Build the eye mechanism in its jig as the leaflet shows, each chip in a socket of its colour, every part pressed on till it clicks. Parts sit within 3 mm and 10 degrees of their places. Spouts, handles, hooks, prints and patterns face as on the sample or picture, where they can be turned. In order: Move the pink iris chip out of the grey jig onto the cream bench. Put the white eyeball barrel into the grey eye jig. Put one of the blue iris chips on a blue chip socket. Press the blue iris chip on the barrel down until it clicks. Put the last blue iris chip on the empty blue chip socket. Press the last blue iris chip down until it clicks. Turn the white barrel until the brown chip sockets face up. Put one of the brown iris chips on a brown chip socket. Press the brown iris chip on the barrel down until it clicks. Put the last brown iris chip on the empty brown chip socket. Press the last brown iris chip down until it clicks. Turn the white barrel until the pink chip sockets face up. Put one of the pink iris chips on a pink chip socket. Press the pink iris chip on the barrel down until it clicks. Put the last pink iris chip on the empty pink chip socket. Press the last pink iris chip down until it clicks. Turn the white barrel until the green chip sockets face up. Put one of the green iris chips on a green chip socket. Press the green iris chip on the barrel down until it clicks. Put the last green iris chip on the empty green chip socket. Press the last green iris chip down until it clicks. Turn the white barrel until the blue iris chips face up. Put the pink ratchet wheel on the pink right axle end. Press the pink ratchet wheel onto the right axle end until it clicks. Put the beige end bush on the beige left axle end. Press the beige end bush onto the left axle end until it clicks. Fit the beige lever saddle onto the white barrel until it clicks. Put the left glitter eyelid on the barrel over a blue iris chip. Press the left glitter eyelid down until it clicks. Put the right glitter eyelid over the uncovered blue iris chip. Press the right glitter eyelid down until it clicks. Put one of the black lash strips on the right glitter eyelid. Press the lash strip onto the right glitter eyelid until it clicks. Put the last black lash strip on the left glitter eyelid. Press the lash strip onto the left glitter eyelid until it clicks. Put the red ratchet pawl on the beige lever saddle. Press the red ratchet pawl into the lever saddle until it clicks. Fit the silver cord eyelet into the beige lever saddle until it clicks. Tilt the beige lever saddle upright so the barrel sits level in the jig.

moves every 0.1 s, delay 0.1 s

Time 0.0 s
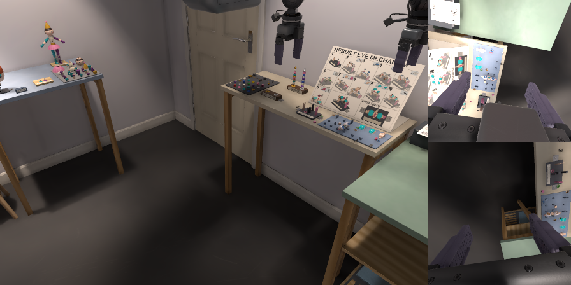C532 R566590533500600500578500562094e524470496 L659590502500600500422500438094e602496546

hold
L498500505
L496501512500499500500
L491502524500495500500
L486503538500491500500e470485492
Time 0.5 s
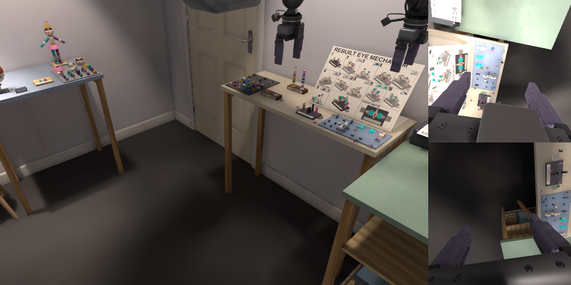C532 R566590533500600500578500562094e524470496 L658591506500600500423500436094e599495545

L482504549500487500500e473470499
L480504556500483500500e482461507
L477505560501480500500e487463510
L476506560501479501500e490472509
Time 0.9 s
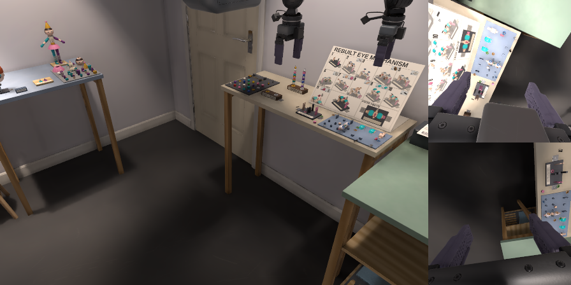C532 R566590533500600500578500562094e524470496 L650592528500600499439500421094e589483545

L477505560501477501500e493479508
L478504560501476500500e495485507
L478505560501476500500e498489506
L478505559500477500500e503492505
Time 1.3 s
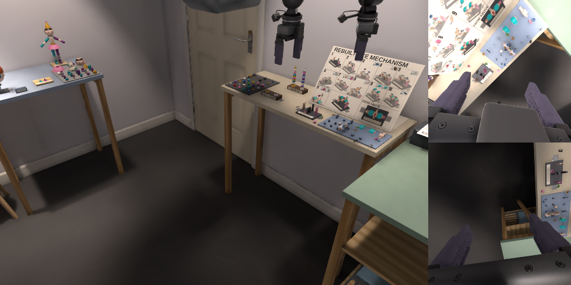C532 R566590533500600500578500562094e524470496 L639594554500600500469500405094e585473548

L478505560500478501500e509494505
L478505559501479501500e515496507
L479505556501482500500e520499508
L481504552500486500500e524500508
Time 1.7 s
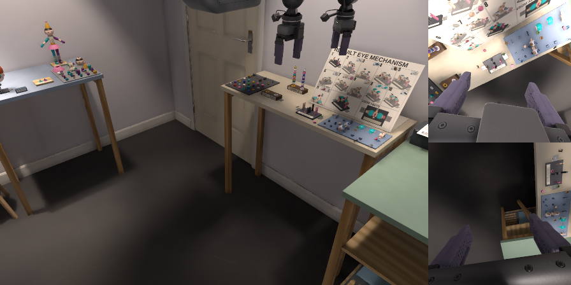C532 R566590533500600500578500562094e524470496 L629597580500600500502500400094e589470551

L485503542500491500500e523502508
L490502527501495500500e515503506
L495501514
L498501505500499500500
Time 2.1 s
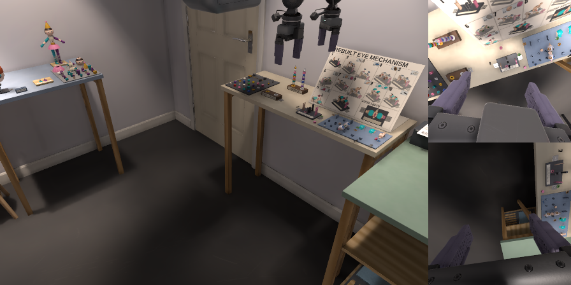C532 R566590533500600500578500562094e524470496 L623598596500600500514500401094e598471555

hold
hold
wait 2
R500500501501501500500
R501500503502504500500
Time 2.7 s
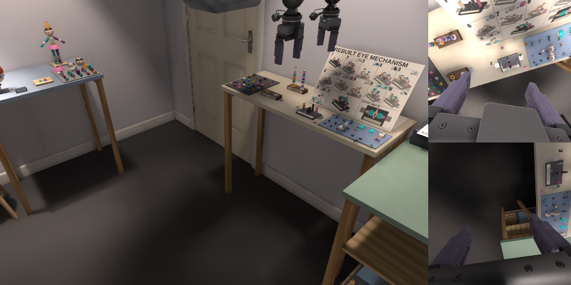C532 R566590533500600500578500562094e524470496 L623598596500600500515500401094e599471555

R501500505502506499500
R501500507503508499500
R502501509505510499500e496510488
R503500510506513499500e495513485
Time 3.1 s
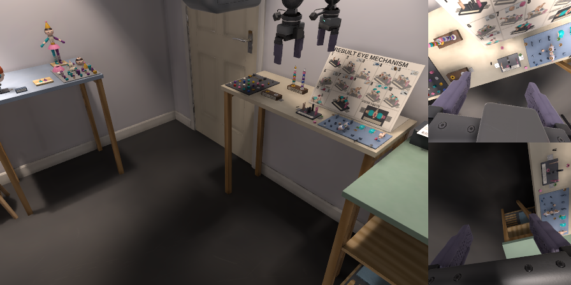C532 R566590535501600503583497555094e523471494 L623598596500600500515500401094e599471555

R503499510507516499500e494514484
R503499511508518499500e493515483
R503500512509520500500e492518482
R504499512510522501500e490520481
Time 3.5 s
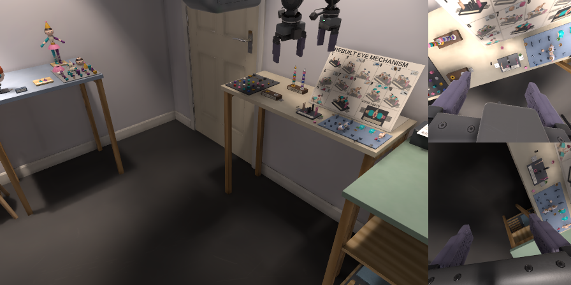C532 R568590539505599513594491534094e521477487 L623598596500600500515500401094e599471555

R504497511511524501500e488522480
R505496510512526502500e486524479
R505497509513529503500e485526480
R506497507514531505500e483530479
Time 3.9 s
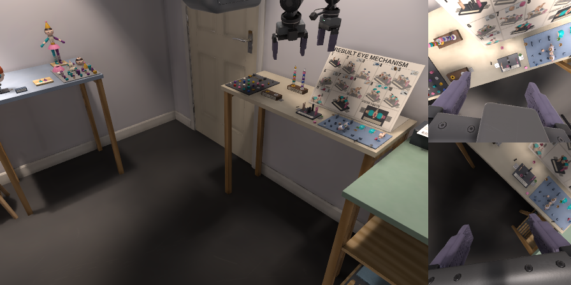C532 R570589545510596527600491496094e516487479 L623598596500600500515500401094e599471555

R506496505515532506500e481532480
R506497502515534507500e479533482
R504498499516536509500e476534483
R504499495517538511500e473536484
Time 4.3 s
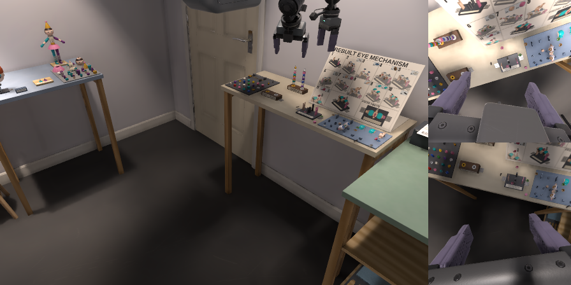C532 R572587547518590541586506449094e508500470 L623598596500600500515500401094e599471555

R503500490518539512500e469536485
R502502487519540514500e467537488
R500504484519540515500e466534491
R498507480519541517500e464534494
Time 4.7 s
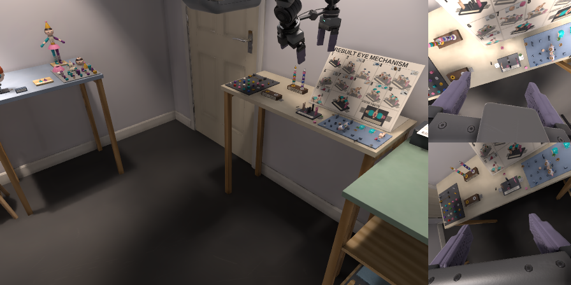C532 R573587543529582550539537416094e495516464 L623598596500600500515500401094e599471555

R494510477520542518500e461535497
R491513474520542519500e458532499
R487516472520542520500e458528502
R484519470520543520500e457525505
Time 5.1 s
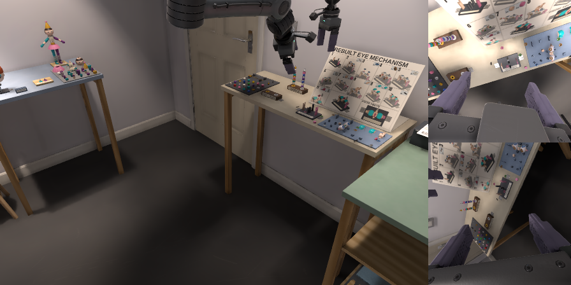C532 R571592533540576551473563428094e478531462 L623598596500600500515500401094e599471555

R479521469520543521500e456522507
R474523467520542521500e457519510
R470525467519542521500e456516512
R466527468518542521500e457510513
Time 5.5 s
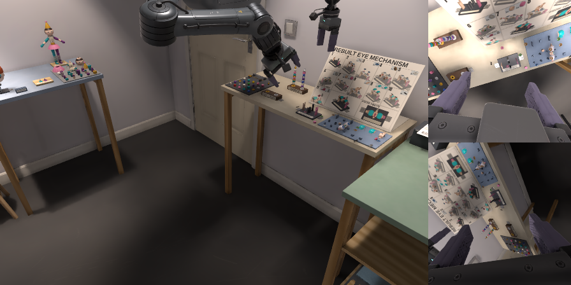C532 R562601519548575545421560484094e459540465 L623598596500600500515500401094e599471555

R462527469517542521500e458506514
R458526469516541521500e460502514
R454525471515540520500e462498515
R452524473513539520500e464495515
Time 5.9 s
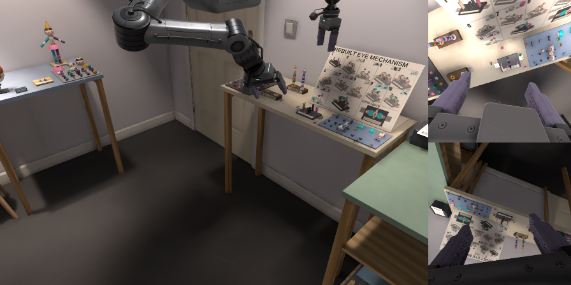C532 R545612505548581535418527550094e440543471 L623598596500600500515500401094e599471555

R450522476512538519500e467492515
R449520477510537518500e469489514
R448518479508536517500e472485513
R449515480507535516500e475485513
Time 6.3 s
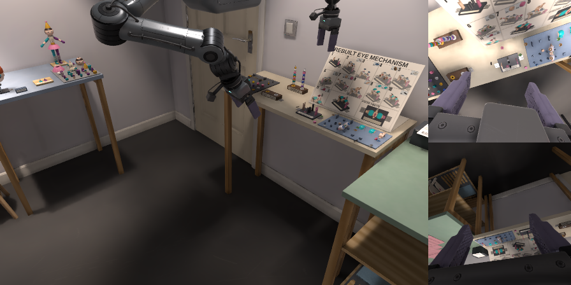C532 R524622493541588524457495590094e424540477 L623598596500600500515500401094e599471555

R449512482506533516500e477484512
R451510484504531515500e481483510
R453507485503529513500e483480509
R455505487502527512500e486481508
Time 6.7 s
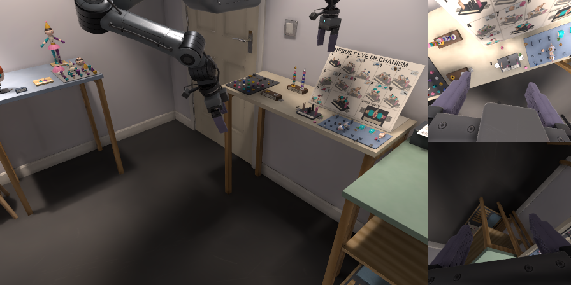C532 R501628485528595514510483598094e414532482 L623598596500600500515500401094e599471555

R458502488501525511500e488483508
R462501489500522510500e491484506
R465500490500520510500
R469498491499518509500
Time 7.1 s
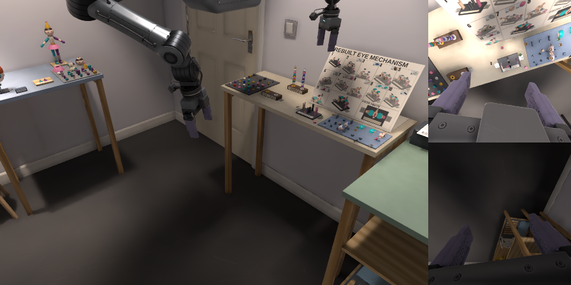C532 R483629479516599507548486586094e408524486 L623598596500600500515500401094e599471555

R473498493498516507500
R476498494498514506500
R480498495499512505500
R484498495499509504500
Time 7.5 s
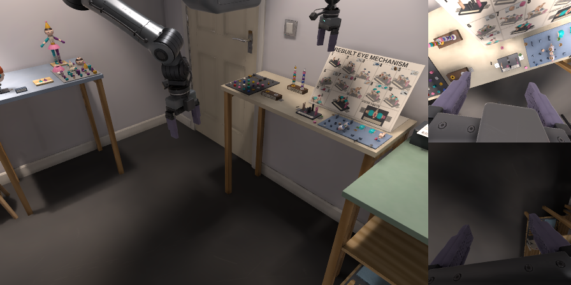C532 R470628476505600502570495571094e406518487 L623598596500600500515500401094e599471555

R488498496499507503500
R491498497499505503500
R495499499
R499500500500501500500
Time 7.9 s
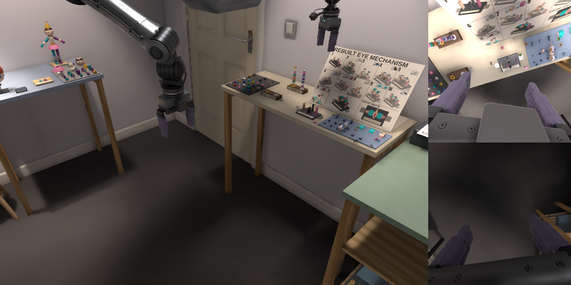C532 R464627474500600500578500563094e405515487 L623598596500600500515500401094e599471555

hold
R500500500
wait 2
B500500503
B500500508
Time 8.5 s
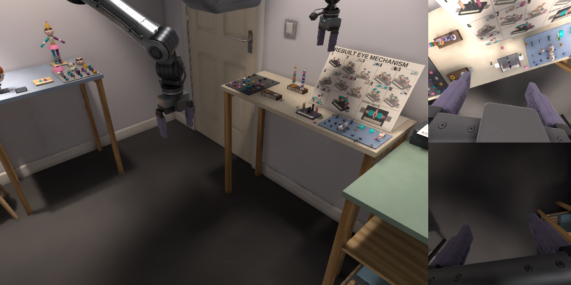C532 R464627474500600500578500562094e405514487 L623598596500600500515500401094e599471555

B500500515
B500501522
B499501528
B499501534
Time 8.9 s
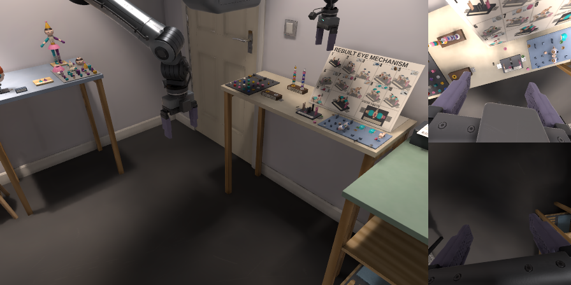C532 R469627472500600500576500565094e410514483 L623598601500600500519500402094e600471559

B500501541
B500501547
B499501552
B499501557
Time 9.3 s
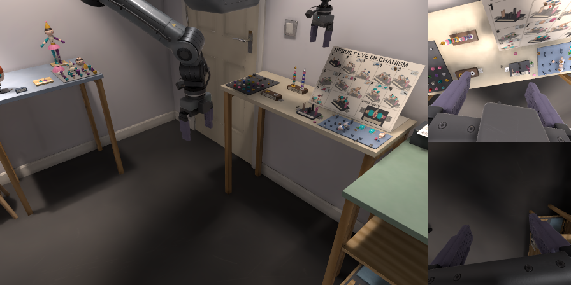C532 R484627468500600500567500574094e424514472 L621598615500600500531500405094e604471571

B499501562
B499502566
B499502570
B499502574
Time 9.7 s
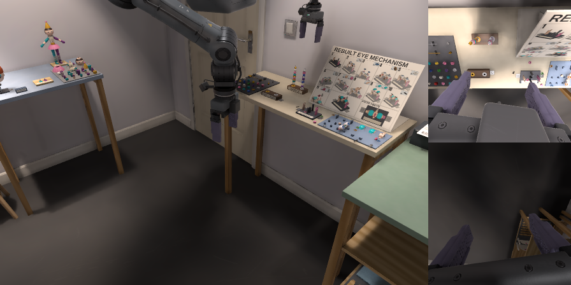C532 R508627466500600500552500585094e448514459 L614598636500600500548500412094e606471589

B499502577
B499502579
B499501581
B499501582
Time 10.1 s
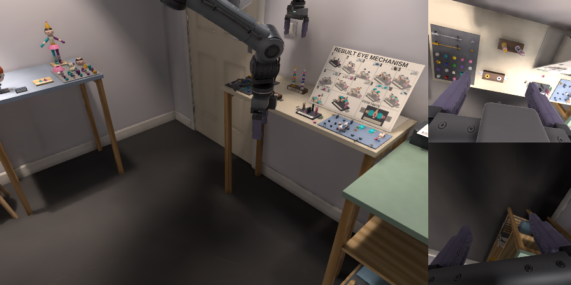C532 R537627470500600500531500595094e481515449 L601598660500600500567500426094e604471612

B499502583
B499502583
B499502583
B499502582
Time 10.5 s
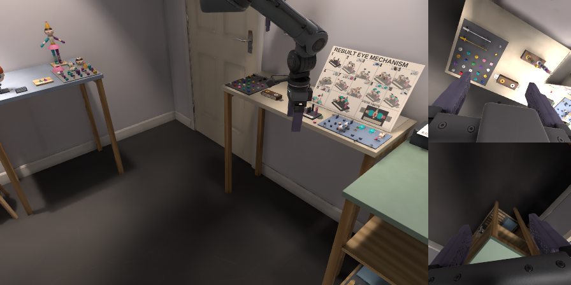C532 R567627482500600500506500600094e518515447 L581598682500600500584500445094e596471636

B499502581
B499502579
B499502577
B499502573
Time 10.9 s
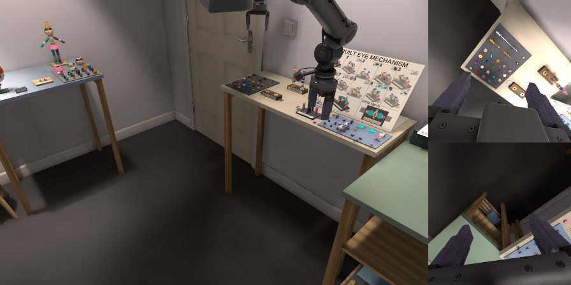C532 R592627500500600500481500598094e553515454 L557598697500600500595500468094e582471657

B499501569
B499501566
B499502562
B499502557
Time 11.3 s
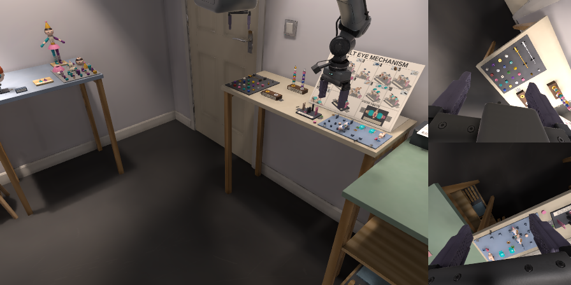C532 R610627520500600500460500592094e582515467 L533598705500600500599500489094e566471671

B499501552
B499501546
B500501540
B500501534
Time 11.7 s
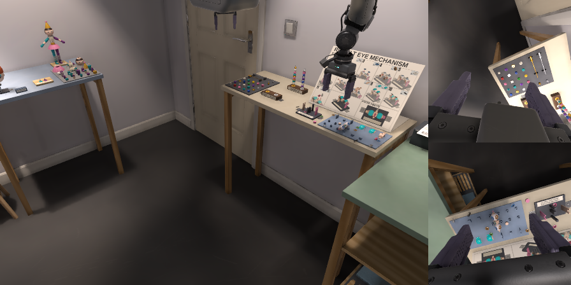C532 R620627538500600500446500584094e601515481 L514598708500600500600500505094e553471680

B500500528
B499500522
B500500515
B500501508
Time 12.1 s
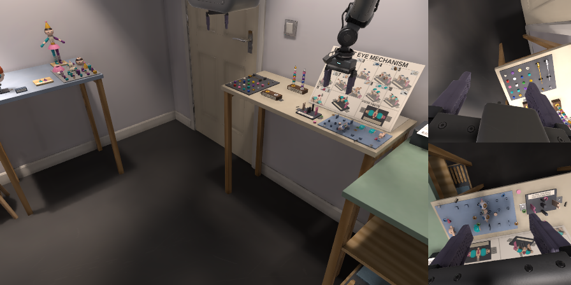C532 R625627548500600500438500579094e611515490 L504598708500600500599500514094e545471684

hold
hold
hold
hold
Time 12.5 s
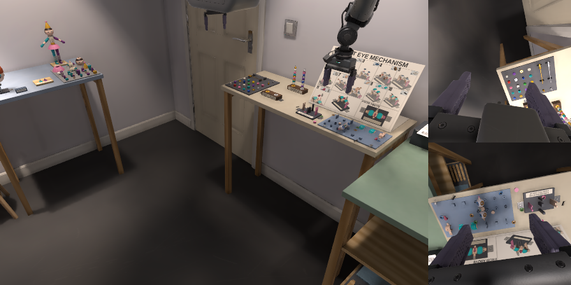C532 R625627550500600500437500578094e612514491 L502598708500600500599500516094e543471684

hold
R500496500
R499494502500498500460
R495498509500494500460
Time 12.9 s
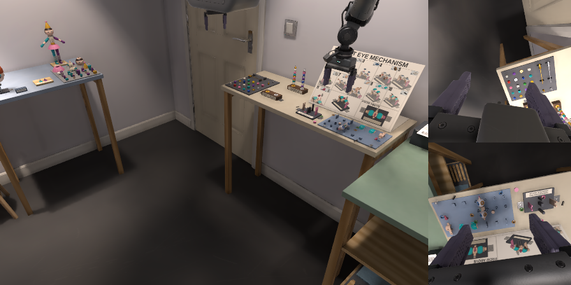C532 R625626550500600500437500578094e612514491 L502598708500600500599500516094e543471684

R490505516500488500460
R487513521500481500460
R486518522500477500460
R487519521500475500460
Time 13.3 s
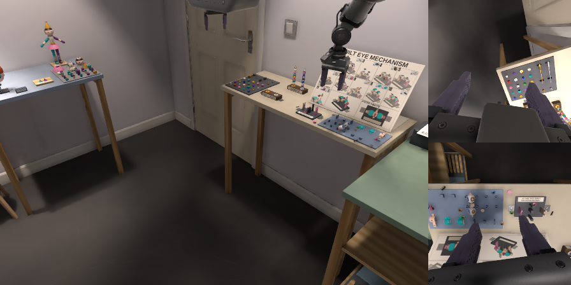C532 R621630558500600500421500562056e614521493 L502598708500600500599500516094e543471684

R488518518500475500470
R489518517500475500500
R490518516500474500500
R491517516500474500500
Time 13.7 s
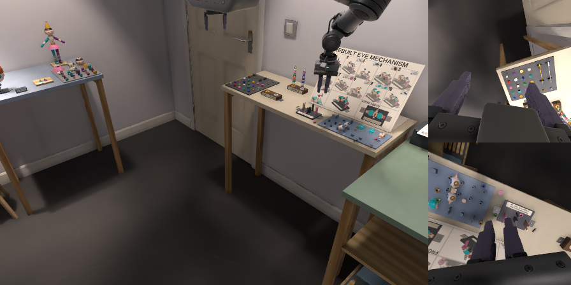C532 R615638566499600500404499527018e615535498 L502598708500600500599500516094e543471684

R490517516500475500500
R490518516500475499500
R490518516500474499500
R490520516500474500500
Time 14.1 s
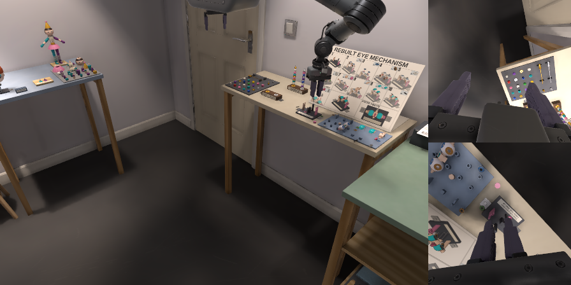C532 R611646573500600500401500488018e615546504 L502598708500600500599500516094e543471684

R489522517500475500500
R488525518500476500500
R489527517500478500500
R494527511500485500500
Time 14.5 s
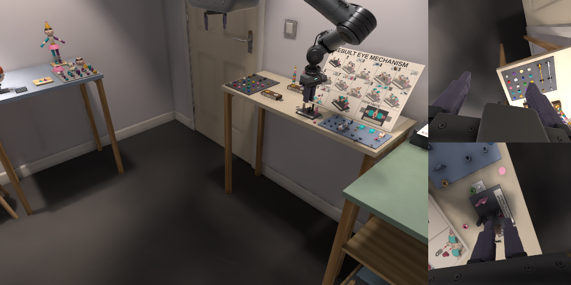C532 R606656580500600500412500452018e614556511 L502598708500600500599500516094e543471684

R498525505500493499500
R499518501
R499511500500499500500
hold
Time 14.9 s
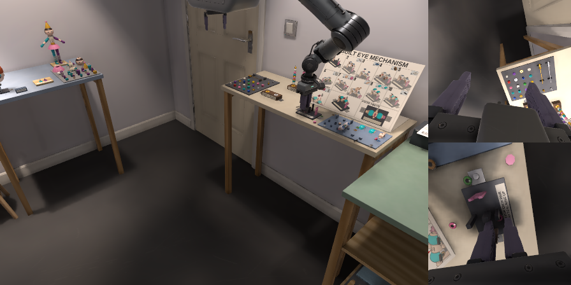C532 R605666582500600499417500444018e612562515 L502598708500600500599500516094e543471684

hold
hold
hold
R500504500
R500508499501501500500
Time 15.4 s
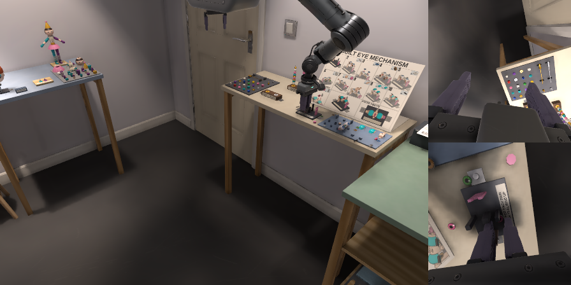C532 R605666582500600500418500443018e612563515 L502598708500600500599500516094e543471684

R499509500
R500507499500500500500
R500504501
hold
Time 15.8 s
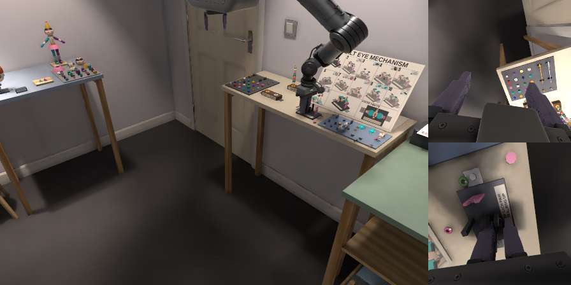C532 R605670582500600500417500444018e611564515 L502598708500600500599500516094e543471684

hold
R500500500500500500482
hold
hold
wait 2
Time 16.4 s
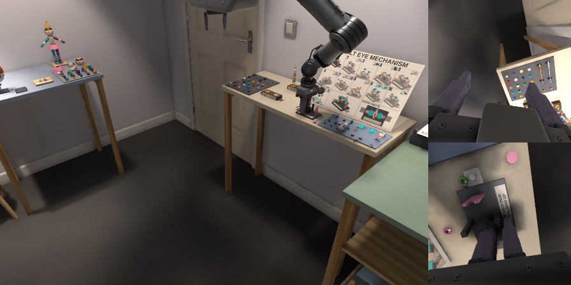C532 R605670582500600500417500444013e611564516 L502598708500600500599500516094e543471684

hold
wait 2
R500494500
R499487500
R499476502
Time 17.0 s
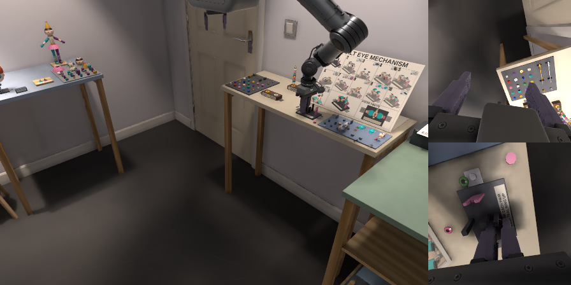C532 R605668582500600500417500444013e611563515 L502598708500600500599500516094e543471684

R495471505500502500500
R481486516500510500500e501507511
R465506529501517501500
R464519530500518501500
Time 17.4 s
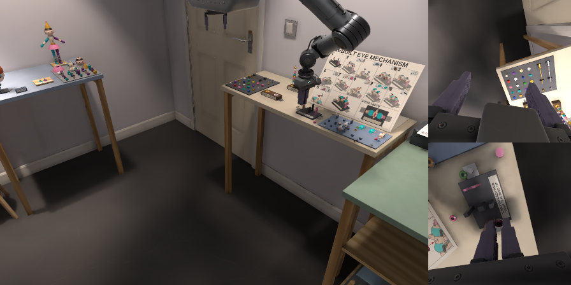C532 R601660585502600499412501453013e612562516 L502598708500600500599500516094e543471684

R464528529503513504500
R483522513501508501500
R497513501
R500507499
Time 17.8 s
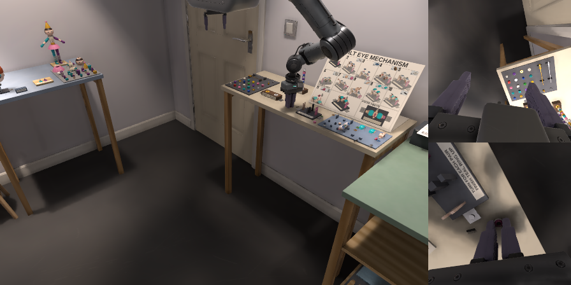C532 R590669594500600500405500468013e607573524 L502598708500600500599500516094e543471684

hold
hold
hold
R500503500499500500500
R500506500498500499500
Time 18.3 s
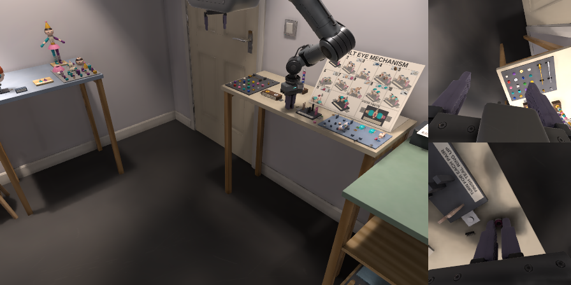C532 R590670594500600500405500468013e606573524 L502598708500600500599500516094e543471684

R500505501
hold
hold
R500500500500500500510
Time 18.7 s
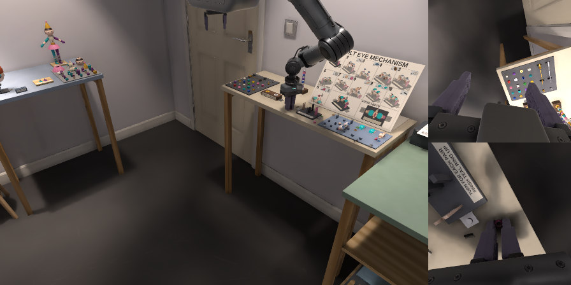C532 R590672594501600499405500468013e606574525 L502598708500600500599500516094e543471684

R500500500500500500507
hold
hold
R500499500
R500494498
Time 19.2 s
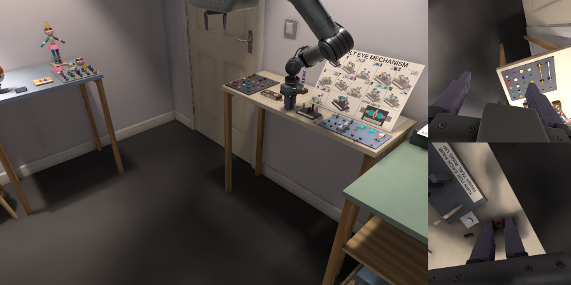C532 R590672594501600499405500468020e606574526 L502598708500600500599500516094e543471684

R501487494500498500481
R508480483500494500500
R517476471500490500500
R529478463500485500500
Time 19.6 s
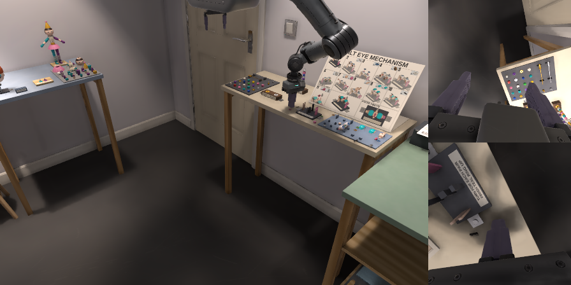C532 R592665589501600499407500463000e607571522 L502598708500600500599500516094e543471684

R537483460500480501500
R542487460501478501500
R544490461501477500500
R546494462500476500500
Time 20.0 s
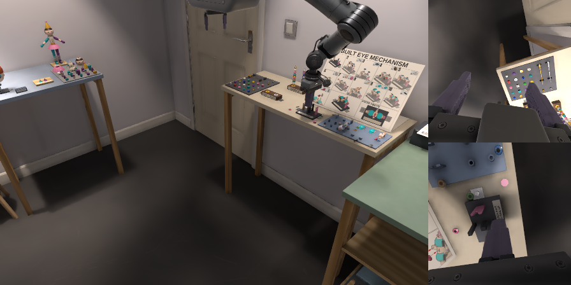C532 R609658572500600500423500437000e613554508 L502598708500600500599500516094e543471684

R548497465500476500500
R550501467500478500500
R550506470500480500500
R546512477500483500500
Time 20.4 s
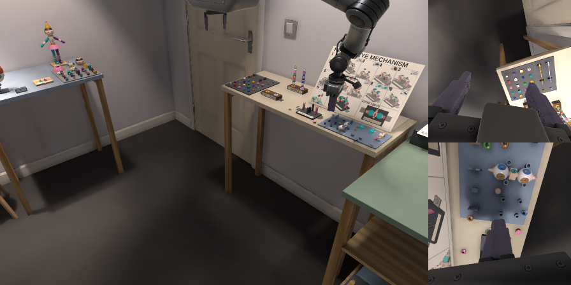C532 R630658557500600500449500414000e615541501 L502598708500600500599500516094e543471684

R539518485500487500500
R522519493500493500500
R508516499
R501509500500499500500
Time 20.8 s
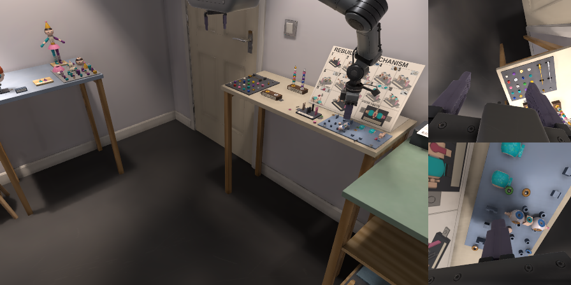C532 R644665551500600500463500407000e616544504 L502598708500600500599500516094e543471684

hold
R500500500
hold
hold
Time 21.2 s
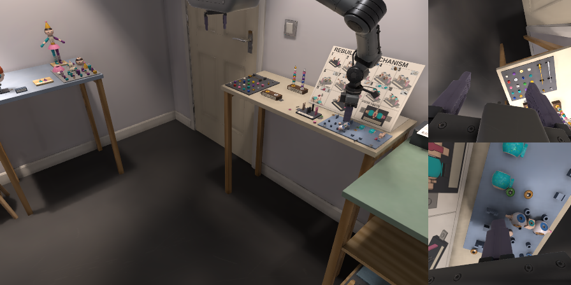C532 R644666551500600500463500407000e616546505 L502598708500600500599500516094e543471684

hold
R500505500
R500509500
R499510500
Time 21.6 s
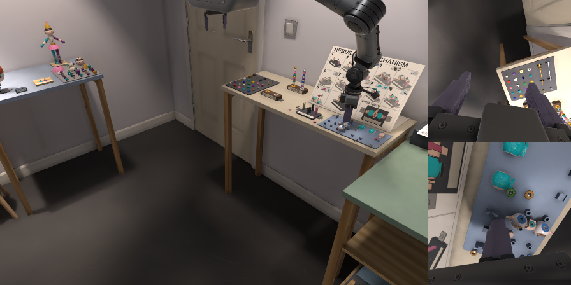C532 R644668551500600500463500407000e616546505 L502598708500600500599500516094e543471684

R500509500
R500506499
R500502500
hold
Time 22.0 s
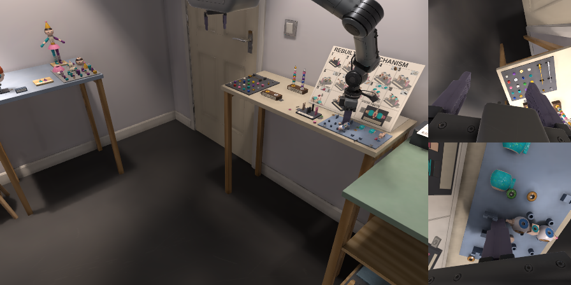C532 R644671551500600500463500407000e615549507 L502598708500600500599500516094e543471684

hold
R499500498
R498500495
R497500492
R497500493
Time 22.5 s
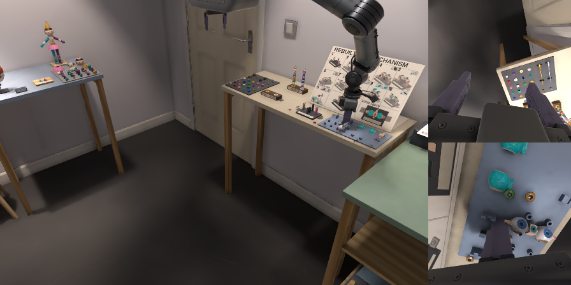C532 R643671550500600500463500407000e615548506 L502598708500600500599500516094e543471684

R498500496
R499500498
hold
hold
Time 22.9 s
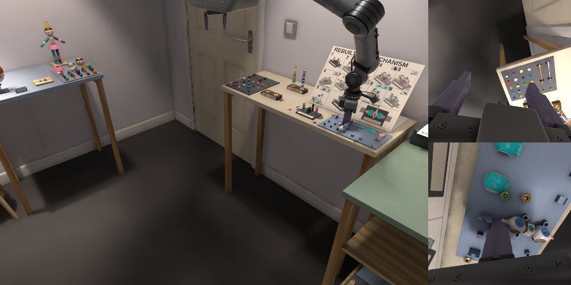C532 R643671549500600500463500407000e615547505 L502598708500600500599500516094e543471684

hold
R500499501
R501496502
R501490501
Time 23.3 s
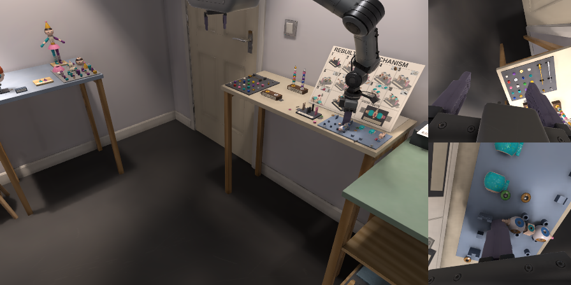C532 R643671549500600500463500407000e615547505 L502598708500600500599500516094e543471684

R499483497
R491479485
R484479474500500500528
R485489475
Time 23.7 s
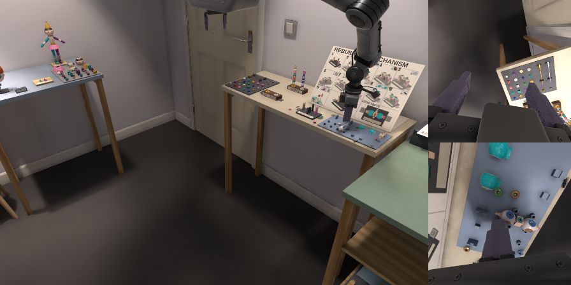C532 R640663545500600500463500407000e615541501 L502598708500600500599500516094e543471684

R491500485
R495503495
hold
hold
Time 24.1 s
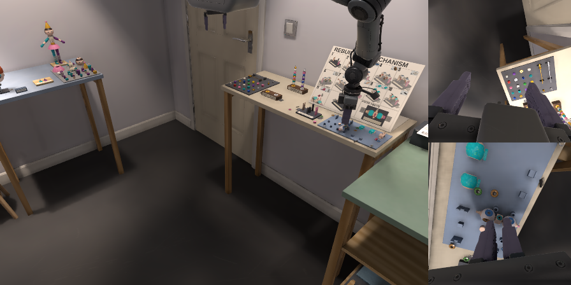C532 R637662539500600500463500407022e613535496 L502598708500600500599500516094e543471684

hold
hold
hold
R500493500
R500487499500502501540
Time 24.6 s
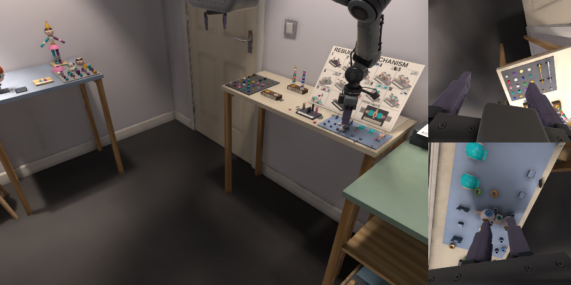C532 R637662539500600500463500407028e613535496 L502598708500600500599500516094e543471684

R503489498503509505540
R503496498506516511540
R503502497509523515540
R502507498512527516540
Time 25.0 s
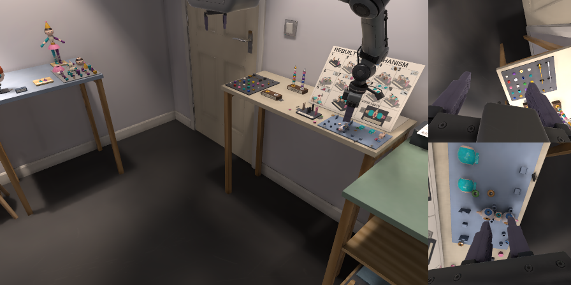C532 R638658538489599507448500415035e614532496 L502598708500600500599500516094e543471684

R501510499513526515540
R500511501512523512534
R499512503508514507500
R497513504
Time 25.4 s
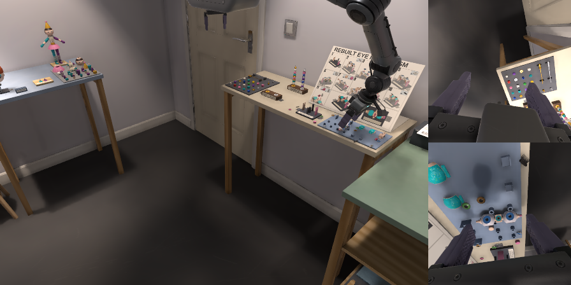C532 R638662538476592530420500439091e613537497 L502598708500600500599500516094e543471684

R498509503
hold
hold
hold
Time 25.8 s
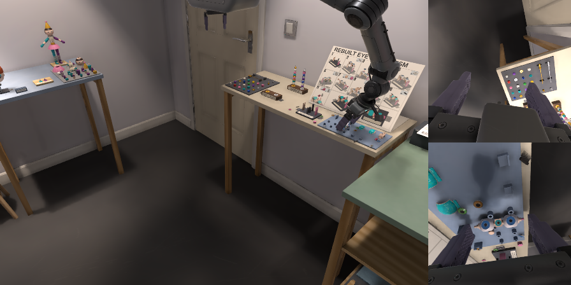C532 R638665539476592532420500440091e612541498 L502598708500600500599500516094e543471684

R499503502
R499506503501501500500
R498508504
R498508503
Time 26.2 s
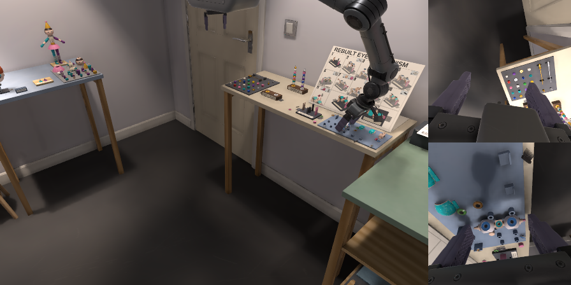C532 R637667540476591533419500441091e612542499 L502598708500600500599500516094e543471684

hold
hold
R500500499500500500460
R499500500500500500460
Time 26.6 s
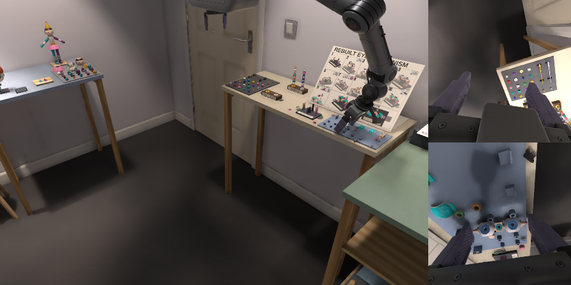C532 R637669540476591533419500441091e612544499 L502598708500600500599500516094e543471684

R499500500500500500460
R500500500
R500500500500500500460
R500500500500500500490
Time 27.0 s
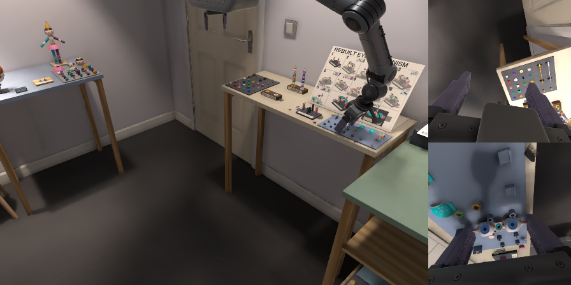C532 R637669540476591533419500441085e612543499 L502598708500600500599500516094e543471684

R500500500500500500490
R500500500500500500490
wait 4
R501493499
R501486499499498500500
R496479507496491497500
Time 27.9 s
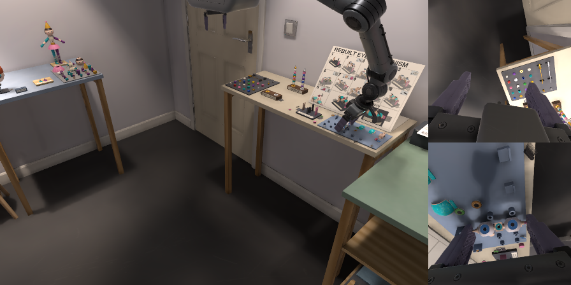C532 R637667540476591533419500441085e612543499 L502598708500600500599500516094e543471684

R489477519492482493500
R485482525490475489500
R484490527489471487500
R483495527490470485500e506506509
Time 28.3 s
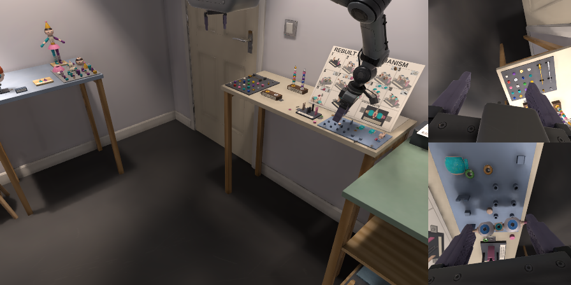C532 R632658548482597515440501420085e614536497 L502598708500600500599500516094e543471684

R484497526492470484500
R486497524494469483500
R486498524496469482500
R486499524498470482500
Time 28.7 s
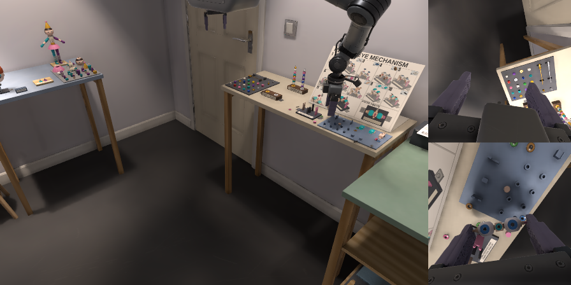C532 R625657559504600500484501401085e615539501 L502598708500600500599500516094e543471684

R485499524500470482500
R485500524503471483500
R486500524504473484500
R485501524506474485500
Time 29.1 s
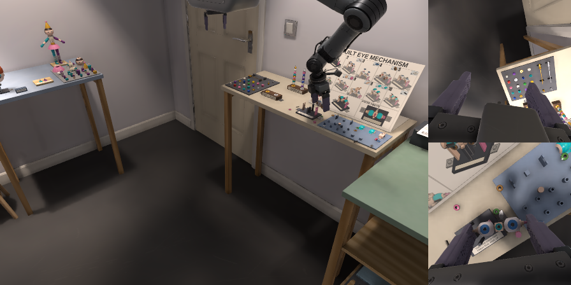C532 R618657570528596509529500404085e613543500 L502598708500600500599500516094e543471684

R484503526507475486500
R488505521506479488500
R493508514505486492500
R497508507503493496500
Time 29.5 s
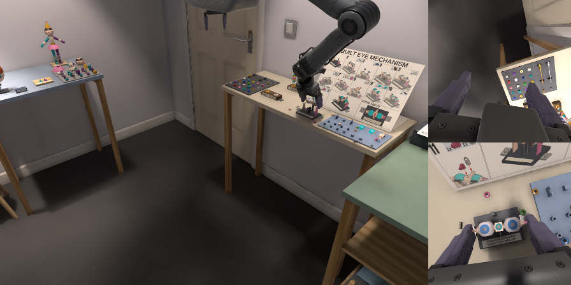C532 R612658580538588527559500419085e610549500 L502598708500600500599500516094e543471684

R499505503
hold
hold
hold
R501500499496500497500
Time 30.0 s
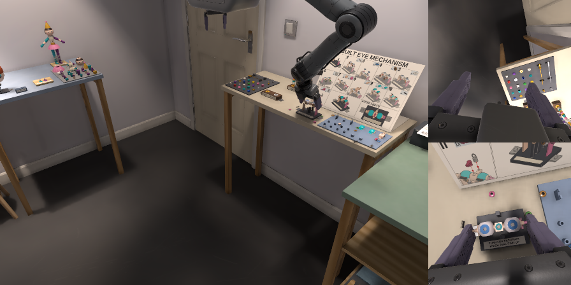C532 R611660581539587531562500421085e609552501 L502598708500600500599500516094e543471684

R501501498493500495500
R500504499494500496500
R500505499
R499504501499500499500
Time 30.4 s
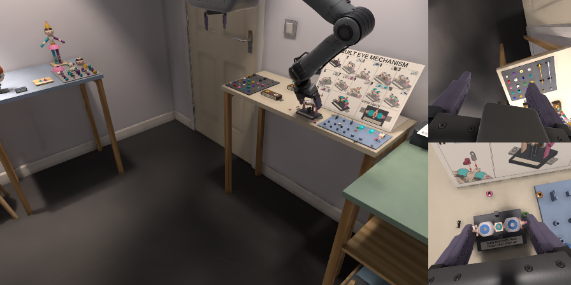C532 R612661580544587524561491422085e608555503 L502598708500600500599500516094e543471684

R499502502
R499502502502500502500
R500503501505500504500
R500503501506500505500
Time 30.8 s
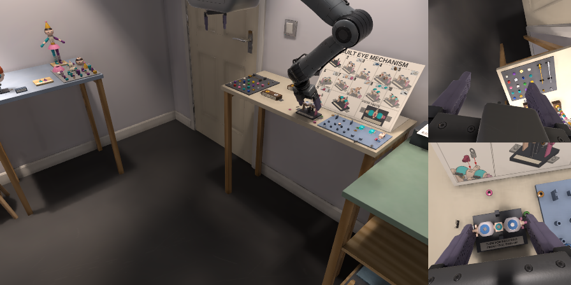C532 R611662581543587525562492422085e608556504 L502598708500600500599500516094e543471684

R500503500505500504500
hold
hold
hold
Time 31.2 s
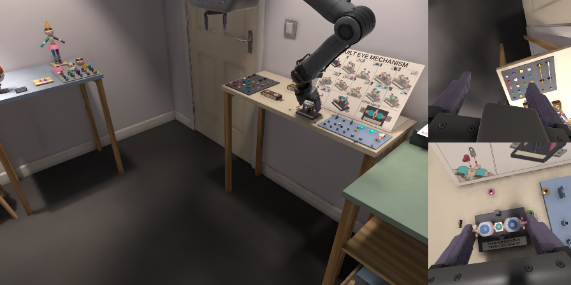C532 R611663581538587531562501421085e608553502 L502598708500600500599500516094e543471684

R500501500500500500510
hold
hold
hold
R499497499
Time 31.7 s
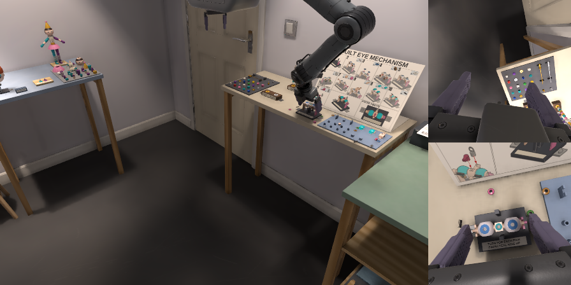C532 R611664581538587531562501421094e608553502 L502598708500600500599500516094e543471684

R497491497
R499485488499504501500
R507481476498510503500
R518483464497518504460
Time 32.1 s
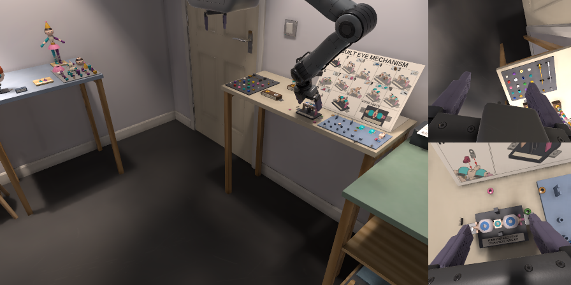C532 R611660579539587529560500420094e609550500 L502598708500600500599500516094e543471684

R527489458497525506460
R531495456497529508460
R534498457498531509460
R533499458499533510460
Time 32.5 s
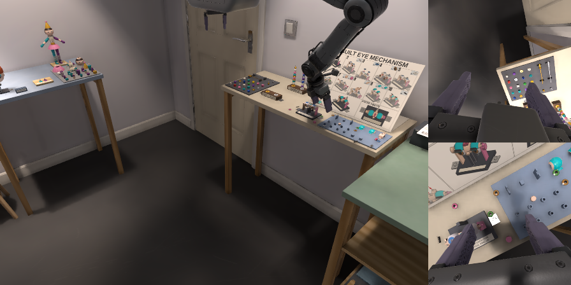C532 R621655561538592512529501404076e611537495 L502598708500600500599500516094e543471684

R532500459499534510463
R531502460500534510500
R530503462502534510500
R531504461503534510500
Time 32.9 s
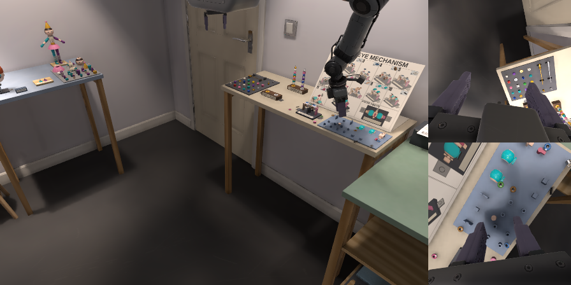C532 R636655544526597495480501402039e613530494 L502598708500600500599500516094e543471684

R532505461504533509500
R532507460505532508500
R534510458506531507500
R533512460506528505500
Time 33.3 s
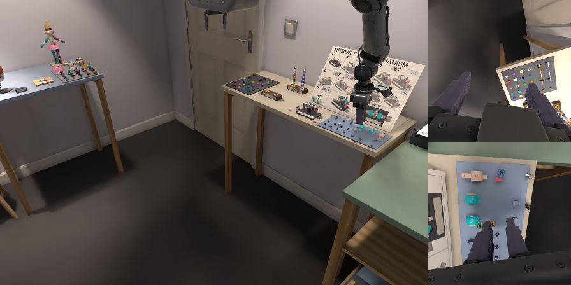C532 R650657526508599493434500424024e613530495 L502598708500600500599500516094e543471684

R529516465505523504500e504518511
R521518474504516502500
R513516487502509501500
R504511494
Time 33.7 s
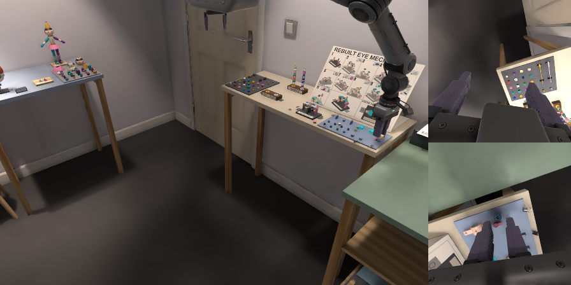C532 R662664512500600500412500452024e615537499 L502598708500600500599500516094e543471684

R501505499
R500501499500500499500
hold
hold
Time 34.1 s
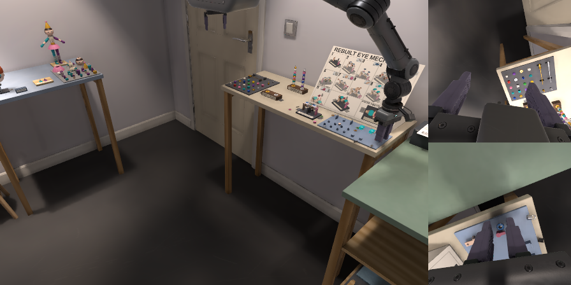C532 R663667510500600500411500454024e615540501 L502598708500600500599500516094e543471684

R500503501
R500507500
R499509500
R500508500
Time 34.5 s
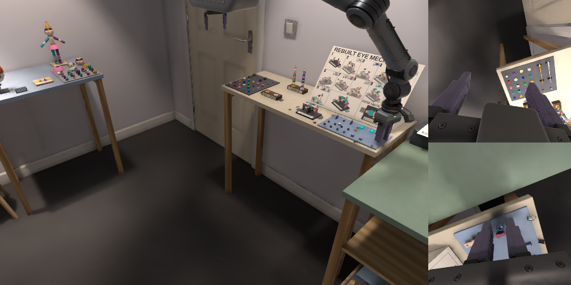C532 R663668510500600500411500454024e615541501 L502598708500600500599500516094e543471684

R500505500
hold
hold
R500500500500500500476
R500500500
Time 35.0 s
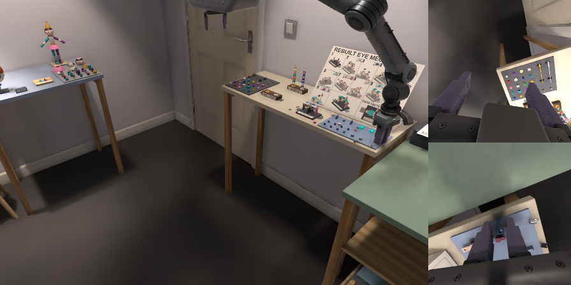C532 R663670510500600500411500454024e615543503 L502598708500600500599500516094e543471684

hold
hold
hold
hold
hold
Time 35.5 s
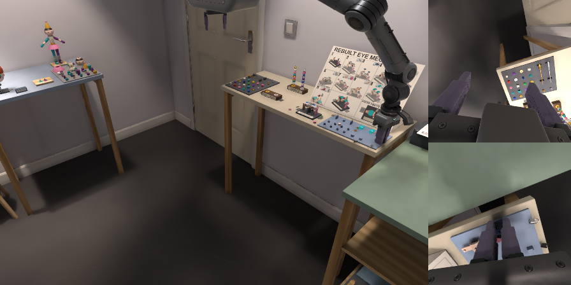C532 R663670510500600500411500454013e615543503 L502598708500600500599500516094e543471684

hold
R498493502
R495485506500501500500
R486481518499503500500
R476480533500504500500
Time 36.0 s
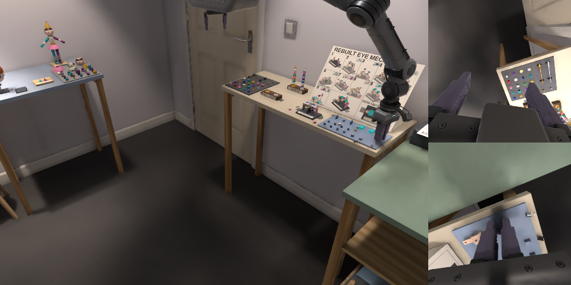C532 R662666512501600500410501456013e615540500 L502598708500600500599500516094e543471684

R468482545500505501500
R465485548500507501500
R463488551501508500500
R462489551501508500500
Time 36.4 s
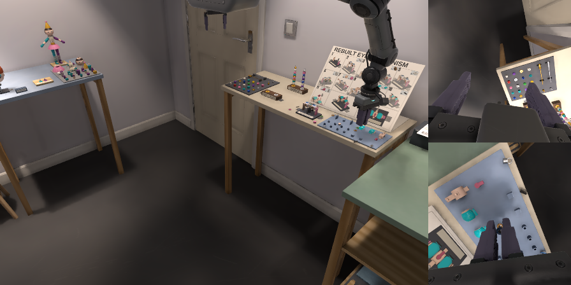C532 R647659531500600500407500464013e614532496 L502598708500600500599500516094e543471684

R463491551500508501500
R463493551500509501500
R463494552501508500500
R463495551501507500500e505523517
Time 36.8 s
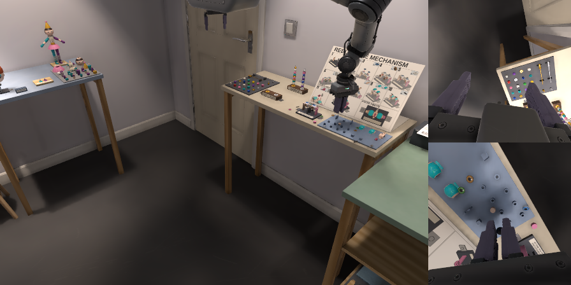C532 R631655554500600500403500477013e614536498 L502598708500600500599500516094e543471684

R465499548500506500500
R470503543500505500500
R480509528500503501500
R491512513
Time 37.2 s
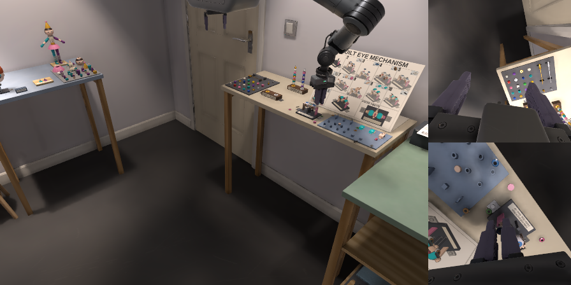C532 R616655574500600501401501485013e616548506 L502598708500600500599500516094e543471684

R497508503500501500500
hold
hold
hold
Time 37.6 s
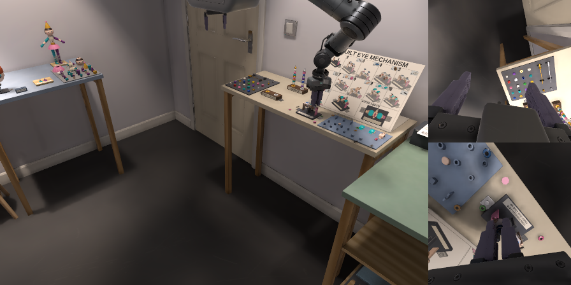C532 R615658575500600500401500486013e615552509 L502598708500600500599500516094e543471684

R500501500501500499500
R500502500501500498500
R500503500501500498500
R500503500
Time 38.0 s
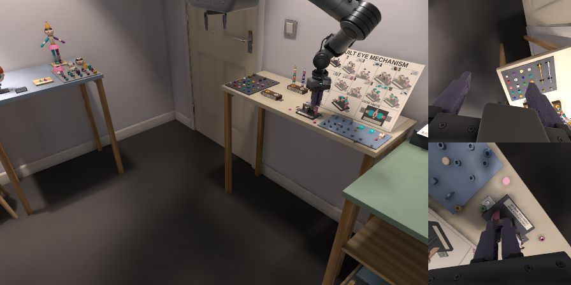C532 R615658575502600501401502486013e615552508 L502598708500600500599500516094e543471684

R500502499500500499500
R500501500
hold
hold
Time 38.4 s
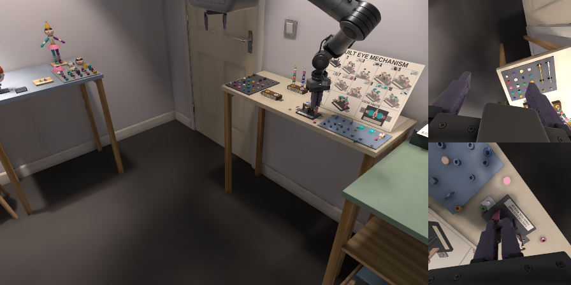C532 R615659575503600502401504486013e615552508 L502598708500600500599500516094e543471684

R500500500500500500510
R500500500500500500507
hold
hold
hold
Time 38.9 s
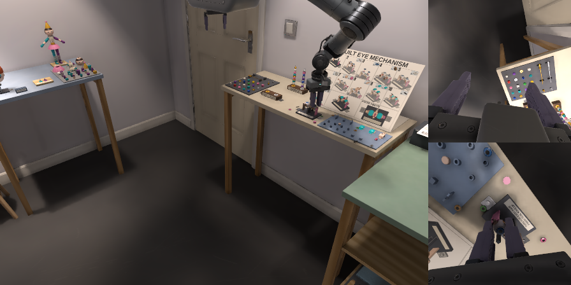C532 R615659575503600502401504486022e615552508 L502598708500600500599500516094e543471684

hold
hold
R499498501
R499496502
R500496504
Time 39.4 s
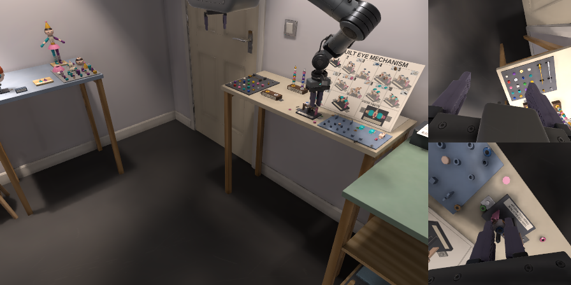C532 R615658575503600502401504486020e615552508 L502598708500600500599500516094e543471684

R500497505501500500500
hold
hold
R500500500500500500481
hold
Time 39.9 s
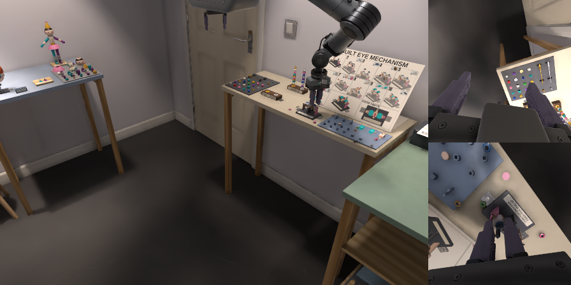C532 R615657577503600503401504486020e615552509 L502598708500600500599500516094e543471684

hold
hold
hold
R499502500
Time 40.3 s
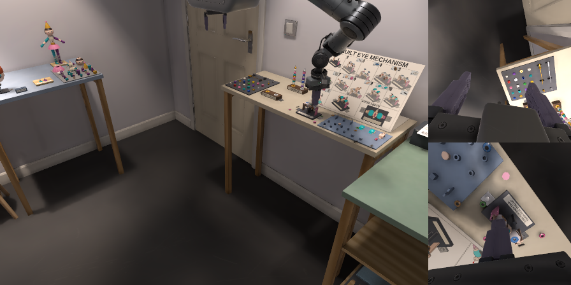C532 R615657577503600503401504486000e615552509 L502598708500600500599500516094e543471684

R499505499
R497509499
R496511498
R494514497
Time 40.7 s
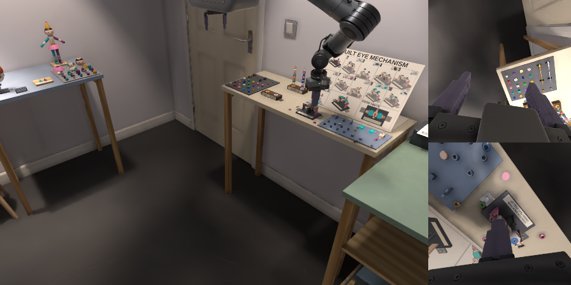C532 R614658577504600503401504486000e615552509 L502598708500600500599500516094e543471684

R493516497
hold
hold
R497508498499500501500
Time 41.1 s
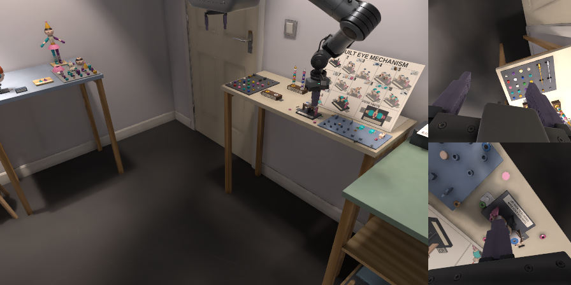C532 R614658577505600503401505486000e614552508 L502598708500600500599500516094e543471685

R500501499500500500500
R500496497499501500500
R501492492498502500519
R504494480493507500500
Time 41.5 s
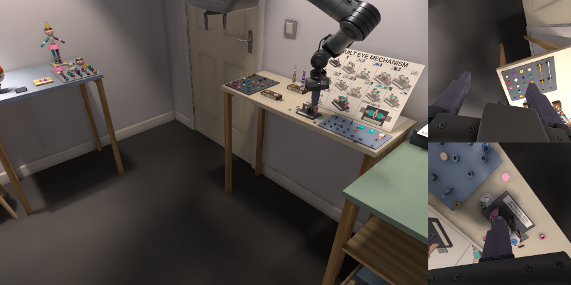C532 R614658576505600503401505486000e615552508 L502598708500600500599500516094e543471684

R505502465486511501500
R506509459482515502500
R507512457479518503500
R506515458480517504500e505513520
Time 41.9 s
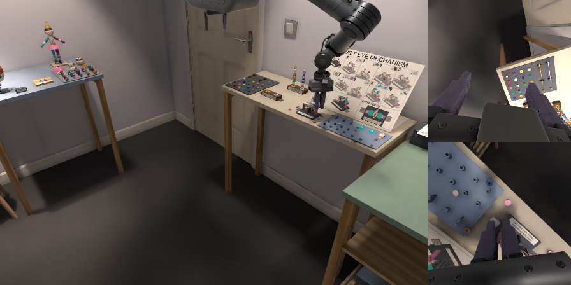C532 R616658563503599484400503501019e615552509 L502598708500600500599500516094e543471684

R504516463484514504500e507508519
R503514474489509503500e506504514
R501511486494504502500e503503509
R500506495e501502504
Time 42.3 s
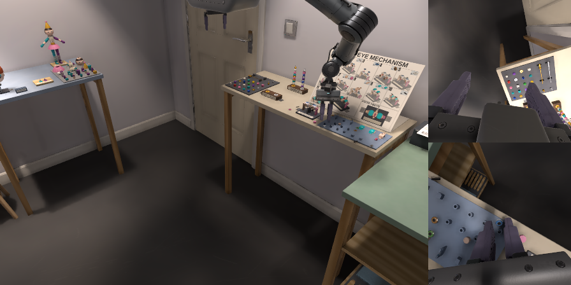C532 R619665548492592462402500522019e617556517 L502598708500600500599500516094e543471684

Re501500501
R500500500
hold
R500500500500500500503
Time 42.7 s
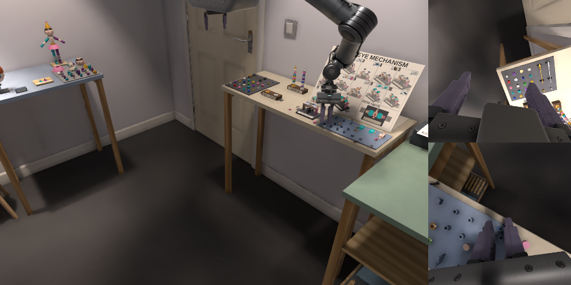C532 R618666546491591460403500522019e618557518 L502598708500600500599500516094e543471684

hold
R500501500
R500504499500501501500
R500506498501502502503
R499507497
R499507496
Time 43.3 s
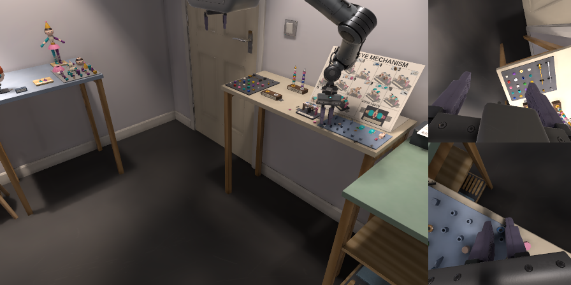C532 R619668546489591461403498524022e618557518 L502598708500600500599500516094e543471684

R499505498
hold
hold
R500500500500500500478
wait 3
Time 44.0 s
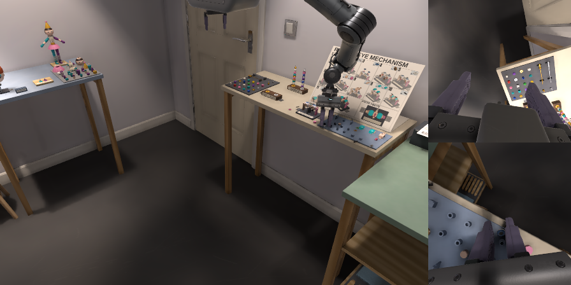C532 R618669545488591461403498524022e617558518 L502598708500600500599500516094e543471684

hold
hold
hold
hold
R500494502
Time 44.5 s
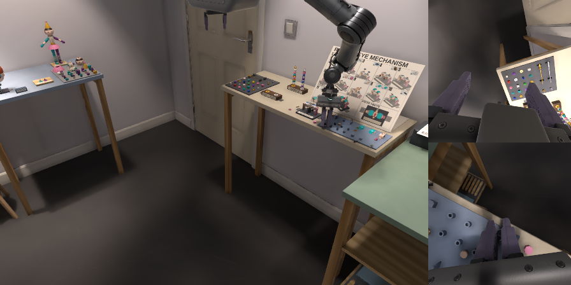C532 R618669545489591461403498524012e617558518 L502598708500600500599500516094e543471684

R499488506501500500500
R497482518506499498500
R493479530512499496500
R489481538517499494500
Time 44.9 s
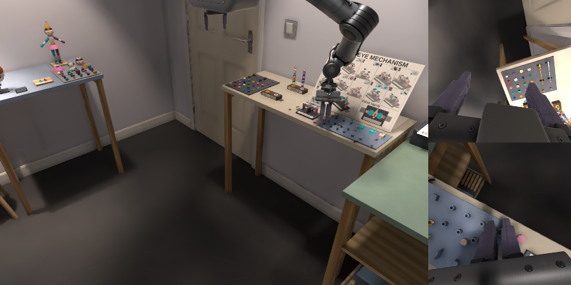C532 R617663550491594467403499523012e618555516 L502598708500600500599500516094e543471684

R487484542521499493500
R486486545522499493500
R487487546522498493500
R488493544520498495500
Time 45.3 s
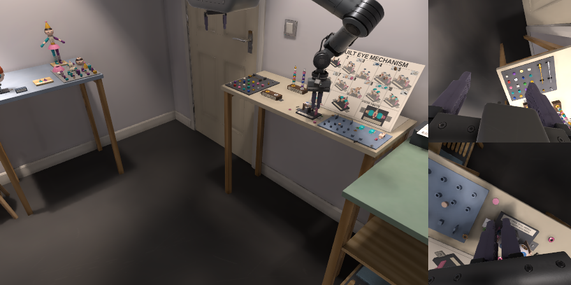C532 R611656569501600496402502522012e616549508 L502598708500600500599500516094e543471684

R489499539516499496500
R494506524509500497500
R498511509
R501509501
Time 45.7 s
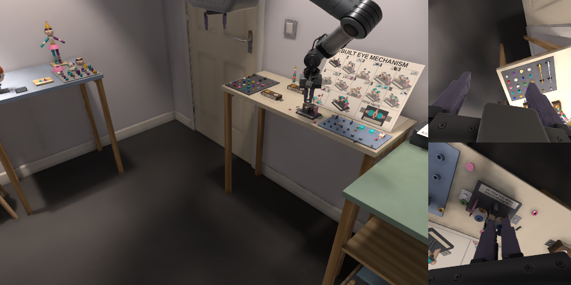C532 R608657582506599515402503521012e614549505 L502598708500600500599500516094e543471684

hold
hold
hold
R500501500499500503500
R500501500497500505500
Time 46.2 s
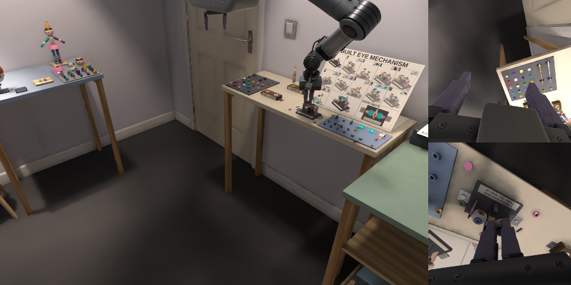C532 R608658582506599515402503521012e614551506 L502598708500600500599500516094e543471684

R501501500496500506500
R500502500496500505500
R500502500498500503500
hold
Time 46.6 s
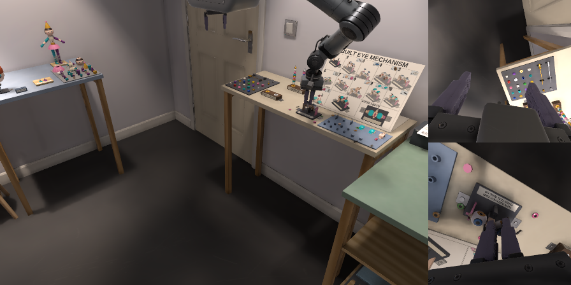C532 R608659582498599510402496521012e615553509 L502598708500600500599500516094e543471684

hold
hold
R500501500500500500510
R500501500500500500507
hold
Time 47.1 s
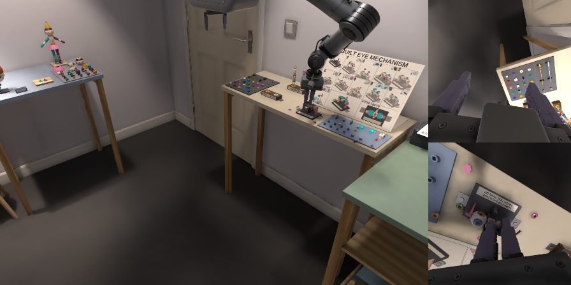C532 R608659582498599510402496521012e615553509 L502598708500600500599500516094e543471684

hold
R500500500
R500498501499500500500
R501496501497500500500
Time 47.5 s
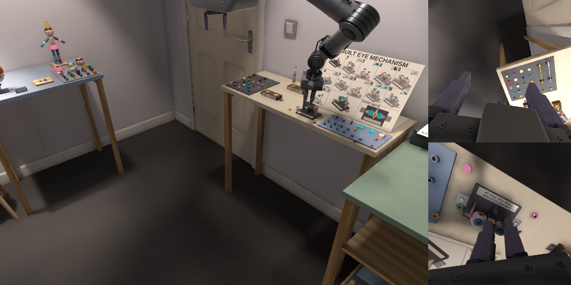C532 R608659582498599510402496521019e615553509 L502598708500600500599500516094e543471684

R501496505494500500500
R501497506492500501500
R501498506493500501500
R502498503495500500500
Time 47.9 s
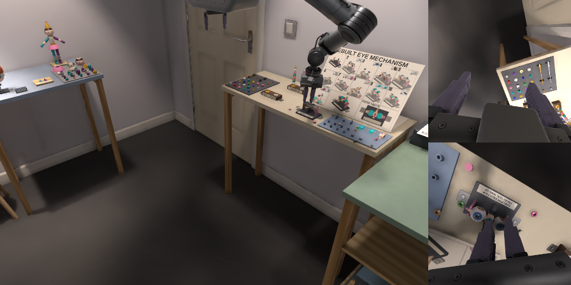C532 R608658584497600501402497521019e616556515 L502598708500600500599500516094e543471684

hold
R500500501
hold
R500500500499500500481
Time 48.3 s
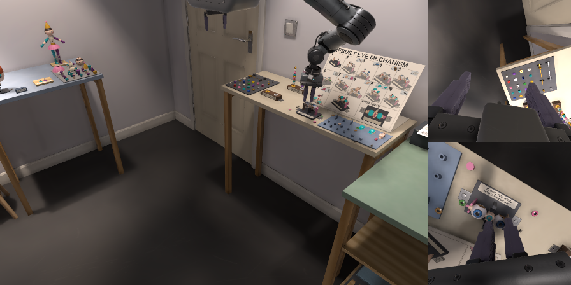C532 R608657585497600498402498521019e617558518 L502598708500600500599500516094e543471684

hold
hold
hold
hold
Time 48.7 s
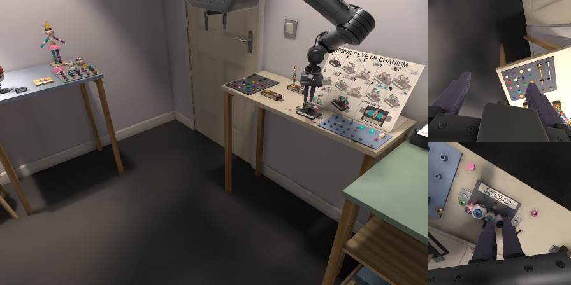C532 R609657585497600497402498521008e617558519 L502598708500600500599500516094e543471684

hold
hold
R499503500
R498506499
R496509498
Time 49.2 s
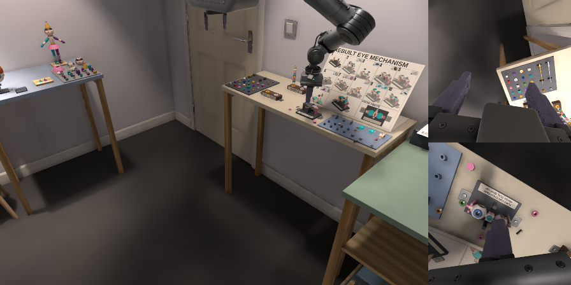C532 R608658585497600497402498521000e617559519 L502598708500600500599500516094e543471684

R494512496
R492514495
R491516495
R491517494
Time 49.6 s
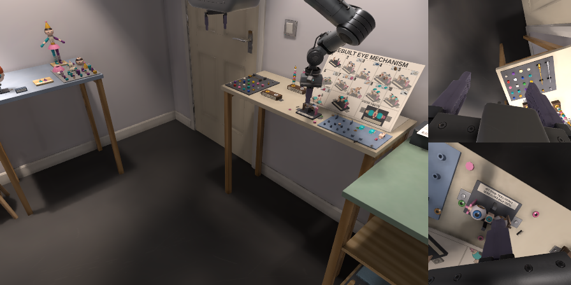C532 R608658585498600498402498521000e617559518 L502598708500600500599500516094e543471685

hold
hold
R496509497499500501500
R499502499500500500500
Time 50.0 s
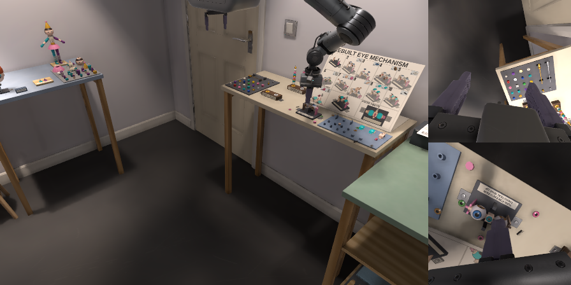C532 R608658585498600498402499521000e616559518 L502598708500600500599500516094e543471685

R500498500
R500495499501501500540
R500494499506504498540
R499496497511507497540
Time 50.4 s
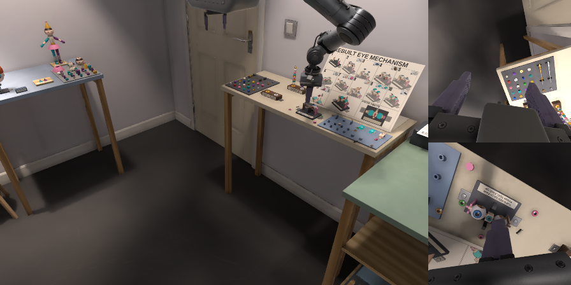C532 R608657585499600501403499523000e617558517 L502598708500600500599500516094e543471684

R498499495514510496540
R499499496516511494540
R499499496517511493540
R499500496517511493540
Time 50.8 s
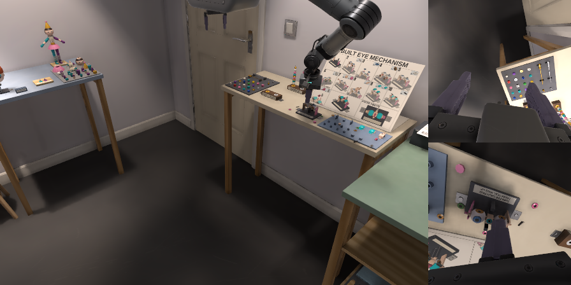C532 R608656583508597521407499537000e613550504 L502598708500600500599500516094e543471684

R500500496516511492540
R500500497515511491540
R499501497515511491540
R499501496515511491540e488510495
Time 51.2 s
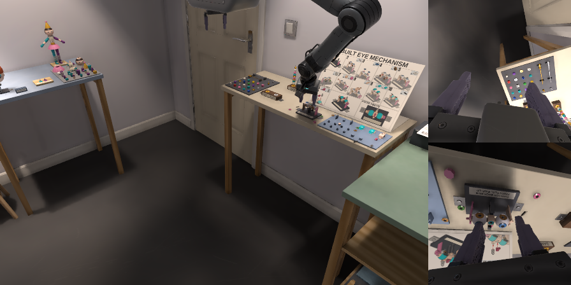C532 R608657582523589540414499552058e608545496 L502598708500600500599500516094e543471684

R500501496514511490529
R500501497513510489500
R499502497512510489500
R499502497512511488500
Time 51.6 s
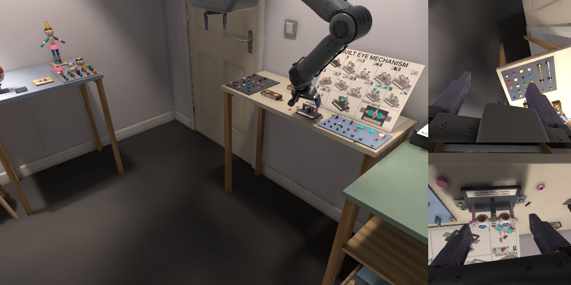C532 R607657580542575551423499564094e601551494 L502598708500600500599500516094e543471684

R499503497511511488500
R499503497510510488500
R502504498509509489500
R504505499507507491500
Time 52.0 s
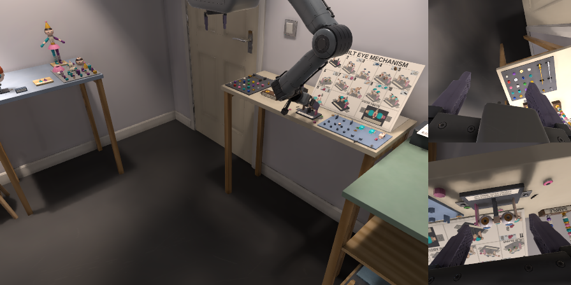C532 R607658578562557554434500575094e590564496 L502598708500600500599500516094e543471684

R505505502504504495500
R505504503
R504502503
hold
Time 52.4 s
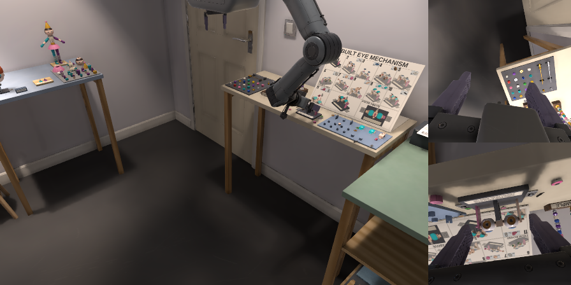C532 R609660579568550554438500579094e585570499 L502598708500600500599500516094e543471684

hold
hold
R503502502
R506504504
R508505506
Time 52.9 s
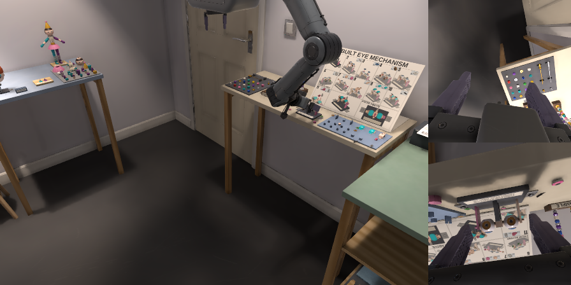C532 R610660580568550554438500579094e585571499 L502598708500600500599500516094e543471684

R507505505
R504503503
hold
hold
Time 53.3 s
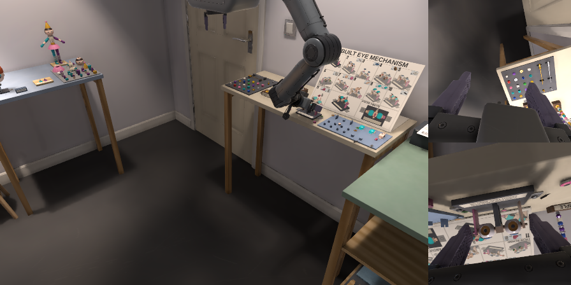C532 R613662582568550554438500579094e585572501 L502598708500600500599500516094e543471684

R500500500500500500460
R500500500500500500460
R500500500500500500460
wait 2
R500500500500500500490
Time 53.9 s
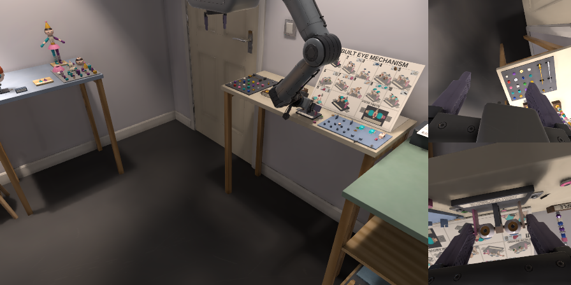C532 R613662582568550554438500579085e585572501 L502598708500600500599500516094e543471684

R500500500500500500490
R500500500500500500490
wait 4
R500500500497500504500
R500499500494500509500
R500498500489500514500
R499499500486500519500
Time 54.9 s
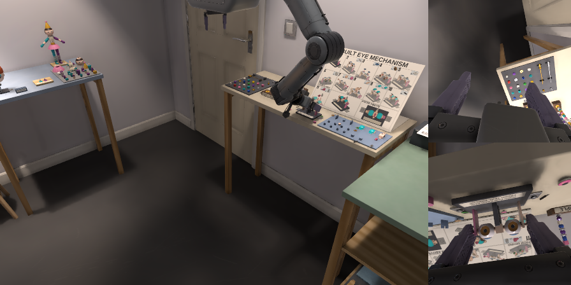C532 R613662582565557551438500579085e588569500 L502598708500600500599500516094e543471684

R499499500485500521500e532470496
R498500500484500521500
R498500500485500519500
R498500500487500517500e521484506
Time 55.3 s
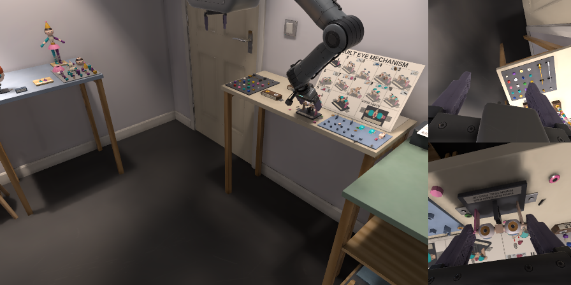C532 R612662582545582535438500579085e600557498 L502598708500600500599500516094e543471684

R498501500489499516500
R499501500489500516500e518498515
R498501500488500516500e519504522
R499500500487500517500
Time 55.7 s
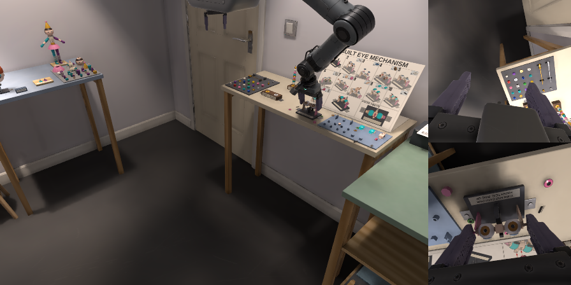C532 R612662581523595519438500578085e608553502 L502598708500600500599500516094e543471684

R499501500485500519500e515517535
R499501499484501521500
R499500500483501521500
R498501499483501522500e516515551
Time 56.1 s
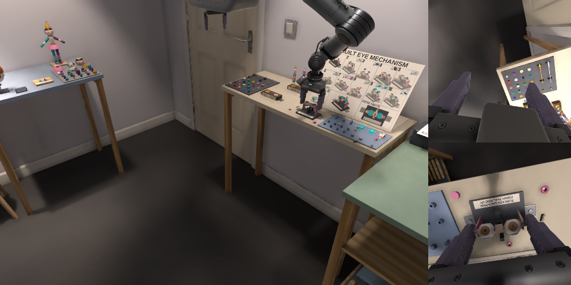C532 R612662581497600498438500578085e614559515 L502598708500600500599500516094e543471684

R497502499483500522500e520506556
R498501500485500519500e521498556
R499502500489500515500e517493547
R500502500493501509500e511493532
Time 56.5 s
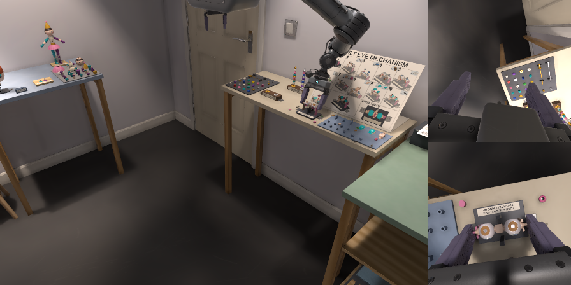C532 R611662581468591474438500578085e622562538 L502598708500600500599500516094e543471684

hold
R500500500499500501500
hold
hold
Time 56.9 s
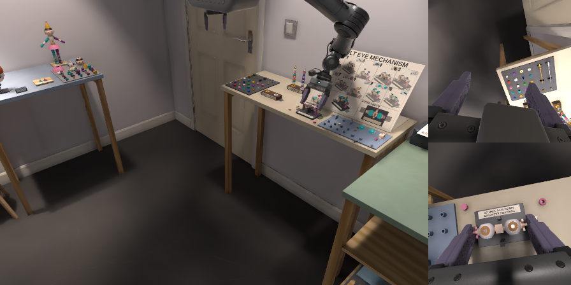C532 R611663580460586469438500579085e625560546 L502598708500600500599500516094e543471684

R500500501500500500510
hold
hold
hold
hold
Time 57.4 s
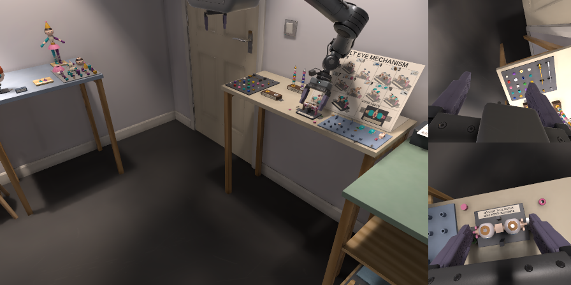C532 R611663581460586468438500579094e625561547 L502598708500600500599500516094e543471684

hold
R501498500
R504492502e505492500
R510485503502497498500e511483498
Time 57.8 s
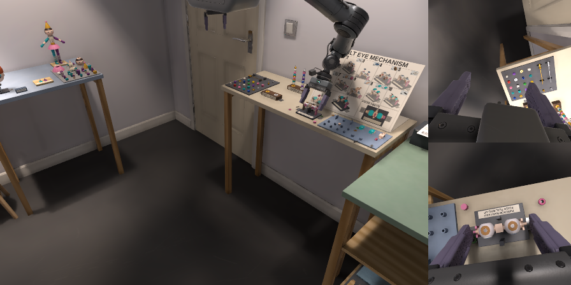C532 R611662581460586468438500579094e625560547 L502598708500600500599500516094e543471684

R519478500505491494500e515473491
R526479494508485491460e515467482
R531489488513479489460e511467472
R532500484516475488460e503474462
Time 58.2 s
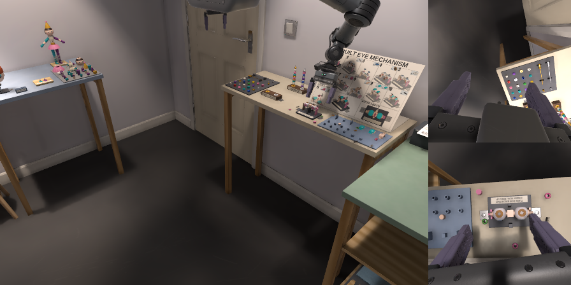C532 R620654580474592472426500567094e630550543 L502598708500600500599500516094e543471684

R530507483517474488460e494483454
R527515485518476490460
R524524487517479493463
R518526490513484495500
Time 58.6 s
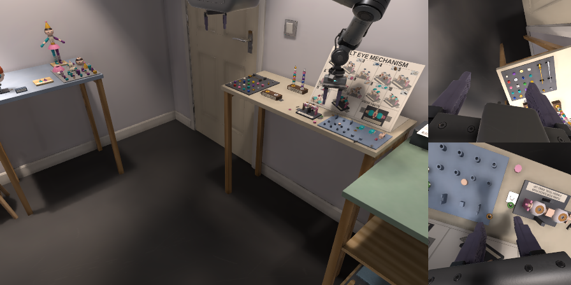C532 R633659573496600492406499535040e629541525 L502598708500600500599500516094e543471685

R509521495506492497500
R502514499502498499500
hold
R500502500
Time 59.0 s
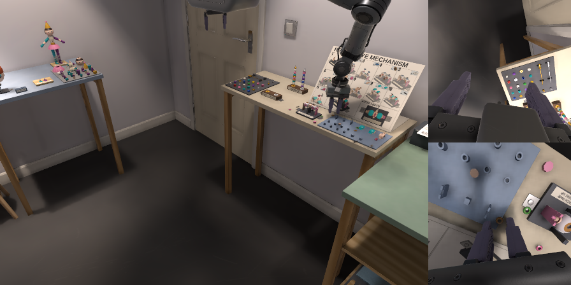C532 R636667571500600500403500524024e627542520 L502598708500600500599500516094e543471684

hold
hold
R500503500
R500507500
R499509500
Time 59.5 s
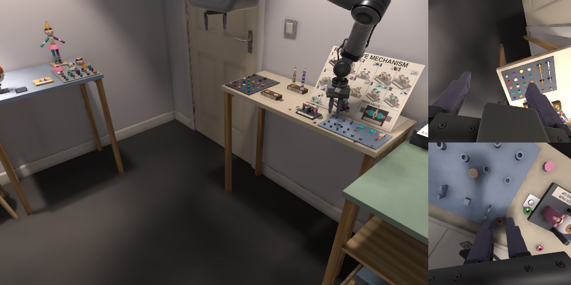C532 R637667571500600500403500525024e627543521 L502598708500600500599500516094e543471684

R500508500
R500505501
hold
hold
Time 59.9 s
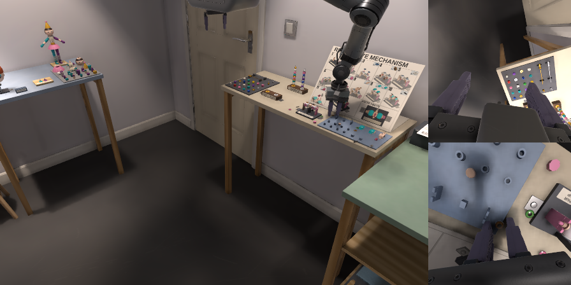C532 R636670571500600500403500524024e627545522 L502598708500600500599500516094e543471684

R500499499500500500476
hold
hold
hold
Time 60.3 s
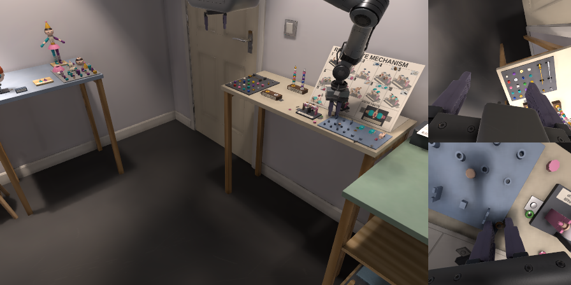C532 R636670571500600500403500524014e626545522 L502598708500600500599500516094e543471684

hold
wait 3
R498493501
R493485503
R480476507500499500500
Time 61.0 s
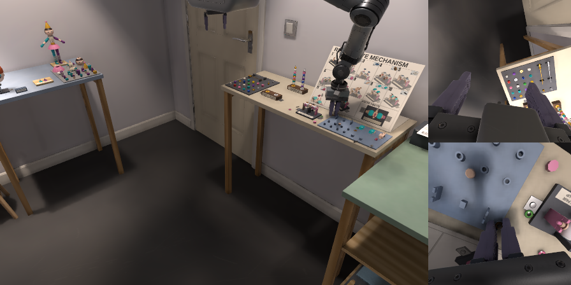C532 R636669571500600500403500525013e626544521 L502598708500600500599500516094e543471684

R465471510500498500500
R457472513500497500500
R457478513
R471493510500499500500e502502505
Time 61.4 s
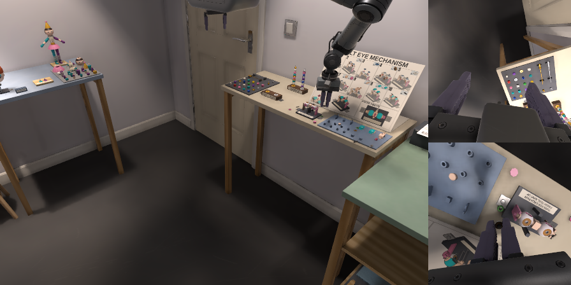C532 R623658575500600500402500522013e626540517 L502598708500600500599500516094e543471684

R487507504500499501500
R497508501
hold
R500501500
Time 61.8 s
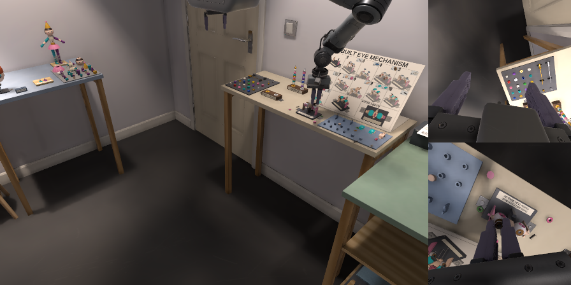C532 R615657578500600500402500521013e627542519 L502598708500600500599500516094e543471684

hold
hold
R500501500499500500500
R500502500498500501500
R501502500
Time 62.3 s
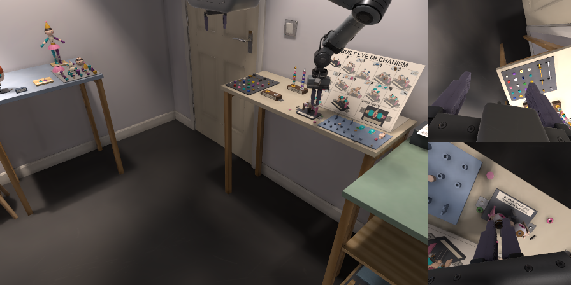C532 R615658578499600499402500520013e627542519 L502598708500600500599500516094e543471684

R501503500
hold
hold
hold
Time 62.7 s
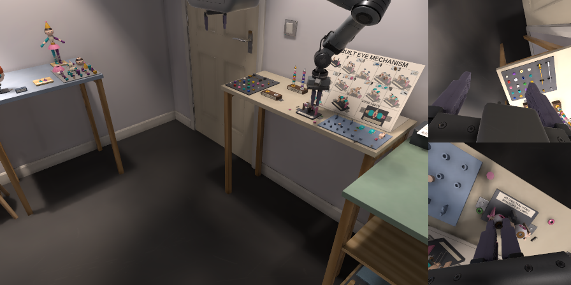C532 R615659578499600499402499520013e627543521 L502598708500600500599500516094e543471684

R500500500500500500510
R500500500500500500507
hold
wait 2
R500498500
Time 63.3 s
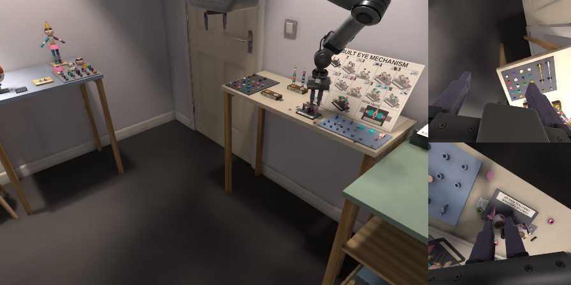C532 R615659578499600499402499520020e627543521 L502598708500600500599500516094e543471684

R500496499
R500496498499500501500
R499497498499500502500
hold
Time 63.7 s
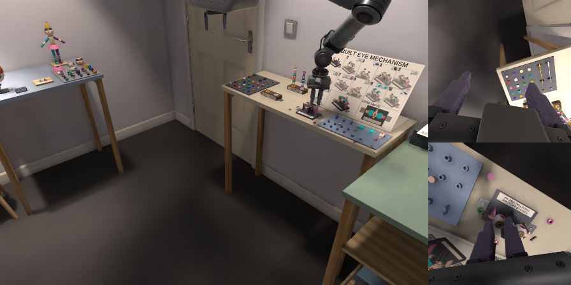C532 R615658577498600498402499521020e627542520 L502598708500600500599500516094e543471684

hold
R500500500500500500481
hold
hold
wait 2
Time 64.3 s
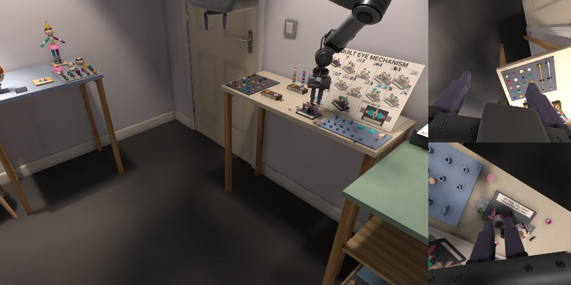C532 R615657577497600498402498521020e627542520 L502598708500600500599500516094e543471684

hold
hold
R499503499
R499506499
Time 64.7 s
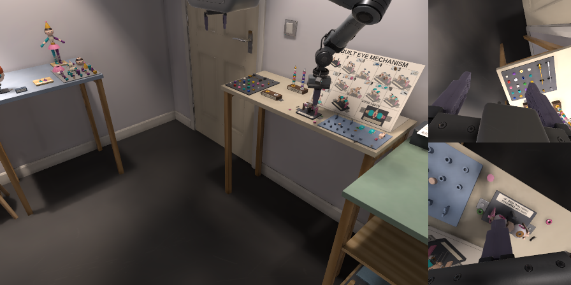C532 R615657577497600498402498521000e627542520 L502598708500600500599500516094e543471684

R496509498
R494512497
R493514497
R492516496
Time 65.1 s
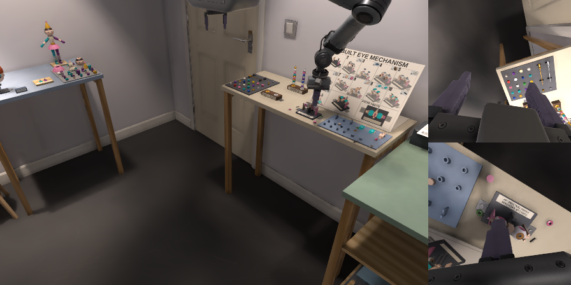C532 R614658577498600498402498521000e627543520 L502598708500600500599500516094e543471685

hold
hold
hold
hold
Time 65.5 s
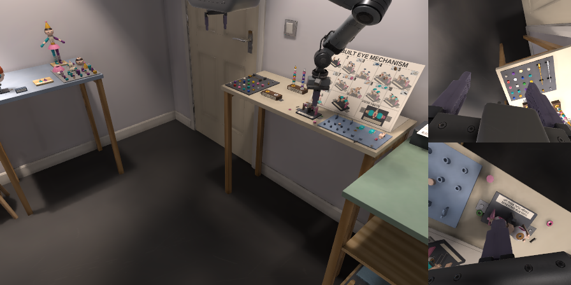C532 R614658577498600498402499521000e626543520 L502598708500600500599500516094e543471685

R496508498499500501500
R500501499500500500500
R503494497
R507489492500499500524
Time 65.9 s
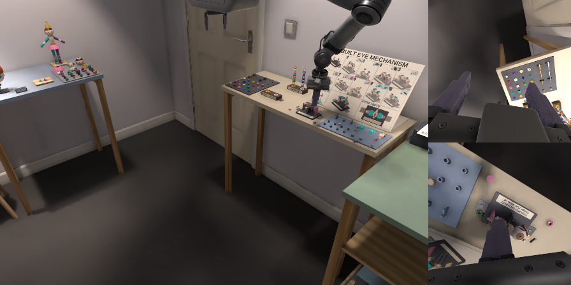C532 R614658577499600498402499520000e626543519 L502598708500600500599500516094e543471684

R518490478500496500500
R528496463500493500500
R535502453501490500500
R538507451501488500500
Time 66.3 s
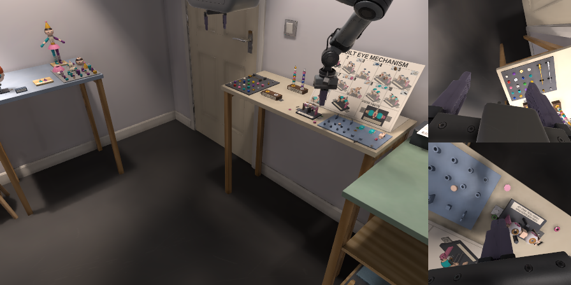C532 R622655567499600498401499515006e624536511 L502598708500600500599500516094e543471684

R538511449501488499500
R538513451501488499500
R535515454501489499500e498494495
R531516460501491499500
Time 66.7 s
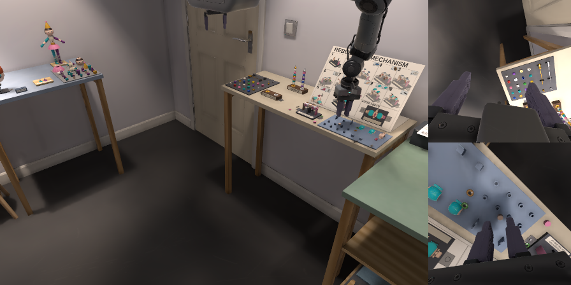C532 R639659546499600500400499497024e620531503 L502598708500600500599500516094e543471684

R521515474500494500500
R509514487
R503509496
R500504498500500499500
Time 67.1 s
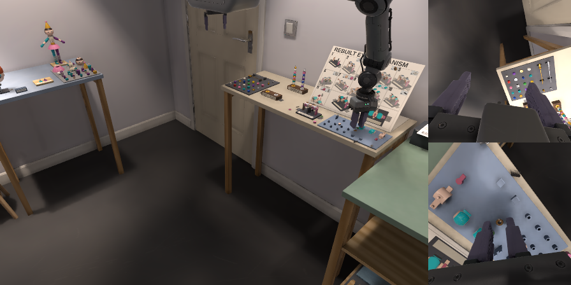C532 R648666534499600501401499487024e621532504 L502598708500600500599500516094e543471684

hold
R500500501
hold
hold
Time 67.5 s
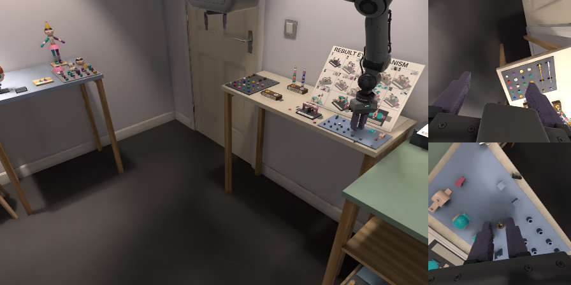C532 R648667533500600501401500487024e621533504 L502598708500600500599500516094e543471684

R500504500
R500507500
R499509500
R500508499
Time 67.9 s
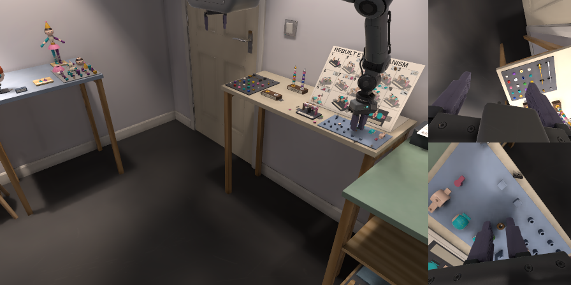C532 R648668533500600501401500487024e621534505 L502598708500600500599500516094e543471684

R500505500
hold
hold
R500500500500500500476
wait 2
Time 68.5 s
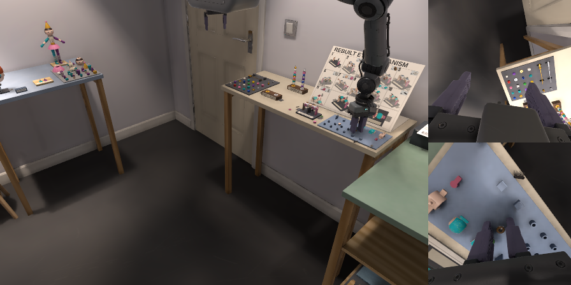C532 R648670533500600501401500487024e622536506 L502598708500600500599500516094e543471684

hold
hold
hold
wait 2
R499493502
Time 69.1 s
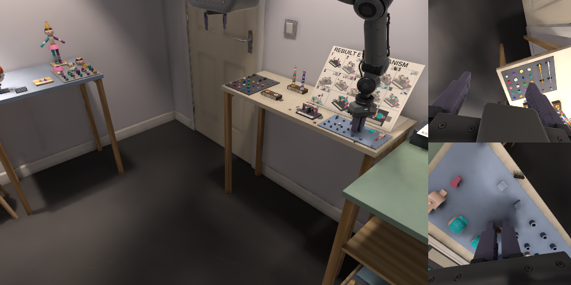C532 R648670533500600501401500487013e622536506 L502598708500600500599500516094e543471684

R496486506
R487482518500501500500
R475481531499503501500
R468482541499504501500
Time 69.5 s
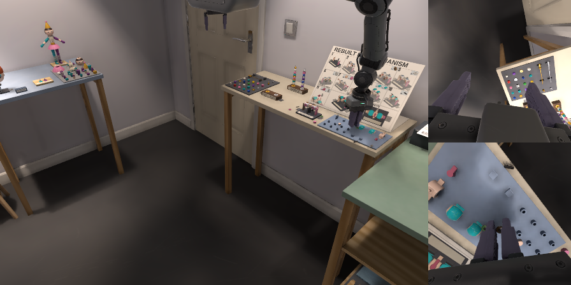C532 R644664539500600500401500489013e621532504 L502598708500600500599500516094e543471684

R465484545499504501500
R463487547499504501500
R463489549499505501500
R463491549499505501500e512513524
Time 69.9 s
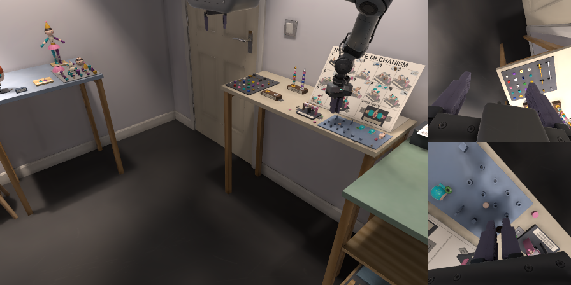C532 R628657559499600499400499495013e622533506 L502598708500600500599500516094e543471684

R463493548499504501500e514514530
R466496545500504501500
R470500539500503501500
R479506525
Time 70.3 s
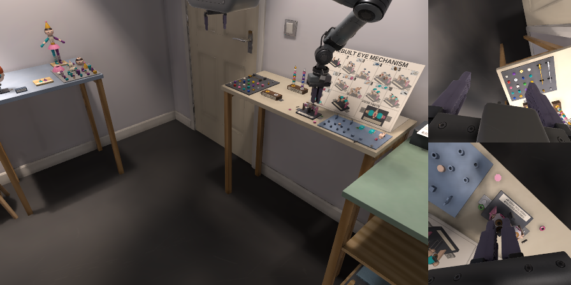C532 R613655579498600498400498502013e627540519 L502598708500600500599500516094e543471684

R489510512
R496507503500501500500
hold
hold
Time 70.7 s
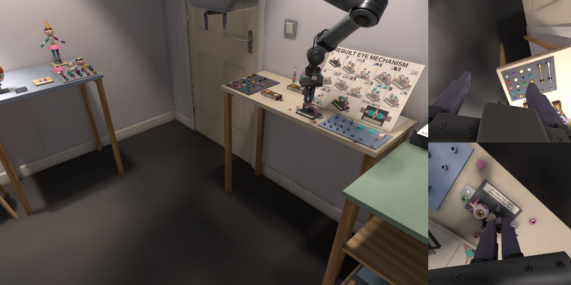C532 R608658584498600498400498503013e628546526 L502598708500600500599500516094e543471684

R501501500499500500500
R501502500498500499500
R500503500
R500503500499500500500
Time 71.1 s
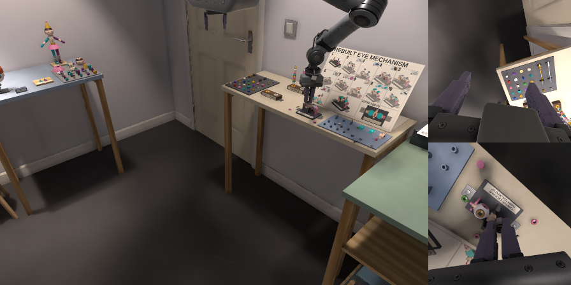C532 R608658584498600497400498503013e628546527 L502598708500600500599500516094e543471684

hold
hold
hold
R500500500500500500510
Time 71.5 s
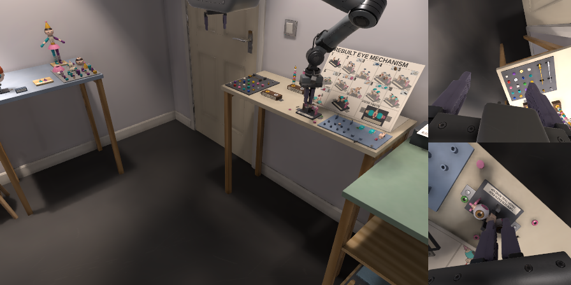C532 R608659584498600496400498503013e628547528 L502598708500600500599500516094e543471684

R500500500500500500507
hold
hold
hold
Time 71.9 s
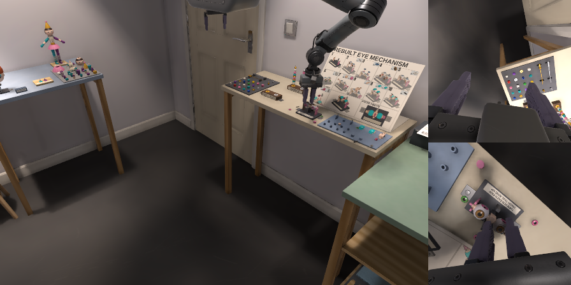C532 R608659584498600496400498503023e628547528 L502598708500600500599500516094e543471684

R500499500
R500497501
R500496503501500500500
R500497504502500501500
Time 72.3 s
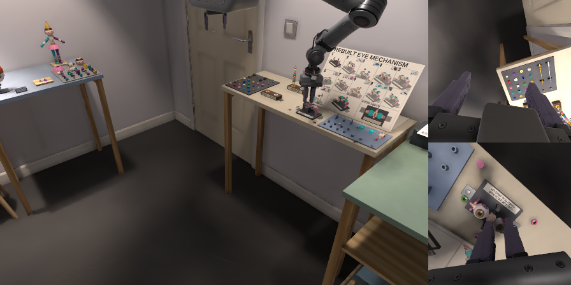C532 R608658584498600496400498503020e628546528 L502598708500600500599500516094e543471684

hold
hold
hold
R500500500500500500481
hold
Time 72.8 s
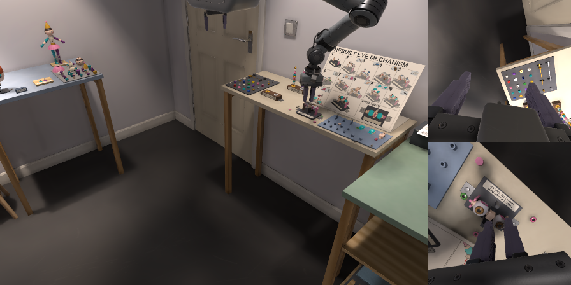C532 R608657585497600498400497503020e628546527 L502598708500600500599500516094e543471684

hold
hold
hold
hold
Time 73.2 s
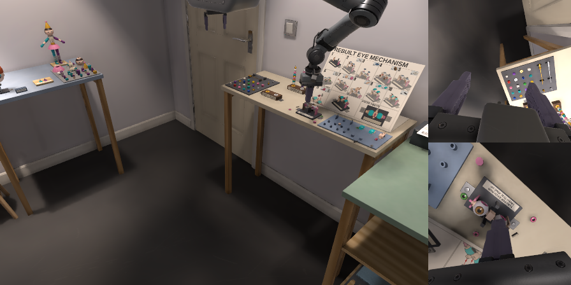C532 R608657585497600498400497503000e628546527 L502598708500600500599500516094e543471684

R500501500
R499504499
R498507498
R496510497
R494512496
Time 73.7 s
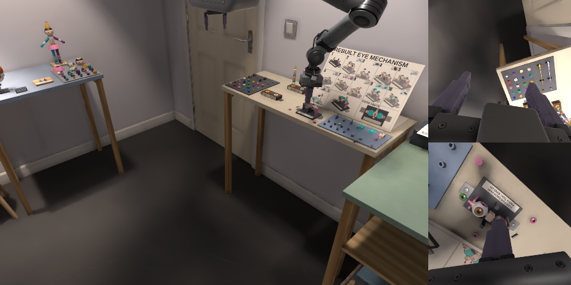C532 R608658585497600498400497503000e628546527 L502598708500600500599500516094e543471684

R493515495
R492516495
hold
hold
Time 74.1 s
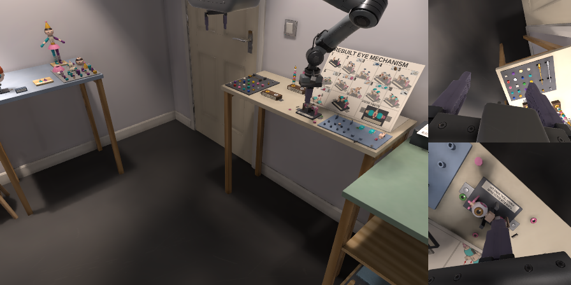C532 R608658585498600499400498503000e628547527 L502598708500600500599500516094e543471685

R497508498499500501500
R500501499500500500500
R500497500
R500495499502502500540
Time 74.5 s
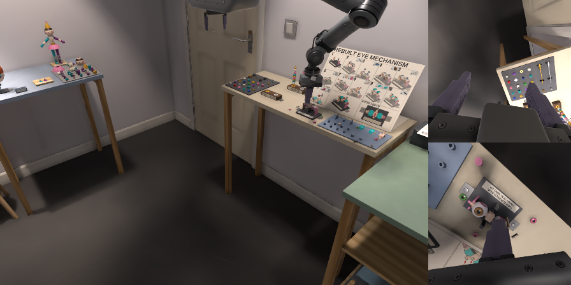C532 R608658585499600499400499503000e628547526 L502598708500600500599500516094e543471684

R500495499506505500540
R499497496511509499540
R499498496515512498540
R499499495517514497540
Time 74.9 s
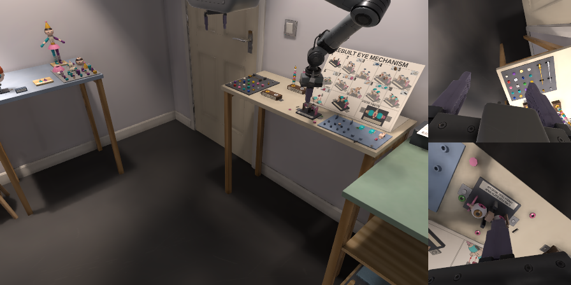C532 R608657584500599510401498513003e626544519 L502598708500600500599500516094e543471684

R499500496517515496540
R499500496517514495540
R500500497517514493540
R499500496516514493540
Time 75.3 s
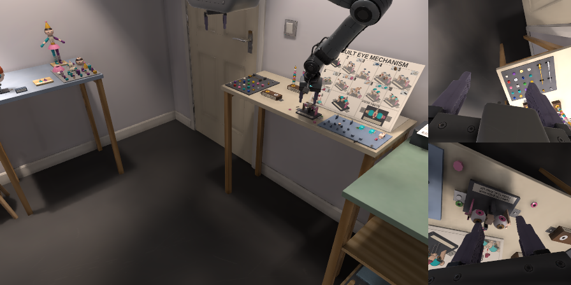C532 R607657582511594534406499533061e619539505 L502598708500600500599500516094e543471684

R500501497516514492500
R500501497515514491500e491516499
R499501497514514491500
R500501497514513490500
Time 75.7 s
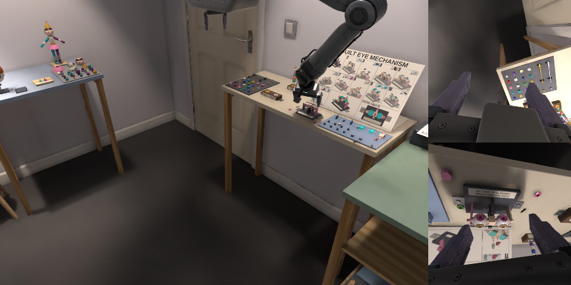C532 R607657581530582549415500552094e614543501 L502598708500600500599500516094e543471684

R499502497513513490500
R499502497512513490500
R499502497512513489500
R500503497511513489500
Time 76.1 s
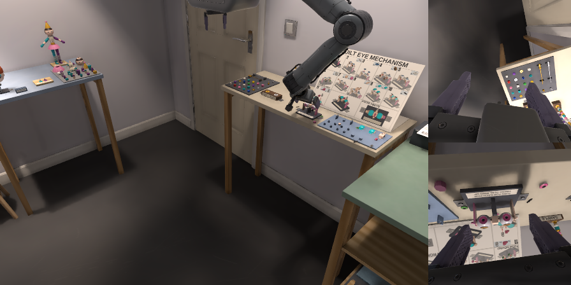C532 R607657579551566556426500568094e608555504 L502598708500600500599500516094e543471684

R501504499509511490500
R504505500507509491500e475528508
R505505502504506494500e481517503
R505504503e491507500
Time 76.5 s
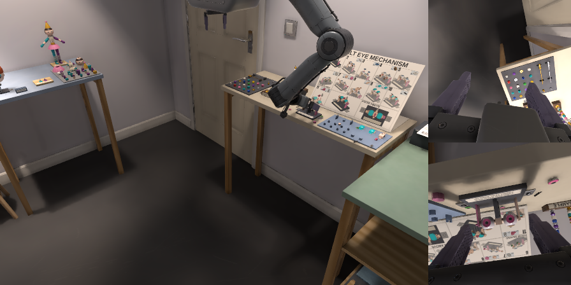C532 R608659578567551554438500578094e598569508 L502598708500600500599500516094e543471684

hold
hold
hold
R500501500
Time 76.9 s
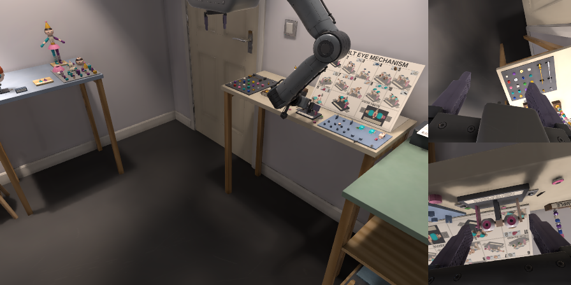C532 R609660579568550553438500579094e596571508 L502598708500600500599500516094e543471684

hold
hold
R503502502
R506504505e498501499
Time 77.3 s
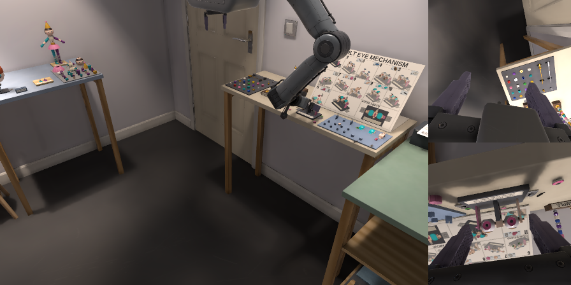C532 R610660579568550553438500579094e596571508 L502598708500600500599500516094e543471684

R508505506e497501499
R506505504e497501499
R504503503
hold
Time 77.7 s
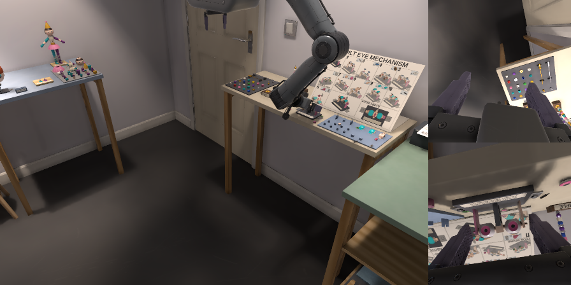C532 R612662581568550553438500579094e594572508 L502598708500600500599500516094e543471684

hold
R500500500500500500460
R500500500500500500460
R500500500500500500460
hold
R500500500500500500460
R500500500500500500490
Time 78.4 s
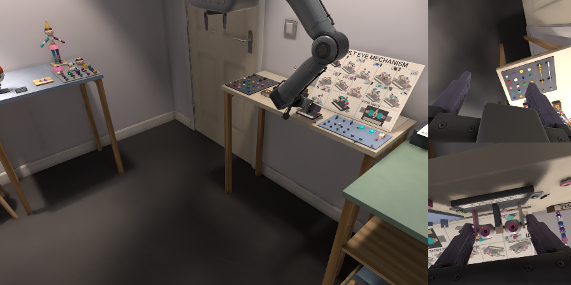C532 R613662582568550553438500579085e594572508 L502598708500600500599500516094e543471684

R500500500500500500490
R500500500500500500490
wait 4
R500499500497500504500
R500499500493500509500
R500498499490500514500
R499498500487500518500
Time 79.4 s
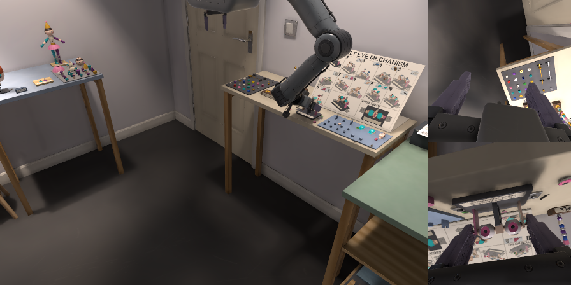C532 R613662582565557551438500579085e597569506 L502598708500600500599500516094e543471684

R499499500485499520500
R499500501485499520500
R499500500486500519500
R499500500487500517500
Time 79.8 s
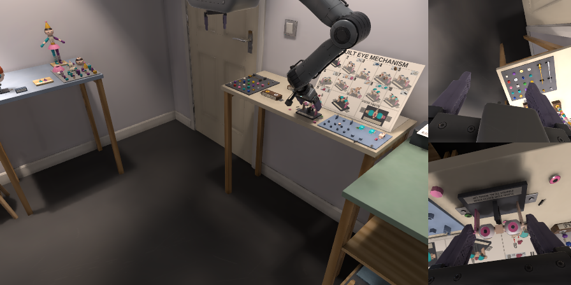C532 R612662582545581536438500579085e607556503 L502598708500600500599500516094e543471684

R498500500488500516500
R498501500488500516500e515495513
R499501500488500516500e518499521
R500501500487500517500
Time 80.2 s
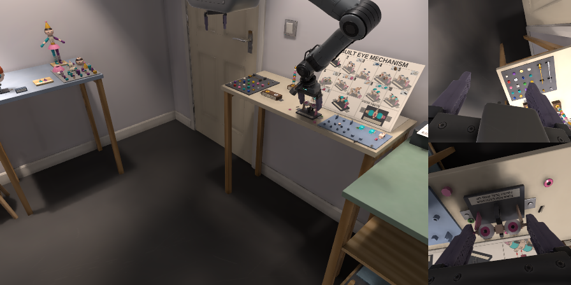C532 R612662581524595519438500578085e613550505 L502598708500600500599500516094e543471684

R500501500486500519500
R499501499484501521500
R499500499483501521500e514516544
R499501499483500521500
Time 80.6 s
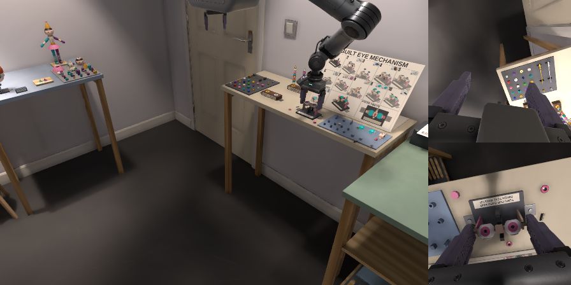C532 R612662581498600499438500578085e619554517 L502598708500600500599500516094e543471684

R498502499484500521500e513511551
R499502499486500518500e512505548
R500501500490500513500e509501539
R500501500494500507500
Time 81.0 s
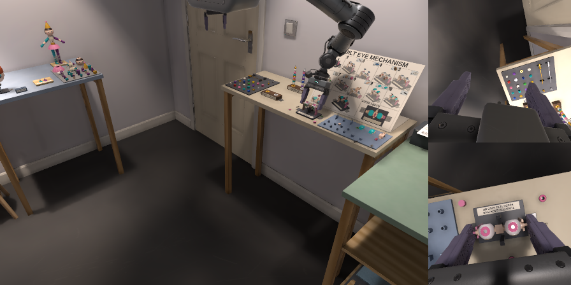C532 R611662580469592476438500578085e625558538 L502598708500600500599500516094e543471684

hold
hold
R500501501500501500510
hold
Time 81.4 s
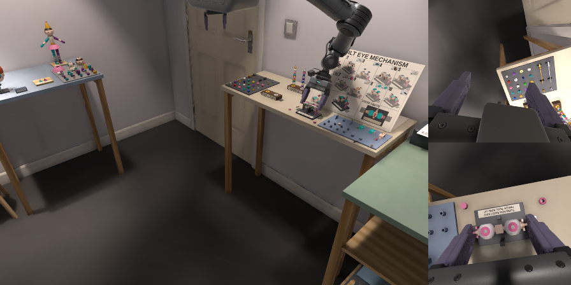C532 R611663580463588471438500578085e626558544 L502598708500600500599500516094e543471684

R501500501500500500500
hold
R500500500
hold
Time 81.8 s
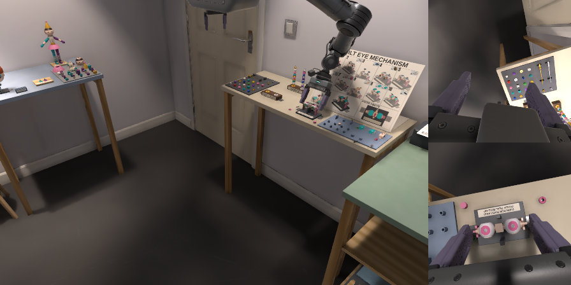C532 R611663581463588471438500579094e626558544 L502598708500600500599500516094e543471684

R500499500e504495502
R501497501e505492502
R501494501e505492501
R500492501501499499500e505492499
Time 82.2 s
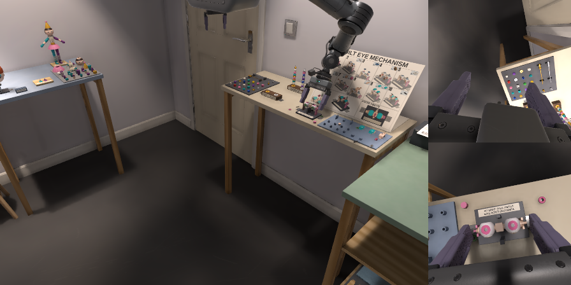C532 R611662581463588471438500579094e627557545 L502598708500600500599500516094e543471684

R500491501501498499500e505491497
R500489502501498498500e506489498
R499487502502497498460e507486497
R497485503503495497460e507484497
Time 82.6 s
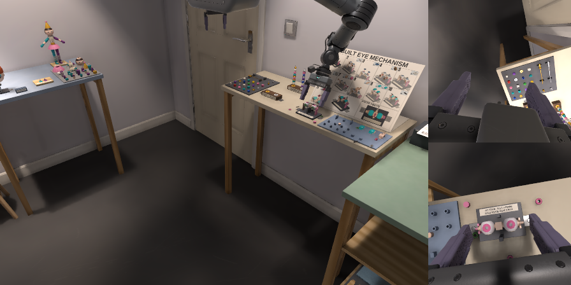C532 R611657582466590472436500577094e629553544 L502598708500600500599500516094e543471684

R495483504503494496460e507483497
R492483507504494496500e507484498
R489485508505493496460e507485500
R486489508505492495460e505489501
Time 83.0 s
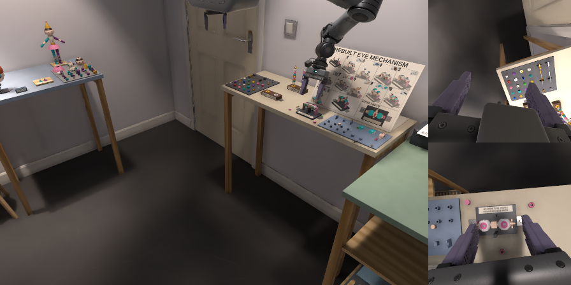C532 R608650584474593474429500571064e632545542 L502598708500600500599500516094e543471684

R483493509505492495467
R482499510506492495500
R482505510506491495500
R483509509507491495500
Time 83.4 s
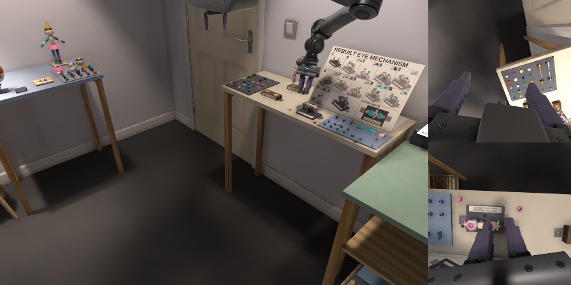C532 R601648588485597480421500561024e633543543 L502598708500600500599500516094e543471684

R485512508507491496500
R487515506507491496500
R489518507507492496500
R490518505506493496500
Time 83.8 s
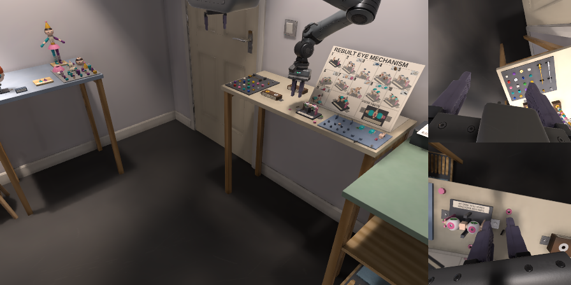C532 R595654591493599488413500550024e632547544 L502598708500600500599500516094e543471684

R493518504506493497500
R495517503505494498500
R496516501504495498500
R497513502504496498500
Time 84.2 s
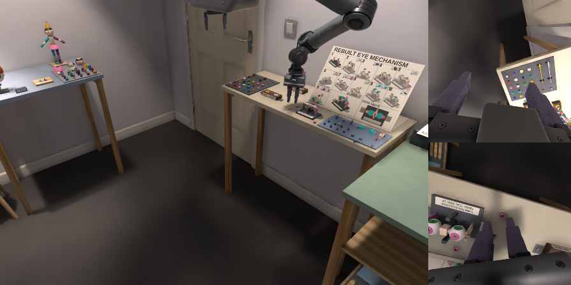C532 R592662593498600496409500541024e629552543 L502598708500600500599500516094e543471684

R498512501503497499500
R499510500
R499507500501499500500
R499505501501499500500
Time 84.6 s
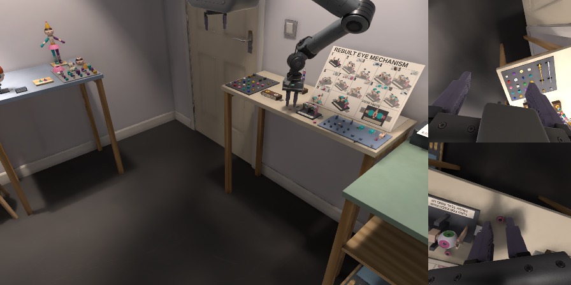C532 R591667593500600499407500537024e628554542 L502598708500600500599500516094e543471684

R500503500
R500502500
hold
hold
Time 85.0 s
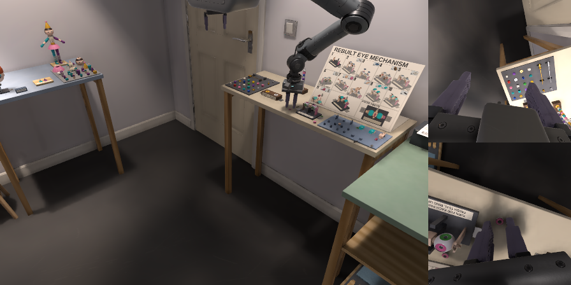C532 R591668593500600500407500537024e628555542 L502598708500600500599500516094e543471684

hold
R500503501
R500507501
R500509500
R500508499
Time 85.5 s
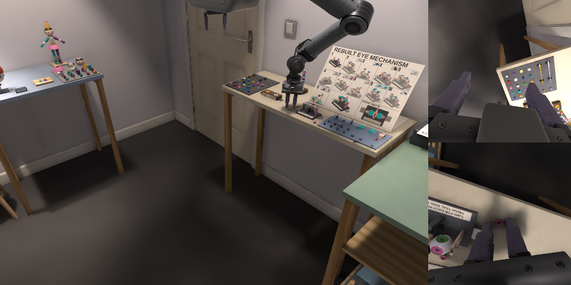C532 R591670593500600500407500537024e627556542 L502598708500600500599500516094e543471684

hold
R500501500
R500500500500500499476
hold
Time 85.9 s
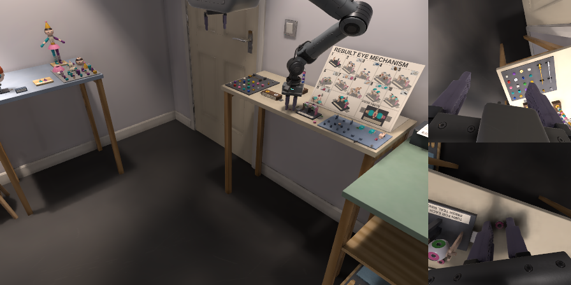C532 R591672593500600500407500537024e627557543 L502598708500600500599500516094e543471684

hold
hold
hold
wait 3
R502493499
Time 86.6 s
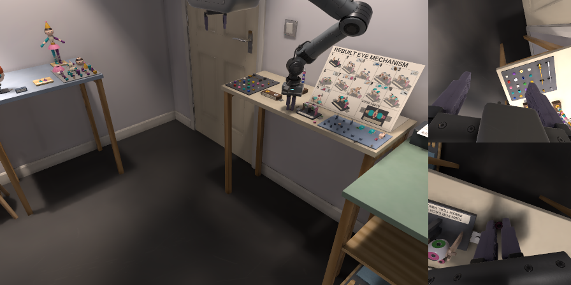C532 R591672593501600500407501537013e626557543 L502598708500600500599500516094e543471684

R505483498
R516472494
R527465489
R537467484500500501500
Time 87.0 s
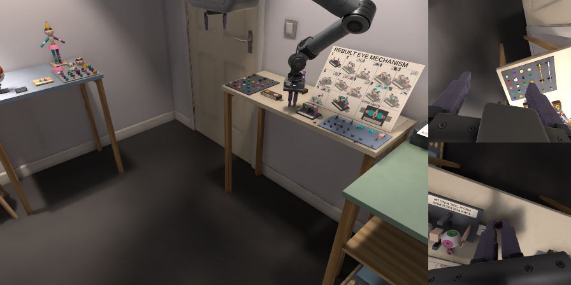C532 R594665592501600500407501537013e628553539 L502598708500600500599500516094e543471684

R538476484e505471474
R526494489
R510509496
R501510499
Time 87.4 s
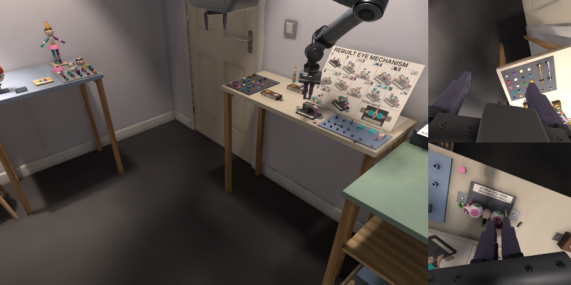C532 R608655586500600500407500537013e631542529 L502598708500600500599500516094e543471684

hold
hold
hold
R499501500499500501500
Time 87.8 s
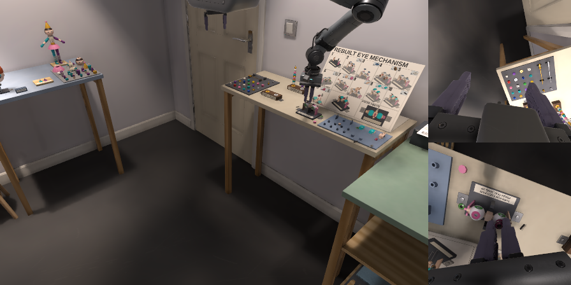C532 R609657586500600500407500537013e630543529 L502598708500600500599500516094e543471684

R499502500497500502500
R500503501498500502500
R500503501499500502500
R500503500
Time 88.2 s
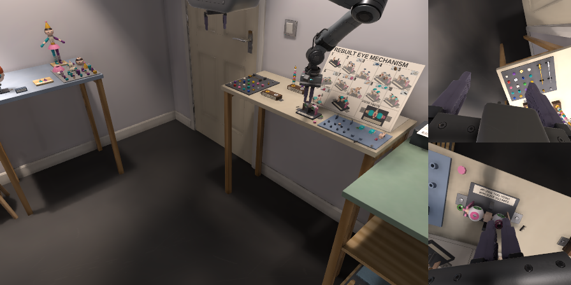C532 R609658586497600497407499537013e631543531 L502598708500600500599500516094e543471684

hold
hold
hold
hold
R500500499500500500510
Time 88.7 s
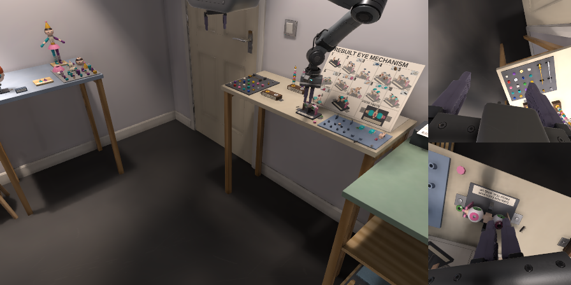C532 R609659586497600497407498537013e631544532 L502598708500600500599500516094e543471684

R500500500500500500507
hold
hold
hold
hold
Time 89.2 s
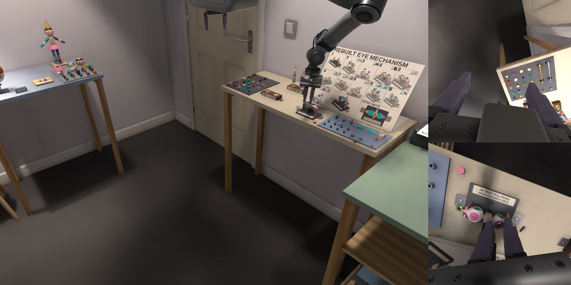C532 R609659586497600497407498537020e631544532 L502598708500600500599500516094e543471684

R500499499
R500497499
R500496499
R500496498
hold
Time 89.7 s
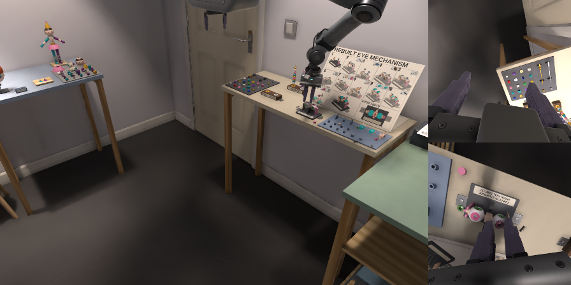C532 R609658586497600497407498537020e631543531 L502598708500600500599500516094e543471684

R500499499
R500500500501500499481
R500500500
R499500499500500500500
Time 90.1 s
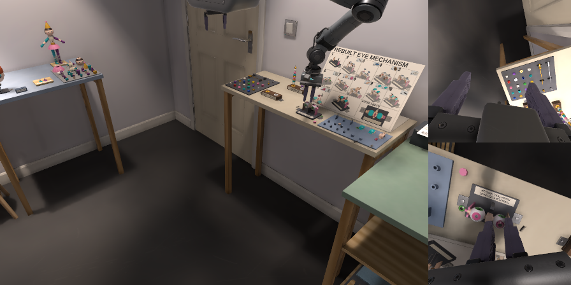C532 R609657585497600498407498537020e631543530 L502598708500600500599500516094e543471684

hold
hold
hold
hold
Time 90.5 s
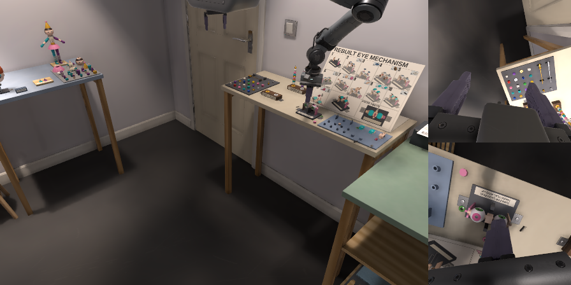C532 R608657585497600498407498537000e630543530 L502598708500600500599500516094e543471684

R500503500
R499506500
R496509498
R494512496
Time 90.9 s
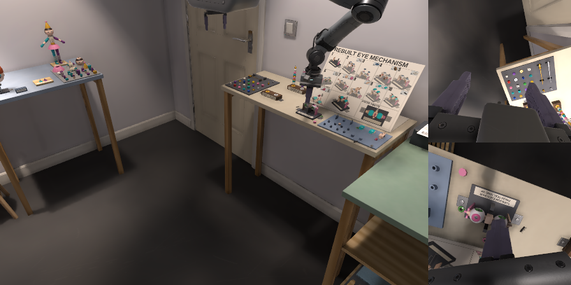C532 R608658585497600498407498537000e630543530 L502598708500600500599500516094e543471684

R493514496
R492516496
hold
R492516496
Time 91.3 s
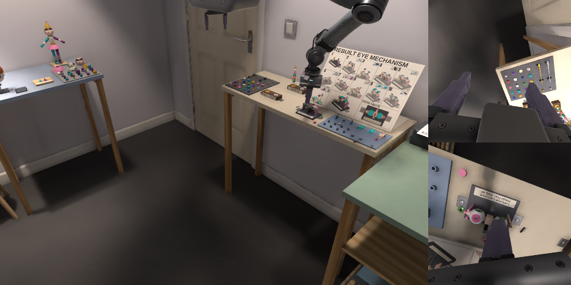C532 R608658585498600499407499537000e630544529 L502598708500600500599500516094e543471685

hold
hold
R496508498
R500501500500500500500
R504496502
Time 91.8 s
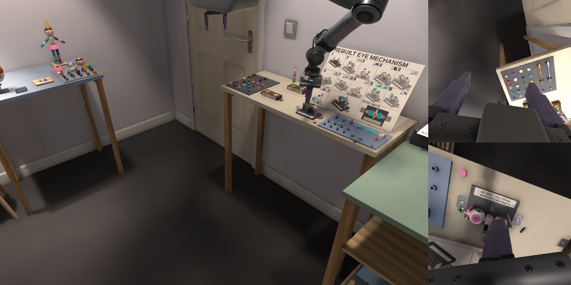C532 R608658585498600498407499537000e630544529 L502598708500600500599500516094e543471684

R509493505500502500524
R521499512501505500500e504496510
R531510519501507499500
R534518521501508499500
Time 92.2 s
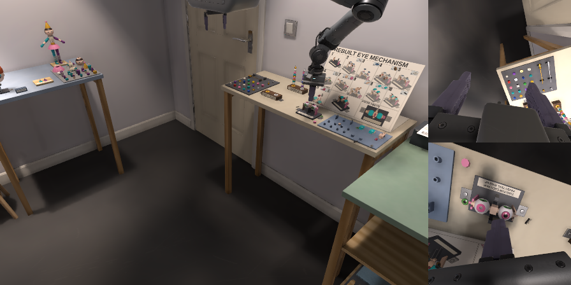C532 R615658588499600499409499541000e631542531 L502598708500600500599500516094e543471684

R530523518500507499500
R519521511500504499500
R506516504
R500509499
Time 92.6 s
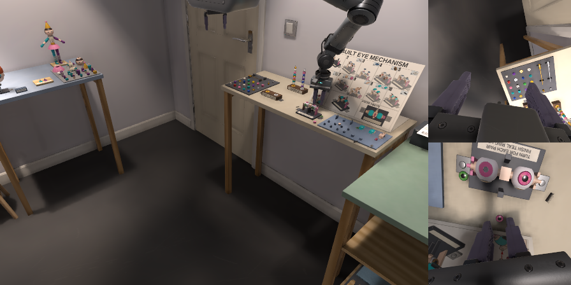C532 R625667595500600500413500549024e631547539 L502598708500600500599500516094e543471684

hold
hold
hold
R500504500
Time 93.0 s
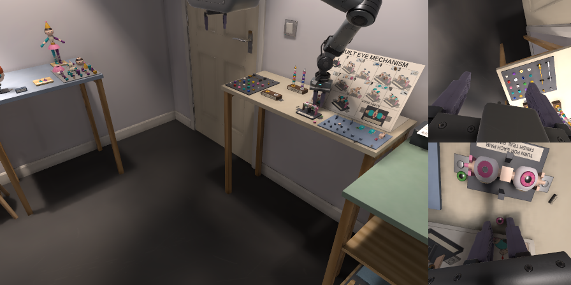C532 R625668595500600500413500549024e631548540 L502598708500600500599500516094e543471684

R500507500
R499509500
R499508500
R500505500
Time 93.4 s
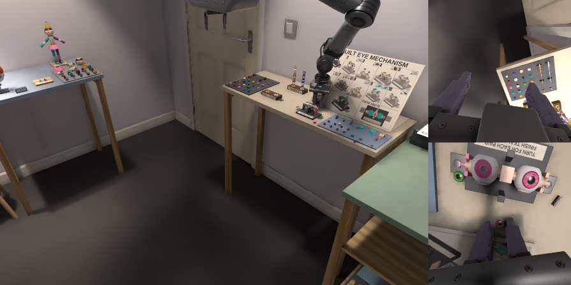C532 R625671595500600500413500549024e630550541 L502598708500600500599500516094e543471684

R501501500501501500500
R500500500
R500500500500500500476
hold
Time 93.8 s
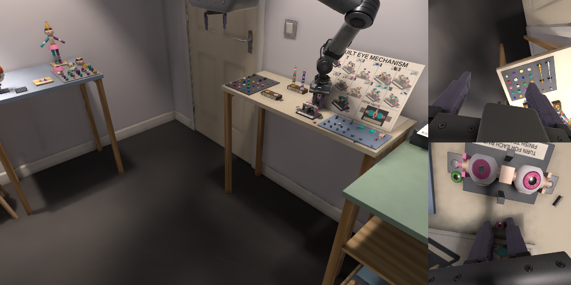C532 R625672595500600501413500549024e630550540 L502598708500600500599500516094e543471684

R500500500
hold
hold
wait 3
R500493500
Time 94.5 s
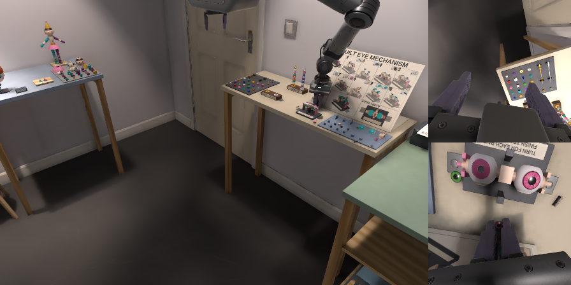C532 R625672595500600500413500549013e630550541 L502598708500600500599500516094e543471684

R499484497
R494473488499501501500e504483483
R487467477499502502500e503478474
R481471467499503502500e499478466
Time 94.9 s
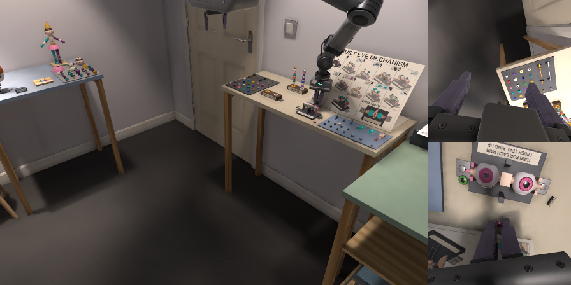C532 R624665593500600500413500550013e631546536 L502598708500600500599500516094e543471684

R479480463498503502500
R484493473
R491504486
R496506495
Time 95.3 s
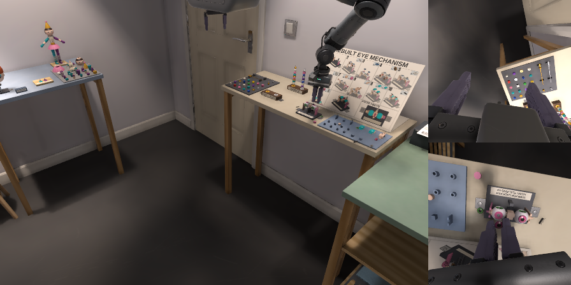C532 R616656579498600498415499553013e630539523 L502598708500600500599500516094e543471684

hold
hold
hold
hold
R500501501501500500500
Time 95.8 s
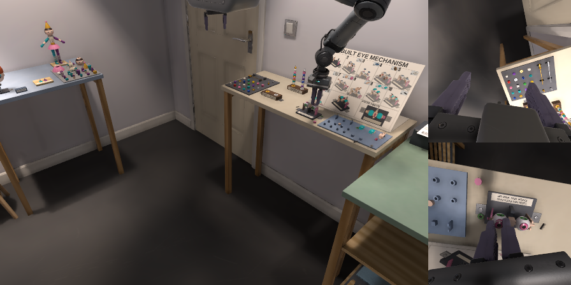C532 R615658578497600498415499553013e629540523 L502598708500600500599500516094e543471684

R500503501
R500504500
hold
R500501500
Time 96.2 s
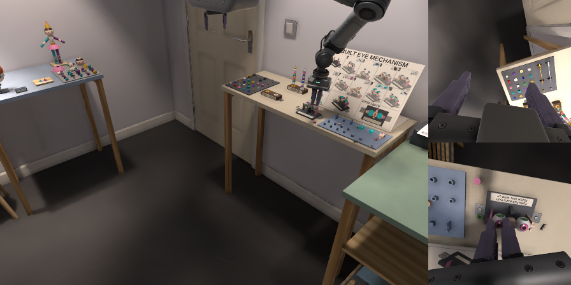C532 R615659578497600499415498553013e629540523 L502598708500600500599500516094e543471684

hold
hold
R500500500500500500510
R500500500500500500507
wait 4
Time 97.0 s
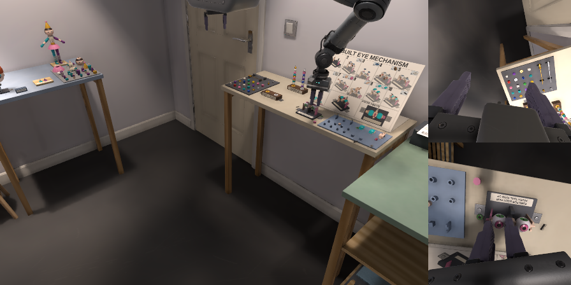C532 R615659578497600499415498553023e629540523 L502598708500600500599500516094e543471684

hold
R500498500
R500496499
R500496498499500500500
R499497498
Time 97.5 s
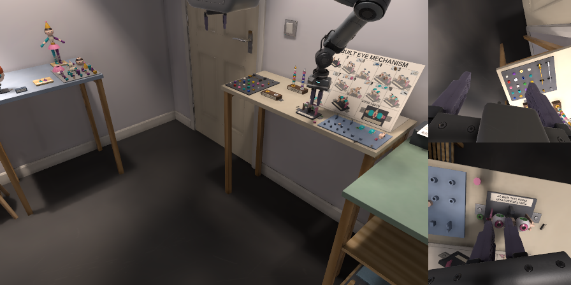C532 R615658578497600499415498553020e629540522 L502598708500600500599500516094e543471684

hold
R499500499
R500500499499500500481
hold
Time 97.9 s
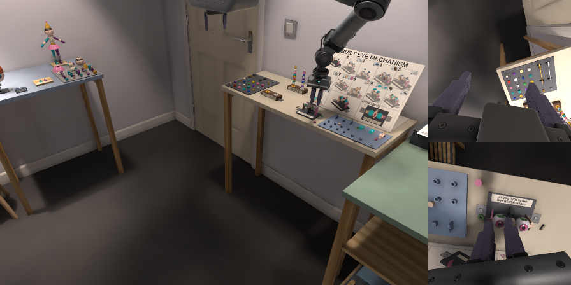C532 R615657577497600498415499553020e629540522 L502598708500600500599500516094e543471684

hold
hold
hold
hold
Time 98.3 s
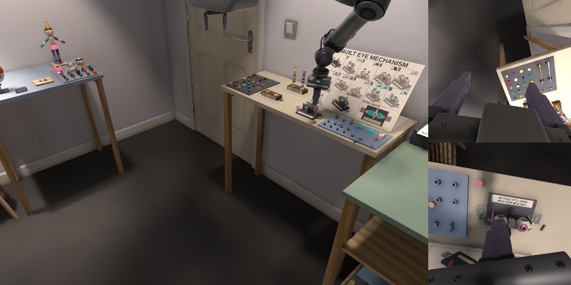C532 R615657577497600497415499553000e629540523 L502598708500600500599500516094e543471684

hold
R499503500
R498506499
R496509498
R494511497
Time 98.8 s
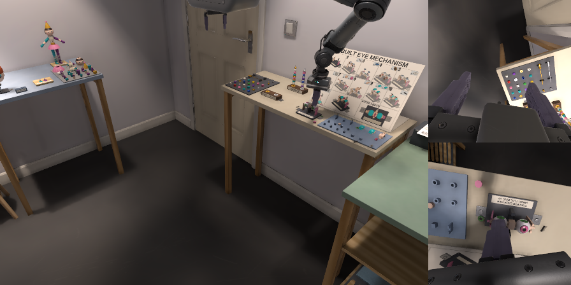C532 R615658577498600497415499553000e629540523 L502598708500600500599500516094e543471684

R492514496
R491516496500500501500
hold
hold
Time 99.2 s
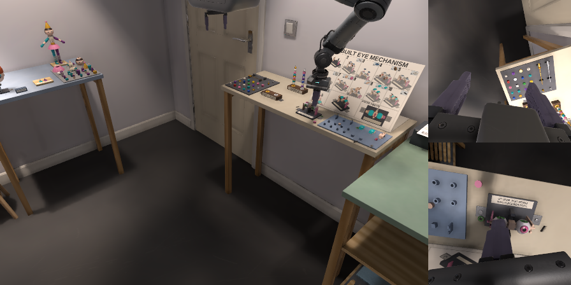C532 R615658577498600498415499553000e629540522 L502598708501600500599499516094e543471685

hold
R496509498
R500501500500500500500
R500498500
R500495501501501499500
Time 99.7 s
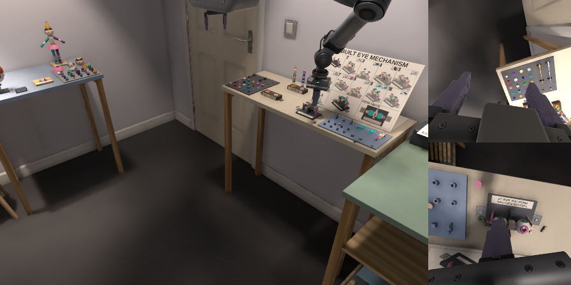C532 R614658577498600498415500552000e629540522 L502598708500600500599500516094e543471684

R499494501505502497500
R497496501509503494540
R495499499511505493540
R496500501513505491540
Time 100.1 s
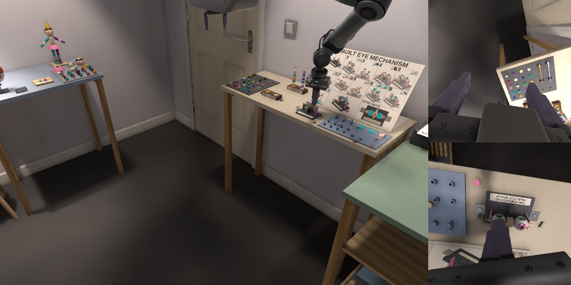C532 R614657577503600505416500555000e627539517 L502598708500600500599500516094e543471684

R497501501514505490540
R496501501513505490540
R497501501513505490540
R497501501513505490540
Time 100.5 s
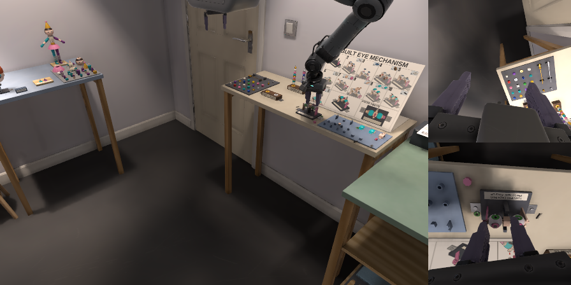C532 R612657577518596523421500561044e621537507 L502598708500600500599500516094e543471684

R498502500513506489536e493512497
R498502501513506488500
R497502502512505488500
R497502501511505488500
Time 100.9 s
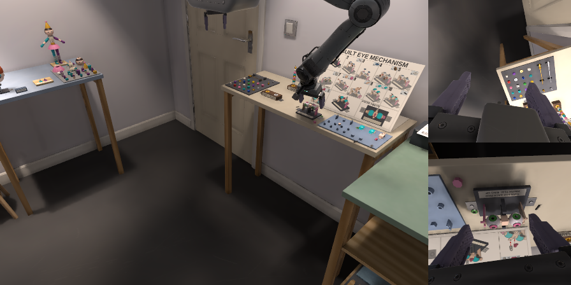C532 R611657578535586538426499568094e618543505 L502598708500600500599500516094e543471684

R497502501511505488500
R497502501511505488500
R497502502512505488500
R497502502511505488500e476535508
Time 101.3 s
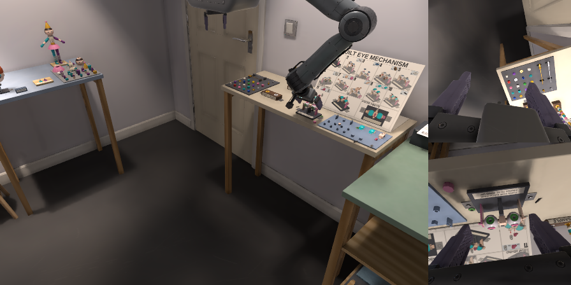C532 R610658578551571548432500573094e612555509 L502598708500600500599500516094e543471684

R498503502509505488500e472532505
R499503502508505489500e473528504
R500503503506503493500
R501503502503501497500e489509500
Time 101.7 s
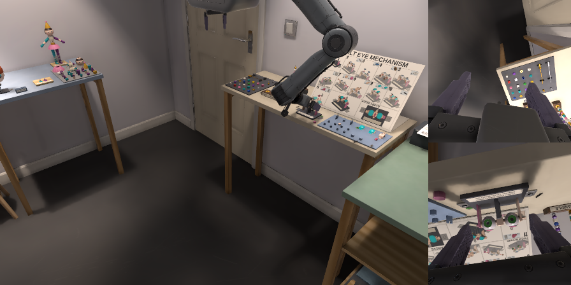C532 R609659579566553553437500578094e602569511 L502598708500600500599500516094e543471684

hold
hold
hold
R504502503
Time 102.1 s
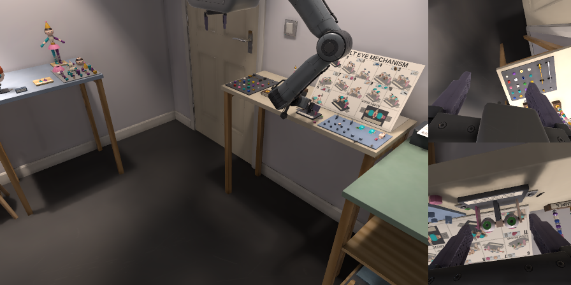C532 R609660579568550554438500578094e599571511 L502598708500600500599500516094e543471684

R507504505e497502500
R508505506e496502499
R506505504500500500500e497502499
R504503503
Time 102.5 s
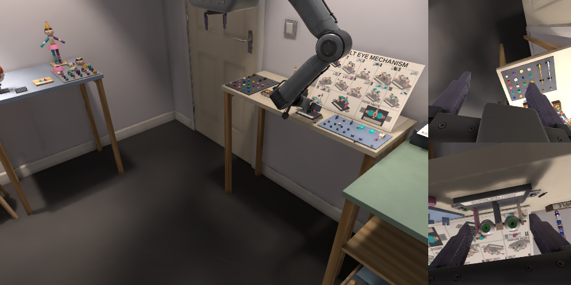C532 R612661581568550554438500578094e598571511 L502598708500600500599500516094e543471684

hold
hold
R500500500500500500460
R500500500500500500460
R500500500500500500460
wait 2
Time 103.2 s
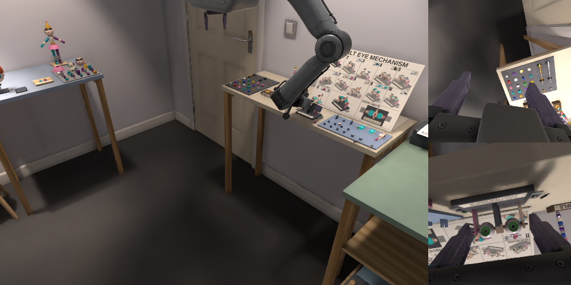C532 R613662582568550554438500578094e598572511 L502598708500600500599500516094e543471684

R500500500500500500460
R500500500500500500490
R500500500500500500490
R500500500500500500490
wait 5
R500499500497500504500
R500499500493500508500
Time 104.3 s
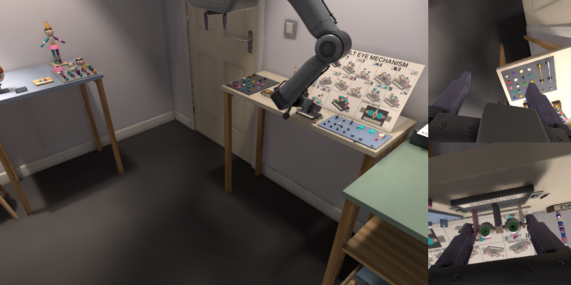C532 R613662582568550554438500578085e598572511 L502598708500600500599500516094e543471684

R500499499489500513500
R499499500486500518500
R499498500485500520500
R498500500486500520500e525464494
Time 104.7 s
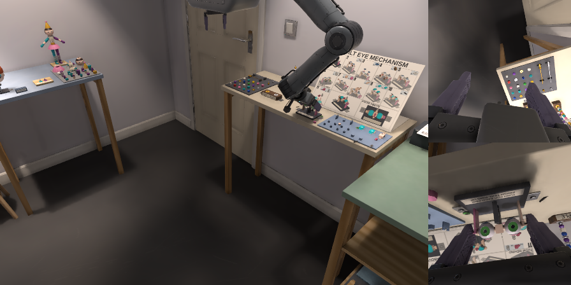C532 R612662582557569544438500579085e606562507 L502598708500600500599500516094e543471684

R498501500487500519500
R499500500487500517500
R498500500488500516500
R498501500488500516500e514492512
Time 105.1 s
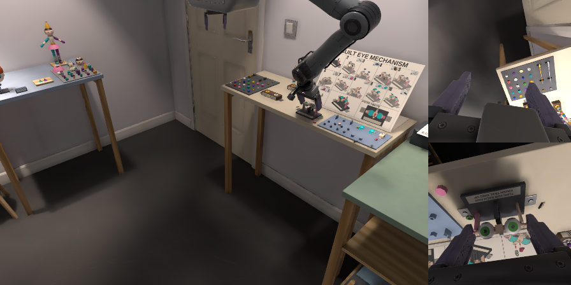C532 R612662582535589528438500579085e614550506 L502598708500600500599500516094e543471684

R499501500488500516500e517497520
R500501500487500517500
R500501500486500519500e516507532
R500501500484501520500
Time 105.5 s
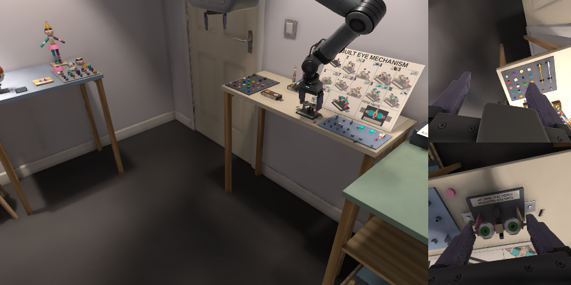C532 R612662581513599511437500578085e620548513 L502598708500600500599500516094e543471684

R499500499483501521500
R498501499483501521500e512512545
R498502499483500521500
R498502499486500518500e507509545
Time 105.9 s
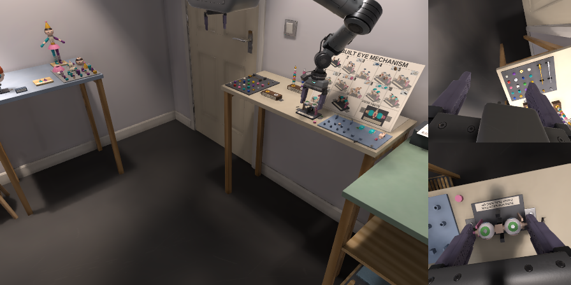C532 R611662581483598487438500578085e626552530 L502598708500600500599500516094e543471684

R499503499490500513500
R500502500494500508500e503501525
hold
R501500500
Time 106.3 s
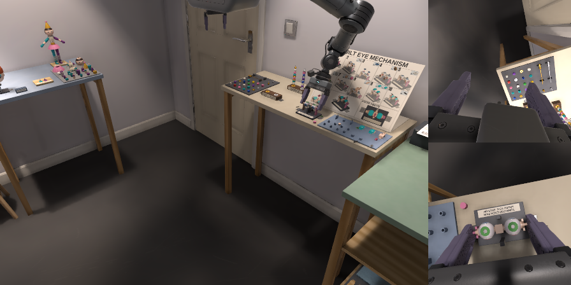C532 R611663581463588471438500579085e628555546 L502598708500600500599500516094e543471684

hold
hold
R500500500500500500510
hold
hold
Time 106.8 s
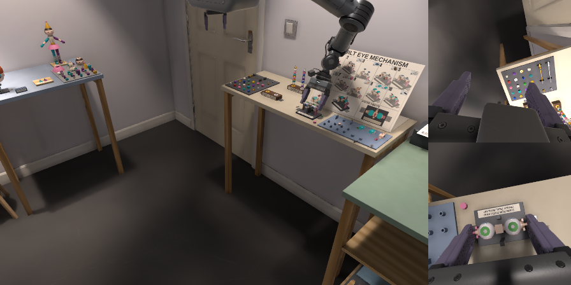C532 R611663580463588471438500579085e628555546 L502598708500600500599500516094e543471684

hold
R500500501
hold
R502496501
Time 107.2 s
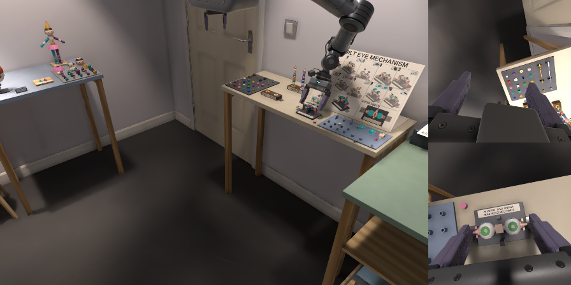C532 R611663581463588471438500579094e628555546 L502598708500600500599500516094e543471684

R505490502e507489503
R512484498501492499500e512478504
R520480488503479497500e515469501
R525483479505470495460e513469495
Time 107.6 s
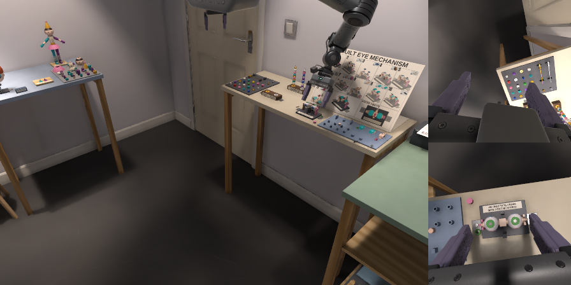C532 R615658580467589469431500572094e631550547 L502598708500600500599500516094e543471684

R525490475506465496460e508476487
R522496476507464497460e503483480
R520499477508464497500e501484475
R520501477508464498460
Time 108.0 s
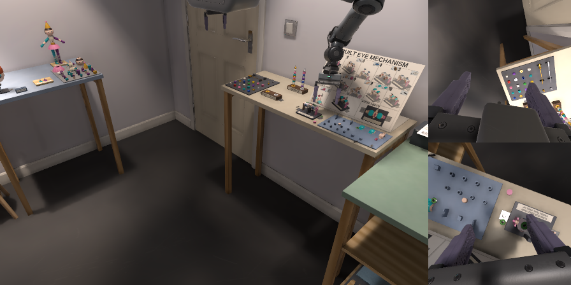C532 R625654570490594467404499528079e635539542 L502598708500600500599500516094e543471684

R519502478508464499460
R518502479508464501467
R518503479508464502500
R518504479508463503500
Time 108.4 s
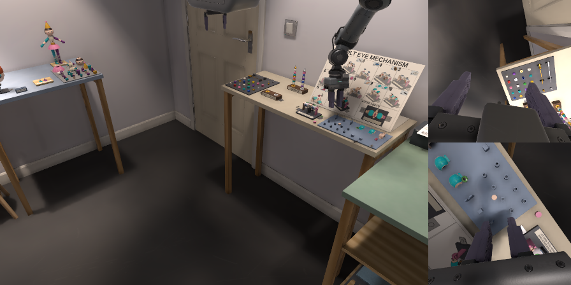C532 R634655560505597478404499473024e633533528 L502598708500600500599500516094e543471684

R518505478507463503500
R519506478507463504500
R520508477506463506500
R520512476505464506500e490501484
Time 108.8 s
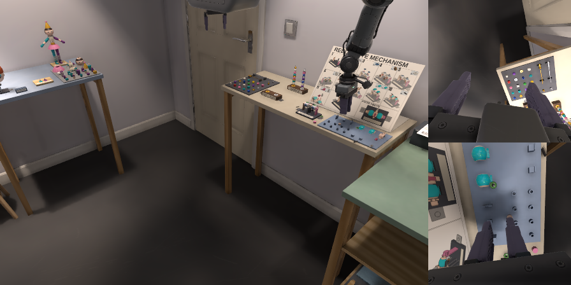C532 R642657551508599492432499426024e628528513 L502598708500600500599500516094e543471684

R521516476504466506500e494507493
R516518479503472505500
R510517489502482503500
R504513496501491502500
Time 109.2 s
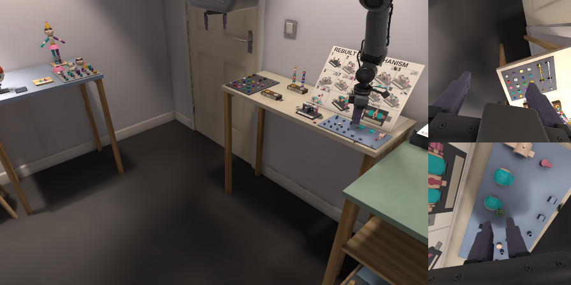C532 R650664541501600500471500404024e626530510 L502598708500600500599500516094e543471684

hold
hold
hold
hold
R500504500
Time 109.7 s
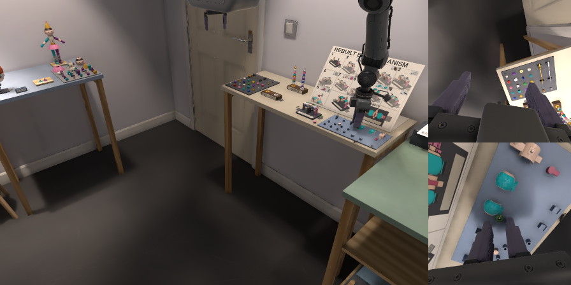C532 R650667541500600500476500403024e626532512 L502598708500600500599500516094e543471684

R499507499
R499509499
R500508499
hold
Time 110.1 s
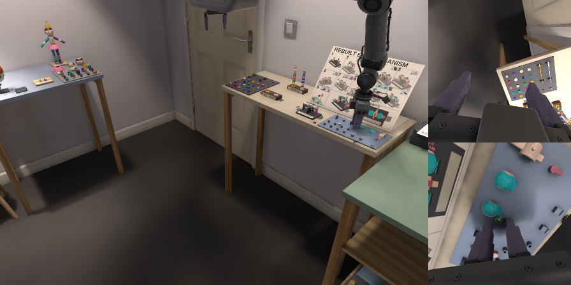C532 R650669540500600500476500403024e627533514 L502598708500600500599500516094e543471684

R500501501
R499500500500500500476
hold
hold
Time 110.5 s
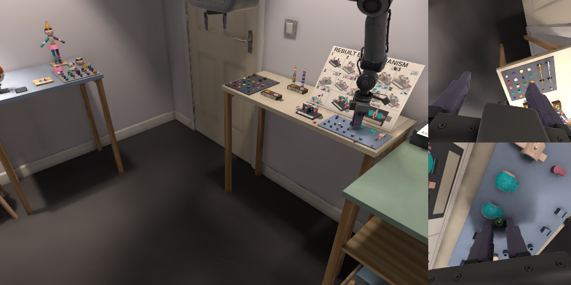C532 R650670541500600500476500403024e627534514 L502598708500600500599500516094e543471684

hold
hold
hold
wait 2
R499494502500501500500
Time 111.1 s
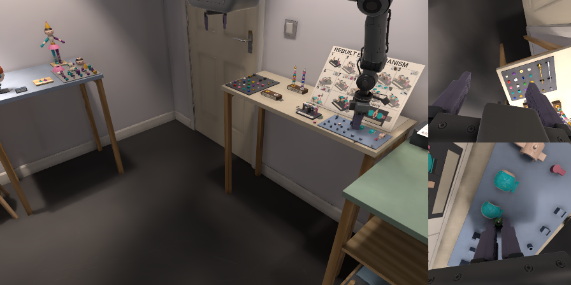C532 R650670541500600500476500403013e627534514 L502598708500600500599500516094e543471684

R496488505500503500500
R488483514500511500500
R478481525500520500500
R471482533500527500500
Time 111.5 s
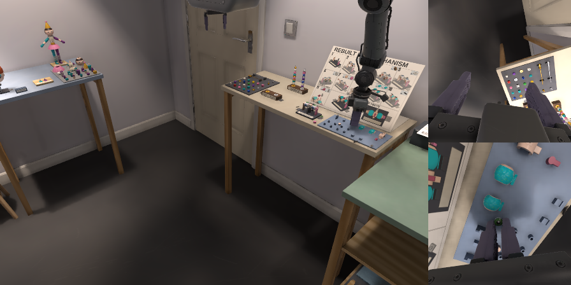C532 R648666543500600500468500405013e626531511 L502598708500600500599500516094e543471684

R468485535500532500500
R468488535500534500500e504501507
R469490534500534501500
R470491535500534501500
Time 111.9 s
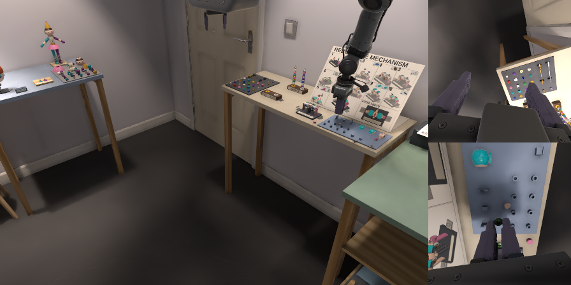C532 R634659558501600500430500429013e626531511 L502598708500600500599500516094e543471684

R468492535500534500500
R467495535500530500500
R470499532500525500500e508513524
R480504522500516500500
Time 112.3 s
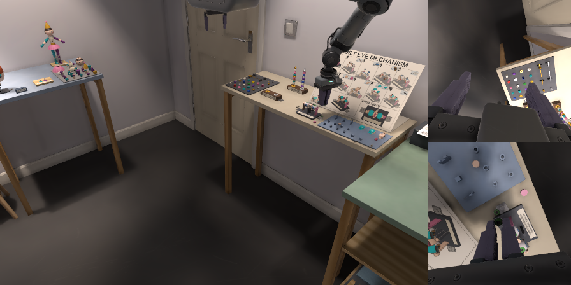C532 R620655573500600500404500470013e628535518 L502598708500600500599500516094e543471684

R491507512500508500500
R497506503
hold
hold
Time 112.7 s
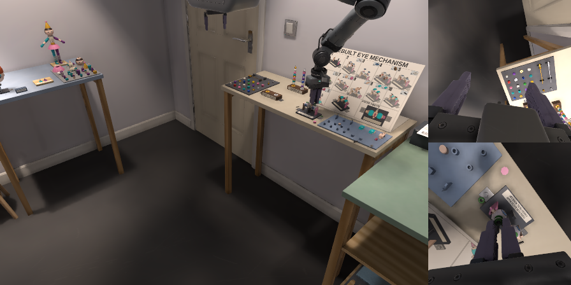C532 R614657580500600500401500486013e630539524 L502598708500600500599500516094e543471684

hold
hold
R500501500500500502500
R500502499
R501503499500500501500
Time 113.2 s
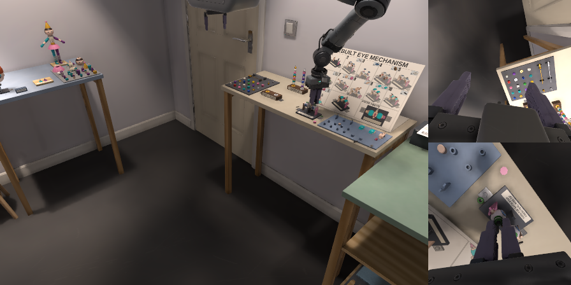C532 R614658579499600500401499486013e630539524 L502598708500600500599500516094e543471684

R500504500
hold
hold
hold
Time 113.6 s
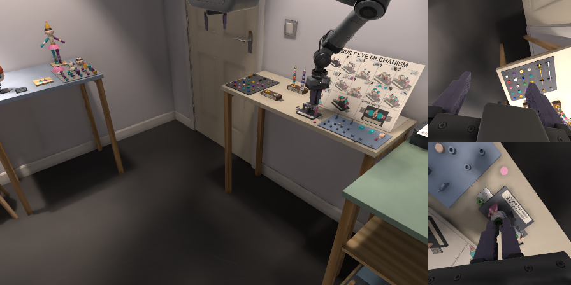C532 R614659579498600500401498486013e630539525 L502598708500600500599500516094e543471684

R500500499500500500510
R500500499500500500507
R500500500
hold
hold
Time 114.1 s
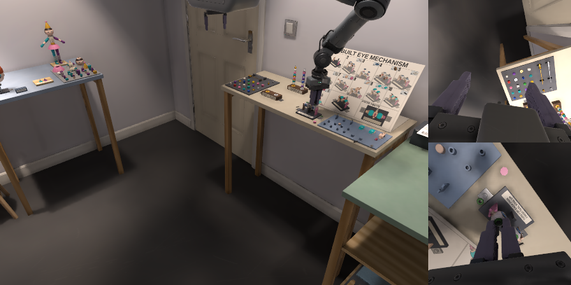C532 R614659579498600500401498486013e630539525 L502598708500600500599500516094e543471684

hold
R500499499
R500497497
R501496496499500500500
R502497495
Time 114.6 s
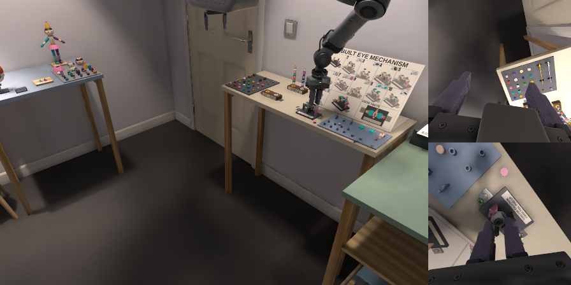C532 R614658579498600500401498486020e630539524 L502598708500600500599500516094e543471684

R501498496
hold
R500500499
R500500500500500500481
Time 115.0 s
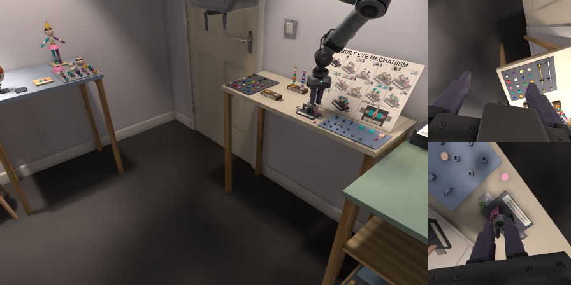C532 R615657577498600499401498486020e630538523 L502598708500600500599500516094e543471684

hold
hold
hold
hold
hold
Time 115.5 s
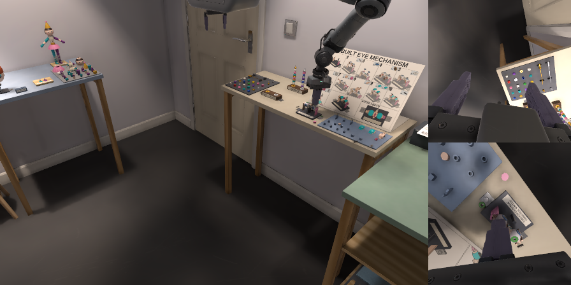C532 R615657577498600499401498486000e630538523 L502598708500600500599500516094e543471684

R500501500
R500503500
R499506499
R497508498
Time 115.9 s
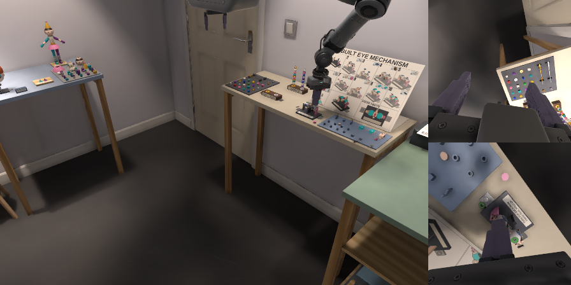C532 R615658577498600499401498486000e630538523 L502598708500600500599500516094e543471684

R494512497
R493514496
R492516496
hold
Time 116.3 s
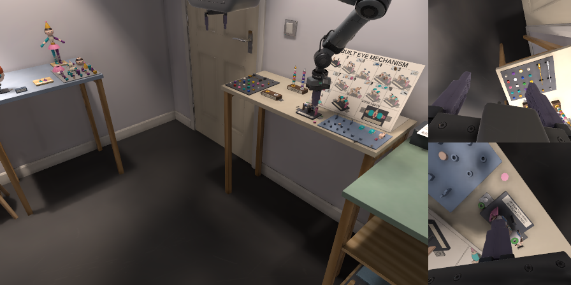C532 R614658577499600500401499486000e629539523 L502598708500600500599500516094e543471685

hold
R496508498499500501500
R500501500500500500500
R502494500500497500500
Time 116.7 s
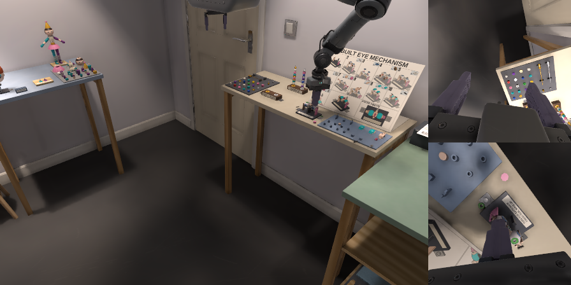C532 R614658577499600499401499486000e629539522 L502598708500600500599500516094e543471685

R503489499499493500518
R509488497498484500500
R514493493497474499500
R516500491497468498500e504492503
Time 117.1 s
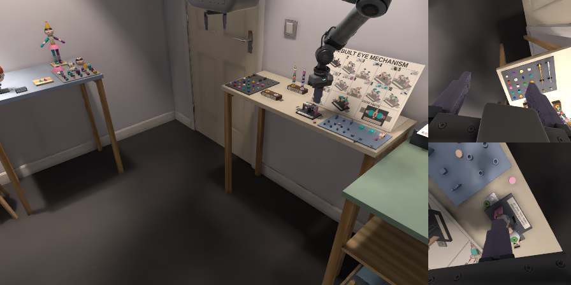C532 R617654576500600498405499468000e630537521 L502598708500600500599500516094e543471684

R514507491497466498500
R513512493497465498500
R512515494497466497500
R511518495498467497500
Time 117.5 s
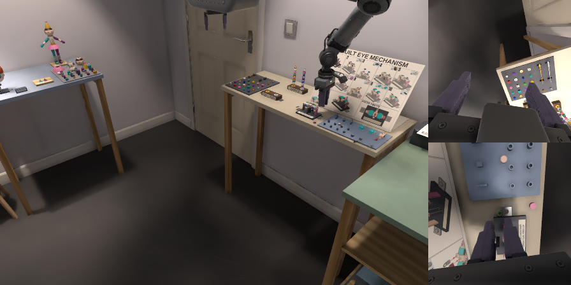C532 R623658572506600494434499425018e631535523 L502598708500600500599500516094e543471684

R508520495499470497500
R505519497499481498500
R503516498500492499500e501506509
R501509500
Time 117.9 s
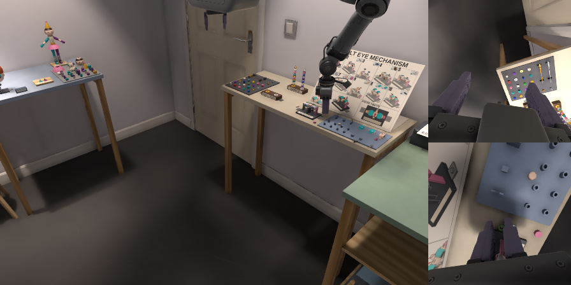C532 R627666571511599495464500407018e631538526 L502598708500600500599500516094e543471684

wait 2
R500500500
hold
R500503500
R500507499
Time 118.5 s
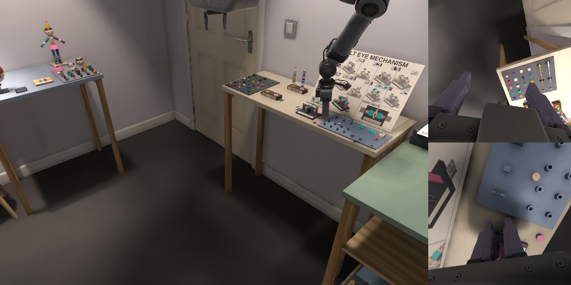C532 R627668571511599496465500406018e631539527 L502598708500600500599500516094e543471684

R501509499
R501508500
R499505501
hold
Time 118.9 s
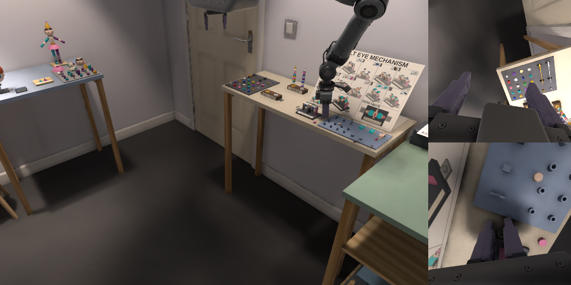C532 R627671570511599496465500406018e631541529 L502598708500600500599500516094e543471684

R499500500
R500500500500500500497
R500500500
hold
hold
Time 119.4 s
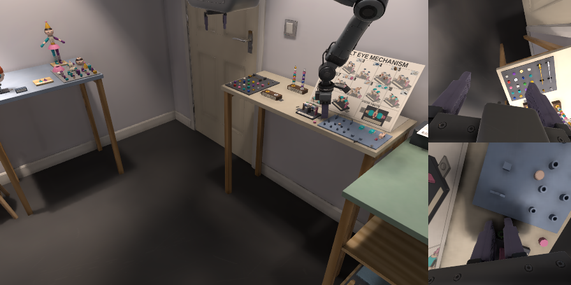C532 R627671571511599496465500406018e631541529 L502598708500600500599500516094e543471684

R500500500500500500497
hold
R500500500500500500497
hold
R500500500500500500497
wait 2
R501496500
R501491500
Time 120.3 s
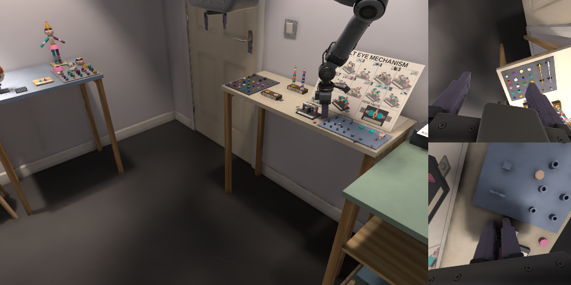C532 R627671571511599496465500406013e631541529 L502598708500600500599500516094e543471684

R501487500
R499483501500501500500
R496473504500508500500
R490463508499516501500
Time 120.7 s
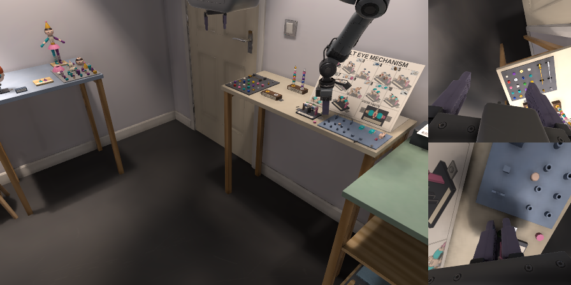C532 R627666571511599496464500407013e631538526 L502598708500600500599500516094e543471684

R479461515499524501500
R470467522499530501500e507498518
R468490523499529501500
R473513520499523501500
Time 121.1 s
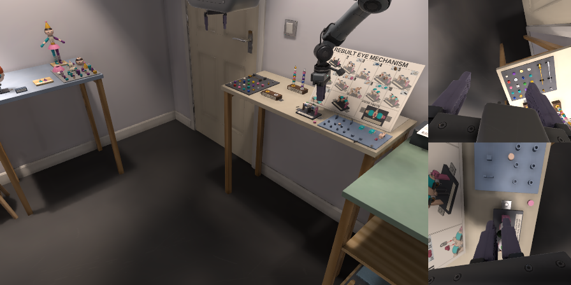C532 R618650577508599492435499424013e632534527 L502598708500600500599500516094e543471684

R482521512499515501500
R493516505499507500500
R499509501
hold
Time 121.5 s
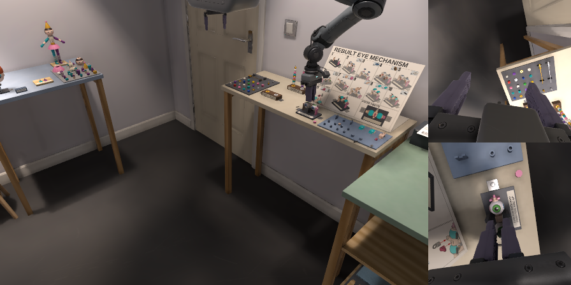C532 R611656582505599489419498442013e633542536 L502598708500600500599500516094e543471684

hold
hold
R500502500501500501500
R500504500502500501500
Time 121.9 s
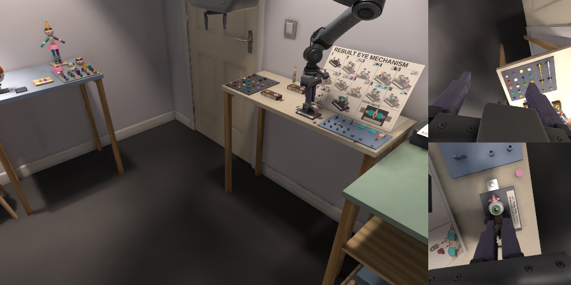C532 R610657582505599489419498442013e633542537 L502598708500600500599500516094e543471684

R500503499
hold
hold
R500500500500500500506
hold
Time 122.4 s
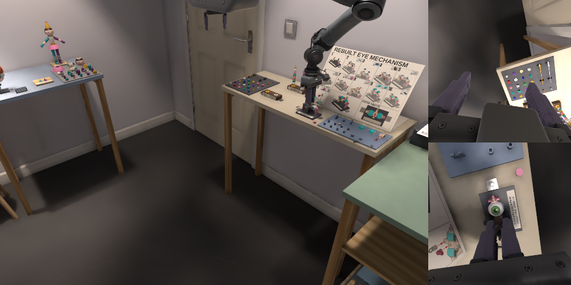C532 R610658582504599491419498442013e632542535 L502598708500600500599500516094e543471684

hold
hold
hold
R498498502502500501500
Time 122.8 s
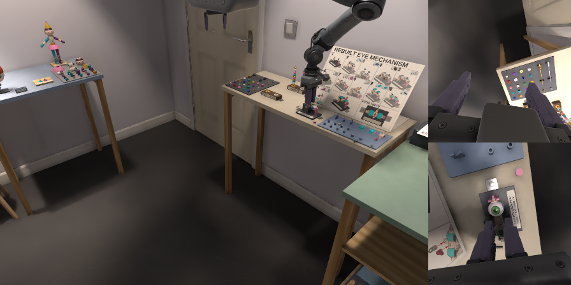C532 R610658582504599491419498442019e632542535 L502598708500600500599500516094e543471684

R497497505504500502500
R496498506506500503500
R495499507506500504500
hold
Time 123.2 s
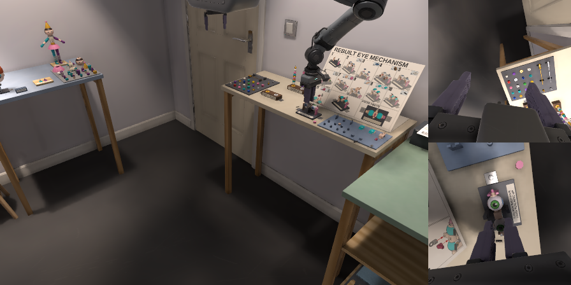C532 R609657584501600497419499442019e632541533 L502598708500600500599500516094e543471684

R499500501501500501500
R500500500
R500500500501500500497
hold
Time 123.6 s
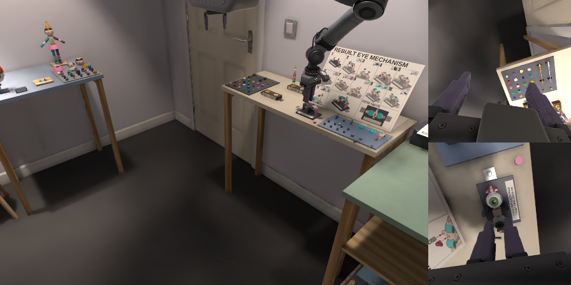C532 R608657585499600499419499442019e632541531 L502598708500600500599500516094e543471684

hold
hold
R500500500499500500497
hold
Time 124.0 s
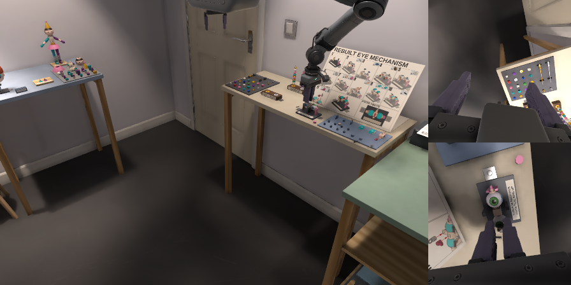C532 R608657585499600500419499442013e632541530 L502598708500600500599500516094e543471684

R500500500500500500497
hold
R500500500500500500497
hold
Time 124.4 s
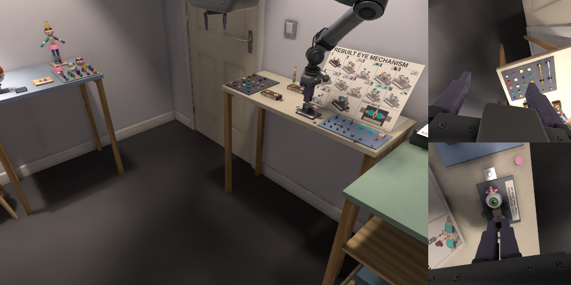C532 R608657585499600499419499442004e632541531 L502598708500600500599500516094e543471684

R500500500500500500497
R500503499
R499506499
R497508499
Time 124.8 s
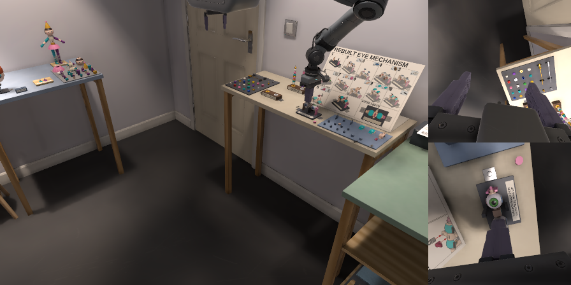C532 R608658585499600499419499442000e632541531 L502598708500600500599500516094e543471684

R495511497
R494513497
R493516496
hold
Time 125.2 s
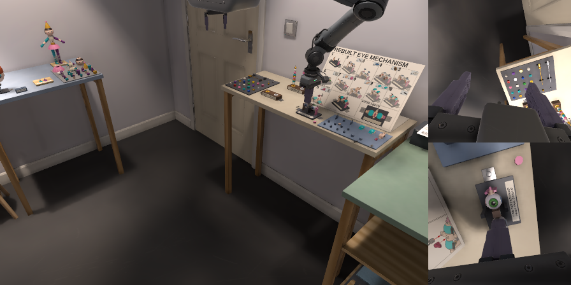C532 R608658585500600500419500442000e631542531 L502598708500600500599500516094e543471684

hold
R497508498
R500501500500501500500e502497501
R500496500502503501500
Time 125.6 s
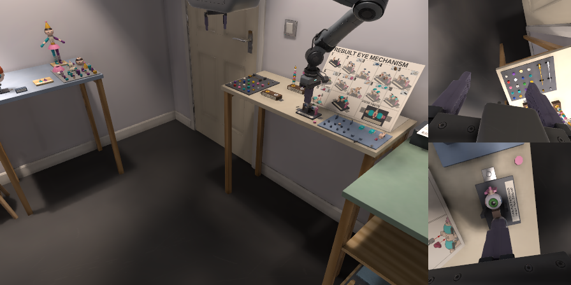C532 R608658585500600500419500442000e631542530 L502598708500600500599500516094e543471684

R500493500504506502540
R500492498509514505540
R499493497514522507540
R499495494518528507540
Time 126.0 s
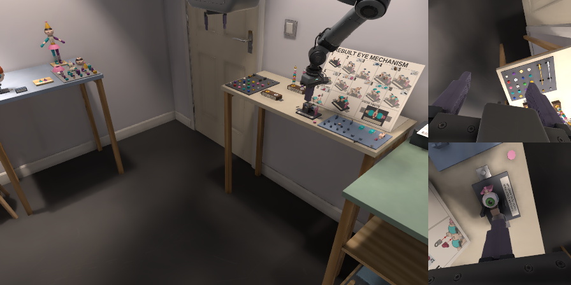C532 R608656584495599510410500456000e630539524 L502598708500600500599500516094e543471684

R498497495520530506540
R499499494521530503540
R499500495521530501540
R499501495521530498540
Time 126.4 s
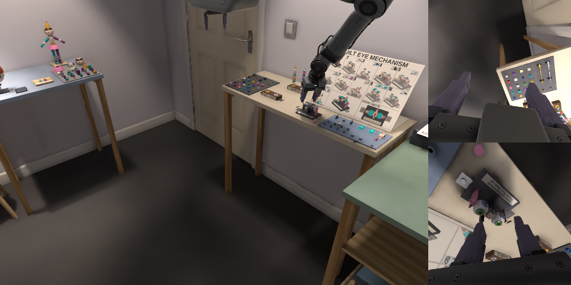C532 R607655582500592540400500499055e621535506 L502598708500600500599500516094e543471684

R500501495521529496532
R500502495520528494500e491525502
R500503496518528492500
R500504496516527491500
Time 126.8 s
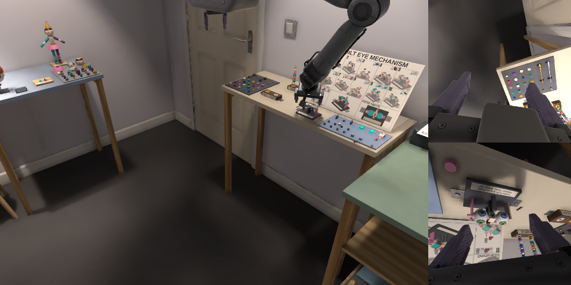C532 R608656580527576560409500541094e616540501 L502598708500600500599500516094e543471684

R499505496515526490500
R500505498514525488500
R500506499512523488500e459552511
R503507501507516492500e465535505
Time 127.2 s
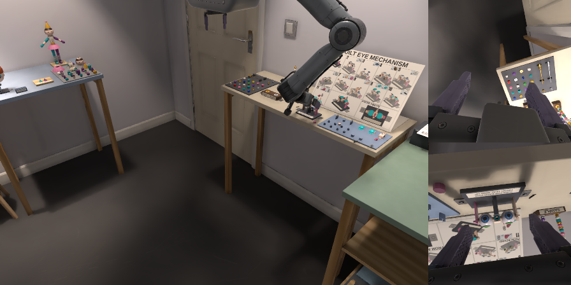C532 R608658579559556558430500571094e607561507 L502598708500600500599500516094e543471684

R505507502503508496500e481517503
R506504504e493507502
R502502502
hold
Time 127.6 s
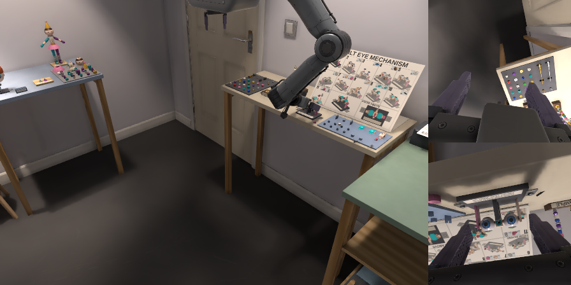C532 R609660580568550554438500579094e597571509 L502598708500600500599500516094e543471684

hold
R503502502
R506505504
R507505506e497502500
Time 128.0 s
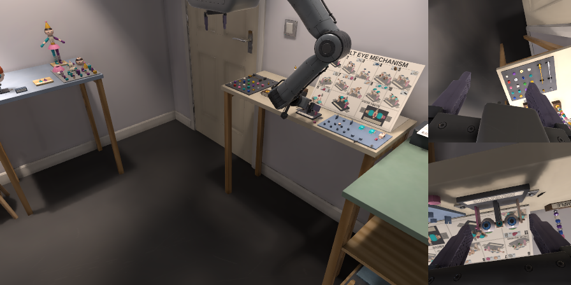C532 R610661580568550554438500579094e597571509 L502598708500600500599500516094e543471684

R506504506e496501498
R503503502e497501499
hold
hold
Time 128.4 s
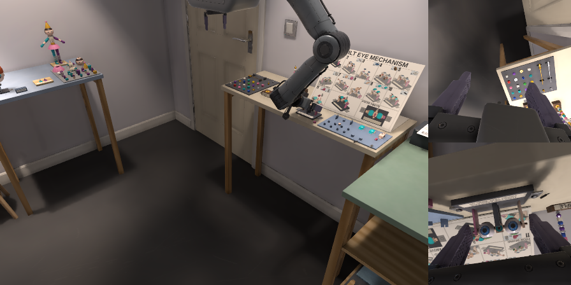C532 R613662582568550554438500579094e596572509 L502598708500600500599500516094e543471684

R500500500500500500460
R500500500500500500460
R500500500500500500460
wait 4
R500500500500500500460
R500500500500500500490
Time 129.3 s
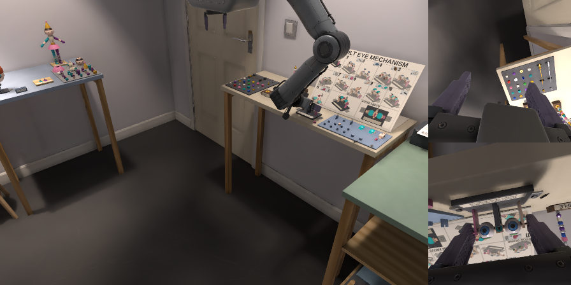C532 R612662582568550554438500579085e596572509 L502598708500600500599500516094e543471684

R500500500500500500490
R500500500500500500490
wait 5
R500500500497500504500
R500499500493500509500
R500499500489500515500
R499499500485500519500
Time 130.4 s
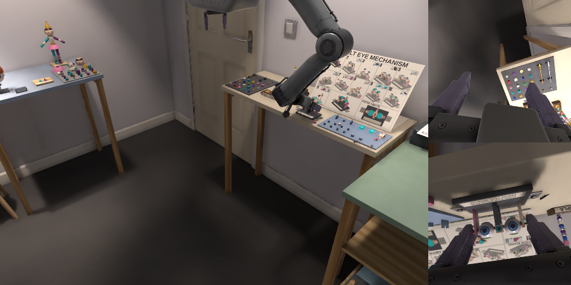C532 R612662582565557551438500579085e599569507 L502598708500600500599500516094e543471684

R499499500484499520500
R499499501485499520500e526466496
R498500500487500519500
R498500500488500517500
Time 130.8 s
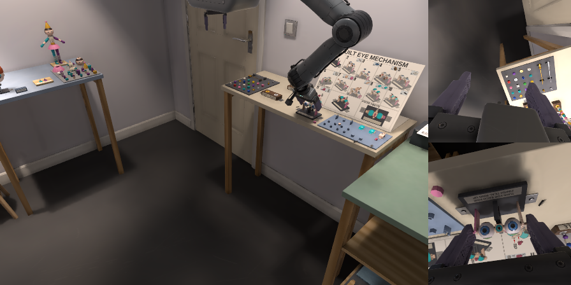C532 R612662582545582535438500578085e609555504 L502598708500600500599500516094e543471684

R498501500488500516500
R499500501488500516500e516494515
R499500501488500516500e519498523
R499501500488500517500e519502529
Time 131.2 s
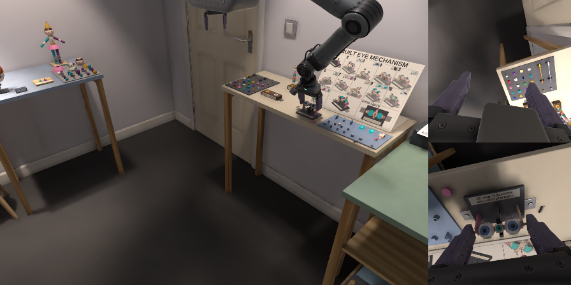C532 R612662581524595519438500578085e616549507 L502598708500600500599500516094e543471684

R498501499486500519500
R499501499483500521500
R499500500482501522500
R499500500482501522500
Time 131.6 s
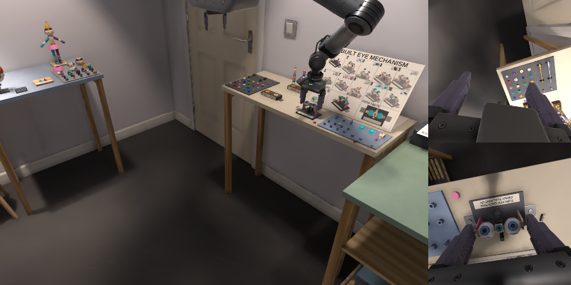C532 R611662581497600498437500578085e623551520 L502598708500600500599500516094e543471684

R498501499483500522500e510512552
R498502499484500521500e509507555
R499502500488500516500e507503548
R500502500492500510500
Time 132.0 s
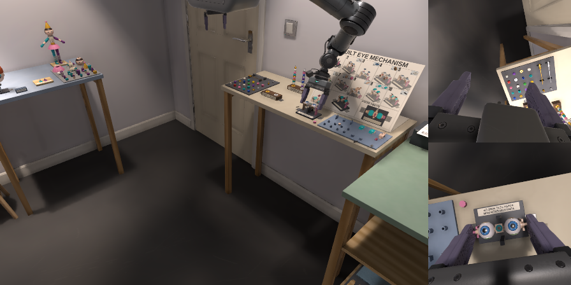C532 R611662580466590474438500578085e627556542 L502598708500600500599500516094e543471684

R500501500496500504500
hold
hold
R500500500500500500510
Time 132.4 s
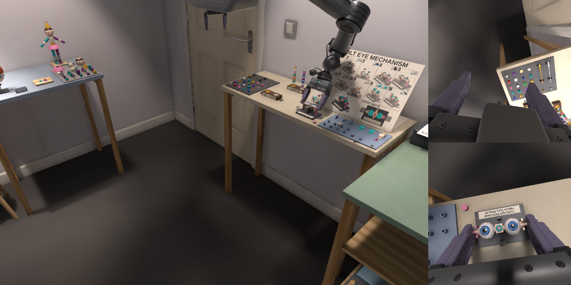C532 R611663580458585467438500578085e627557550 L502598708500600500599500516094e543471684

hold
hold
hold
hold
hold
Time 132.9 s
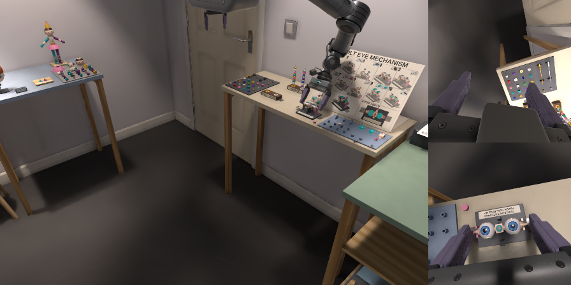C532 R611663580458584467438500578094e627557550 L502598708500600500599500516094e543471684

Re502497502
R500498501
R501495502e504494501
R502492501e505491500
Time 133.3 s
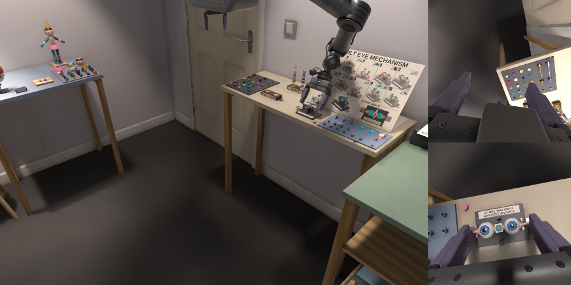C532 R611662581458585467438500578094e628556551 L502598708500600500599500516094e543471684

R502489499500501501500e506489499
R502486498e507486497
R503483497499501501460e508484497
R502479494499502501460e509481493
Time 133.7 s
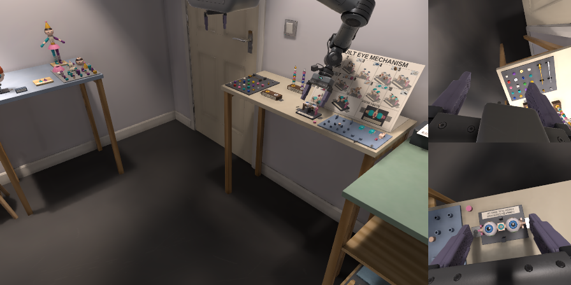C532 R612657580457584467439500579094e630551550 L502598708500600500599500516094e543471684

R502478488499502501460e508479487
R502482480499502501500e507480485
R501489476499502502460e505483485
R500500475499502502460e503488489
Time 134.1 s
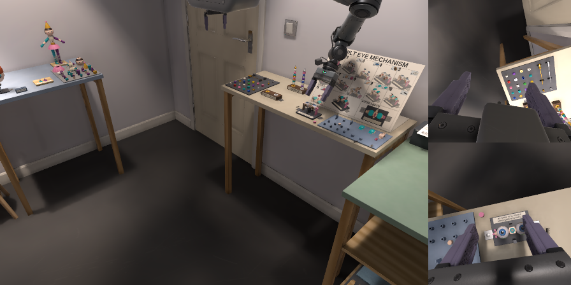C532 R613649574455583467441500581067e634542545 L502598708500600500599500516094e543471684

R499510475499502502460e500496492
R499517478499503502465
R499521481498503502500
R499522486
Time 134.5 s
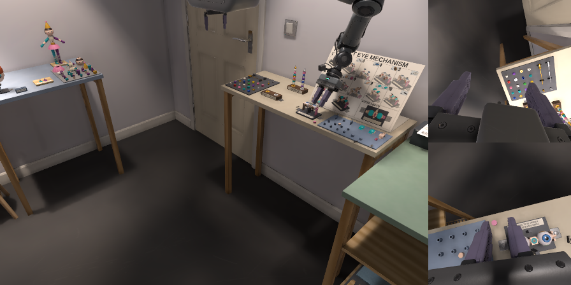C532 R613653564451581467444500583021e634540541 L502598708500600500599500516094e543471685

R499523490499501501500
R498521492499502501500
R498518495
R498514497
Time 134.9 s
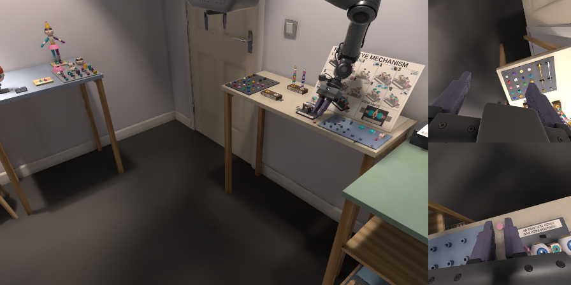C532 R612663559449579467446500584019e632547543 L502598708500600500599500516094e543471684

R498510498500500500500
R499507498
R500504499
hold
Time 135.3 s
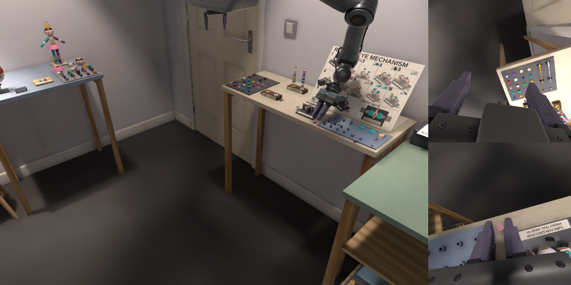C532 R611667558449579467447500585019e631550545 L502598708500600500599500516094e543471684

hold
R498503499500501500500
R496506497
R494507497500501501500
R496506498
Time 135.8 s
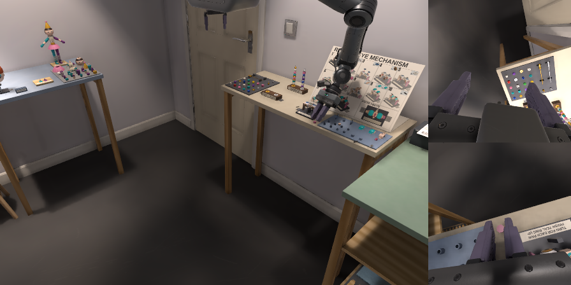C532 R610669558448579468447500585019e630551544 L502598708500600500599500516094e543471685

R498504499
hold
hold
R500500500500500499481
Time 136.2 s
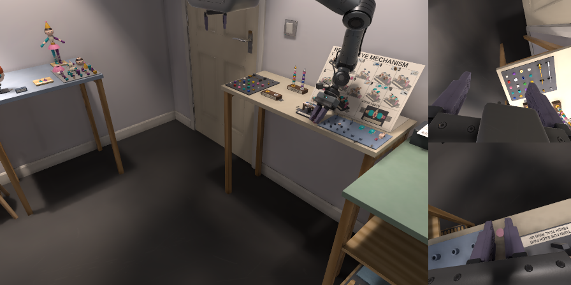C532 R609670557448579468448500585019e629552545 L502598708500600500599500516094e543471684

hold
hold
hold
hold
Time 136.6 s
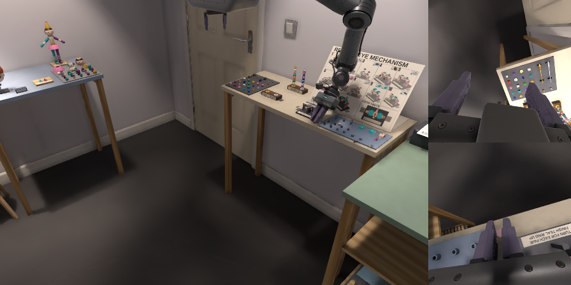C532 R609670557448579468448500585013e629552544 L502598708500600500599500516094e543471684

hold
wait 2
R502496501501498499500
R503492502503495497500
R505491504509489492500
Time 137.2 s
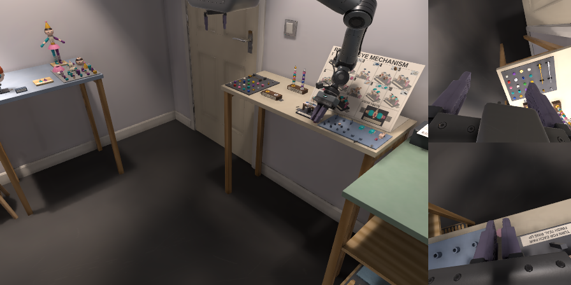C532 R610669558450580468446500584013e630551544 L502598708500600500599500516094e543471685

R505492505515483488500e505476471
R506494505519479486500e502475465
R506495506522477487500e497478461
R505495506524477489500e492480458
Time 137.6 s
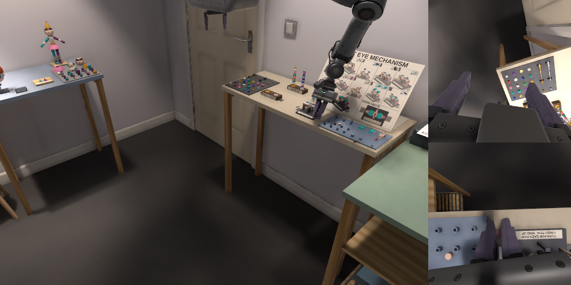C532 R612666560473594479425493565013e631542533 L502598708500600500599500516094e543471684

R505495506525477491500
R505496505526477493500
R505497505526476495500
R505498505526476498500
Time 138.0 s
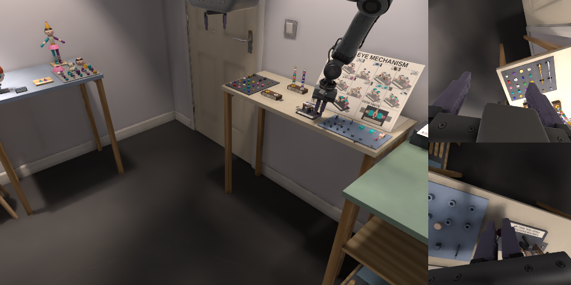C532 R614664562487599509406485530013e627534515 L502598708500600500599500516094e543471684

R506497506527477501500
R506497506526477504500
R505498505525477506500
R505498507524478508500
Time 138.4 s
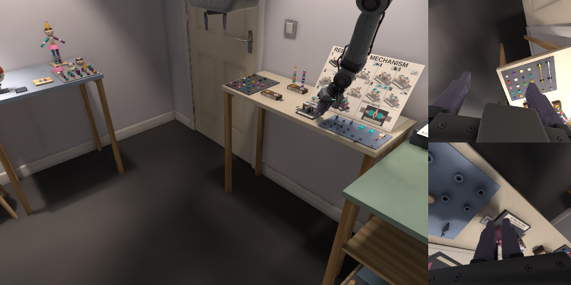C532 R617663565476588540403479489013e622532506 L502598708500600500599500516094e543471684

R505498507522478509500
R506499507520479510500
R505499508517482511500
R502501508512487509500
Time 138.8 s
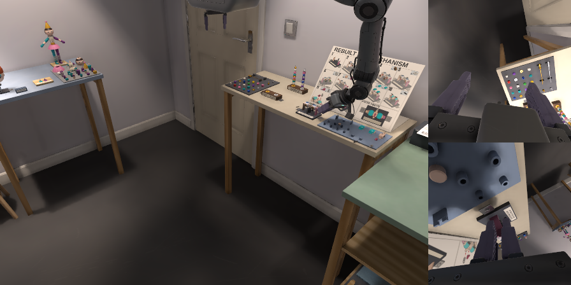C532 R619662568449568553416475451013e625539514 L502598708500600500599500516094e543471684

R500503506507492506500
R499503503503496503500
hold
hold
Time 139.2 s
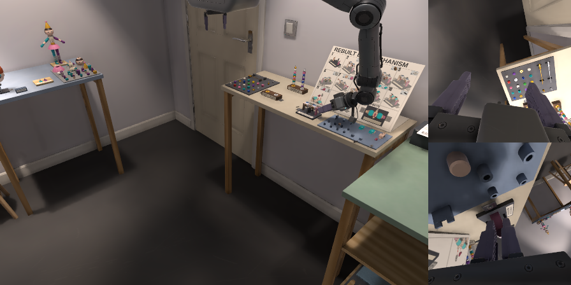C532 R619663570438558553424474440013e627546524 L502598708500600500599500516094e543471684

hold
R499500500501501501500
R498500501502501501500
R498501501501501501500
R499502502
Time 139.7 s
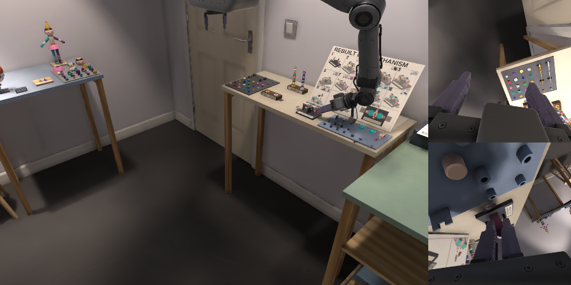C532 R619663570438557554424474440013e626547523 L502598708500600500599500516094e543471684

R498502503
hold
R498500503
R498500502
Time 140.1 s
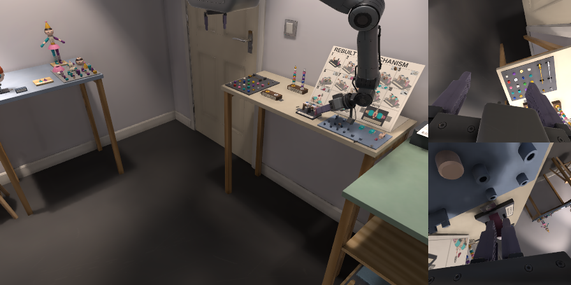C532 R618664571438557555424474441013e626548524 L502598708500600500599500516094e543471684

R498500502
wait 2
R499500502501500500510
R500500501501500500506
R501500498
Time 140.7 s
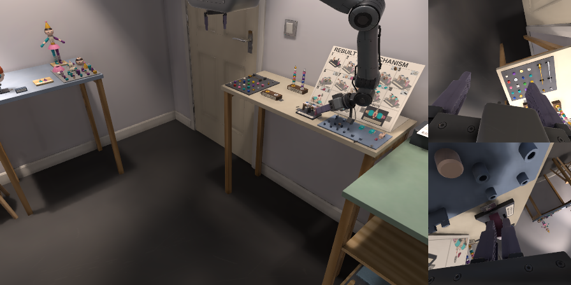C532 R618664571439557555424475441013e626548524 L502598708500600500599500516094e543471684

R503500496
R504500494
R504499495500499500500
hold
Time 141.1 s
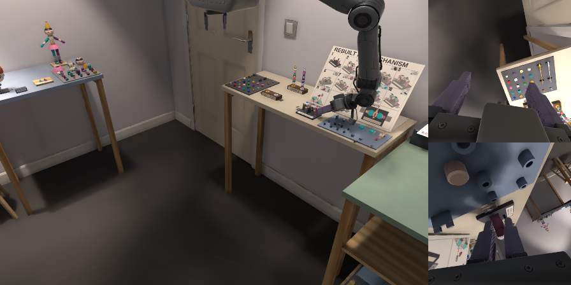C532 R619664569438556555424475441019e626548523 L502598708500600500599500516094e543471684

hold
hold
R500500500500500500481
hold
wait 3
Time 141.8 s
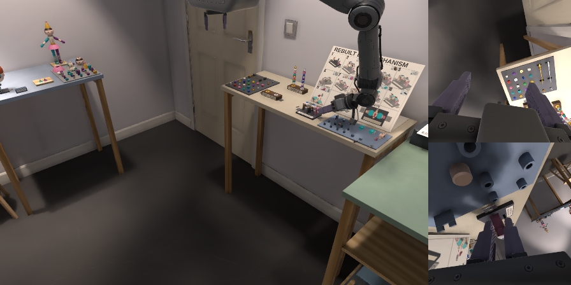C532 R620664569438556555424475440019e626548524 L502598708500600500599500516094e543471684

hold
hold
hold
R499500501
R496500504
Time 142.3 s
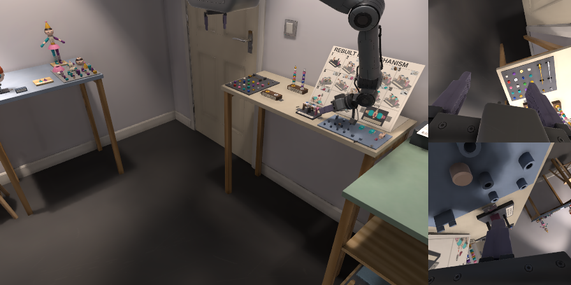C532 R620664569438556555424475440000e626548524 L502598708500600500599500516094e543471684

R493501509
R489501515
R486502520
R484502523
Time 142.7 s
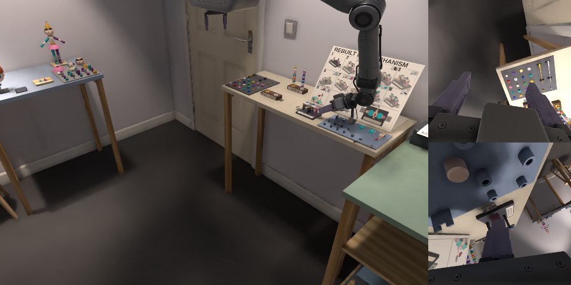C532 R619664570439558554423475441000e626548523 L502598708500600500599500516094e543471684

R482503524502499502500
R482503524
R482503524
hold
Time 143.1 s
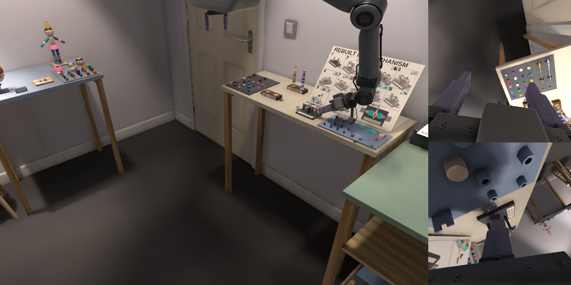C532 R619664570440559553423474442000e626548524 L503598707501600500599499516094e544471684

hold
R490501512502500501500
R499499502501500500500
R504497496500500500500
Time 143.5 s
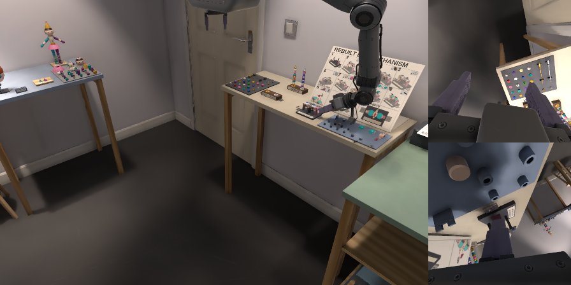C532 R620664570440560553423474442000e626547523 L502598708500600500599500516094e543471684

R510495490500499498519
R521495476501497492500
R529498465503495487500
R531501460504494484500
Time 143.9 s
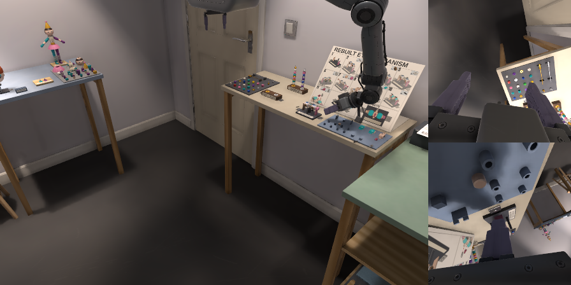C532 R626662563443564552423481439000e627544522 L502598708500600500599500516094e543471685

R528505463504494485500
R519508474503496490500
R508509488502498495500
R502506497501499498500
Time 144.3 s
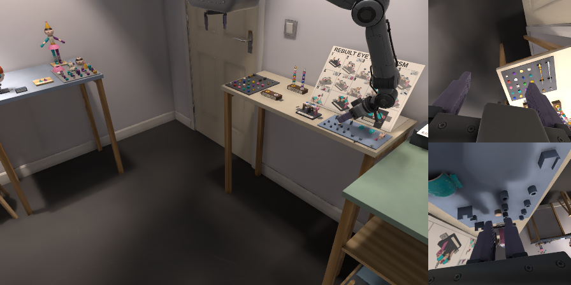C532 R636665550452571552426499433019e625543518 L502598708500600500599500516094e543471684

hold
R500500500
hold
hold
R498502502
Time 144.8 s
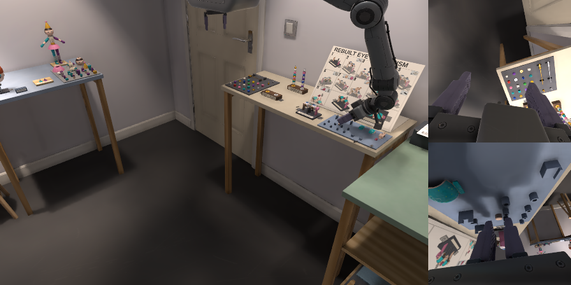C532 R637666549452571552426500432019e625545518 L502598708500600500599500516094e543471684

R497505504
R496507505
R496506504
hold
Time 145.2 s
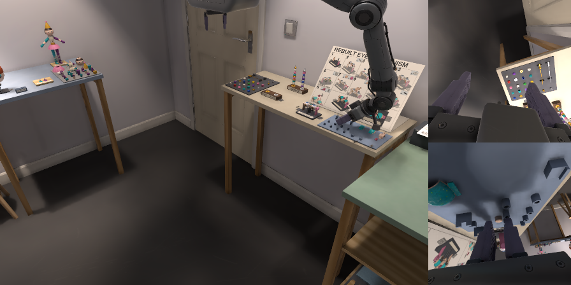C532 R635668551452571552426500433019e625546519 L502598708500600500599500516094e543471684

R499501501
R500500500500500500481
R500500500
hold
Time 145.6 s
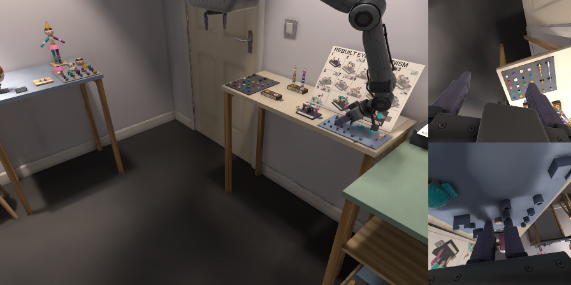C532 R635668551452571552426500432019e624547519 L502598708500600500599500516094e543471684

hold
hold
hold
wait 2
R500493500499500499500
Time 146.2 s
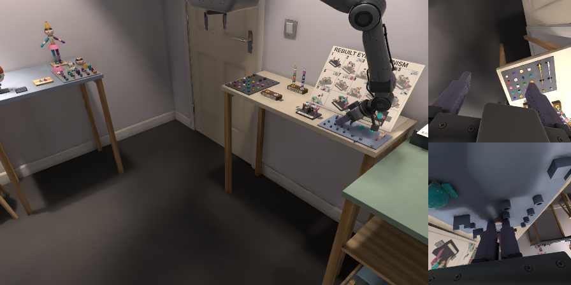C532 R635668551452571552426500432011e624547519 L502598708500600500599500516094e543471684

R500486502496500497500
R495480509491501492500e502464478
R487478517487501489500e495463470
R481480522483500486500e493470474
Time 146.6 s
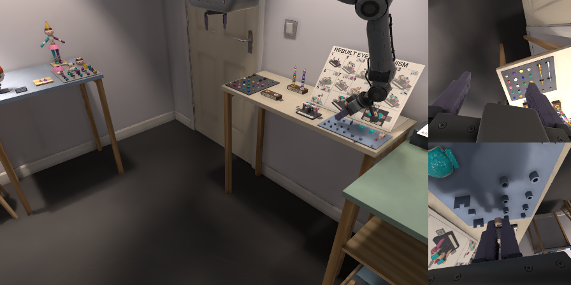C532 R633662554460579546425500434011e626538514 L502598708500600500599500516094e543471684

R480485525481500484500
R481489526481501484500
R481492523481501484500
R482494523480501483500
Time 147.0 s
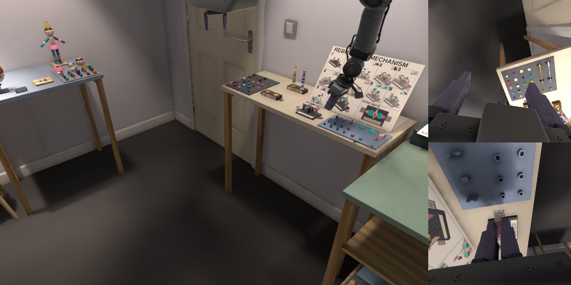C532 R625656564481596521424499434011e624528507 L502598708500600500599500516094e543471684

R483495523480501483500
R483497523480501484500e524518558
R483498522480501484500e524522578
R484500522480501483500e516528594
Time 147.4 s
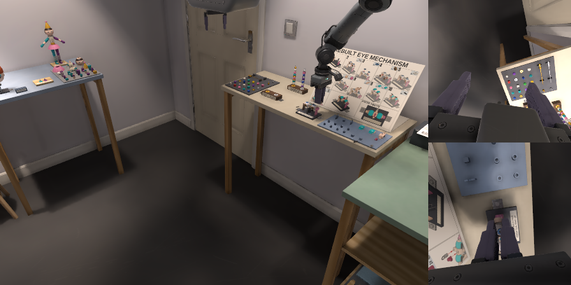C532 R616654574505600492423499436011e631533522 L502598708500600500599500516094e543471684

R484501523480501484500e502534601
R484502522482501486500
R483504520484501488500e480522591
R484505517485501489500e473506595
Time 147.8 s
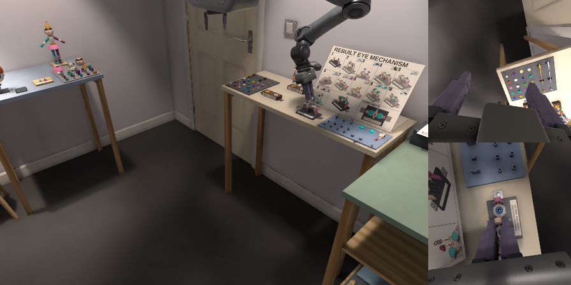C532 R609654584527590467423499437011e633546562 L502598708500600500599500516094e543471684

R487508519486501488500e461503593
R486515519485501488500e446511584
R486518517487501490500e443517563
R494517508493501494500e463515530
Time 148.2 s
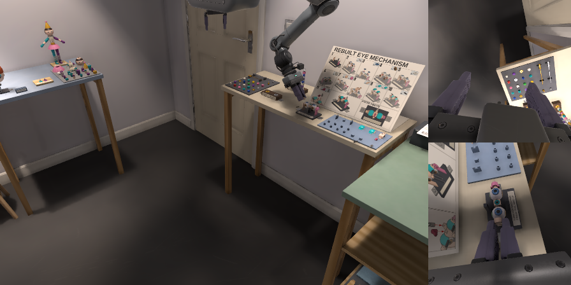C532 R603659592541575448422500437011e616550601 L502598708500600500599500516094e543471684

R502513498497501498500
hold
R500502500
hold
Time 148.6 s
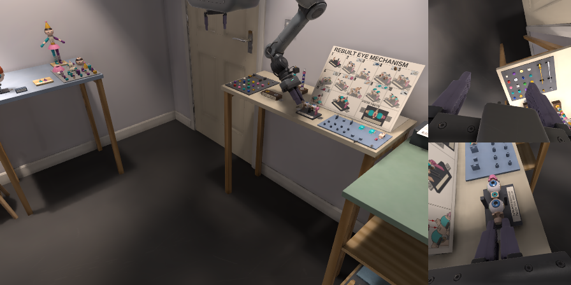C532 R603663592543571444421500438011e606554608 L502598708500600500599500516094e543471684

hold
R500501499496500496500e485506510
R500502499494500495500
R499501500
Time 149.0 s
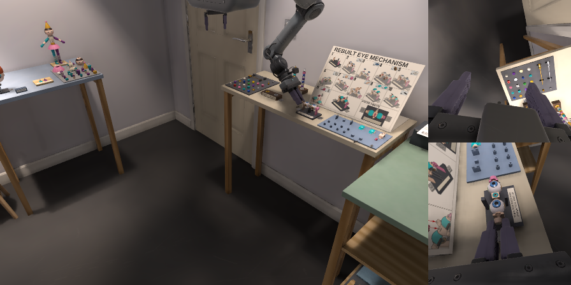C532 R603664592546567442421500438011e603555609 L502598708500600500599500516094e543471684

R503500498
R503501498
R501502498
R501502498
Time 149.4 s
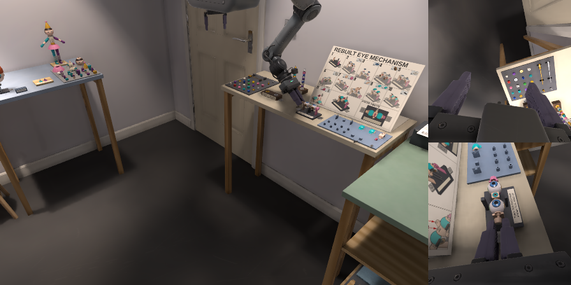C532 R603664591546566441421500438011e601557610 L502598708500600500599500516094e543471684

R502501498
R502501498
R503500497
hold
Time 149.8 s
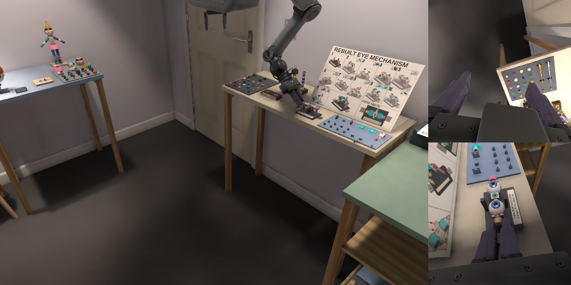C532 R604664591546566441421500438011e601557610 L502598708500600500599500516094e543471684

hold
R501501499499500500510
R500500500499500500506
R498500502
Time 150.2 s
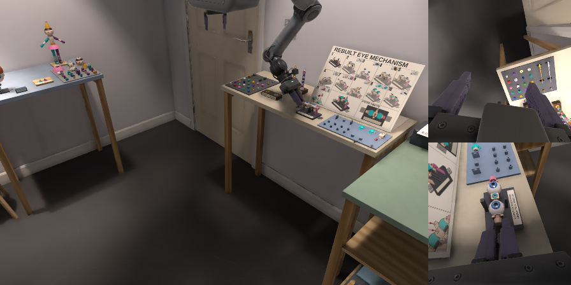C532 R604664590546566440421499438011e601557610 L502598708500600500599500516094e543471684

R497500505
R496498506
R498497505
R499498502e499496504
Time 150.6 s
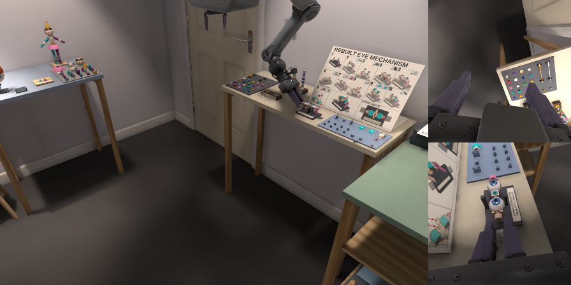C532 R602664592546566440421499438017e600557611 L502598708500600500599500516094e543471684

hold
hold
R500500500500500500483
hold
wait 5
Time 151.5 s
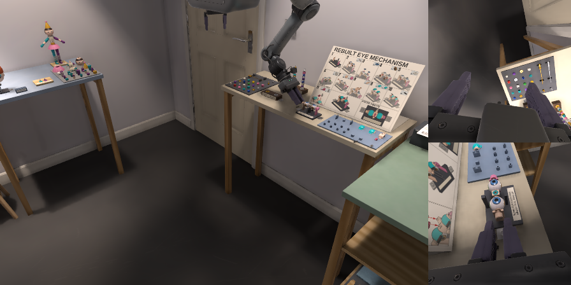C532 R602663593546566440421499438017e600556612 L502598708500600500599500516094e543471684

hold
hold
hold
R501500499
R503500497
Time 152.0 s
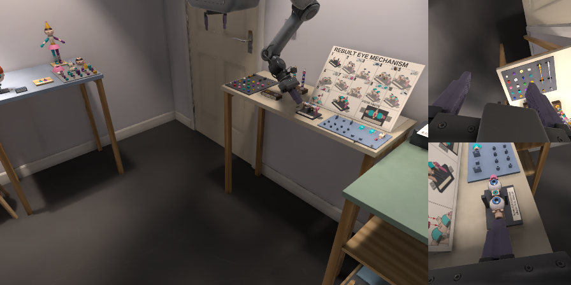C532 R602663593546566440421499438000e600556612 L502598708500600500599500516094e543471684

R505500493
R509500488
R514500482
R517500479
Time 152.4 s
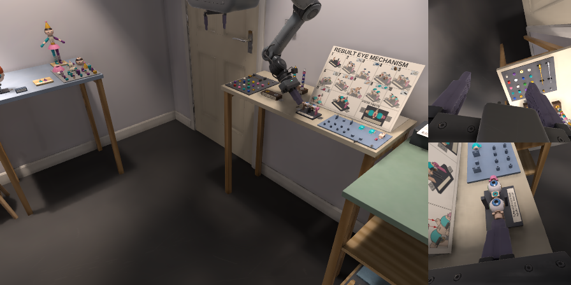C532 R603664592546567441421499438000e602556611 L501598709500600500599500516094e543471684

R518500476e511503487
R520499477
R520499477
hold
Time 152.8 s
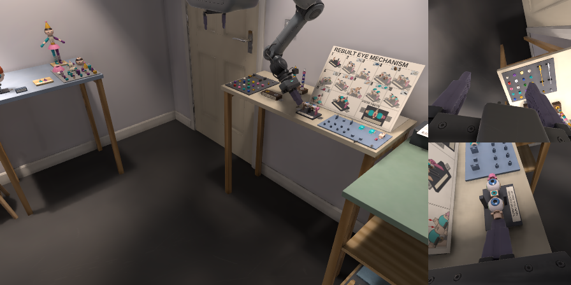C532 R603664592544569443422499438000e604555609 L501597710500600501599500516094e543471685

hold
hold
R511499488500500500500
R502499499503500503500
R499494504503501502500
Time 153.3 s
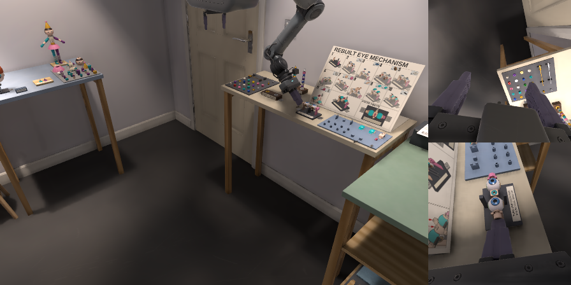C532 R603664592543570444422499438000e605555608 L501597709500600500599500516094e543471684

R497488504501500501516
R507480494502500502500
R522475479505500503500
R536478465508500505500e549462460
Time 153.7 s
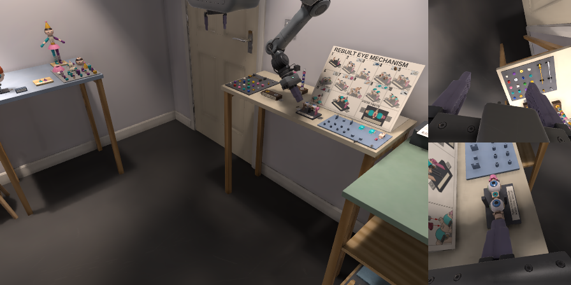C532 R603659592541574447421499438000e611549606 L501598708500600500599500516094e544471684

R539486458509500507500e549460447
R539492456510500508500e544464433
R538496458511500509500e537469415
R537498459511500509500e525476402
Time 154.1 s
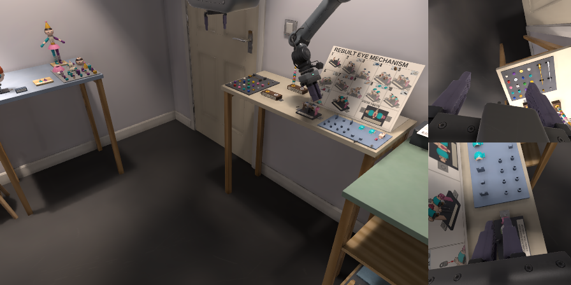C532 R620652575533584457422500438016e632533584 L502598708500600500599500516094e543471684

R536500460511500508500e512478397
R537502459512500509500e497480397
R540503456512500509500e483486400
R541505455513499509500e472496411
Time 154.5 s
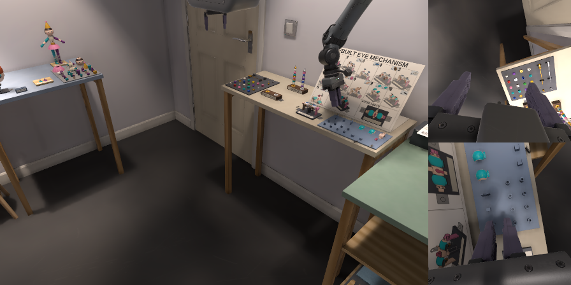C532 R636652558521594473422499438016e638523541 L502598708500600500599500516094e543471685

R540508454513499510500e468503428
R541510454512499509500e473509452
R542512454511499508500e483514475
R539516458510500507500e494517495
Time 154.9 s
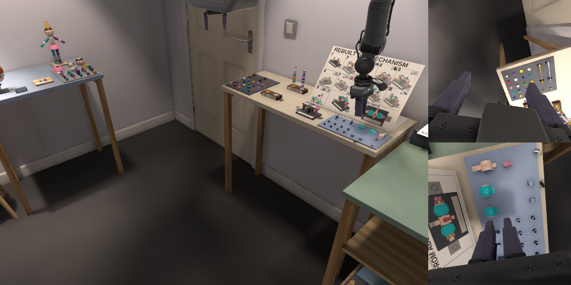C532 R654655538507599491422500437016e627524510 L502598708500600500599500516094e543471684

R534522462508500506500
R524524474506500504500
R512521488503500502500
R504515496
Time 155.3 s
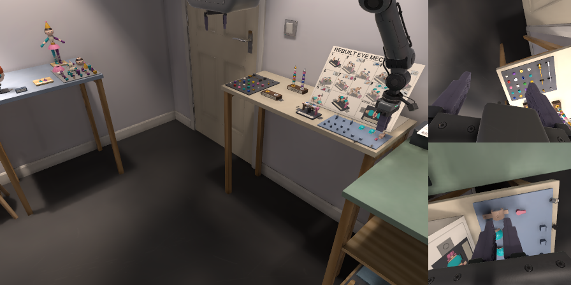C532 R669664522498600503422500437016e627533513 L502598708500600500599500516094e543471684

hold
hold
R500500500500500500500
hold
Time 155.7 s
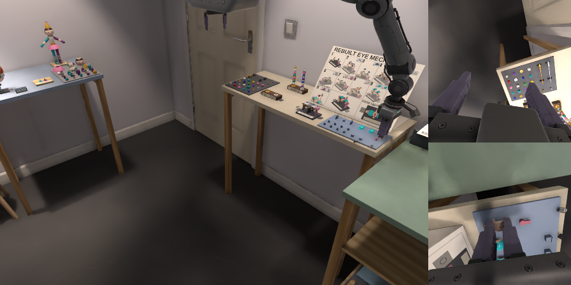C532 R670668521497600504422500437016e627536516 L502598708500600500599500516094e543471684

hold
R500497499499500498500
R500494499498499497500
R500497500498499498500
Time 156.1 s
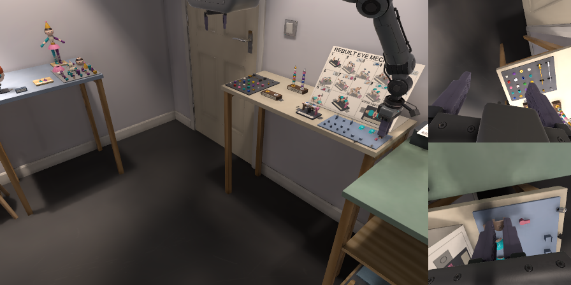C532 R670667521499600503422501437016e627536515 L502598708500600500599500516094e543471684

R500501500498499498500
hold
R500501499500500500500
hold
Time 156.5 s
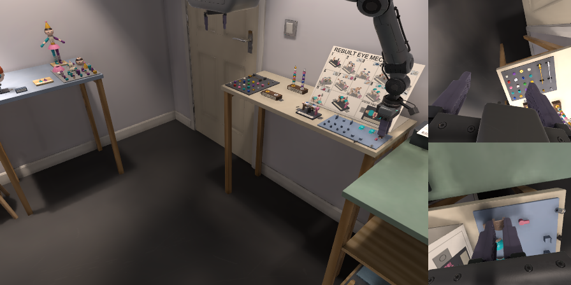C532 R670667521501600501423501436016e627535514 L502598708500600500599500516094e543471684

R500500501500500500484
hold
hold
hold
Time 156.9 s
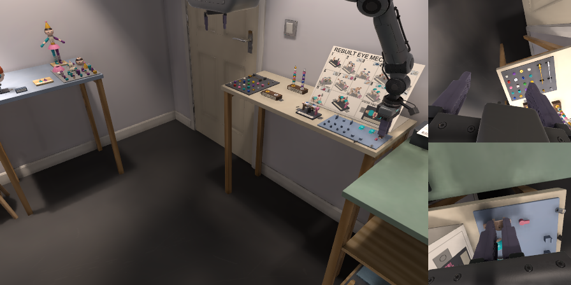C532 R670667521501600501423501436006e627535514 L502598708500600500599500516094e543471684

hold
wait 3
R499494501
R496487504
R487483514
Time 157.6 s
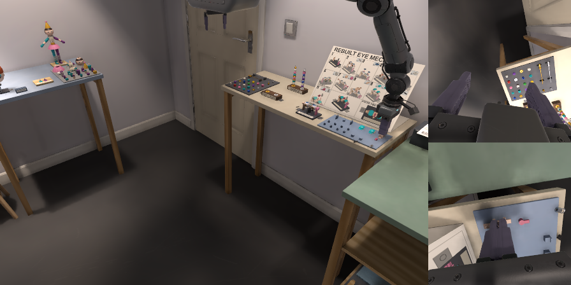C532 R670666521501600501423501436002e626534513 L502598708500600500599500516094e543471684

R476482524
R467483533
R462485538
R461488541501501500500
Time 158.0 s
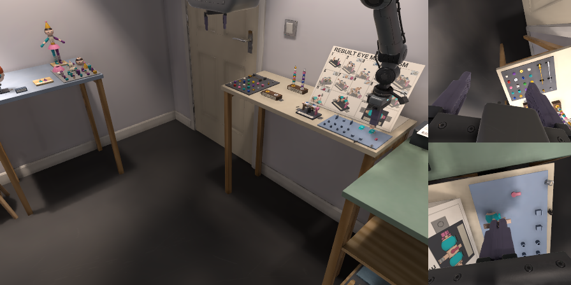C532 R660658531501600501423502436002e624527506 L502598708500600500599500516094e543471684

R460490541
R460491541
R460493541
R460494542500501500500
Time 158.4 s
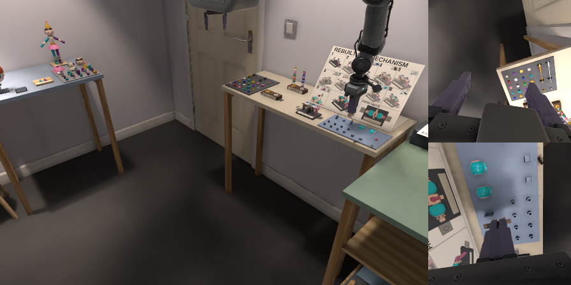C532 R643654548502600501422502437002e623525504 L502598708500600500599500516094e543471684

R459495542
R459496542
R460497541e514512528
R464501537e513515532
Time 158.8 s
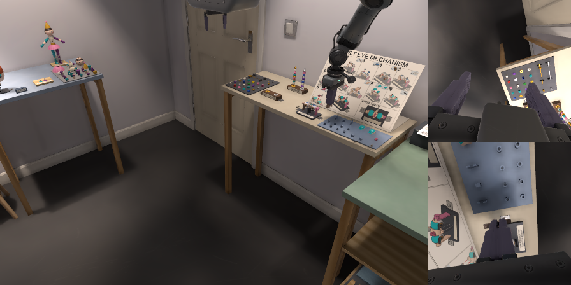C532 R625651567502600501422503438002e626530511 L502598708500600500599500516094e543471684

R470505532e510517530
R481510520501501500500e506513522
R491512509
R498507502500500500500
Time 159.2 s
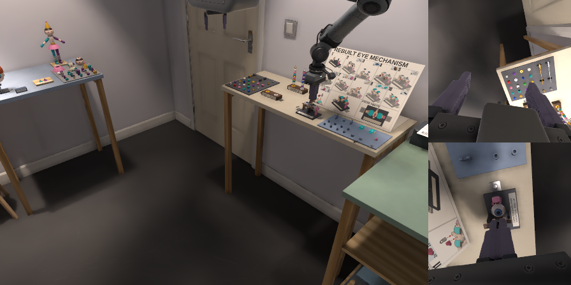C532 R611653580502600502422503438002e631536524 L502598708500600500599500516094e543471684

hold
hold
hold
R501500500500500499500
R501501500501499498500
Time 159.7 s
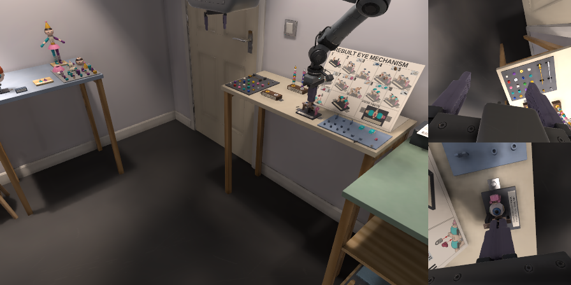C532 R611655581502600502422503438002e631537525 L502598708500600500599500516094e543471684

R501503500
R500505499
R500507500
R500507500
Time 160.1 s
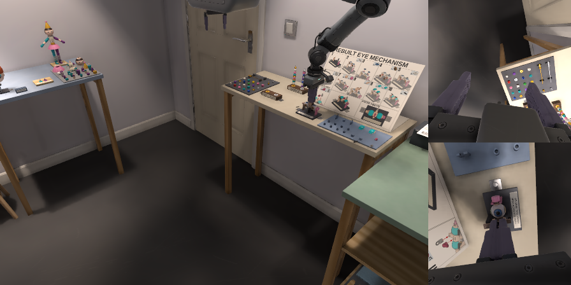C532 R611656581504600503422505437002e631538525 L502598708500600500599500516094e543471684

hold
hold
R500500500
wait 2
R498504499
R496508498
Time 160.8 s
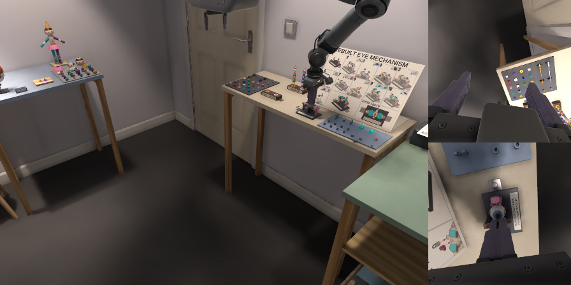C532 R611658581504600503422505437002e631539526 L502598708500600500599500516094e543471684

R494512498
R493515497
R492515496
R492515496499500501500
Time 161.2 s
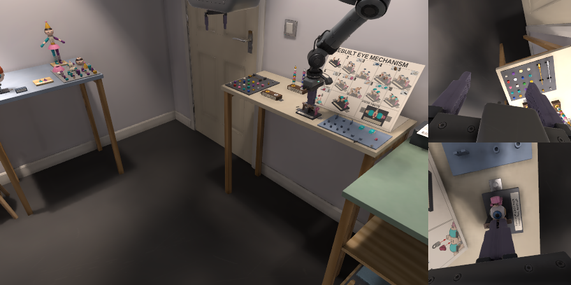C532 R611659581505600503422506438003e630539526 L502598708500600500599500516094e543471684

hold
hold
R496507498500500501500
R499501499500500500511
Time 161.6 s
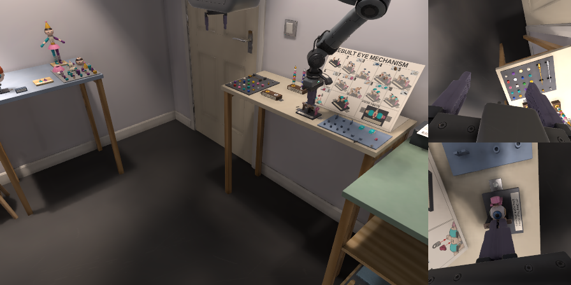C532 R611659581506600503422507438002e630539526 L502598708500600500599500516094e543471684

R500500500
hold
R500500500
R500499499
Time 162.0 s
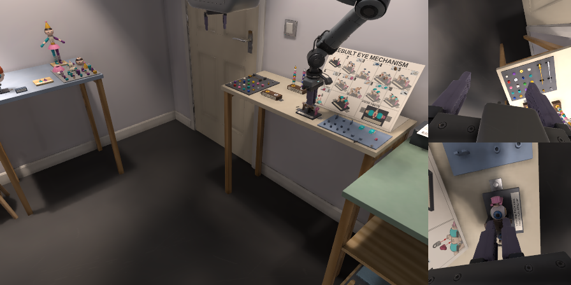C532 R611659581506600503422507438013e630539525 L502598708500600500599500516094e543471684

R502494498
R505489495501500500529
R516490485
R528494474500500501500
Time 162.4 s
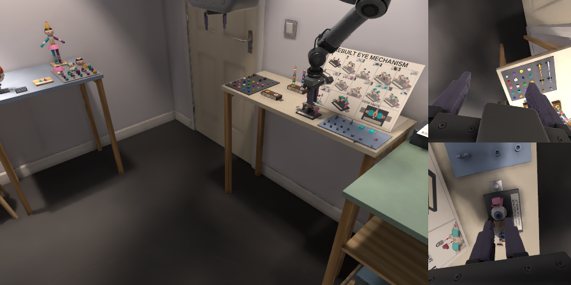C532 R612656580506600504422507438028e630537523 L502598708500600500599500516094e543471684

R538499467
R542504463499499501500e492486479
R543507461e494488485
R544509462500500501500
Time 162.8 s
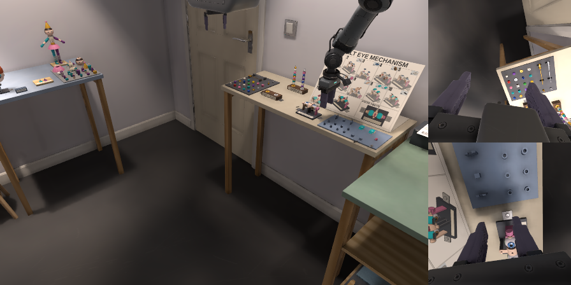C532 R627655566504600503422505437042e627531512 L502598708500600500599500516094e543471684

R543511462
R542512463499500501500
R538514467
R532515473
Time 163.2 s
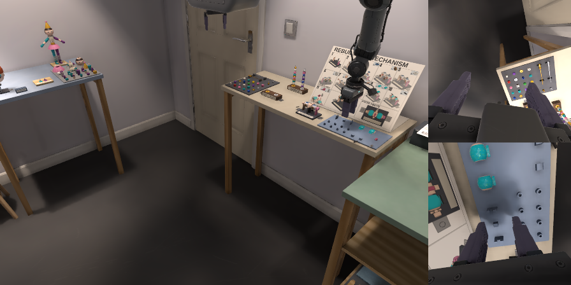C532 R647660550503600503422504437042e625529509 L502598708500600500599500516094e543471684

R520515482500500500500
R510513492
R503508498
hold
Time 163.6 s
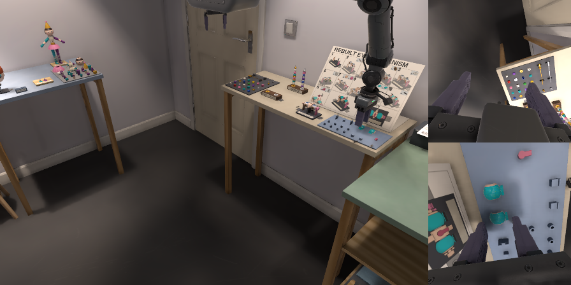C532 R657666541502600503422503437042e626533512 L502598708500600500599500516094e543471684

hold
hold
R500504500499500501500
R500508501499501502500
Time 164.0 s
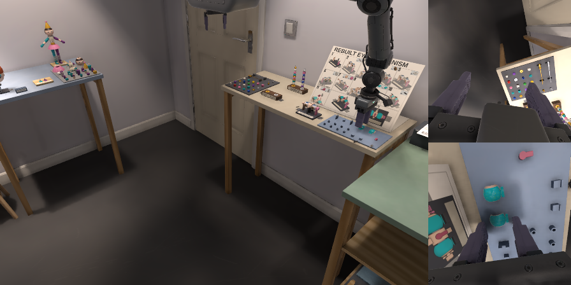C532 R657667541502600503422503437042e626533512 L502598708500600500599500516094e543471684

R500509501
R500508500499500501500
R500505500
hold
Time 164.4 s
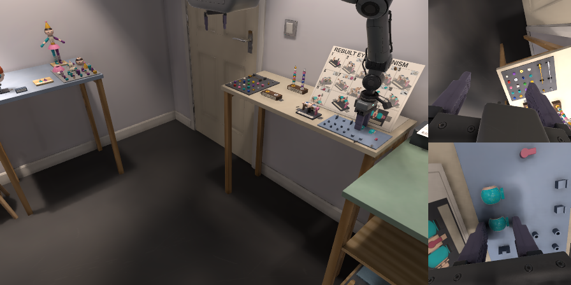C532 R657671542500600501422501437042e627536516 L502598708500600500599500516094e543471684

hold
R500500500500500500460
R500500500500500500460
R500500500500500500460
hold
R500500500500500500468
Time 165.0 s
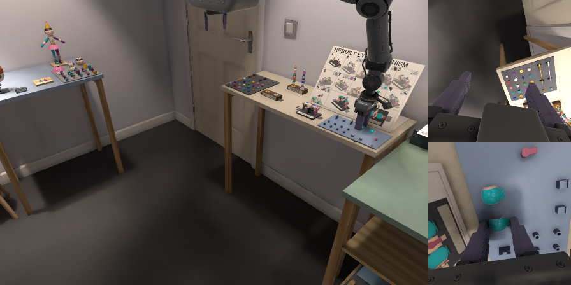C532 R657671542500600501422501437033e627537516 L502598708500600500599500516094e543471684

hold
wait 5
R498493502e501493498
R494486505
R483481516499500500500
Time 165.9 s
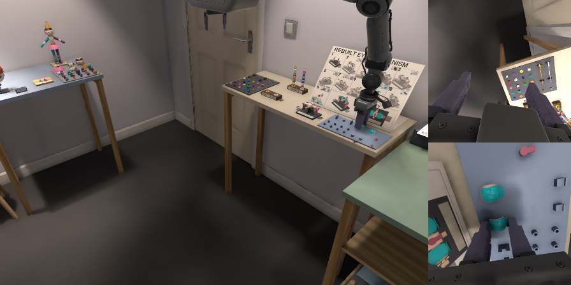C532 R656669542500600501422501437032e627535516 L502598708500600500599500516094e543471684

R469480527498500501500
R460482536498500501500
R456485539497500502500
R454487541497500502500e509502517
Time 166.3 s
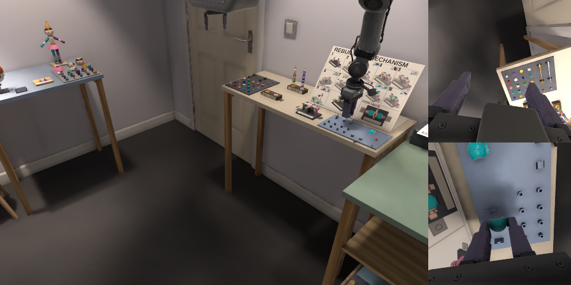C532 R642661554499600498422498438032e627531513 L502598708500600500599500516094e543471684

R454489542497500502500
R454491541497500503500
R453493541497500503500
R456497539
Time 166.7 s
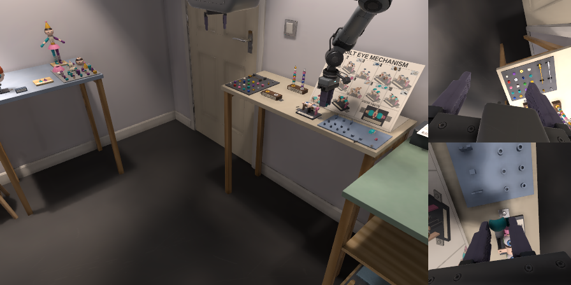C532 R621656573496600494422493438032e631534522 L502598708500600500599500516094e543471684

R462501535498500501500e507515539
R474506523
R488509512
R496507502
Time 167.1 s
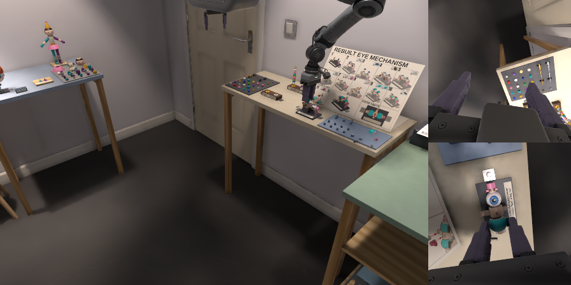C532 R607657585495599491422491438032e633540537 L502598709500600500599500516094e543471684

R499503501
hold
R500500500
hold
R501500500501501502500
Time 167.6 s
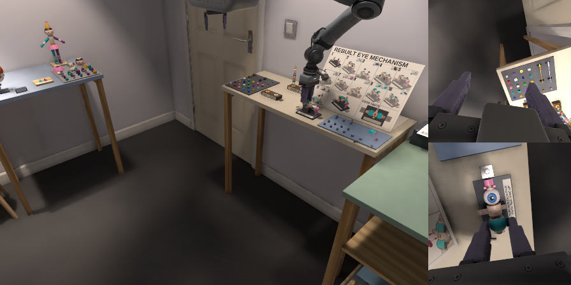C532 R607658586495599491422491438032e633542539 L502598708500600500599500516094e543471684

R501501501502501503500
R501503500
R499504500
R499504500
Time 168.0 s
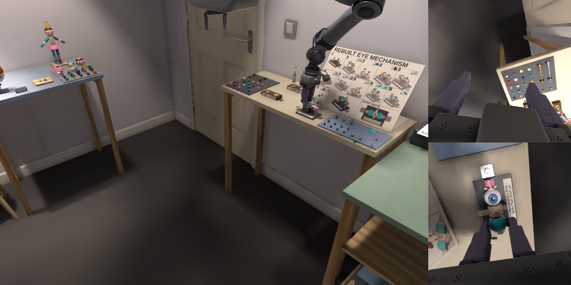C532 R607659586492599493422490439032e633542537 L502598708500600500599500516094e543471684

R500503500
R500502500
hold
hold
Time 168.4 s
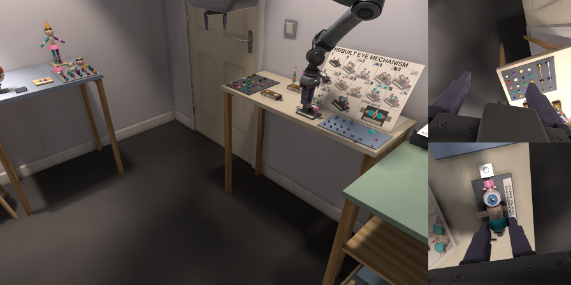C532 R607660586492599493422490438032e633542538 L502598708500600500599500516094e543471684

R500500500500500501510
R500500500500500501506
hold
hold
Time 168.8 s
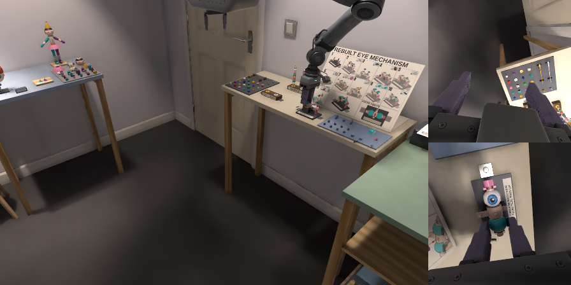C532 R607660586491599493422489438032e633542538 L502598708500600500599500516094e543471684

hold
hold
R501499500501500498500
R501495500502500497500
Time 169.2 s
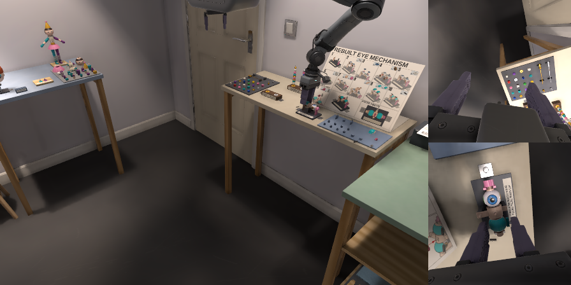C532 R607660586492599493422489438038e633542538 L502598708500600500599500516094e543471684

R501493499504500496500
R501493500505500494500
R500495499504500495500
R500498500
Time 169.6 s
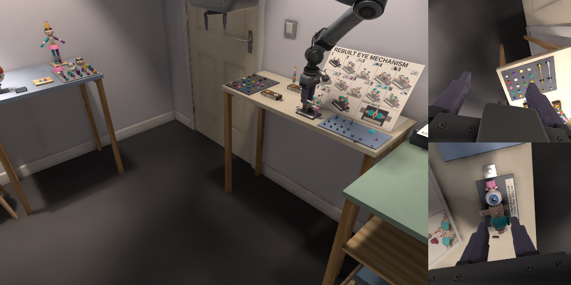C532 R607657586499600499421498438038e632541533 L502598708500600500599500516094e543471684

hold
hold
R500500500500500500475
hold
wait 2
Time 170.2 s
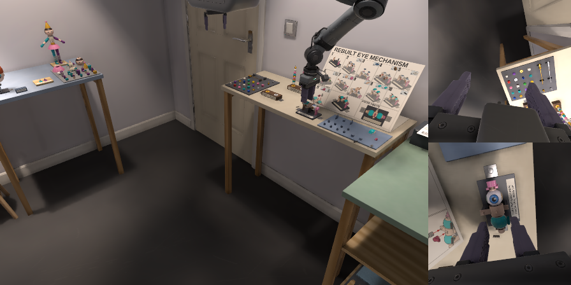C532 R607657586500600500422500438038e632540532 L502598708500600500599500516094e543471684

hold
hold
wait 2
R499501500
R499504500
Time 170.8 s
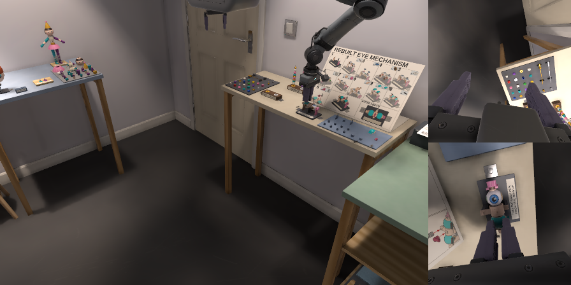C532 R607657586500600500421500438013e632540532 L502598708500600500599500516094e543471684

R498507499
R496510497
R494513495
R493515494
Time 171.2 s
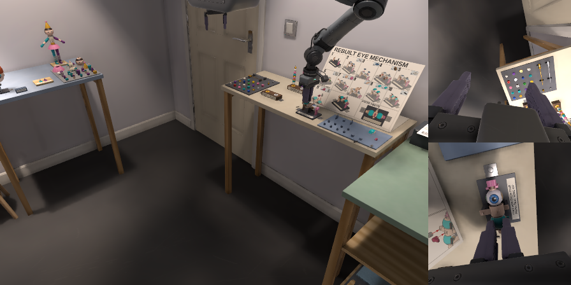C532 R607658586500600501422501438013e632541532 L502598708500600500599500516094e543471685

R493516494
hold
hold
R496508497499500501500
R499500499500500500500
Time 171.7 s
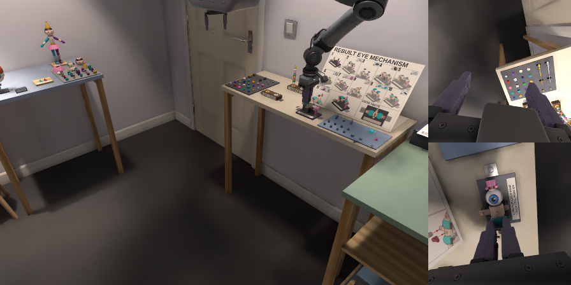C532 R607658586501600501422502438013e632542532 L502598708500600500599500516094e543471685

R502494498
R506488494500500501530
R518487483e500481481
R531491470
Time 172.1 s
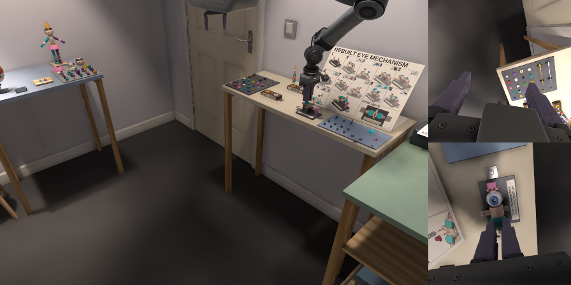C532 R608656585501600501422502438013e632540529 L502598708500600500599500516094e543471684

R540496462
R543501458
R545504457
R545506457500499500500
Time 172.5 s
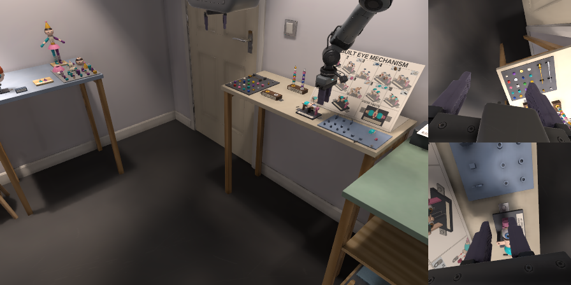C532 R624654569501600501421501438037e628531515 L502598708500600500599500516094e543471684

R545508458
R545509458e498495495
R544510457499500500500e500498499
R544511459e502504504
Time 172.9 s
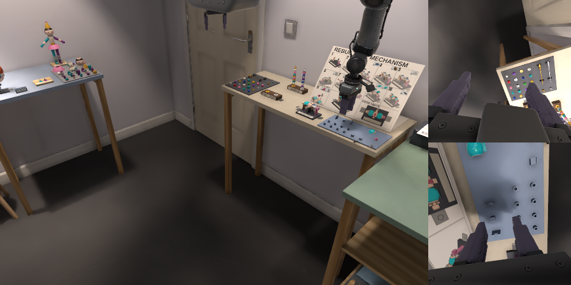C532 R644657551500600501422501437043e625528509 L502598708500600500599500516094e543471684

R539515462
R534517467500500500500
R522517479
R511514490
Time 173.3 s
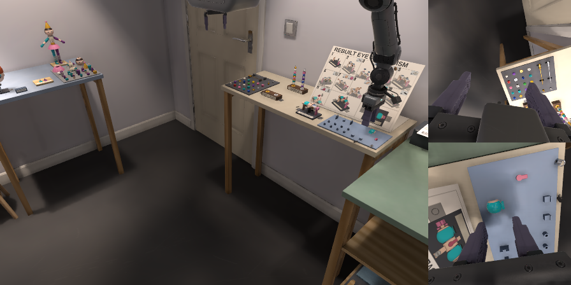C532 R662663534500600500422500437043e626531512 L502598708500600500599500516094e543471685

R503509498
hold
R500500500
hold
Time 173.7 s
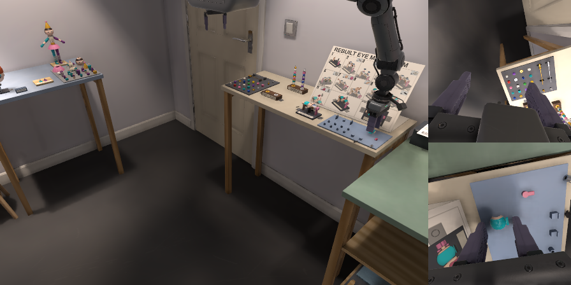C532 R665667531500600500422500437043e627534515 L502598708500600500599500516094e543471684

hold
R500503500
R501507500
R500509500
R500508500
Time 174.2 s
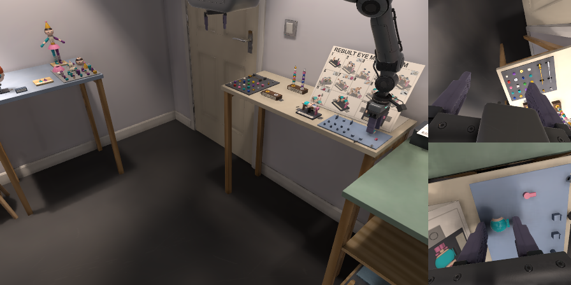C532 R665669531500600500422500437043e627535515 L502598708500600500599500516094e543471684

R500505500
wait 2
R500500500500500500460
R500500500500500500460
R500500500500500500460
hold
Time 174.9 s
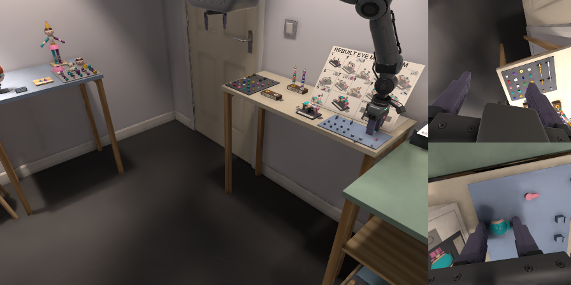C532 R665671532500600500422500437043e627537517 L502598708500600500599500516094e543471684

hold
R500500500500500500468
hold
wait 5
R498493502
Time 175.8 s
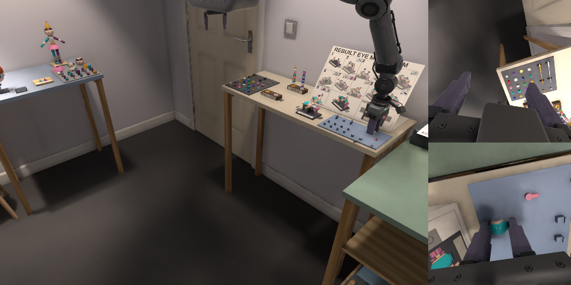C532 R665671532500600500422500437032e627537517 L502598708500600500599500516094e543471685

R493485505500500501500
R482481516
R469481528499500502500
R459482537498500503500
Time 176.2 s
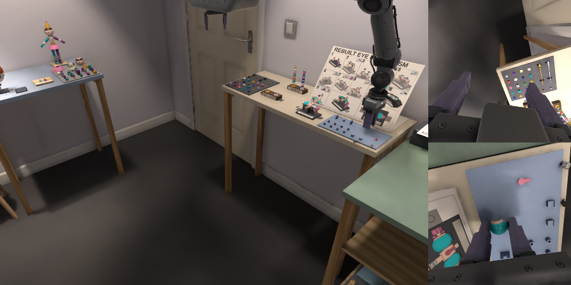C532 R659664536499600500422500437032e626533513 L502598708500600500599500516094e543471685

R456484541498500504500
R454487541498501505500e505497507
R453489543499501505500e508500513
R453491543499500504500
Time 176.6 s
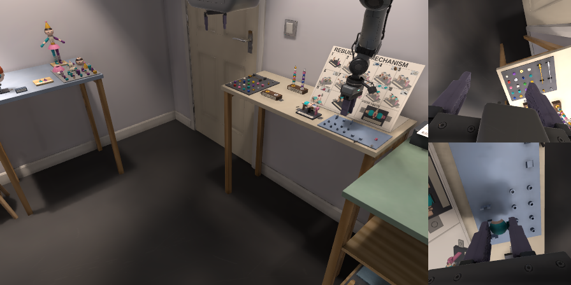C532 R640658554494600497422493438032e627530512 L502598708500600500599500516094e543471684

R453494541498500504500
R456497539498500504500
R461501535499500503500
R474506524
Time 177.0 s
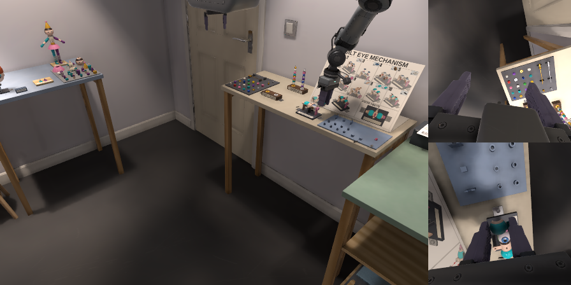C532 R620655572488599495422488438032e630533521 L502598708500600500599500516094e543471684

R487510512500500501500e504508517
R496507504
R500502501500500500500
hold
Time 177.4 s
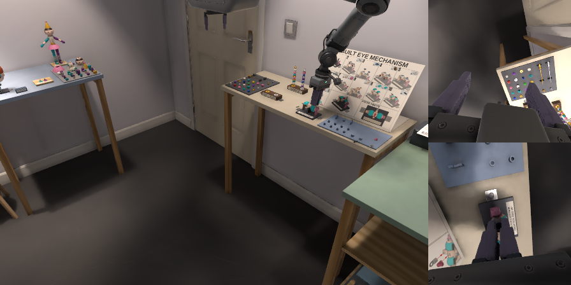C532 R614658577488599495422487438002e632537528 L502598708500600500599500516094e543471684

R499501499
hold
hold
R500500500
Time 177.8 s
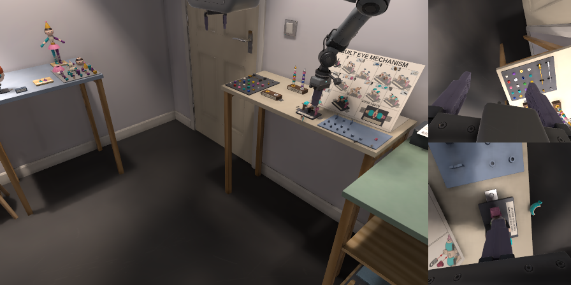C532 R614658577488599495422487438000e632537528 L502598708500600500599500516094e543471684

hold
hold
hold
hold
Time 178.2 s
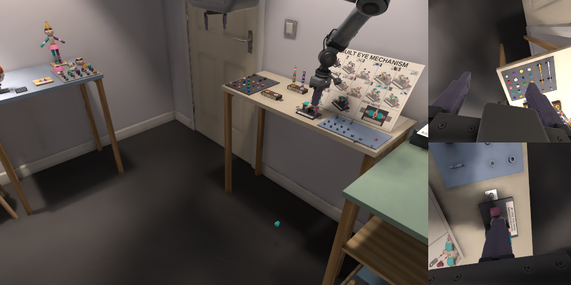C532 R614658577487599494422487438000e632537528 L502598708500600500599500516094e543471684

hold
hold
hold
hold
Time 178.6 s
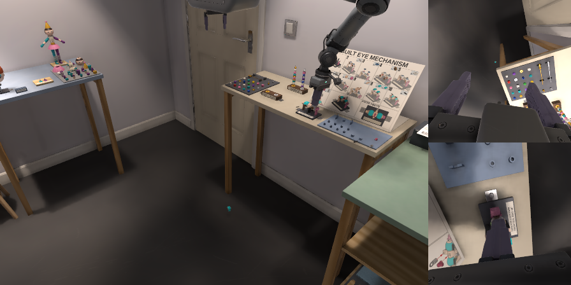C532 R614658577487599494422487438000e632537528 L502598708500600500599500516094e543471684

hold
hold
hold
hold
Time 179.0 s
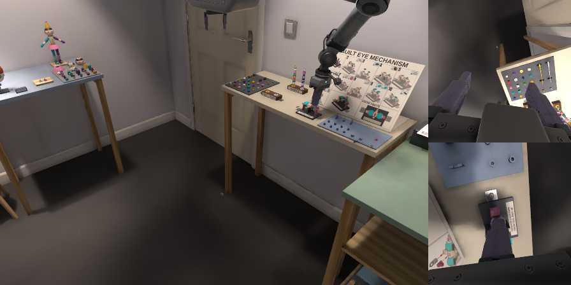C532 R614658577487599494422487438000e632537528 L502598708500600500599500516094e543471684

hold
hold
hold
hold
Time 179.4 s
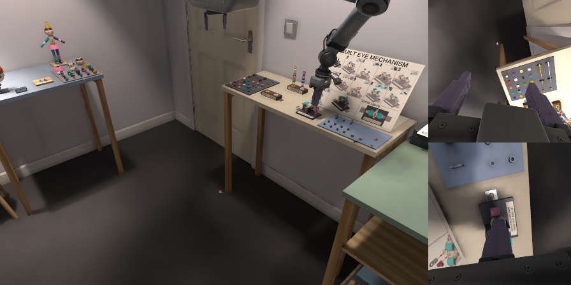C532 R614658577487599494422487438000e632537528 L502598708500600500599500516094e543471684

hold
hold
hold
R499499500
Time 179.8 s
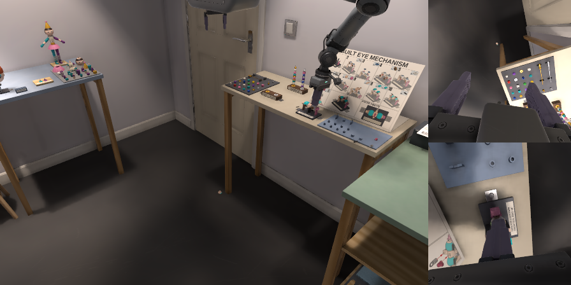C532 R614658577487599494422487438000e632537528 L502598708500600500599500516094e543471684

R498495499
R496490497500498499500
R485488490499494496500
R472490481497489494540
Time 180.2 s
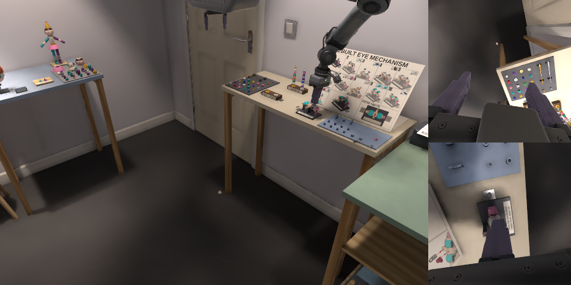C532 R613655576489599494424488437000e632536527 L502598708500600500599500516094e543471684

R461496474496484492540
R457501472496481489540e497512501
R455504470497479488540e494518501
R456504471498479488540e488525495
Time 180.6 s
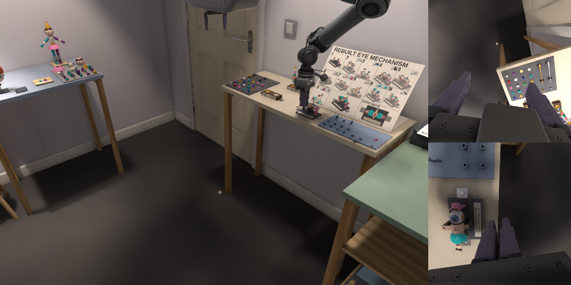C532 R596654564506599488441494420018e630538524 L502598708500600500599500516094e543471684

R459505473499482489500e483525487
R465506477500487492500e488516492
R476504483499492495500e496508499
R487502490500496497500e500503503
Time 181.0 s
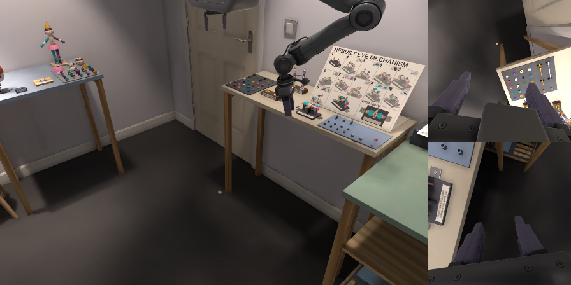C532 R579656553522597490461499408051e625547521 L502598708500600500599500516094e543471684

R494501496e501500502
R499500499e500500501
Re500500501
hold
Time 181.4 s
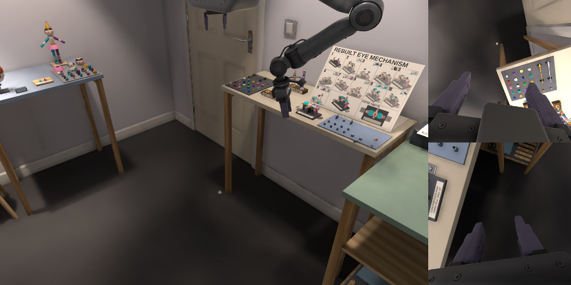C532 R577656551524597490463500407051e625548522 L502598708500600500599500516094e543471684

hold
B500503499
B499509498
B498516497
B497522496
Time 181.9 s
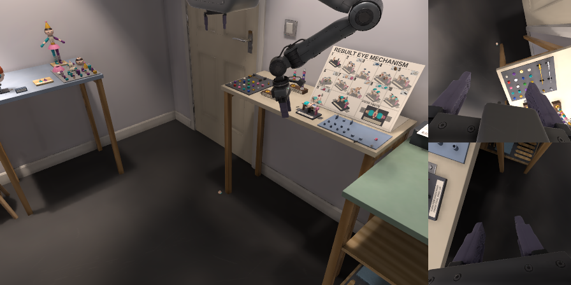C532 R576656552524597490463500407051e624548523 L501598709500600500599500515094e542471685

B496528494
B495533493
B494539492
B494544491
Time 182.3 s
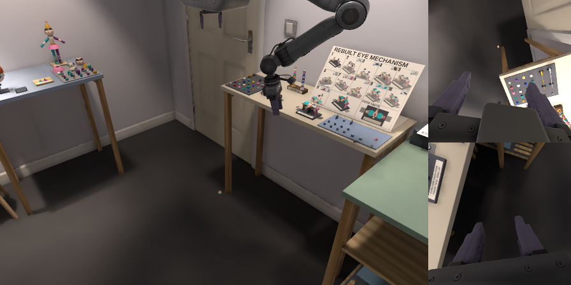C532 R566656559524597490461500408051e614548529 L494598718500600500599500514094e535471693

B494549490
B493554489
B493558488
B492561487
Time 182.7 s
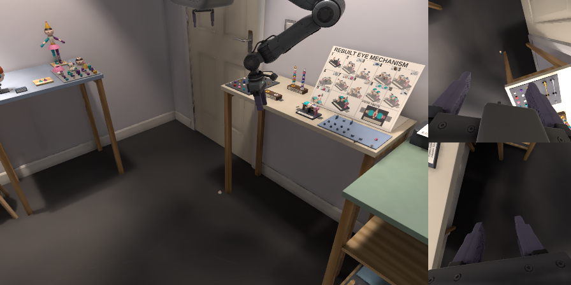C532 R549656572523597489458500409051e597548541 L483598733500600500599500511094e523471707

B492563486
B491566486
R500500500 B491569486
B491571485
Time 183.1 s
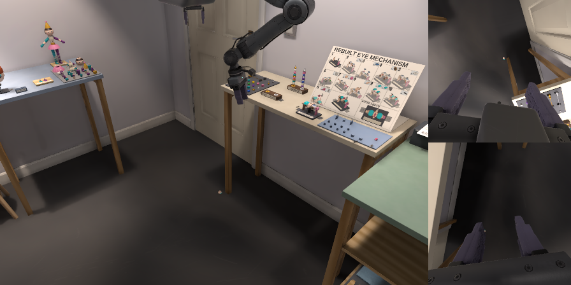C532 R528656590523597488455500411051e574548557 L468598753500600500600500506094e507471726

B491571485
B491571485
B491571485
B491571485
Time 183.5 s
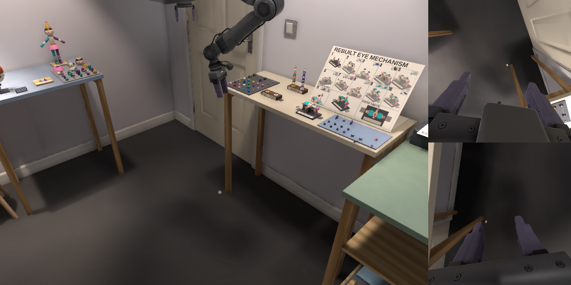C532 R505656611522597487451500413051e550548576 L452598777500600500600500502094e490471748

B491570485
B491567486
B492564487
B492562487
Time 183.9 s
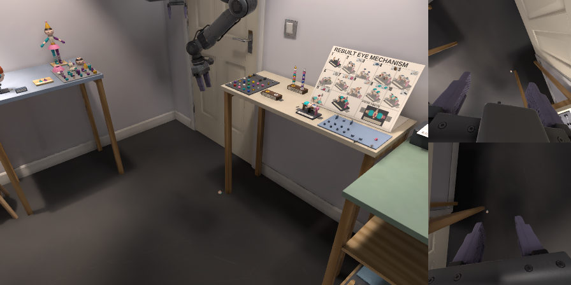C532 R483656633522597486447500415051e526548596 L439598802500600500600500497094e475471770

B493558488
B493554488
B493550489
B494546491
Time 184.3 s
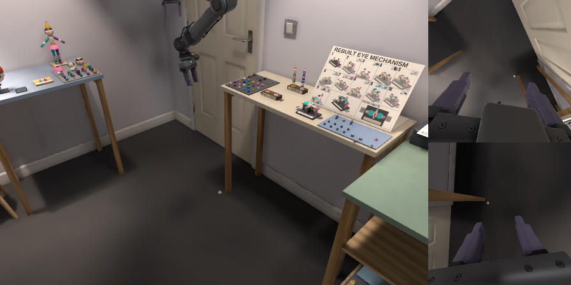C532 R466656653521597486443500418051e508548613 L428598822500600500600500494094e463471790

B495540492
B495535493
B496529494
B497523495
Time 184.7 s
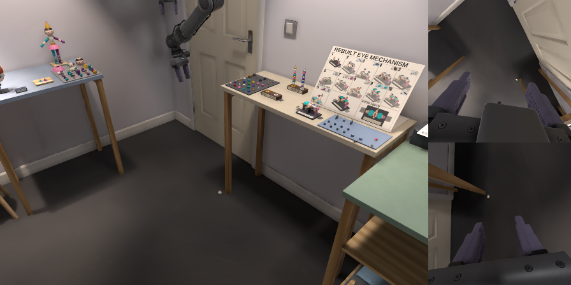C532 R455656666521597485441500419051e495548626 L421598837500600500600500491094e455471804

B498517496
B498511497
hold
hold
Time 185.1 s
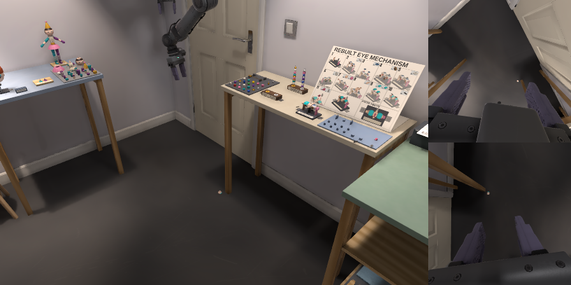C532 R449656673521597485440500420051e489548632 L417598844500600500599500490094e451471810

hold
hold
hold
hold
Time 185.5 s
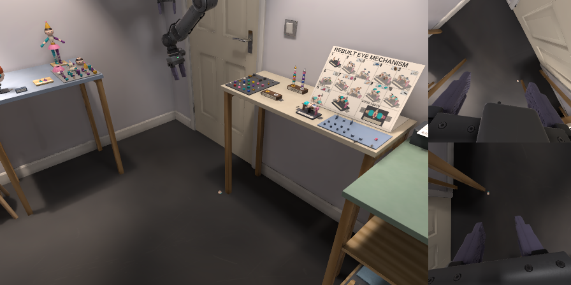C532 R449656672521597485440500420051e489548632 L418598844500600500599500490094e451471810

R500503500 L500503500
R500506500e500506500 L500506500e500506500
R500509500e499510499 L500509500e499509499
R500512500e499513499 L500512500e499512499
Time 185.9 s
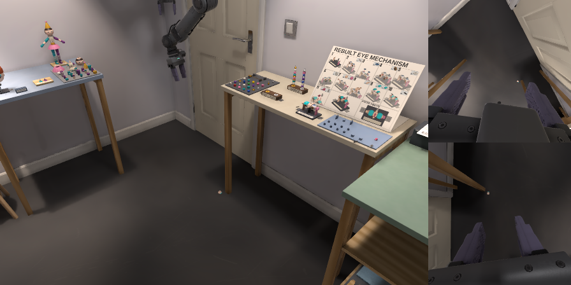C532 R449658672521597485440500420051e489549632 L418600844500600500599500490094e452472810

R500515500e500516500 L500515500e500515500
R500519500e500519500 L500518500e500519500
R500521500e500520501 L500521500e500521501
R500523500e501522502 L500524500e502523502
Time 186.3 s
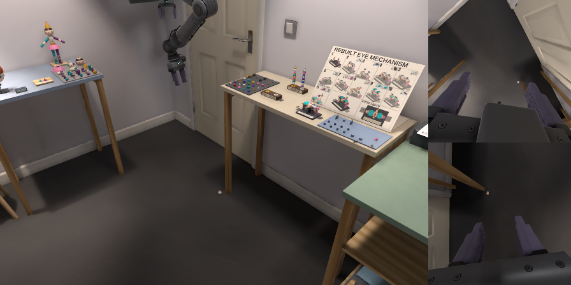C532 R449666672521597485440500420051e489556632 L418607844500600500599500490094e452479810

R500525500e501523503 L500525500e502525503
R500522500e500521501 L499522500e501522501
R499520500e500520500 L500520500e500520500
R500520500e500520500 L500520500e500520499
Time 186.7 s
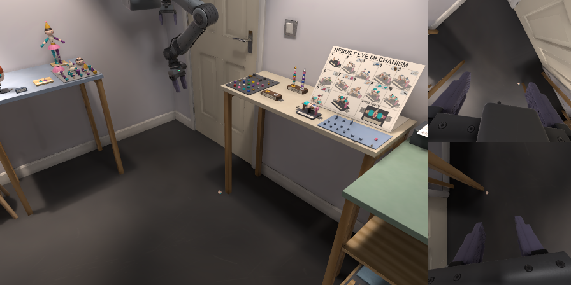C532 R449676672521597485440500420051e489566633 L417617844500600500599500490094e452489811

R500520500e500520500 L500520500e500520499
R500519500e500520500 L500520500e500520500
R500520500e500520500 L500520500e500520500
R500520500e500520500 L500519500e500519500
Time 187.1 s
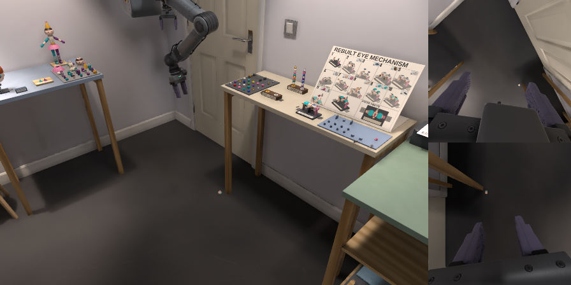C532 R449685672521597485440500420051e489575633 L418627844500600500599500490094e452498811

R500519500e500519499 L500518500e499518499
R500520500e500520500 L500520500e500520500
R500520500e500520500 L500521499e500521500
R500519500e500520500 L500520500e500520500
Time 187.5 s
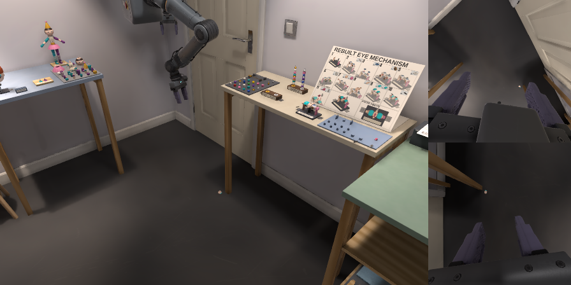C532 R449694672521597485440500420051e489583633 L417635844500600500599500490094e452507811

R500520500e500520500 L500520500e500520500
R500521500e500520500 L500520500e500520500
R500520500e500520500 L500520500e500520500
R500519500e500520500 L500520500e500520500
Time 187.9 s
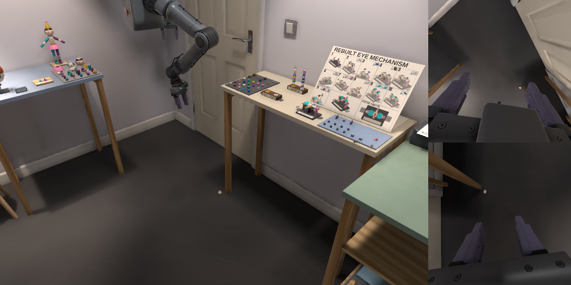C532 R449703672521597485440500420051e489592633 L417644844500600500599500490094e452516811

R500519500e500520500 L500519500e500519500
R500519500e500520500 L500519500e500519500
R500520500e500520499 L500519500e500519500
R500519500e500520499 L500519500e500520500
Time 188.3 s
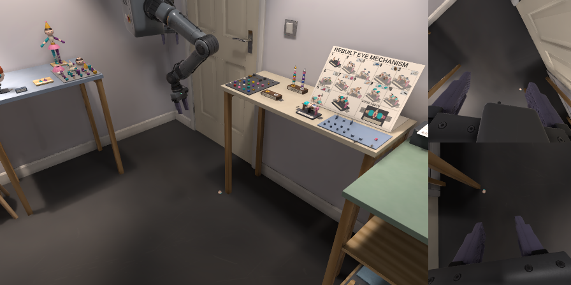C532 R449711672521597485440500420051e490601633 L418653844500600500599500490094e452525811

R500521500e500520500 L500521500e500521500
R500521500e500521500 L500521500e500521500
R500521500e500521500 L500521500e500521500
R500519500e500520500 L500520500e500520500
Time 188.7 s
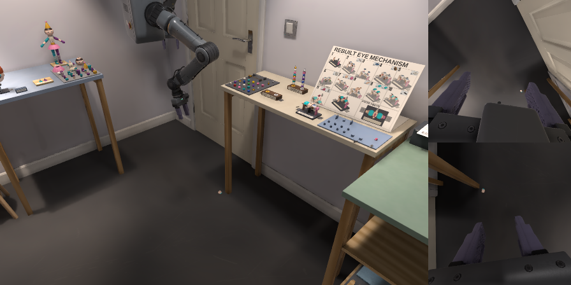C532 R449721672521597485440500420051e489610633 L418662844500600500599500490094e452534811

R500520500e500520501 L500520500e500520500
R500520500e500520500 L500519500e500519500
R500520500e500520500 L500520500e500520500
R500519500e500520500 L500520500e500520500
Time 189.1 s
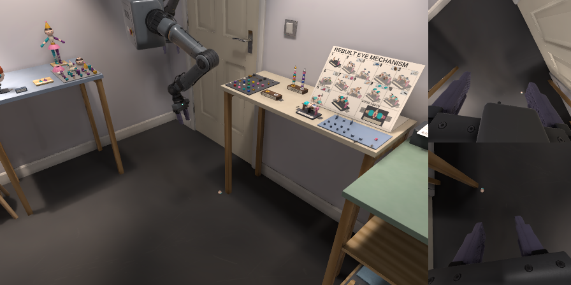C532 R449729672521597485440500420051e489619633 L418671844500600500599500490094e452543811

R500519500e500520500 L500520500e500520500
R500521500e500520500 L500520500e500520500
R500520500e500520500 L500519500e500519500
R500519500e500519500 L500519500e500519500
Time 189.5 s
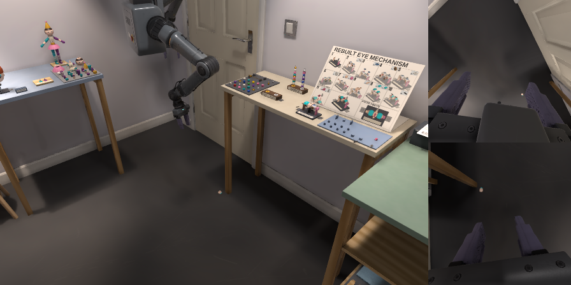C532 R449738672521597485440500420051e489628633 L418680844500600500599500490094e452552811

R500519500e500519500 L500519500e500519500
R500519500e500520500 L500520500e500520500
R500520500e500521500 L500521500e500521500
R500521500e500521499 L500520500e500520500
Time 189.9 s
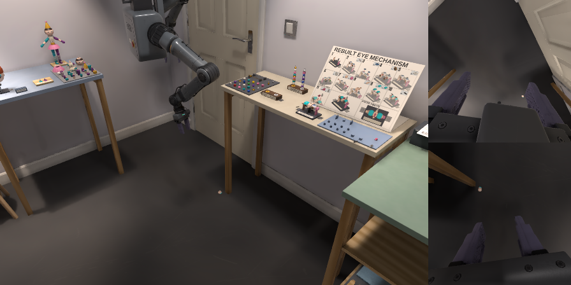C532 R449747672521597485440500420051e489636633 L418688844500600500599500490094e452560811

R500519500e499519498 L500518500e499518499
R500515500e499518497 L500515500e498516497
R500512500e499514497 L500512500e498513497
R500509500e500510499 L500509500e499509499
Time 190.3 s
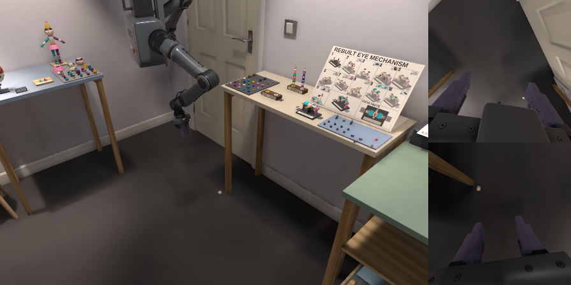C532 R449754672520597485440500420051e489645632 L417696844500600500599500490094e452568810

R500505500e500506500 L500506500e500505500
hold
hold
hold
hold
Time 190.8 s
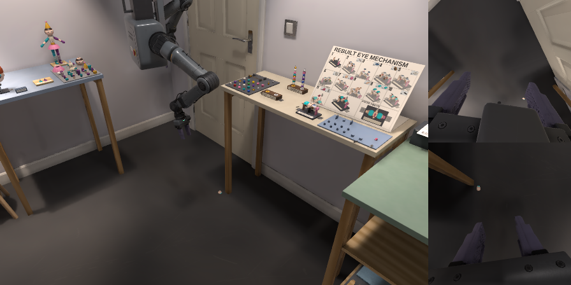C532 R449756672521597485440500420051e489648632 L417698844500600500599500490094e451571810

R500501500
R500503500 L500502500
R500506500e500506500 L500506500e500506500
R500510500e499511499 L500510500e500511500
R500514500e500514499 L500514500e500514499
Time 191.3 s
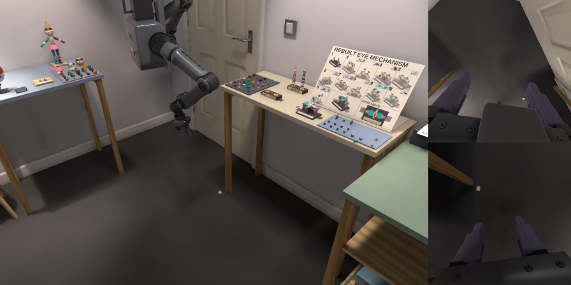C532 R449758672521597485440500420051e489649632 L418700844500600500599500490094e451572810

R500518500e500517500 L500517500e500517500
R500521500e500520501 L500521500e501521501
R500524500e501522503 L500524500e502524502
R500525500e501523504 L500525500e502524502
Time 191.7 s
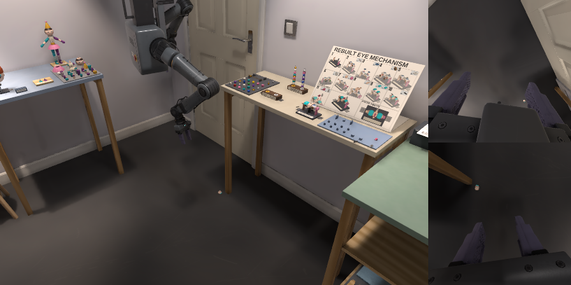C532 R449767672521597485440500420051e489656632 L418708844500600500599500490094e452580810

R500523500e501522502 L500523500e501523502
R500520500e500520500 L500521500e500521500
R500519500e500520499 L500520500e500520500
R500520500e500520500 L500520499e500520500
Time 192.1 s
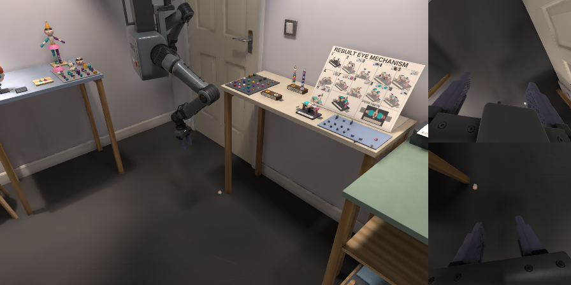C532 R449777672521597485440500420051e490666633 L418718844500600500599500490094e452590811

R500520500e500520500 L500519500e500519500
R500520500e500520500 L500520500e500520500
R500519500e500520500 L500519500e500520500
R500519500e500520500 L500519500e500519500
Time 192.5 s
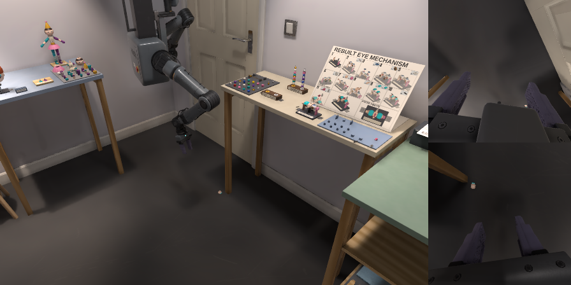C532 R449785672521597485440500420051e489675633 L418727844500600500599500490094e452599811

R500519500e500519499 L500519500e499518500
R500521500e500521500 L500521500e500521500
R500522500e500522501 L500522500e501522500
R500521500e500521500 L500521500e500521500
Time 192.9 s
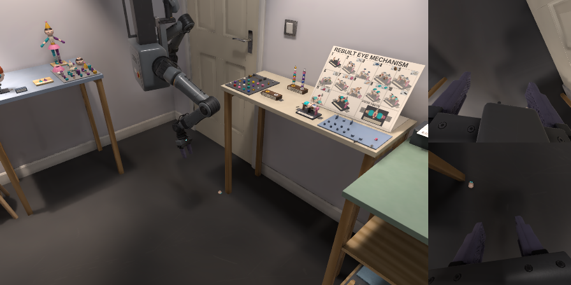C532 R449794672521597485440500420051e489684633 L418736844500600500599500490094e452608811

R500519500e500520499 L500519500e499519499
R500520500e500521499 L500520500e500520499
R500521500e500521500 L500521500e500522500
R500522500e500522501 L500522500e501522501
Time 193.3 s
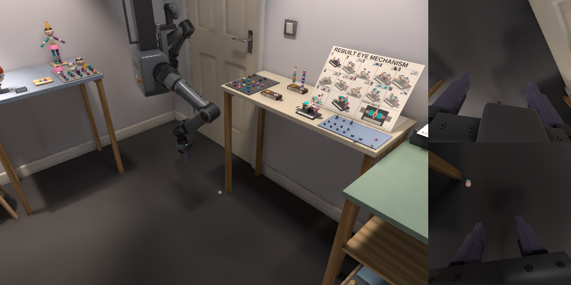C532 R449803672521597485440500420051e489693633 L418745844500600500599500490094e452617810

R500520500e500520500 L500520500e500520500
R500520500e500520500 L500520500e500519500
R500520500e500520500 L500520500e500520500
R500519500e500520500 L500519500e500520500
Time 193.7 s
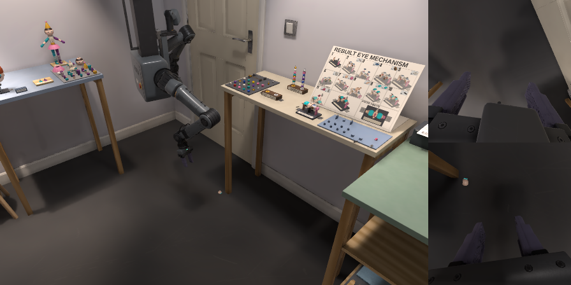C532 R449813672521597485440500420051e489702633 L418754844500600500599500490094e452626811

R500520500e500520500 L500520500e500520500
R500520500e500520500 L500520500e500520500
R500521500e500521500 L500521500e500521500
R500521500e500521500 L500521500e500521500
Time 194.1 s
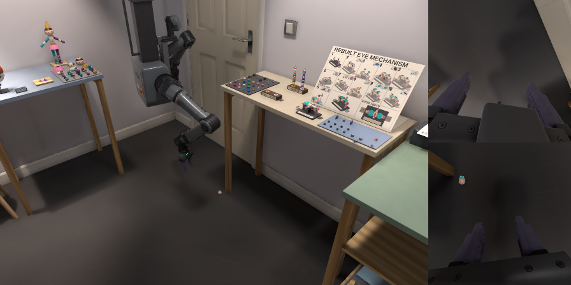C532 R449821672521597485440500420051e490711633 L418763844500600500599500490094e452635811

R500521500e500521500 L500521500e500521500
R500518500e499520499 L500518500e499519499
R500515500e499518496 L500515500e498515497
R500511500e499514496 L500511500e498512498
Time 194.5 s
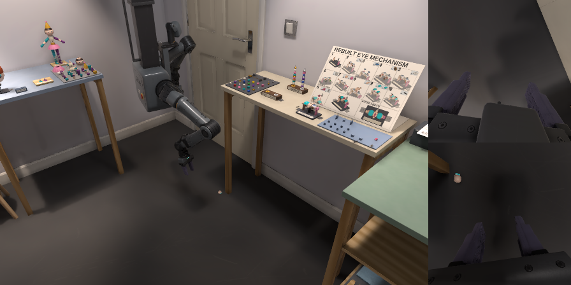C532 R449830672521597485440500420051e489720633 L418771844500600500599500490094e452644810

R500507500e499508499 L500507500e499507499
R500504500e500503500 L500503500
Re500501501
L500501500
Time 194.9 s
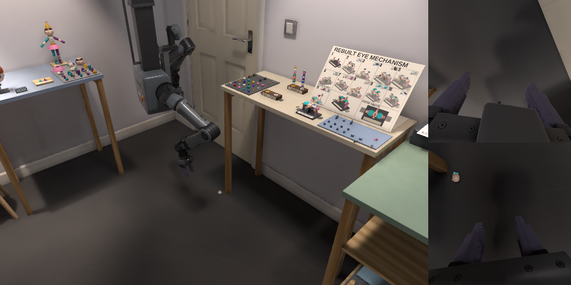C532 R449833672521597485440500420051e489724632 L417774844500600500599500490094e451647810

hold
R500500500
R501500500500500500486
R505504502
R510509505499501499500
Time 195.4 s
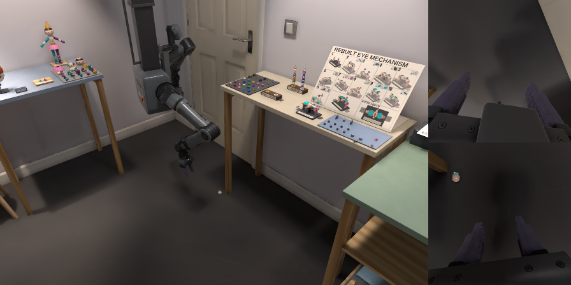C532 R449833672521597485440500420051e489724632 L417774844500600500599500490094e451647810

R517516508497503496500e488522502
R524522511495505494500e483533507
R528525514493505492500e475540509
R529525513492507491500e469543512
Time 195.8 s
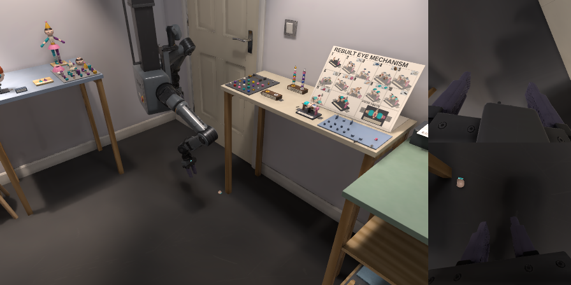C532 R457839676525595480437500422037e484732633 L417774843500600500599500490094e451647810

R528524513491508490500
R531526513490508489500
R537532515487510487500
R541535517484512486500
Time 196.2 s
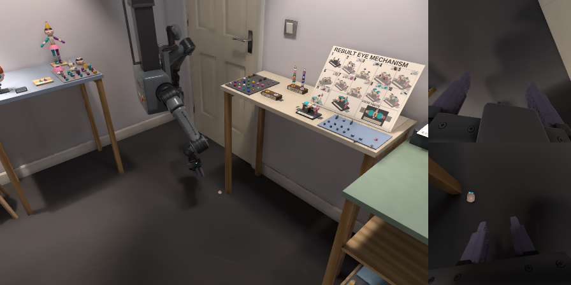C532 R469850681535587464429500430037e470751640 L417774844500600500599500490094e451647810

R540535517484511487500e491529561
R539533515486510489500e501517562
R537530509488508491500e504510560
R534528504491506493500e501506557
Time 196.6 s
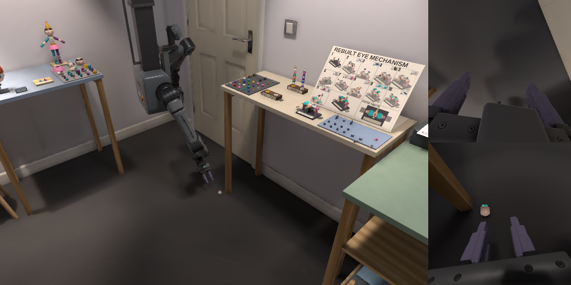C532 R486866687540568439417499444037e465765665 L417774844500600500599500490094e451647810

R527521499494503495500e498503544
R518513496497501496500
R510507496499500498500
R506503498
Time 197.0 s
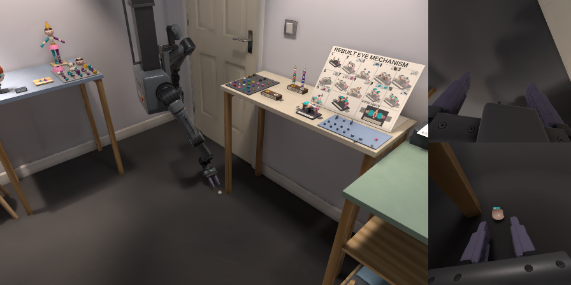C532 R496876687541558429413499450037e464767685 L418774844500600500599500490094e451647810

hold
hold
hold
hold
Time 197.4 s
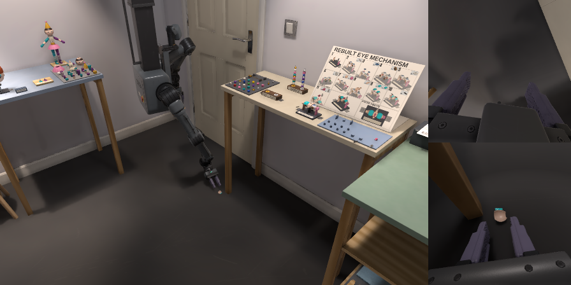C532 R497876686541557429414500450037e464766686 L418774844500600500599500490094e451647810

R501500497500497500508
R503500494500493499500
R504500492499485499500
R503500494499477499500
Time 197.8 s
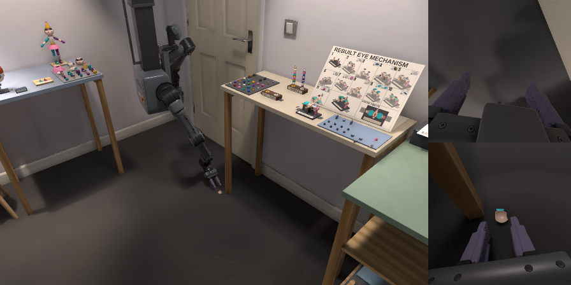C532 R498876686545557431416500445037e464766684 L417774844500600500599500490094e451647810

R501500495499473499500
R500500496499472499500
R501501496499471499500
R501501496499472499500
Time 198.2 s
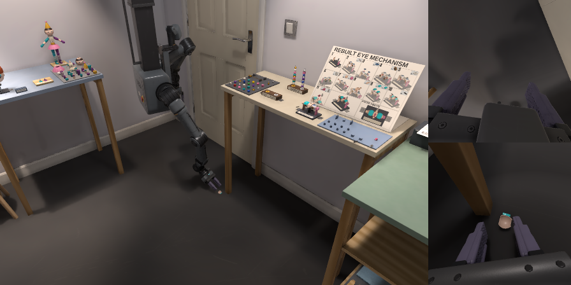C532 R499876683569555453443500418045e470763678 L417774844500600500599500490094e451647810

R501500497499481499500
R501500499500490500500
R500500500500494500500
R500500500500495500500
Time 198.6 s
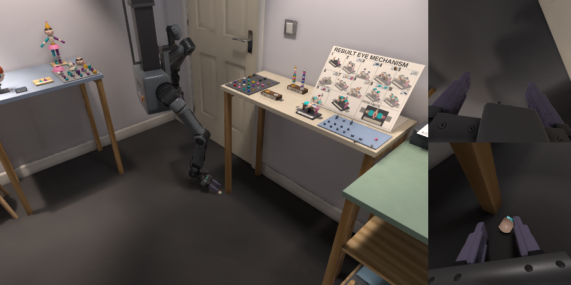C532 R499877682580554475470500405045e475761679 L417774843500600500599500490094e451647810

R500500499500495500500
R500501499500495499500
R500501499500495499500e500500495
R499501500500495500500e501499487
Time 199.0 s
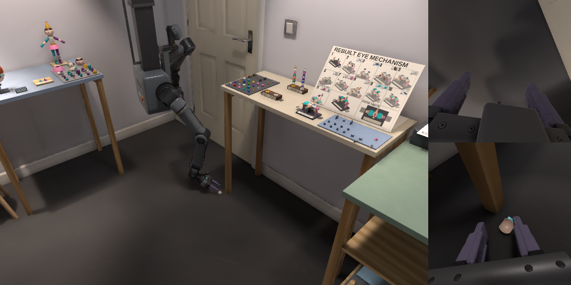C532 R499877682582554481477500403045e475760680 L418774844500600500599500490094e451647810

R498504499500495501500e495502481
R498503499500495501500e487506477
R501497497500491499500e484507477
R503497496500483498500
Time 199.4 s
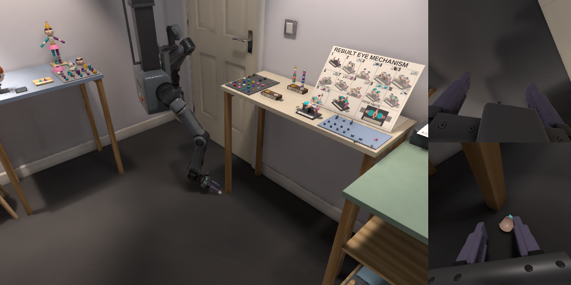C532 R499878682583554487484500401045e473762673 L418774844500600500599500490094e451647810

R503499496500477498500
R502499497501473498500
R501498496501471498500
R502499496501471498500
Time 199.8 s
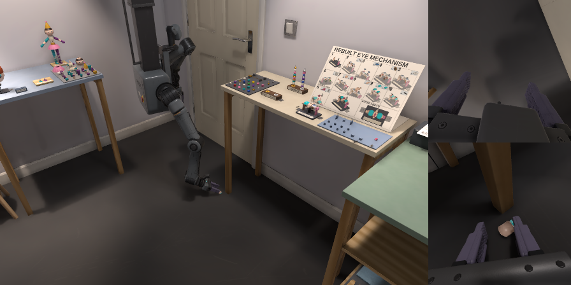C532 R500877680584552513515500401045e463765664 L417774844500600500599500490094e451647810

R502500495501473498500
R502500495500480499500
R501500496500488499500
hold
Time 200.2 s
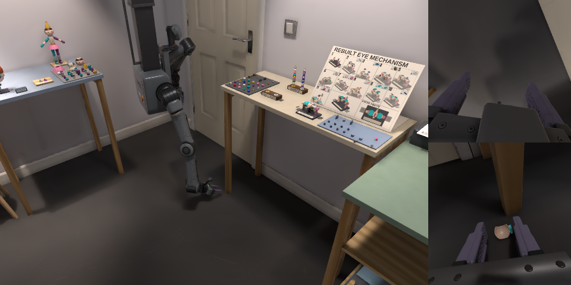C532 R501877678575550543550500414045e452767657 L417774843500600500599500490094e451647810

R499500500500499500500
hold
R502500500500500500500
hold
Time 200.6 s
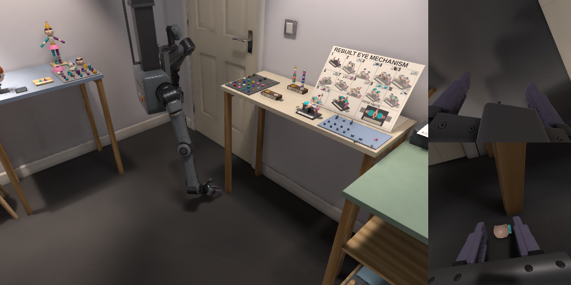C532 R501877678573550547554500416045e449768657 L417774844500600500599500490094e451647810

hold
hold
R499500500
R500502500 L500502500
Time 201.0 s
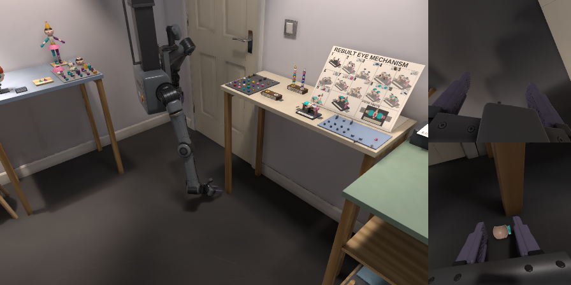C532 R501877678573550547554500416045e448768657 L417774844500600500599500490094e451647810

R501506500e497507500 L500506500e500506500
R499509500e501509499 L500509500e500509500
R500507499e502507499 L500507500e500507499
Re500503500
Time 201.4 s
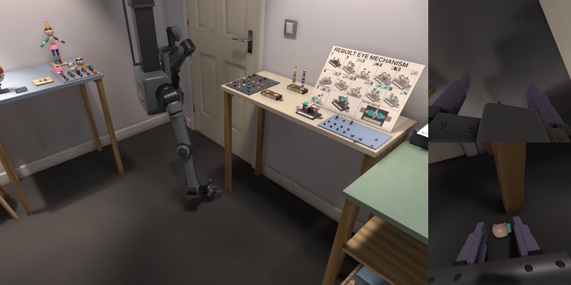C532 R501879678573550547554500416045e447771657 L417777844500600500599500490094e451650810

hold
hold
hold
hold
R502502502500500501500
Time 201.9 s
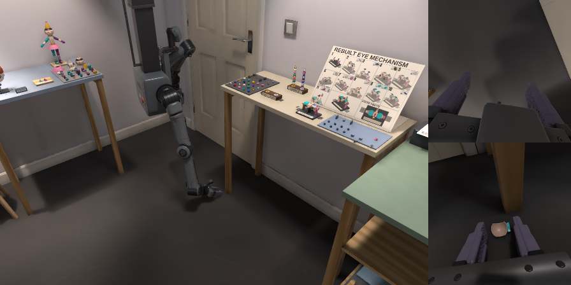C532 R501880678573550547554500416045e447771657 L418777844500600500599500490094e451650810

R504504504499499502500
R506505504499499502500
R505505503499500502500e498501503
R502504501
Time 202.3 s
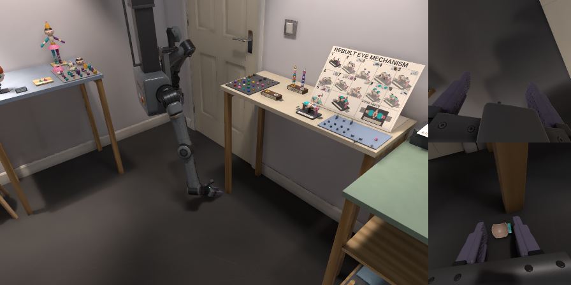C532 R503881679571552547555500416045e448771658 L418777844500600500599500490094e451650810

hold
R499500499
R500500499500500500496
hold
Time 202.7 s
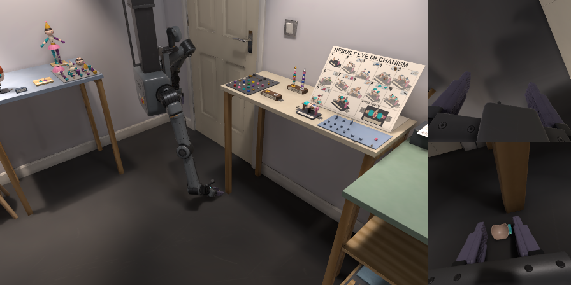C532 R503882679571553547555500416045e447772658 L417777844500600500599500490094e452650810

hold
hold
hold
R500500500500500500496
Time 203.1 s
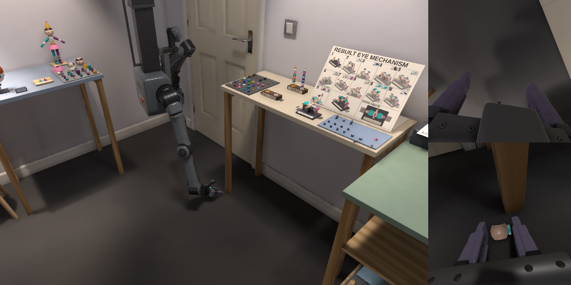C532 R503882679571553547555500416041e447772658 L418777844500600500599500490094e452650810

hold
R500500500500500500496
hold
R500500500500500500496
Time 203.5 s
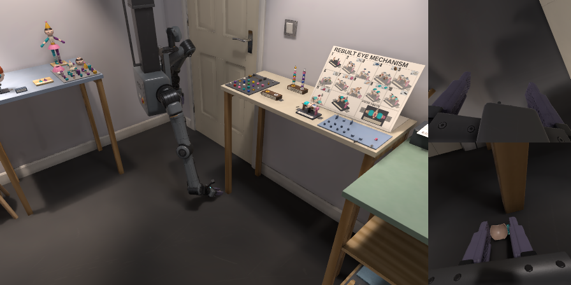C532 R503882679571553547555500416033e447772658 L418777844500600500599500490094e452650810

hold
R500500500500500500496
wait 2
R498494500
R497486503501501501500e534485481
R496477509508505503500e532482477
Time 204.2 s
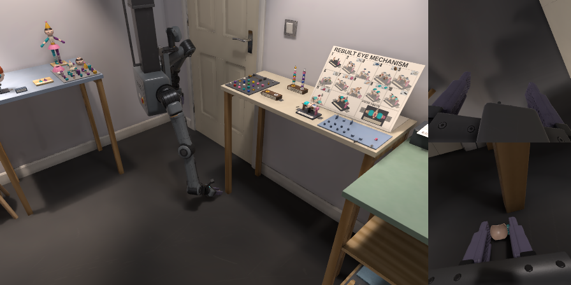C532 R502881679571553546554500416032e450771657 L417777844500600500599500490094e452650810

R493472514516510506500e520484477
R488474518523515508500e503490480
R486477520527518510500e493496486
R485481519529518510500e487500490
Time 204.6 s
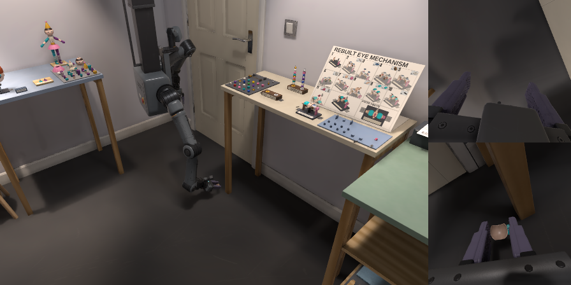C532 R499869685574548546537528411032e459764647 L418777843500600500599500490094e451650810

R487482518530517510500e485502493
R488482517530516510500e483503494
R489483516530516511500e479503493
R489484516531515511500e477504495
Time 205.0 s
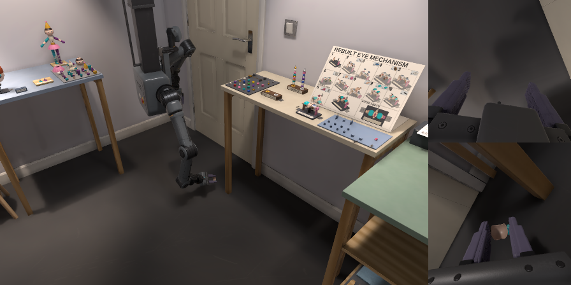C532 R494861693579540546507569428032e454764643 L418777844500600500599500490094e451650810

R488484517531515510500e475505496
R488485518531514510500e471505497
R488485518531513510500e469504498
R489485516532512510500e467503499
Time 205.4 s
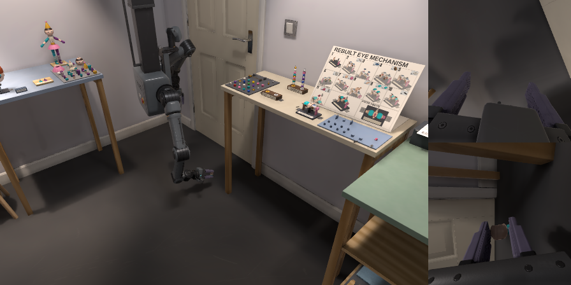C532 R488854701583532545482593469032e443766641 L417777844500600500599500490094e451650810

R489485515532511510500e465503501
R490485515532511509500e466503504
R490485515532510509500e472503506
R490485515533509509500e479503508
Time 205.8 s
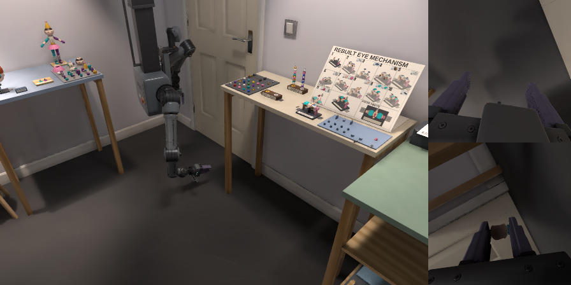C532 R484848707587523544466592520032e428767641 L418777844500600500599500490094e452650810

R490485515533508509500
R491485515534507510500
R492484514534507509500
R491484512534506509500
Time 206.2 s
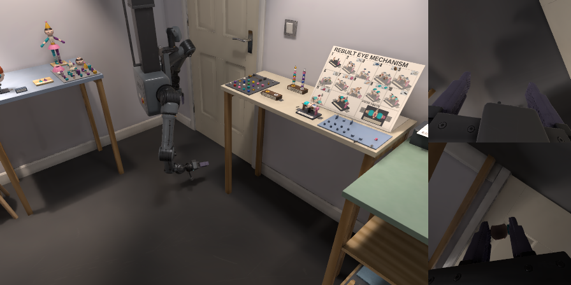C532 R479841714589514543459563565032e419768645 L418777844500600500599500490094e451650810

R491483512534505509500
R493483510532504508500e479498507
R495484507529504507500e481498506
R497488504522502505500
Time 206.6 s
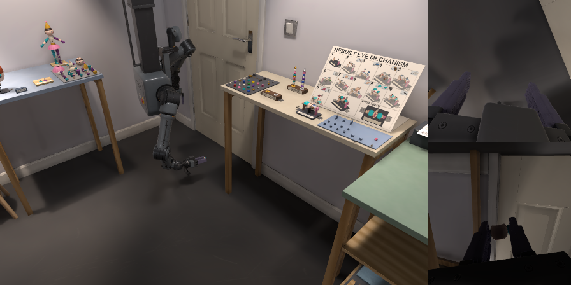C532 R476833718591505540459518590032e411768648 L417777844500600500599500490094e451650810

R499492502514501503500
R501495500507500501500
hold
R500500500500500500500
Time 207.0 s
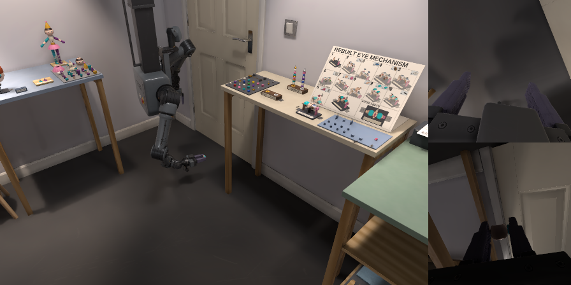C532 R476830719592501540460500592032e408768649 L418777844500600500599500490094e451650810

hold
hold
R500499500 L500498500
R500496500e500495500 L500495500e500495500
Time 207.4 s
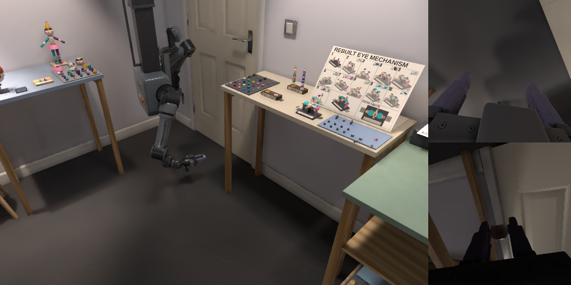C532 R476830719592502540460500592032e408768649 L417777844500600500599500490094e451650810

R500492500e500491501 L500492500e500492501
R500489500e500488501 L500489500e501489501
R500486500e500485500 L500487500e500486501
R500483500e500482500 L500483500e500483501
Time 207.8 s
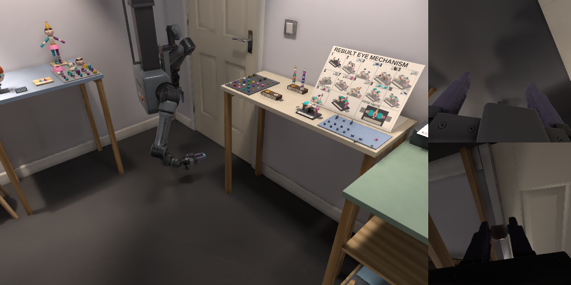C532 R476826719592502540460500592032e408764649 L417773844500600500599500490094e451647810

R500480500e500480500 L500480500e500480500
R500477500e500479498 L500477500e499478499
R500475500e500478496 L500475500e498476497
R500477500e500479497 L500476500e499477498
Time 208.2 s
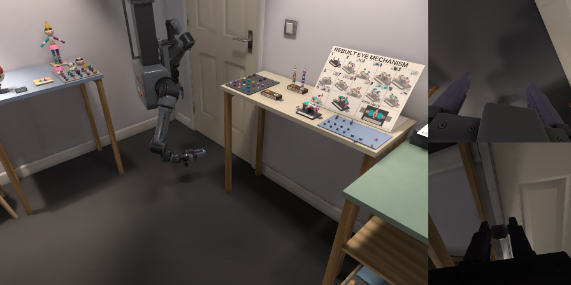C532 R476817719592502540460500592032e408756648 L417763844500600500599500490094e451638809

R500479500e500479499 L500479500e500479499
R500480500e500480500 L500480500e500480500
R500480500e500480500 L500480500e500480500
R500480500e500480500 L500480500e500480500
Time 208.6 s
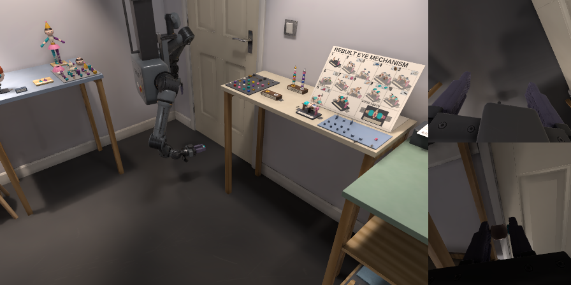C532 R475807719592502540460500592032e408747647 L417754844500600500599500490094e451628809

R500479500e500480500 L500480500e500480500
R500481500e500480501 L500481500e501481501
R500480500e500480500 L500480500e501480500
R501480500e500480500 L500481500e500480500
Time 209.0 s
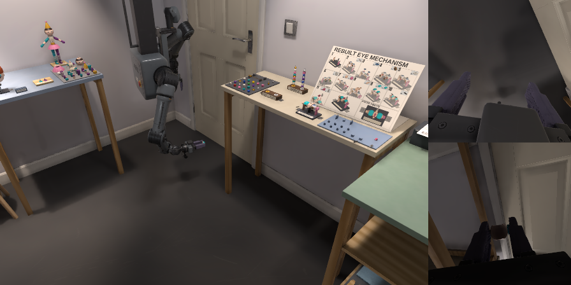C532 R475798719592502540460500592032e408738647 L417745844500600500599500490094e451619809

R500481500e500480500 L500481500e500481501
R500480500e500480500 L500480500e500480500
R500479500e500480500 L500479500e500480499
R500480500e500480500 L500480500e500480500
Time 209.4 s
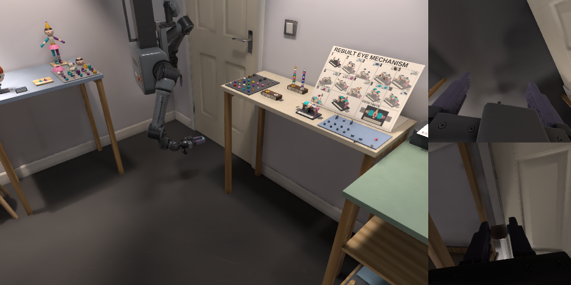C532 R476789719592502540460500592032e408729647 L417736844500600500599500490094e451610809

R500481500e500480501 L500481500e500481501
R500481500e500480501 L500481500e500481501
R500481500e500480501 L500481500e500481500
R500481500e500480500 L500481500e500480500
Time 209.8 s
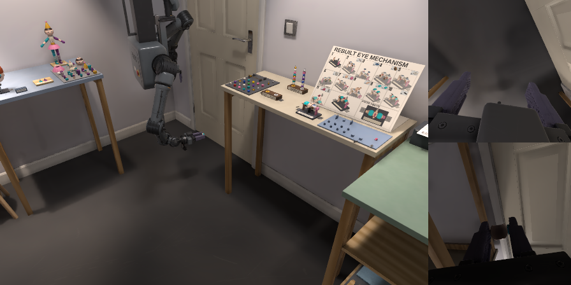C532 R476781719592502540460500592032e408720647 L417727844500600500599500490094e451602809

R500480500e500480500 L500481500e500481500
R500479500e500479499 L500478500e500479499
R500479500e500479500 L500479500e500479500
R500479500e500479500 L500479500e500479500
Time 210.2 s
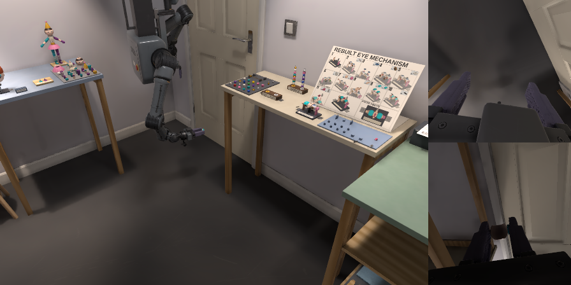C532 R476772719592502540460500592032e408711647 L417718844500600500599500490094e451593809

R500480500e500480500 L500480500e500480500
R500481500e500481500 L500481500e500481500
R500482500e500481501 L500482500e500481501
R500480500e500480500 L500480500e500480500
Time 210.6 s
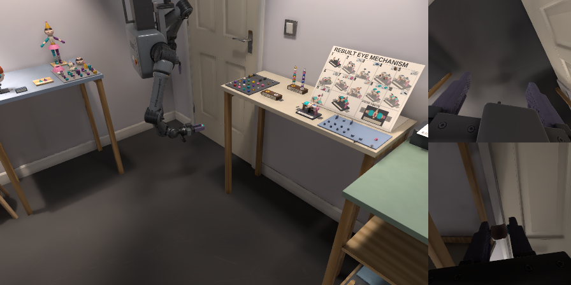C532 R476763719592502540460500592032e408702647 L417709844500600500599500490094e451584809

R500479500e500479499 L500479500e500479499
R500479500e500480499 L500479500e500480500
R500480500e500480500 L500480500e500480500
R500481500e500480501 L500481500e500481500
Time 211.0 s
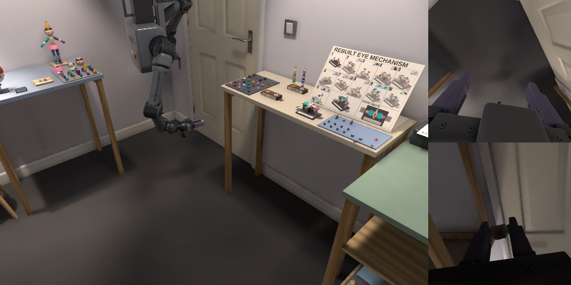C532 R476754719592502540460500592032e408693647 L417700844500600500599500490094e451575809

R500480500e500480500 L500480500e500480500
R500481500e500480501 L500481500e500481501
R500480500e500480500 L500480500e500480500
R500479500e500480500 L500480500e500480500
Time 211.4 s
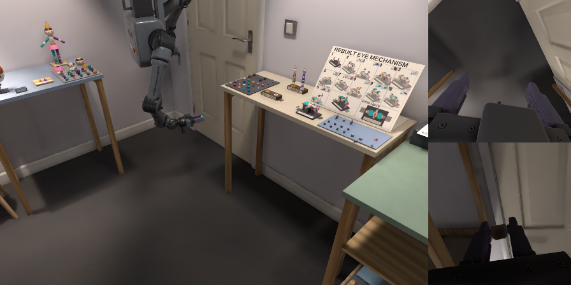C532 R476745719592502540460500592032e408685647 L417692844500600500599500490094e451566809

R500480500e500480500 L500479500e500480500
R500481500e500480501 L500481500e500480501
R500482500e500480502 L500482500e501481501
R500484500e500481503 L500484500e502483502
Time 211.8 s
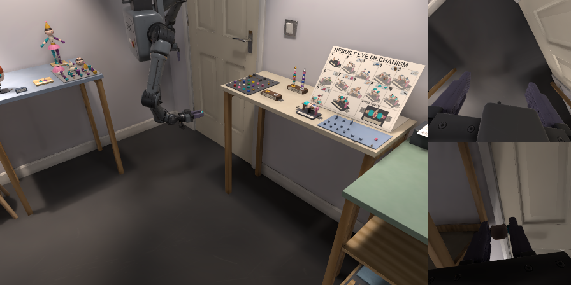C532 R476736719592502540460500592032e408676647 L417683844500600500599500490094e451557809

R500486500e500483504 L500486500e502486503
R500490500e500488502 L500490500e501489502
R500493500e500493500 L500493500e500493501
Re500497499 L500496500
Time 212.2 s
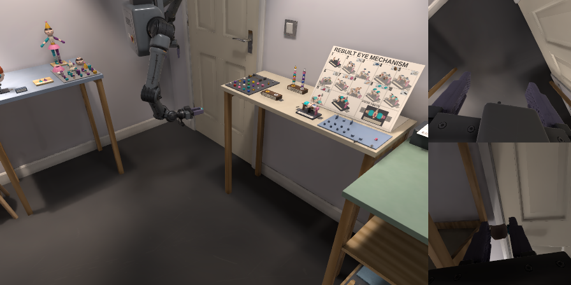C532 R476731719592502540460500592032e408669649 L417678844500600500599500490094e451551810

hold
hold
hold
R500499500
R500497500 L500497500
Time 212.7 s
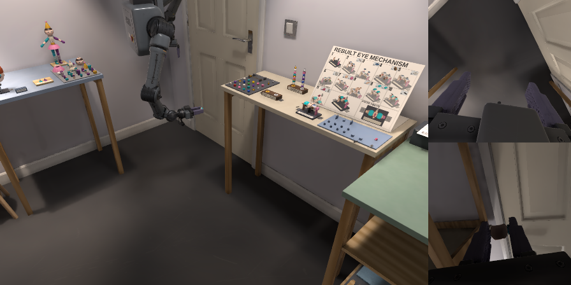C532 R476731719592502540460500592032e408668649 L417677844500600500599500490094e451550810

R500494500e500493500 L500494500e500494500
R500490500e499488501 L500490500e501490501
R500486501e500485501 L500486500e501486501
R500483501e500483500 L500483500e500483501
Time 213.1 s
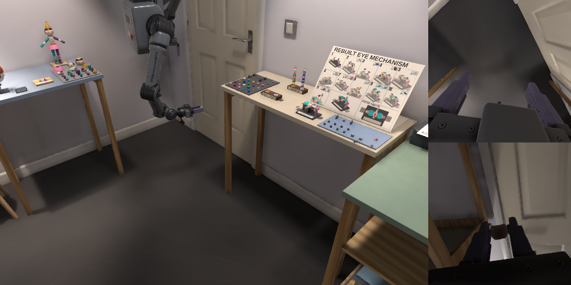C532 R476727719592502540460500592032e407665649 L417674844500600500599500490094e451548810

R500479500e500480499 L500479500e499479500
R500476499e500478497 L500476500e499477498
R500475500e501477496 L500475500e499476497
R500476500e500478497 L500476500e499477498
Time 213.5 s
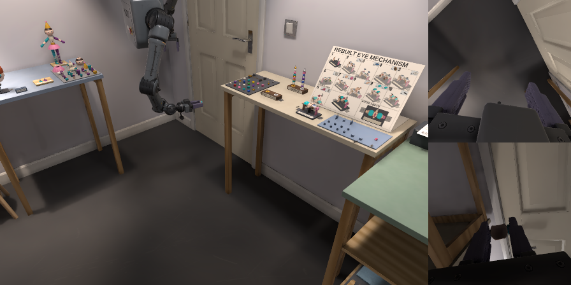C532 R476717719592502540460500592032e407657648 L417664844500600500599500490094e451539809

R500479500e500479499 L500479500e500479500
R500480500e500480500 L500480500e500480501
R500480500e500480500 L500480500e500480500
R500479500e500480499 L500479500e500480499
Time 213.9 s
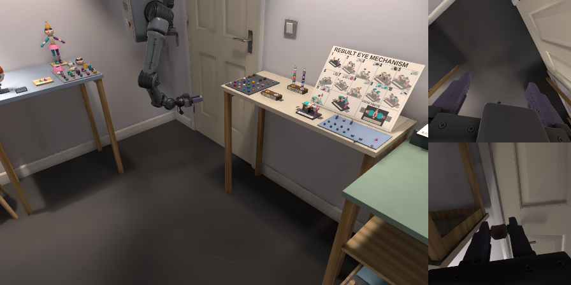C532 R476708719592502540460500592032e408647647 L417654844500600500599500490094e451529809

R500480500e500480500 L500480500e500480500
R500481500e500480501 L500482500e501481501
R500480500e500480500 L500481500e500480501
R500480500e500480500 L500480500e500480500
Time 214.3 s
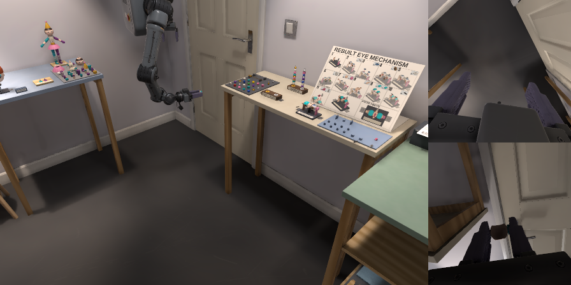C532 R475699719592502540460500592032e408638647 L417646844500600500599500490094e451520809

R500481500e500480501 L500480500e500480500
R500479500e500480500 L500479500e500480499
R500479500e500480499 L500479500e500480500
R500481500e500480500 L500481500e500480501
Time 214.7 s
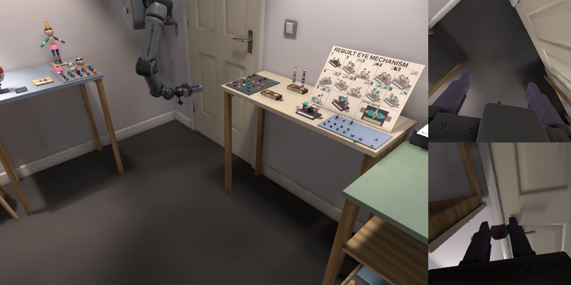C532 R476690719592502540460500592032e408630647 L417637844500600500599500490094e451511809

R500481500e500480501 L500482500e500481501
R500479501e500480500 L500480500e500480500
R500480500e500480500 L500480500e500480500
R500480500e500480500 L500479500e500480499
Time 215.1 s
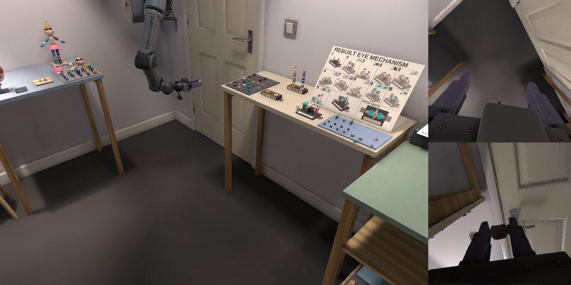C532 R476681719592502540460500592032e408621647 L417628844500600500599500490094e451502809

R500481500e500480500 L500480500e500480500
R500480500e500480500 L500480500e500480500
R500480500e500480500 L500480500e500480500
R500480500e500480500 L500480500e500480500
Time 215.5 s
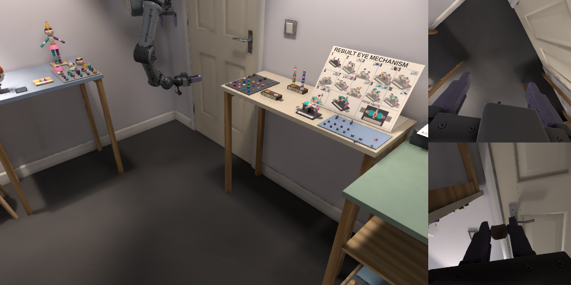C532 R475672719592502540460500592032e408612647 L417619844500600500599500490094e451494809

R500481500e500480501 L500481500e500481501
R500481500e500480501 L500481500e501481501
R500479500e500479500 L500479500e500480500
R500479500e500479499 L500479500e500479500
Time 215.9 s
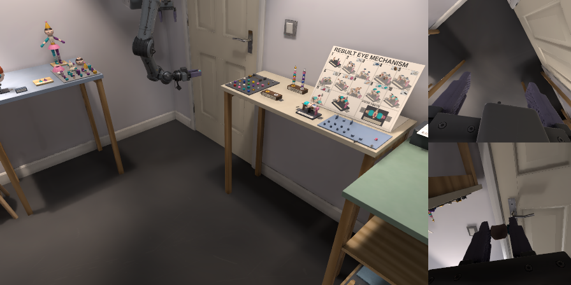C532 R475664719592502540460500592032e408603648 L417610844500600500599500490094e451485809

R500480500e500480500 L500480500e500480500
R500481500e500480500 L500481500e500480500
R500482500e500481502 L500482500e501482501
R500486500e500482505 L500486500e502485504
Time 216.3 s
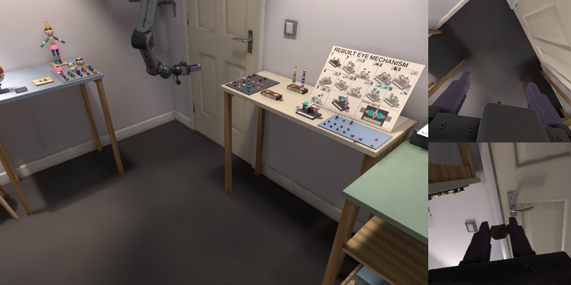C532 R476655719592502540460500592032e408594648 L417601844500600500599500490094e451476809

R500490500e500487504 L500490500e502489503
R500494500e500493501 L500494500e500494501
Re500497499
hold
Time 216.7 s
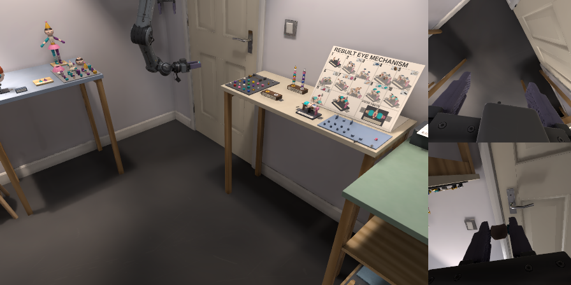C532 R476651719592502540460500592032e408588649 L417598844500600500599500490094e452471810

R500499500
L500499500
hold
B500499500
B501496501
B501491502
B502484503
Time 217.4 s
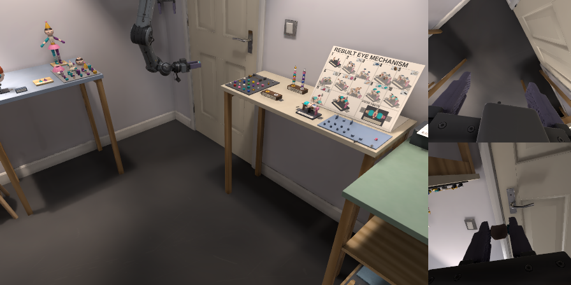C532 R476651719592502540460500592032e408588648 L418598843500600500599500490094e452471809

B503477504
B505471506
B505466507
B506461508
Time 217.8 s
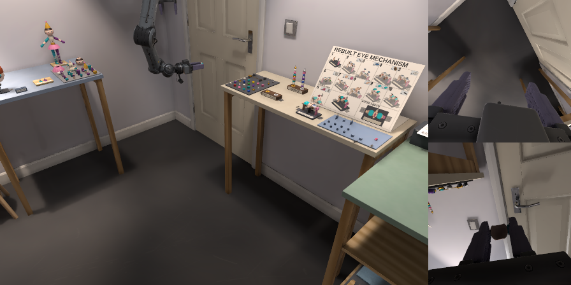C532 R481651712591502541459500591032e414588641 L421598835500600500600500491094e456471802

B507455509
B508450511
B508446511
B509443512
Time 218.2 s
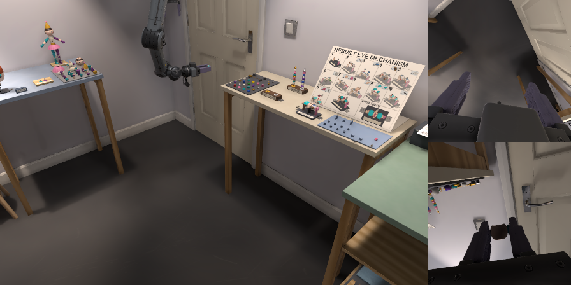C532 R492651698590502543457500590032e427588625 L429598820500600500600500494094e464471787

B509439513
B510436513
B510433513
B511431514
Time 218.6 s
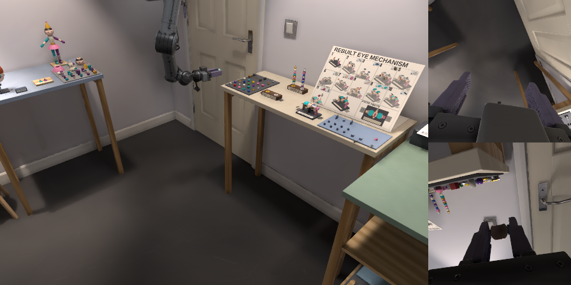C532 R508651679588502547453500588032e446588603 L440598798500600500600500498094e477471767

B511430515
B511429515
B511429515
B511429515
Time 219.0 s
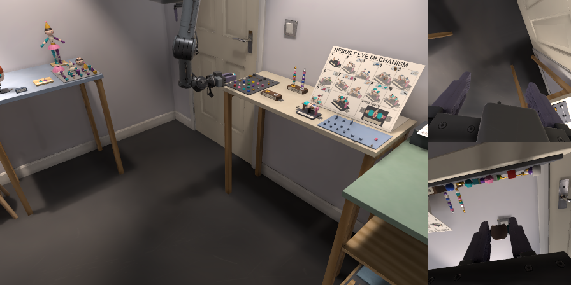C532 R528651658586502551449500586032e469588580 L455598774500600500600500502094e493471745

B511430514
B511431514
B511433514
B510436513
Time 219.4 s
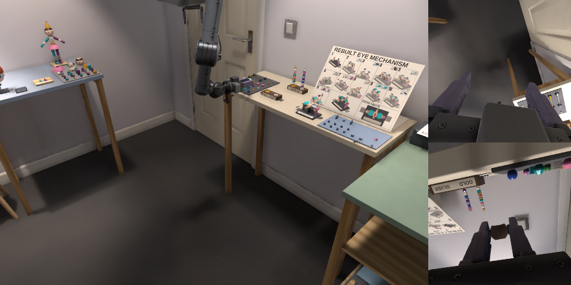C532 R548651638584502555445500584032e493588557 L470598750500600500600500507094e509471723

B509439512
B509442512
B509447511
B508451510
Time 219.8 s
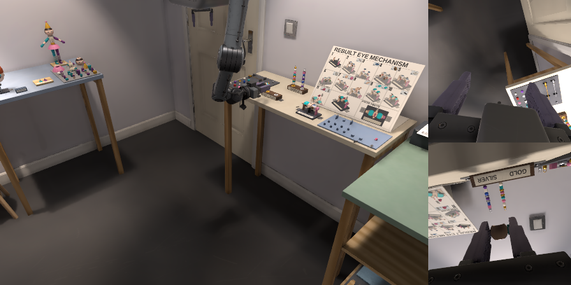C532 R567651620582502558442500582032e515588538 L485598730500600500599500511094e525471704

B506456509
B505461509
B505466507
B505472506
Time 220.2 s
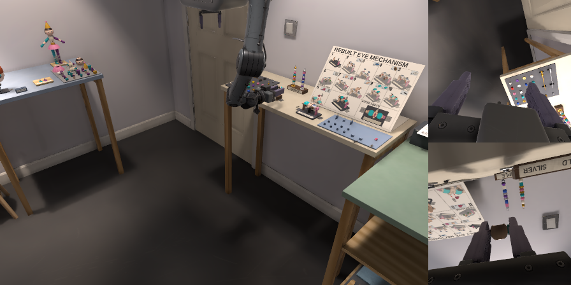C532 R581651608580502560440500580032e532588524 L496598716500600500599500513094e537471691

B504478504
B502484503
B501491502
hold
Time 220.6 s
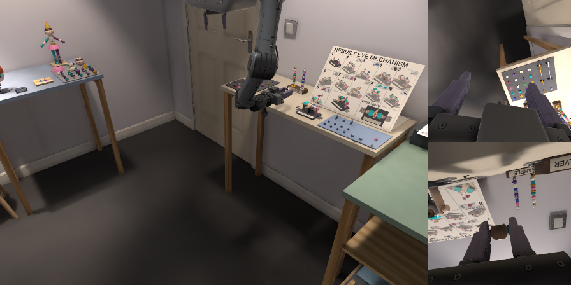C532 R589651603579502561439500579032e541588518 L502598709500600500599500515094e543471684

hold
hold
hold
hold
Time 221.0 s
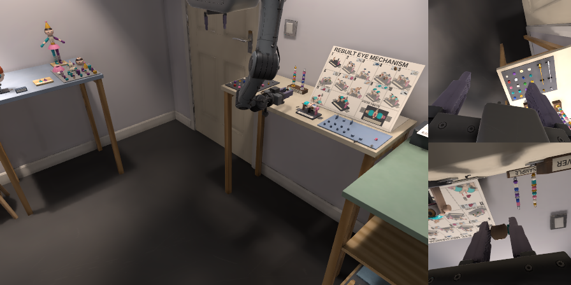C532 R589651603579502561439500579032e541588517 L502598708500600500599500515094e543471684

hold
R501508501500500500509
R502518501
R503530503
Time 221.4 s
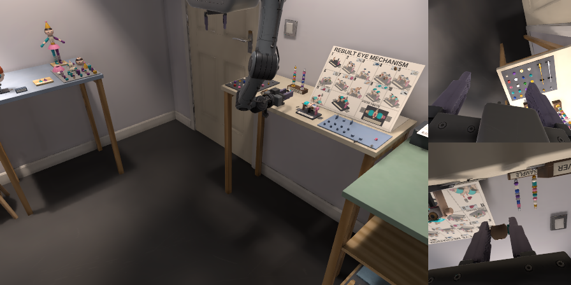C532 R590654603579501562438500579032e541589518 L502598708500600500599500515094e543471684

R505538503500500499500
R503532503
R501521501
R500511498499500501509
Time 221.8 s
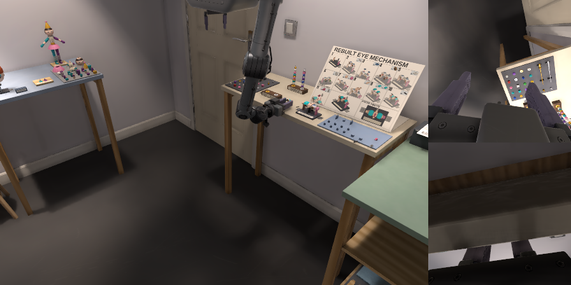C532 R591667604579500562438500579033e537594535 L502598708500600500599500515094e543471684

hold
hold
R500500500
R500500500500500500511
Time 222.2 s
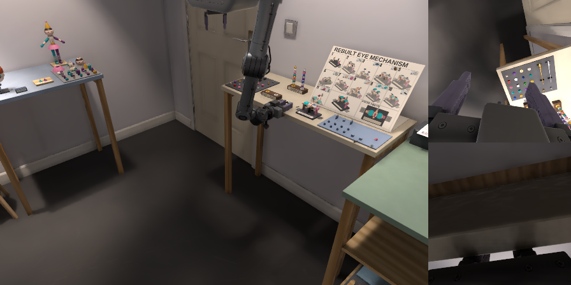C532 R591669603579501562438500579033e537594538 L502598708500600500599500515094e543471684

hold
hold
hold
hold
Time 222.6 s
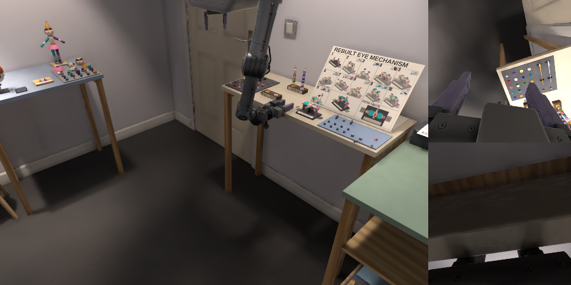C532 R591669603579501562438500579044e537594538 L502598708500600500599500515094e543471684

hold
R502496500499500502500
R502492500496500506500
R501492499491500512500e526489449
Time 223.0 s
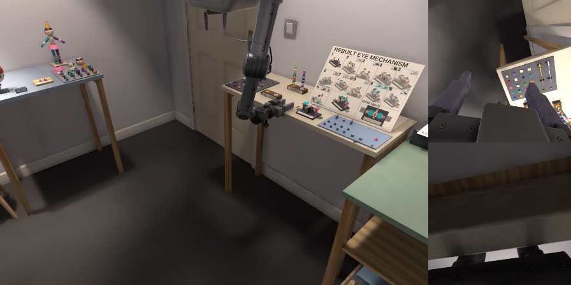C532 R591668604579504561438500579044e537594536 L502598708500600500599500515094e543471684

R498494499486500518500e532485447
R498495499484500520500
R498494500484500521500
R499495501484500522500
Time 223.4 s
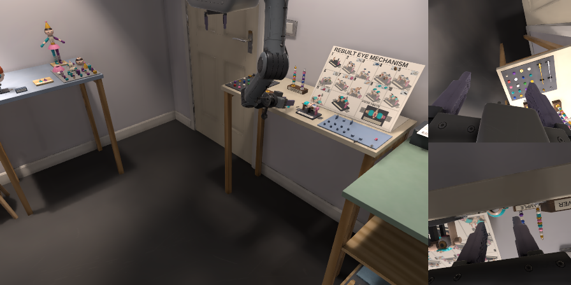C532 R591665603574537557439500579044e549588514 L502598708500600500599500515094e543471684

R500495500484500521500
R499496500484499521500
R498497499484500522500e521494492
R498499499484500522500
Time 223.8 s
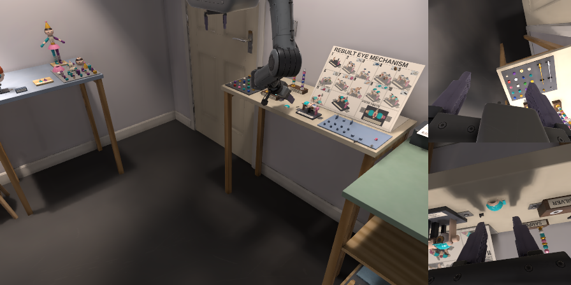C532 R590663603556571544438500578044e557582505 L502598708500600500599500515094e543471684

R498502499484500521500
R498504499483500521500e503504507
R499505500483500521500e473513517
R500505500483500521500e447523535
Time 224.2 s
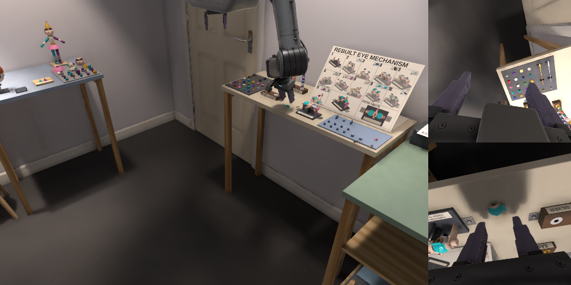C532 R590664603529593523438500578044e563582506 L502598708500600500599500515094e543471684

R499507497484501521500e439526554
R499508497487501517500
R498507498491500511500
R499504499496499506500
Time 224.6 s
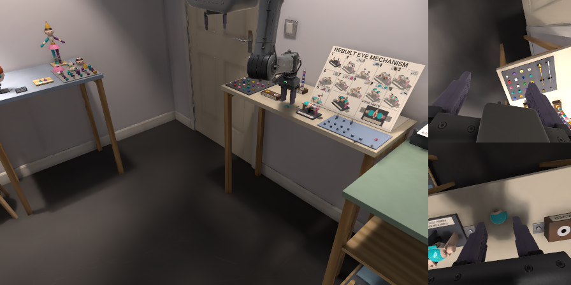C532 R589666602503600502439500579044e541592525 L502598708500600500599500515094e543471684

hold
hold
hold
hold
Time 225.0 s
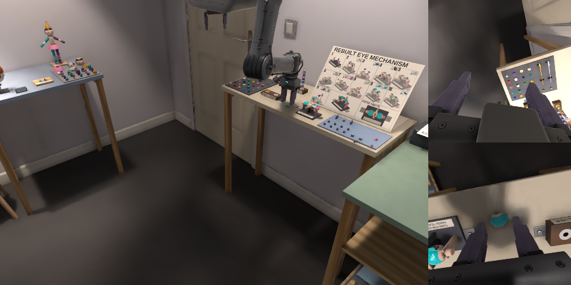C532 R589667602500600500438500578044e538593530 L502598708500600500599500515094e543471684

hold
Re510501499
hold
R502500499e514502500
Re516503502
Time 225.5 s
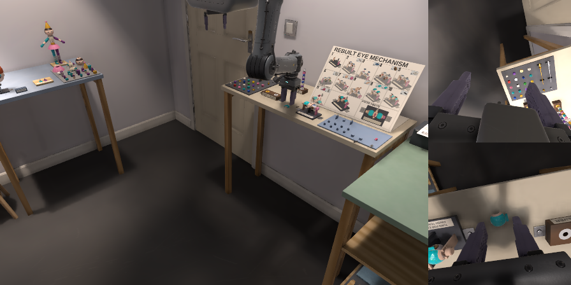C532 R589667602500600500438500578044e541593529 L502598708500600500599500515094e543471684

Re516503502
Re516502502
Re518501502
Re521501501
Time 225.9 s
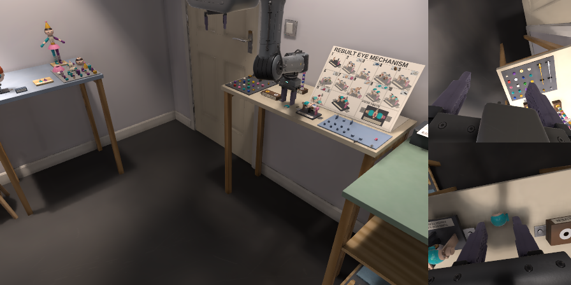C532 R589667602500600500438500578044e549594530 L502598708500600500599500515094e543471684

Re525500500
Re529498499
Re533496498
Re537494497
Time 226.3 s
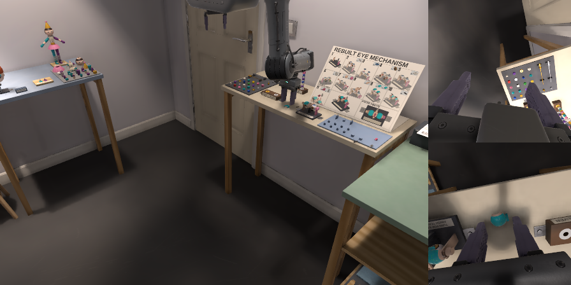C532 R589667602500600500438500578044e560594529 L502598708500600500599500515094e543471684

R500500500e540491496
Re541488497
Re542486499
Re542485501
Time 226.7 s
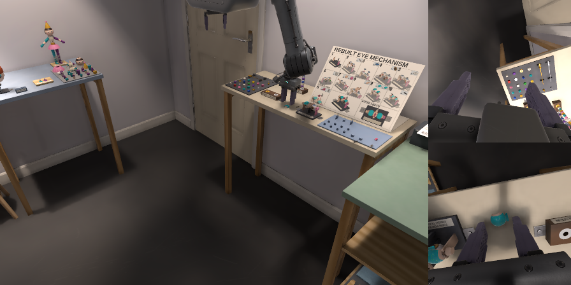C532 R589667602500600500438500578044e578590527 L502598708500600500599500515094e543471684

Re540483503
Re538481505
Re536481508
Re534481510
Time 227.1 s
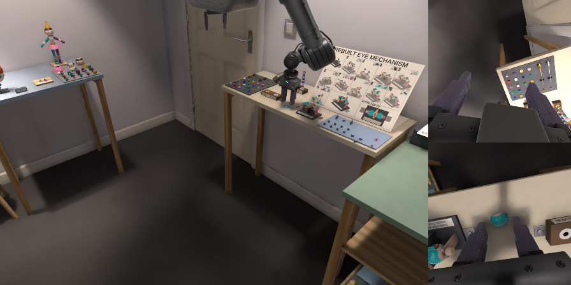C532 R589667602500600500438500578044e595582528 L502598708500600500599500515094e543471684

Re542475515
Re533478514
R497501499e525482512
R499501500500500500500
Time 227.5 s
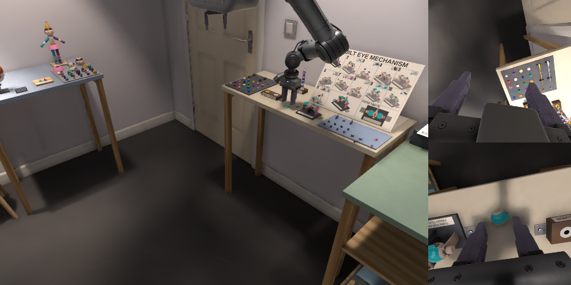C532 R590667602500600500438500579044e604578531 L502598708500600500599500515094e543471684

hold
hold
hold
R500502500500498500500
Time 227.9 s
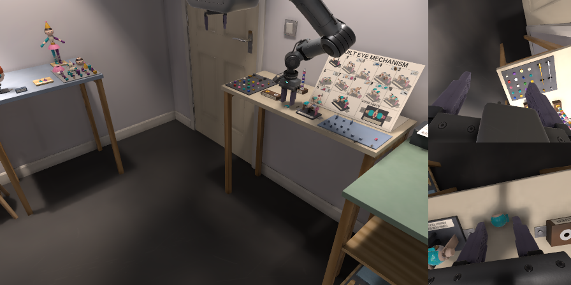C532 R589667602500600500438500579044e610573533 L502598708500600500599500515094e543471684

R498505499500497500500
R496508499500496500500
R497510499500495500500
R498509499500496501500
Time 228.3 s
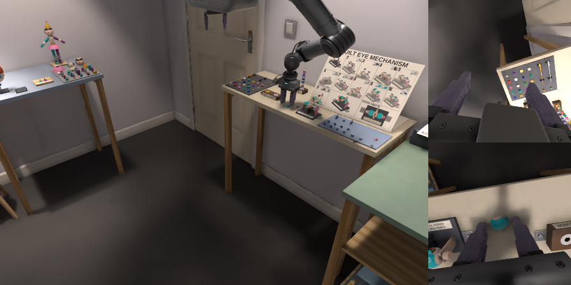C532 R588669602500600500435500576044e610574534 L502598708500600500599500515094e543471684

R499507500
hold
R500501500
hold
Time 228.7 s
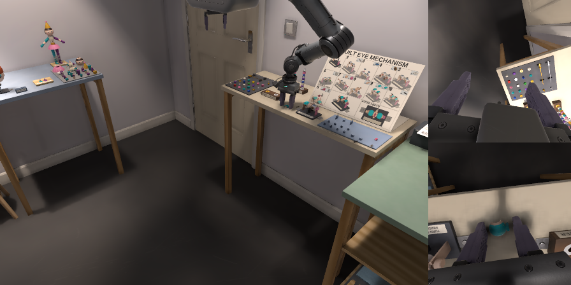C532 R588672602499600500432499574044e609574534 L502598708500600500599500515094e543471684

R500500500500500500496
hold
hold
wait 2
R500500500500500500496
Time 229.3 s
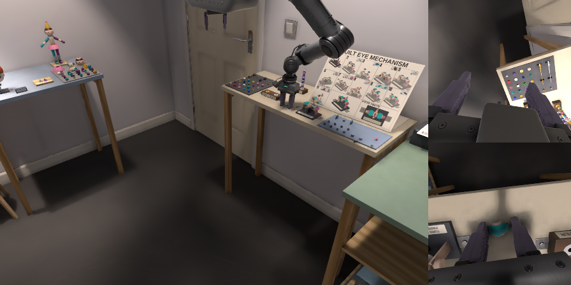C532 R588672602499600500432499574040e609574534 L502598708500600500599500515094e543471684

hold
R500500500500500500496
hold
R500500500500500500496
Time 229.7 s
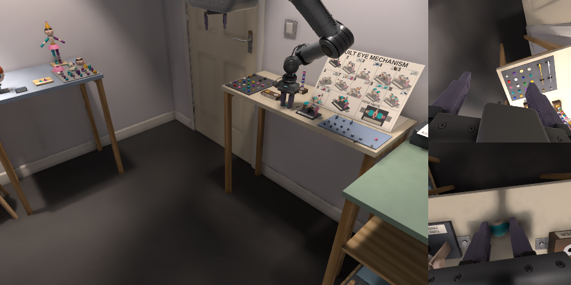C532 R588672602499600500432499574032e609574534 L502598708500600500599500515094e543471684

hold
R500500500500500500496
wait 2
R501492499500497500500
R504483497500493500500
R511475491501482501500
R516471484501471502500
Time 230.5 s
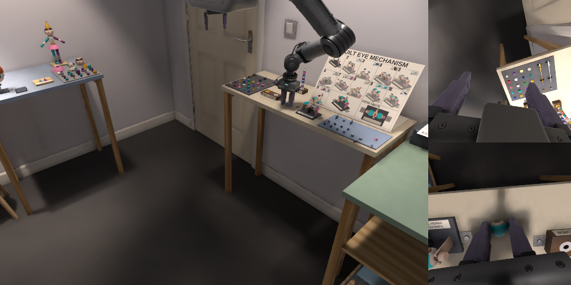C532 R588669601499600500429499570032e610573533 L502598708500600500599500515094e543471684

R519473480501465502500
R520479480501463502500
R521484480501462503500
R522486479500462503500
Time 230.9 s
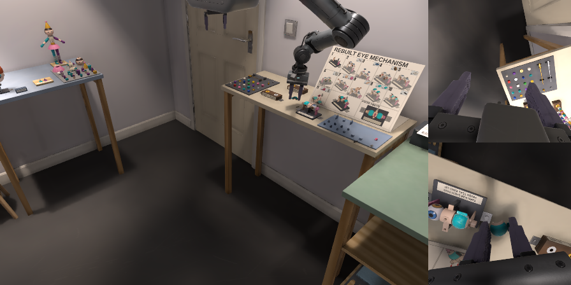C532 R596657594496600501404496528032e617562525 L502598708500600500599500515094e543471684

R523489477499462503500
R524493476499462503500e508478489
R526501474499463502500e506482490
R526508475499467502500e503488492
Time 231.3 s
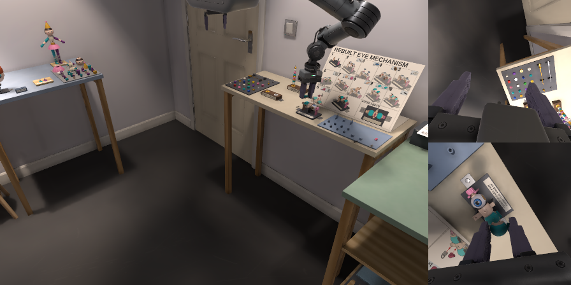C532 R606653584492600497405491470032e621552520 L502598708500600500599500515094e543471684

R517513483500476502500
R508514492500486501500
R502510498
hold
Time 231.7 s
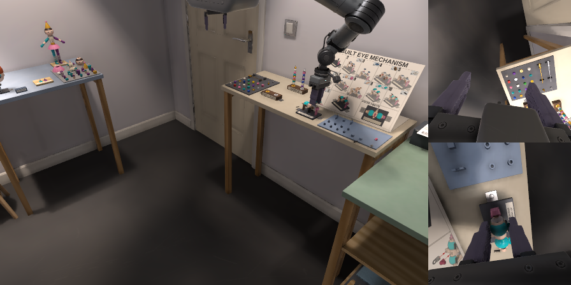C532 R614657576491599493422489438032e622549518 L502598708500600500599500515094e543471684

R500500500500500499500
hold
hold
R501501500502501501500
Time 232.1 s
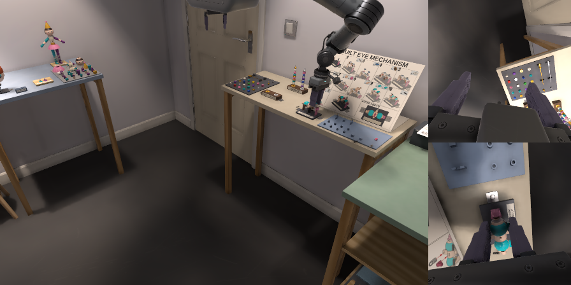C532 R614658576492599493423489437032e622550518 L502598708500600500599500515094e543471684

R501503500503502501500
R500504499
R499505500501500500500
hold
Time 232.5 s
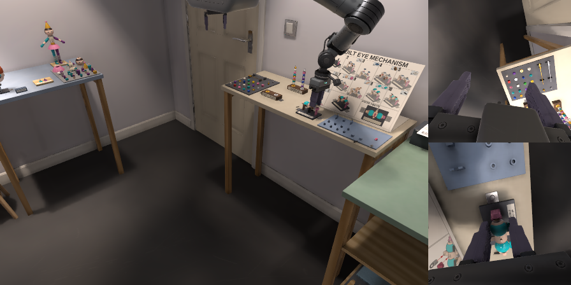C532 R615659576491599496422490438032e621550517 L502598708500600500599500515094e543471684

R500501500
hold
hold
hold
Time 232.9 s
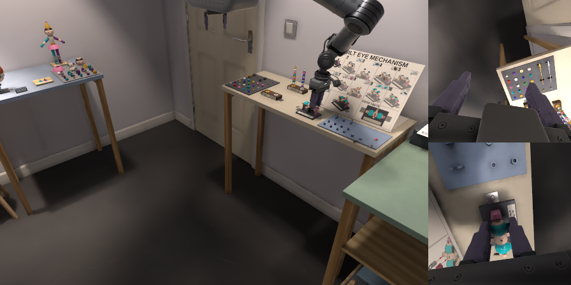C532 R614660576491599496422490438032e621550517 L502598708500600500599500515094e543471684

R500500500500500500510
R500500500500500500506
hold
hold
hold
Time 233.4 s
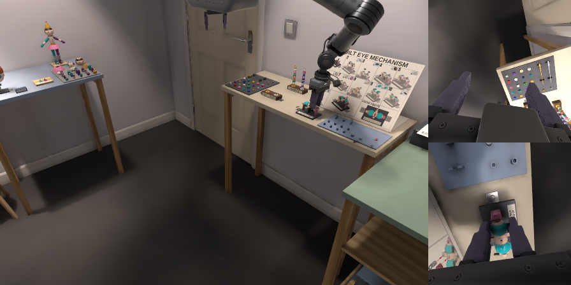C532 R614660576491599496422490438037e621550517 L502598708500600500599500515094e543471684

hold
R500498501501500499500
R500495501501500497500
R501494500502501495500
R501494500502501493500
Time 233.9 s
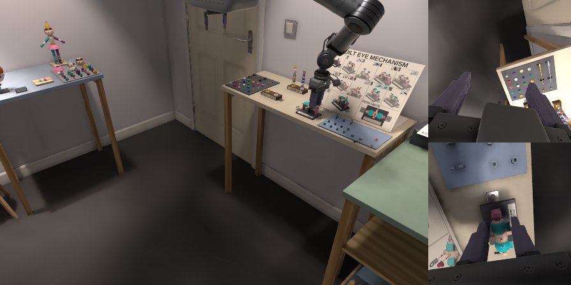C532 R614659576493600497422493438038e621549516 L502598708500600500599500515094e543471684

R500495500502500495500
hold
R501499500500500499500
hold
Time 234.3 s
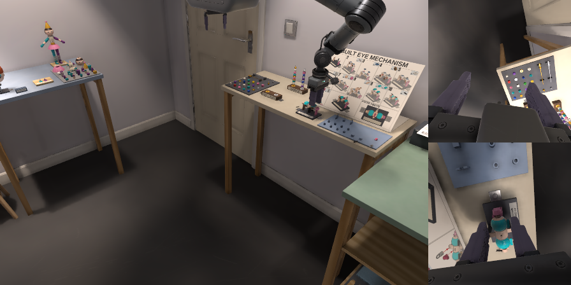C532 R615657576499600500421499438038e620547513 L502598708500600500599500515094e543471684

R500500500500500500496
hold
hold
hold
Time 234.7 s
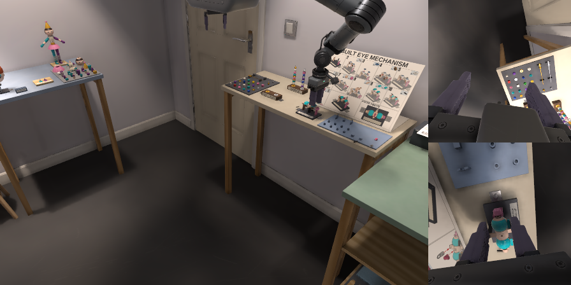C532 R615657576500600500421500438035e620548513 L502598708500600500599500515094e543471684

R500500500500500500496
hold
R500500500500500500496
hold
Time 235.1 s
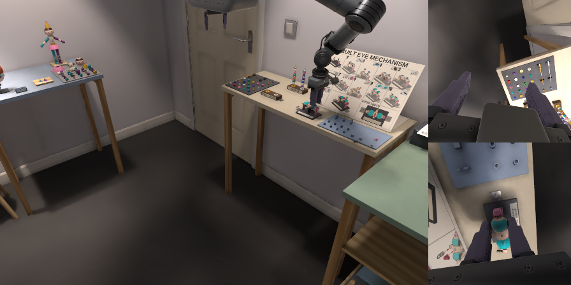C532 R615657576500600500421500438026e620548513 L502598708500600500599500515094e543471684

R500500500500500500496
hold
R500500500500500500496
hold
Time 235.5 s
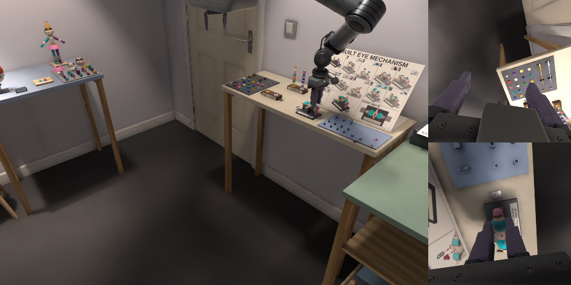C532 R615657576500600500421500438018e620548513 L502598708500600500599500515094e543471684

R500500500500500500495
hold
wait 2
R500502500
R499504500
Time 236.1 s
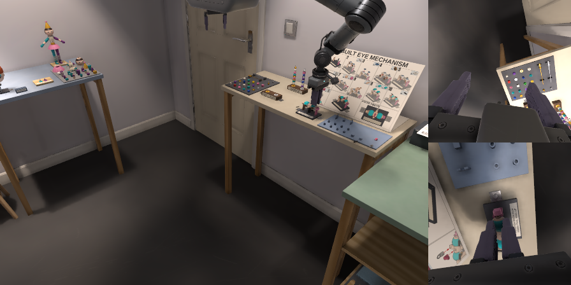C532 R615657576500600500421500438013e620548513 L502598708500600500599500515094e543471684

R497507499
R495510498
R493513497
R492515496
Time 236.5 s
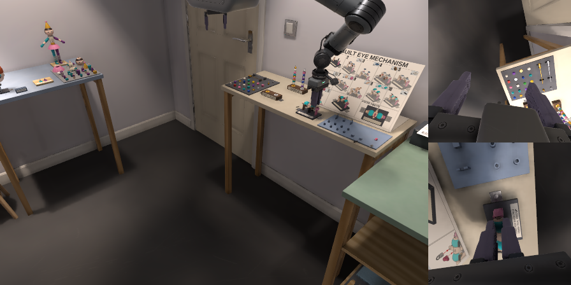C532 R615658576501600500421500438013e620548513 L502598708500600500599500515094e543471684

R491516496
hold
hold
R496508498499500501500
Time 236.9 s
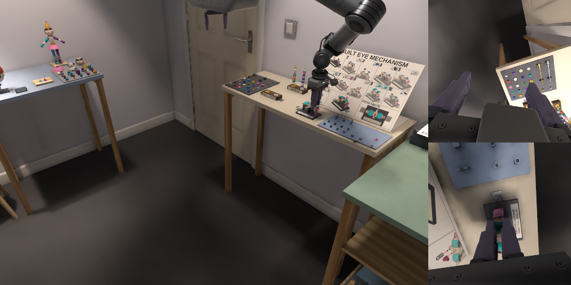C532 R615658576501600501421501438013e619548513 L503598708500600500599500515094e543471684

R499501500500500500500
R499494501
R498488505500502500513
R492487519500505500500
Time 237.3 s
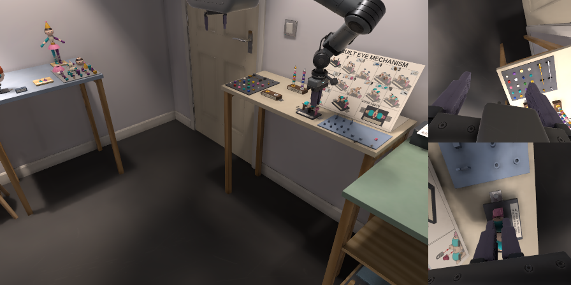C532 R614657576501600500421501438013e620548513 L502598708500600500599500515094e543471684

R483492534500508501500
R477504544500511501500
R477515546499513501500e501532545
R480525539499512501500e497530542
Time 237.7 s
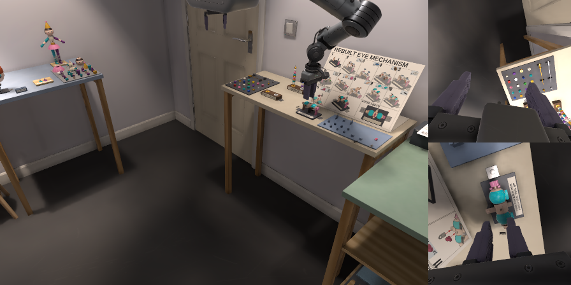C532 R608655589501600501415501448026e621554522 L502598708500600500599500515094e543471684

R485530530500510500500e492525532
R491526515500506500500
R497518505
R501509500
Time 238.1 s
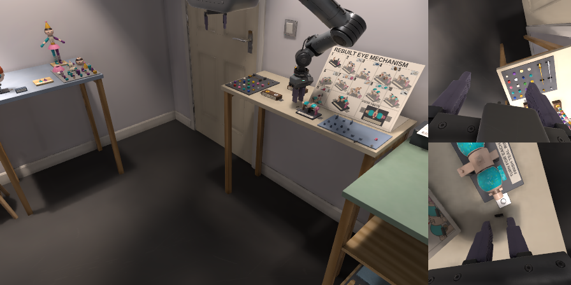C532 R601666602500600500408500461026e618565536 L502597708500600500599500515094e543471684

hold
hold
hold
R500504500
R500507500500499500500
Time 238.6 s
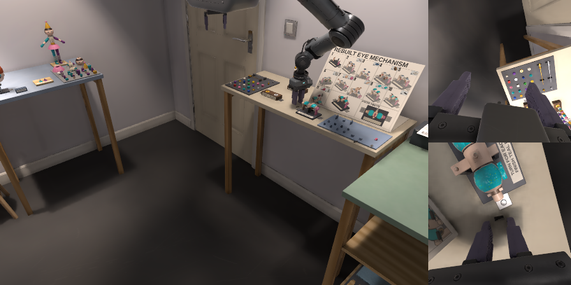C532 R601668602500600500408500461026e618566537 L502598708500600500599500515094e543471684

R499508500
R499508500
R499505500
R500502500
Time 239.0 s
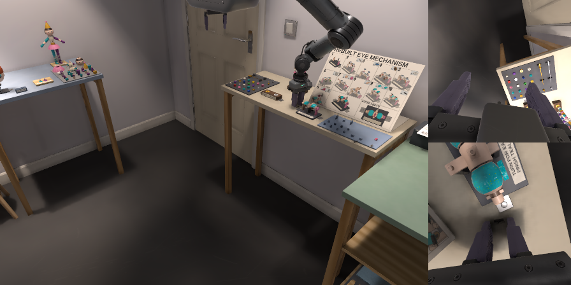C532 R601672602500600500408500460026e617567537 L502598708500600500599500515094e543471684

hold
hold
R500500500501500500474
hold
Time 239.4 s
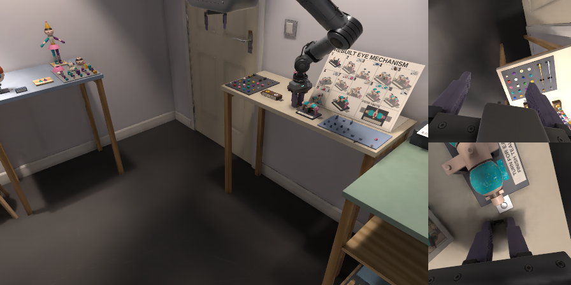C532 R601672602500600500408500460026e617567537 L502598708500600500599500515094e543471684

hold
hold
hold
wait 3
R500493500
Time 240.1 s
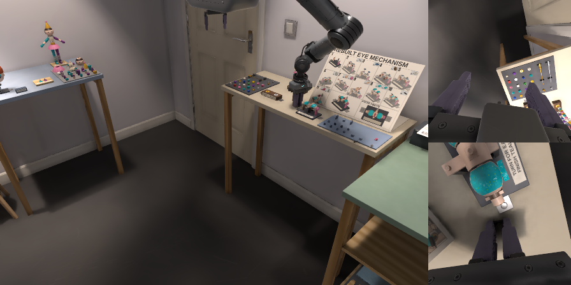C532 R601672602500600501408500460015e617567537 L502598708500600500599500515094e543471684

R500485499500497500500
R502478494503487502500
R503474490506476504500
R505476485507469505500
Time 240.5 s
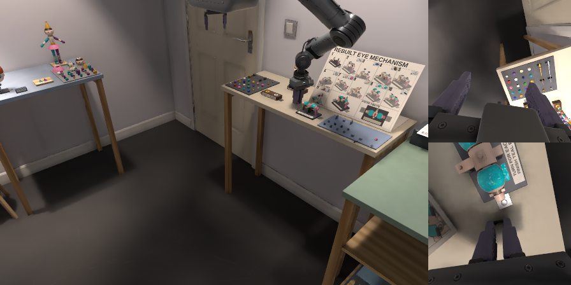C532 R601666602499600503412500452016e619564534 L502598708500600500599500515094e543471684

R504480484507467506500
R504484484506466508500
R505486483505466509500
R505489483504466509500
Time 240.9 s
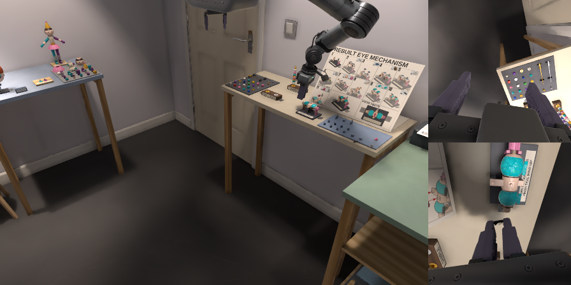C532 R603657595486599509445500416015e622553523 L502598708500600500599500515094e543471684

R505491481503466510500
R505492481502466510500
R506493480500466510500
R506495479499466510500
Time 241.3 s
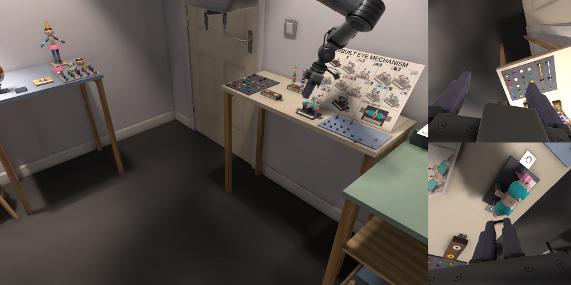C532 R606652587469595502494500400015e625548523 L502598708500600500599500515094e543471684

R506498478498466510500e510498523
R506505477497467509500e513495531
R506510480496470507500e513494536
R505513487497479505500e509496532
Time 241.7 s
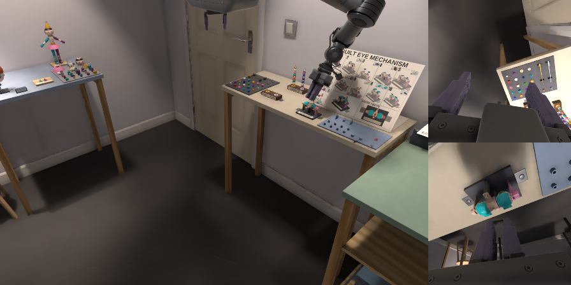C532 R608652577459589481543500410015e629547533 L502598708500600500599500515094e543471684

R502513493498488502500e505499524
R501508497499495501500
hold
R500500500500500500500
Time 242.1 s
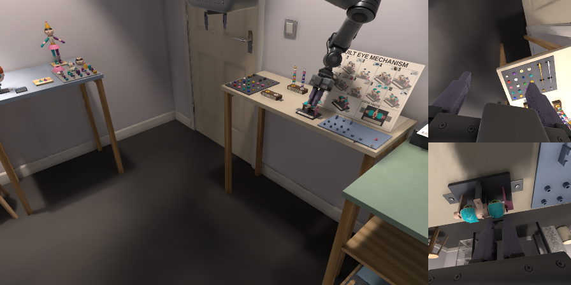C532 R610657573460586469562500421015e631546543 L502598708500600500599500515094e543471684

hold
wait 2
R500500500500501500509
R500501501499502500500e502497504
R500502501499502500500e503496506
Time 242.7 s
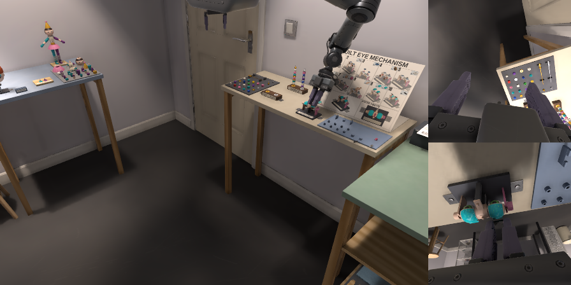C532 R610657573460586469562500421015e631546543 L502598708500600500599500515094e543471684

R501502501e502497504
R500502499e501498503
R500501500500500500509e500499500
hold
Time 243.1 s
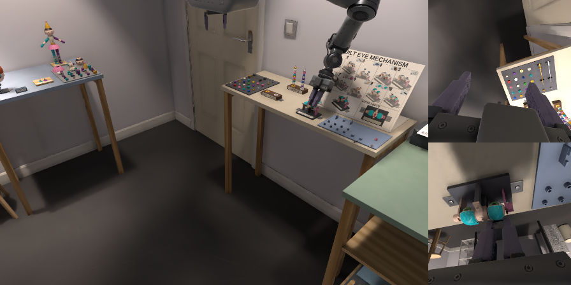C532 R610658573459586469560499420016e632545545 L502598708500600500599500515094e543471684

hold
R500500500500500500509
hold
hold
R500500500500500500510
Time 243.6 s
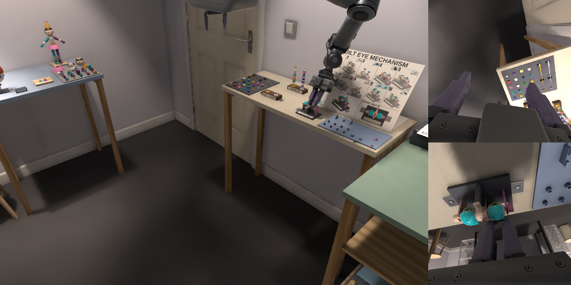C532 R610658573459586469560499420016e632545545 L502598708500600500599500515094e543471684

R500500500500500500506
hold
hold
R502497501
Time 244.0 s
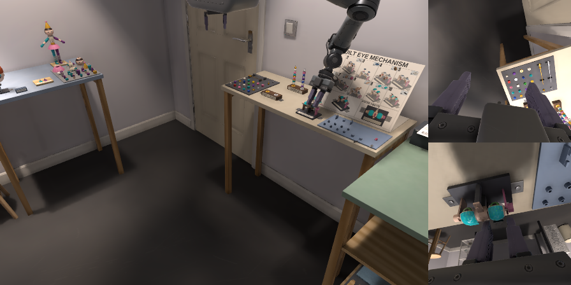C532 R610658573459586469560499420022e632545545 L502598708500600500599500515094e543471684

R505491503
R506489504501507498520
R504492504502519494500
R502496502502528490500
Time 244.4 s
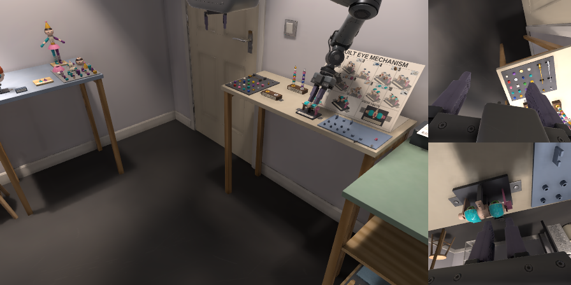C532 R611654575459587473553499415022e633543543 L502598708500600500599500515094e543471684

R502497503502531489500
R503498504501532488500
R503499503500533488500
R502499503498533488500
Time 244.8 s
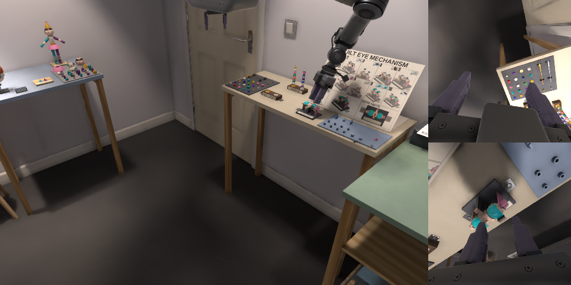C532 R613653576467594493508495400042e630540527 L502598708500600500599500515094e543471684

R502499503496533489500
R502500505495533490500
R502501504494533490500e499500499
R502501504493532491500
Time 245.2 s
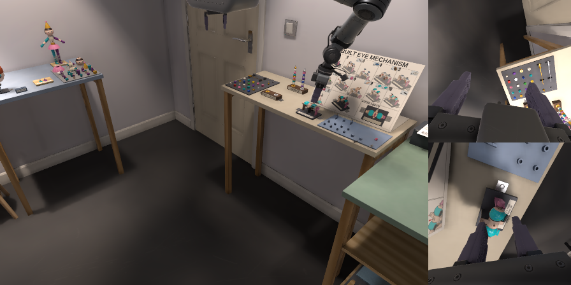C532 R613653578482598499458492410042e627539519 L502598708500600500599500515094e543471684

R503502504492531492500
R502504503493525495500
R501505502495516497500
R500504500497508498500
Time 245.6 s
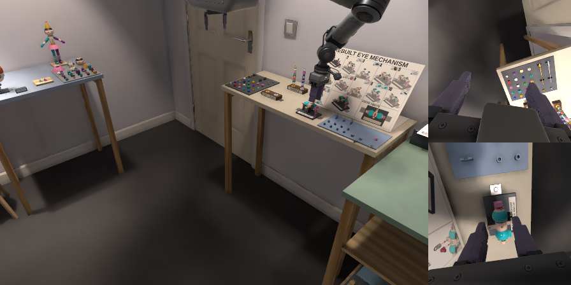C532 R614654579491599495425490435042e628541522 L502598708500600500599500515094e543471684

hold
hold
hold
R500504500
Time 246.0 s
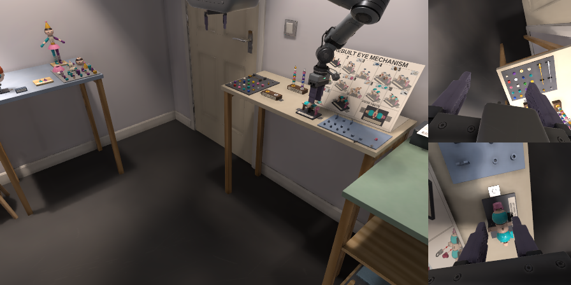C532 R614655579492599493422490439042e628543524 L502598708500600500599500515094e543471684

R500508500
R499511500
R499512499
R497513498
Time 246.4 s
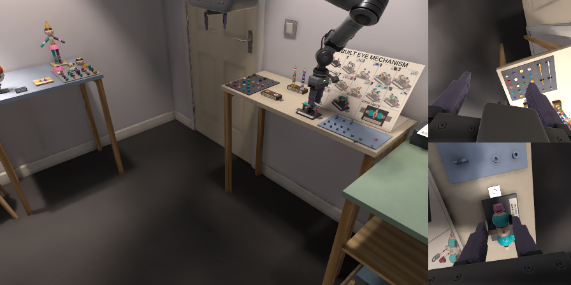C532 R614659579492599493422490438042e627544525 L502598708500600500599500515094e543471684

R495512497
R493515496
R492517495499500501500
R492518495
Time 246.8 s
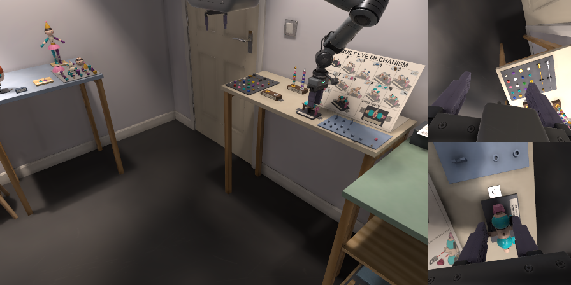C532 R614660579493600494422491438042e627545525 L503598708500600500599500515094e543471684

hold
R496501501500500500500
hold
L499499500
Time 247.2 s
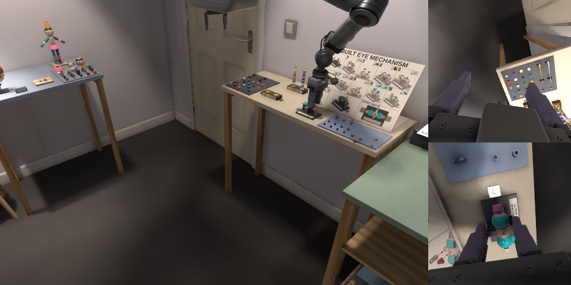C532 R614659579493600495422491438042e627545524 L502598708500600500599500515094e543471684

hold
hold
R499502499
R499501499
R499500499
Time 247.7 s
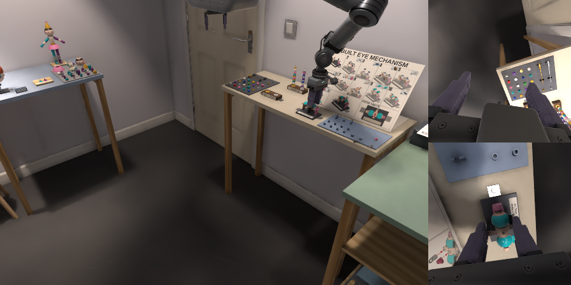C532 R614659579492600495422491438042e627545524 L502598708500600500599500515094e543471684

R500496498
R501491497500501500486
R507488485500503500500
R514489471500506500500
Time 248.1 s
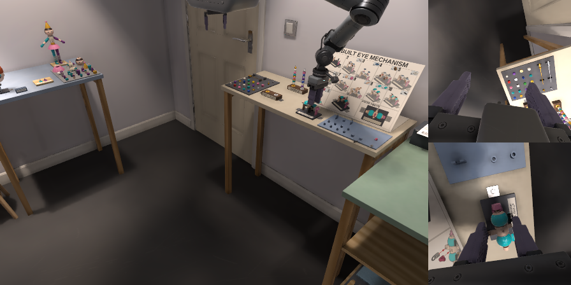C532 R614657578492600495421491439042e627544523 L502598708500600500599500515094e543471684

R518493458501510499500
R519498451501513498500
R521502447501515498500
R522504447501516498500
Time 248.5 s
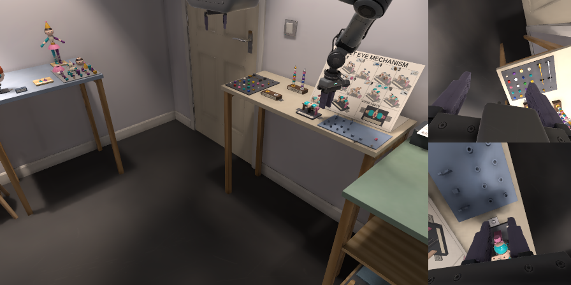C532 R622655559493600497412493453028e622535509 L502598708500600500599500515094e543471684

R521505447501517498500
R521506447501517497500
R521507448500516497500
R520509448500515498500
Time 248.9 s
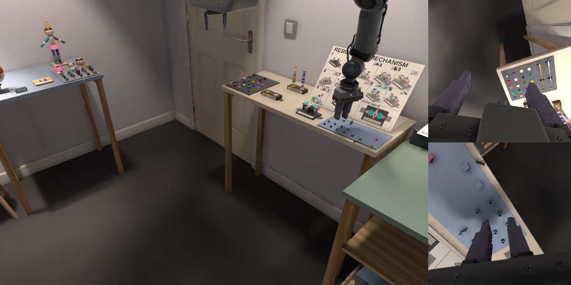C532 R632657536497600499403497477028e616527497 L502598708500600500599500515094e543471684

R519511452500513498500
R517513458500510498500
R511514472500506499500
R505514486500503499500
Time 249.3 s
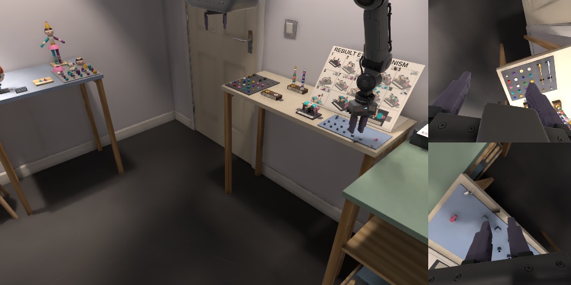C532 R640662516499600500400499494028e613525494 L502598708500600500599500515094e543471684

R501509496
R500503499
hold
hold
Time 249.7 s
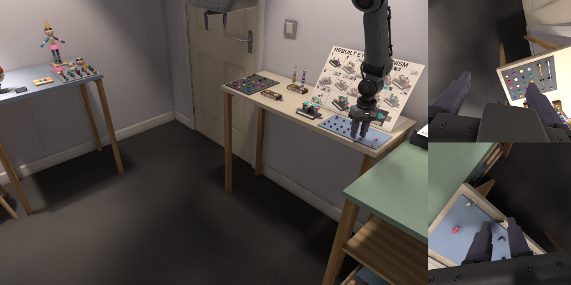C532 R641665514500600500400500496028e613528495 L502598708500600500599500515094e543471684

R498496503500497500500
R495492506500492500472
R490496511500482500500
R485503515500472500500
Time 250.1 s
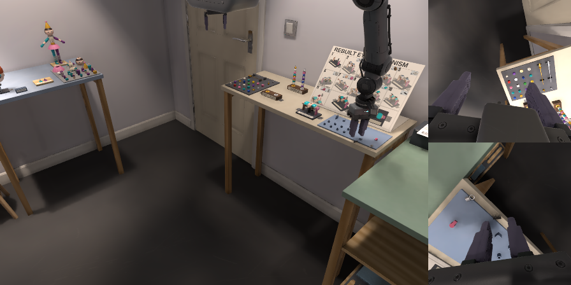C532 R639663516500600500401500487028e613526494 L502598708500600500599500515094e543471684

R483508517500467500500
R485509515500468500500e505507507
R488511511500477501500e506506508
R494511507501487500500
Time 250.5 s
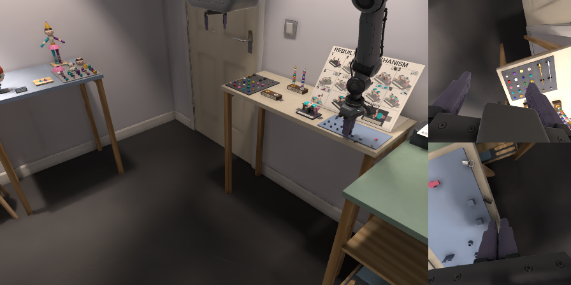C532 R632666522500600500417499444000e614528495 L502598708500600500599500515094e543471684

R497507502500494500500
hold
hold
hold
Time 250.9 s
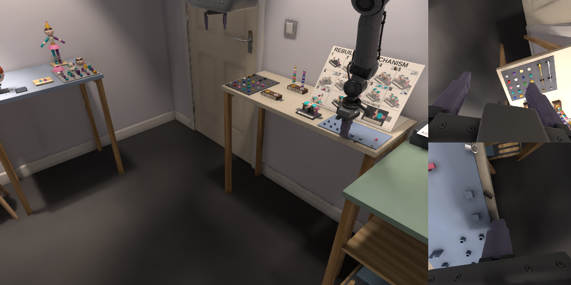C532 R631669523500600500422499437000e615530497 L502598708500600500599500515094e543471684

R500503500
R500506500
R499508500
R500508501
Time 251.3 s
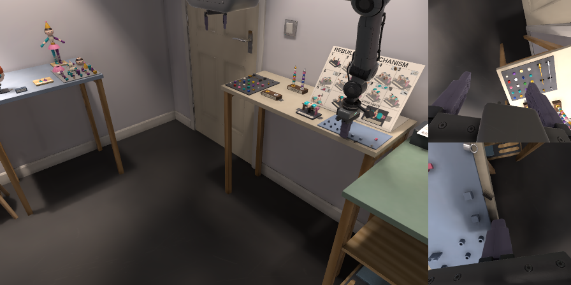C532 R631671523499600500422499437000e615531498 L502598708500600500599500515094e543471684

R504505503
R507501505
R508499507
R508500507
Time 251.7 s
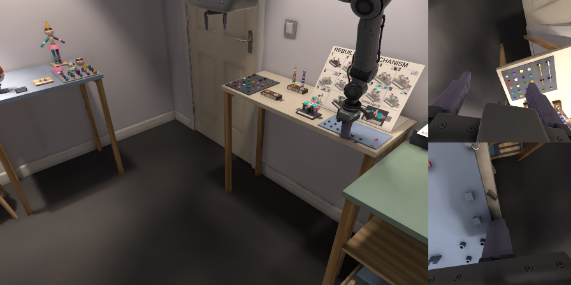C532 R633672525499600500422499437000e616533500 L502598708500600500599500515094e543471684

R506500504
hold
hold
R499498499
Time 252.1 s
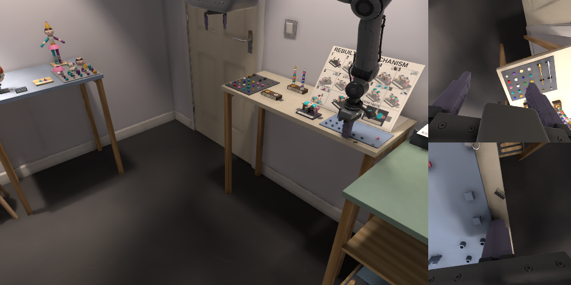C532 R634672526499600500422499437000e617534501 L502598708500600500599500515094e543471684

R498496498
R498493497500503500500
R501490496501507500526
R505489491500517500500
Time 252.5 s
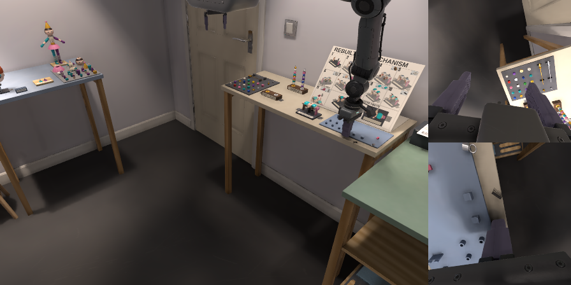C532 R634670525500600500420500440000e616532499 L502598708500600500599500515094e543471684

R507491486500526500500
R507493485500532500500
R508495484500534500500
R509497484500533500500
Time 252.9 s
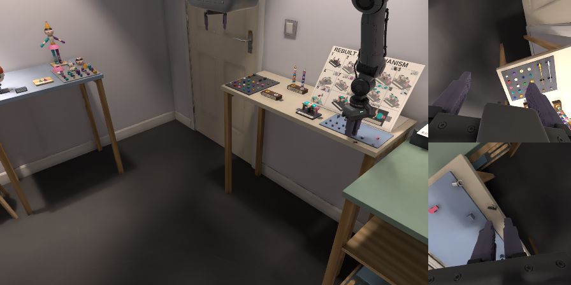C532 R637666520500600500403500476025e615529496 L502598708500600500599500515094e543471684

R509499484500530500500
R507502488500521500500
R504505492500512500500
R502504497500505500500
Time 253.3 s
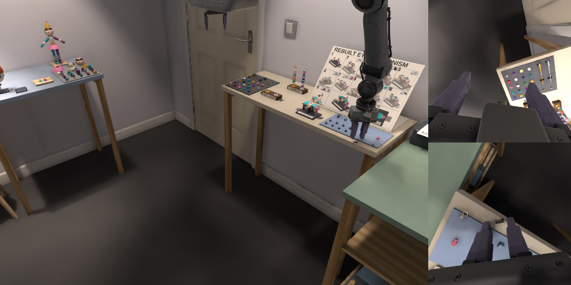C532 R640666514500600500401500514026e614528495 L502598708500600500599500515094e543471684

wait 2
R499500500500500500497
hold
R500501500
R500503499500499500500
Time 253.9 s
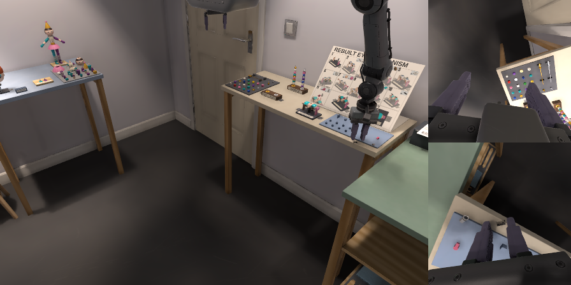C532 R641667513500600500402500517026e614529496 L502598708500600500599500515094e543471684

R499505498500497500500
R498508498500497500500
R498510498500498500500
R499509499
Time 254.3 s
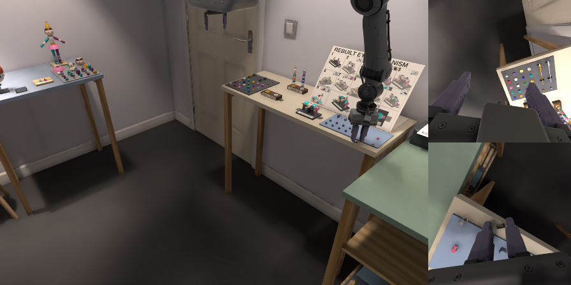C532 R640669512500600500401500514023e614531496 L502598708500600500599500515094e543471684

R500506499
R500503500
hold
hold
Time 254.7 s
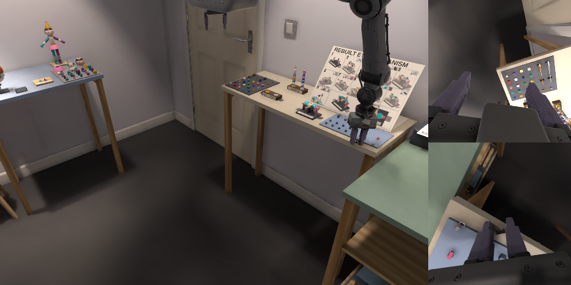C532 R640672512500600500401500514023e615533498 L502598708500600500599500515094e543471684

hold
R500500500500499500477
hold
hold
hold
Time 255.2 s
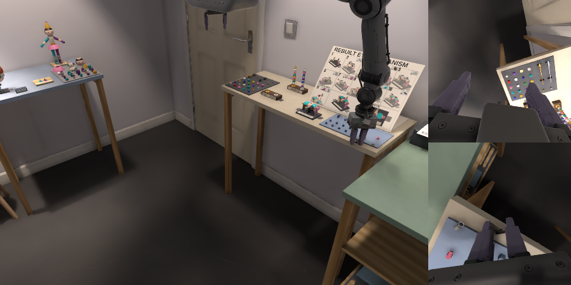C532 R640672512500600500401500513023e615533498 L502598708500600500599500515094e543471684

hold
hold
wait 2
R502493504499501500500
R504487510498502500500
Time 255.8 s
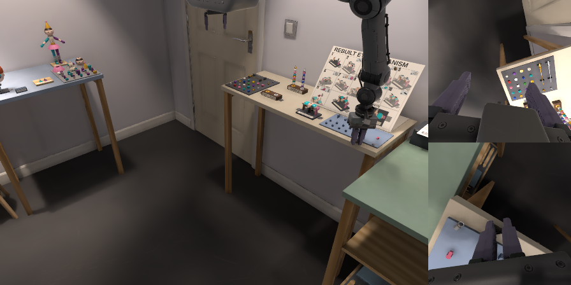C532 R640672512500600500401500513015e615533498 L502598708500600500599500515094e543471684

R501482525496506501500
R494481540494510502500
R487482551491513502500
R481484555489516503500e517512525
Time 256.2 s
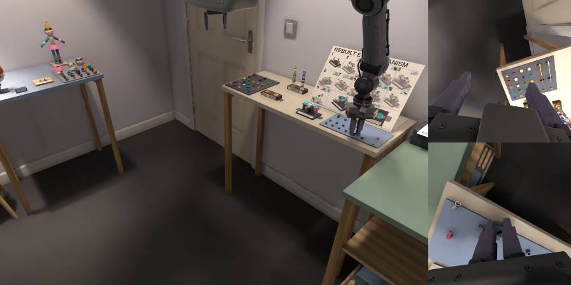C532 R640665523498600495402500521015e616530498 L502598708500600500599500515094e543471684

R476486557488518505500
R474487556487519506500
R470489554487520508500
R468490554488521508500
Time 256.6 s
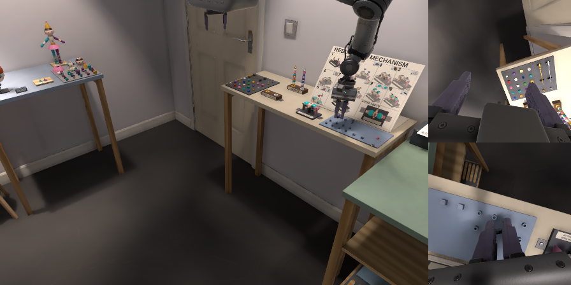C532 R630658547489597479411500546015e623538512 L502598708500600500599500515094e543471684

R466491553489520509500e515519554
R463493551491518509500e516508557
R464496545492515507500e513501553
R466500537494512506500e508500545
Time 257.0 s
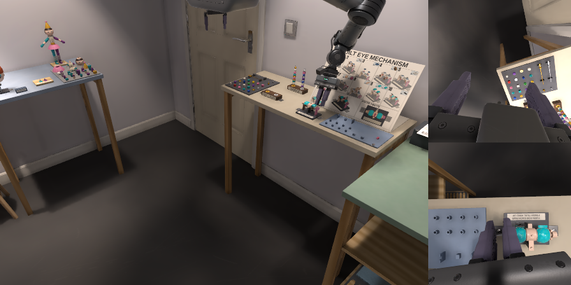C532 R614654570470590470429499570015e630546535 L502598708500600500599500515094e543471684

R475505523497508504500e504500530
R485508510499504502500e502499517
R494507502
hold
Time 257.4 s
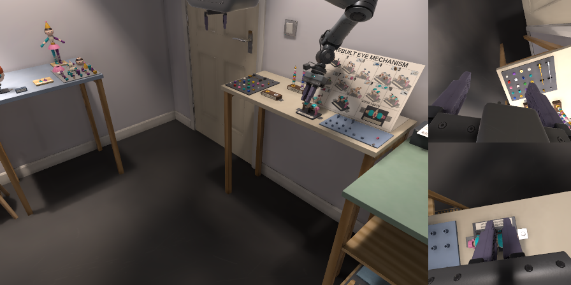C532 R603656581461586468438500578015e632546550 L502598708500600500599500515094e543471684

hold
hold
R500500499500500500509
hold
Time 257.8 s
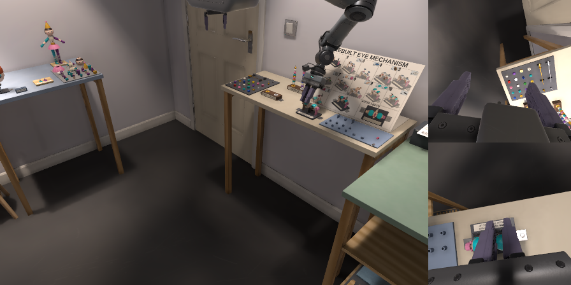C532 R603657581460586469438500578015e632546550 L502598708500600500599500515094e543471684

R501502500
R501503500
R500502500500500500509
hold
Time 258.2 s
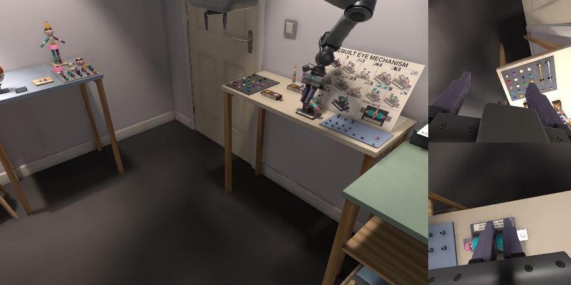C532 R603658581460586469438500578016e632547550 L502598708500600500599500515094e543471684

hold
R500500500500500500510
R500500500500500500506
R500499500
R501497501501498499500
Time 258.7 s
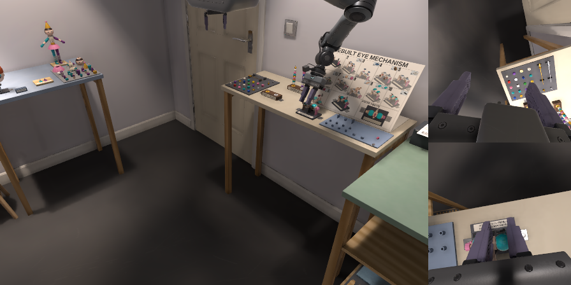C532 R603658581460586469438500578026e632547550 L502598708500600500599500515094e543471684

R503494502502493498518
R504494503504484497500
R505495503507476496500
R504496502510471496500
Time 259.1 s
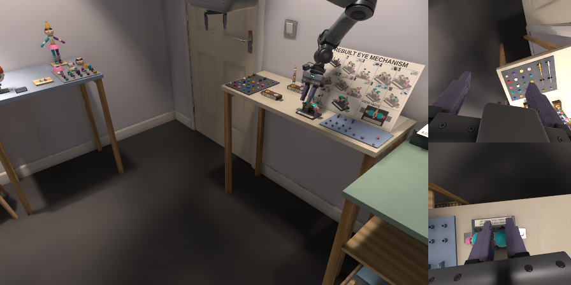C532 R604656582467589467429499570029e632545551 L502598708500600500599500515094e543471684

R505497501511468496500
R504498502511467497500e504489498
R504498503511467499500
R505498502511468501500
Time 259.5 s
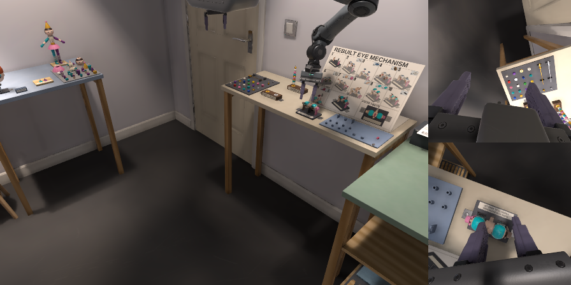C532 R606654582487595471405495529041e634541550 L502598708500600500599500515094e543471684

R504498501511468502500
R504499502511468503500
R505500503511468504500
R506500502509469506500e501489486
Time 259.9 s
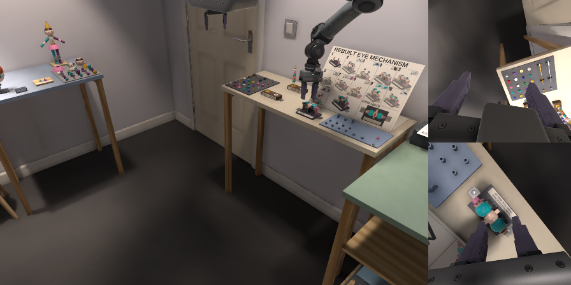C532 R608654583495598483402492480041e635537544 L502598708500600500599500515094e543471684

R505501501508472506500e501490490
R504503502506480504500
R502505501503489503500
R501503501501495502500
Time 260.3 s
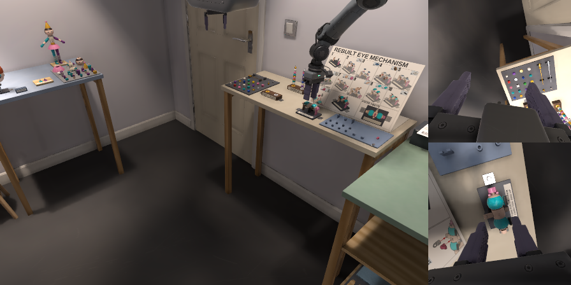C532 R610654584492599493419490442041e635534539 L502598708500600500599500515094e543471684

R500501500
hold
hold
R500504500
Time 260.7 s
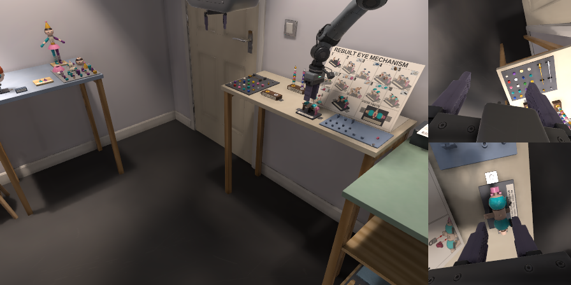C532 R610655584491599493422489438041e635534539 L502598708500600500599500515094e543471684

R500508500
R499511500
R498512499
R497512498
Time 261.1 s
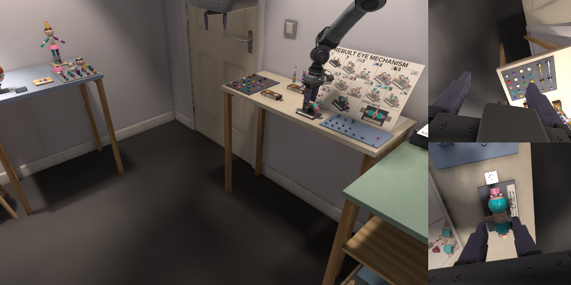C532 R610659584491599493422489439041e635536540 L502598708500600500599500515094e543471684

R495512497
R494515496
R492517495
R492518495
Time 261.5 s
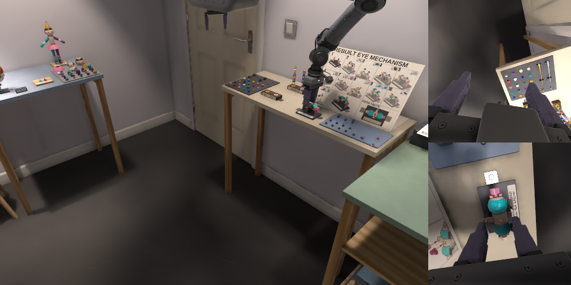C532 R610660584492600494422490438042e634537540 L503598708500600500599500515094e543471684

R497501500500500501500
hold
R498502500
hold
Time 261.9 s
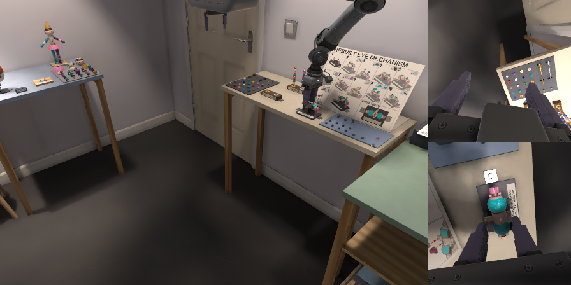C532 R609660585492600494422490439041e634537540 L502598708500600500599500515094e543471684

hold
R499501499
R499500499
R500497499
R502491498
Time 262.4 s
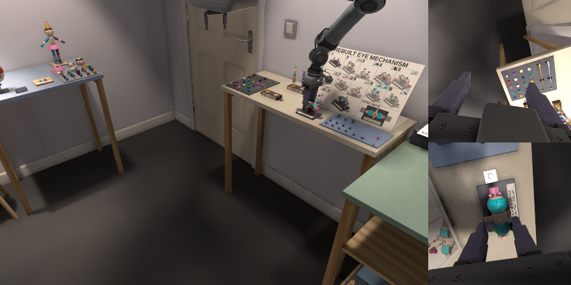C532 R609659584492599494422490438042e634537540 L502598708500600500599500515094e543471684

R509487490500500500486
R520487477500500499500
R529491465501500499500e491487459
R534496458501500499500e487488455
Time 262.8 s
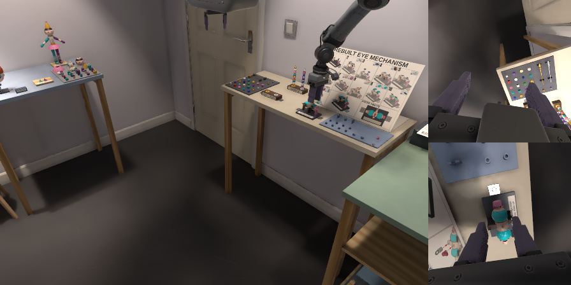C532 R615654578493600494422491438041e634533533 L502598708500600500599500515094e543471684

R536500455501500498500e486489460
R537502455502499498500e487488467
R537503454502499498500
R537504454e485495473
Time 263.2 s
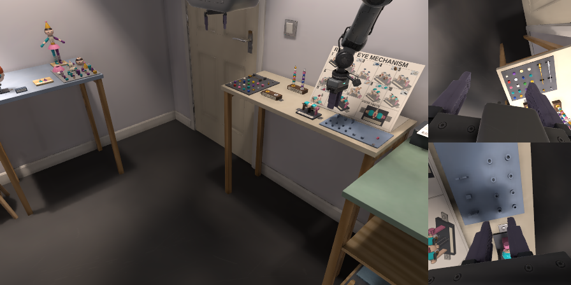C532 R632654558495600496422494437028e628528515 L502598708500600500599500515094e543471684

R535506454501500498500
R535507454501500498500
R536508454501499498500
R537510455502499498500
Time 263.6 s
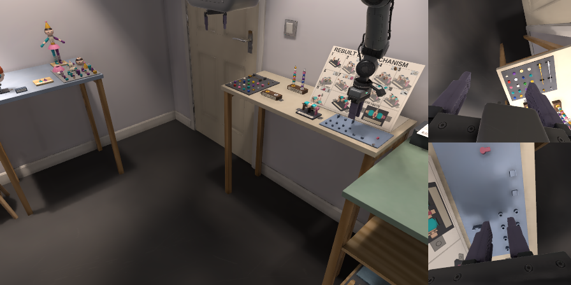C532 R648657538497600498422496437028e623526506 L502598708500600500599500515094e543471685

R533512458501500498500
R529514463501500498500
R522515473
R512515485
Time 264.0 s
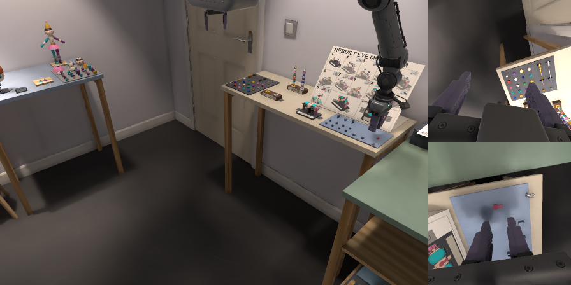C532 R662663520499600500423500436028e623529506 L502598708500600500599500515094e543471685

R504511495
R501505499
hold
hold
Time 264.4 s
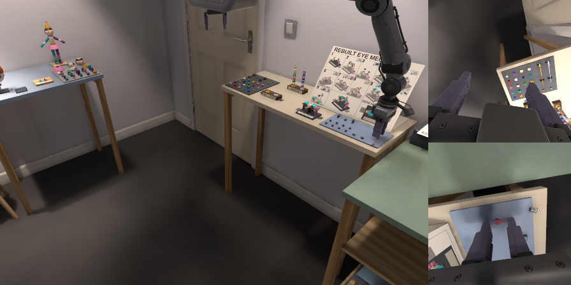C532 R664666518500600500423500436028e623533509 L502598708500600500599500515094e543471684

hold
R499504500
R499507500
R499509500
R500508500500501499500
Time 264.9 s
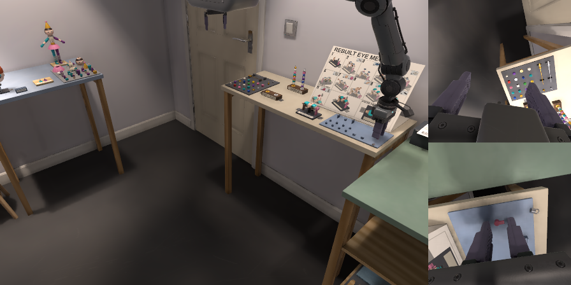C532 R663668518500600500423500436028e624534510 L502598708500600500599500515094e543471685

R500505501
R500502500500500500500
hold
R500500500500500500473
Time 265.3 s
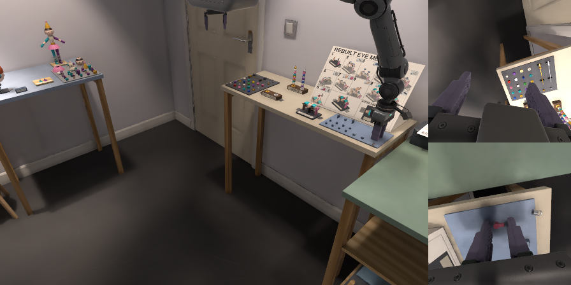C532 R663670518500600500422500437028e624536511 L502598708500600500599500515094e543471684

hold
hold
hold
hold
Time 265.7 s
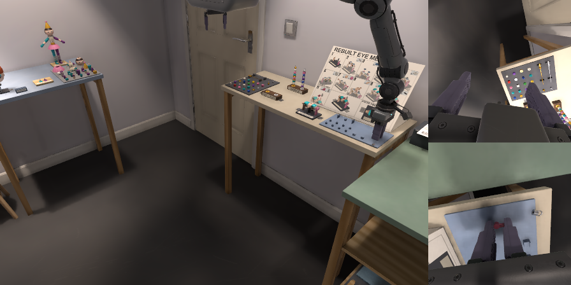C532 R663670518500600500422500437017e624536511 L502598708500600500599500515094e543471685

hold
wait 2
R499494501e501492498
R497487504
R489482514
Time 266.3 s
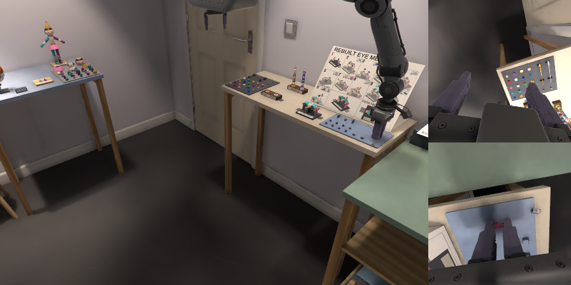C532 R663668518501600500422501437017e624535511 L502598708500600500599500515094e543471684

R478481525
R470482535
R467485540
R465487543
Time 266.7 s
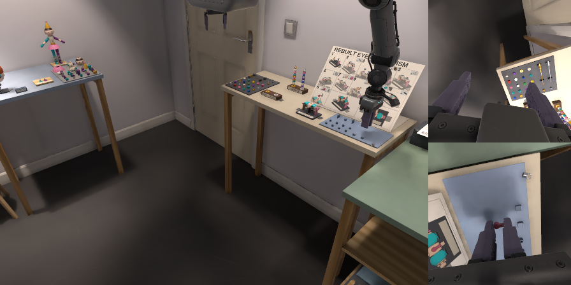C532 R653660530501600500422501437017e622528505 L502598708500600500599500515094e543471684

R464489544
R463490544e506499508
R463491544
R464492544500501500500
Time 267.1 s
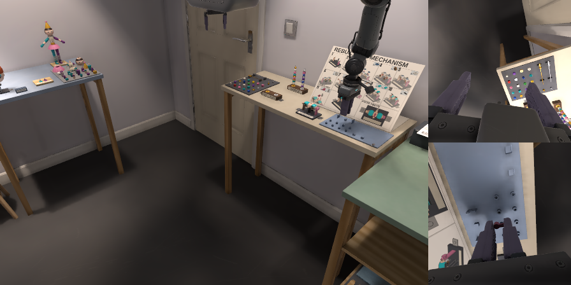C532 R637655550501600500422501437017e622526505 L502598708500600500599500515094e543471684

R463494543
R464495544
R464497543
R467501540e514514536
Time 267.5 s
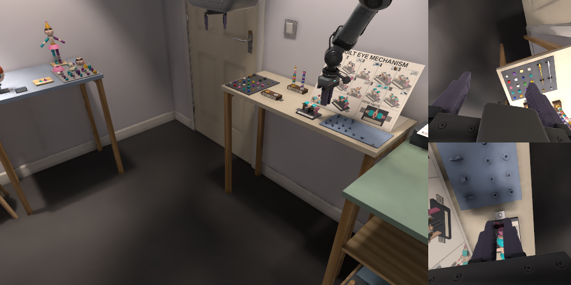C532 R620653569501600500422501438017e627530513 L502598708500600500599500515094e543471684

R472504534e512513534
R483508521
R491511508
R498507503
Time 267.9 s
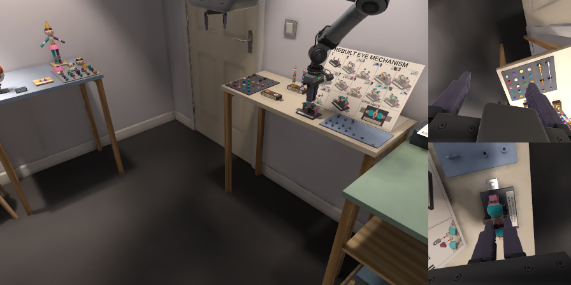C532 R610655581501600500422500438017e631536527 L502598708500600500599500515094e543471684

R500502501
hold
hold
R500500499499501500500
R500501499499501499500
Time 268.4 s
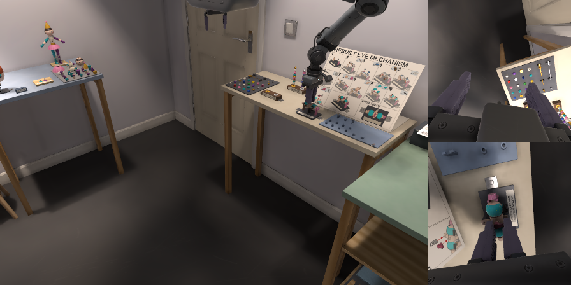C532 R610656581501600500422500438017e631537528 L502598708500600500599500515094e543471684

R501503500
R500504500
hold
hold
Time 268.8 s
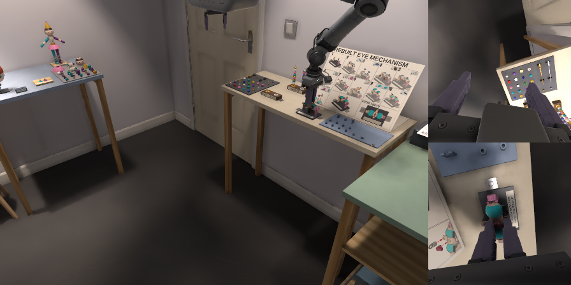C532 R610657581501600499421501438017e631538529 L502598708500600500599500515094e543471684

hold
R500500500500501500510
R500500500500501500506
R500500500500500500500
hold
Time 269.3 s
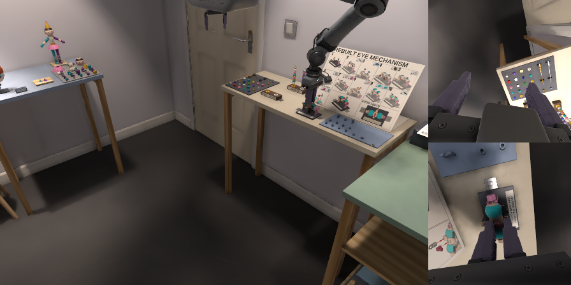C532 R610657581501600499421501439017e631538529 L502598708500600500599500515094e543471684

hold
hold
R501499500
R501497500
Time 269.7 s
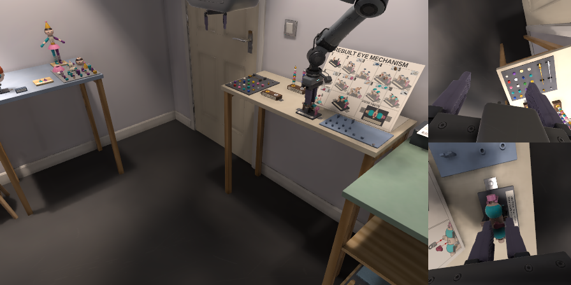C532 R610657581501600499421501439023e631538529 L502598708500600500599500515094e543471684

R502496500500500501500
R504496500501500501500
R504497500
hold
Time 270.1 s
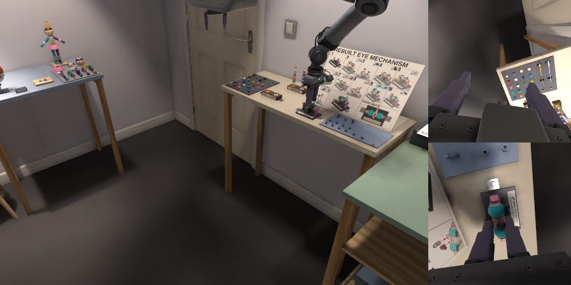C532 R611656581501600500421501439023e631537528 L502598708500600500599500515094e543471684

hold
R500500500500500500478
hold
hold
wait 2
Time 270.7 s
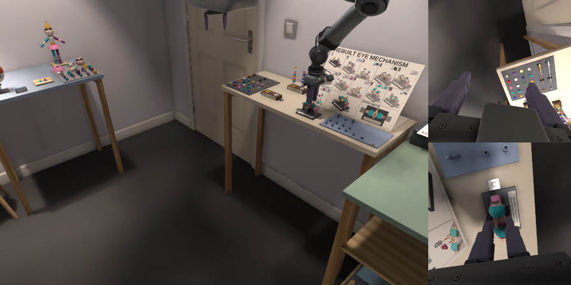C532 R611656581501600500421501439023e631537527 L502598708500600500599500515094e543471684

hold
R499501499
R499503499
R499506499
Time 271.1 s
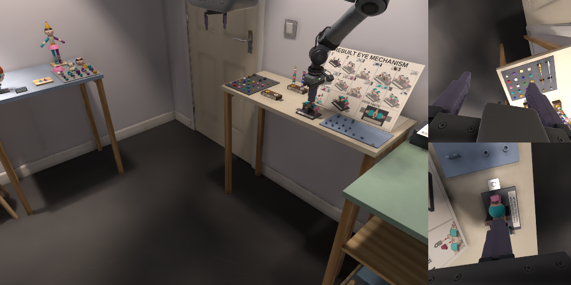C532 R611656581501600500421501439000e631537527 L502598708500600500599500515094e543471684

R497508499
R495512498
R494514497
R493516497
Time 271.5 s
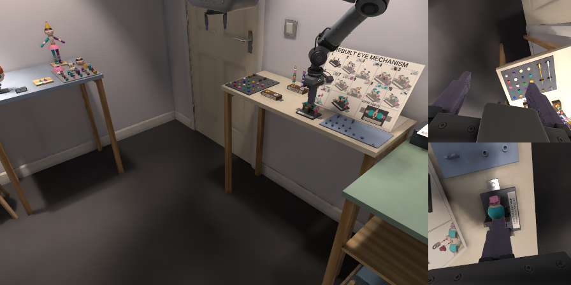C532 R611657581501600500421501439000e631538527 L502598708500600500599500515094e543471684

hold
hold
R496509498
R499501499500500500500
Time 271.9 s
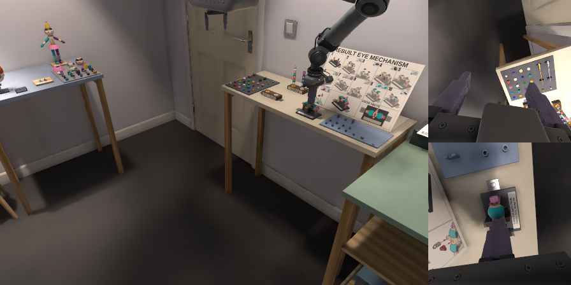C532 R611657581502600501421502439000e631538527 L502598708500600500599500515094e543471685

R500495498499499499500
R502489494498498499519
R510488481495494496500
R516492464491489492500e499489488
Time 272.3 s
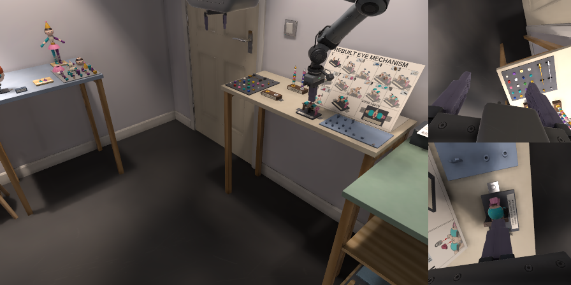C532 R612654578504600498423502437000e631536526 L502598708500600500599500515094e543471684

R519498453488483489500e497492487
R522503450486479485500e496497488
R521507450486478482500e490505482
R519507455488478482500e484506473
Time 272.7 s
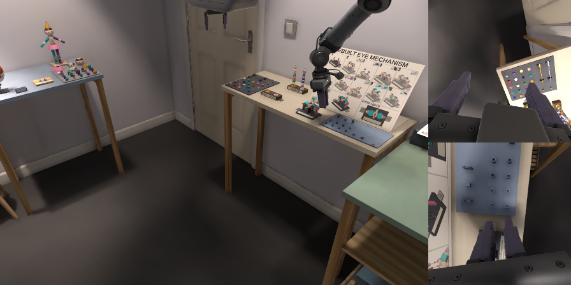C532 R621653558525595484443502418019e629533520 L502598708500600500599500515094e543471684

R515506464491482484500
R512504473494487487500
R510504479496489489500
R510504480497489489500e502499503
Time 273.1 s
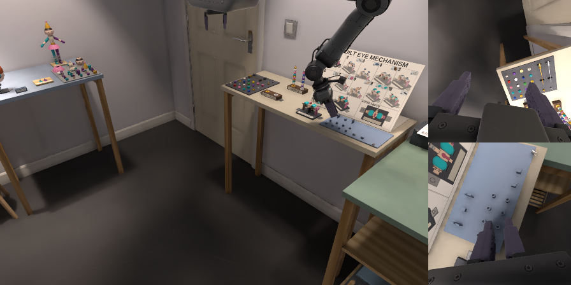C532 R627656544549585482465501406019e625534512 L502598708500600500599500515094e543471684

R509503483497490490500e497507498
R508503485498492492500e492513494
R507503485499492492500e491517495
R507502486499492492500e492519500
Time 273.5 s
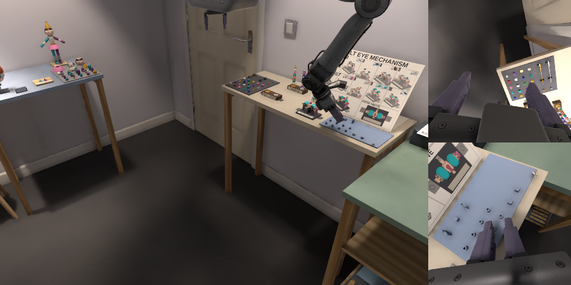C532 R631657536562577486478501403019e623536510 L502598708500600500599500515094e543471684

R507503486498492492500e494520503
R512505480499489489500e490527505
R516508470499484484500e483536503
R518508463499482482500e474539498
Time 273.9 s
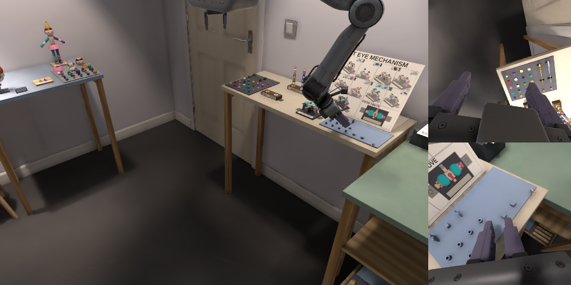C532 R636659527575566495493500400019e619545510 L502598708500600500599500515094e543471684

R519508463501482482500e468537492
R521509465502484483500e464534490
R520509469502487487500e464530491
R520509473502490489500e463527493
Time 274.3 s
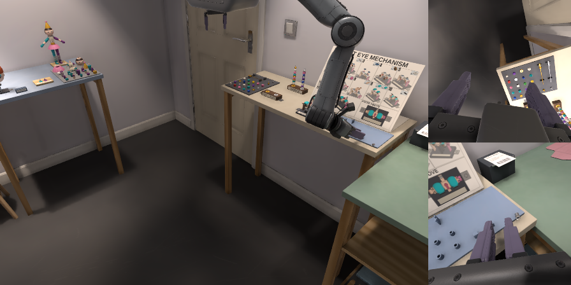C532 R644663512588545517519500402019e607560508 L502598708500600500599500515094e543471684

R519508482502493493500e469522496
R514507491501496496500e479515499
R510504497e489508500
hold
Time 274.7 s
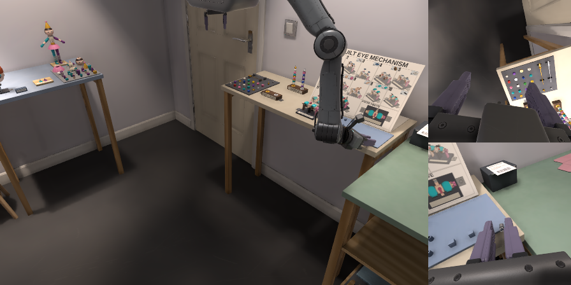C532 R652666505589536526528500404019e594570506 L502598708500600500599500515094e543471684

hold
R501500500
hold
R503501500499500502500
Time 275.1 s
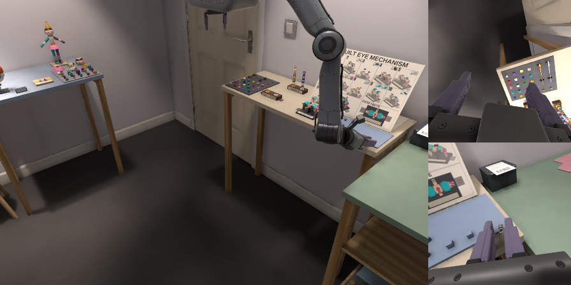C532 R652666505590536526528500404019e593570506 L502598708500600500599500515094e543471684

R505503501498500504500
R508503502498500504500
R508504503498501503500e507492496
R505502502499501502500e503495496
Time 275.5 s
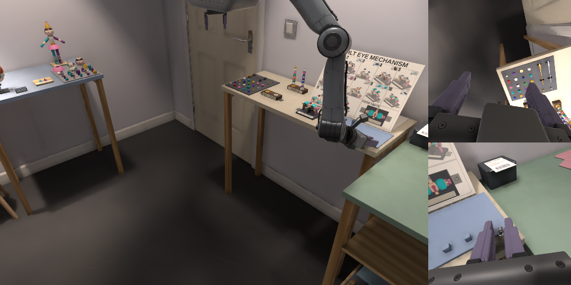C532 R655667506588541525528499404019e596568505 L502598708500600500599500515094e543471684

R501501500
hold
R500500500500500500481
hold
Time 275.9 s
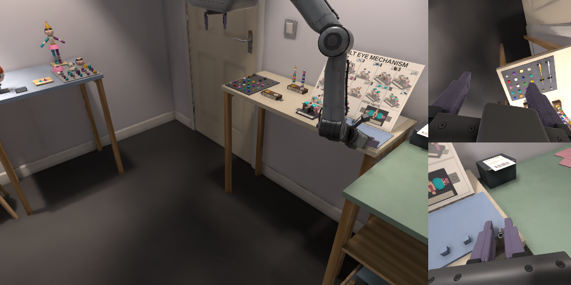C532 R655668506587542524527498404019e597566504 L502598708500600500599500515094e543471684

hold
hold
hold
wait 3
R500497500500501502500
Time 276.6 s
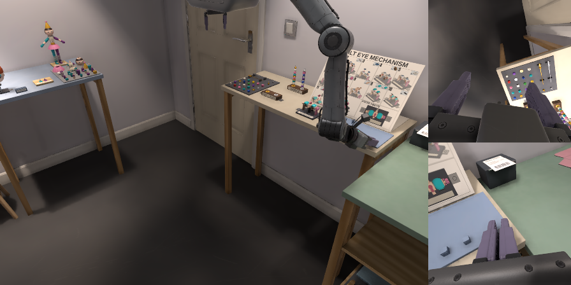C532 R656667506587542524527498404008e597566504 L502598708500600500599500515094e543471684

R501494499499504505500
R503495498497509511500
R503497499497514516500
R503498500498516519500
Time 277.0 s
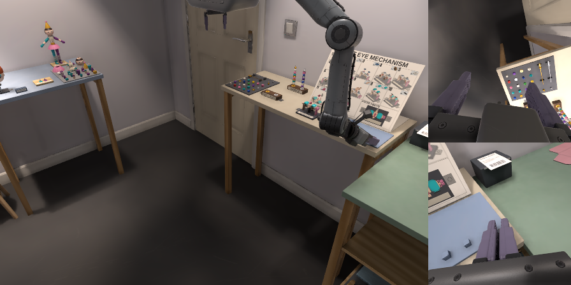C532 R656666506585550517520498402008e603558502 L502598708500600500599500515094e543471684

R502500500500517521500
R503501500501517522500
R503501500502518522500
R502501500503518522500
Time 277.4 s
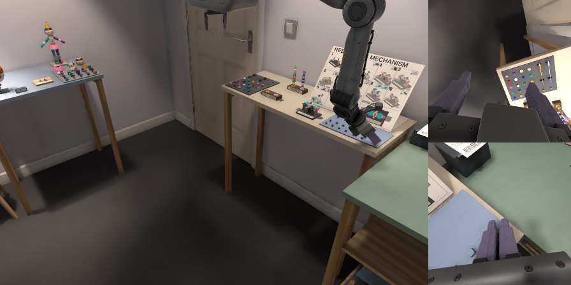C532 R657666506568573497495500400008e611538496 L502598708500600500599500515094e543471684

R502501499505518523500
R502502498506519523500
R502502498507520522500
R502502499510521522500
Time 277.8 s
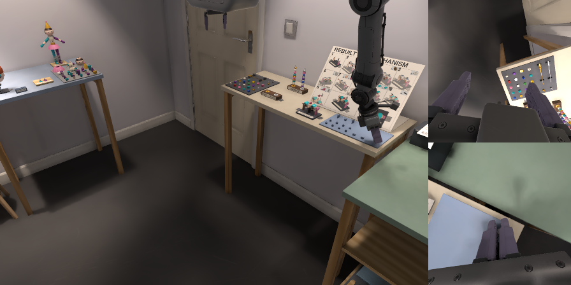C532 R658666506538592488468500405008e613530495 L502598708500600500599500515094e543471684

R502503498512521522500
R503503498513521521500
R502503499515520519500
R502503499516520517500
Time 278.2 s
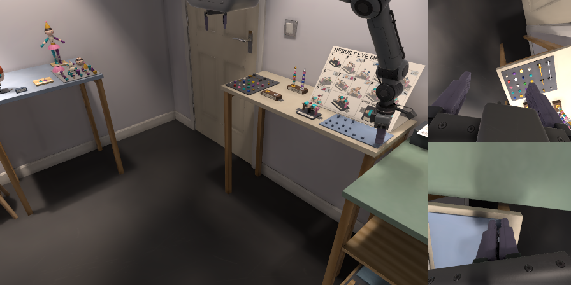C532 R660667505504600498440500420008e616534500 L502598708500600500599500515094e543471684

R502504499515518515500
R501505501511513510500
R500504501507507505500
R500502499503503502500
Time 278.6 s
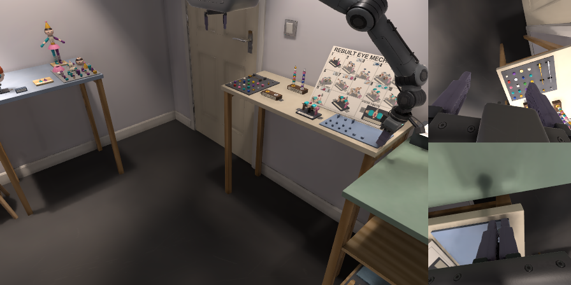C532 R660669505484597520421500438008e618546510 L502598708500600500599500515094e543471684

hold
hold
hold
R500501500500501501500
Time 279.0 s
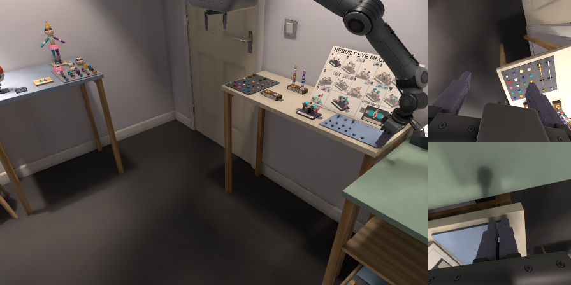C532 R660669505483596523420500440008e618548511 L502598708500600500599500515094e543471684

R500502500501503501500
R500504501501503501500
R500504499
hold
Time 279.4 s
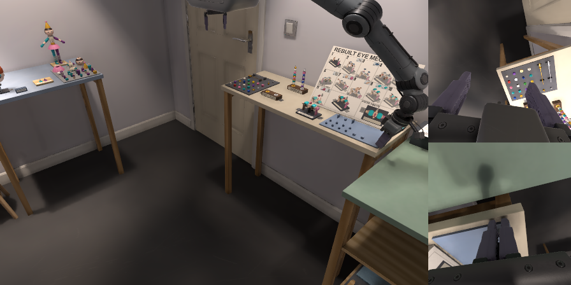C532 R660670505482595525418500443008e618550513 L502598708500600500599500515094e543471684

hold
hold
R500501500500500500510
R500501500500500500509
hold
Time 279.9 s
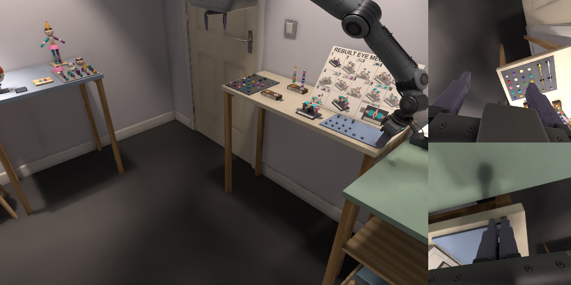C532 R660670505482595525418500443008e618551514 L502598708500600500599500515094e543471684

hold
R500498499499502500500
R500495499499505500500
R500493498497513499500
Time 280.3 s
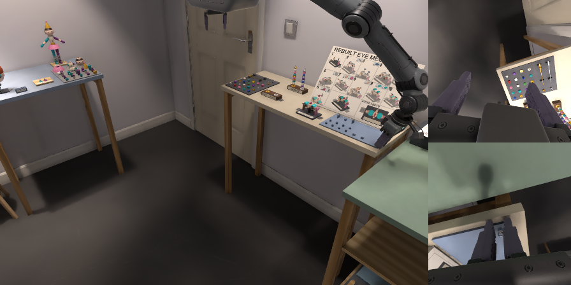C532 R660670505483595525416499445017e618551514 L502598708500600500599500515094e543471684

R500494500495524498500
R501494500494532497500
R501494501493535498500e490475475
R500495502493537499500
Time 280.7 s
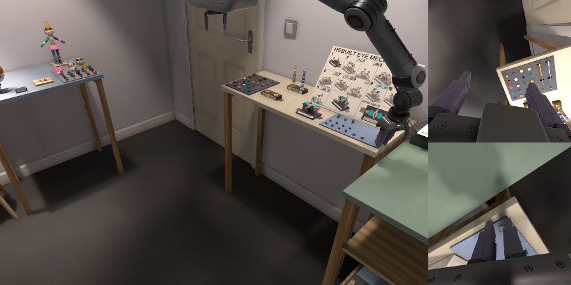C532 R660667504495598521402499480017e614543502 L502598708500600500599500515094e543471684

R499496503493537500500
R498497501493537501500
R499496502493537502500
R498496503493536503500
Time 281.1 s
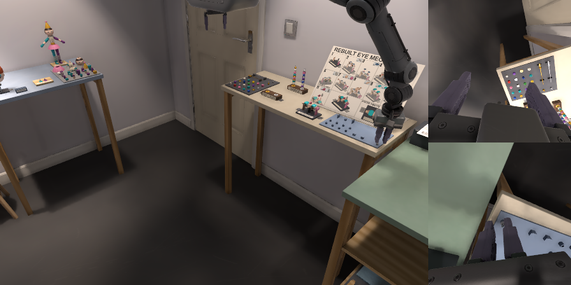C532 R660666505504599510407500536017e612536496 L502598708500600500599500515094e543471684

R498497503494535504500
R498499502495529504500
R498502502497519503500
R499504502499510502500
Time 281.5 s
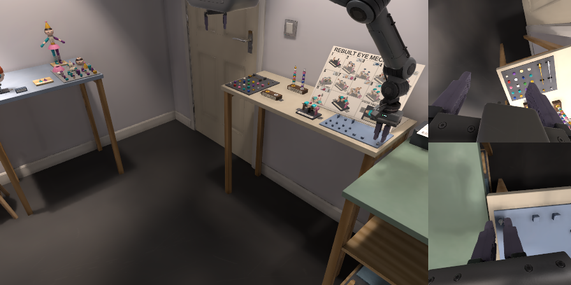C532 R659665507501600501433500574017e612536497 L502598708500600500599500515094e543471684

hold
hold
hold
hold
R500501500500502500500
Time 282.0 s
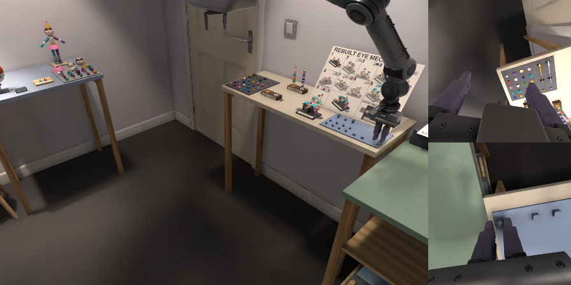C532 R659666507500600500437500578017e613537498 L502598708500600500599500515094e543471684

R500503500500504500500
R500505501500507500500
R500507501500509500500
R500507500500507500500
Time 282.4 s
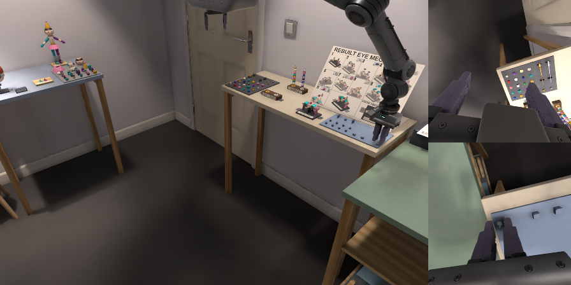C532 R659667507500600500444500583017e613539498 L502598708500600500599500515094e543471684

R500506500
R500504500500501500500
hold
hold
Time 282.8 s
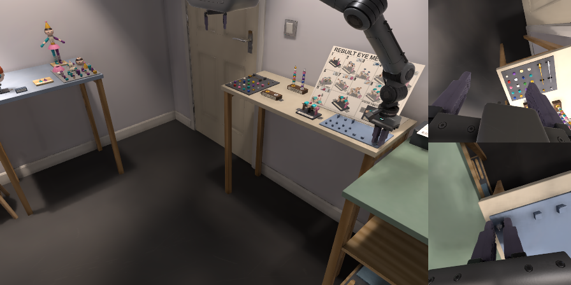C532 R659669507500600500448500585017e613541499 L502598708500600500599500515094e543471684

R500499499500500499483
hold
R500500500
hold
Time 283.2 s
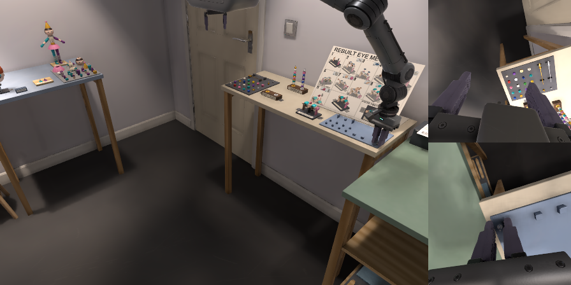C532 R659669507501600500448500585015e612541499 L502598708500600500599500515094e543471684

hold
hold
hold
hold
R499493502500499500500
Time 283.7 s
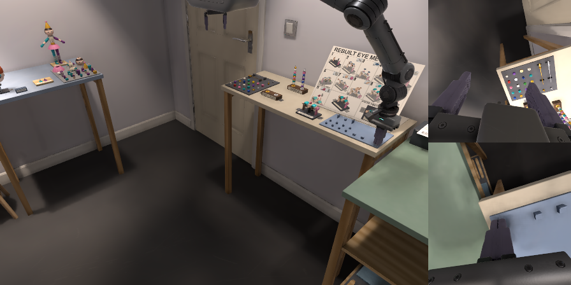C532 R659669507501600500448500585000e612541499 L502598708500600500599500515094e543471684

R496486506500496500500
R490481519499490500500
R481480534500483501500
R475482546500475501500
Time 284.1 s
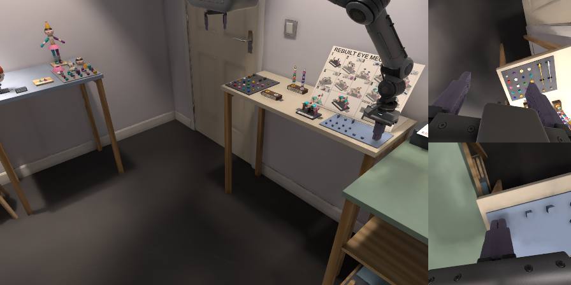C532 R657664511501600499442501581000e612535496 L502598708500600500599500515094e543471684

R473485550500470500500
R472488552501467500500
R472490551500465500500
R473492550500464500500
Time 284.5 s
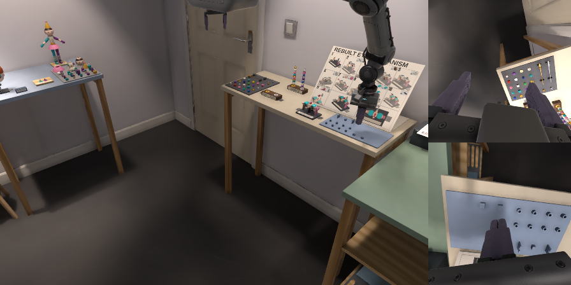C532 R645657532500600500413500549000e613531495 L502598708500600500599500515094e543471684

R472493550500463501500
R473494549500463501500
R473495550500464500500e509518518
R471496552500466500500
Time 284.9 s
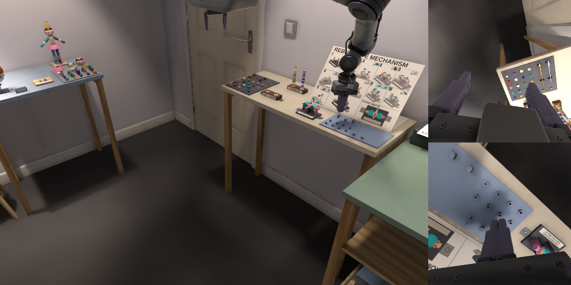C532 R633654554500600500400500495000e615536499 L502598708500600500599500515094e543471684

R471497554501468500500
R472501550500473501500
R476505543500479500500
R485509529500487500500
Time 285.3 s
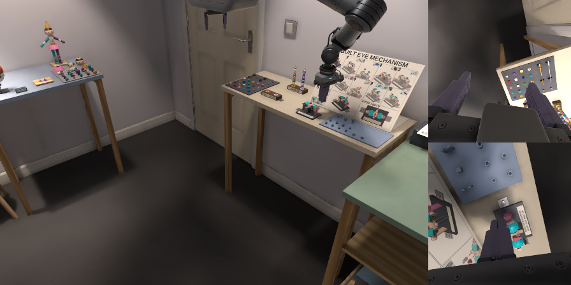C532 R620653576500600500414500449000e618547511 L502598708500600500599500515094e543471684

R493512513500493500500
R498508503
hold
R500500500
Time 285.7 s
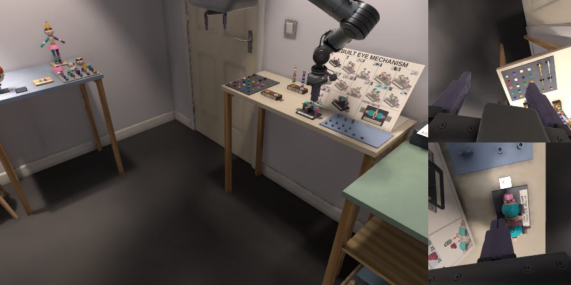C532 R616657584500600500422500438000e619554517 L502598708500600500599500515094e543471684

hold
hold
R500503500
R501505500
hold
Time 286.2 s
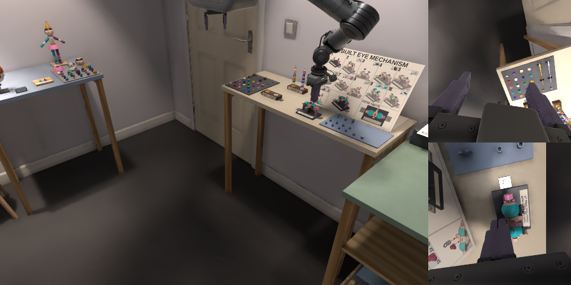C532 R616657584500600501422500438000e618554517 L502598708500600500599500515094e543471684

hold
hold
R499503499
R498505499
R496508498
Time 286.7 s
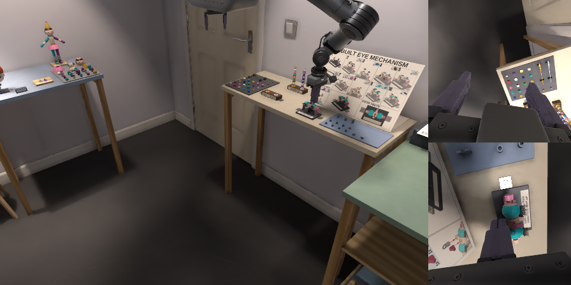C532 R616658584500600501421501438000e618554517 L502598708500600500599500515094e543471684

R494511497500500500500
R493514496
R492515495
R492516495
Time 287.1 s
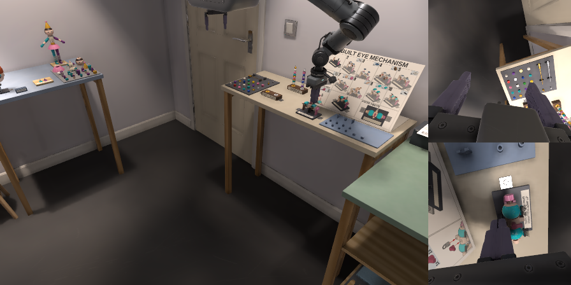C532 R616659584502600502421502438000e618554517 L502598708500600500599500515094e543471685

hold
hold
R496508498499500501500
R499502500500500500513
R500500500
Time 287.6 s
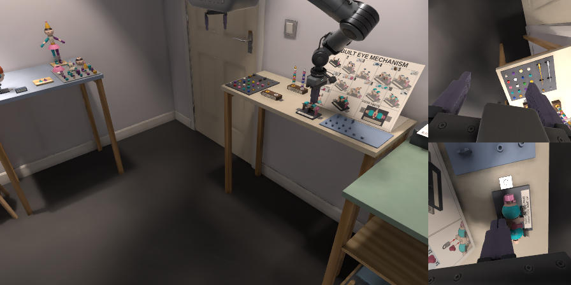C532 R616659584502600502421502438000e618554516 L502598708500600500599500515094e543471685

hold
hold
R499499500
R498494499500502501500
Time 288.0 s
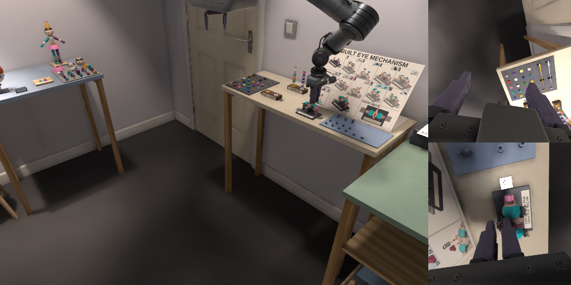C532 R616658584502600502421503438014e618554516 L502598708500600500599500515094e543471684

R497487498501506501540
R493483494503516502540
R486484489505527503540
R484486488507533504538
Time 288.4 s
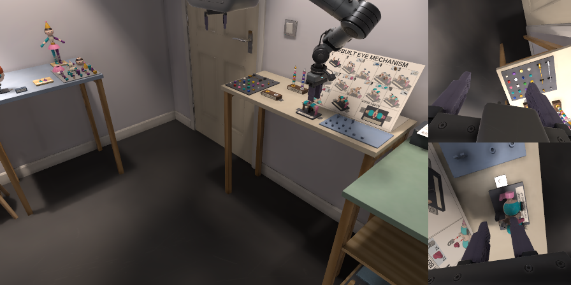C532 R614654583500600504415502448042e618551513 L502598708500600500599500515094e543471684

R483488488508534504500
R484489487508534502500
R484489487508531501500
R487489490506522500500
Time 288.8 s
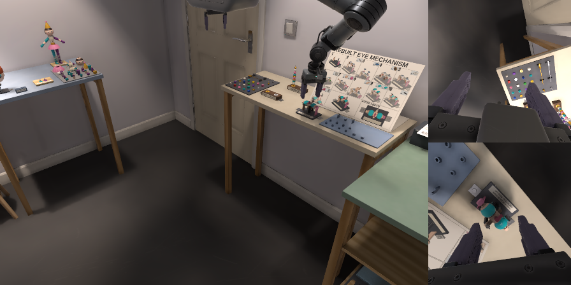C532 R607648577500599515400501497068e614542501 L502598708500600500599500515094e543471684

R490491493503513500500
R495495497501506500500
hold
R500500500
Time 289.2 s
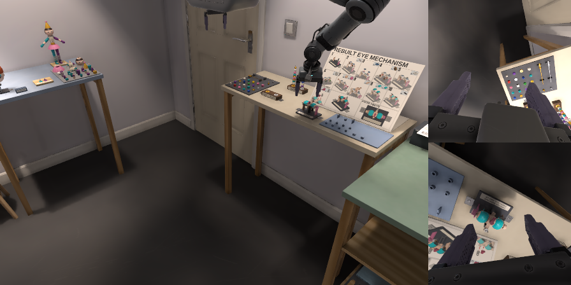C532 R602644574505598520402500521080e612535496 L502598708500600500599500515094e543471684

hold
hold
R503497501500502500500
R506495503500506500460
R512500508498515500460
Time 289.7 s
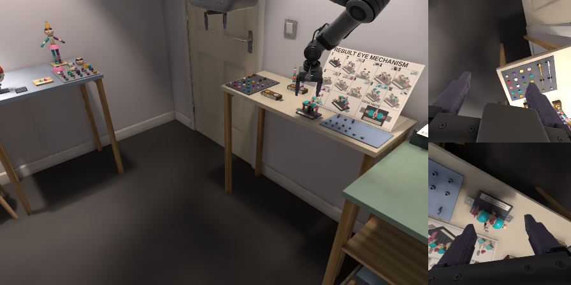C532 R603643574505598520402500522080e612535495 L502598708500600500599500515094e543471684

R517508512496525500460e507523517
R518512515496531501500
R517513514495532501500
R516515512495531501460
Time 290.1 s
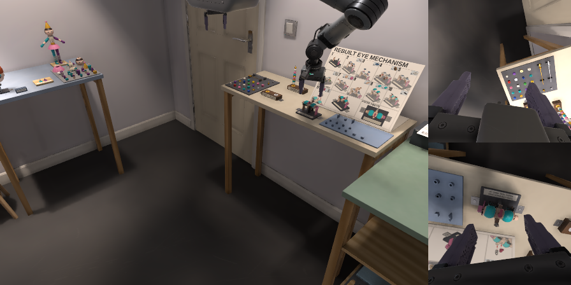C532 R609646579510599513415501553072e614543502 L502598708500600500599500515094e543471684

R515516512496529501461
R511515508497520501500
R506512505498511501500
R502507502499505500500
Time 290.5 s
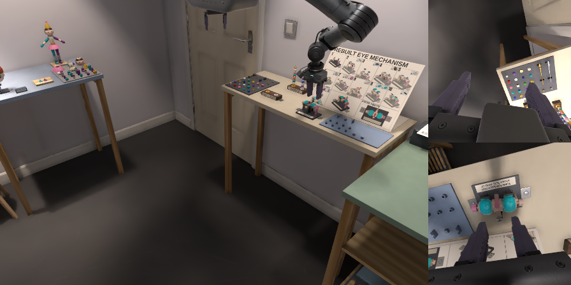C532 R615652584511599503442504582040e615555512 L502598708500600500599500515094e543471684

R501502501
hold
hold
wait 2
R501503500
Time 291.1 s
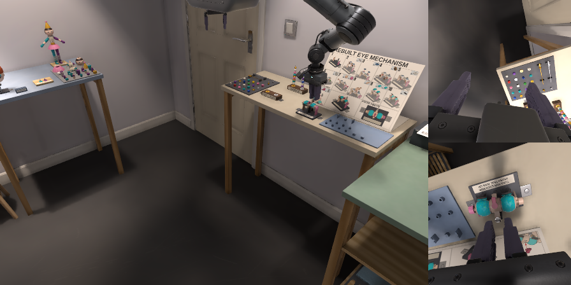C532 R616654584511599502446505584018e614556513 L502598708500600500599500515094e543471684

R501507500
R501508500
R500507500
hold
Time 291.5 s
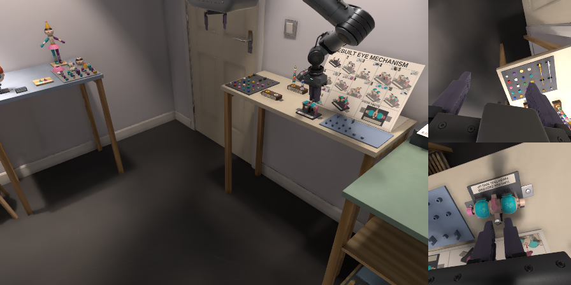C532 R617657584511599502446505584018e614557514 L502598708500600500599500515094e543471684

R500502499
hold
R500500500500500500482
hold
hold
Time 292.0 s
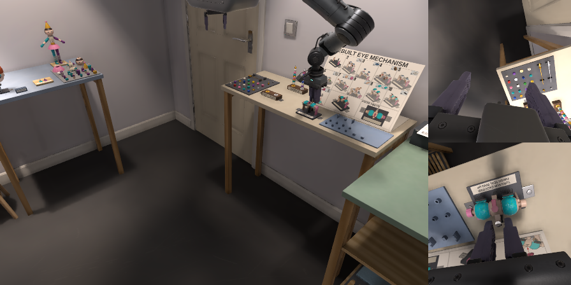C532 R616658584511599502446505584018e614558514 L502598708500600500599500515094e543471684

hold
hold
hold
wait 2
R500496500
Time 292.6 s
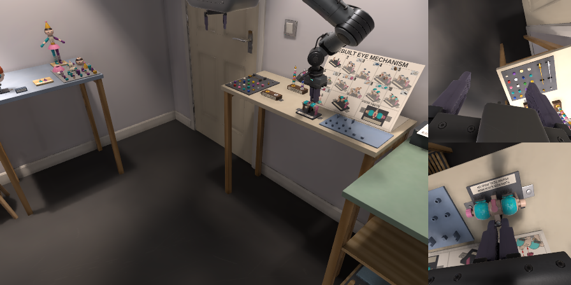C532 R617658584511599502446505584009e614558514 L502598708500600500599500515094e543471684

R500493500
R501493500499499503500
R501496501497498506500
R502501503494497511500
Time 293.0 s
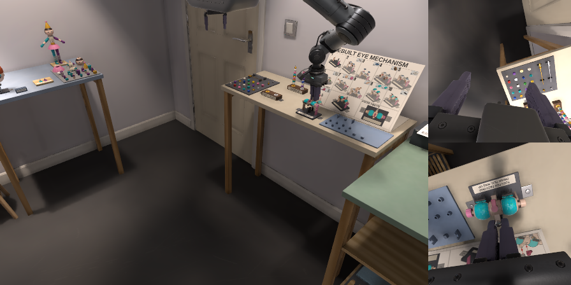C532 R617655584508600501445504583009e614557514 L502598708500600500599500515094e543471684

R502505503491496516500
R501507503490496517500e512507536
R501507502491496516500e513503536
R501506502495497510500e510500525
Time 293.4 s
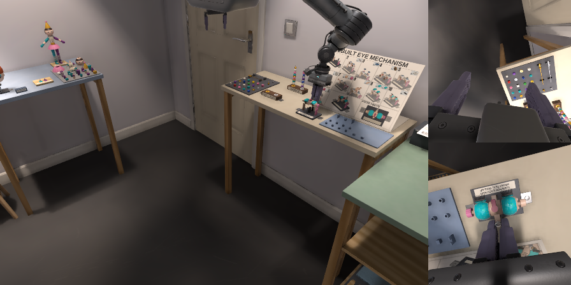C532 R617657585486598488440501580009e618560526 L502598708500600500599500515094e543471684

R500506501497499505500e505500513
Re502500506
hold
hold
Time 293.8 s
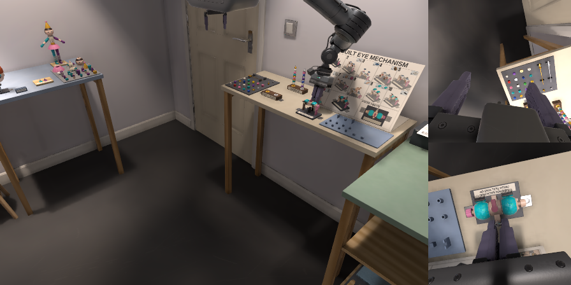C532 R617659586479596484438500579009e621561533 L502598708500600500599500515094e543471684

R501502499500500501500
R501503499500500502500e503497503
R500503500e504495503
R501502500e503496502
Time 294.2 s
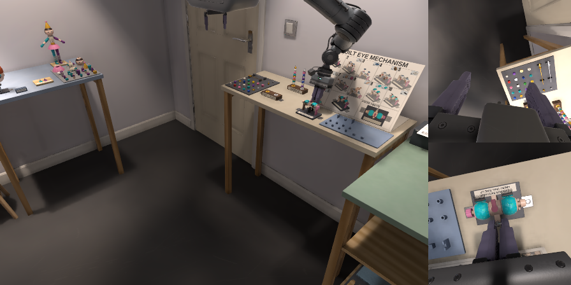C532 R617660586478596484438499579009e621560534 L502598708500600500599500515094e543471684

R500503500e503497502
R500503500e503497502
R500503500
hold
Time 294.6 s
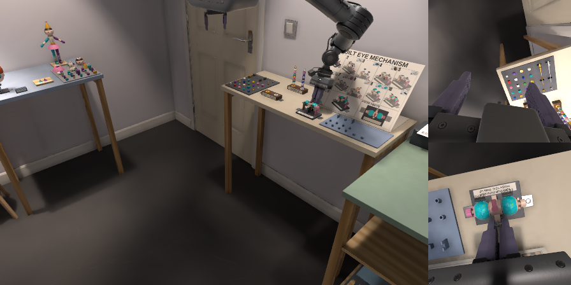C532 R617661586478596484438499579009e623559535 L502598708500600500599500515094e543471684

hold
hold
R500501500
R500502500e502498502
R500502500e503497502
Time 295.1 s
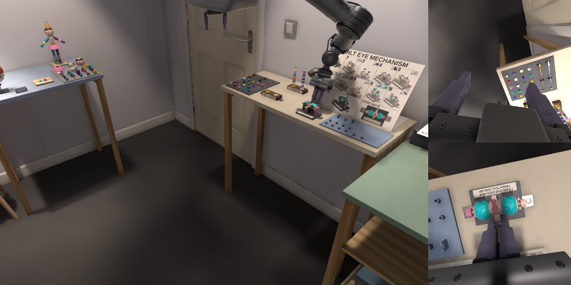C532 R617662586478596484438499579009e623559535 L502598708500600500599500515094e543471684

hold
hold
hold
R500500499500500500512
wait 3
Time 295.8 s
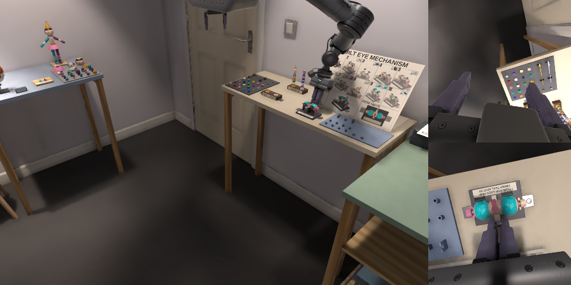C532 R617662586478596484438499579009e623558535 L502598708500600500599500515094e543471684

hold
hold
hold
hold
R501494501501500499500
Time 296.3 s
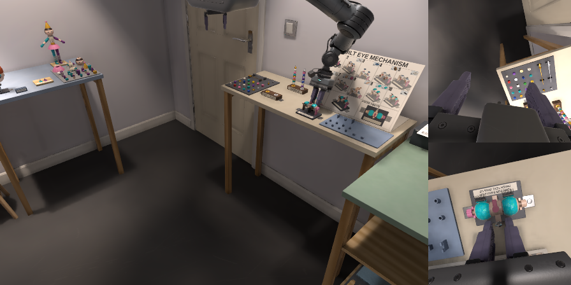C532 R617662585478596484438499579021e623558535 L502598708500600500599500515094e543471684

R501487501502500497540
R498479498507500491540e502482473
R494473496512500485540
R491471493513500482540
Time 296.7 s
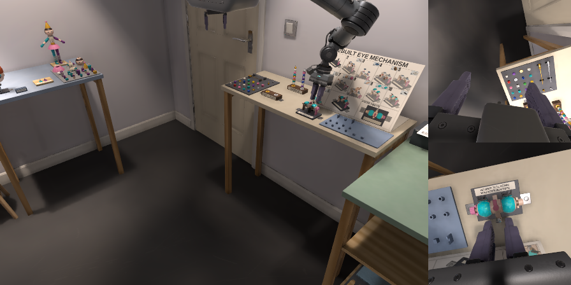C532 R617655585488599491438499578021e624554529 L502598708500600500599500515094e543471684

R490472494513500482540
R492477496510500487540
R495483496505500494528
R498492500502500498500
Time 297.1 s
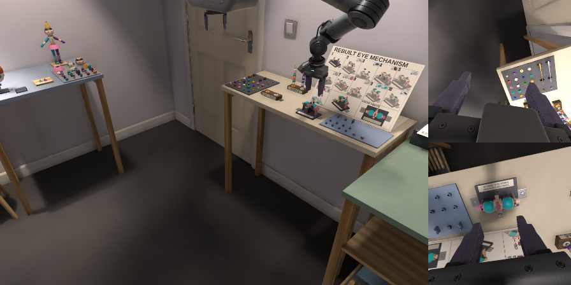C532 R613644582510599507438500579061e621544511 L502598708500600500599500515094e543471684

R499498500501500499500
hold
hold
hold
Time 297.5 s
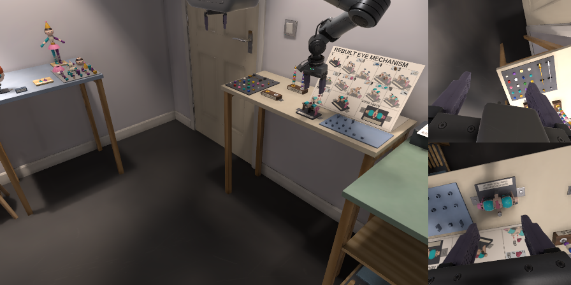C532 R613643582511599509438500579070e620542509 L502598708500600500599500515094e543471684

hold
hold
hold
hold
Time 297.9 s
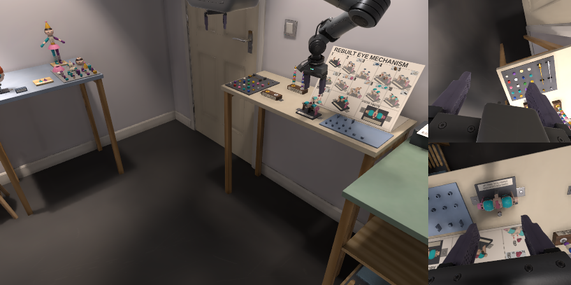C532 R613643582511599509438500579070e620542509 L502598708500600500599500515094e543471684

hold
hold
hold
hold
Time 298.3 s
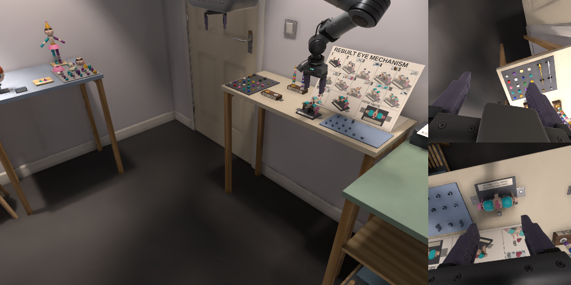C532 R613643582511599509438500579070e620542509 L502598708500600500599500515094e543471684

done
